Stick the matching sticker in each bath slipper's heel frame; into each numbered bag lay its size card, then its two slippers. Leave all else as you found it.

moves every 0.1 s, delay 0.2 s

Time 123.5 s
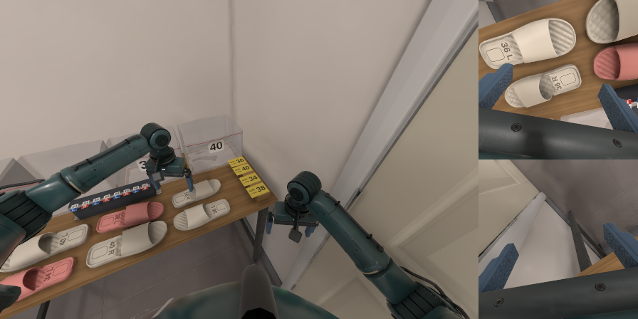C540 R540632318500600500400500508110e586605265 L442618350499600500400499506110e397571291 E504540

hold
E510498
E535495
E567490
E592486
E600485
E586487
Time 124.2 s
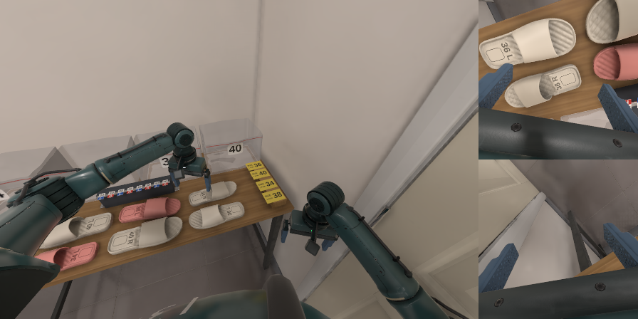C537 R564633304500600500406500535110e593606240 L479619361500600500406499534110e419572317 E521537

E555491
hold
hold
hold
hold
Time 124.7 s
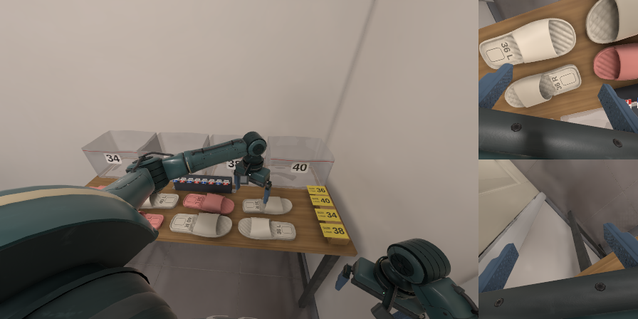C535 R581634286500600500418500557110e593607217 L512620362500600500417499556110e443572334 E535535

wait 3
B502503504
B504507512
B507513521
B510518529
B512523535
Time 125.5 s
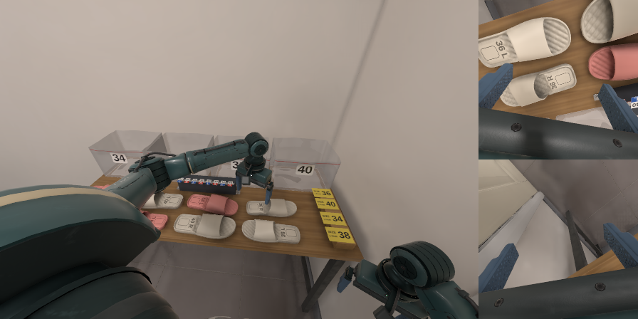C535 R581634286500600500418500557110e593607215 L512620362499600500417499556110e445572334 E535535

B514527542
B516531548
B518534553
B518535555
B519537558
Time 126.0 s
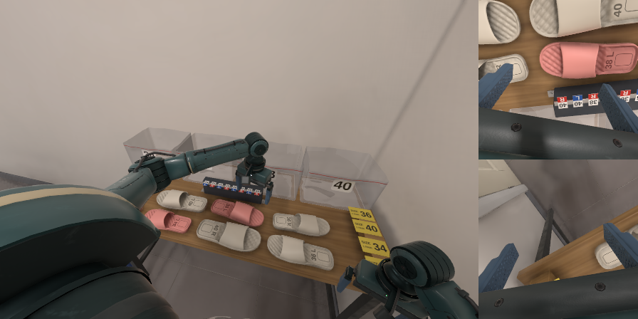C535 R581634286500600500418500557110e593607217 L512620362500600500417499556110e443572334 E535535

B519537558
B519537558
B518536556
B517534553
B515531548
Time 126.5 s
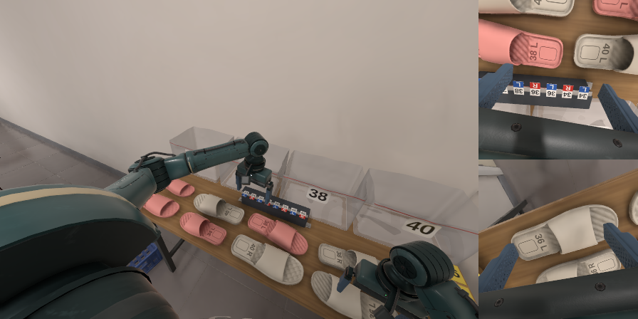C535 R581634286500600500418500557110e593607217 L512620362500600500417500556110e443572334 E535535

B514527543
B512523537
B510518530
B508514522
B505509513
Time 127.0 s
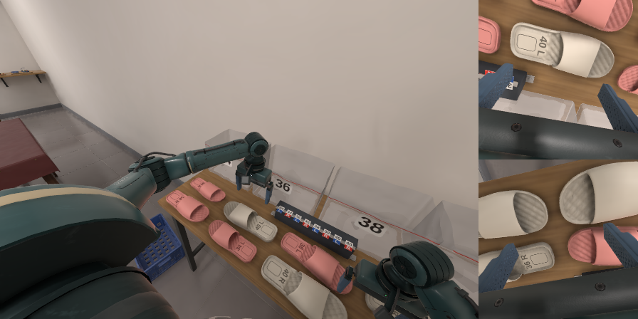C535 R581634286500600500418501557110e593607215 L512620362500600500417500556110e445572334 E535535

B502503505
hold
hold
hold
hold
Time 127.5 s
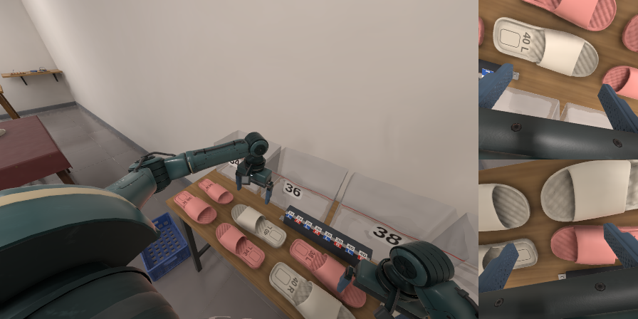C535 R581634286500600500418500557110e593607217 L512620362500600500417499556110e443573335 E535535

hold
hold
E498500
E482500
E453500
E420500
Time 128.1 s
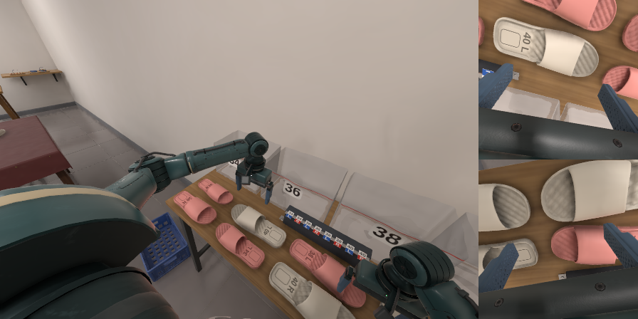C535 R580634286500600500418500557110e593607217 L511620362500600500417499555110e443572334 E535535

E397500
E392500
E408500
E441500
hold
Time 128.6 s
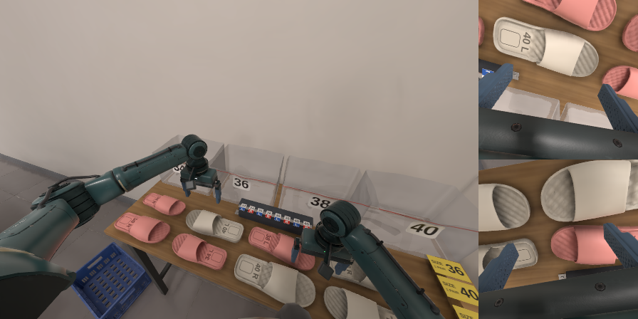C535 R547634315500600500401500515110e588607258 L451620353499600500401499513110e402572297 E509535

hold
hold
hold
hold
hold
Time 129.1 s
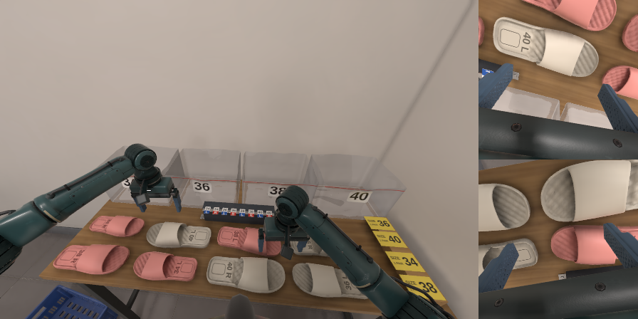C535 R533634320500600500400500500110e583607271 L433620344499600500400499498110e393572282 E500535

hold
L500500501
L500501503502501500500
L500503506504502501500
L499504509506504501500
L500504512509506501500e500506497
L500504515511507502500e500508495
L500504519513508503500e500508495
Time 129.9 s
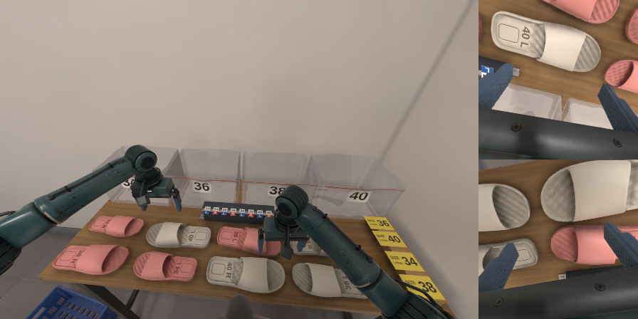C535 R533634320500600500400500500110e583607271 L433621347499600507400498503110e393574281 E500535

L500503522516510503500e500507495
L501502524518512504500e499508493
L501498525519513506500e500509493
L502495527521515508500e500511492
L505491527523517509500e500511491
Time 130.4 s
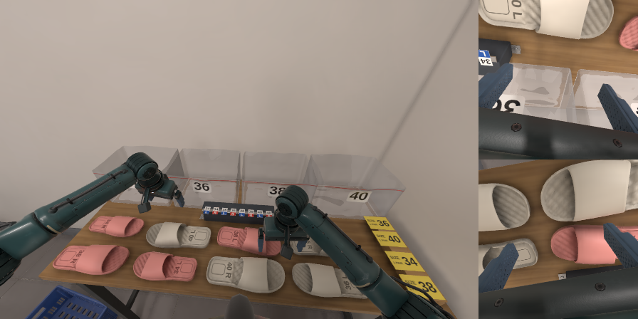C535 R533634320500600500400500500110e583607271 L433622360495592539403486522110e393578278 E500535

L506487526524519511500e499511489
L508481525526520513500e499511488
L511476521527521515500e499512488
L514470517528522518500e498512487
L515466512529522521500e498510486
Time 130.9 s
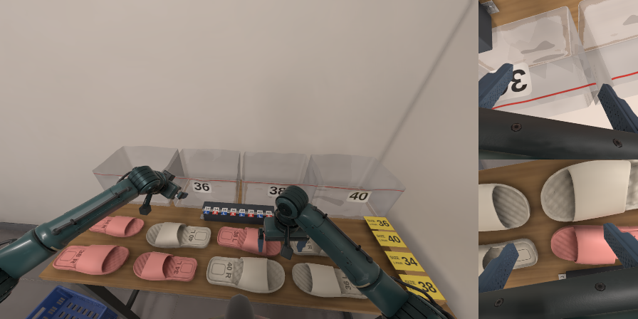C535 R533634320500600500400500500110e583607271 L436615373498568573420455539110e393584272 E500535

L517462507530522523500e497508485
L518459501531522525500e496507485
L518457495531521528500e494505485
L518457489531519530500
L518458483531518532500
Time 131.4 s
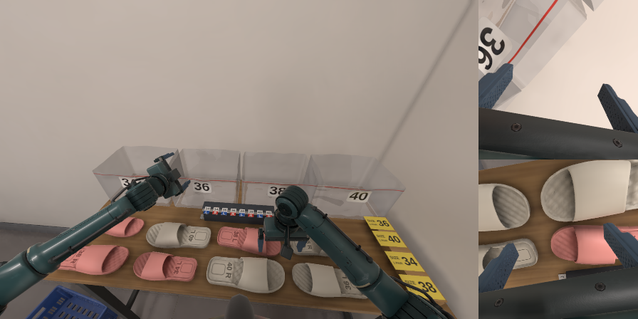C535 R533634320500600500400500500110e583607271 L446593376517518597473406522110e391588265 E500535

L518462479530517534500
L516468477528516536500
L515475475527515538500e486488489
L513484474526514538500e486486489
L510493474523513539500
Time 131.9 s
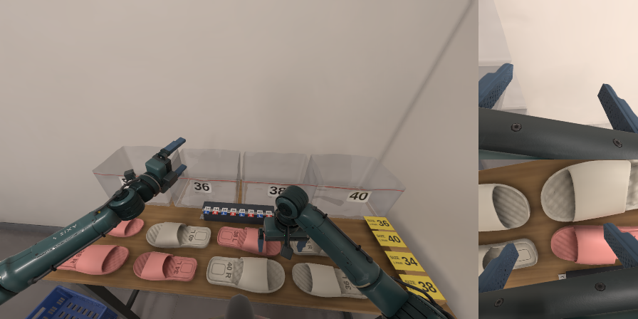C535 R533634320500600500400500500110e583607271 L456574365548489587538413468110e384584258 E500535

L507501475521512540500
L503508478520511541500
L498515481517509541500e488482491
L492519484516508541500e488481491
L486522487514507541500e490483491
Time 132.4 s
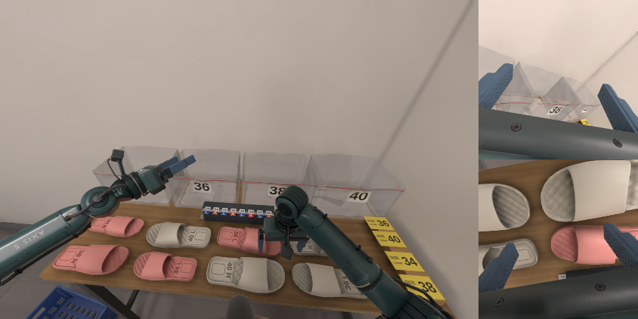C535 R533634320500600500400500500110e583607271 L459575353569502573570471435110e377575252 E500535

L479523490512505540500e491483491
L474521493511504538500e492483491
L469518497510503537500e493484492
L467514499509501535500
L465511500508500533500
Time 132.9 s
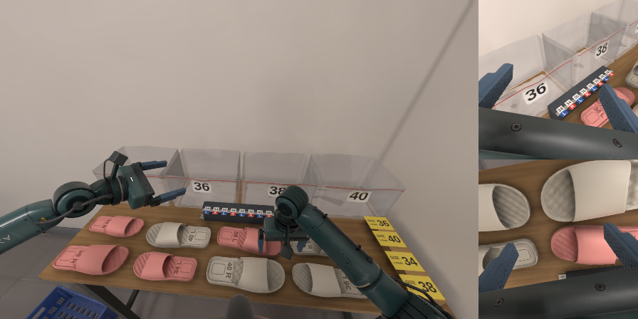C535 R533634320500600500400500500110e583607271 L447587347559540570555544429110e372565247 E500535

L464507501507499531500
L464503502507499529500
L466499502506498526500
L469497502505498522500
L472495502505498520500
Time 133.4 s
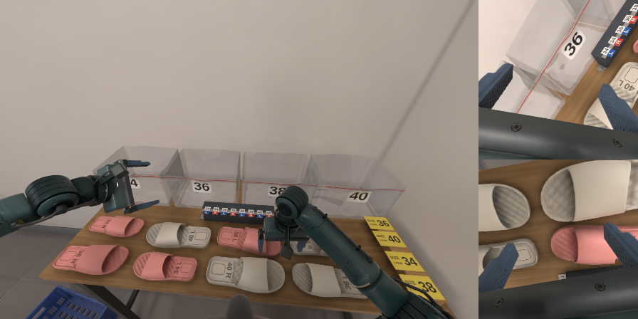C535 R533634320500600500400500500110e583607271 L428590347529556577521575438110e369557243 E500535

L476494502504498517500
L481494501503498513500
L485495501502498511500
L489496501502498508500
L493497501501499504500
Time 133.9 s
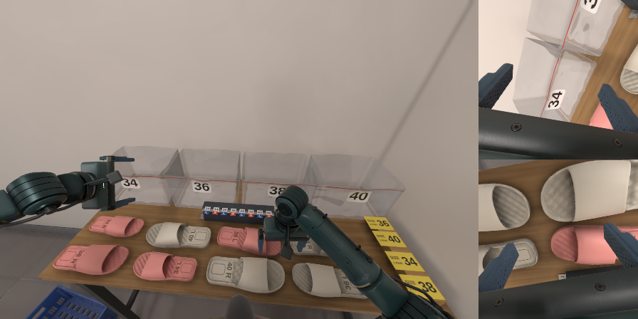C535 R533634320500600500400500500110e583607271 L415587348509557582499582443110e368553241 E500535

hold
hold
L500501500500500500500
hold
hold
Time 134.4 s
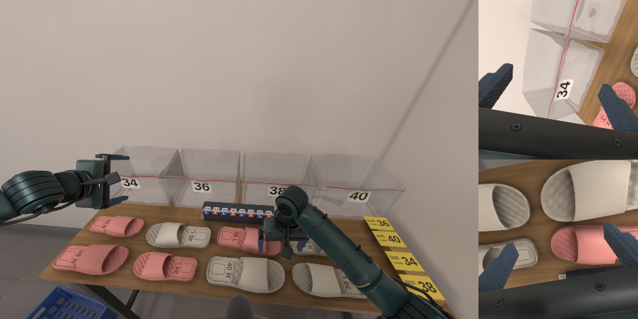C535 R533634320500600500400500500110e583607271 L414587348506556583496583444110e368552241 E500535

R499499502501500500500
R498498506503499500500
R497496512506499501500
R495493517509498501500
R493490522512497501500
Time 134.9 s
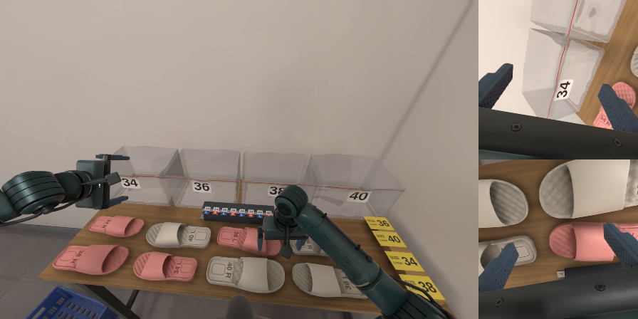C535 R533634323500600505400500499110e583606271 L414587348506556582496583444110e368552241 E500535

R491486527515496501500
R490481532518495502500e504492511
R488476536521494502500e506489513
R485471539524492502500e505489513
R482464540526490501500e503488513 L500499500
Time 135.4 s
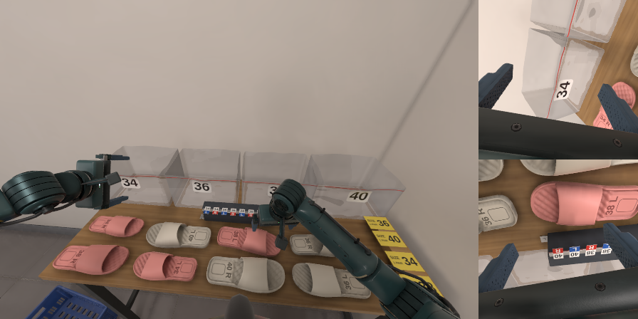C535 R527624339496594534400499491110e584602277 L414587348506556582496583444110e368552241 E500535

R480455541528489501500e503487514
R478447539531488500500e504485515
R474440535534486499500e505484515
R470433529535483498500e505482515
R467429520536482497500e505481514
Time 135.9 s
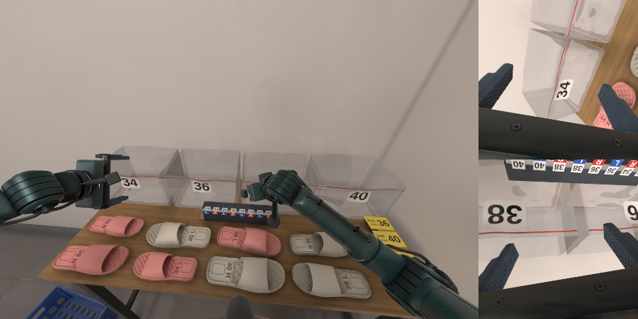C535 R516598360483562576405510471110e585595285 L414586348506556582496583444110e368552241 E500535

R464426511538481496500e505481514
R461426501539480494500e505481513
R460430490539479492500e504481512
R459438480539478490500e504482511
R457449471540478488500e502484510
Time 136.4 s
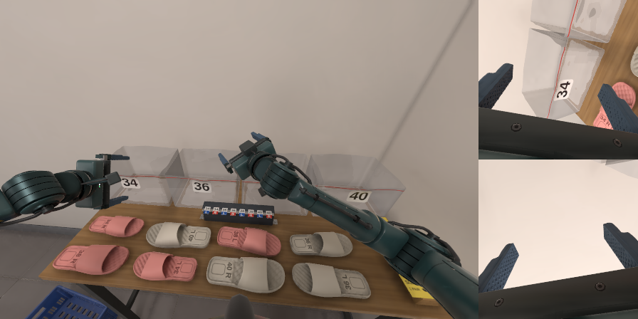C535 R496559364454504589422546458110e587584293 L414587348506556582496583444110e368552241 E500535

R458463465539479486500e500486508
R459479461537479483500e499489506
R460497460536479480500e498492505
R463515461534479478500e496495505
R466533463532480475500e495497504
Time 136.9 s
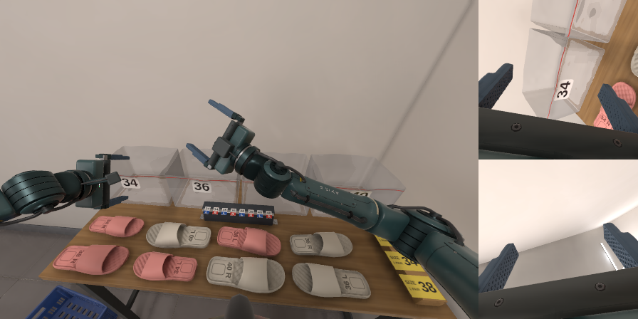C535 R473542345419470551457589483110e587577297 L414587348506556583496583444110e368552241 E500535

R471550466531480472500e494497504
R479562469529480470500e494497504
R488574473528481466500e494496504
R497579477528480464500e494494505
R508578482527481463500e494492506
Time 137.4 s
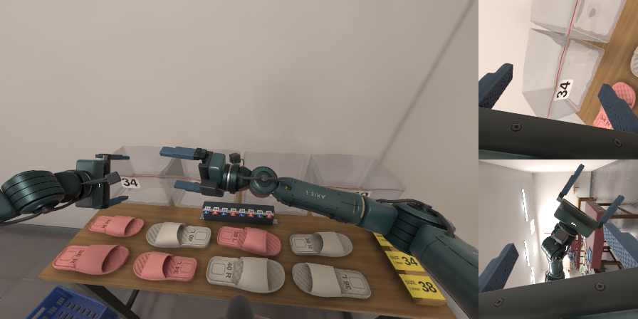C535 R459571327400505507507594532110e585575299 L414586348506556582496583444110e368552241 E500535

R519573489528482462500e494489507
R528564497528483462500e494486508
R534552504528485463500e494485508
R538539511528487465500e495483508
R539526518529489467500e495481508
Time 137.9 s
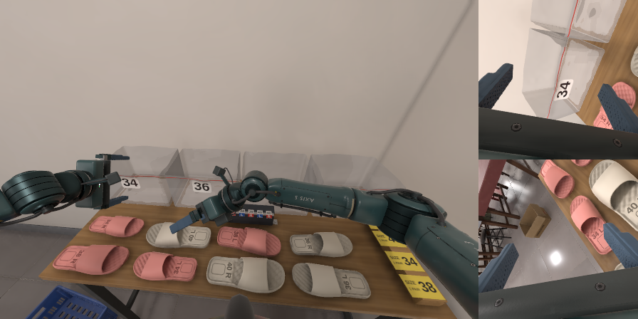C535 R470608323428569498540544580110e581569303 L414587348506556582496583444110e368552241 E500535

R539514524529490469500e494479508
R537501527528492471500e495480507
R534491529527494474500e495481506
R530483529527496477500e494479506
R526478527525497480500e496479505
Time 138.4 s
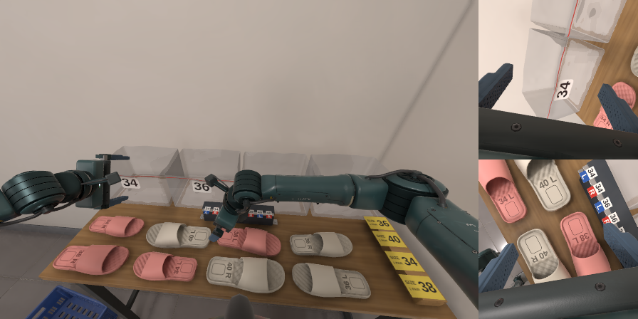C535 R491612337476589539529468590110e579559306 L414587348506556582496583444110e368553241 E500535

R523474524524498482500e495482504
R520471521522499485500e495484503
R516471518520500487500e497488502
R513472515518500489500
R511474511515501491500
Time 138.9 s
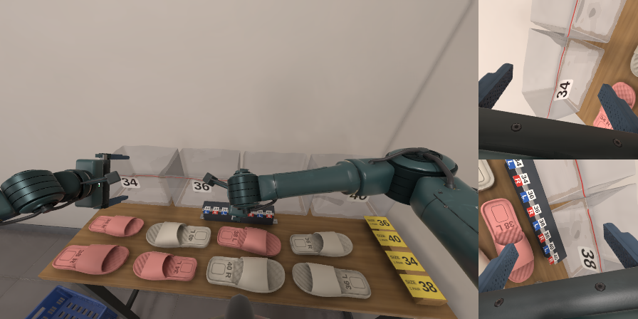C535 R502597349499568573512427568110e577549308 L414586348506556583496583444110e368553241 E500535

R508478508513501493500
R506482506511501495500
R505486504508501497500
R503491503505500498500
R502496501e500501500
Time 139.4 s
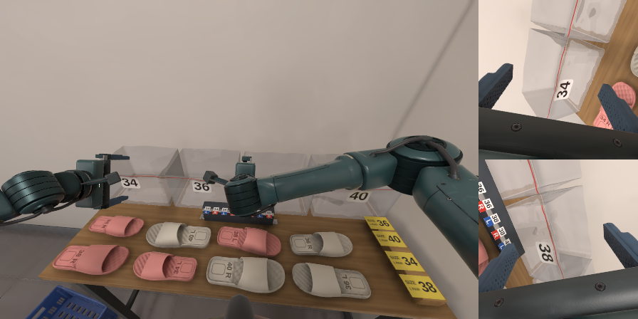C535 R506587352506552585505414552110e576544309 L414587348506556582496583444110e368552241 E500535

Re501503499
hold
R500500500
hold
R496500501500500500460
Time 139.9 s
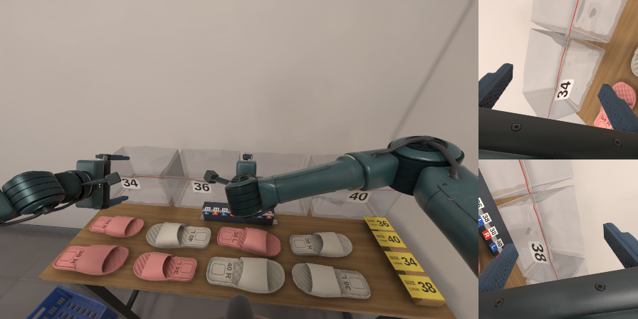C535 R507587353506550586504414550110e577544309 L414587348506556582496583444110e368553241 E500535

R487500501500500500460e484492504 Le500501500
R475500500500500499460e469489505
R461499500501500499460e455483505
R458499500500500500460e454488503
R468498500500500500460
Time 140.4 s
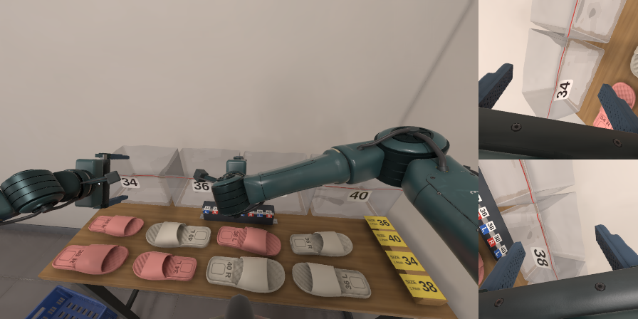C535 R496585353506550586503413550081e564538310 L414586348506556582496583444110e368552241 E500535

R482500500500500500460
R493500500500500500460
R498500500500500500466
hold
hold
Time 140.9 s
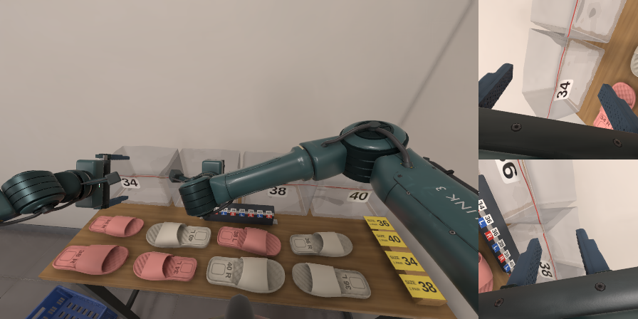C535 R486586353507550586503413550032e554539311 L414586348506556582496583444110e368553241 E500535

hold
R500502500 L500502500
R500506500e501505500 L500506500e500507500
R500511500e501511500 L500511500e500513500
R500516500e501516500 L500516500e500517500
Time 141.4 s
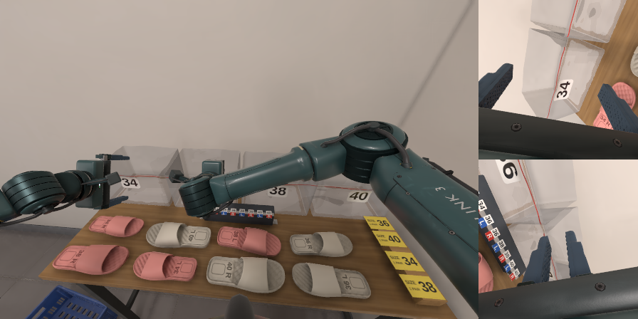C535 R486586353507550586503413550020e554538311 L414587348506556582496583444110e368552241 E500535

R500520500e501520500 L500520500e500520500
R500525500e500524500 L500525500e500523500
R500529500e500526500 L500529500e500525500
R500526500e500524500 L500526500e500524500
R500524500e500523500 L500523500e500523500
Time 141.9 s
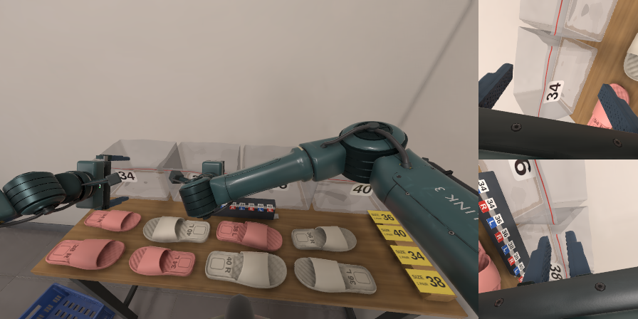C535 R487588353507550586503413550020e554538311 L414588348506556582496583444110e368552241 E500535

R500521500e501522500 L500521500e500522500
R500521500e501522500 L500521500e500522500
R500523500e501522500 L500523500e500523500
R500523500e500522500 L500523500e500523500
R500522500e500522500 L500522500e500522500
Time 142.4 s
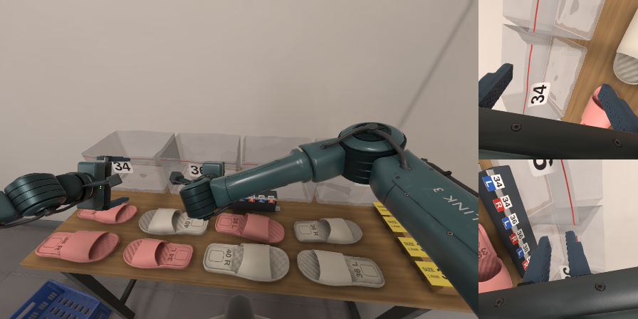C535 R487588353507550586503413550020e554539311 L414588348506556582496583444110e368553241 E500535

R500520500e501521500 L500520500e500521500
R500521500e501522500 L500521500e500521500
R500520500e500520500 L500521500e500521500
R500520500e500520500 L500520500e500521500
R500521500e500521500 L500521500e500521500
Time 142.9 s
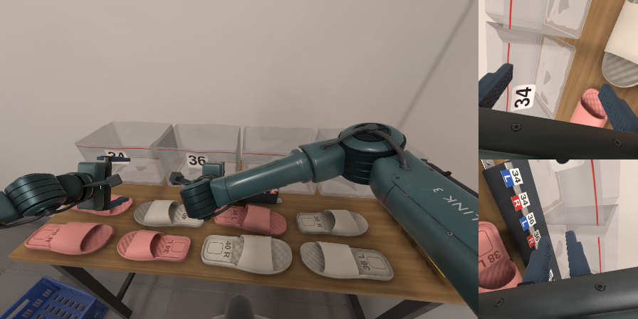C535 R487587353507550586503413550020e554538311 L414588348506556583496583444110e368552241 E500535

R500521500e500521500 L500521500e500520500
R500520500e500520500 L500520500e500520500
R500516500e501518500 L500516500e500519500
R500512500e501514500 L500512499e500516500
R500506500e502508500 L500506500
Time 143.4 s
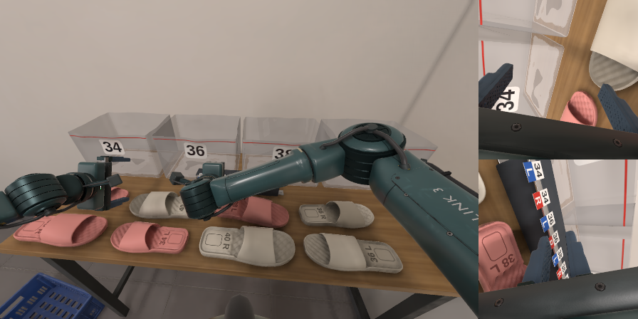C535 R486587353507550586503413550020e554539311 L414588348506556582496583444110e368553241 E500535

Re501502500 L500501500
hold
hold
R500502501
R498506504
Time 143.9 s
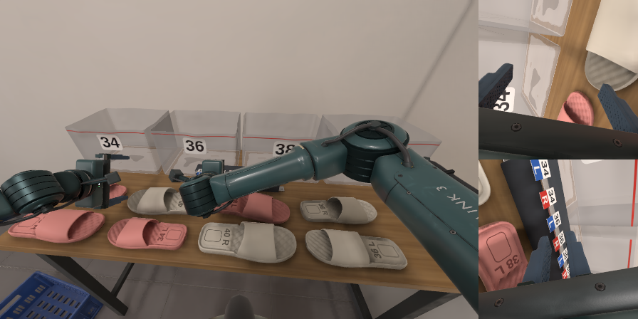C535 R486586353507550586503413550020e555538311 L414586348506556582496583444110e368553241 E500535

R497510507500500501500
R496513510
R496513512500499501500
R498509512
R500505511
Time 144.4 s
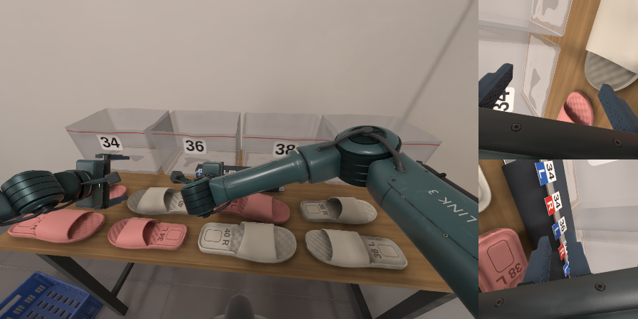C535 R485591358506550586504413550020e553542311 L414586348506556582496583444110e368553241 E500535

R501502509
R500501505
R500500502
R500498501
R500493501
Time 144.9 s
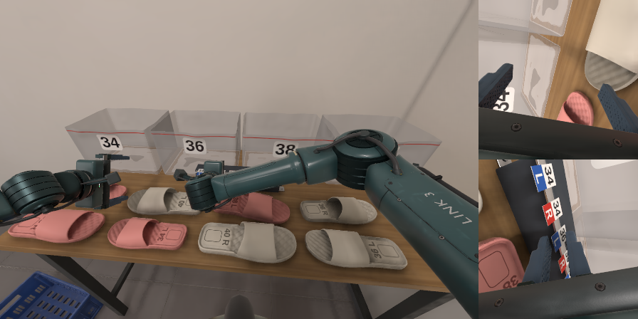C535 R485592361506550586504413550020e553542311 L414586348506556582496583444110e368553241 E500535

R500490500500500500480
R500492500
hold
hold
hold
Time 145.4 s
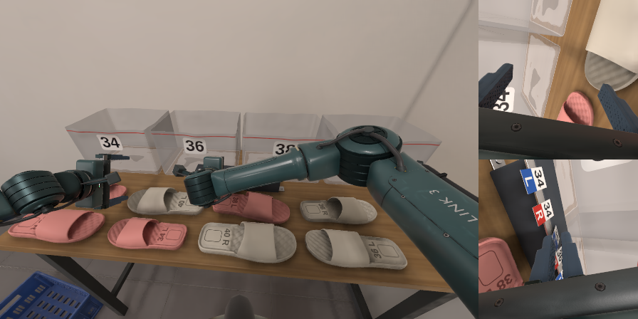C535 R485589361505550586504413550000e554541311 L414586348506556582496583444110e368553241 E500535

hold
L500499500500500500460
L502492500500500500460
R500499499 L508484500501500500460
R500492496 L524479501500500500460
R502484492499499500500 L540479502500500500460
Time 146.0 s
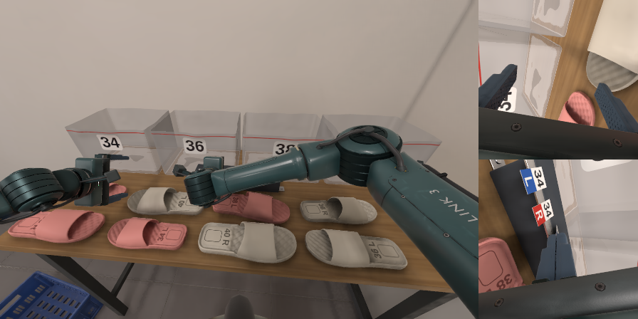C535 R485589361506550586504413550000e554541311 L415583348506556583496583444092e368553241 E500535

R515483489496490500500 L552485503500500500460
R530486485492481499500 L557493502500500501460
R541492481490475499500 L559498502500500501460
R545497477489472498500 L559501502500500500465
R548501475489471497500 L558504502
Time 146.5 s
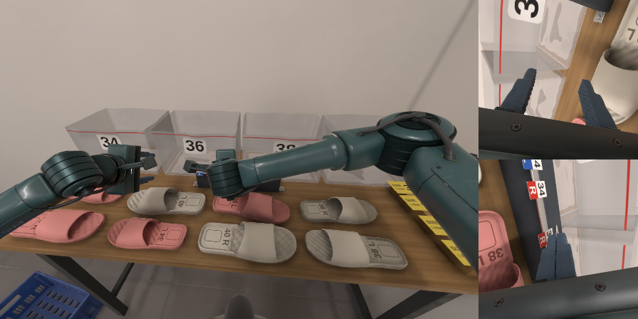C535 R496581354486558580490418557000e577533308 L442577349506556583496583444047e381574265 E500535

R550503473489471496500e578488454 L559507502
R549505473490472495500e565487450 L557508502
R548504474491473495500e552488449 L555509502500501500500e541503531
R547504476492475495500e541492452 L553509502e532486532
R544504478493478495500 L548509501e527476531
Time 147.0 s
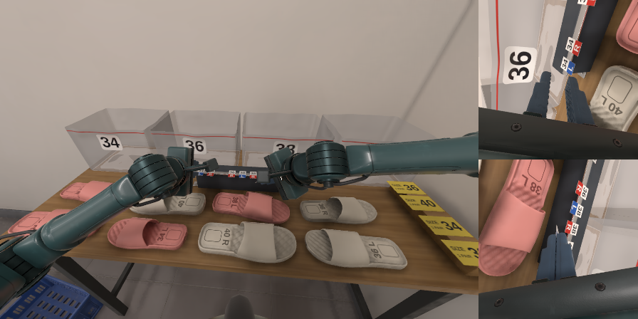C535 R523582340456573553453431555000e615527285 L473580351506556583496583444021e406583286 E500535

R545505478494478494500 L545509501500500500500e528476528
R549505476495476494500 L542509501e530480523
R553506474495476493500 L535508501e527487516
R556507473495477493500 L524506500500501500500e519491510
R557508473496478493500 L513503500
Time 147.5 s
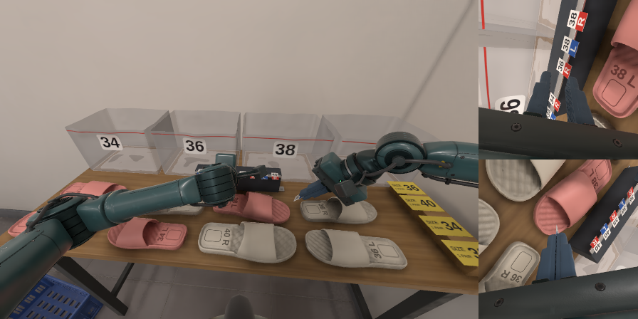C535 R551585327449583522424444532000e630532262 L498585352506556583496583444021e421572300 E500535

R560509473497479493500 L506501500
R561510473498483494500 L501500500500500500500
R560511474499488496500
R556513477499492497500
R550514480 L500500500
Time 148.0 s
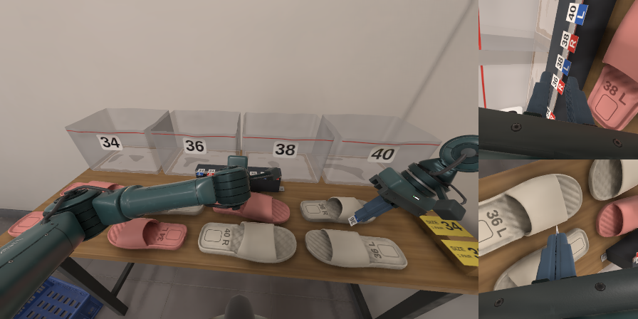C535 R583590313453588505412453509000e636541242 L500586352506556583495583445021e424571302 E500535

R539515484
R524514490
R512510495
hold
hold
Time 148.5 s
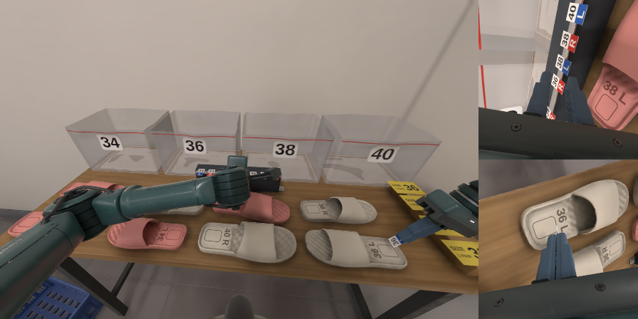C535 R598596307454589504411454507000e637546231 L500586352506556583495583444021e424571302 E500535

hold
R497505501 L502506503
R495511501500501500500 L503511506e501497501
R494514501 L504515507e501495502
R494513501 L504515508e501494503
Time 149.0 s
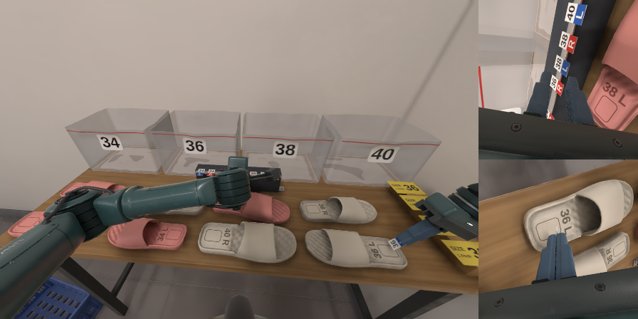C535 R597600307454589504411454508000e637546232 L501589354506556583496583444021e425571302 E500535

R495510500 L503511510e502493503
R496506500 L502505512e501491503
L501501508e501491503
R500501500500501499518 L500500505e500491503
L500499503e500491503
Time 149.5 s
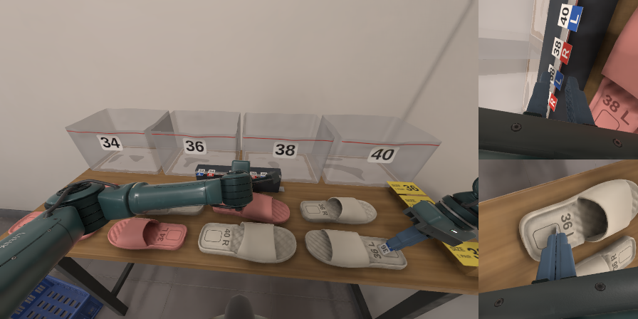C535 R595604308455589504411455508001e637546233 L503593359506556583496583444021e425566303 E500535

R500500501500500500500 L500497502e500490503
R499500501 L500493500e500485504
R499501500 L500488500500500500480
L500489500
R500501499500500498500
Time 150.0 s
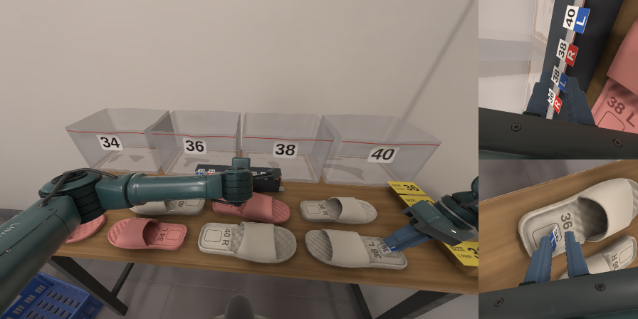C535 R595604308455589504411455508018e637546233 L503590360506556583496583445015e425560305 E500535

R502503500499500492500
R505505500499500486500
R505507500499500483500
R505507499498499482500 L500499500
R505507500498499482500 L500491496
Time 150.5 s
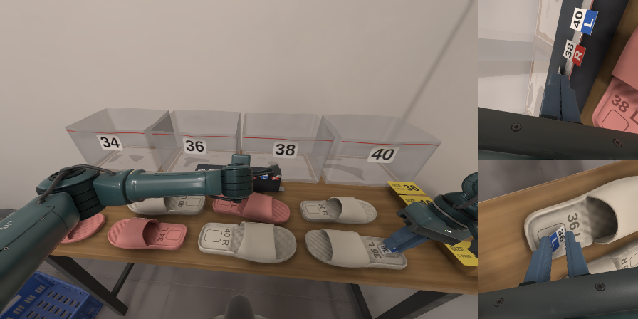C535 R596606308472596503405471509018e637545236 L503589360506556583496583444000e425560305 E500535

R504507500499500483500 L499481493500501500500
R503506499499500485500 L497469494498507500500
R502504499498500487500 L495463497496514501500
R501505500498500490500 L493466498495523501500
R500506500499500494504 L492475496493530502500
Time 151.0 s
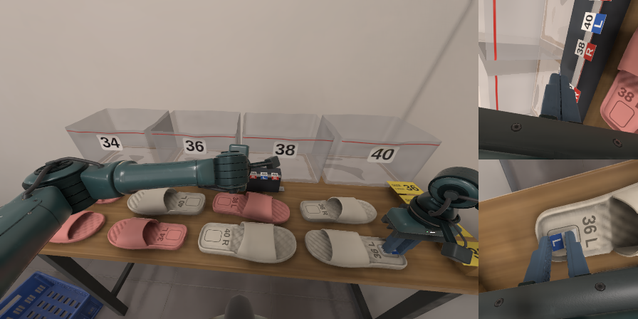C535 R598609308501600500400501509019e636542244 L501577357514558580489581443000e420553305 E500535

R500505499499500497500 L490483495493532503500
L489490494494533504500
R501506499 L489496494494533505500
R501504499 L488499494495533505500
R501494499 L488504493495533505500
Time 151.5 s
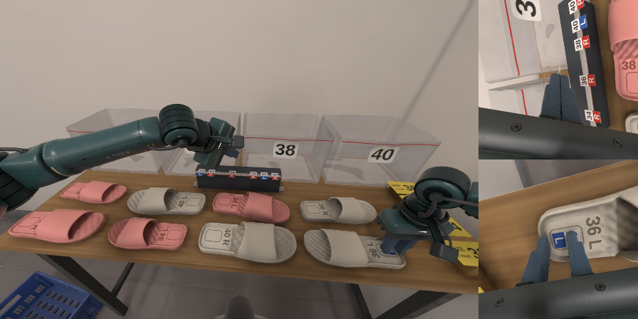C535 R598610308507600500401507509022e636542247 L496569354550569553452573451000e401546296 E500535

R499481500499501500500 L487509492496533506500
R491467505501506504500e499491502 L486514491497533506500e500504501
R481462511502513508497 L485520491498533507500e507511504
R471469518503520513500 L485531492499531507500e509515505
R464479522505524516500 L486540494499528506500
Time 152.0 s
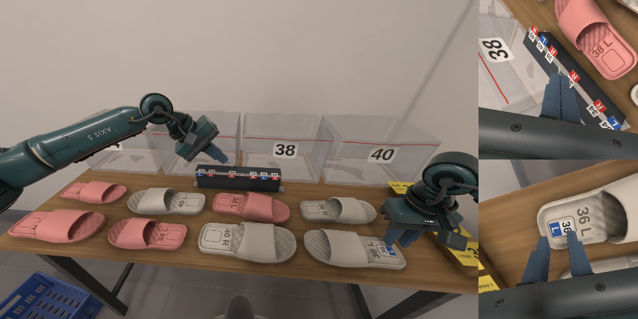C535 R594598310501600501402501519020e635539248 L488574350562577512424563485000e400549295 E500535

R460485525507527516500 L490543496500521505500
R461489525509527516500 L494541497501513503500
R462492526511527515500 L497531498501507502500
R462494527513528514500e497495509 L498519499
R464496527514527512500e496493512 L500507500
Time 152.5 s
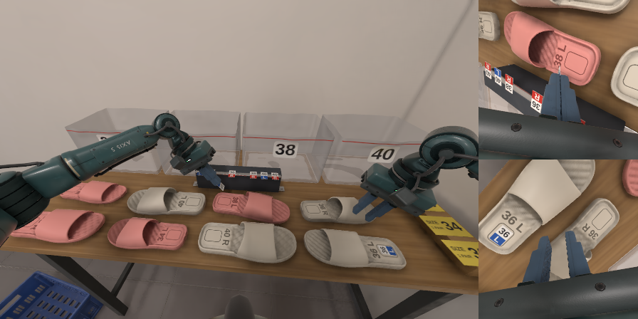C535 R571588324475594524431465563020e634537254 L483595348557582492419557512000e403557296 E500535

R466496527515527511500 L500502500
R467497527516527509500
R468498526517525507500
R468498526518525506500
R469498525519526504500
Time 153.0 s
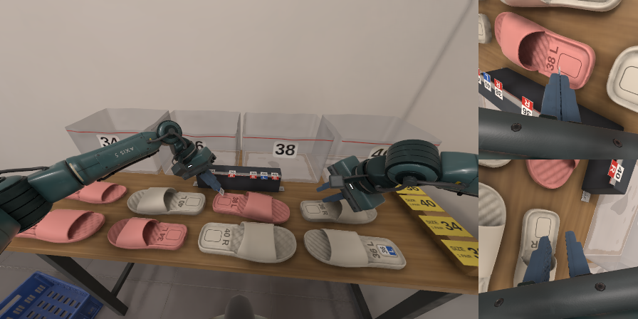C535 R554587337478580557470439574020e629533266 L483597348557582492419557512000e403558296 E500535

R471497523518525503500
R474497520516521502500
R483498515512516501500
R489499509508510501500 L500500500
R495500504504505500500
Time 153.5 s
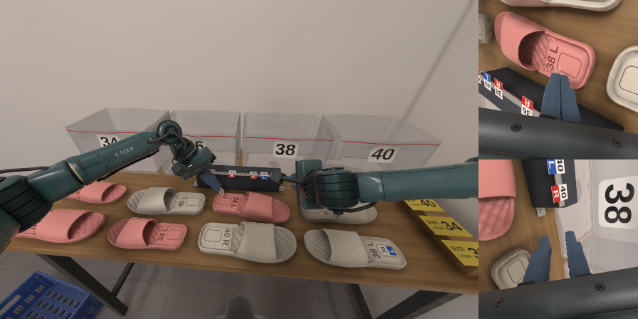C535 R540586348503559581501419559020e610535291 L483597348557582492419557512000e404558296 E500535

hold
hold
hold
hold
L503507499498501500500
L506514498496502500500
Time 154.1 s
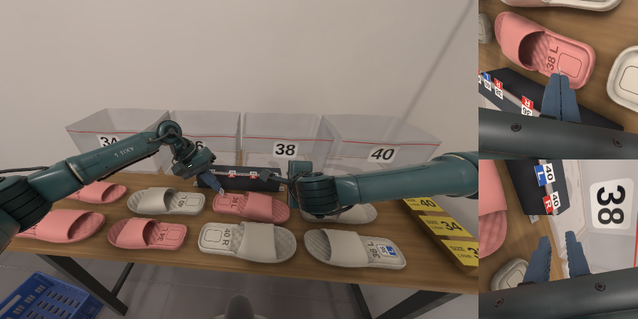C535 R539586349507556583504417556020e607536294 L483597348557582492419557512000e403558296 E500535

L509517497496502500500
L509515497
L507511497500501500500
L505507498
L502503500
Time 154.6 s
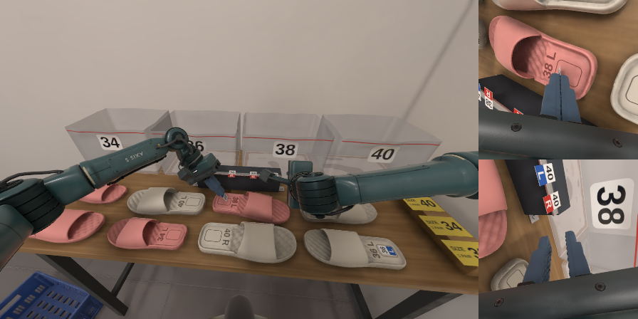C535 R539586349507556583504417556020e607536294 L487604347556581487419558511000e407561298 E500535

L500501500500500501518
L500501500
L500500500500500500500
hold
L500500500
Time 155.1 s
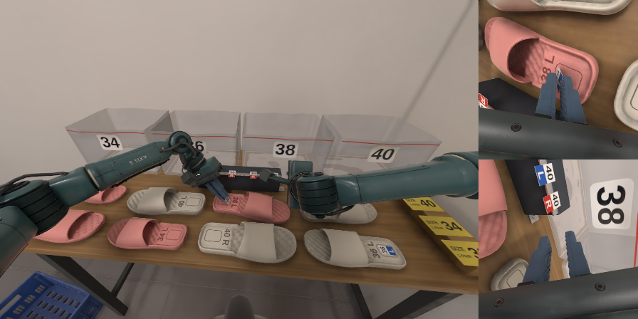C535 R539586349507556583504417556020e607536294 L488605346556582486419557512016e408562298 E500535

L501501500
hold
L501500500
L500501500500500503500
L499503501502500511500
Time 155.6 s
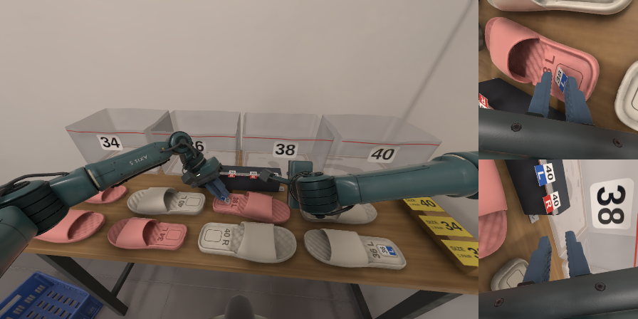C535 R539586349507556583504417556020e607536294 L488605346556582486419557512018e408562298 E500535

L498505501503500518500
L497506500504500523500
L496507500504500524500
L496506500504500523500
L497506501504500522500
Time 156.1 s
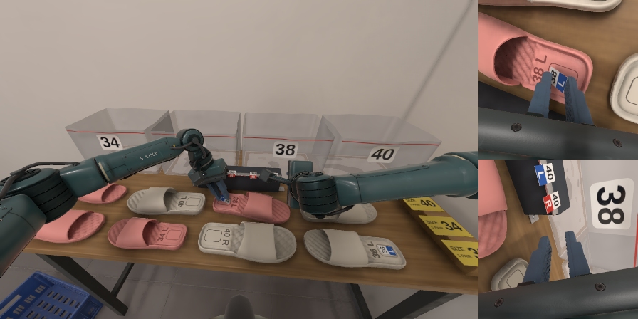C535 R539586349507556583504417556020e607536294 L487607347531595490406532514018e416554303 E500535

L498505501504500519500
L498504501505500514500
L498505500505500509500
L499506499504500506504
L500505499
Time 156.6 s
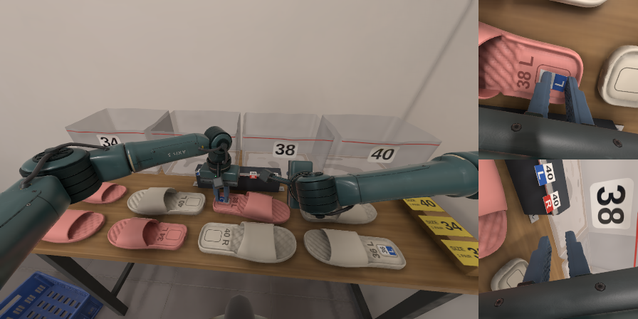C535 R539586349507556583504417556020e607536294 L485610347497600498401497514018e426549307 E500535

L500506499
hold
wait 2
L500504500
R496500501 L500494500
R492500501 L499482500500499499500
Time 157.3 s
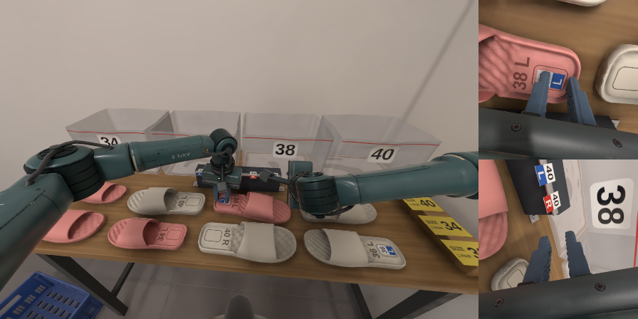C535 R539586349507556583504417556020e607536294 L486610347493600501401493514023e426549307 E500535

R486500501 L497473500500491494500
R483499501 L494472500499482489497
R485500501 L492475501500476484500
R491500501500500501500 L492480502502473482500
R496500500 L491484503503472482500e464502484
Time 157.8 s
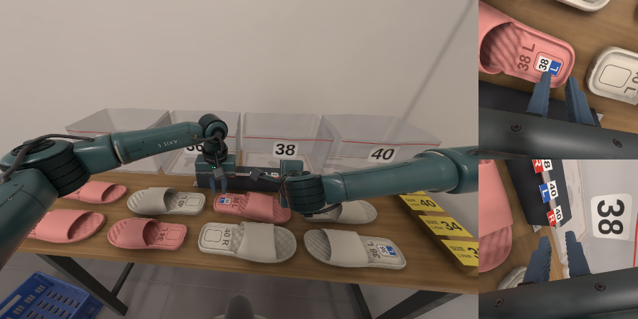C535 R532586350507556583504417556020e601536298 L483598347508600501401508491020e417545305 E500535

L491486504505472483500e465502482
L490488505507472484500e466504480
L489489506508473485500e468504479
L488489507510473486500
L487489507512472486500
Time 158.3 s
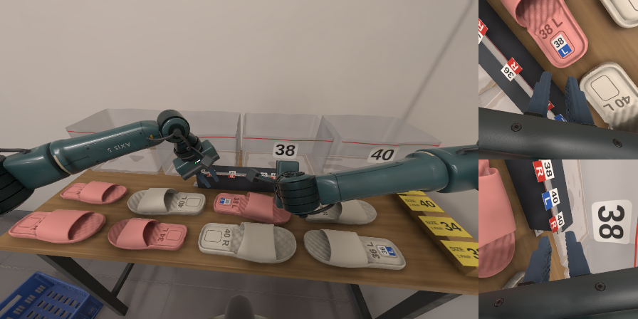C535 R531586350506556583505417556020e600536299 L477589350534590528430544444020e399547294 E500535

L487490507514472488500
L486492507514472490500
L485493507515472491500
L484495506516473493500
L485498505515475495500
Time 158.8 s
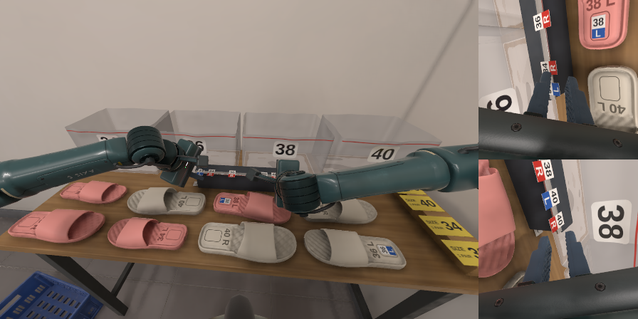C535 R531586350506556583505417556020e600536299 L469584353525571566474571434020e389550285 E500535

L486501505513478496500
L490504504510485498500
L495507502506492499500
hold
L499502500
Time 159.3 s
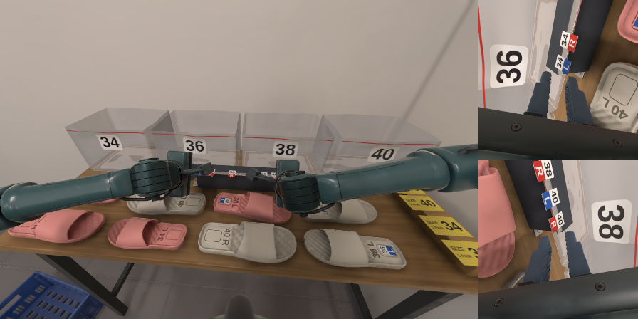C535 R531586350506556583505417556020e600536299 L464586355507556582495583444020e390557285 E500535

hold
hold
R499505504 L502505503500499500500
R498510509 L504510506
R497514512500500499500 L506514508500499500500
R497514512 L506514509
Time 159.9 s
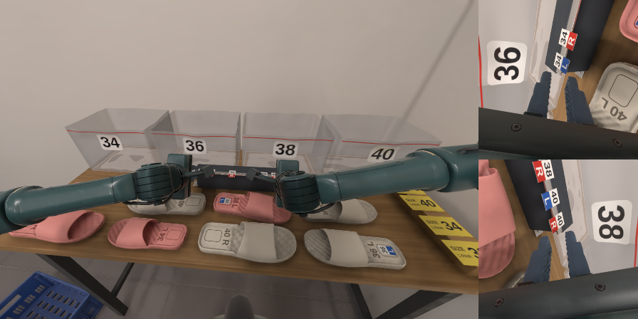C535 R531587351506556583505417556020e599538300 L465588356506556583496583444020e391559286 E500535

R499510512 L504510510
R500504511 L502505510
R501501508 L501501508
R500500505 L500500505
R500499503 L500499503
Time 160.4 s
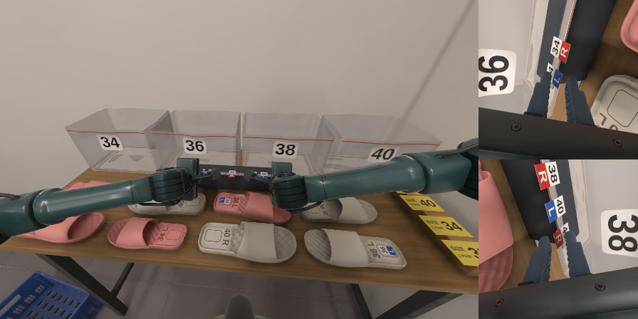C535 R530592357507556583504417556020e597540301 L467593361506556583496583444020e394561288 E500535

R500498501 L500497502
R500492501 L500492501
R500488500500500500480 L500488500500500500480
R500489500 L500489500
hold
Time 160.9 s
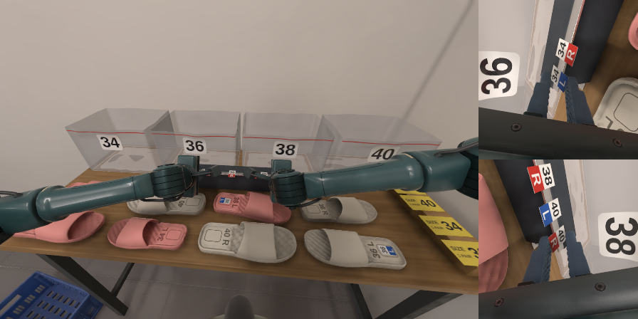C535 R530589358507556583504417556016e597539300 L467590362506556583496583444019e394560289 E500535

hold
hold
hold
R500499500 L500499500
R500492497 L500492496
R502483494500502500500 L499484491499498500500
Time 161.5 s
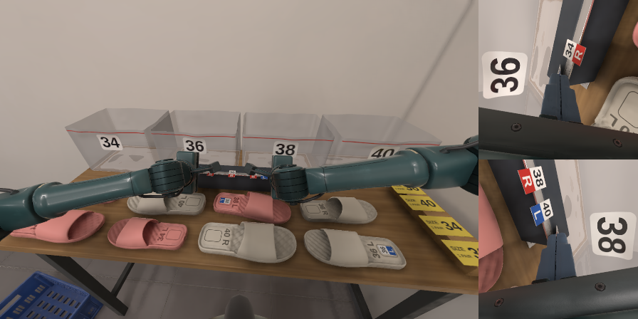C535 R530588358507556583504417556000e598538300 L467589362506556583496583444000e394559289 E500535

R513478495497512501500 L496483484497487500500
R525477500494523501500e494484502 L494488478495476500500
R533484502492531502500e490487504 L494498472493469499500e531492524
R536491501491535503500 L493506468492465498500e534485525
R537496500492536505500 L492510466492464498500e533482522
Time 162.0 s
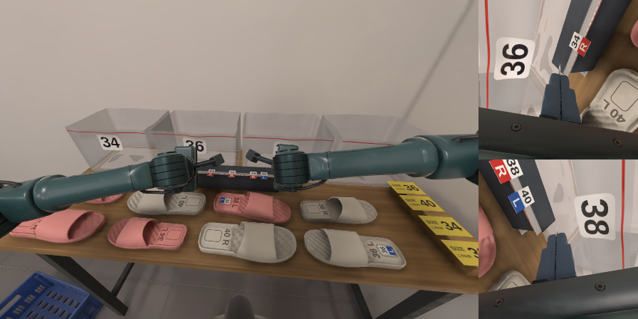C535 R537579357524561575519421558000e596532301 L465583354487561579511580440000e401556295 E500535

R537498499493536506500e493490502 L493512465492464497500e531468519
R535500498493536507500e491477500 L494514465493464495500e529457514
R533499499495536507500e491472498 L494513464494463495500e525461510
R530500499496532507500e494480497 L495514464495463494500e520476507
R525501499497527507500e496486497 L497515465496464493500e513486504
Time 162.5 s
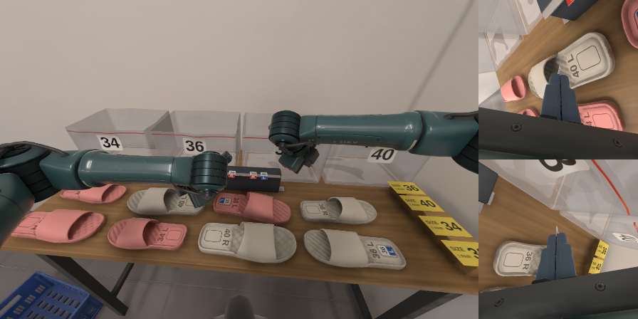C535 R557577357555575535563434541000e591524301 L461589335449572546554569452000e417539305 E500535

R518501499499520505500e498492498 L498514468497468493500e507489502
R510500500500512503500e500499500 L499512473497473494500e503489500
R504500500500505501500 L499509481498481496500e500491499
L500506489499488497500e499495499
L500503495
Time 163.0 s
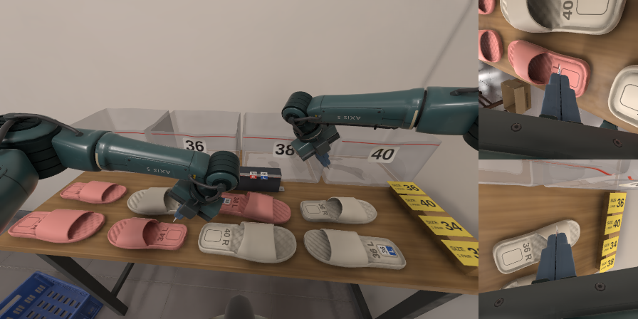C535 R567577357557582510581443514000e590521301 L460596318442581507580559490000e421533305 E500535

hold
L500500500500500500500
hold
L500501500
L496507500499499500500e501497500
L492513500e500494499
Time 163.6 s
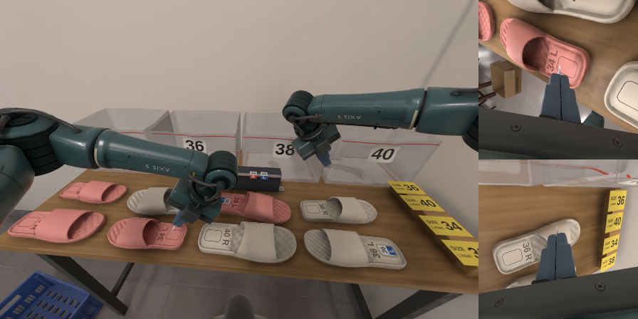C535 R567577357557582511580442515000e590521301 L460597316443582504582557494000e421532305 E500535

L490515500499499500500e498492498
L490514500e499493498
L492511501e499496499
L495507500
L497503500
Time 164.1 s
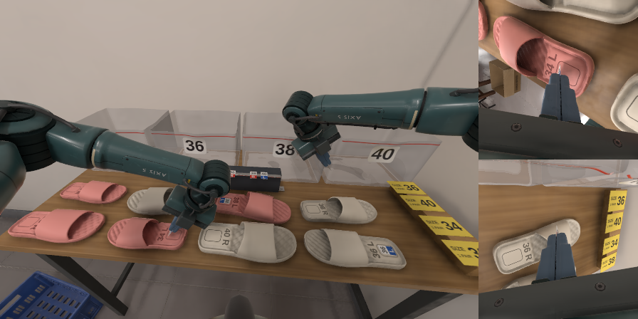C535 R567577357557582511580442515000e590521301 L456605316443582502582557494000e420529304 E500535

L499501500500500500518
hold
hold
hold
hold
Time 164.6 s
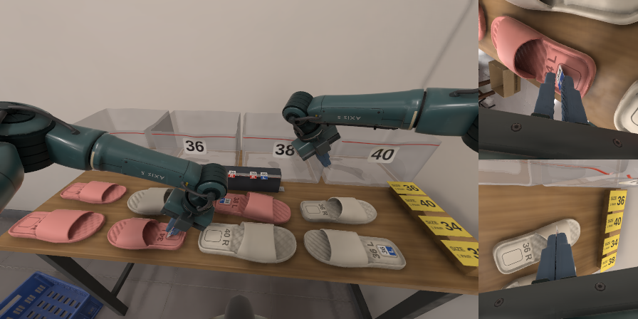C535 R567578357557582511580442515000e590521301 L455606316443582501582557494018e420530304 E500535

L499500500
hold
hold
L500501500499500497500
L501503500499500489500
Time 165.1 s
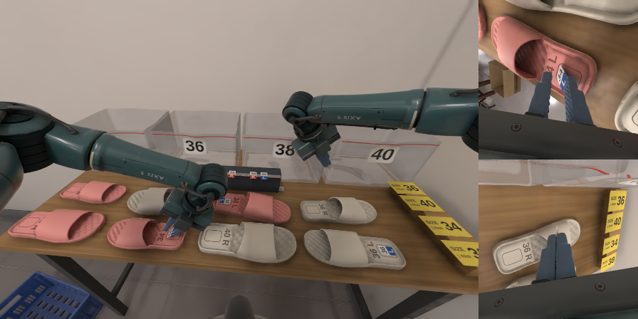C535 R567578357557582511580442515000e590521301 L455606316443582502582557494018e419530304 E500535

L502506500498500481500
L503507500498500477500
L503507500498500476500
L503507500498500477500
L503507500498500478500
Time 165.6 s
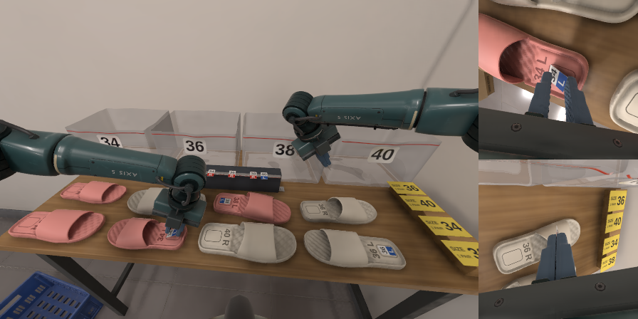C535 R567578357557582511580442515000e590521301 L456609316477597499597523493018e403533297 E500535

L503506500499500481500
L502504500500500485500
L501505499501500490500
L500506500501500494505
L500506500501500497500
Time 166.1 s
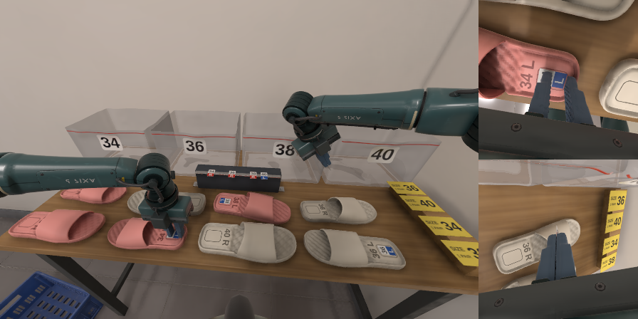C535 R567578357557582511580442515000e590521301 L457611316504600499600496493018e389538286 E500535

R500501500
L499507499
L499505499
L499495499
L500483500499502501500
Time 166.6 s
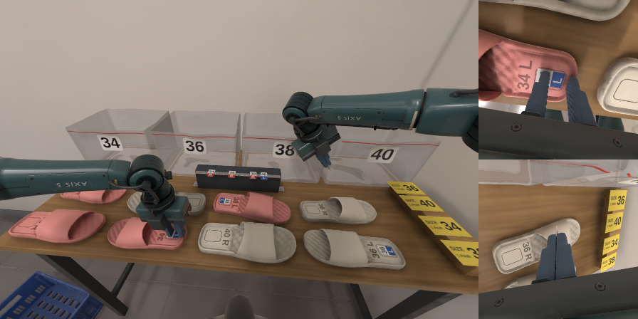C535 R567578357557582511580442515000e590521301 L457611317507600501600493493023e388539285 E500535

L509474505501509506500e514482512
L518474511502517511497e531478525
L523480516504523515500e541479530
L525485518506525516500
L527488519508526516500
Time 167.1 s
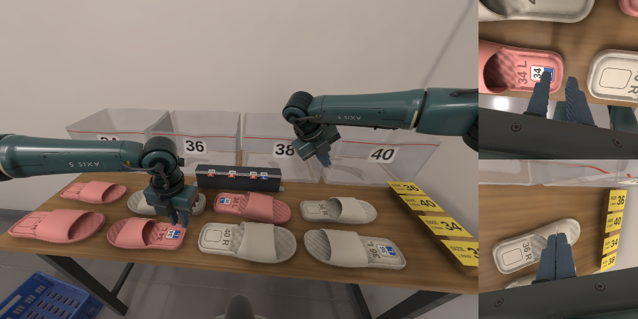C535 R567578357557582510580442515000e590521301 L465599321490599505593511466020e399530294 E500535

L528490519509527516500
L529490520510527515500
L530491521512526513500
L530491521514526511500
L531491521514526510500
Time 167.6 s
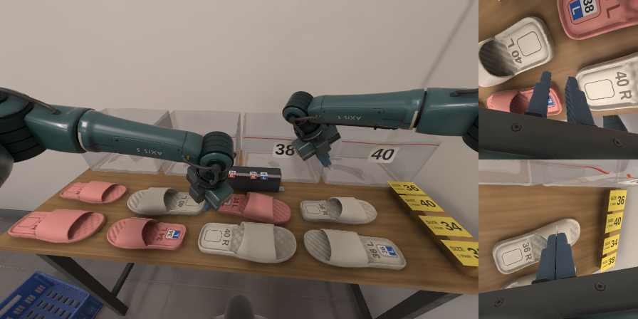C535 R567578357557582511580442515000e590521301 L479594332472591530563541434020e424523304 E500535

L532492521515526509500
L532492521516526507500e524490500
L533492520517527505500
L534492520517526504500
L531493517516524502500
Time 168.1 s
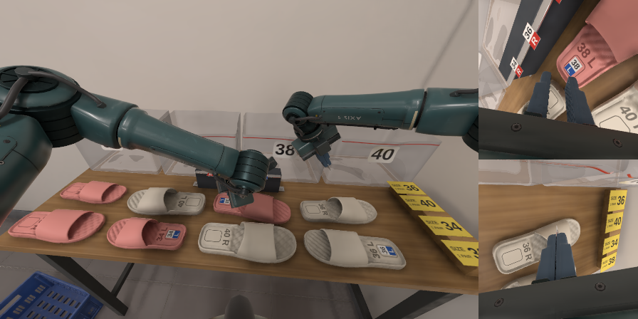C535 R567578357557582510580442515000e590521301 L496589343482573566519569430020e438518305 E500535

L527494515514521501500
L519496510509514500500
L512498506505508499500
L505499502503504499500
hold
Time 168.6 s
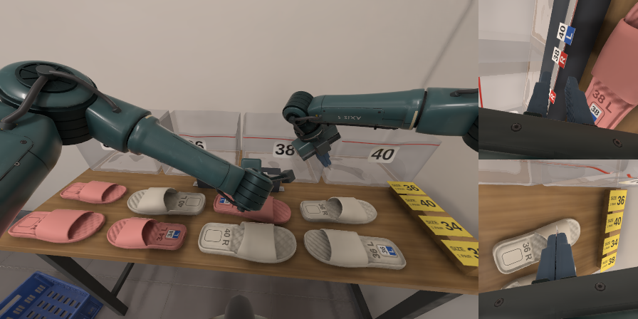C535 R567578357557582511580442515000e590521301 L509586350505556582496583444020e441518306 E500535

hold
L500500500
L500501501
L502505504
L504510508
L505514511499500500500
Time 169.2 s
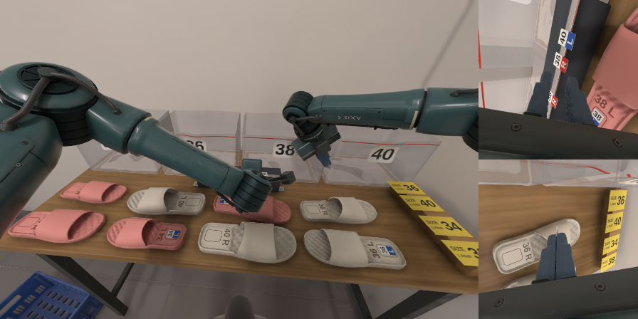C535 R567578357557582511580442515000e591521301 L509587351506555583496583445020e442519306 E500535

L505515512
L504510512
L502505511
L500502508
L500500505
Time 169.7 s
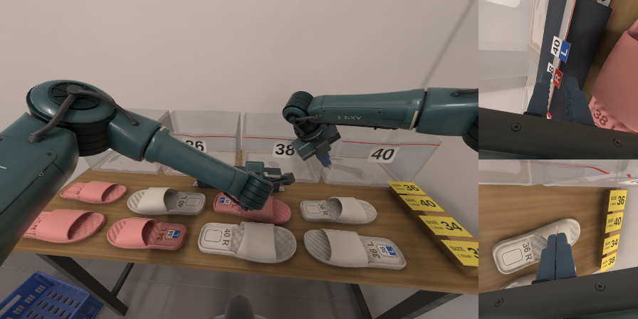C535 R567578357557582511580442515000e590521301 L511593358506556583496583444020e444524307 E500535

L500499503
L500498502
L500492501
L500487500500500500480
L500489500
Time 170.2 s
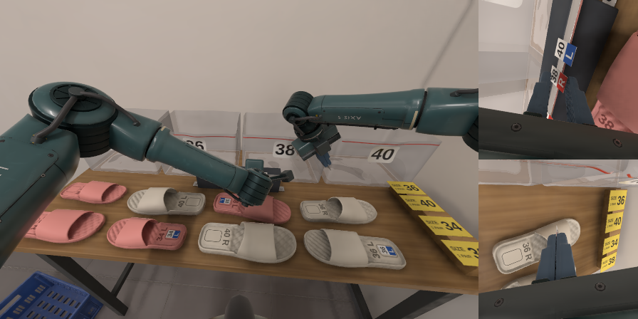C535 R567578357557582511580442515000e590521301 L511592359506557582496582444021e444524307 E500535

L500497499e502496499
Le503497499
L501499500
L500491496
R499500499 L497482492500501500500
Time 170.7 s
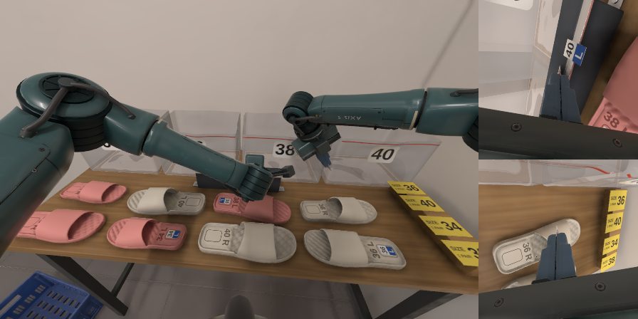C535 R567578357557582510580442515000e590521301 L511589359506556582496583444000e444521307 E500535

R496501494 L484475489498507500500
R490503487 L469472486496514501500
R481505476e495490499 L457474482494519502500
R474508467e492487499 L451478478493522502500
R470509461e491491501 L448482477493524503500
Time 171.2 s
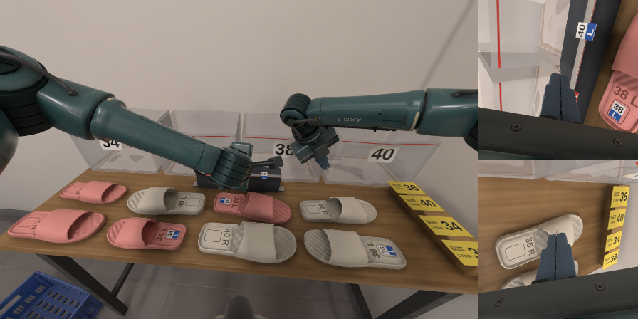C535 R561579349557582511580442515000e590519300 L497575351523562575481579441000e422511299 E500535

R469509460e486489502 L448486476493524503500
R473507466e485489502 L456490479494521503500
R478507471e487495503 L463493482496517503500
R481507475e489499504 L467495485496515503500e469505464
R482506477 L466497485496515503500e465526469
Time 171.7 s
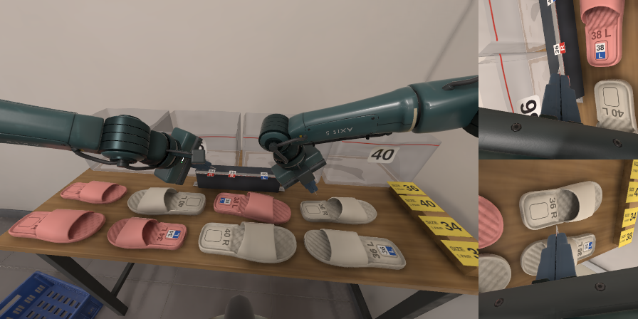C535 R547584330557582511580442515000e583514301 L474569339546570556456572446000e390505273 E500535

R483505479 L465498484497516503500e464542472
R484505479 L463499482496518504500e467546472
R487504483 L457502479496520505500e475541471
R491503488e489495501 L450506476496523506500
R494502493e492494499 L447514475497524506500
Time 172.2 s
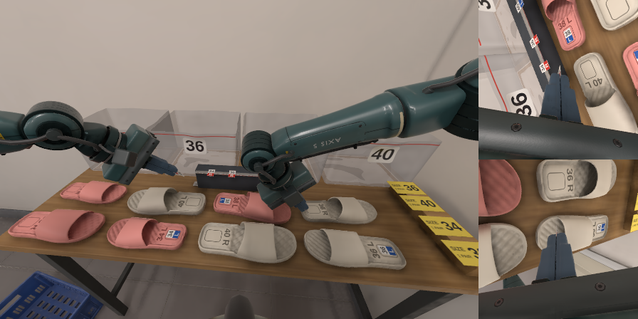C535 R540587320557582510580442515000e577515303 L455568330555575537438566458000e373525256 E500535

L448523476497523506500
L458533480497519506500
L472539487498513505500
L484535493499508503500
L493523497
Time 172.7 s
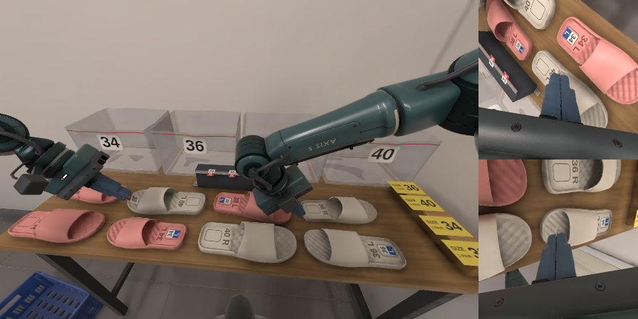C535 R538587318557582510580442515000e575513303 L431583318557581512421558482000e368537244 E500535

L498511500
hold
hold
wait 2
B500502499
B500506497
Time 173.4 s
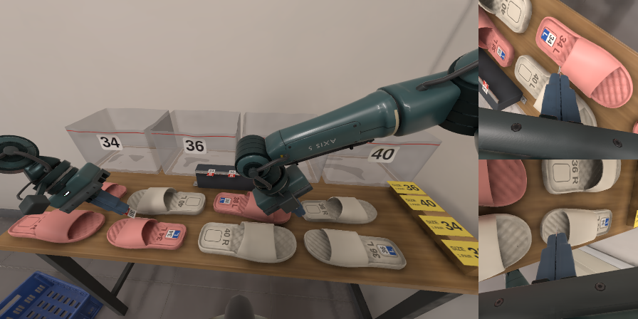C535 R538587318557582510580443515000e575513303 L430588318556582511420558483000e368538244 E500535

B500511495
B500514494
B501517493
B501520492
B501524490
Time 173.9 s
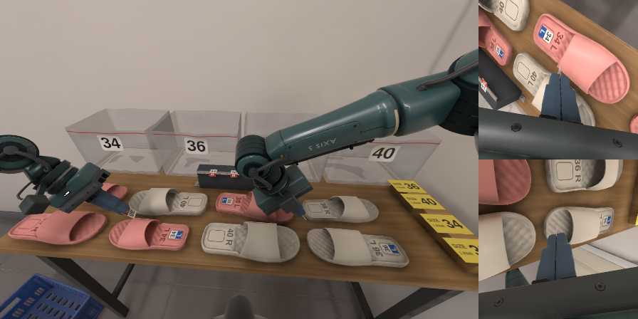C535 R538587318557582510580443515000e574513303 L430588318556582511420558483000e367538244 E500535

B500527489
B501529488
B501531487
B501534485
B501535485
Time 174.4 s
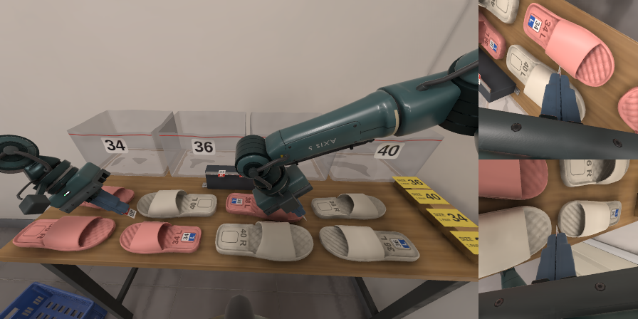C535 R538587318557582510581443515000e575513303 L430588318556582511420557483000e368538244 E500535

B501536485
B501537484
B502538484
B502538484
B501538484
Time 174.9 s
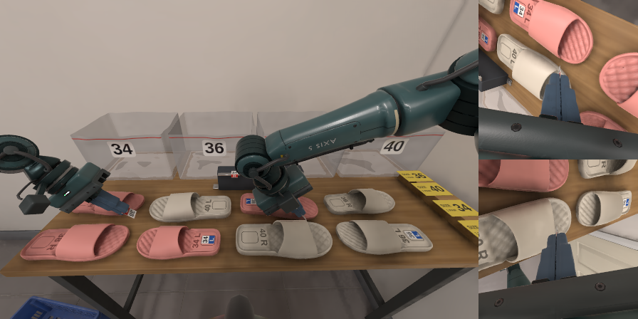C535 R538587318557582510580442515000e575513303 L430588318556582511420558483000e368538244 E500535

B501538484
B501537484
B501536485
B501534486
B501533486
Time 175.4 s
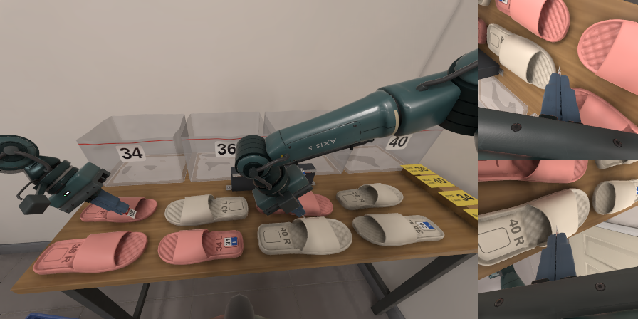C535 R538587318557582510580442515000e574513302 L430588318556582511420558483000e367538245 E500535

B501530487
B501528488
B501525489
B501522491
B501519492
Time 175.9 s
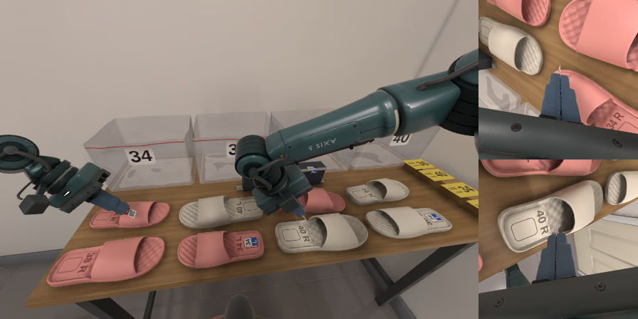C535 R538587318557582510580442515000e575513303 L430588318556582511420558483000e368538244 E500535

B500515493
B500512495
B500509497
B500505498
hold
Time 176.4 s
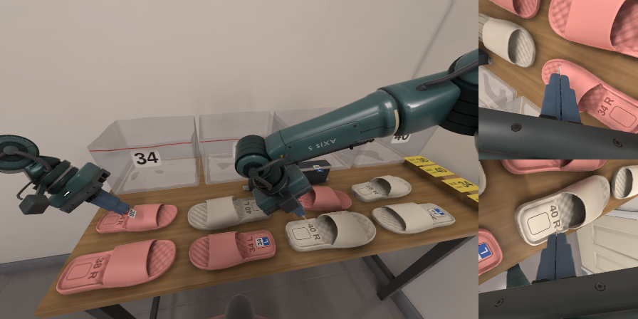C535 R538587318557582510580442515000e575513303 L430588318556582511420558483000e368538244 E500535

R501500500
hold
hold
R501505500 L494500494
R502510501 L487500487
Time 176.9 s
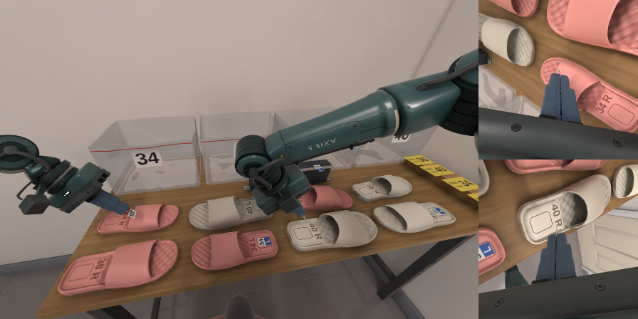C535 R538587318557582510580442515000e575513303 L430588318556582511420558483000e368538244 E500535

R503516501 L477501477
R504520501500501500500 L468503469
R504517500 L463506464500501500500
R502511500 L463509463
R501505500 L468513467e508525461
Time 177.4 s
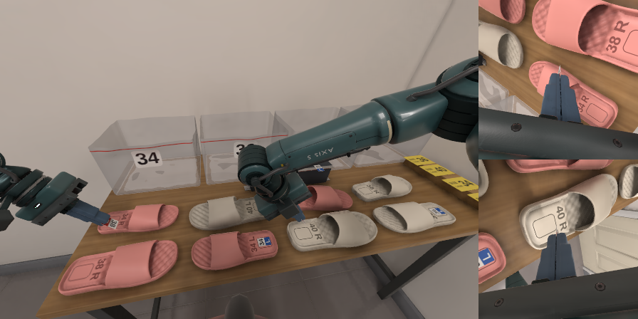C535 R540594318557582509580442514000e575517305 L419588306557582512420558483000e368549226 E500535

L474517473e509521470
L483516484
L492513493
L498508497
hold
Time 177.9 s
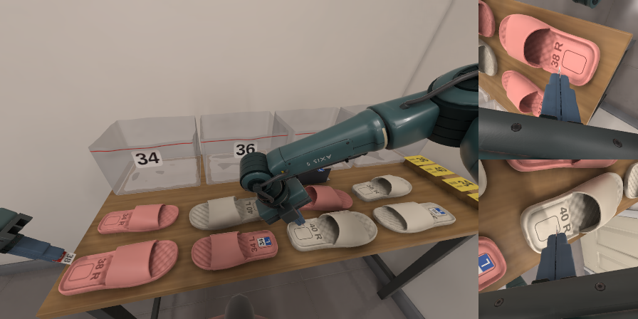C535 R540596319557582510581442514000e575518305 L405596292557582511420558484000e371558212 E500535

R500500500 L500500500
hold
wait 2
R503507500 L505506499499501500500
R506514500 L509512499
R509517500 L511515500
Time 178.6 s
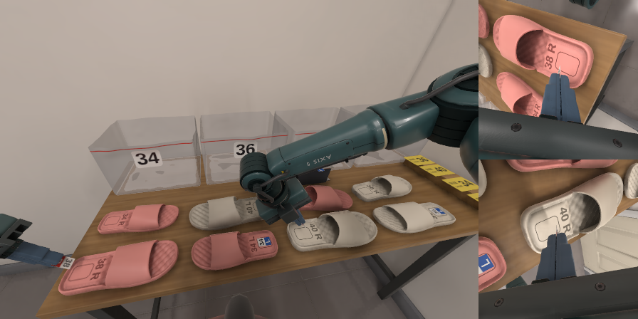C535 R540597319557582510581442514000e575519305 L405597292556582511420558484000e371558212 E500535

R509515500 L510515500499500500500
R507511500 L508512500
R505507501 L505507501
hold
R501501500500501501518 L501500500501500500518
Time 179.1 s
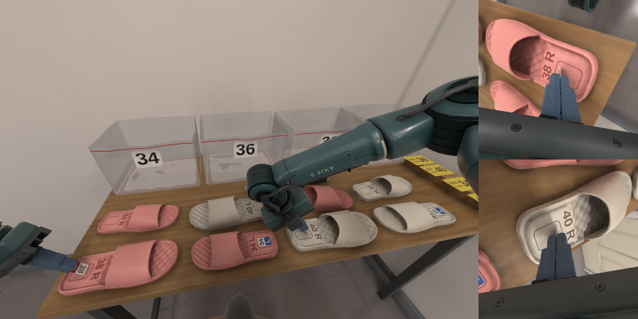C535 R544604319557582509581442514000e578522306 L410604292557582509420557484000e371557213 E500535

hold
L500500500
hold
hold
R500501500
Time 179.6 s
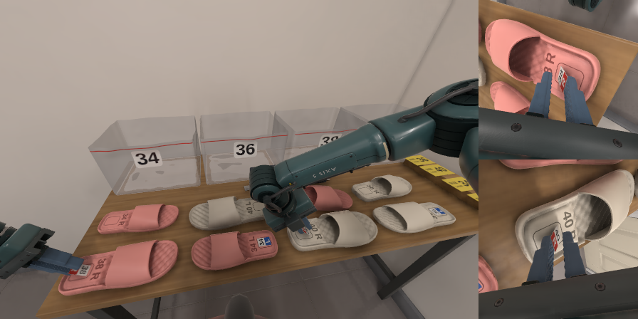C535 R545604319556582509581443513018e578522306 L411605292557582510420557484018e371557213 E500535

R501501500 L501501500
L501501500499500501500
R500501500499500502500 L500501500499500503500
R498503500498500510500 L498503500498500510500
R497505499497500519500 L498505500497500518500e496492511
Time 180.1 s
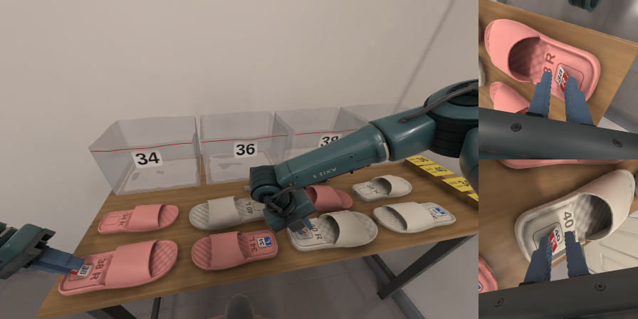C535 R545605319556582509581443513018e579523305 L411605292556583509419556484018e370556213 E500535

R497507499496500523500 L498506500496500523500e495491517
R497508499496500524500 L497506500496500524500
R496508499496500524500 L496507499496500523500
R497507499496500522500 L497506499496500522500
R497506499497500519500 L497505500497500519500
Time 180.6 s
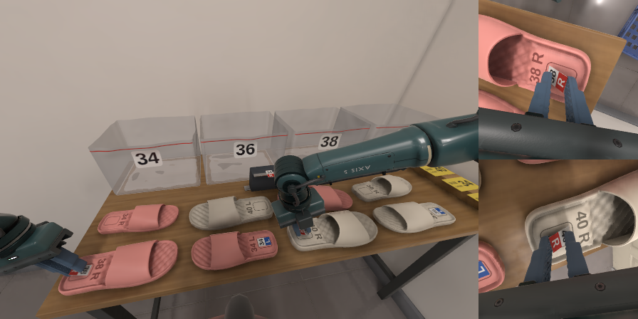C535 R543608319522597503596477516018e600527297 L410608292523597503405523481018e368550223 E500535

R498506500498500515500 L498504500498500515500
R499506499499500510500 L499505500499500510500
R500508499499500505505 L500506500500500506504
R500509499499500502500 L500505500
L500506500
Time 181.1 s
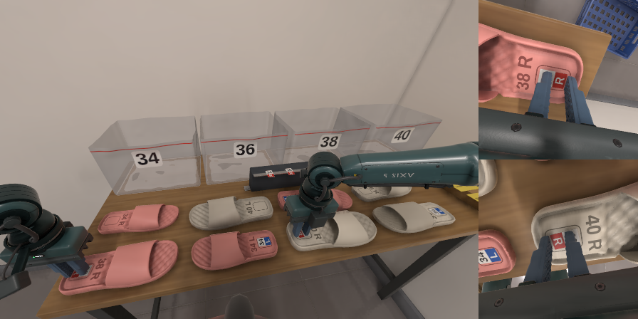C535 R542609319494600500598506517018e611532290 L408610292494600499402494480018e367545234 E500535

hold
R501510500
hold
R502508500 L500504500
R502498500e501495498 L500494500
R502486501499499499500 L501481503499499500500
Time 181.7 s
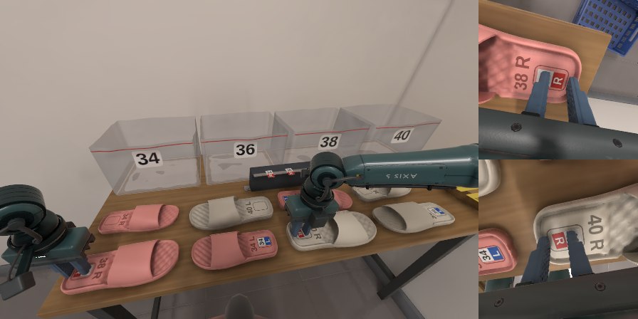C535 R542609319493600500598507517022e611532290 L409610292493600500402493480023e367545234 E500535

R503475508501490494500 L509468517501495497500
R506473515503480488497 L520465533502489493497
R507479522506474484500 L533471540504483488500
R509484525509470482500 L544477541506477484500
R508486526511469482500 L550483538509474482500
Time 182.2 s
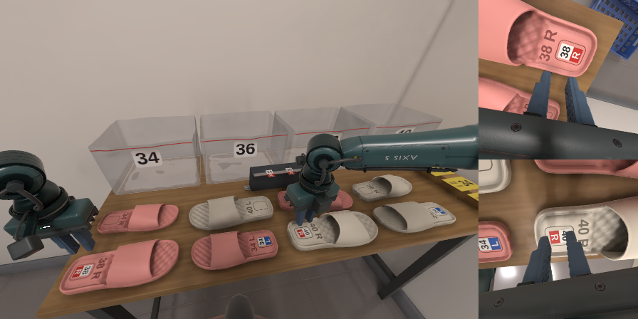C535 R544598324508600505591491541020e606524292 L417595304503600502406503465020e368538244 E500535

R507488527512470484500e486485505 L552488536511473482500
R505490528514470486500 L552491534513472484500
R504490528516469487500 L552493533515472485500
R503491526517470490500 L550494530517473487500
R502492525517472493500 L547495527517474488500
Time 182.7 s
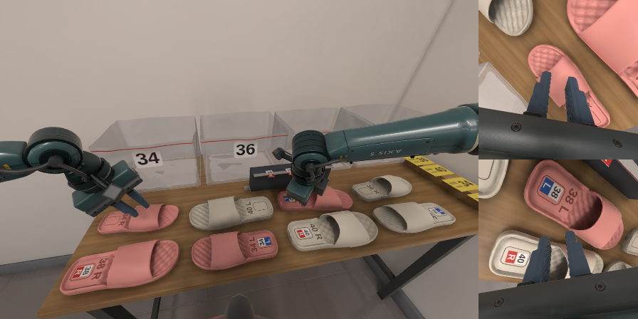C535 R548592339525588540547453575020e601518294 L444589324524592530440539430020e373533260 E500535

R501492525517473495500 L546496524518475490500
R500493524517474496500e520503485 L545497522518475492500
R499493522517475498500e524512483 L545497520519474494500
R498493520516476500500e528525481 L547497517521473495500
R498495516513480501500e526529482 L547497511521474496500
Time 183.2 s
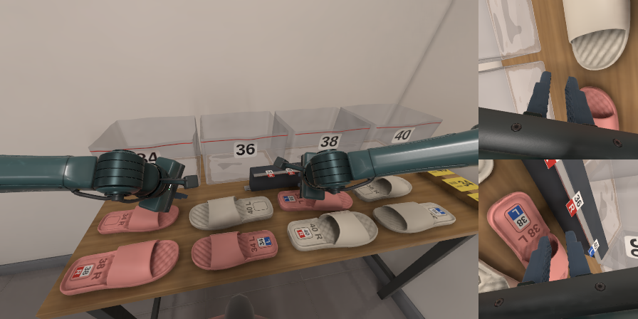C535 R548587352503567574504426567020e611521287 L468587337513573567483568429020e390531285 E500535

R499496511509486501500e518522486 L542498502519476498500
R499497506505493500500e509512492 L530498494514482499500e570503529
Re503505497 L518499488508490500500e548491514
L508499490e526489504
R500500500500500501500 L501500495501499500500
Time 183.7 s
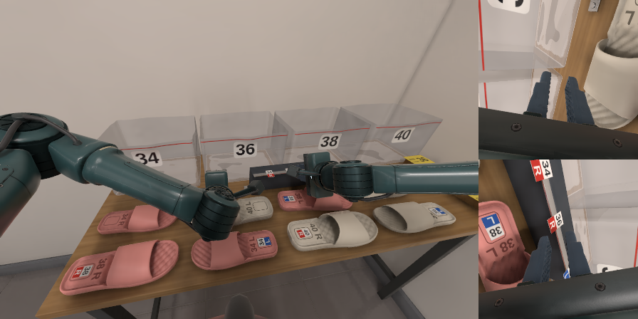C535 R547585357486556582490417555020e619530281 L487585338486551585508586450020e426532307 E500535

hold
hold
L500500500
R499503501
R497508504
R495512506500500499500
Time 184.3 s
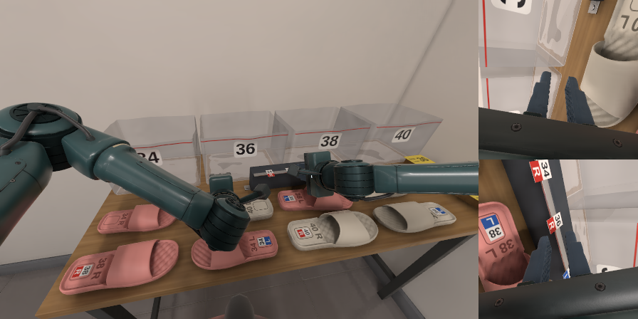C535 R547585358485556582491417555020e619531281 L487585336485550586509587451020e428531307 E500535

R494514508
R495512509e491502511
R497507511
R498503510500499500500
R499501506
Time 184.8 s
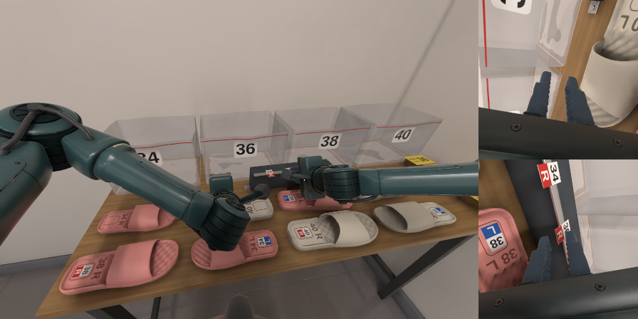C535 R545591362486556582490417555020e615533286 L487585336485550585509587451020e428531307 E500535

R500499503
R499499502
R499495502
R500489501
R500488500500500500480
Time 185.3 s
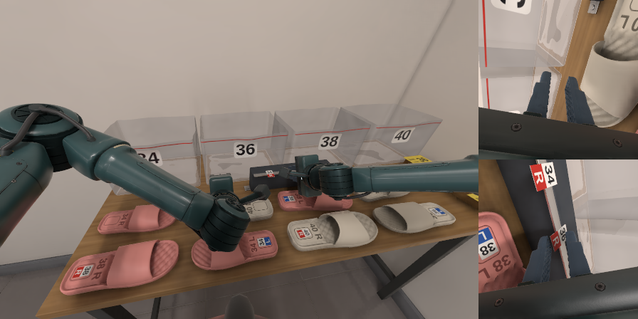C535 R544591364485556581490417555020e614532287 L487586336485550585509587451020e428531307 E500535

hold
hold
hold
hold
hold
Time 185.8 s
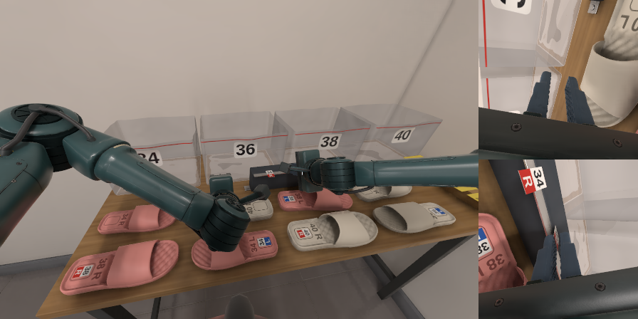C535 R544588364485556581490417555000e614531286 L487586336485550585509587451020e428531307 E500535

R501495498
R501487494
R510480494499506500500
R525478497497515499500e502484493
R536482499495523500500e498483496 L504500502
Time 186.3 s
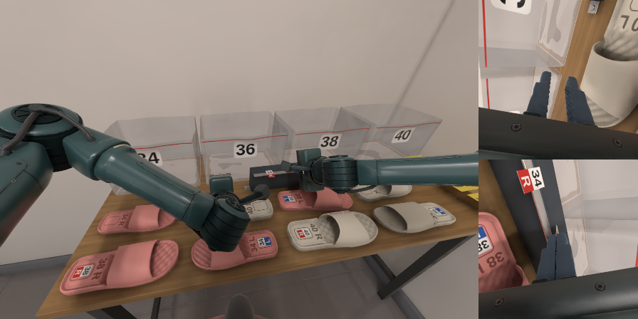C535 R546583363488556582492417556000e616529284 L487586336485550585509587451020e428531307 E500535

R544489499493529500500 L512501505e516491501
R548496498492531501500 L525501510e532482501
R549499497493532502500 L539500516500499501500e544484501
R547501496493531502500 L549501519e549497501
R545504496494530503500 L553501520
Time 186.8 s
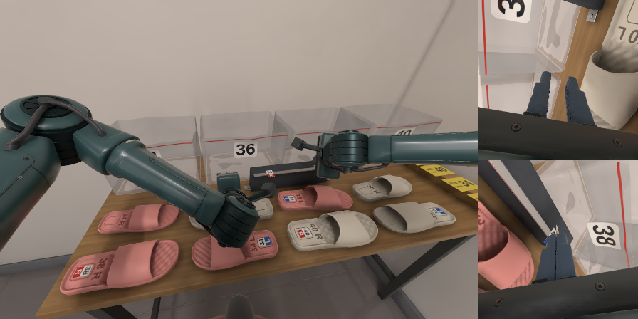C535 R567578362523566572520424562000e615523283 L495586340485550586508587451020e441526308 E500535

R544506496494531504500 L551501520
R545510495494532505500 L547501518
R544514495495530505500 L537501514
R541518495496529505500 L523501509
R537524495497527505500 L513501505
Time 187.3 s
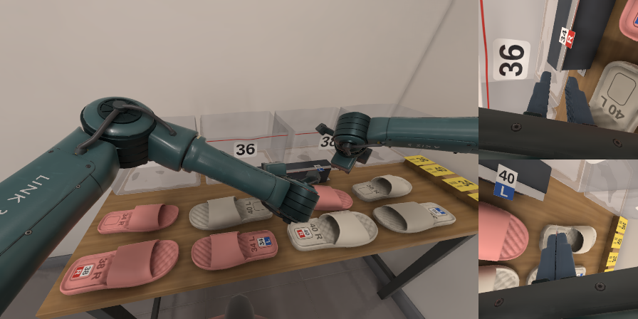C535 R594582360552577537563436545000e614525285 L523586351483550585508587451020e463531306 E500535

R529529496499521504500
R519528498499514503500
R509521499500507501500
R502512500
L500499500499500500500
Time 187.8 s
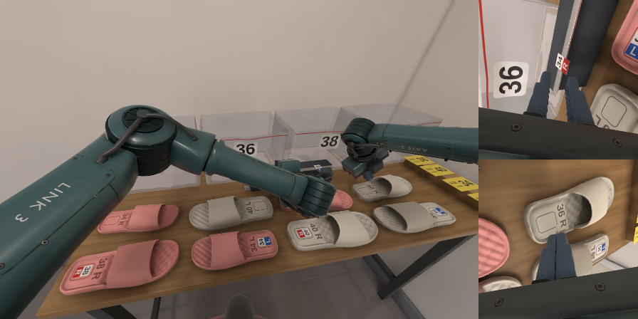C535 R608595358555582516579443522000e614531287 L526586353484550585508587451020e465532306 E500535

hold
hold
hold
R503505503 L501505504
R507511506500500501500e498501502 L501510508501500499500
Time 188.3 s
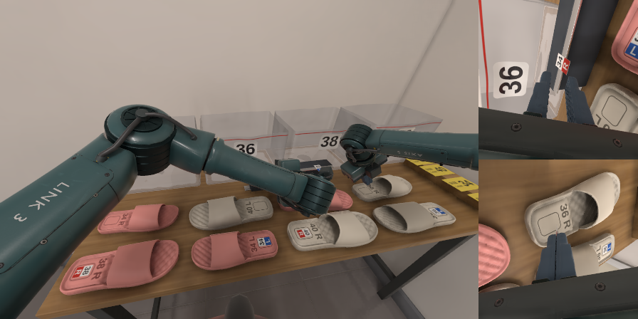C535 R608597358556581516579442522000e614532287 L526586353484551585508586450020e465531306 E500535

R509515506 L502514510
R509514504 L502514511
R508511502 L501509511
R505507501 L498505511
L498502508
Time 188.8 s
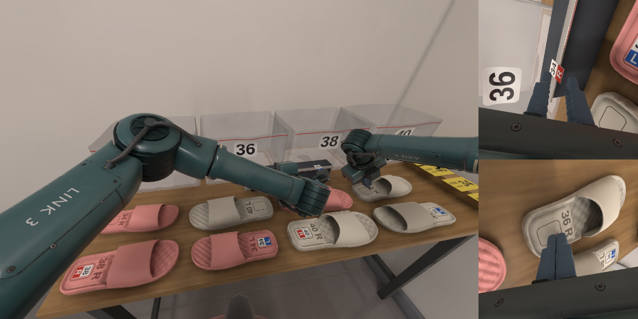C535 R611603361555582516579443522000e613534288 L527592358484550585509587451020e467536306 E500535

R501501500500500500518 L499500505
L500499503
L500498502
L500493500
R501500500 L500489499500500499480
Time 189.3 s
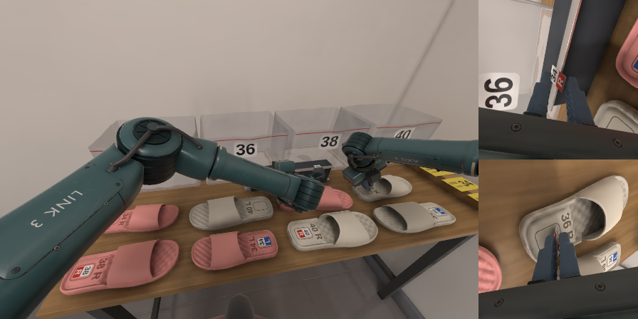C535 R613604361555582516579443522018e613535288 L526593361484550585509587451020e466536306 E500535

R501500500500500501500 L500492500
R500501500499500503500
R498504500497500510500
R497506499495500518500 L500500500
R497506499494500522500
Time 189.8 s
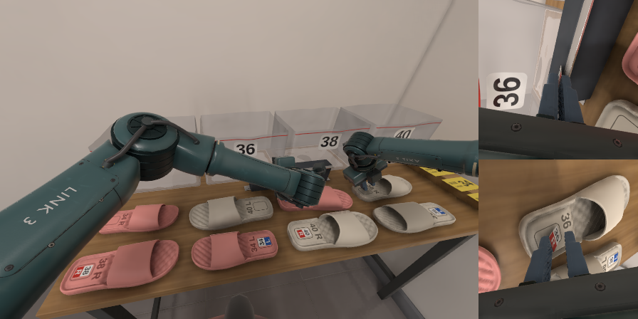C535 R613605361549586514583449523018e614535288 L526590361485550585510587451000e466534306 E500535

R496506499494500523500 L500498499
R496507500494500523500 L501492496
R497507499494500522500 L498484493500501500500
R497506499495500519500 L483480492498507500500
R497504499496500515500 L465482492495513500500
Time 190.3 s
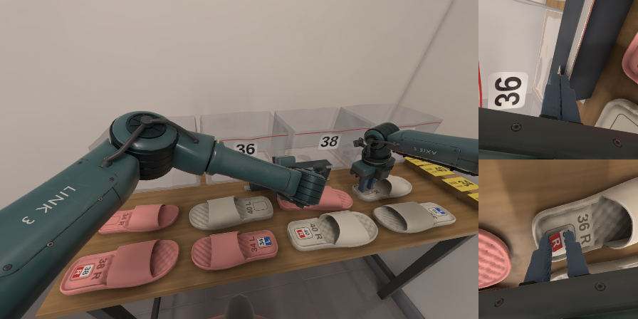C535 R611608361514599504595485527018e616540286 L526587359485550585510587451000e464532306 E500535

R498505500497500509500 L454487492493517500500
R499505500498500505505 L449492490493520501500
R500507500498500502500 L447495488493521501500
L446498488492521502500e417489475
R501508499499500500500 L447500489492520502500e423492466
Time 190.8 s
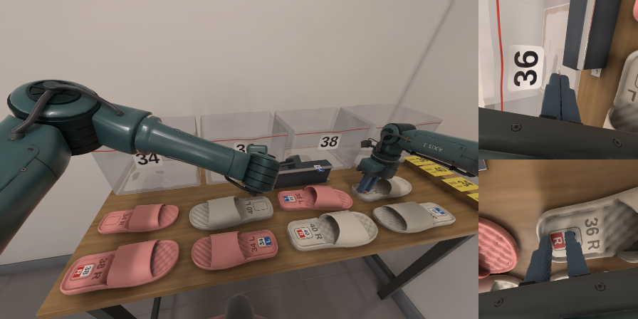C535 R610609361493600499596507527023e615542288 L502579353512559580491581442000e426522305 E500535

R501506499 L447501488492520503500e428495458
R501496499 L446502487492520504500e436497452
R500484499499499499500 L446502487493520504500e445498449
R495476500502492495500 L450501487494519504500
R490475500504485490500 L454502488495518504500
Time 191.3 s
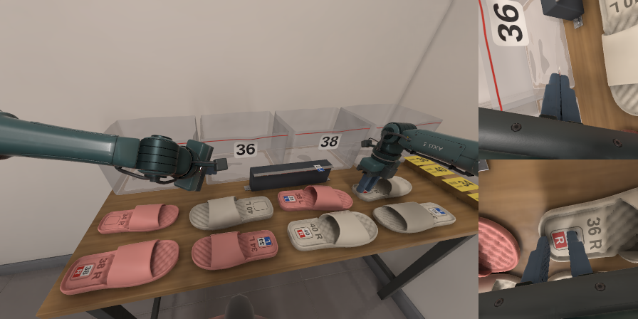C535 R610608360493600498596507527023e615541287 L476579346534569564467572439000e389519281 E500535

R487480500505481487497 L457503490495517504500
R485485500507478486500 L455504490495517505500e475524467
R483487501509475486500 L453505487495518505500
R481488502511474486500 L450507486495520505500
R479489502514473486500e509492487 L446507486496521506500
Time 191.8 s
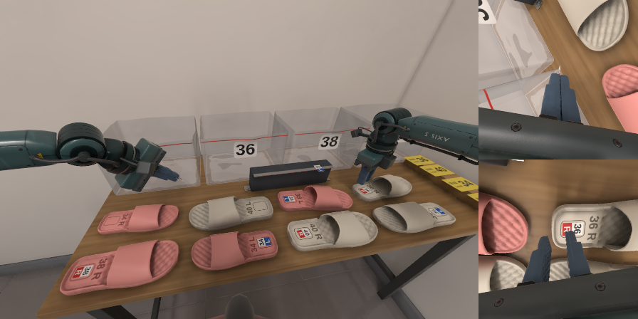C535 R604596360513599510581484556020e618534283 L451580339547577544444564448000e374528260 E500535

R477490503516471488500e510493485 L444509485496521507500
R476491503516471490500e511499484 L445512485497521507500
R475491503517472491500e512504483 L445515487497521508500
R473491503519472493500e513507481 L447519488497520508500
R472491503520471496500e513509479 L456523489498517507500
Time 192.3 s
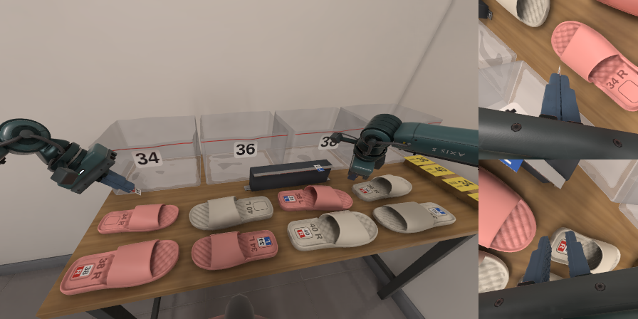C535 R592590361521586547536449578020e624532275 L421585331550584520422554470000e369535250 E500535

R472492502519472498500e512509479 L467524492499513505500
R474493501517475499500 L480521496499507503500
R479493501514480501500 L492515498500503502500
R486495500510486501500 L498507499
R492498499506492501500 L499502500500500501500
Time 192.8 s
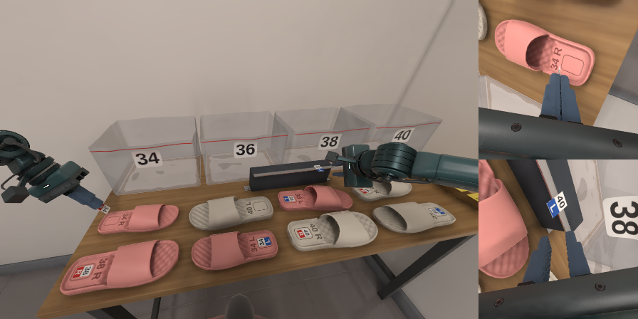C535 R576585362492561579494421560020e630537264 L403597327546589506412547488000e369537250 E500535

R496499500503496501500 L500500501
hold
hold
hold
hold
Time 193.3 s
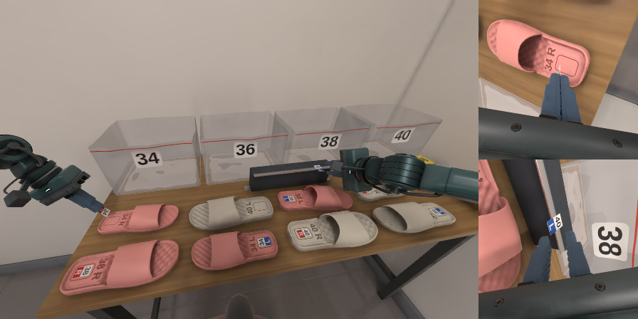C535 R574585362485556582490417555020e631539262 L403598327545589506412546488000e369537250 E500535

R498505503 L504505499499500500500
R496511506 L508511499499499500500
R496515508 L509515500
R496514509 L508514500
R496510511 L505511500e500506503
R497505511 L503507500
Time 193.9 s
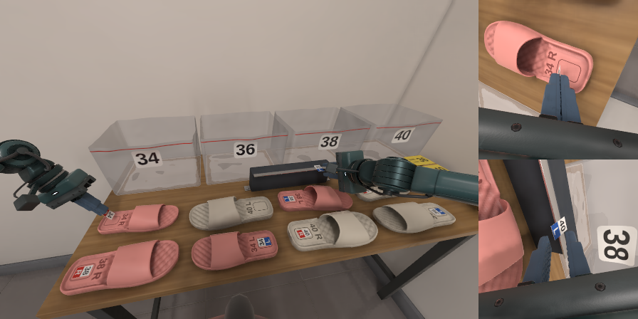C535 R572590365485556582490417555020e629540267 L407603327545589506412546487000e370538252 E500535

R498501508
R499500505 L501501500500500500518
hold
R500498501
R500492501
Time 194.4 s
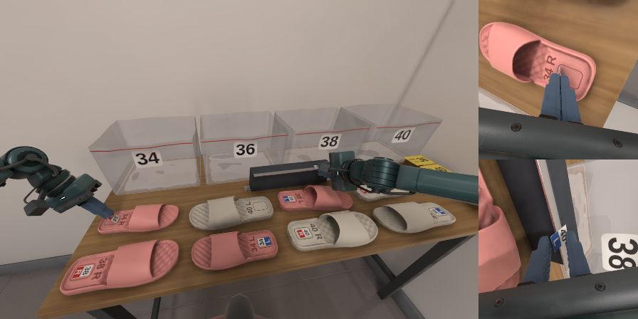C535 R571591369485556582490417555020e627540270 L407605326545589506412546487008e370539252 E500535

R500487501 L501500500
R500489501
hold
hold
hold
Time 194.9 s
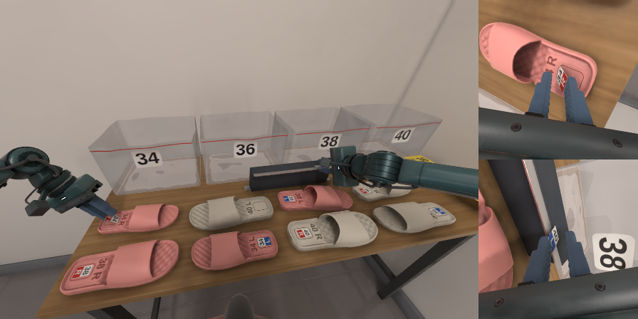C535 R571587370485556582490417555020e627539270 L408605327545589506412546487018e370539252 E500535

hold
R500500500500501500480 L500500500500500501500
L499501500499500502500
L498503500499500508500
L496506500498500514500
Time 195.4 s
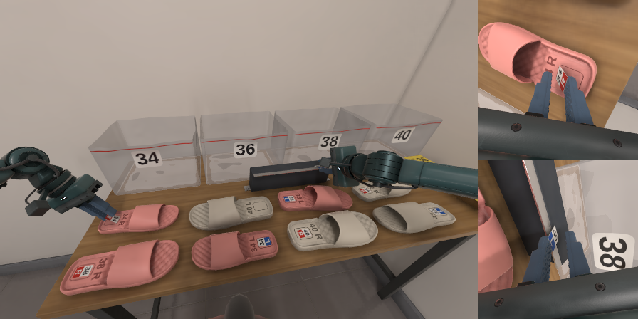C535 R571587369486556582491417555013e627539270 L408605327544589506412545487018e370539252 E500535

L495507499498500517500
R500499499 L495508499498500517500
R501491496 L496507500498500517500
R502481495e502490494 L496506500498500517500
R500468502 L497505500498500516500
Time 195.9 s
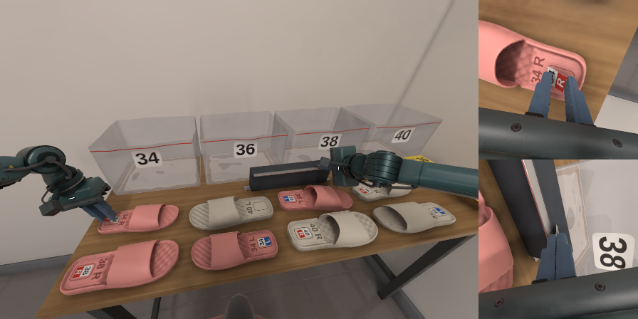C535 R571587369486556582491417555000e628538269 L405609326519598502403519486018e372536258 E500535

R497456511 L498505500499500514500e506500514
R492450516 L499505500499500510500e504504510
R485447515499498499500 L500506499499500506504e503503507
R473454510498492499500 L500506499e502500504
R463467505496484499500 L500507499
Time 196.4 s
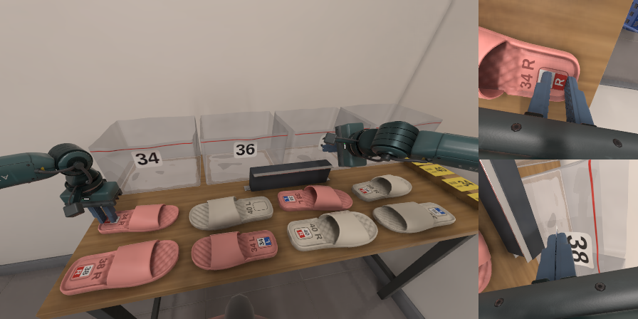C535 R568562374485556581490417555000e625528272 L404610327493600499401493485019e374536264 E500535

R460484498494476498500
R460498492493470498500 L500505499
R462507488493467497500 L500495499
R466512486494467497500 L501481499
R470516484495468496500 L503462499500497500500
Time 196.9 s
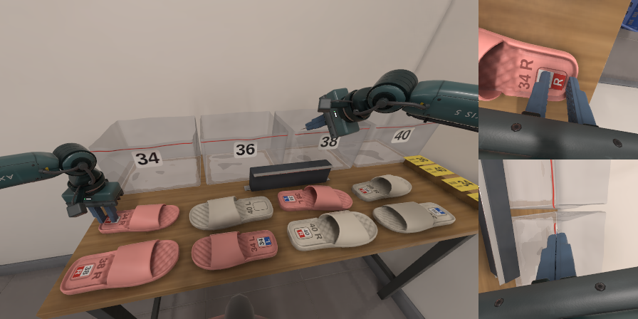C535 R549554372458564564465423554000e619524279 L404610326493600499401493485023e374535264 E500535

R472519482496467495500 L507450499499492500540
R472524480496467494500 L515448498498483499540
R475527479496468494500 L522454496497475498540e507482508
R477531477497469494500 L527463495497469498540e509481510
R479534477499470494500e482512518 L530474495496466497540
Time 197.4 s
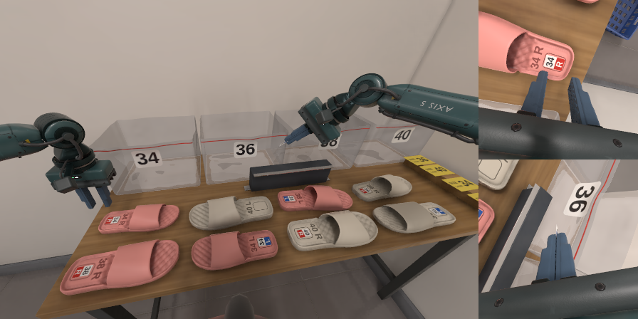C535 R532566361437575521430433525000e611531289 L410586325495600495407494463042e375528264 E500535

R481540476500472494500e484513515 L531484495496465496540
R484544474500475495500e487515512 L531489496497465496540
R488544475500482496500e492515507 L532494496498464496536
R493539479500489497500 L533497496499463496500
R496527485500494499500 L532499496499464495500
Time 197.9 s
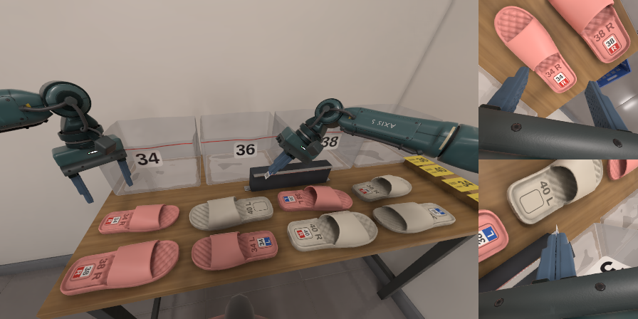C535 R523586349441581492420441490000e604540296 L425577323506599490443495418082e379523268 E500535

R498515492 L531499497500465495500e501495501
R500507497 L531503497501464495500e501494500
L531504498501464495500
L530506498502465495500
L530507499503464496500
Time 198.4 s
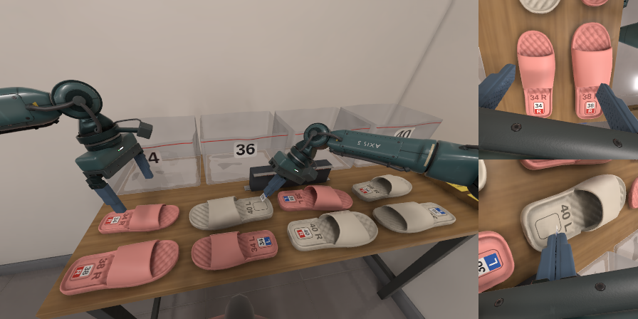C535 R522596344443582488420442484000e604542296 L443577322519598498507497400105e380521269 E500535

L530508499503464496500
L529508499503465496500e511488509
L528509499504465496500e515484512
L527510499504465497500
L527511499504464498500
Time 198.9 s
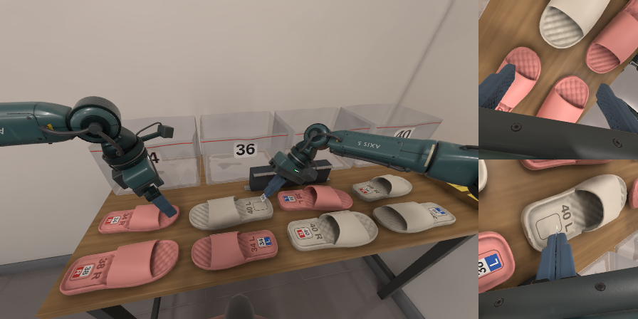C535 R522596344443582488420442484000e604542296 L461581321521596520571499430105e385515274 E500535

L527511499505465498500
L525511498505467498500
L521510498504472499500e538487523
L514507499502481500500e529492516
L508505499502488500500e518495509
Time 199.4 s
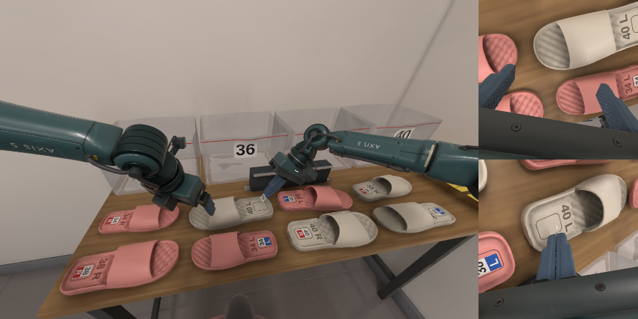C535 R522596344443582488420442484000e604542296 L473587320508593535598500479105e403507287 E500535

L503502499501494499500
hold
hold
hold
R497506498501500500500
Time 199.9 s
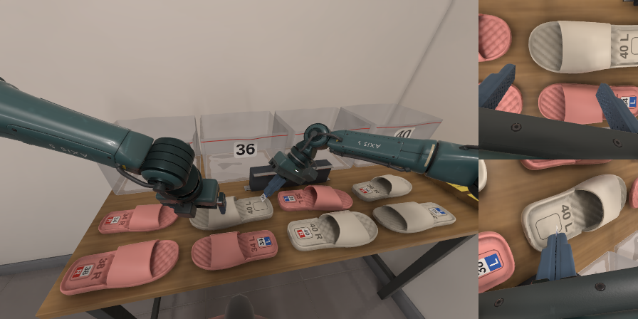C535 R522596344443582488420442484000e604542296 L476588320502593538600500494105e408506290 E500535

R493511496502501499500
R491513496
R491513497501501500500
R494511499
R497506500
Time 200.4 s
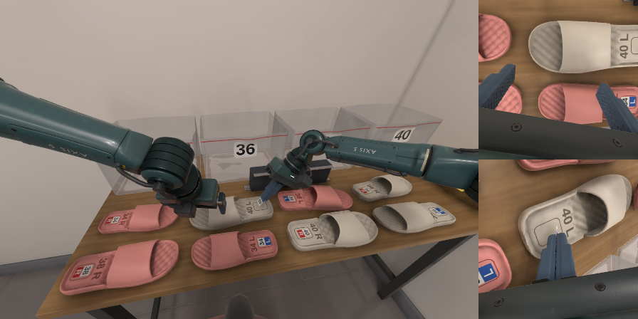C535 R518601342444582491419443484000e603544297 L476588320502593537600500494105e408506290 E500535

R498502500
R499501500500500500518
hold
hold
hold
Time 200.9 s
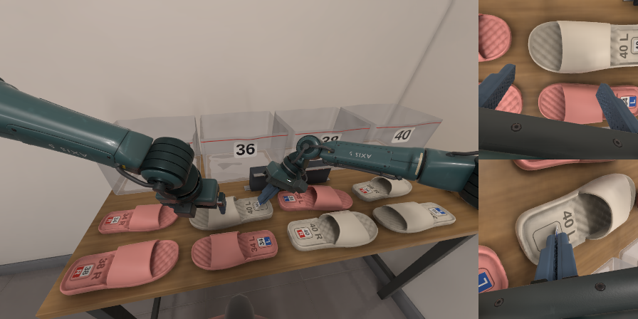C535 R517603342444582491419443484011e603545297 L476588320502593537600500494105e408506290 E500535

hold
hold
R499500500
hold
R500501500501500497500
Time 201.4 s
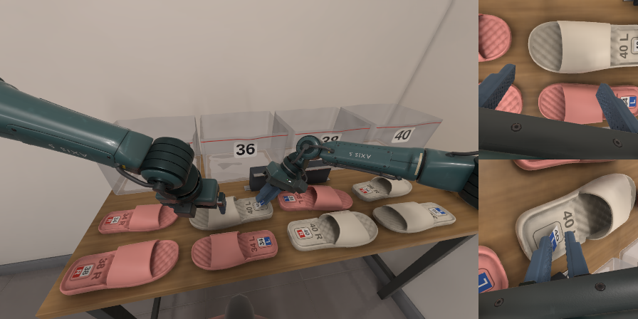C535 R517603342444582491419443484018e603545297 L476588320502593537600500494105e408506290 E500535

R501503500502500489500
R503505500504500482500
R504507500505500478500
R504507501504500476500
R504506502504500476500
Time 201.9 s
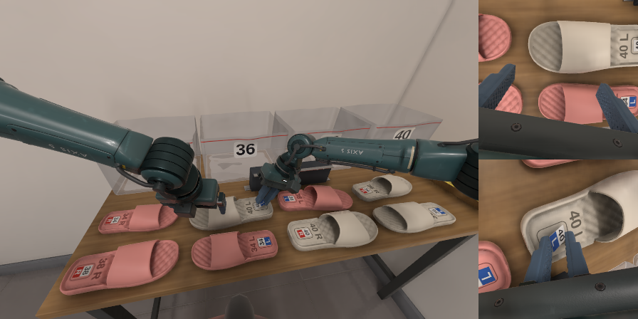C535 R518605342464593496409464482018e596538301 L476588320502593537600500494105e408506290 E500535

R504505502505500478500e469480511
R503504501504499481500
R502504500502500485500
R501505500500500490500
R501505500499500494505
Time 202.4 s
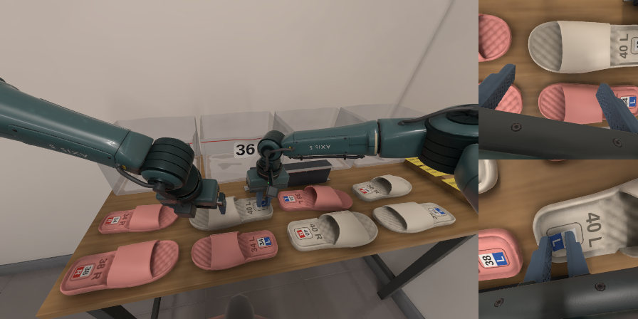C535 R519608343501600502402502481018e581530307 L476588320502593537600500494105e408506290 E500535

R500504500499500497500
R500505499
hold
hold
hold
hold
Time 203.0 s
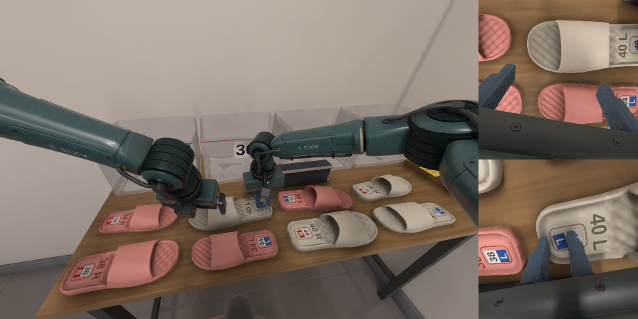C535 R519609343507600502402507481023e577530308 L476588320502593537600500494105e408506290 E500535

R500503499
R500493499 L500500501
R502482498499502500500
R513475492499512500500
R525476484498522500500
R533481479497530501500e533486484
R536486477496533501540e537487480
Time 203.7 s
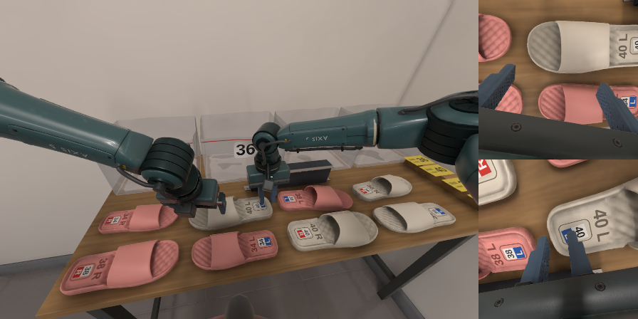C535 R527598338507600498400507503023e584524304 L476588320502593537600500494105e408506290 E500535

R537489476496534501540e539491477
R538490476496535502540e540494473
R537491476497535502540
R537492477497535502540 L500500500
R537492477498534503540
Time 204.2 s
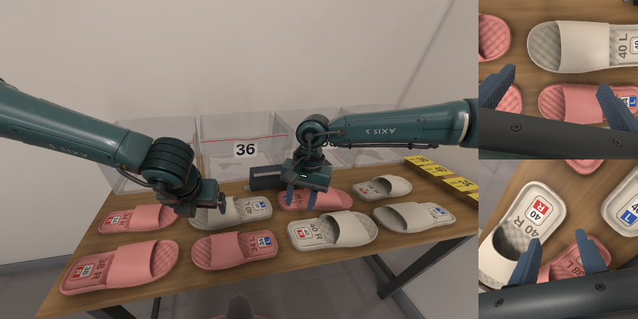C535 R547592325498599489423505563057e606519291 L476588320502593537600500494105e408506290 E500535

R536493478498534503540
R535493479498534503539
R536494479499534503500
R535494479500533504500
R535495480500533503500
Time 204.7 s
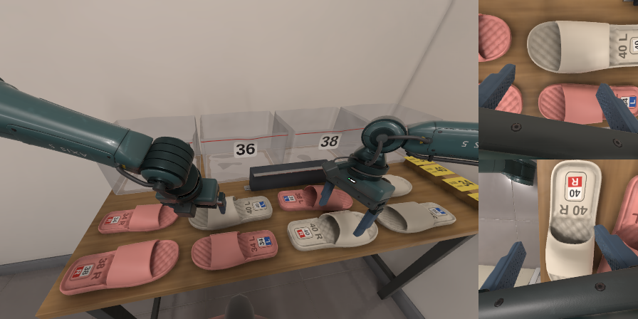C535 R568589314484598493476503597102e627525267 L476588320502593537600500494105e408506290 E500535

R536495481500534503500
R537495480501534503500
R538496480502535503500
R538496480502535503500
R539496481502535502500
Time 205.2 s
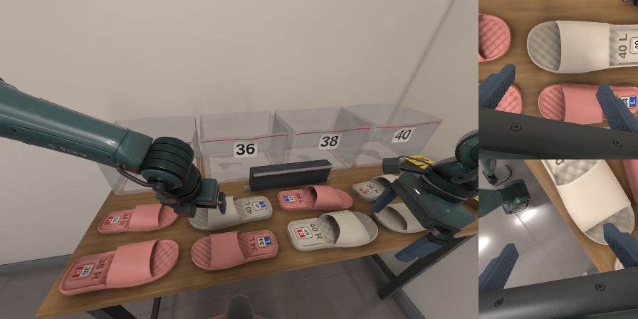C535 R586586304476597506533502594110e637544237 L476588320502593537600500494105e408506290 E500535

R539497481503534502500
R538498482503533501500
R538498481503533501500e484529464
R540499481504533501500
R540501481504533500500e482514466
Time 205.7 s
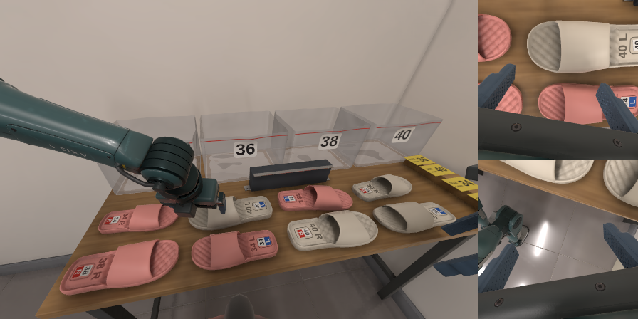C535 R607585294482595526584501555110e631563212 L476588320502593537600500494105e408506290 E500535

R537503482503531500500
R531504485503526499500
R522507490502517499500
R512507494501510499500
R505505498
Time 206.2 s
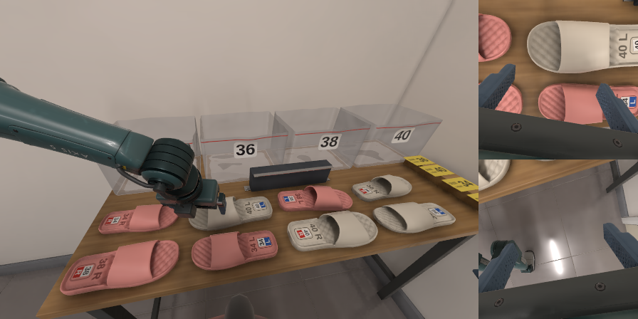C535 R626587285498593538600500505110e623570197 L476589320502593537600500494105e408506290 E500535

hold
hold
hold
R499498500 L500498500
R499493500e500495501 L500493500e501493500
R500486500e500487501 L500486500e501485500
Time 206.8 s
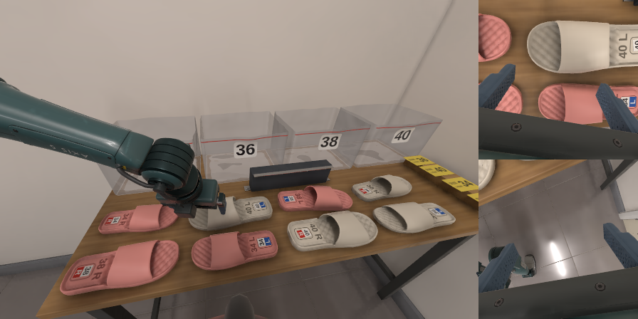C535 R627588284500593538600499503110e622570196 L476588320502593537600500494105e408506290 E500535

R500479500e501480501 L500479500e500480500
R500474500e502477502 L500475500e499478498
R500475500e502478502 L500475500e499478498
R500479500e501480501 L500479500e500480500
R500481500e500480500 L500480500e500480501
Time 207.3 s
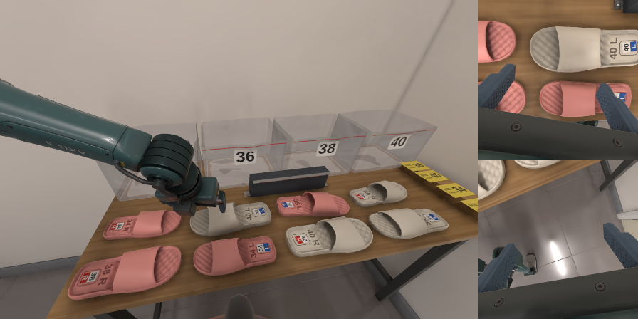C535 R627586284500593538600499503110e623569197 L476587320502593537600500494105e408505289 E500535

R500480500e500479500 L500479500e500479501
R500479500e500479500 L500480500e501479500
R500480500e500480500 L500481500e501480500
R500481500e500480500 L500481500e500481501
R500482500e499480499 L500481500e501481501
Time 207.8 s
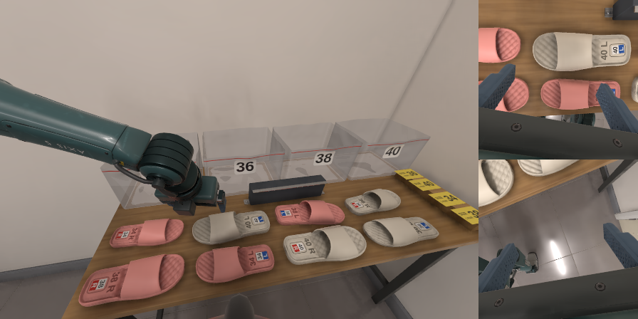C535 R627586284500593538600499503110e623569197 L476587320502593537600500494105e408505289 E500535

R500485500e498481498 L500485500e502481502
R500492500e498488498 L500492500e502488502
Le501497501
hold
hold
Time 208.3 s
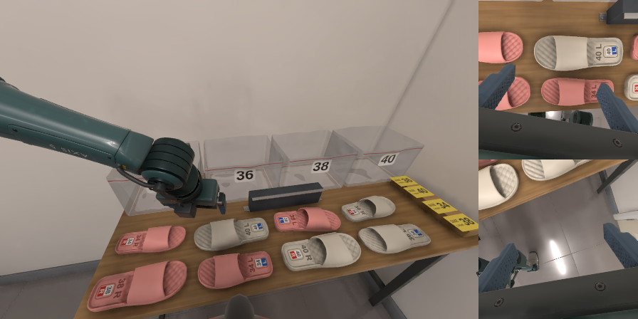C535 R627588284500593538600499503110e622570196 L476589320502593537600500494105e408506290 E500535

hold
hold
B501499500
B502495502
B504491503
B506486505
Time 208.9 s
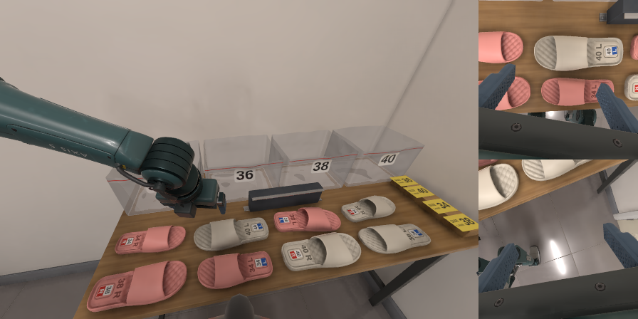C535 R627588284500593538600499503110e622570197 L476588320502593537600500494105e408506290 E500535

B508482506
B510478508
B511475509
B513472510
B514470510
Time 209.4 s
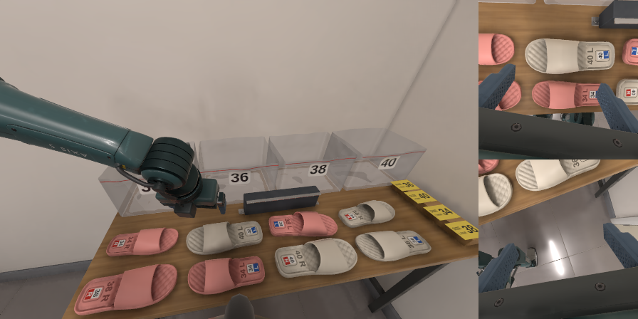C535 R627588284500593538600499503110e622570197 L476588320502593537600500494105e408506290 E500535

B515467511
B516465513
B517464513
B517464513
B518463513
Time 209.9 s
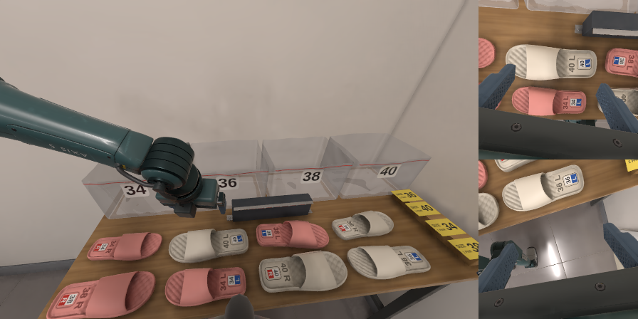C535 R627588284500593538600499503110e620570195 L476588320502593537600500494105e406506289 E500535

B517463513
B517463513
B516466512
B515468511
B514470511
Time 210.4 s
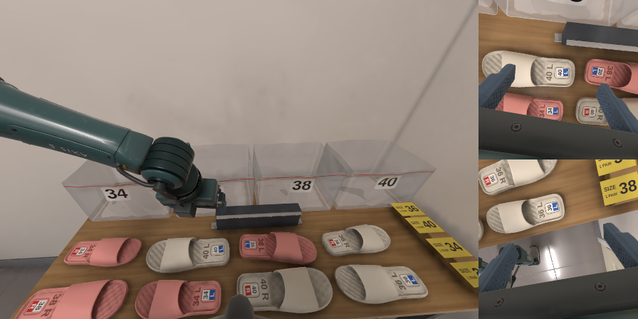C535 R626588284499593538600499503110e622570197 L476588320502593537600500494105e408506290 E500535

B513473510
B511476509
B509479507
B508483506
B506487504
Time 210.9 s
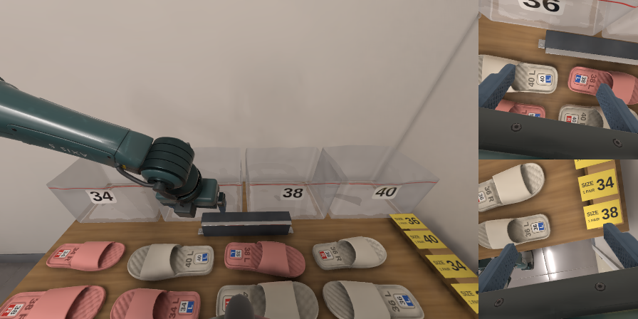C535 R627588284500593538600499503110e621570196 L476588320502593537600500494105e407506289 E500535

B504492503
hold
hold
hold
hold
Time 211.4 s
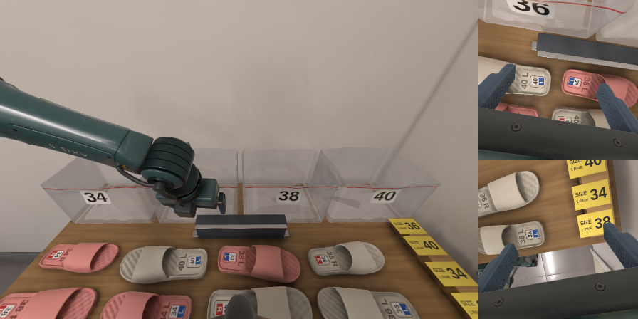C535 R627588284500593538600499503110e622570197 L476588320502593537600500494105e408506290 E500535

hold
R506507498
R514516495
R526530491e488508488
R534540488500500501500e487510488
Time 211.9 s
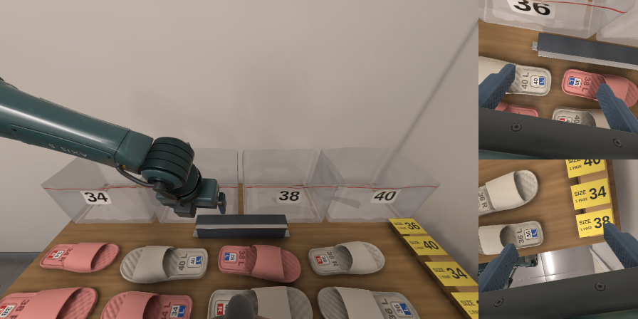C535 R630591283500593538600499503110e621571195 L476588320502593537600500494105e408506290 E500535

R536542487e489509490
R532537488e492507494
R523527491e495504497
R514516495e498502499
R507507498
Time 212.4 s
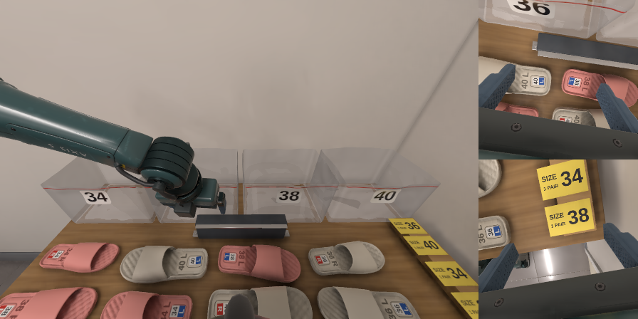C535 R646611278499593537600500503110e616575190 L476588320502593537600500494105e408506290 E500535

hold
hold
hold
R501507503500501500500
R503516507
R505526512500501500500
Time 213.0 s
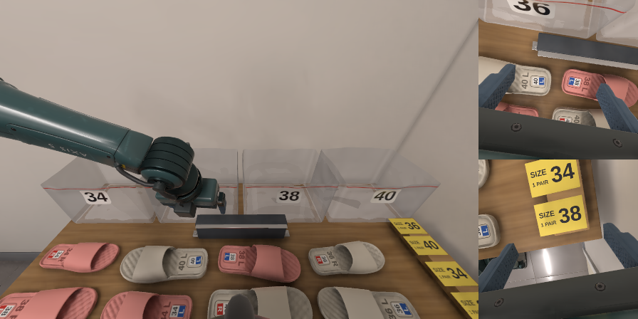C535 R648613277499593538600500503110e616575191 L476588320502593537600500494105e408506290 E500535

R504534515500502500500e509495509
R503534514e508496509
R501529511e505502509
R500520508e503503507
R500512505500500500476e501503505
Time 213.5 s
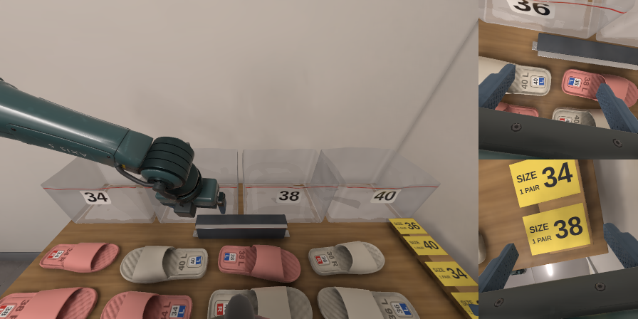C535 R650629284500593537600500500110e619575196 L476588320502593537600500494105e408506290 E500535

R501505502
hold
hold
R500500500
hold
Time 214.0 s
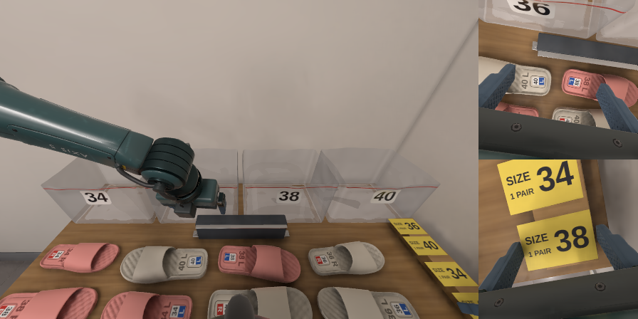C535 R650634286500593537600500500089e620576197 L476588320502593537600500494105e408506290 E500535

R500498500500500500496
R500489500
R498479501
R491467509e505493502
R481460518e508494508
R471461527e513491515
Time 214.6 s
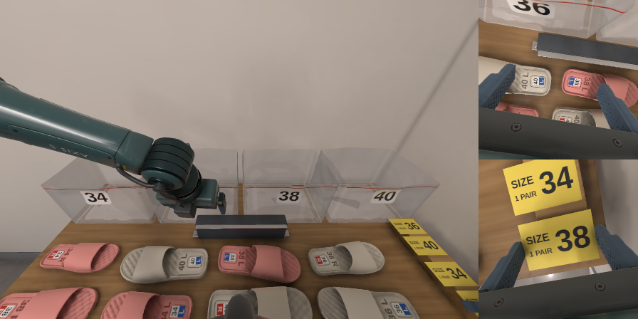C535 R649627286500593537600500500089e621573197 L476588320502593537600500494105e408506290 E500535

R465465532e516489522
R462469535500500500500e518487528
R460472537e519483533
R460475537500500500500e520475537
R460476537e520464542
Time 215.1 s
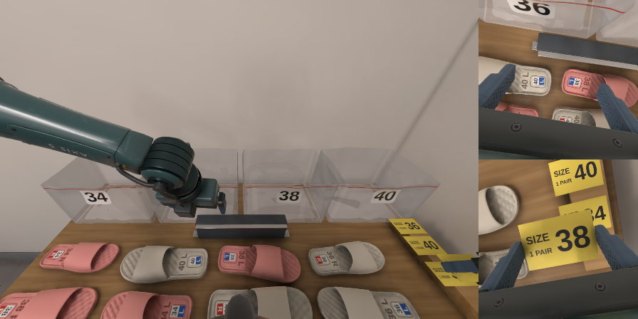C535 R632607302500593537600500500089e629566210 L476588320502593537600500494105e408506290 E500535

R458477538e518456545
R457478539
R456479540
R457480540
R457482539
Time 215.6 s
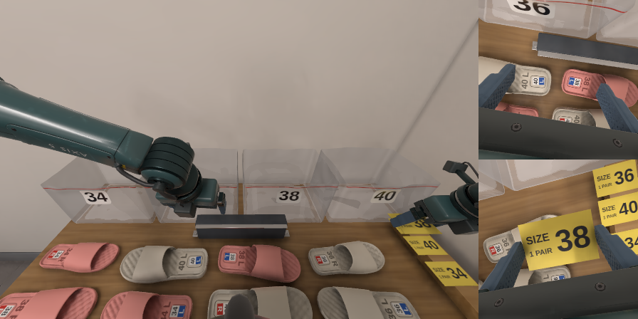C535 R606593325500593537600500501089e637544237 L476588320502593537600500494105e408506290 E500535

R457482540501500499500
R457483540e478465555
R456484540
R456485541
R456488540
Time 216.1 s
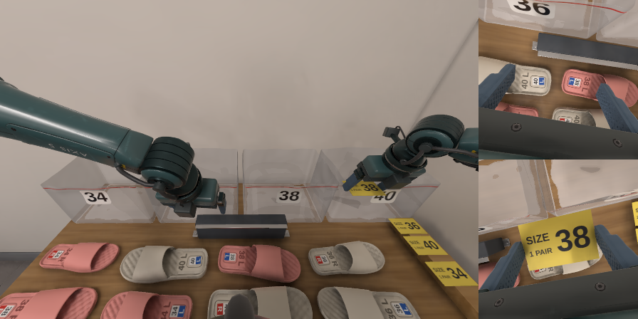C535 R584584345500593537600500500089e627525267 L476588320502593537600500494105e408506290 E500535

R455489540
R456490540e458488542
R455493541e454492540
R456498541e452498537
R461506535
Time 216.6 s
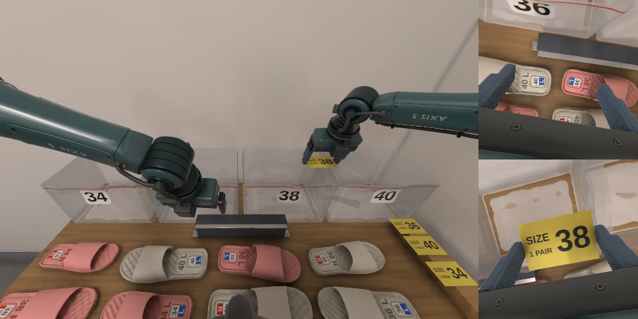C535 R559578366500593537600500500089e604518291 L476588320502593538600500494105e408506290 E500535

R468511529
R482513518
R493512508
R499508502
hold
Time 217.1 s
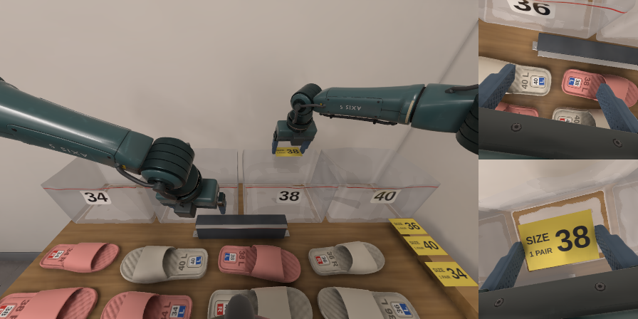C535 R542583381500593537600500501089e588522302 L476588320502593537600500494105e408506290 E500535

hold
hold
R501512496
R501527492
R501546489
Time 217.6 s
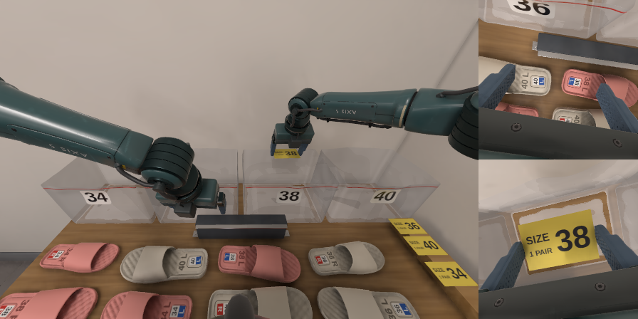C535 R542588380500593537600500501089e588523302 L476588320502593537600500494105e408506290 E500535

R501559488
R501565494
R500561504501499500500e489530509
R499557513e480532511
R499553518
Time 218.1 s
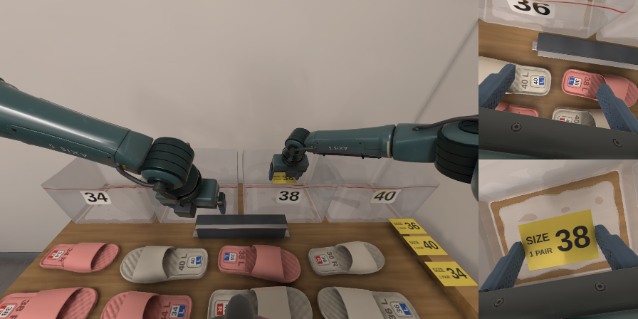C535 R543616378500593537600500501089e588536305 L476588320502593537600500494105e408506290 E500535

R500546518
R500537516
R500524511
R500515506500500500516
R500507503
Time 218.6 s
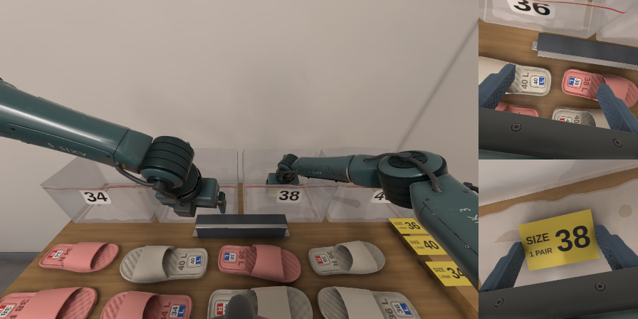C535 R542639386500593537600500501089e576553308 L476588320502593537600500494105e408506289 E500535

hold
hold
R500497500
R501489499
R501477497
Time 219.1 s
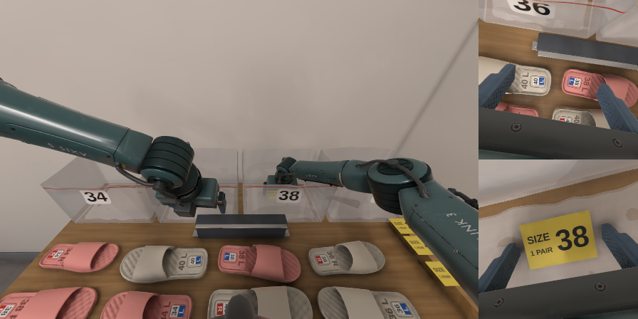C535 R542640387500593537600500501105e575555308 L476588320502593537600500494105e408506289 E500535

R500461495
R500447494
R500440493
R500438492
R500438491e514463491
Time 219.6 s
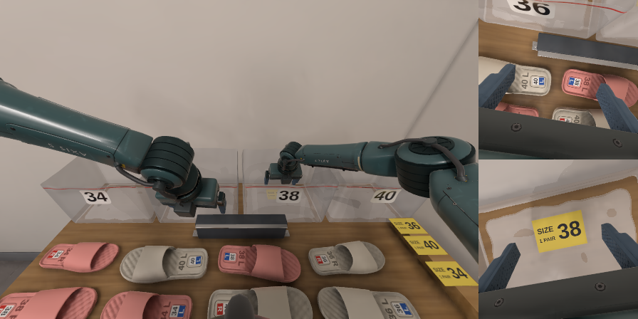C535 R543618384500593538600500501105e584540307 L476588320502593537600500494105e408506289 E500535

R501440491e511464490
R509444490
R519452487500500500505
R535465479
R547478471499500500500
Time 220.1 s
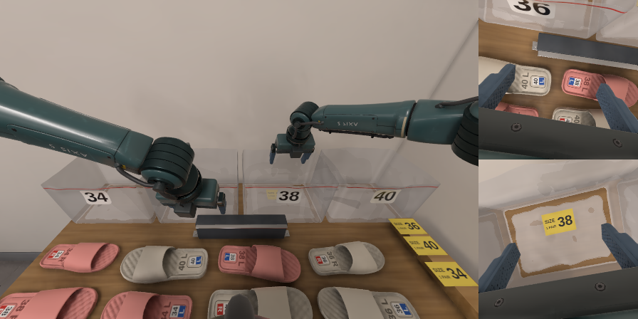C535 R547587378500593538600500501110e593523300 L476588320502593537600500494105e408506290 E500535

R553490467
R554498466
R554505465
R554509465e538512455
R553511466e533514454
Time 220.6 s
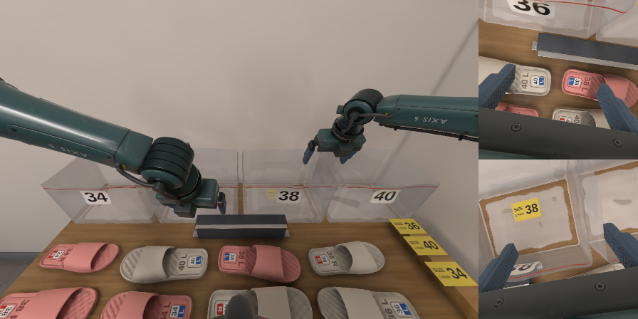C535 R575581361500593538600500501110e618523279 L476588320502593537600500494105e408506290 E500535

R552513466
R552515466499499500500
R553517467
R551518468
R550519468
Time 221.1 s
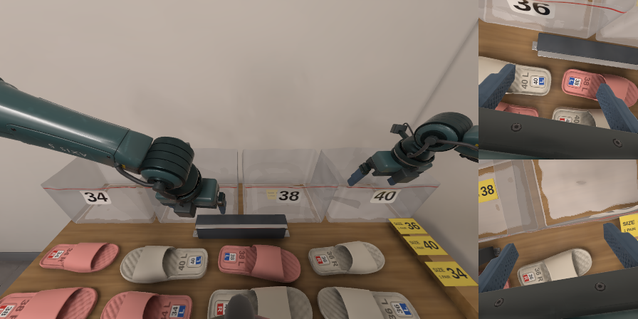C535 R604589343499593538600500502110e634534253 L476588320502593537600500494105e408506290 E500535

R551521467
R552523467500500500500
R551524468
R548525470e496522468
R542525473499500500500
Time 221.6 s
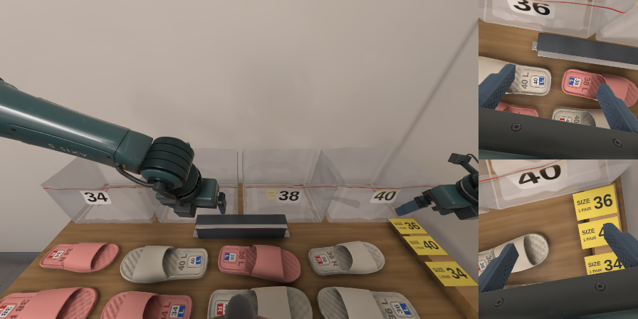C535 R635602324500593538600500502110e637548230 L476588320502593537600500494105e408506290 E500535

R533524479
R523520485500500500500
R512513492
R505507497
hold
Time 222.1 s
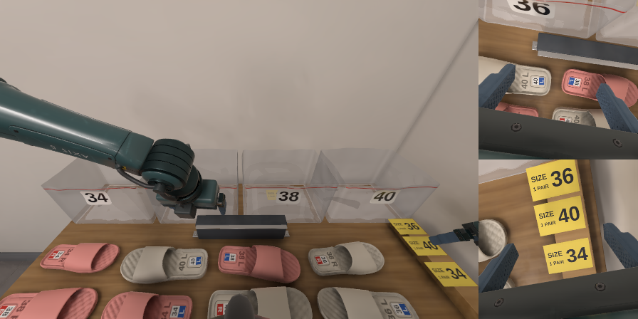C535 R648613315499593538600500503110e635555221 L476589320502593537600500494105e408506290 E500535

hold
hold
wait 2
R500507503 L507504498
R500515508e504488513 L516509495
R501527513499501500500e505482522 L530516491
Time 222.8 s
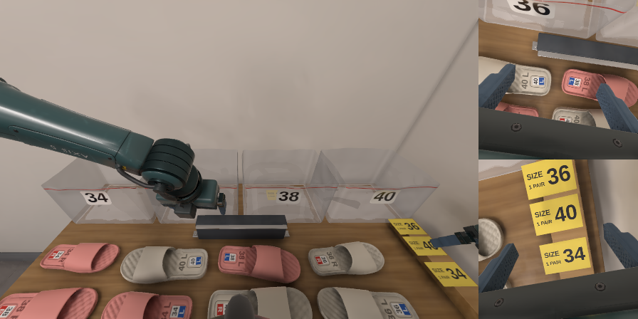C535 R649614316499593538600500502110e635554222 L478589320502593537600500494105e410506291 E500535

R500535517e505481531 L541521487
R501534516e502485533 L547524485
R500530511 L549526485
R500520507 L549526484
R500512504500500500476 L548526483
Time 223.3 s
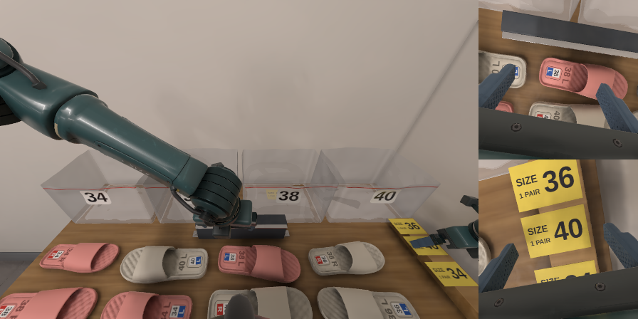C535 R649631324500593537600500502110e637546237 L502602313502593537600500495105e435511302 E500535

R501505502 L543522485e550518504
L538519488e543515500
L526513492
L515509495
L507504498
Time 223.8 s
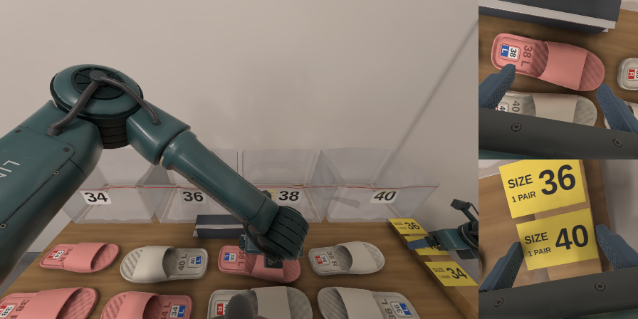C535 R649633325500593537600500502089e636545240 L521612307502593537600500495105e459520305 E500535

R500498501
R500489501500500500496
R498478500
R488468495501500500500
R477460494e500502473 Le500501500
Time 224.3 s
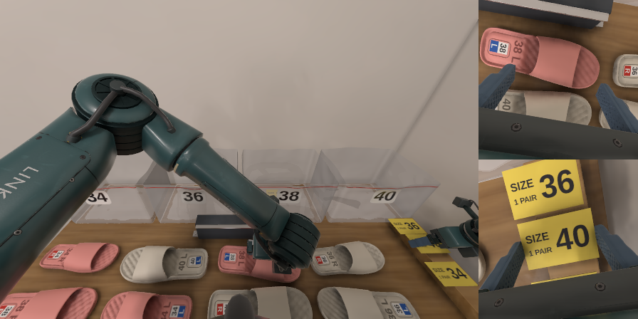C535 R649628325500593537600500502089e637545237 L522613306502593537600500494105e461522305 E500535

R471455503501500500500
R470454514501500500500
R470453524
R470455529501500500500
R470456534502500500500
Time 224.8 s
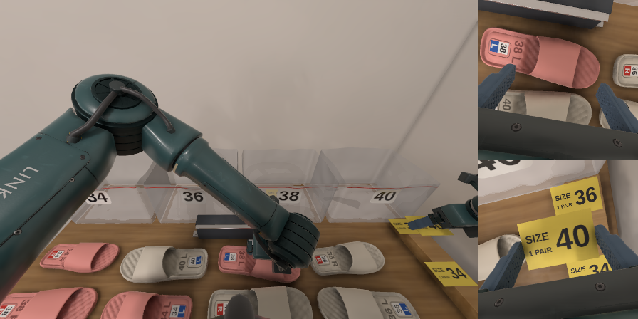C535 R632602330500592539600500502089e637545232 L522613306502593537600500494105e461522305 E500535

R471458536
R472461539502500500500
R473465541502500500500
R473468545502500500500e487481545
R474474548502500500500
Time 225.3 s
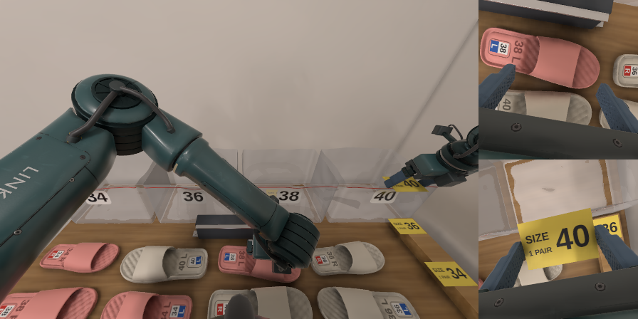C535 R618582348499591542600500502089e634539252 L522613306502593537600500494105e461522305 E500535

R478484552502500500500
R481497554502500500500
R489513548
R496525536
R502524521
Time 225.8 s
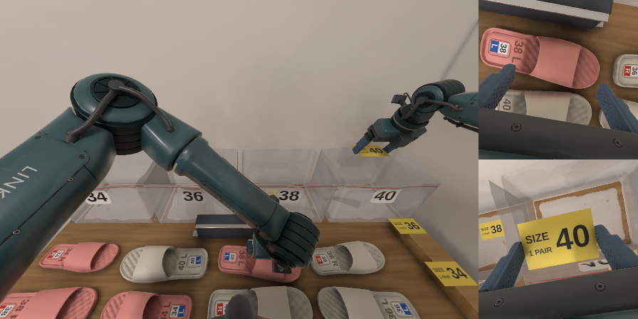C535 R606576375499590544600500502089e622532278 L522612306502593537600500494105e461522305 E500535

R504517511
R503509504501500500500
R501503500501500500500
R501500499
hold
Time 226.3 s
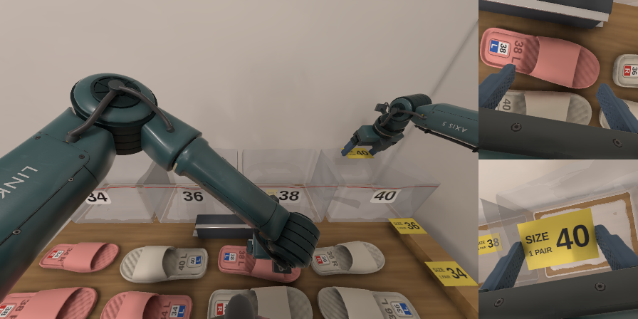C535 R607584381499589545600500501089e618535283 L522612306502593537600500494105e461522305 E500535

R500502499 L500501500
R499514495 L500508502
R499529490 L500517505
R500549486e508511491 L501530509
R500564485e506517493 L502539512e501536507
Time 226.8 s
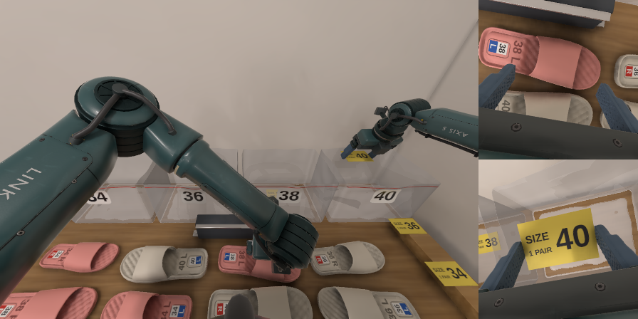C535 R607590379499589545600500501089e620537281 L522616307502593537600500494105e462524305 E500535

R499566493 L502540514e497543507
R499562504 L500535514e494541505
R499556515 L500524510e496528503
R500551521 L500515506501500500465
R500543522
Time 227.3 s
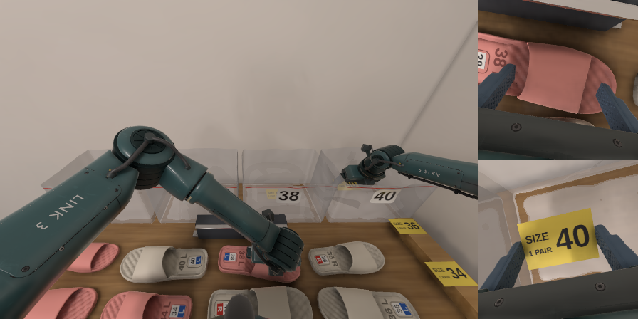C535 R607626380499589545600500501089e617548284 L523635314502593537600500495104e461543308 E500535

R500533519 L500501501
R499523513
R499514508501500499516 L500500500
R500506504
R501501501500500500500
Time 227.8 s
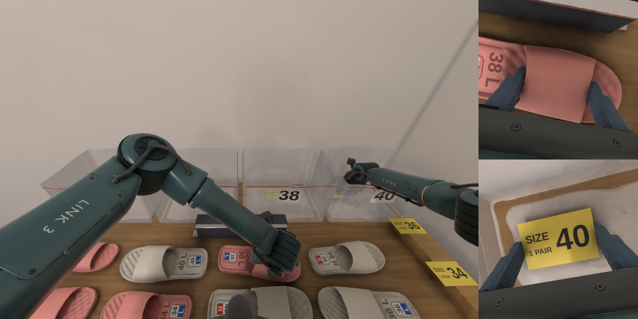C535 R606640387500589545600500501094e604561294 L523636315502593538600500494075e461544308 E500535

R500500500 L500500500500500500493
L500498500500500500504
L500488500
R500498500 L500475499
R500489499 L498461496
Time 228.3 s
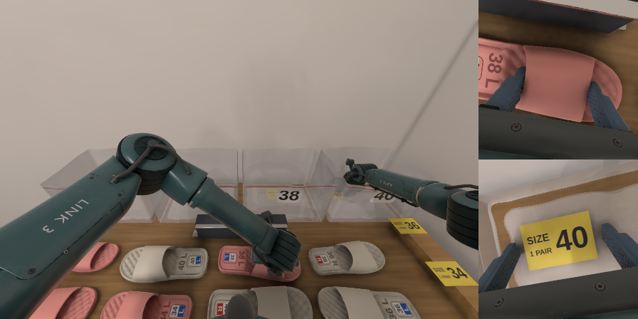C535 R606640388500589545600500501105e604562294 L523632315502592538600500494075e461543308 E500535

R500478497 L496450493
R501460495 L492442493499498500500e484461498
R501446493 L488440496499497500500e479459496
R500440492 L483441502500496500500
R500440491 L477444508500495501500
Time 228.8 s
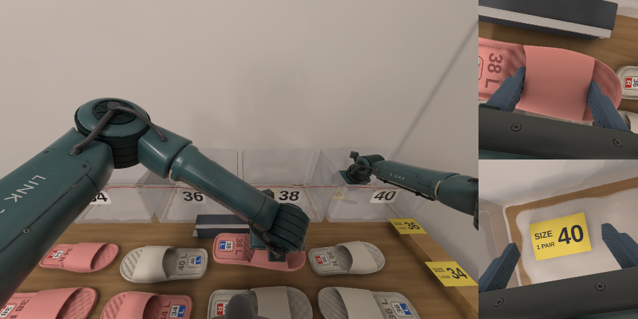C535 R607621385500589546600500501105e612551290 L518604312501593538600500497075e453525307 E500535

R500438492 L471449516500493501500
R498439492 L466454523500491500500
R488444487499499500500 L461462531500489500500
R477453481497498500503e506477490 L458471537500489500500
R463468471495496500500 L457480541500489501500
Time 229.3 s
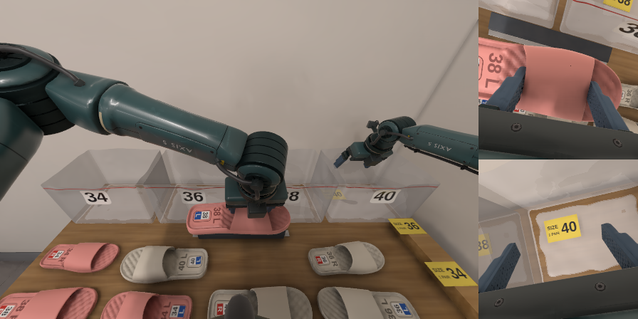C535 R604592380499589545600500502105e619537282 L503581322496593537599500511075e432512302 E500535

R451483463494494500500 L457487543500489501500
R446494458494493500500 L458492545501489500500
R444501456493493500500 L459497546501489500500e481505495
R444506456493493499500 L460501548500489501500e488507498
R445510457493493499500 L462503548500489500500e493509501
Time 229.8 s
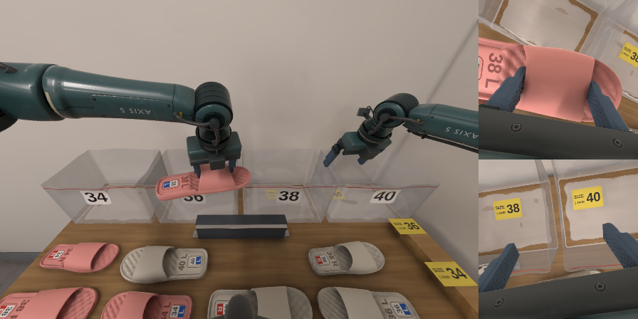C535 R579582359496593536599500513108e622531277 L479574345488593535595500531075e417513298 E500535

R445512457493493500500 L464506551501490500500e498512504
R444513456493493500500 L467508552501491500504e505513507
R445515457494493499500 L474509548501492501500
R447516458494494499500e477494524 L482507542501494501500
R447516459494494499500e472494527 L492504531501497500500
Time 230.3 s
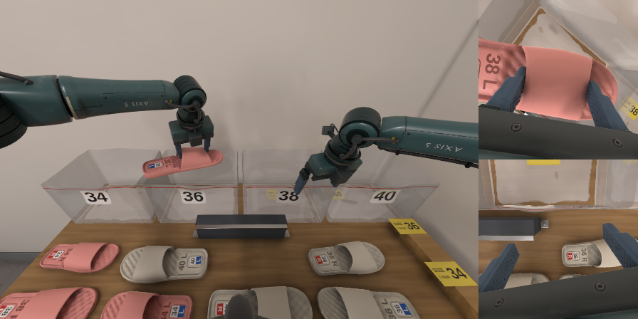C535 R547589333495597524596499526108e617529284 L459578374481593532587500549074e418520301 E500535

R448516459494493499500e467497529 L499502519
R448517458494493498500e461499531 L502500509
R447518458494494498500e454501532
R448518459494494499500
R448519459494493499500
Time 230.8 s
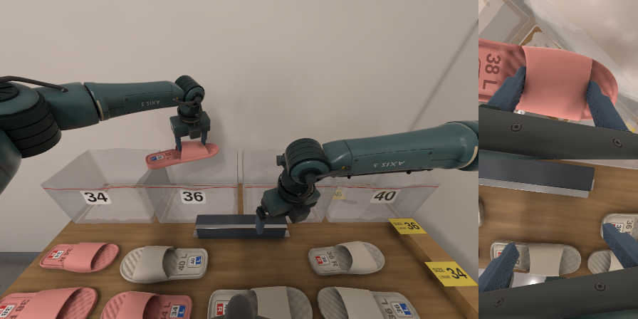C535 R521598313496599513593499537108e596527300 L457578381481593533586500551074e423523304 E500535

R449519459495493498500
R450519460495494498500
R455518464495495498500
R462516470496495499500e449511504
R473511479497496499500 L500500500
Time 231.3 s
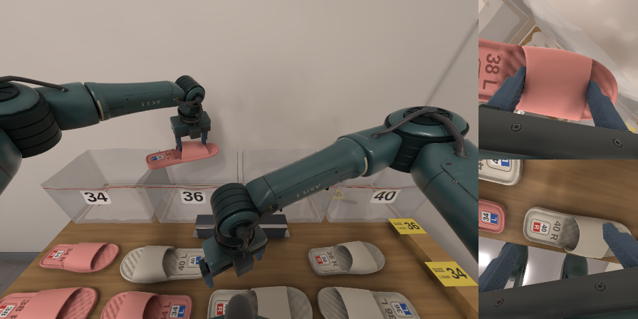C535 R492609289500600502588499548108e563534310 L457578381481593533586500551074e423523304 E500535

R484507487
R493503494
hold
hold
B500500499
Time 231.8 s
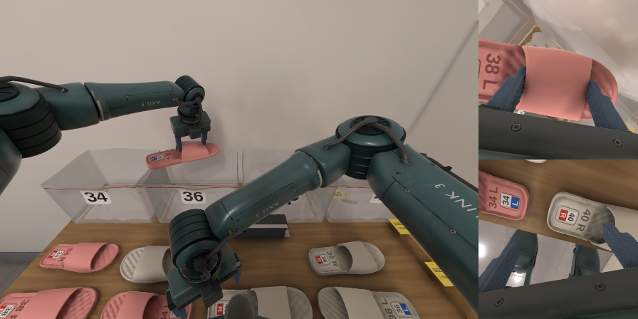C535 R485612284501600500587499550108e552536310 L457579381481593533586500551074e423523304 E500535

B500500492
B500500480
B500499465
B500498451
B500498441
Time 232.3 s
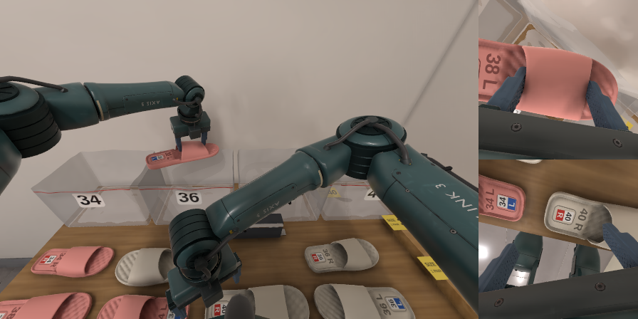C535 R486612284501600500587499550108e553536310 L457579381481593533586500551074e423523304 E500535

B500498433
B500498429
B500498429
B500498431
B500498436
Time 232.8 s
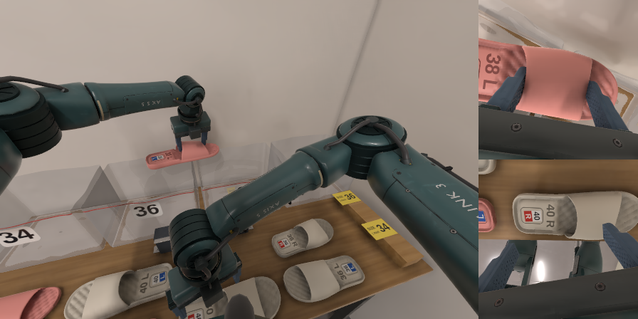C535 R486612284500600500587500550108e550536311 L457579381481593533586500551074e421523302 E500535

B500499444
B500499455
B501499468
B501499483
hold
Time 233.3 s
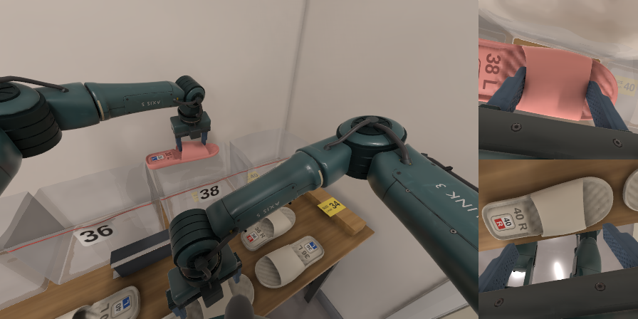C535 R486612284500600500587500550108e552536310 L457578381481593533586500551074e423523304 E500535

hold
hold
hold
hold
R499508501 L500510501
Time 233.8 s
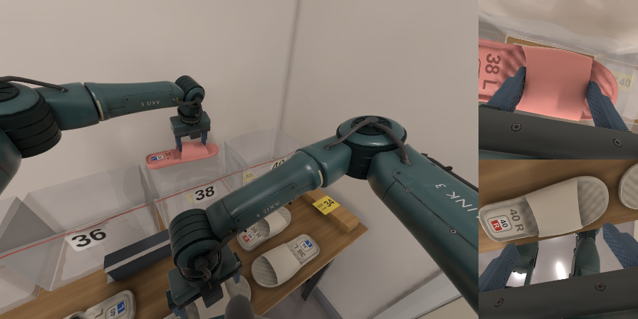C535 R486612284500600500587500550108e552536310 L457579381481593533586500551074e423523304 E500535

R499517503500501500500 L499523503
R499529505 L498540509
R499538505500501500500 L496552515
R499539503 L496560518500501500500
R499534501 L496561519
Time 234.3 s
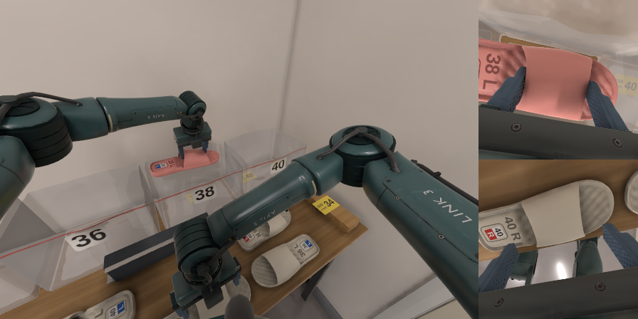C535 R485626286501600500587499549108e551543310 L456598386481593532586500550074e425532306 E500535

R500524500 L497560514
R500514500500500501465 L499558508
R500506500 L500551503
L500541501
L500529500
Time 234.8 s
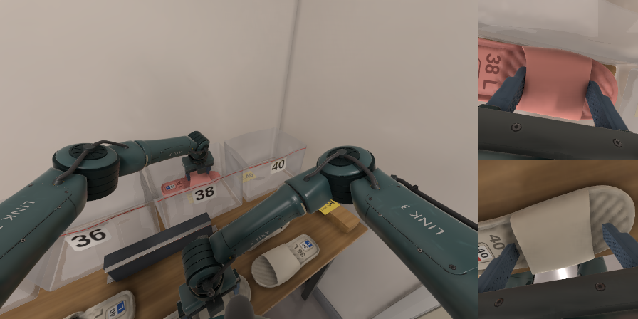C535 R485635286500600500587500549094e549551310 L455628391481593533587500550074e435552308 E500535

L501517500500501500521
L500507500
L500502500
hold
R500500500500500500493
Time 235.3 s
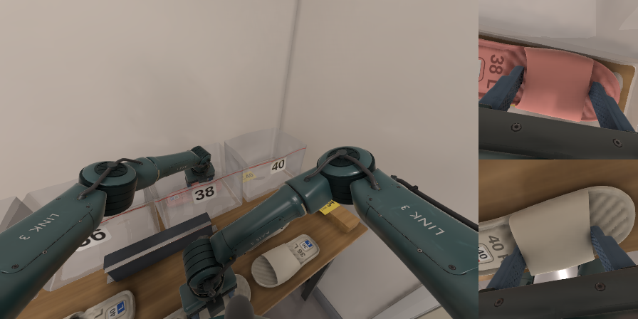C535 R485635286500600500587500549078e549551310 L455635391481593533587500549095e439558308 E500535

R500500499500500500504
R500498499
R500488500
R502476502500502500500 L500498500
R516469506501509500500 L500490500
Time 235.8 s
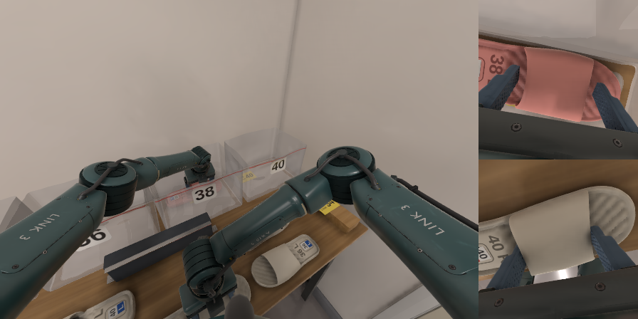C535 R485632286500600500587500548078e550549310 L455635391481593533587500549095e439558308 E500535

R531468511502517500500 L500479500
R542472515502523501500 L502463497
R549477518502526501500e556477494 L504450493
R552481519503528500500 L506443489
R553483519503529499500 L507442486
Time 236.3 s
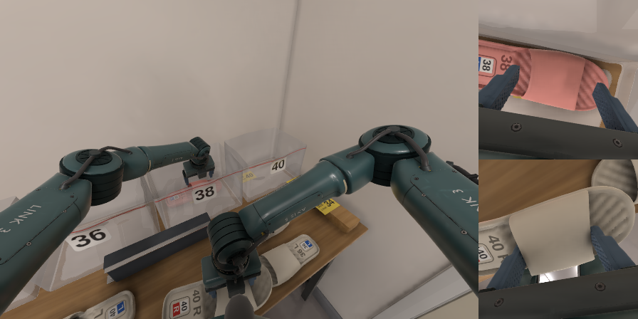C535 R502618292499600503598501518078e571538310 L456620390481593533587500549095e432548308 E500535

R553485519503528499500 L506443487e488462496
R553486519503528499500 L505445489499501500510
R547488516502525499500 L501456487496508499500
R540490514502521498500 L497468482493516497500
R528493510502515498500 L494479477491523497500
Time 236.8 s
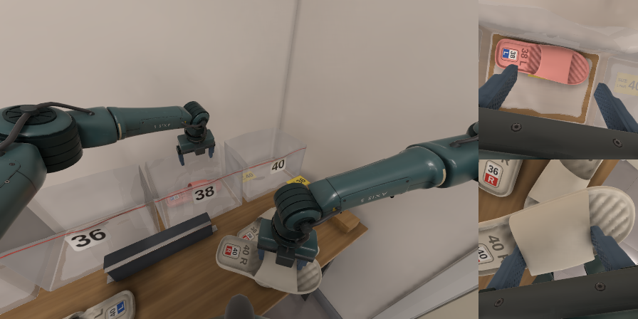C535 R530609303502600508594501466078e600532298 L458591383484593532590500545105e423529306 E500535

R517496507501510499500e511495490 L493485474490527497500
R508499503 L492490472489527498500
L492492472489527499500
L492494471489528501500
L491494471489528502500
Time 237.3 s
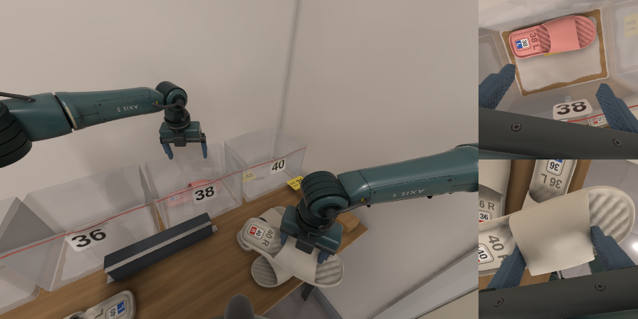C535 R539608306505599509587500451078e607530293 L455582367501599516600500493105e410526299 E500535

L491495474490525502500
L492496479492521503500
L495498485494515503500
L497499491496509501500
L498500496498504500500
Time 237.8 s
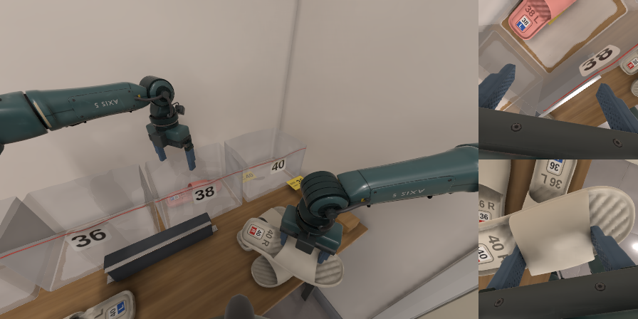C535 R539608306505599509587500451078e607530293 L451580355500600501589500455105e405526296 E500535

L499500499
hold
hold
B500500504
B500502514
B499503528
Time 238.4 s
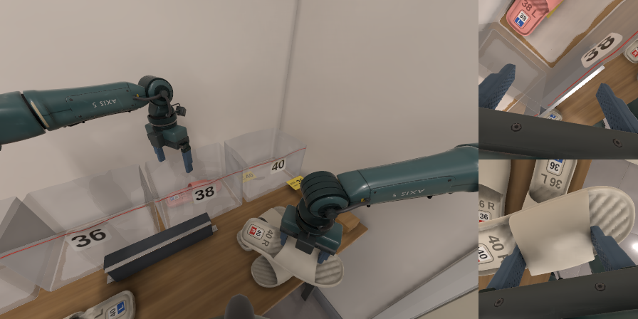C535 R539608306505599509587500451078e607530293 L451580355500600500588500453105e404526296 E500535

B498505542
B498506554
B498507562
B498508568
B498508573
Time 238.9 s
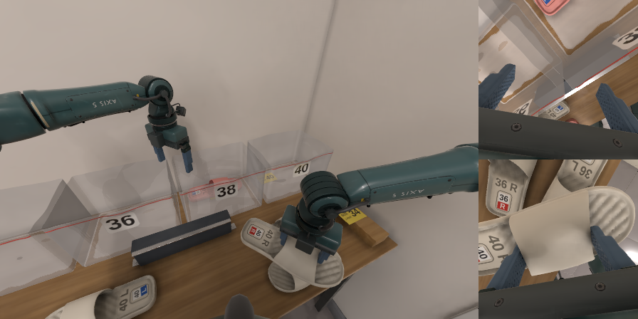C535 R539608306505599509587500451078e607530293 L451580355500600500589500454105e404526296 E500535

B498508572
B498507568
B498507561
B498506553
B498505540
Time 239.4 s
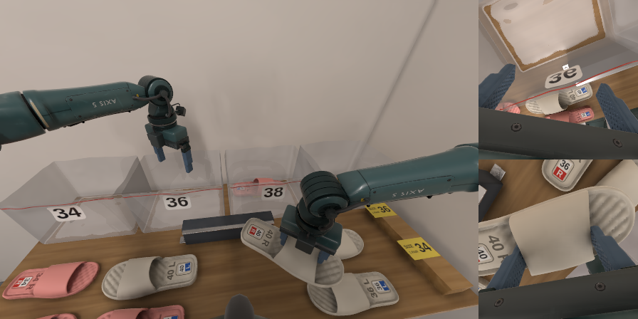C535 R539608306505599509587500451078e607530293 L451580355500600500589500454105e404526296 E500535

B499503526
B500501512
L501500500 B500500508
B501502517
B501504532
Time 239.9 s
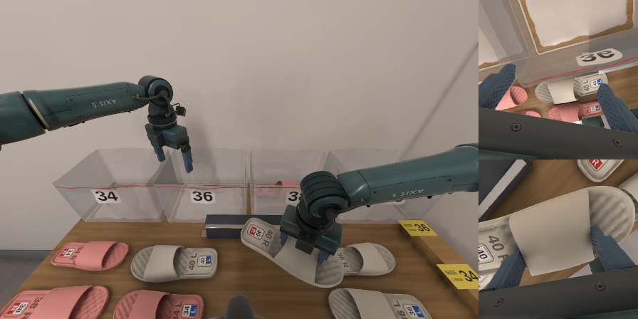C535 R539608306505599509587500451078e607530292 L451580355500600500589500453105e405526297 E500535

B501506546
B502507558
B502507565
B502508571
B502509572
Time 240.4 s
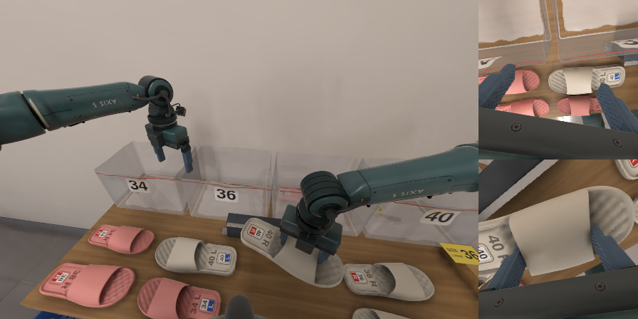C535 R539608306505599509587500451078e609530290 L451580355500600500589500454105e407526298 E500535

B502508570
B502507566
B501507559
B501506548
B501504534
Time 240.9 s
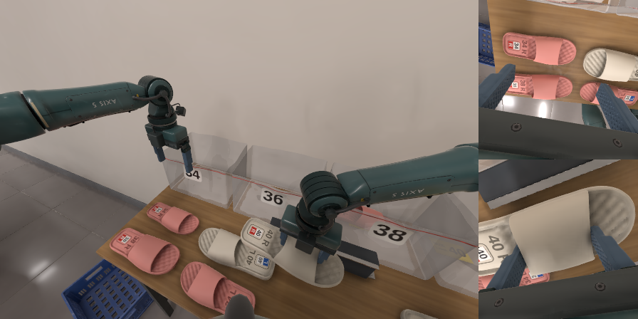C535 R539608306505599509587500451078e607530293 L451580355500600500589500454105e404526296 E500535

B501502521
hold
hold
R502491500 B500500500
R506480499
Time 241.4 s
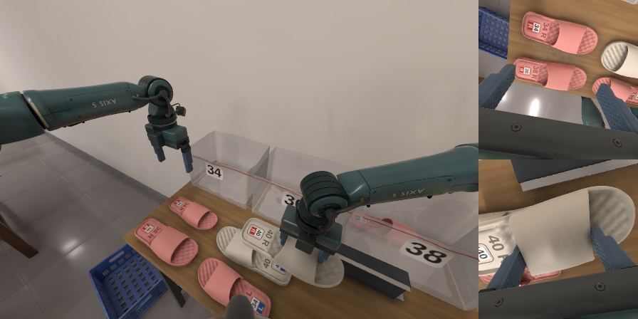C535 R539608306505599509587500451078e607530293 L451580355500600500589500453105e404526296 E500535

R519469497
R535463494
R548464492
R554472491
R559478491
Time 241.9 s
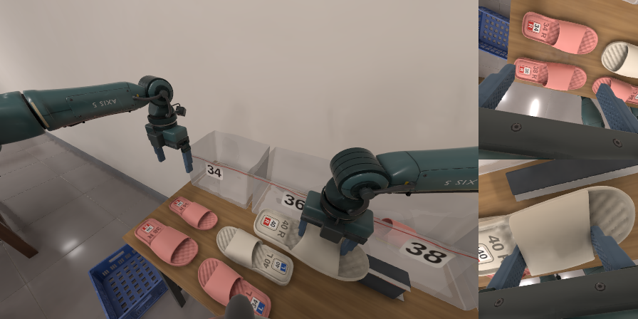C535 R553592304505599510587501451078e621526276 L451580355500600500589500454105e404526296 E500535

R562482490
R563485490
R564488490499500500500
R564490490
R564492490
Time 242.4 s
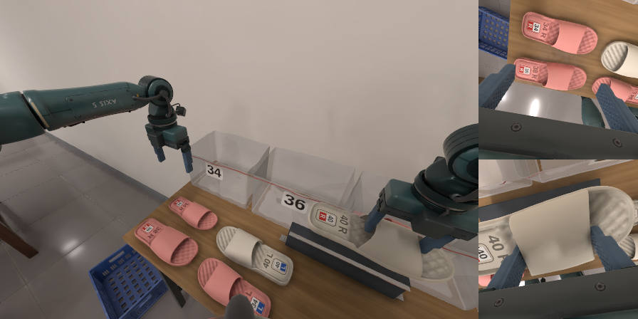C535 R587582299504599510587501451078e636540241 L451580355500600500589500454105e404526296 E500535

R563493490e497526463
R564494490e495523472
R563496491e495511477
R564496491e496498478
R565497490e497489480
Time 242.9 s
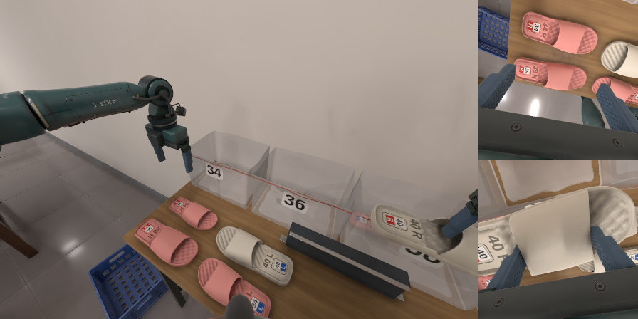C535 R621579294504599509587501451078e635553221 L451580355500600500589500454105e404526296 E500535

R566497490500501499500e499489488
R566498490e500495497
R566498491
R565498491
R564499491
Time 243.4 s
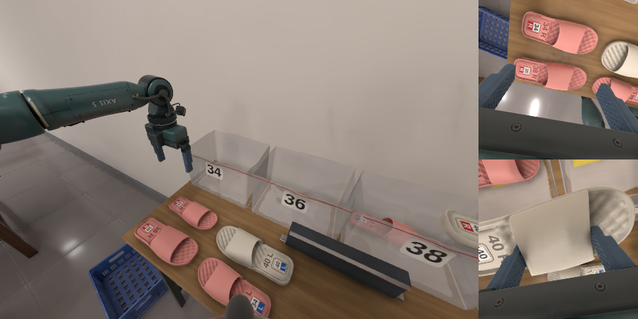C535 R656577288504599510587501451078e635549216 L451580355500600500589500454105e404526296 E500535

R564500491
R564501491
R559501492
R551500494499500499500
R536500496
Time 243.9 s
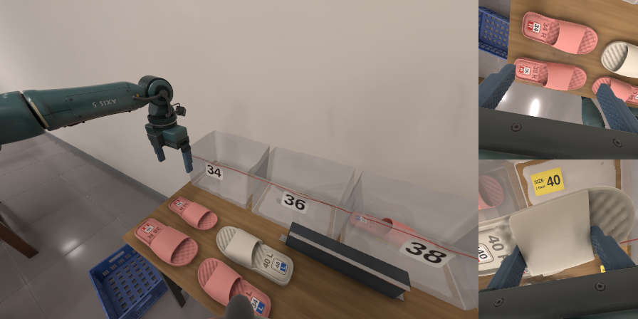C535 R690577283504599510587501451078e636544227 L451580355500600500589500454105e404526296 E500535

R521501498
R511500499
hold
R500500500500500500500
hold
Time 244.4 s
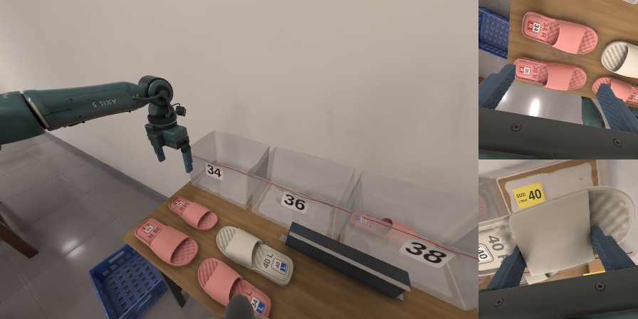C535 R701577282505599509587500451078e637541238 L451580355500600500589500454105e404526296 E500535

R500502500
R499511499
R498522498
R496539492
R493553487e499511470 Le500499500
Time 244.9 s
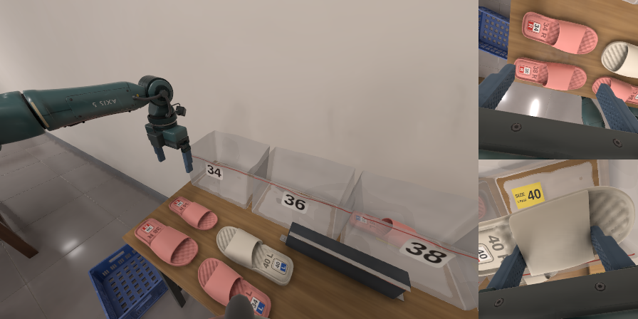C535 R700584281505599509587500451078e637542235 L451580355500600500589500454105e404526296 E500535

R490560483
R489560484
R492561486
R495558492
R497551496e501506511
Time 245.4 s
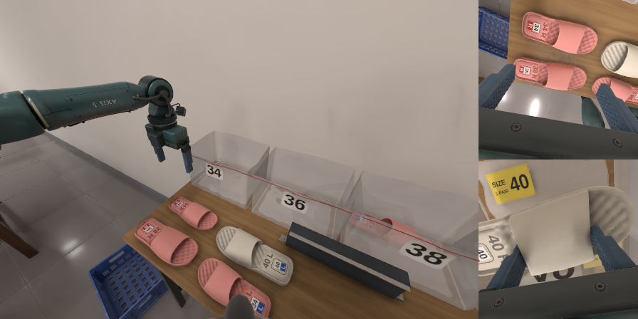C535 R696614274505599509587500450078e636546222 L451580355500600500589500454105e404526296 E500535

R499541498e503503518
R500528500
R500516498500500500520
R500507499
hold
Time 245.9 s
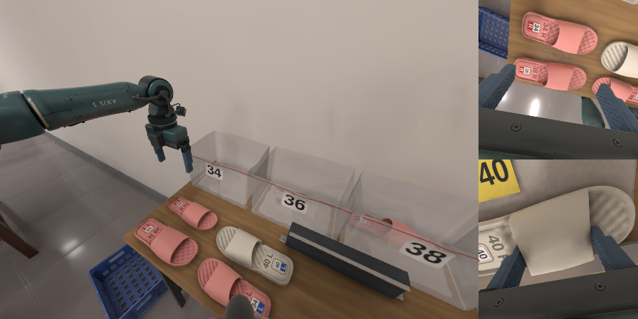C535 R695634273505599509587500450081e637547230 L451580355500600500589500454105e404526296 E500535

hold
R500498501
R499491500
R500480501
R502463504
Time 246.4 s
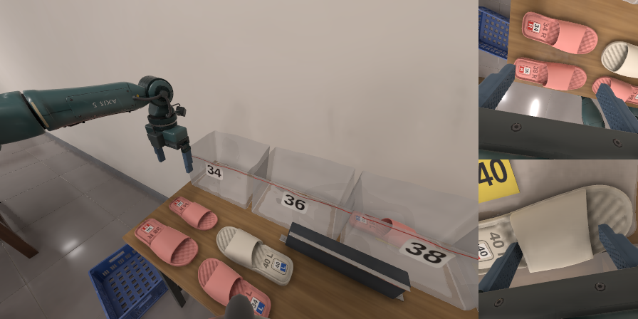C535 R695632273505599509587500451098e637547229 L451580355500600500589500454105e404526296 E500535

R504450508
R507444511
R509443514
R508443513
R504444508
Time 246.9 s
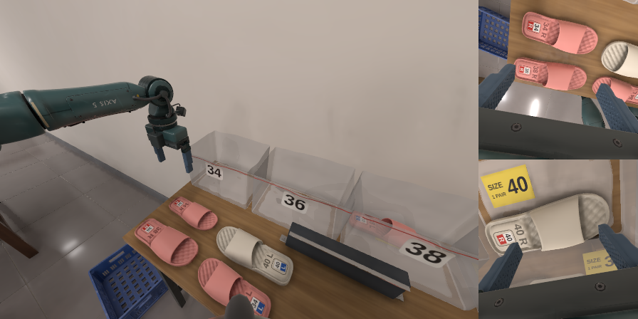C535 R699604278505599510587500450098e636545226 L451580355500600500589500454105e404526296 E500535

R491454494
R479468478500500500512
R476482462
R478495453502500499500e485512445
R482508450505500498500
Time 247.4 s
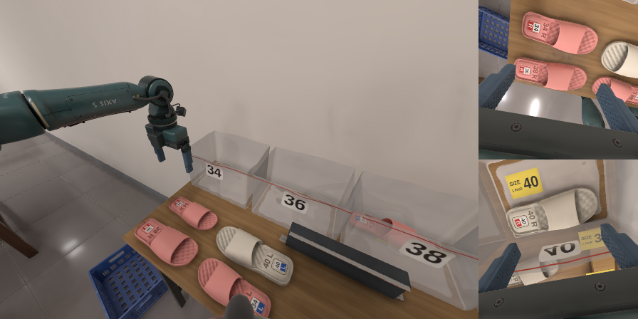C535 R693585270506599510587500450110e635545216 L451580355500600500589500454105e405526296 E500535

R487518451508499497500
R492526452509499495500e469522449
R497530455511499494500e467527457
R504535460512499494500e470527468
R510537466512499494500e474528479
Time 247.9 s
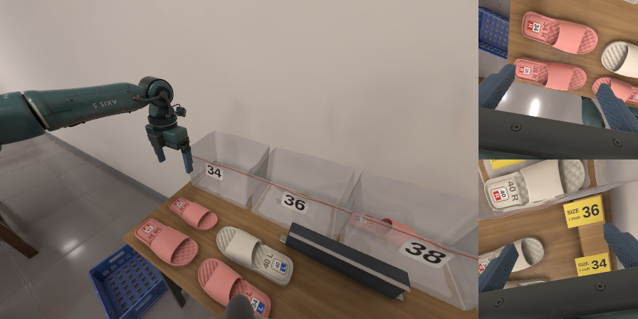C535 R687595244514596524587499451110e620556187 L451580355500600500589500454105e404526296 E500535

R516536476510499495500e485526493
R519532487507500496500e496520504
R517522497504500498500
R512512503
R506504503
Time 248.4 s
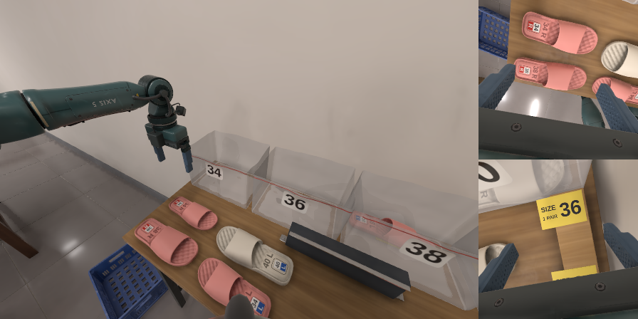C535 R695612233521589540588500452110e614567184 L451580355500600500589500454105e404526296 E500535

hold
hold
R502506503
R505515507
R509526513500501499500
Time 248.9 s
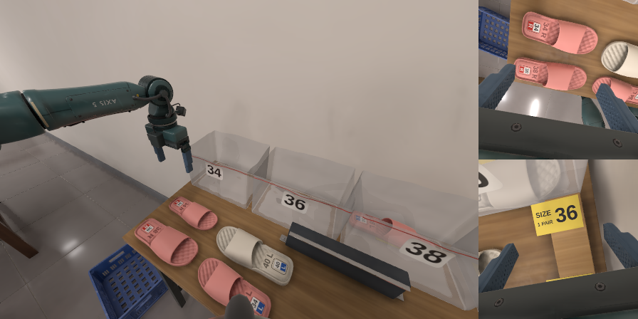C535 R697614234521589540588500452110e615568186 L451580355500600500589500454105e405526296 E500535

R510534516
R510533516e507515520
R508528513
R505519509
R503511504500500499476
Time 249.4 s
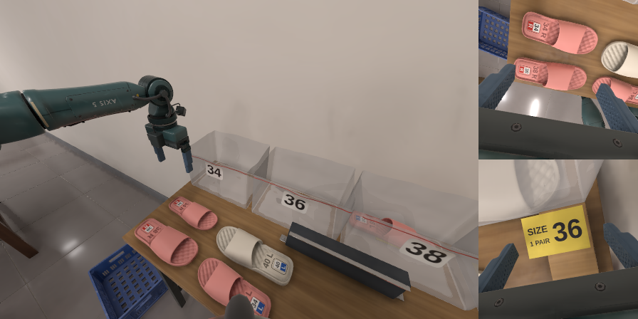C535 R702630242522589539587500451110e619574195 L451580355500600500589500454105e404526296 E500535

R502505501
hold
hold
hold
hold
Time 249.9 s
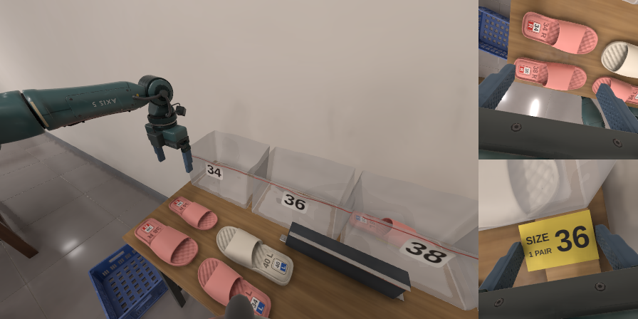C535 R703633243523589539587499451089e620574197 L451580355500600500589500454105e404525296 E500535

R500499500
R500490500500500500496
R499478500
R491463498500500501500
R482452498e489486477
R471447505e487487475
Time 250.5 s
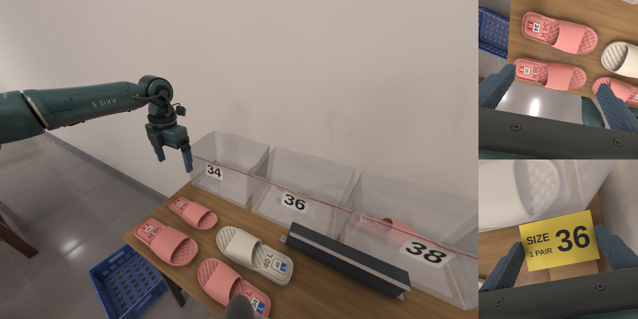C535 R700621242523589539587500451089e619570193 L451580355500600500589500454105e404526296 E500535

R462449514e486488477
R457457522499500501500e489488482
R454463528e493490488
R452468533499500501500e497493494
R450472535499500501500e501494499
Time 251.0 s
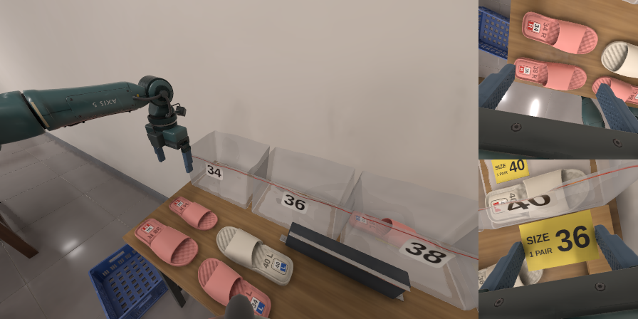C535 R681598251523590538587499451089e613564181 L451580355500600500589500454105e404526296 E500535

R448475539499500501500e507493505
R450478540e512491510
R450480541499500502500e517491515
R449482542e521491522
R451485542e523489527
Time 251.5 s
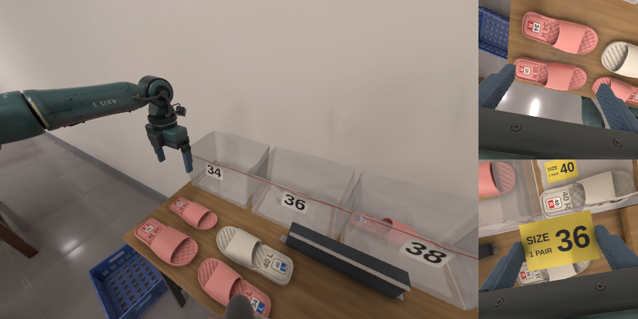C535 R653585271522591536587499450089e617560185 L451580355500600500589500454105e404526296 E500535

R452487542499500501500e527487536
R452488543e528485544
R452489544e527483551
R451490545500500500500e524478560
R450492546499500500500e520478569
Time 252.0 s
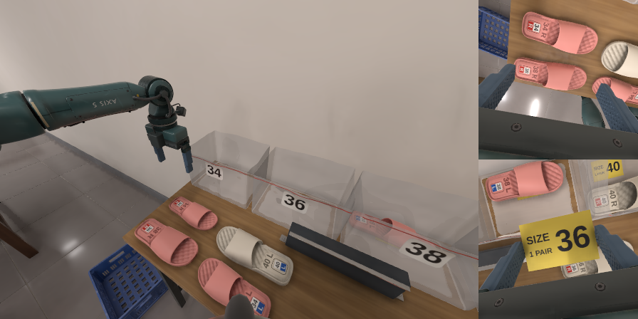C535 R627578294520591535587500450089e631552206 L451580355500600500589500454105e404526296 E500535

R451493547
R454495546500500501500
R455496546500500501500
R454497546
R453498548e481483569
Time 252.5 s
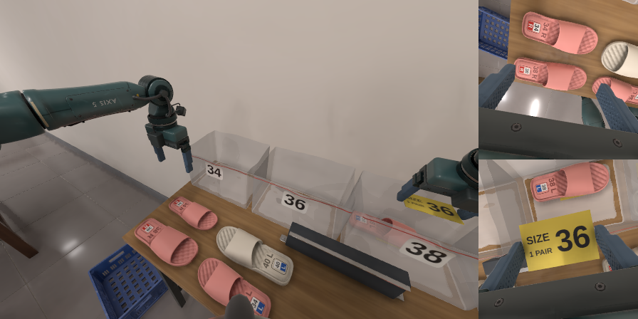C535 R598574321520592533587499450089e636540244 L451580355500600500589500454105e404526296 E500535

R454500550e475484565
R455502551e469487561
R456504551500500500500e465491556
R459507552e461495551
R462511552e459498545
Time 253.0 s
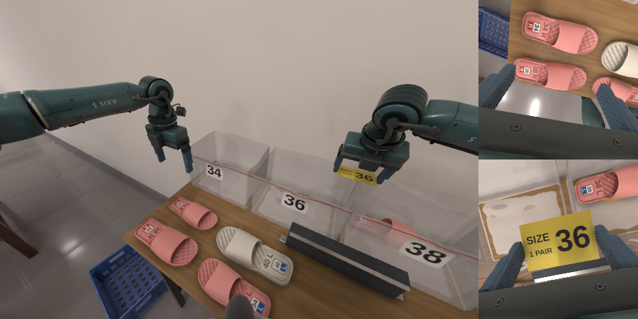C535 R572575348519593532587499450089e621533279 L451580355500600500589500454105e404526296 E500535

R471516548
R481519542
R492517528
R500512515
R503506507
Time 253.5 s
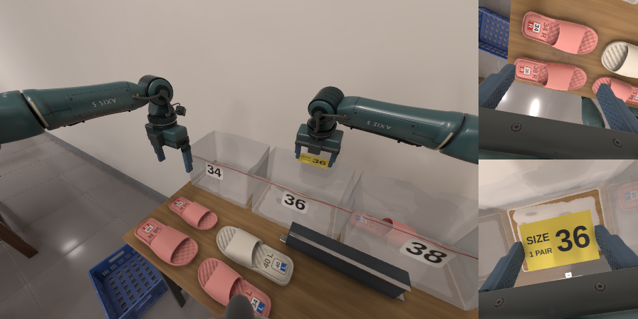C535 R561582368519593532587499450089e602534297 L451580355500600500589500454105e405525296 E500535

hold
hold
hold
R499512496
R496527493500499500500
R495547490
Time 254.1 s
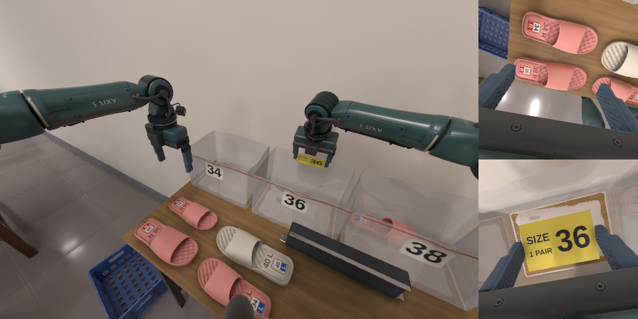C535 R561584370519593533587500450089e602536297 L451580355500600500589500454105e404525296 E500535

R495559491
R498563496500500501500
R502560503e494523503
R506557511
R509553516
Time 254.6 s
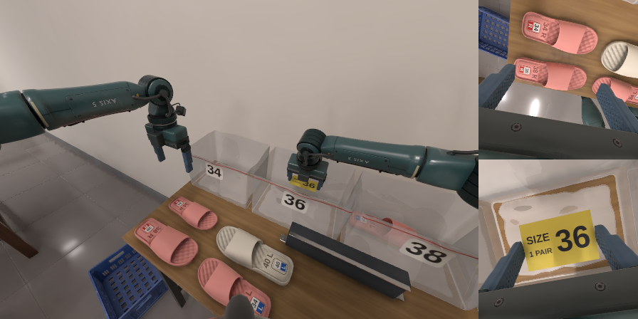C535 R560616367518593532587500451089e601549298 L451580355500600500589500454105e404525296 E500535

R509546516
R508537513
R505525509
R503515506500499500516
R502506503
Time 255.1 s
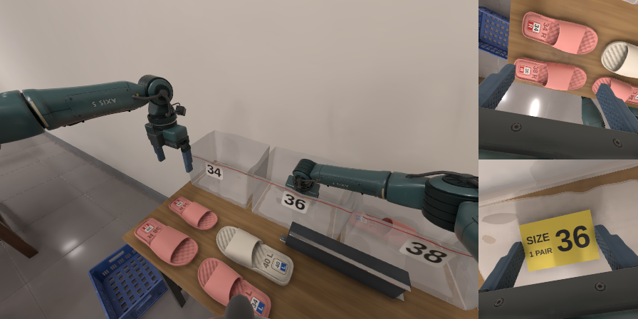C535 R564639374518593532587500451089e594560300 L451580355500600500589500454105e404525296 E500535

hold
hold
R500498500
R499490499
R498478498
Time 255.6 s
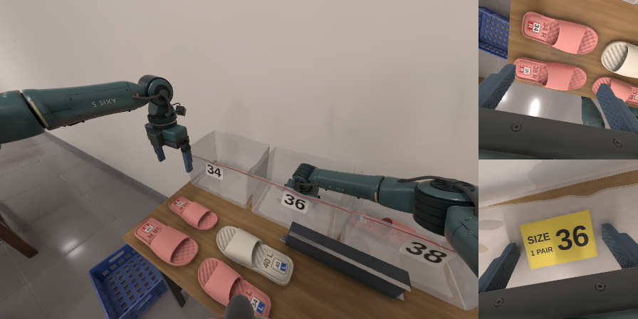C535 R564640375518593532587500451105e594561300 L451580355500600500589500454105e404525296 E500535

R498460496
R497446494
R496440493
R496439493500501500500e510468497
R496438494
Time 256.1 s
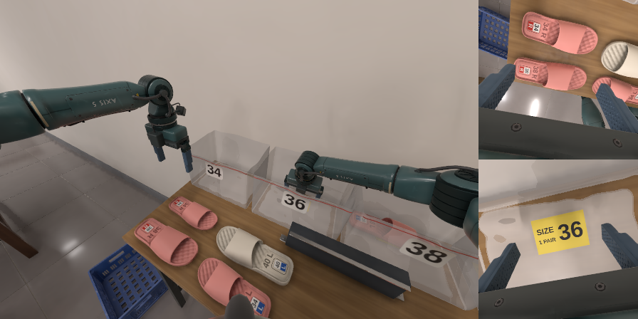C535 R563621373518593533587500451105e600550299 L451580355500600500589500454105e404525296 E500535

R495440492
R487448487
R477459480500500500503
R466473471
R458486464
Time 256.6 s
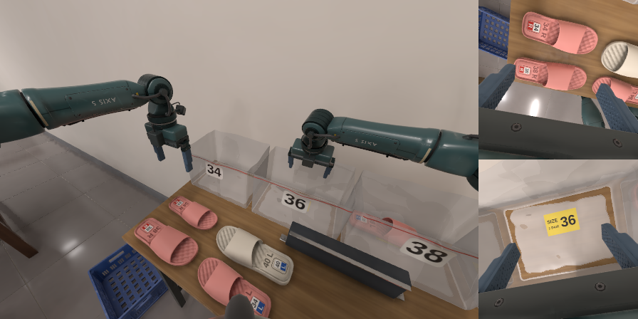C535 R558589367518593533587501451105e602536297 L451579355500600500589500454105e404525296 E500535

R454497460499499500500
R453504459
R453509459
R455512460500500500500
R455517461e467503515
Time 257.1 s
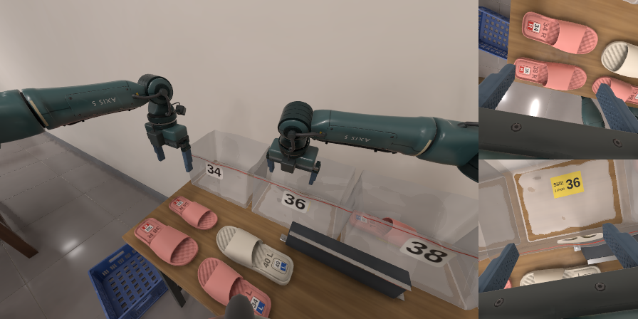C535 R532586344518593533588500452108e593534302 L451579355500600500589500454105e405525296 E500535

R456521461500499500500
R458526463
R460531465
R468533472
R477533479
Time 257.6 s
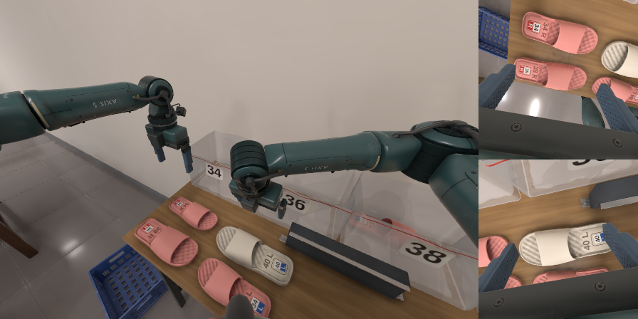C535 R511598325518593533588500452108e573540310 L451580355500600500589500454105e404526296 E500535

R487527488
R494518496
R498510499
hold
hold
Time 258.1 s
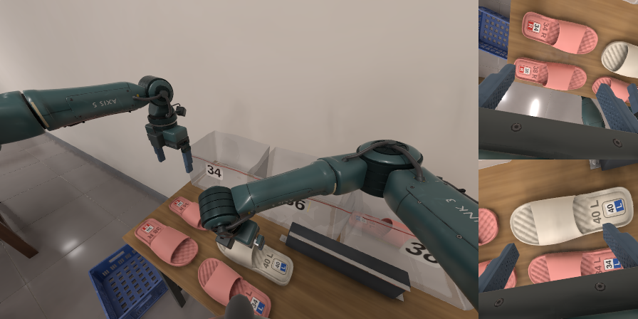C535 R502612317518593533588500452108e565548310 L451580355500600500589500454105e404526296 E500535

hold
R501507504 L499506495
R501517508 L497515488
R502530513 L494527478
R503539517 L492537469
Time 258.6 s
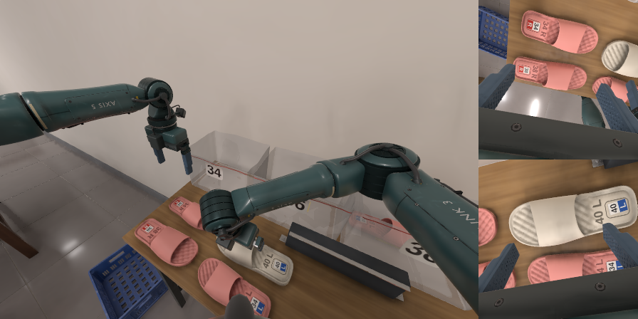C535 R502615318518593533588500452108e565550310 L450583352500600500589500453105e402527295 E500535

R505540516 L492542465
R506534512 L492542464
R505524508e501510498 L492540466500501500500
R503514505501500500465e500504499 L493534472
R501507502e499501500 L495524480
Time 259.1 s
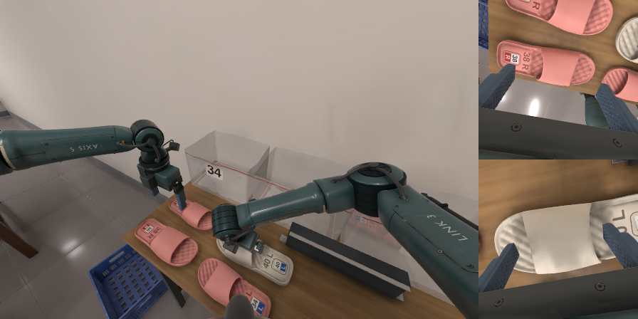C535 R505635326518593533588500452108e565559309 L446607332500600500588500453105e390535287 E500535

L497514488
L499506494
hold
L500500500
R500498500
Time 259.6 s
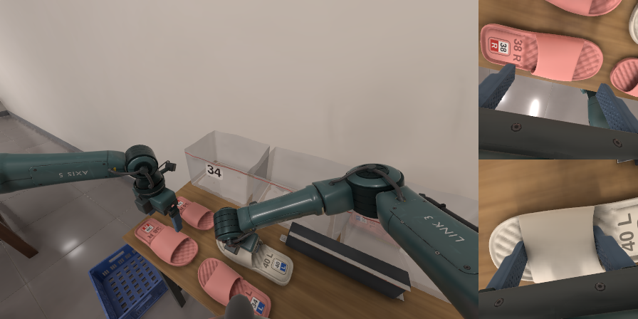C535 R505636326518593533588500452079e565559309 L445612328500600500588500453105e387538284 E500535

R500488500500500500493
R501474500500500500504
R507459499
R514447498
R526444496
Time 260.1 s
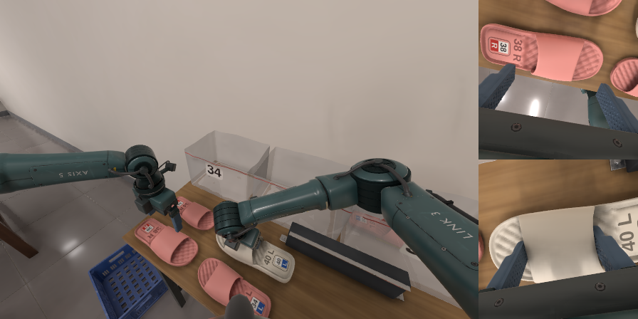C535 R506625326518593533588500452078e568554309 L445612328500600500588500453105e387538284 E500535

R537447494
R547452493e549469485
R552458492e554471478
R556462491
R558466490499501499500
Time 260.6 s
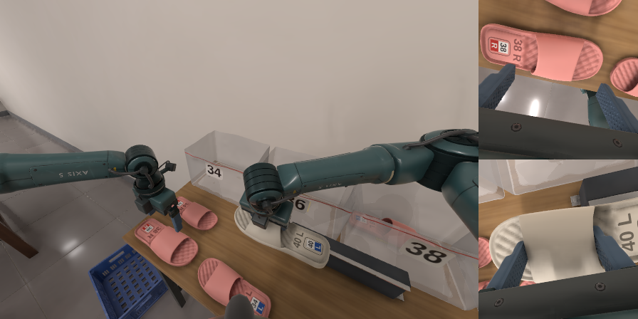C535 R530596323517592534588501453078e592537303 L445612328500600500588500453105e387538284 E500535

R561468490
R563471489
R564473489499500500500
R564476489
R564478489
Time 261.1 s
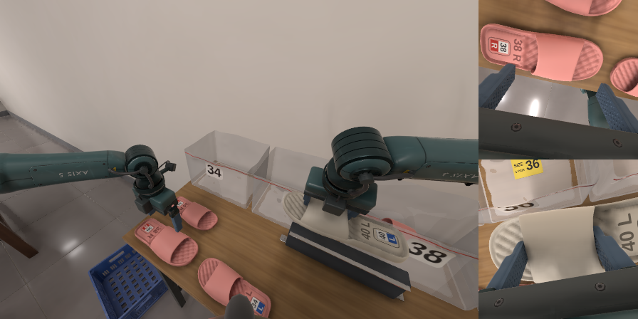C535 R563579317517593533588501452078e622532278 L445612328500600500588500453105e387538284 E500535

R563480489
R563482490
R563484489499501500500
R566485489
R567486489
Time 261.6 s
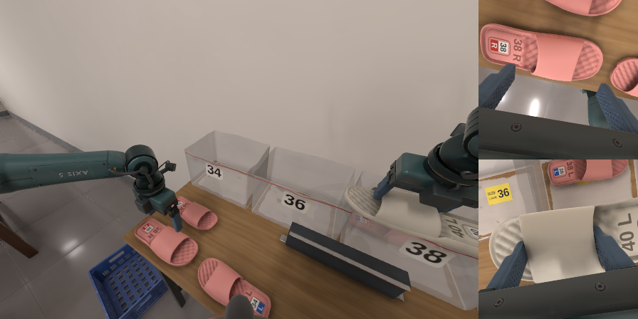C535 R595570312517593533588501452078e636540243 L445612328500600500588500453105e387538284 E500535

R566488489e498515462
R565489490e497514473
R564491490
R566493490
R568495489
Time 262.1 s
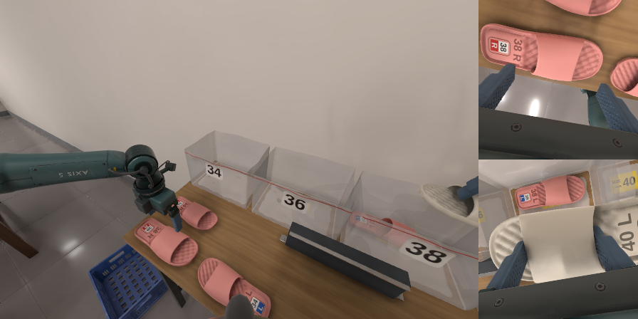C535 R631564306517593533588501452078e636548223 L445612328500600500588500453105e387538284 E500535

R567497489
R567501490500501499500e500502501
R567504490e501502506
R566509491
R563515491
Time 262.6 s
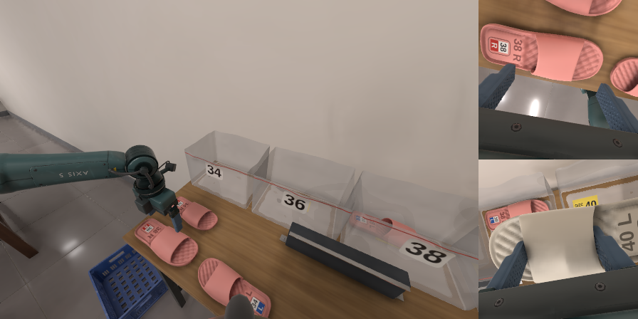C535 R668563300518593533587501451078e635549220 L445612328500600500588500453105e387538284 E500535

R551524493500500499500
R538529495
R522525498
R508518501
R502509502
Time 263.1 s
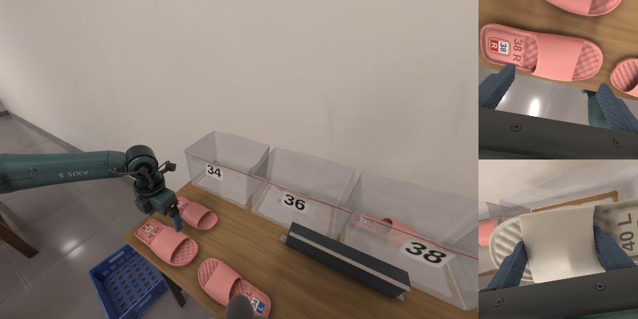C535 R692576296518593533587501451078e636547223 L445612328500600500588500453105e387538284 E500535

hold
R499500501
hold
R500502500 L500501500
R500510501 L499508499
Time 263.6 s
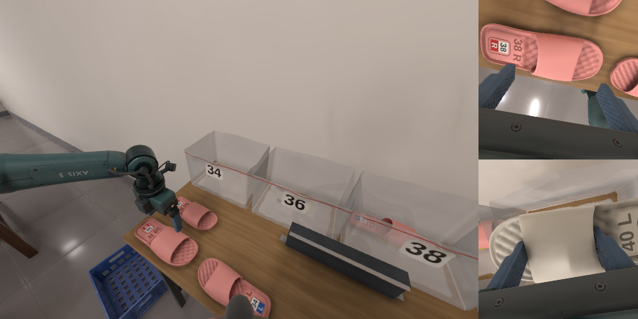C535 R693578296519593533587500451078e636547223 L445612328500600500588500453105e387538284 E500535

R501522502 L499518497
R504539507e500503502 L498532496
R507553511e502502510 L498542496
R508559515500500500500 L499542498
R508561515 L499537499
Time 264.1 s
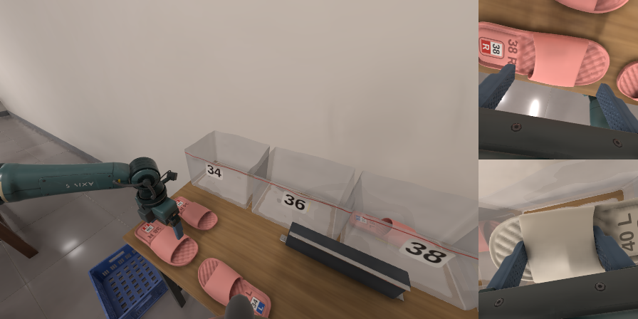C535 R695594299518593533587500451078e636548224 L444625326500600500588500453105e388543285 E500535

R506561511500500500500 L500526499e505509504
R504558505 L500515500500500500465
R503551501 L500507500
R501542499
R500529499
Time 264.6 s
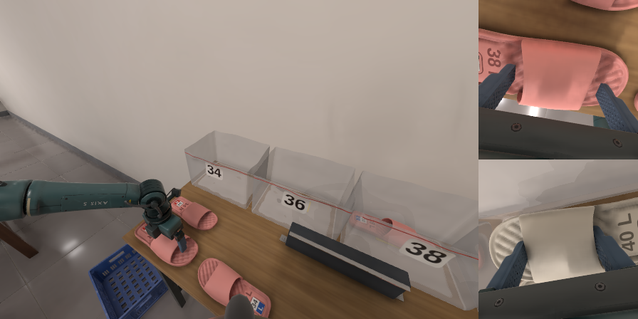C535 R698628304518593533587500451078e636546240 L444637326500600500588500453091e390549287 E500535

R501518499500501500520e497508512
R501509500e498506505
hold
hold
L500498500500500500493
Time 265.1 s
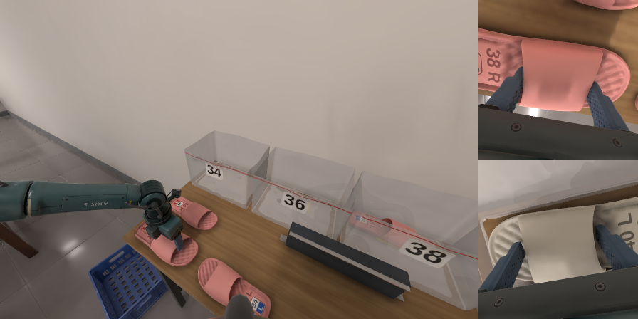C535 R698635304518593533587500450098e636548246 L444637326500600500588500453075e390549287 E500535

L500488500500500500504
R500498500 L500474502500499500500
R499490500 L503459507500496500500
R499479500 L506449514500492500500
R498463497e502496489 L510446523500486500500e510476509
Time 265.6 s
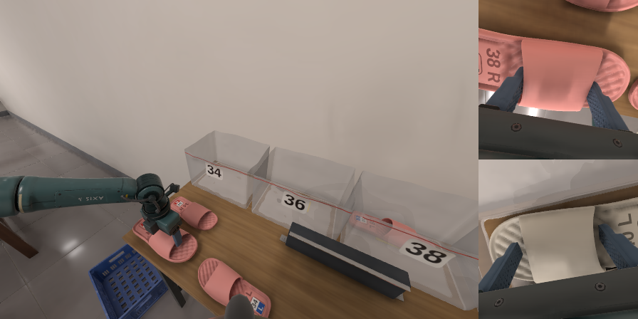C535 R698634304518593532587500450098e636548245 L444627327500600500589500455075e389544286 E500535

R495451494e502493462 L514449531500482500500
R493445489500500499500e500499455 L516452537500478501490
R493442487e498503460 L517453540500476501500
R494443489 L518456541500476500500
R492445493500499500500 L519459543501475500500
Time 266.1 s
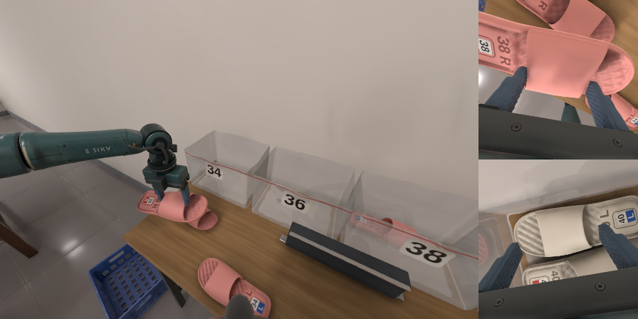C535 R695607300519593532587500450098e636545226 L451599345500600500599500489076e399533294 E500535

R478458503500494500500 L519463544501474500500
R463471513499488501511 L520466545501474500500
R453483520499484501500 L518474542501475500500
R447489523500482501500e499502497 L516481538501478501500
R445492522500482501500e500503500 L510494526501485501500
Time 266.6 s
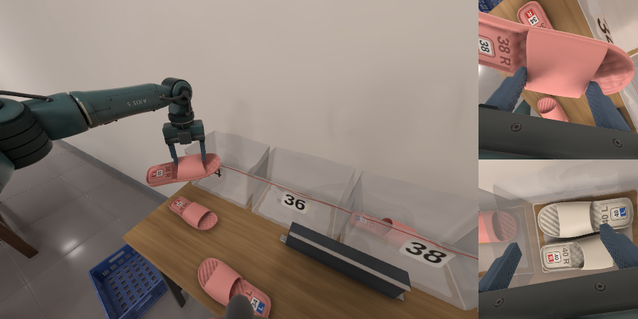C535 R678586304513593535594499467109e635544219 L462579370501600500591500541076e423527305 E500535

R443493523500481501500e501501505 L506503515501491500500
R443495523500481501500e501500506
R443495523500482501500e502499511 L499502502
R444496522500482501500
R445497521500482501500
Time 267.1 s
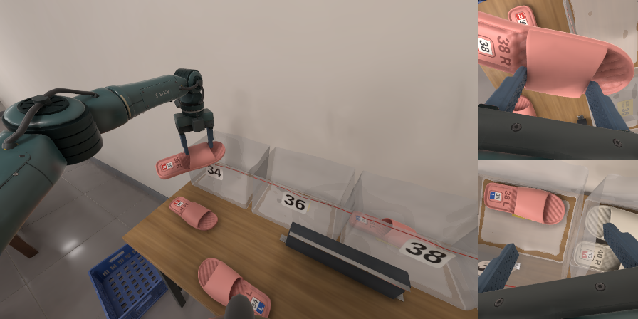C535 R647583316501593537600499500109e636545222 L465579376500600500586500551076e434528308 E500535

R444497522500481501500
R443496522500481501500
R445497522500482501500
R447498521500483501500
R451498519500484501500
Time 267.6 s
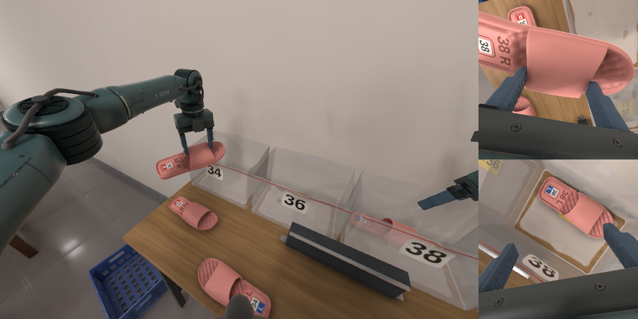C535 R620581326489593535595500531109e637543234 L465579376500600500586500551076e434528308 E500535

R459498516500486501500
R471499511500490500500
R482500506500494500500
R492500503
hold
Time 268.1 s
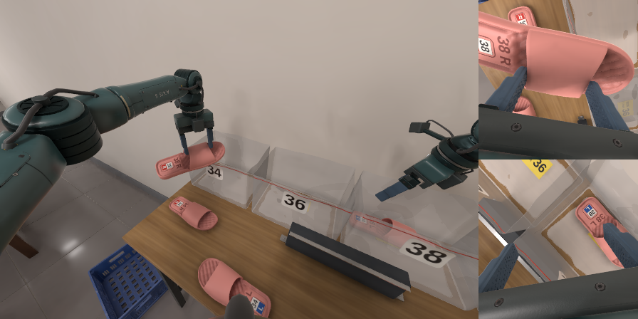C535 R600580333481593531586500552109e636541246 L465579376500600500586500551076e434528307 E500535

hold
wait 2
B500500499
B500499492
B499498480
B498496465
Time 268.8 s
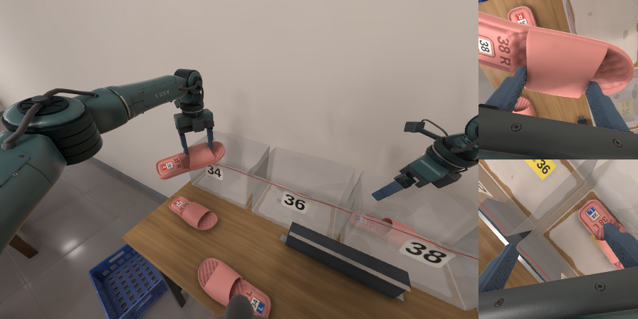C535 R599580334481593531585500552109e636541246 L465579376500600500586500551076e435528308 E500535

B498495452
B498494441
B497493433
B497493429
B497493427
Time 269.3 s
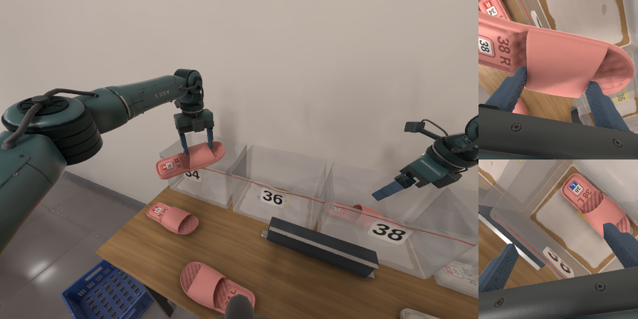C535 R599580334481593531585500552109e636541247 L465579376500600500586500551076e434528307 E500535

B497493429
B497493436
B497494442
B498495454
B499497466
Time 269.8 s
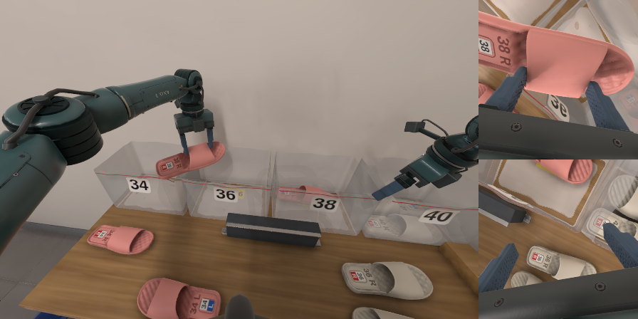C535 R599580334480593531585500552109e635541247 L464579376500600500586500551076e434529308 E500535

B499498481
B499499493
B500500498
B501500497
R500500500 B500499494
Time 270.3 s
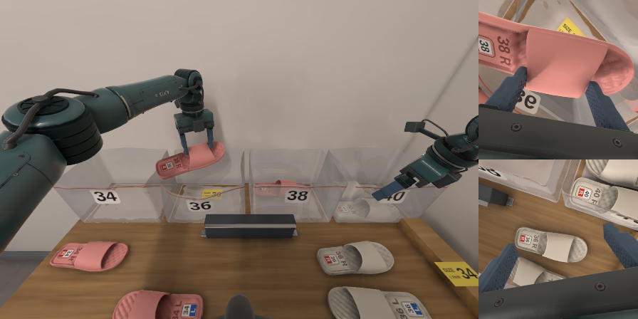C535 R599580334480593531585500552109e635541247 L464579376500600500586500551076e434529308 E500535

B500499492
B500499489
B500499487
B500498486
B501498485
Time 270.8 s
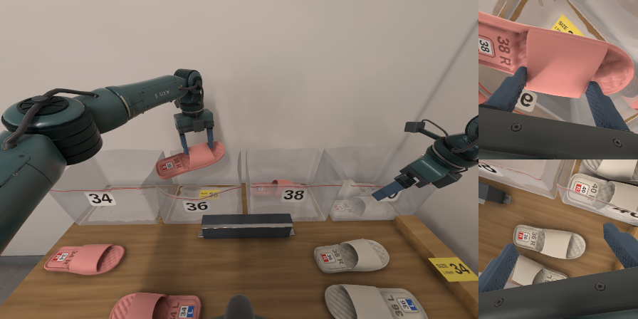C535 R599580334481593531585500552109e636541246 L465579376500600500586500551076e435528308 E500535

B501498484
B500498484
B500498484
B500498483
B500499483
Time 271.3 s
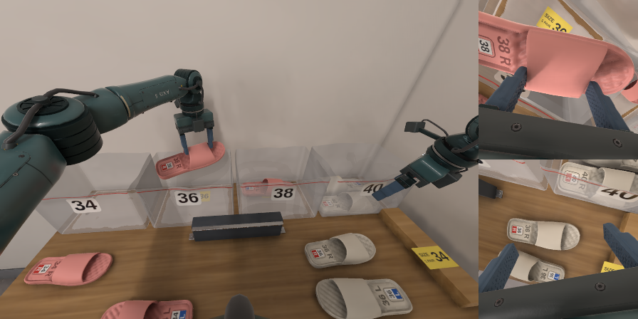C535 R599580334481593531585500552109e636541247 L465579376500600500586500551076e434528308 E500535

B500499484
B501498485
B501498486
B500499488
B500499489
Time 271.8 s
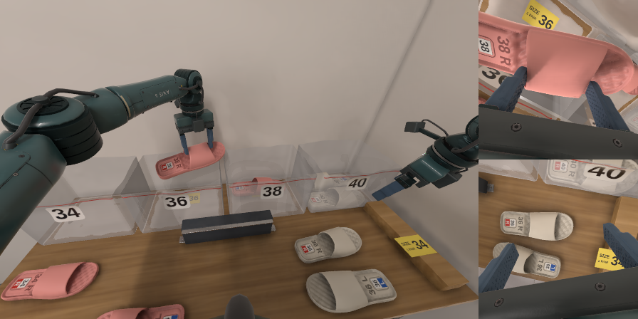C535 R599580334481593531585500552109e636541246 L465579376500600500586500551076e435529308 E500535

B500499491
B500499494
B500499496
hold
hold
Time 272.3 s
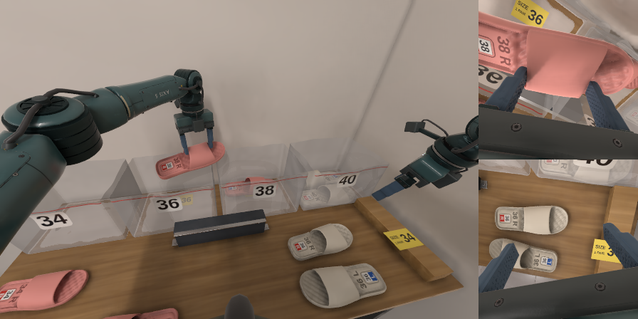C535 R599580334480593531585500552109e636541247 L465579376500600500586500551076e434528307 E500535

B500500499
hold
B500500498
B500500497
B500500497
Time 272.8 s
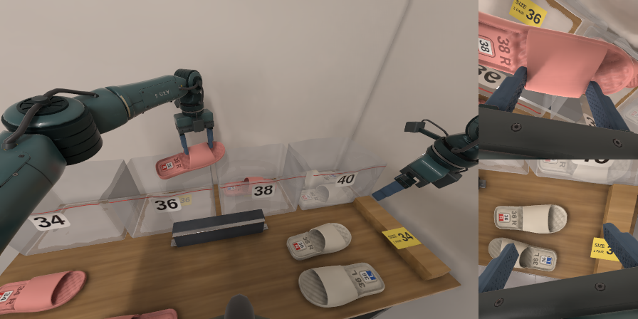C535 R599580334481593531585500552109e636541247 L465579376500600500586500551076e434528308 E500535

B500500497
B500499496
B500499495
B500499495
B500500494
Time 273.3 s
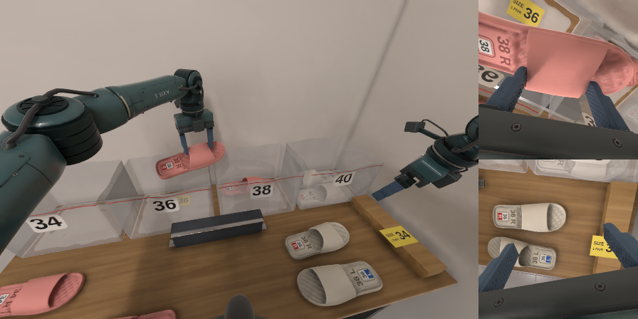C535 R599580334481593531585500552109e636541247 L465579376500600500586500551076e434528308 E500535

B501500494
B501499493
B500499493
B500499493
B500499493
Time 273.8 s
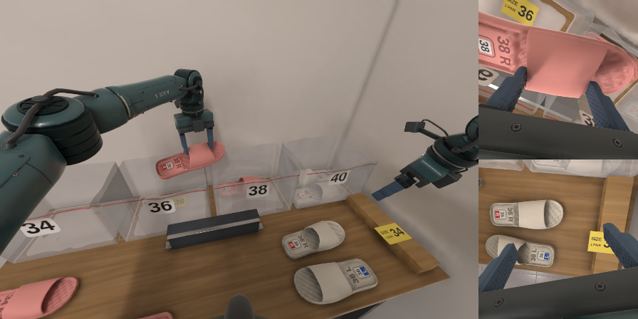C535 R599580334481593531585500552109e636541246 L465579376500600500586500551076e434528308 E500535

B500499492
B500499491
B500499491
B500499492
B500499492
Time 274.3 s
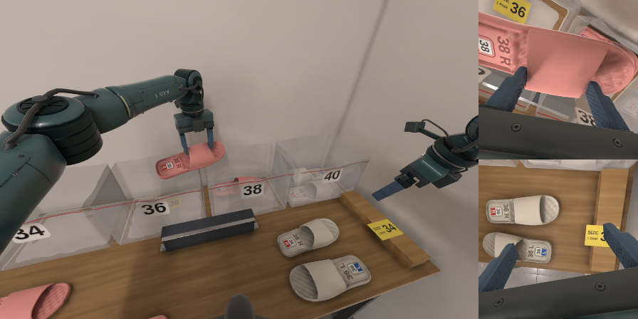C535 R599580334481593531585500552109e636541246 L465579376500600500586500551076e434528308 E500535

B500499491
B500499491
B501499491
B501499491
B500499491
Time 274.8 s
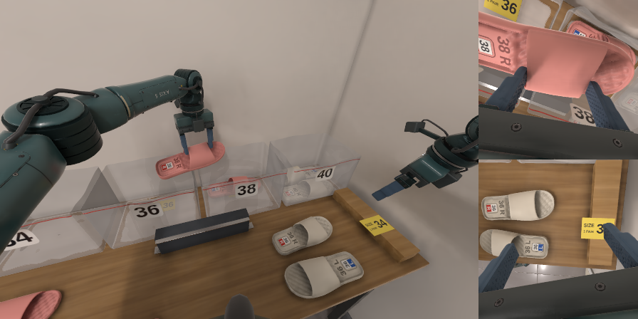C535 R599580334481593531585500552109e636541247 L465579376500600500586500551076e434529308 E500535

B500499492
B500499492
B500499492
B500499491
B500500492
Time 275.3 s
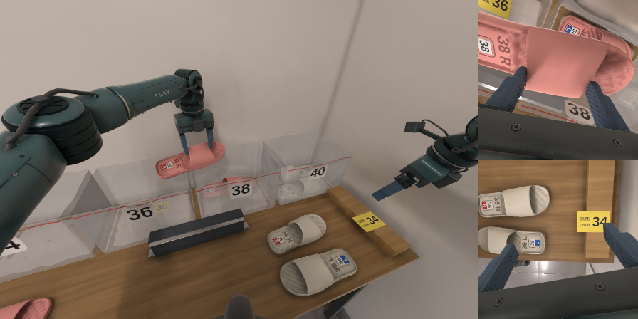C535 R599580334481593531585500552109e636541247 L465579376500600500586500551076e434528307 E500535

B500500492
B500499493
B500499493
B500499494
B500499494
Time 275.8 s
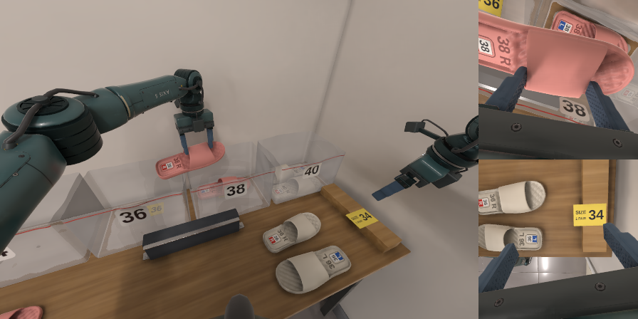C535 R599580334481593531585500552109e636541247 L465579376500600500586500551076e434528308 E500535

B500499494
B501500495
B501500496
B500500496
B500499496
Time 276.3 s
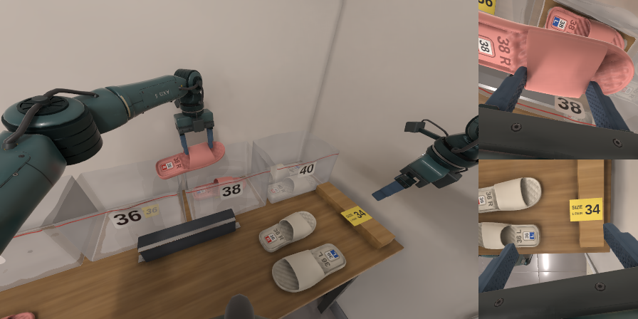C535 R599580334480593531585500552109e635541247 L464579376500600500586500551076e434529308 E500535

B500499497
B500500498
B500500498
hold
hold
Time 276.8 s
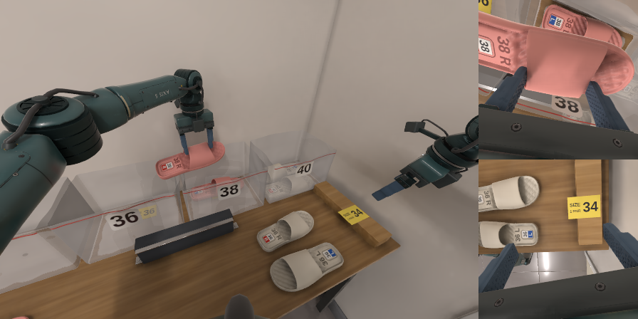C535 R599580334480593531585500552109e636541247 L465579376500600500586500551076e434528308 E500535

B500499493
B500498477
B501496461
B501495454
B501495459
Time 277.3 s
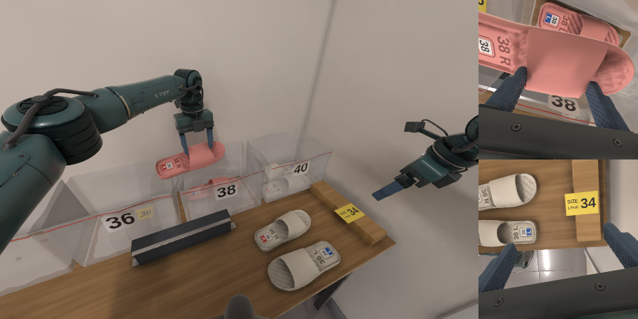C535 R599580334481593531585500552109e637541245 L465579376501600500586499551076e436528309 E500535

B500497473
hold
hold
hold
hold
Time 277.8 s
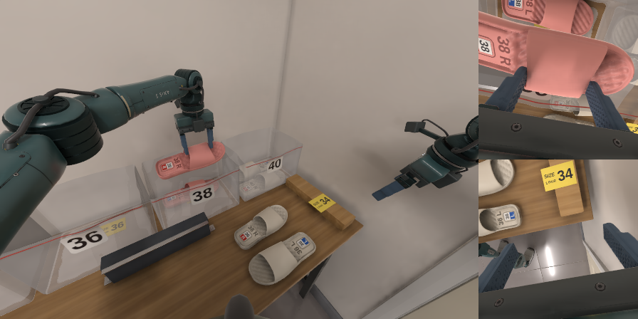C535 R599580334480593531585500552109e636541247 L464579376500600500586500551076e434528308 E500535

hold
hold
hold
hold
hold
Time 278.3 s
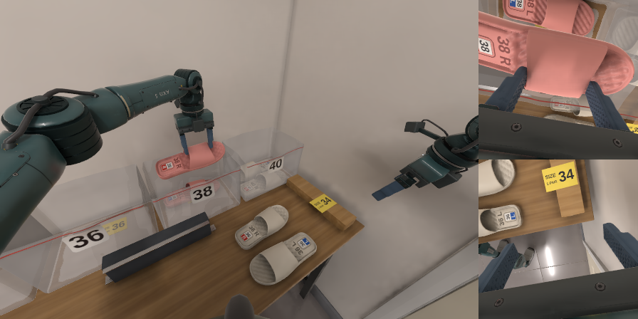C535 R599580334481593531585500552109e636541247 L465579376500600500586500551076e434528308 E500535

hold
R497501492
R492505487
R484518493
R478532504
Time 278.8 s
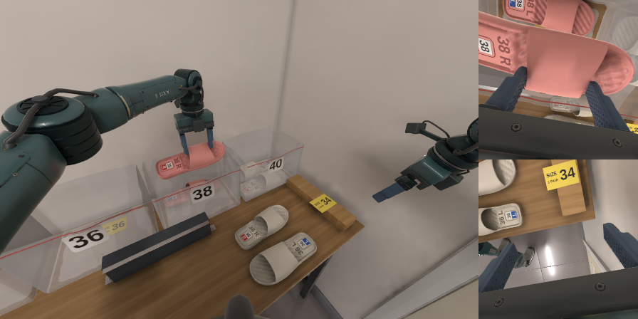C535 R598581331481593532585500552109e636542245 L465579376500600500586500551076e434528308 E500535

R479540520
R485540534
R490539542
R494536544501500500500
R499531541
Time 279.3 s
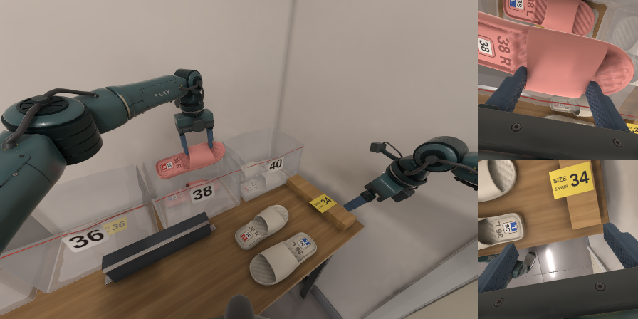C535 R588601343480593531585501552109e632545259 L465579376500600500586500551076e434528307 E500535

R502526536e485505531
R504517525e489502521
R504508516e493504512
R503503508
hold
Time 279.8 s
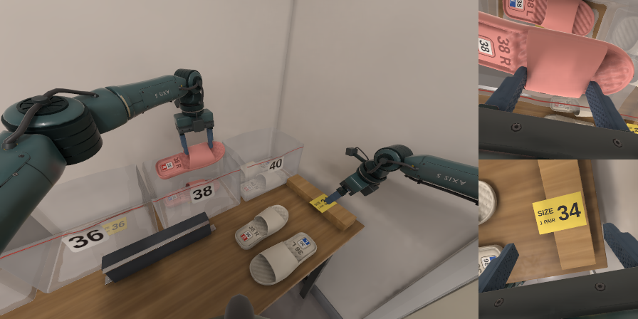C535 R589613360480593532585500552109e625548273 L465579376500600500586500551076e434529307 E500535

hold
hold
R499506503 L500510499
R497515506 L501523498
R494526510 L504540494
R492533512 L507553490
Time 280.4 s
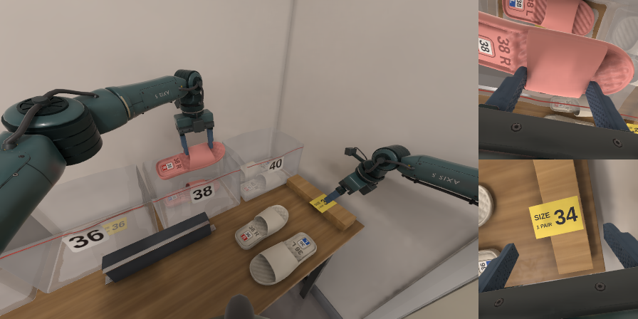C535 R589615361480593532586500552109e624550275 L465582376500600500586500551076e433531308 E500535

R493533511 L508560487
R494527509 L508560487
R496518507501499500500 L507560490
R498511504501499500477 L504558494
R500505502 L502551497
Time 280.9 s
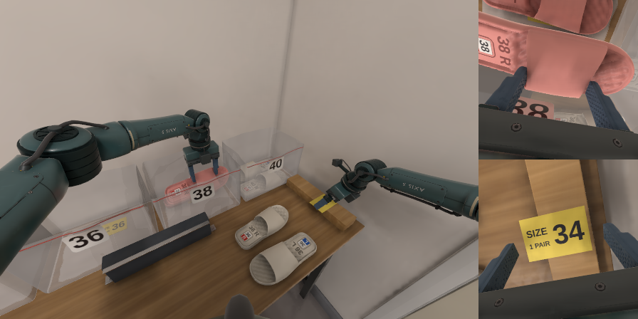C535 R585631367480593532585500552109e618557282 L469615370500600500586500551076e429545308 E500535

R501501501 L500541499
L500529500
L500518500500500500528
L499511499
R500501501499500500495
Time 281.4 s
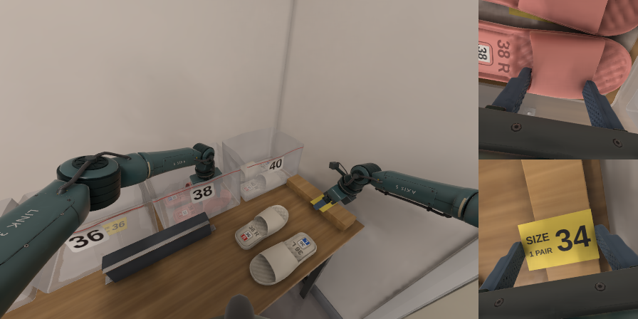C535 R585632368480592533585500553089e617558283 L470634370501600501586499551067e433555308 E500535

hold
R500501501500500500500
hold
R500499501
R500491501 L499509498
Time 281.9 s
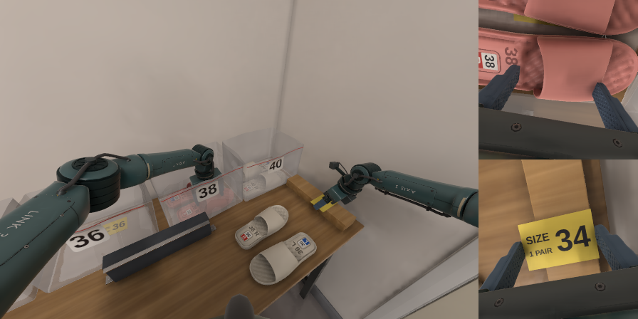C535 R585632368480593532585500553089e617558283 L470634370502600502586497551094e432556308 E500535

R498480502500502500500 L499508498
R491469505500507500500 L498499498
R482462508499513499500 L497487499
R474460510499518499500e492479513 L497466503
R469460511500522499500 L496449507
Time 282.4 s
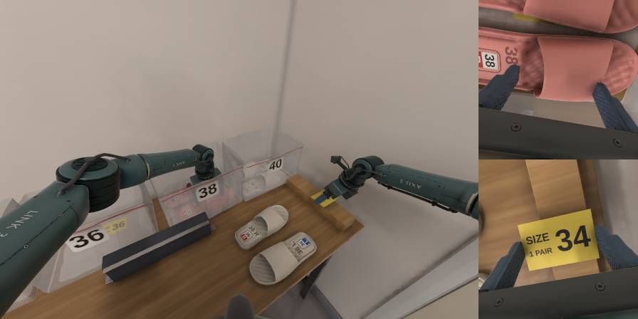C535 R581620369484593534590500543089e618552283 L469632369501600500586499551095e432554308 E500535

R467461512501524500500 L494442511
R466463513501525500500 L492442514
R466465512500525500500 L493443512
R466465512500525499500 L496445507
R465465512501525499500 L503451495502505501500
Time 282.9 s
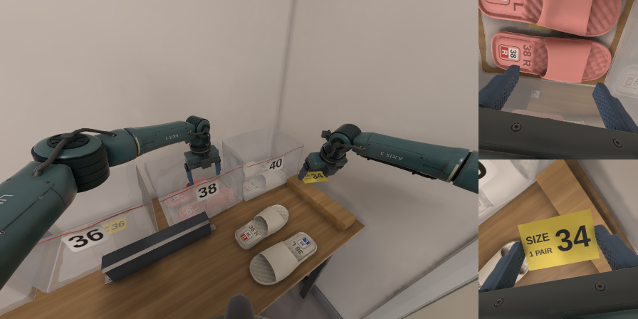C535 R565600375498593538600500505089e607542294 L466605374500600500586500551095e432539308 E500535

R465466511501526500500 L511460482504512502503e483469493
R469470509501523500500 L518477470506518503500e476476491
R473475508501520500500 L525491461507523503500e476483491
R481483506500514500500 L527502459508524502500
R488490504500508500500 L527508458508524501500
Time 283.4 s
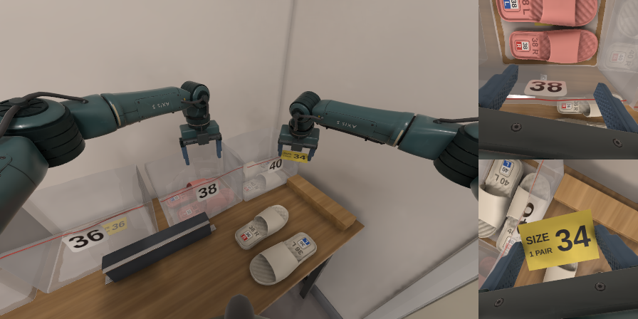C535 R546582380516593534591500458089e586534305 L473585363497600509596500527098e423527305 E500535

R495496502 L528514458508525501500
L529517458508525500500
R501500500500500500500 L528521459507524499500
L528526460507523498500
L527531462507522497500
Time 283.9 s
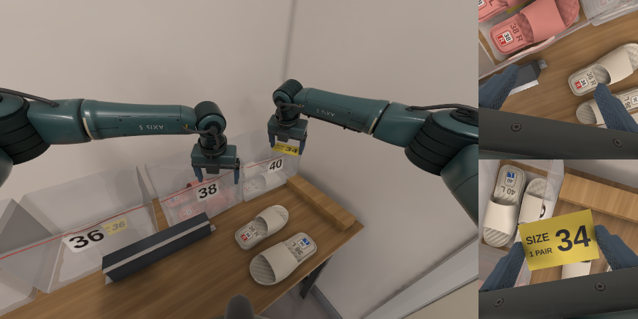C535 R542579381518593533587500451089e581532307 L487591343503597524599500486098e417526303 E500535

L524534465506520497500
L520536471505516497500
L514535480503512498500
L508527489502507499500e505513503
L503517496
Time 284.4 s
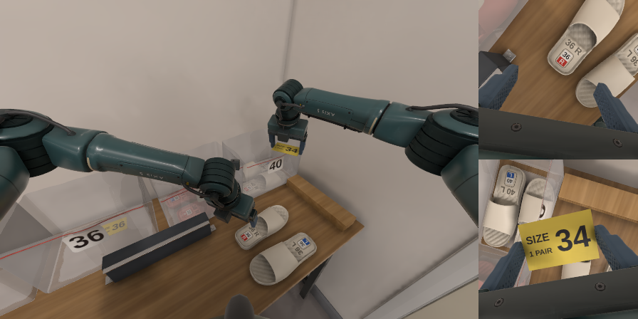C535 R542579381518593533587500451089e581532307 L501610324518593532587500450098e420536305 E500535

L500508499
hold
L500500500
hold
hold
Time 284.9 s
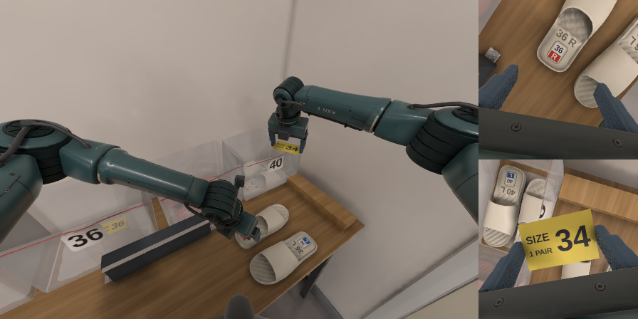C535 R542578381518593533587500451089e581532307 L502614323519593532586500448098e421537306 E500535

hold
B499502504
B497507516
B495515533
B492522549
R497499500 B490526559
B488528565
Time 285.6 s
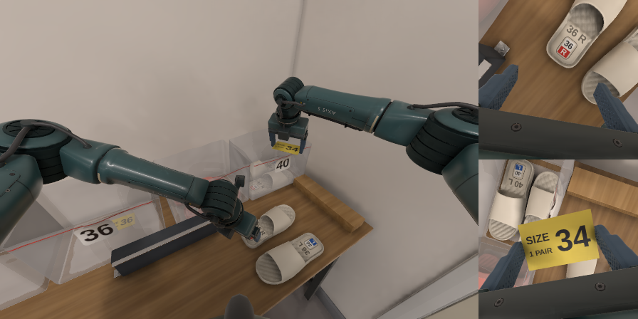C535 R542578381518593533587500451089e578532308 L501614323519593532586501448098e418537303 E500535

B488528566
B490526561
B492522552
B494516537
B496509519
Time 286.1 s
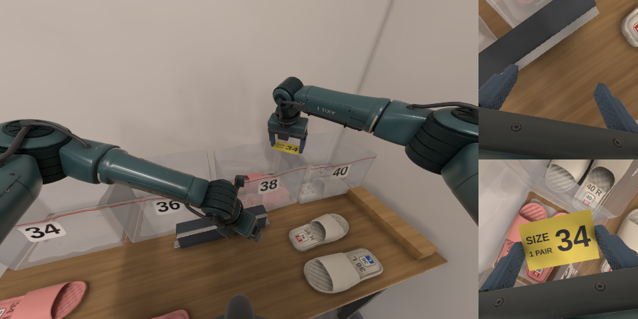C535 R542578381519593533587500451089e579532308 L502614323519593532586500448098e419537304 E500535

B499504509
B500507515
B500514532
B500522548
B500528558
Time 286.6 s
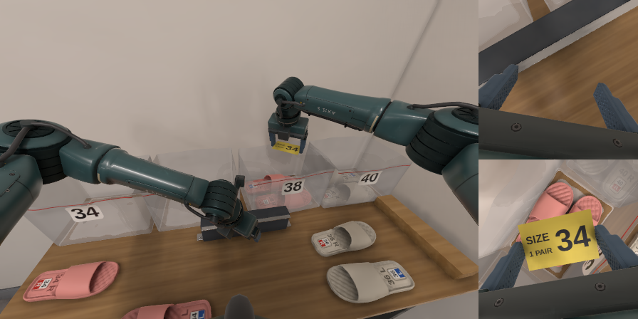C535 R542578381518593533587500451089e581532307 L501614323519593532586501448098e421537306 E500535

B499532564
B498531564
B499527558
B499522548
B500516534
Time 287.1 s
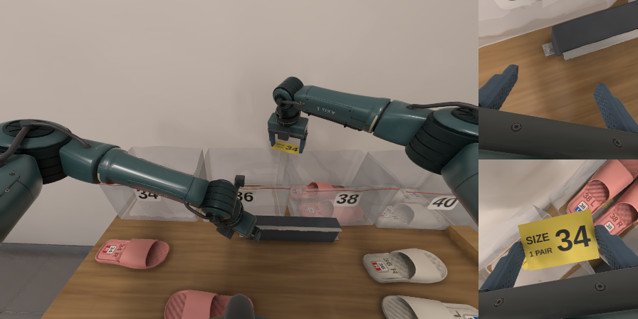C535 R542578381519593533587499451089e579532308 L502614323519593532586500448098e419537304 E500535

B500508517
B501504509
B503508518
B506516535
B508523551
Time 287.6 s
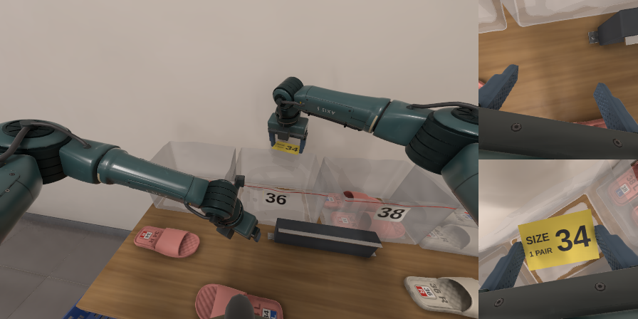C535 R542578381518593533587500451089e579532308 L501614323519593532586501448098e419537305 E500535

B509528561
B510530566
B509529563
B508526557
B507521546
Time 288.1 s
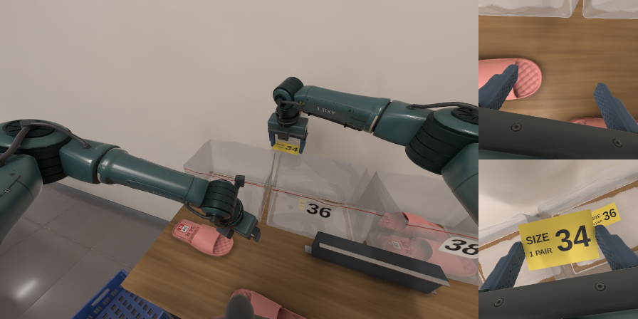C535 R542578381519593533587500451089e578532309 L502614323519593532586500448098e418537304 E500535

B505514531
B502506514
hold
L501500500500500500500
L500500500
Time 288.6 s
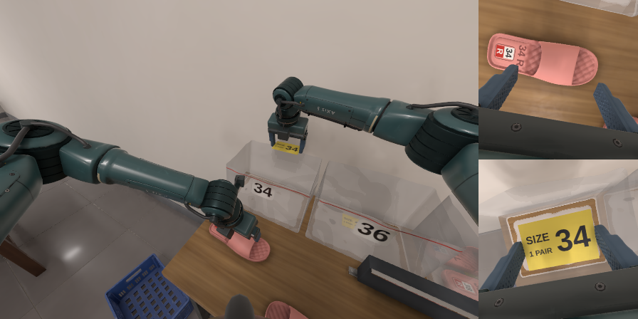C535 R543578381519593533587499451089e582532306 L502614323519593532586500448098e422537306 E500535

hold
hold
hold
R497514495 L501508502
R494530491 L502517504
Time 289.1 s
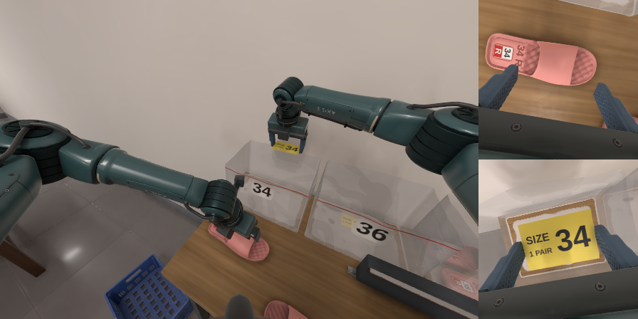C535 R542578381518593533587500451089e581532307 L502614323519593532586500448098e421537306 E500535

R493551487 L504530507
R492565486500499500500 L506538511
R496570493 L506538511e514522503
R501567502 L506533510
R506562511500500501500 L505523508
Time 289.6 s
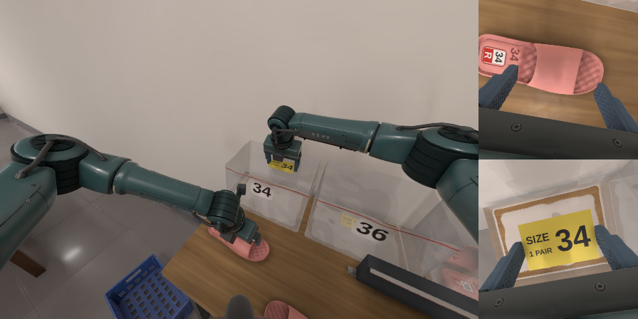C535 R539602376518593533588500452089e583545307 L503628327519593532586500448098e426547307 E500535

R508557517 L503513505500500500464
R509549517 L501506502
R508540514
R506528510
R503516506500499500516
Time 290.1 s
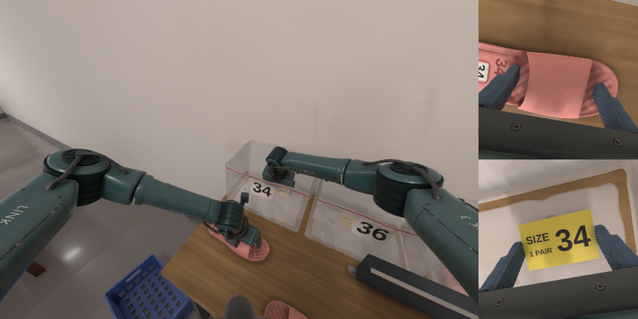C535 R543633383518593533588500452089e574561307 L505636330519593532586500448085e429551307 E500535

R501506503
hold
hold
R500500500 L500498500500500500493
L500488500500500500504
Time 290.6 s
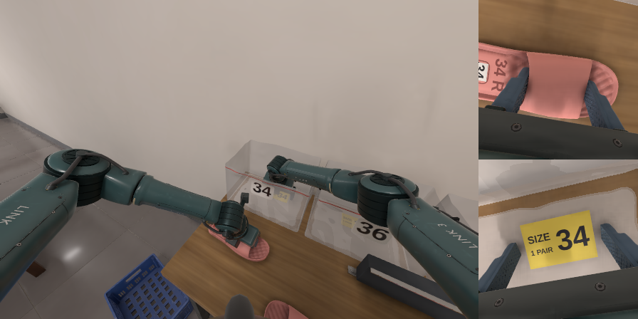C535 R544639385518593533588500453105e571563307 L505636330519593532586500448067e429551308 E500535

R500498500 L498476500500499500500
R500489499 L488466495500497500500
R499477498 L477460492500494500500
R497461496 L468457503500490500500
R496447494e517468502 L462458517500488500500e470469488
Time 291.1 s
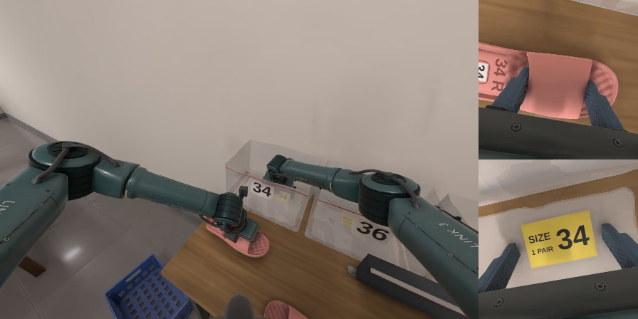C535 R544635385518593533588500453105e574561307 L500623328518593533588500452067e422543306 E500535

R497440493500501500500 L460460528500488500500
R497439493 L461462533500488501500
R496439493 L462464536500487501500
R498442493 L464466539500488500500
R513453488500497500500 L464467542500488500500
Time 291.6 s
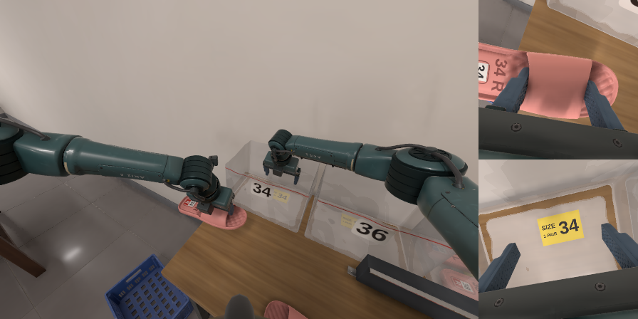C535 R542607381518593533588500452105e582544307 L481603340511593536596500471067e406531298 E500535

R530467482499493500495 L465468543500488500500
R542477478499491500500 L468470545500489501500
R547482475499491500500 L471472547501490501500e507491502
R549486473499490500500 L477479544501492500500e513493506
R550487473500490501500 L483484540501494500500
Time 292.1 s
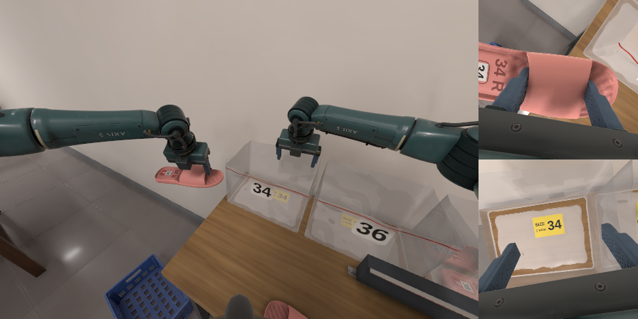C535 R555586372515593535592500462105e602536297 L462586363503593537600500493067e404526296 E500535

R550489473499490501500 L490491530
R550490472499490500500 L497496519500498500500
R550491472499489500500 L500499509
R551492472499489500500
R550493472500490500500
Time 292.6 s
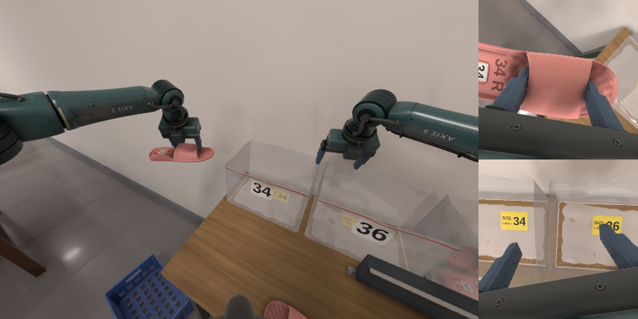C535 R583579357507593537598500480100e625536274 L455580380500593537600499501067e411526300 E500535

R549494473500490500500
R550495472499490500500
R549498473499490500500
R545501475500490500500
R537505479500492500500
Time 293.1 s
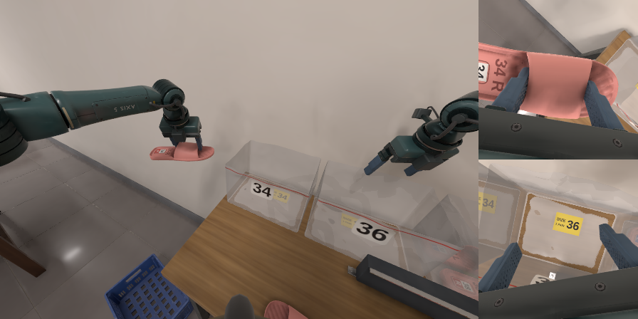C535 R611576342500593538600500500100e635540250 L455580380500593537600499501067e411526300 E500535

R526507486499495500500
R514508493499497500500
R505505497
R501502499
hold
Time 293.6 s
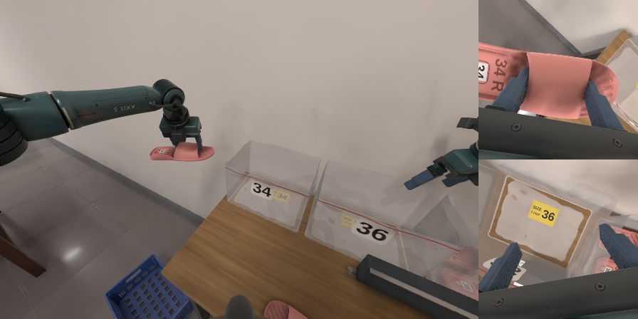C535 R626579334496593537599500511100e636542241 L455580380500593537600499501067e411526300 E500535

hold
B500500496
B500499486
B499499472
L501499500500500501500 B499499458
B499499446
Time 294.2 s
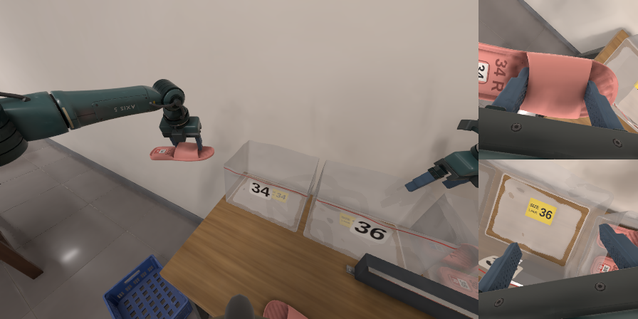C535 R626579334496593537599500511100e637542241 L455580380500593537600499501067e411526300 E500535

B499499437
B498499431
B498499428
B498499429
B499499434
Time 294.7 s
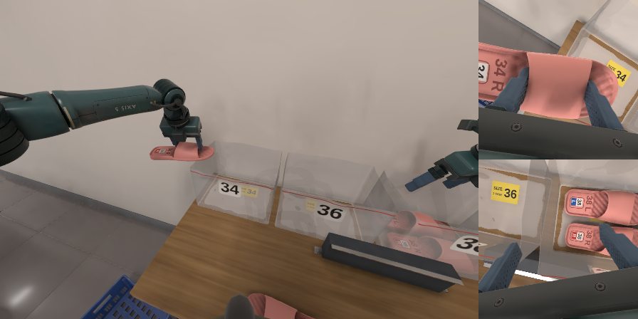C535 R626579334496593537599500511100e637542237 L455580380499593537600500501067e414526302 E500535

B499499440
B499499451
B499499464
B499499477
hold
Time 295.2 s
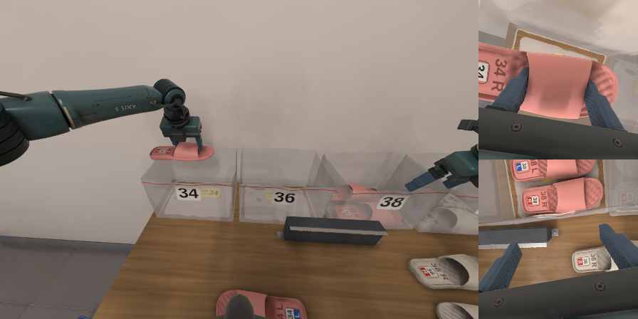C535 R626579334496593537599500511100e637542239 L455580380499593537600500501067e412526301 E500535

hold
hold
hold
hold
R505505495
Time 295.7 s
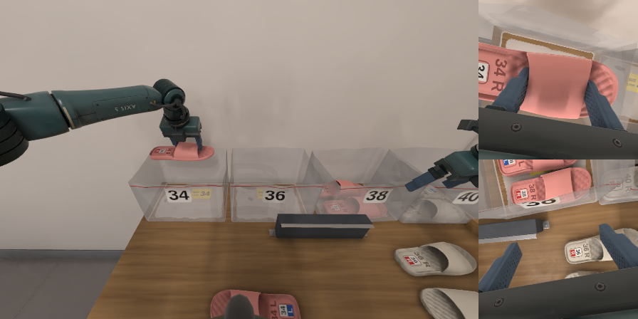C535 R626579334496593537599500511100e636542241 L455580380499593537600500501067e411526300 E500535

R512512490
R523523481
R531531475
R535536470
R536537469
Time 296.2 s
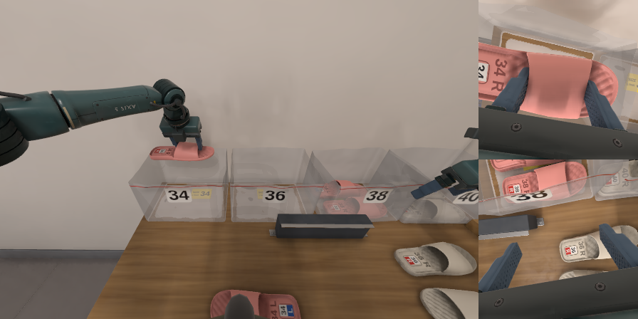C535 R635588327496593537599500511100e637543232 L455580380499593537600500501067e411526300 E500535

R537537469500501501500
R536537470
R533534472e497503485 Le500500500
R528528477
R520519483
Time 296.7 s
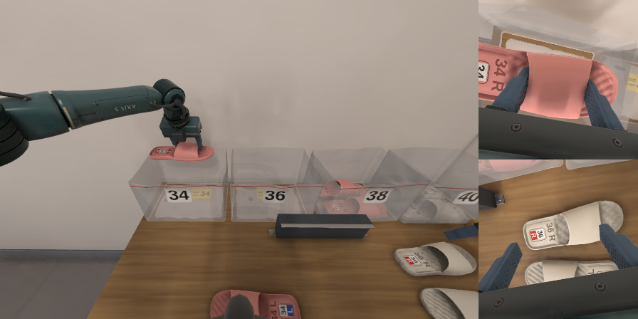C535 R653607312496593537600500510100e636544220 L455580380499593537600500501067e411526300 E500535

R512512489
R505505495
R502502499
hold
hold
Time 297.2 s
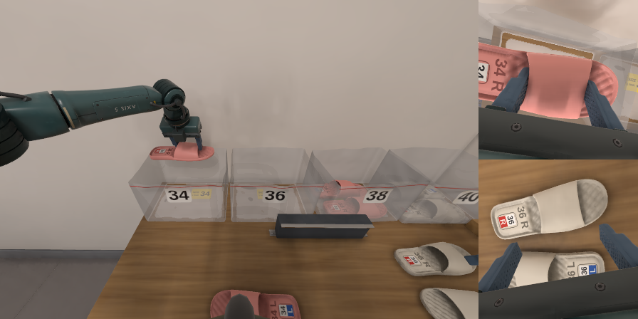C535 R661614306496593537600500510100e635544218 L455580380499593537600500501067e411526300 E500535

R500505507 L500510501
R501513515501500500500 L500522503
R501524524 L501540509
R501532527500501500500 L502552515
R501534523 L503559518
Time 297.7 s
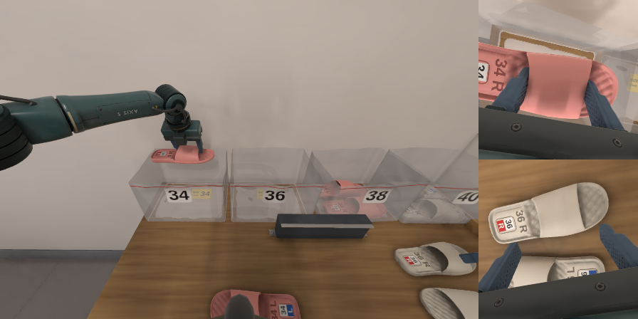C535 R661620312496593538600500510100e637544226 L456589382499593537600500501067e413531302 E500535

R500531516 L503560518
R499523509 L502559513501501500500
R499514505500500499465 L501557508
R500506502 L501550503
L501541501
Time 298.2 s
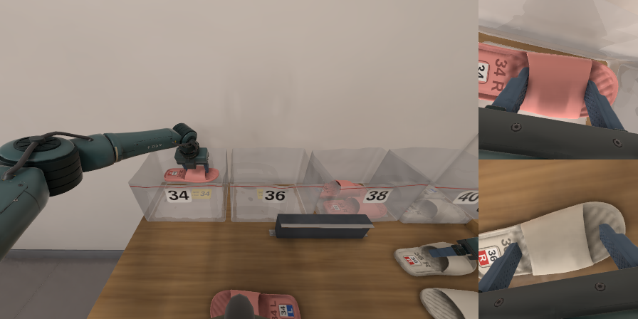C535 R661634320497593537600500509100e636546240 L456619389500593537600500500067e423549306 E500535

L500527500
L499517500500500500520
L500508500
hold
R500500500500500500493
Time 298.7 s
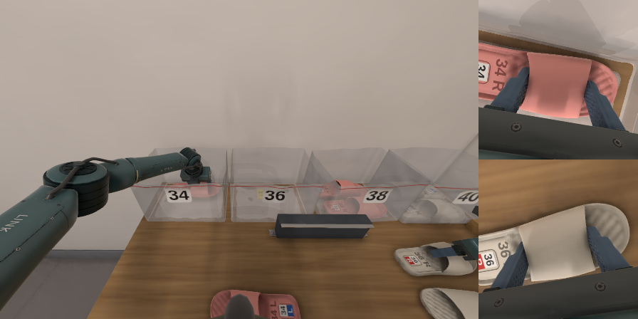C535 R661635320497593537600499509071e636546240 L456636390500593537600500500077e427558306 E500535

R500498500500500500504
R500487500
R498475500 L499498500
R490463495500500501500 L499490500
R481455491 L500479499
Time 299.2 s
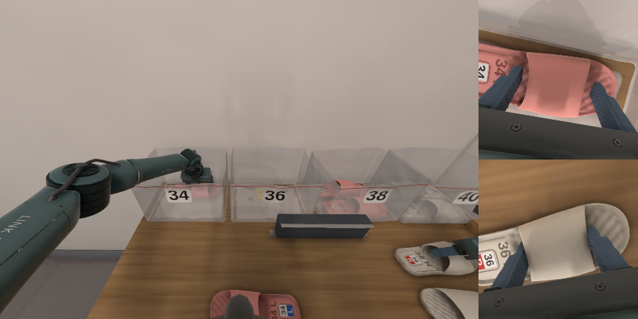C535 R661629320497593537600499509071e637545237 L457635390500593537600500500087e427558306 E500535

R470452495500501500500 L500463496
R460454502e498502479 L500450493e481467498
R454458509 L500444489e478463496
R450462513500501500500 L500443486e479462492
R448466517 L499443488e483468492
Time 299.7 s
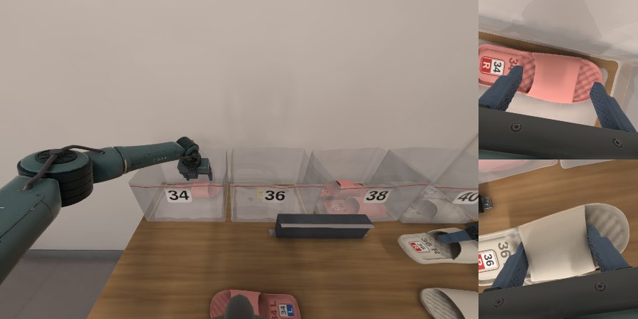C535 R646607319497593538600499508071e636544225 L457617388500593538600500500087e419544305 E500535

R448469519500501500500 L500445488e487472492
R447472522 L505449482498500500500e490473492
R447475522500501501500 L511459471496500500510e492475492
R447477524 L517472457493500500500
R448478525500501500500 L521485446491500500500
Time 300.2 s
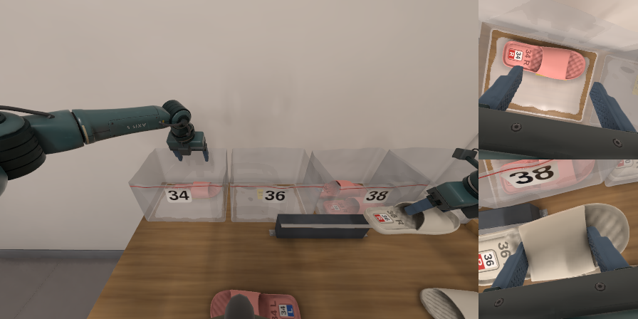C535 R614588329498593538600500506071e637543237 L459586377500594535600500500087e411528300 E500535

R448480526 L524495441491500500500
R448481527501501500500 L524502440491500500500
R447482528501502500500 L524507439491500500500
R446484530e476485553 L524511439491500500500e503495500
R446486531500501500500e471484551 L524516440490500500500e507498503
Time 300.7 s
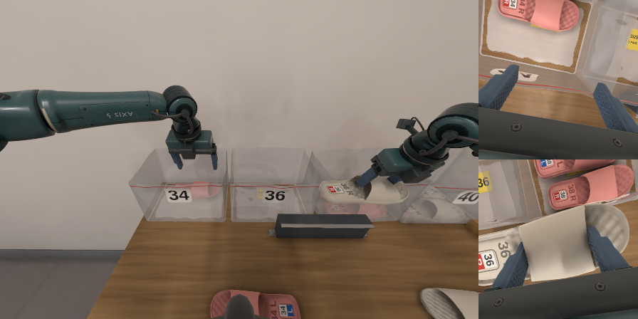C535 R585577343499593538600500504071e630538264 L472583345500598521600500500097e408522297 E500535

R447488532e466486549 L524520440490500500500e509500505
R447491534501501500500e462489547 L523525442491500500500e512506508
R448493535501501500500e458491543 L522529447492500500500e514509510
R449497538e453495541 L518534456493500500500
R453502540501501500500e451497536 L513534468495500500500
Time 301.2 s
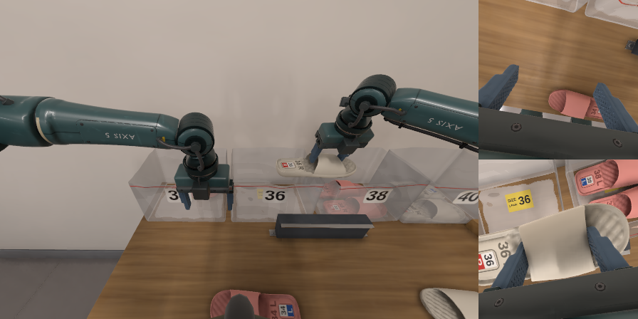C535 R558572359500593538600500502071e610531290 L484593317500600507600500500097e413523300 E500535

R462509538 L508527482497500499500
R473514535 L504518492
R488515525 L501509498
R498512514
R502507506
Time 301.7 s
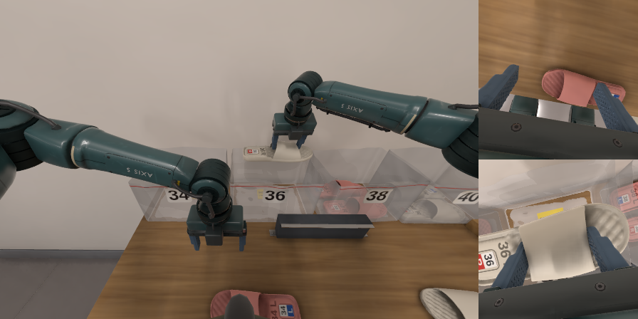C535 R537576379500593538600499500071e588532304 L489607305500600500600500500097e418529303 E500535

R501502502
hold
hold
R501511501 L505501493
R501523503 L511503485
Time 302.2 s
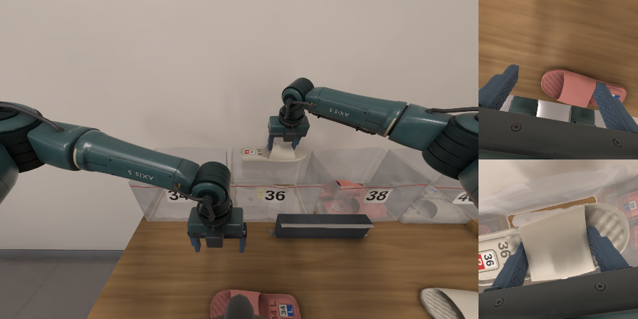C535 R537578381500592538600500501071e588533305 L489607305500600500600500500097e418529303 E500535

R501541508 L520507472
R500553514500500501500 L527509462
R500561517 L529509460
R501562518 L526508464499500500500
R500561513500500500500 L519506474
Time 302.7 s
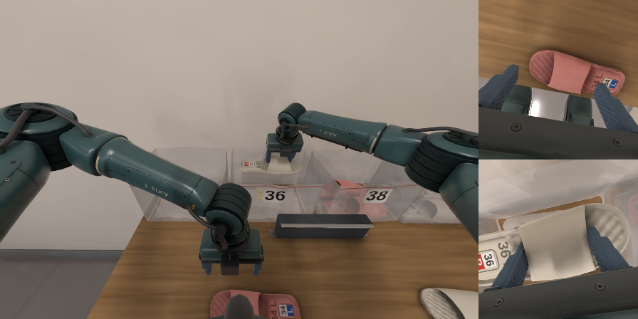C535 R538604388500593538600500500071e583544307 L502611288500600500600500500097e432531308 E500535

R499558507 L511504485
R499552503 L505501493
R500542501 L501500498
R500528500
R500517500500500500520
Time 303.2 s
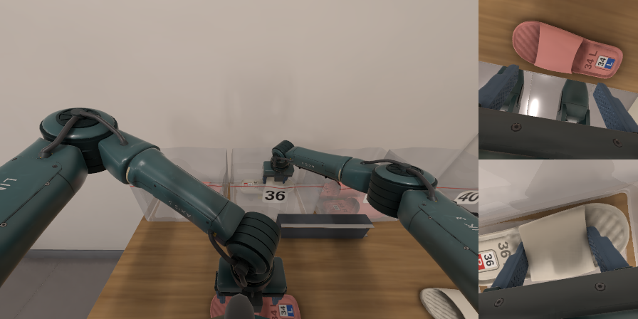C535 R538630391500593537600500500071e574560307 L506612282500600500600500500097e441533309 E500535

R499508500
hold
hold
hold
R501499500
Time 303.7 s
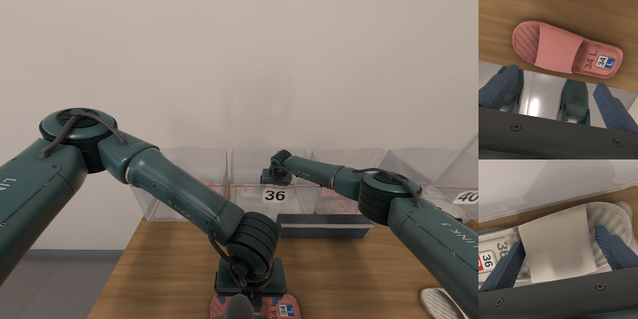C535 R537635391500593537600500500091e572563307 L506612282500600499600500500097e440533309 E500535

R501498500
R500490500
R500479499
R500463497
R500450493
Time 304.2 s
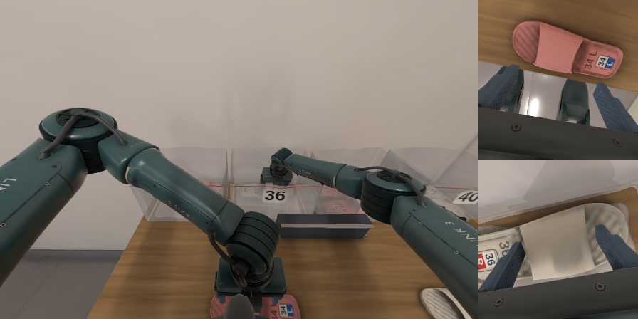C535 R538631390500593537600500500091e574560307 L506612282500600499600500500097e440533309 E500535

R500444489
R501444486e521467497
R501444487
R502444488499501500500
R512452483498501500500
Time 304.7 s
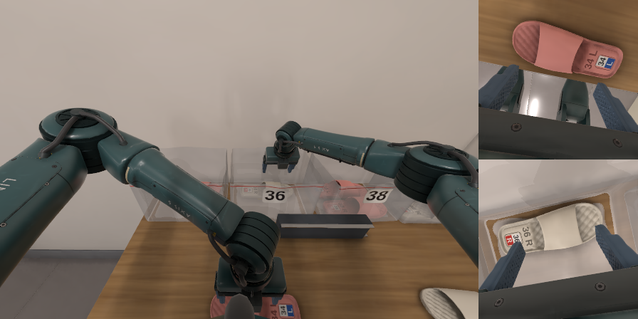C535 R538598384500593538600500500091e585544306 L506612282500600499600500500097e440533309 E500535

R525464476497500500510
R538476467496500500500
R545486460494500500500
R548493457494500501500
R549497456494500501500
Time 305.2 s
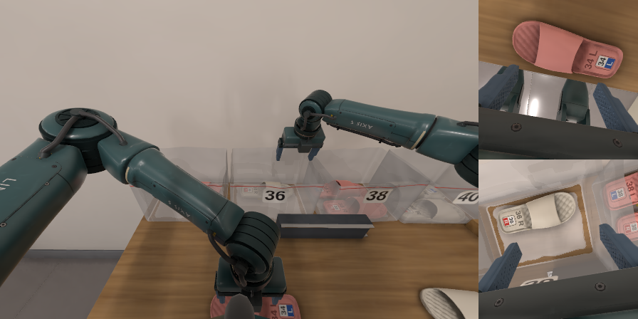C535 R555583367500595532600500500101e603535297 L506612282500600499600500500097e440533309 E500535

R549501456494500500500
R548503456494500500500
R547505457494500500500
R549507456494501500500
R549508456494501500500
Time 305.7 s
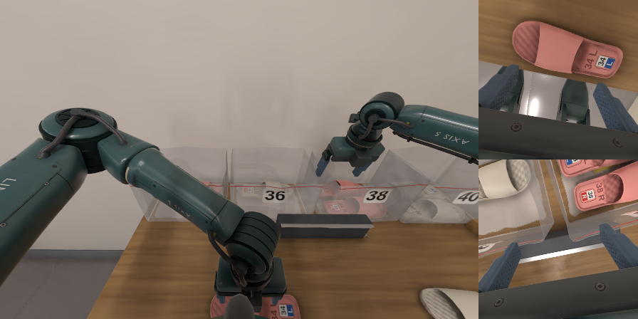C535 R579583346500597524600500500101e625537274 L506612282500600499600500500097e440533309 E500535

R549509455494500500500
R548510456494500500500
R547511457494500500500
R547512457494500500500
R546513458495500500500
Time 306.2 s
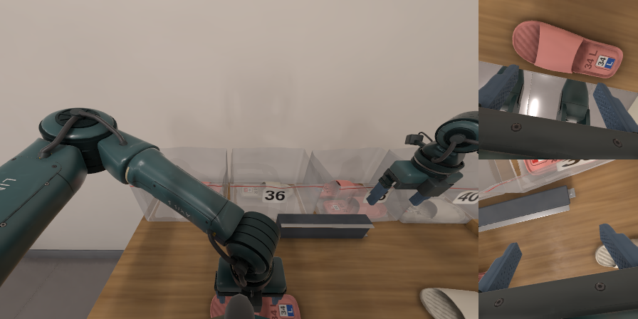C535 R606588323500599514600500499101e636542246 L506612282500600499600500500097e440533309 E500535

R546515458495500500500
R544517460495501500500e498507460 Le501500500
R544521460495501500500
R542523462495500500500
R537527466495500500500
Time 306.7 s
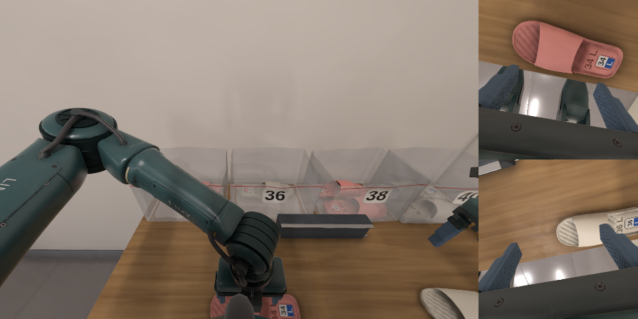C535 R631597300500600505600500498101e636545223 L506612282500600499600500500097e440533309 E500535

R529528473497500500500
R517524484498500500500
R507516493
R502508498
hold
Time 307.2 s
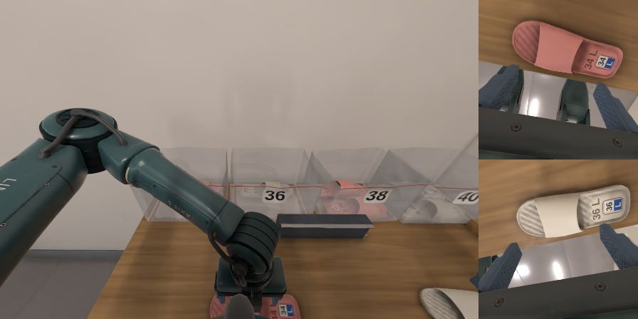C535 R644610288500600500600500498101e635545215 L506612282500600499600500500097e440533309 E500535

R500500500
hold
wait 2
R499508499 L499508502
R499518498e500502502 L498518503
R499532498500501500500e501503503 L496531504e503515501
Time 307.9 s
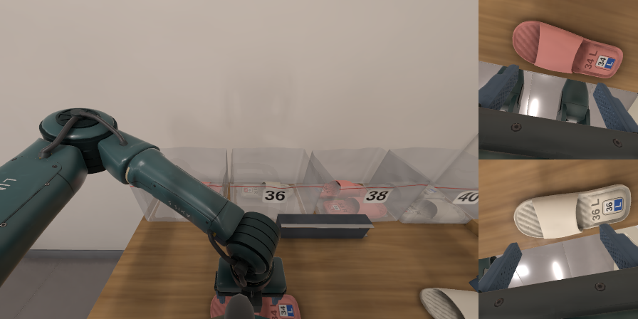C535 R644612288500600500600500498101e635545215 L506613282500600500600500500097e440534309 E500535

R498541497 L496540505501500500500
R499542497 L498541503
R500536499 L499536501
R500526499 L500526501
R500515499500500500465 L500515500500499500465
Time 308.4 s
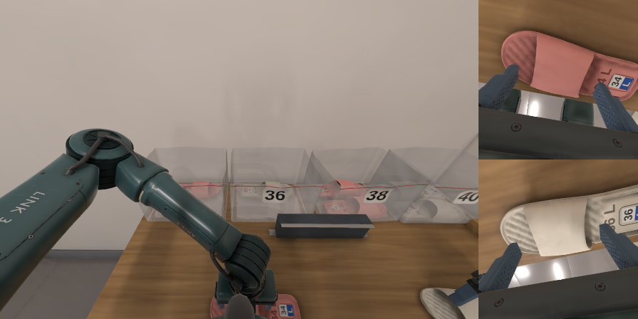C535 R644633287500600499600500497101e636545220 L504634284500600500600500500097e442545310 E500535

R500506500
R500502500 L500502499500500500500
R500500500 L500500500
hold
hold
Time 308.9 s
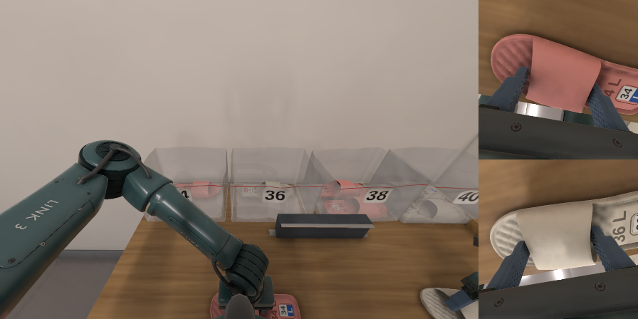C535 R644636287500600499600500497071e636545222 L504637284500600500600500501067e443548309 E500535

R500498500 L500498500
R500488500501500500493 L500488500500500500493
R497476500 L499476500500500500504
R482468498e496502482 L490465499
R466466499499500500504e497502483 L480459502
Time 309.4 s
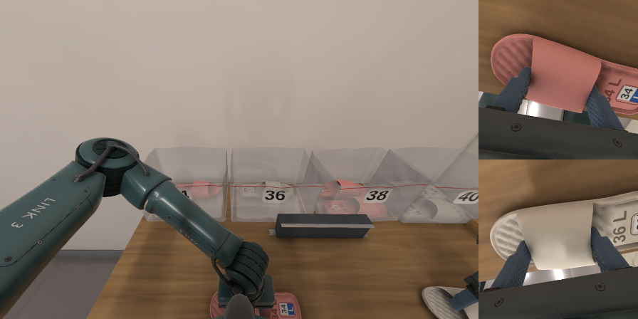C535 R643631287500600500600500497071e635544219 L504631284500600500600500501067e442545310 E500535

R455465507e499502495 L472458514
R451467517 L469460527
R449469526500499500500 L468462535
R450471528 L469465538
R451472529 L470466540
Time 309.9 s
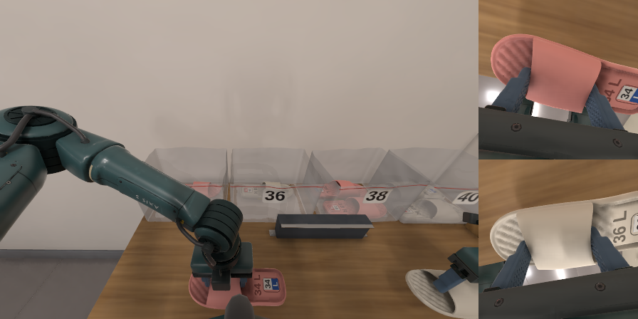C535 R620613293500600500600500498071e636545221 L490610293500600500600500501067e420529305 E500535

R452473530500500500500 L470467542
R452474532 L471469543e474488482
R451475534 L471471544e481490485
R452476534 L471472545e485493488
R453476534 L470473547
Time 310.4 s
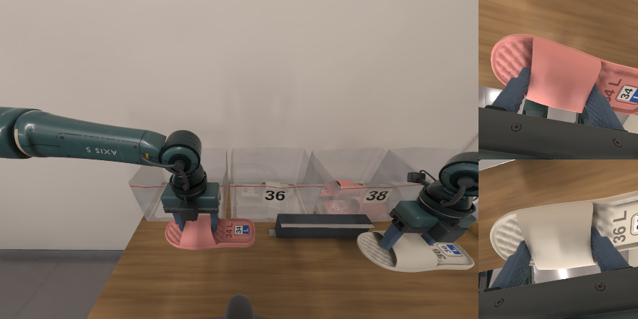C535 R590596311500600500600500498071e635542248 L471590319500600500600500501067e403522294 E500535

R453478535500499500500 L471475547
R453478536e472484555 L472476548
R453479538501500500500e467483552 L473479549
R452479540e461483550 L473482551
R452481540 L474487553
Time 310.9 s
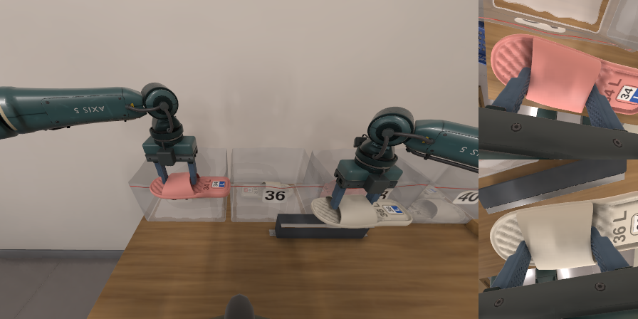C535 R564584331500600499600500499071e622535278 L455577345500600500600500501067e401521292 E500535

R454482539501499500500 L476492553
R455484540 L481500549
R456487542 L487508542
R455490546 L493512530
R458494547 L498511516
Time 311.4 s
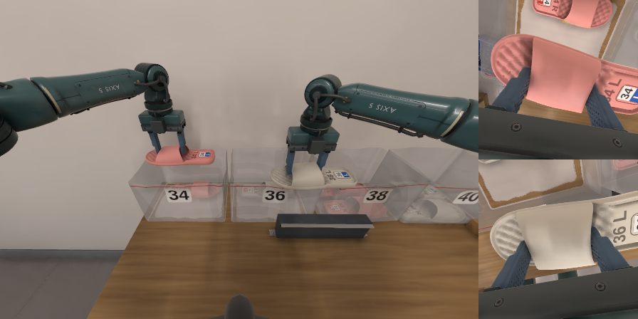C535 R538575353500600499600500499071e595528300 L444576370500600500600500501067e414524301 E500535

R466501544 L500507506
R476507539
R488511528
R497511517
R502507508
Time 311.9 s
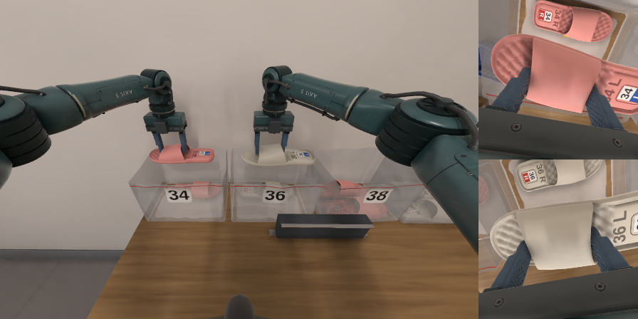C535 R524577372500600499600500500071e565530309 L444579373500600500600500501067e417526303 E500535

hold
hold
hold
R501510499 L500510499
R501523497 L500523498
R501540491500499499500 L500540493
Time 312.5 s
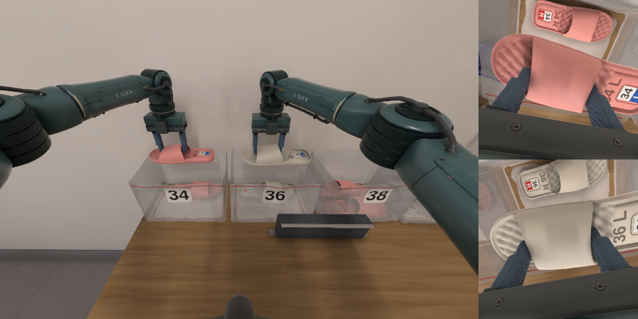C535 R524579373500600500600500500071e564532310 L444579373500600501600500501067e417527303 E500535

R500553485 L500553487499501500500
R500560481 L500560483e485521496
R500561481 L500561483e488520496
R500560485 L500561487500500499500
R500558491 L500558493
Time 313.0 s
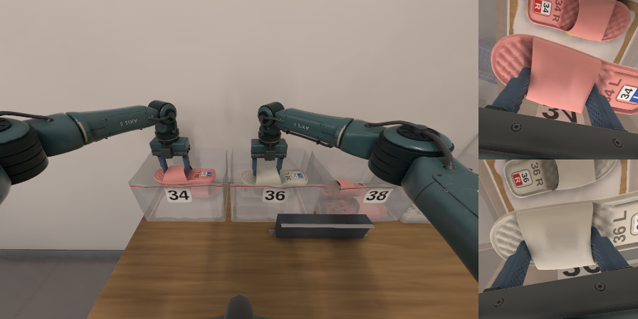C535 R524608366501600500600499500071e573545310 L444608366499600500600501500067e410537301 E500535

R500552496 L500552497
R500542499 L501542499
R500528500 L501529500
R501517500500499500520 L500517500500500500520
R500507500 L500507500
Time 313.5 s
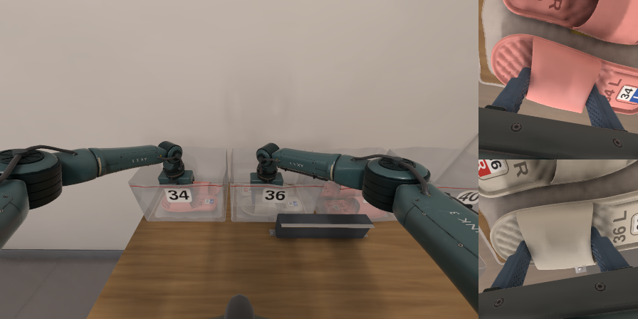C535 R524632363500600500600500500071e571558308 L444633364500600499600500500067e413551302 E500535

hold
hold
R500498500 L500498500
R500490500 L500490500
R500479501 L499479501
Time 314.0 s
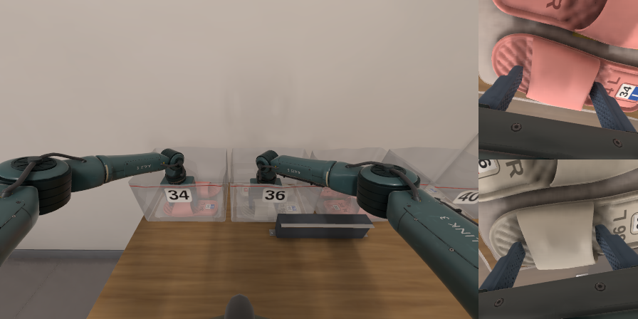C535 R524635363500600500600500501091e570559308 L444636364500600499600500500087e414552303 E500535

R500463504 L500462504
R500450508500501500500 L500449507
R500443513 L500443512
R500443515 L500443514
R500442514 L501443513
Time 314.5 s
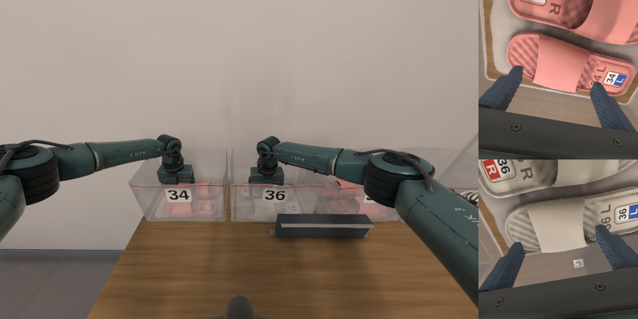C535 R524614367500600500600500500091e572548310 L444614367500600500600500500087e412541302 E500535

R502446508500500500519 L500446506500500500523
R512457490 L497456486
R525470472e545478488 L493467465e466476479
R535481459 L490479448e456480470
R539489453 L489487439
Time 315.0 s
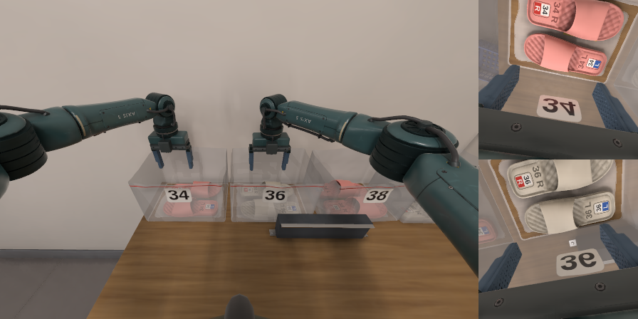C535 R530588365500600500600500501110e579535308 L443588363500600500600500500108e407529298 E500535

R541494450 L489494435
R540496450 L489496437
R540498450 L490498443
R541499450 L491500450
R537500455 L494501464
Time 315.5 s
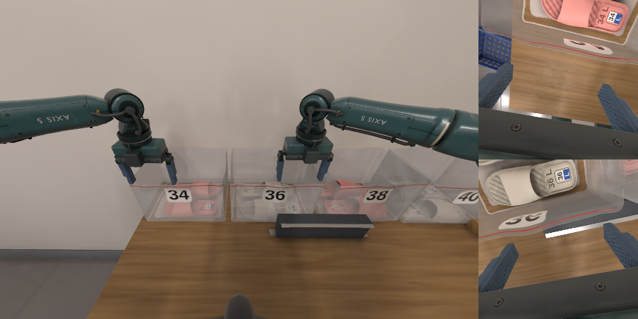C535 R551584339500600501600500500110e610532291 L438584331500600501600500500110e385526278 E500535

R531501462 L497501478e491498486
R522501473 L499501490e497497494
R513501483
R506501492
hold
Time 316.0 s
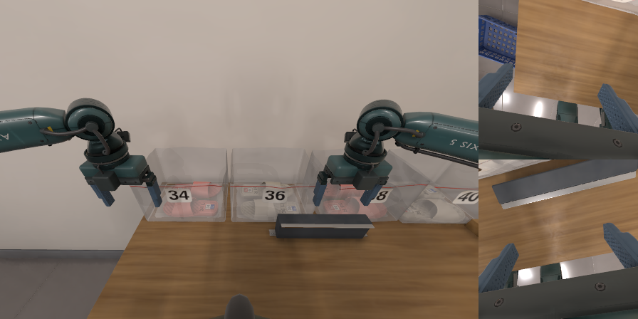C535 R566584321500600501600500500110e624534275 L436584320500600500600500500110e379526271 E500535

hold
hold
hold
hold
hold
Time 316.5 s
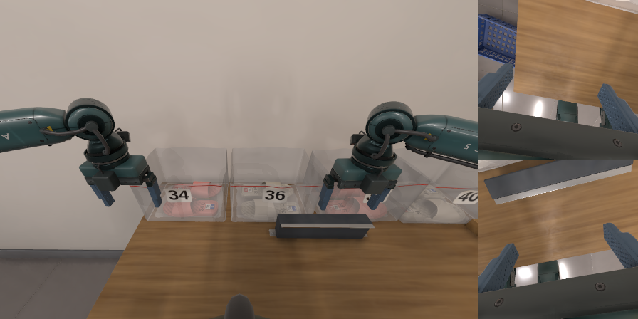C535 R567584321500600500600500500110e625534274 L436584320500600500600500500110e380526271 E500535

hold
hold
hold
hold
hold
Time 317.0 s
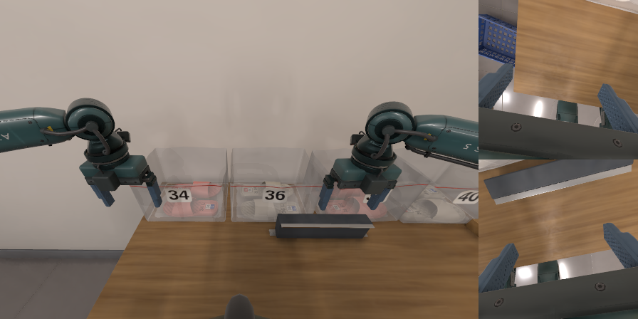C535 R567584321500600500600500500110e625534274 L436584320500600500600500500110e380526271 E500535

done
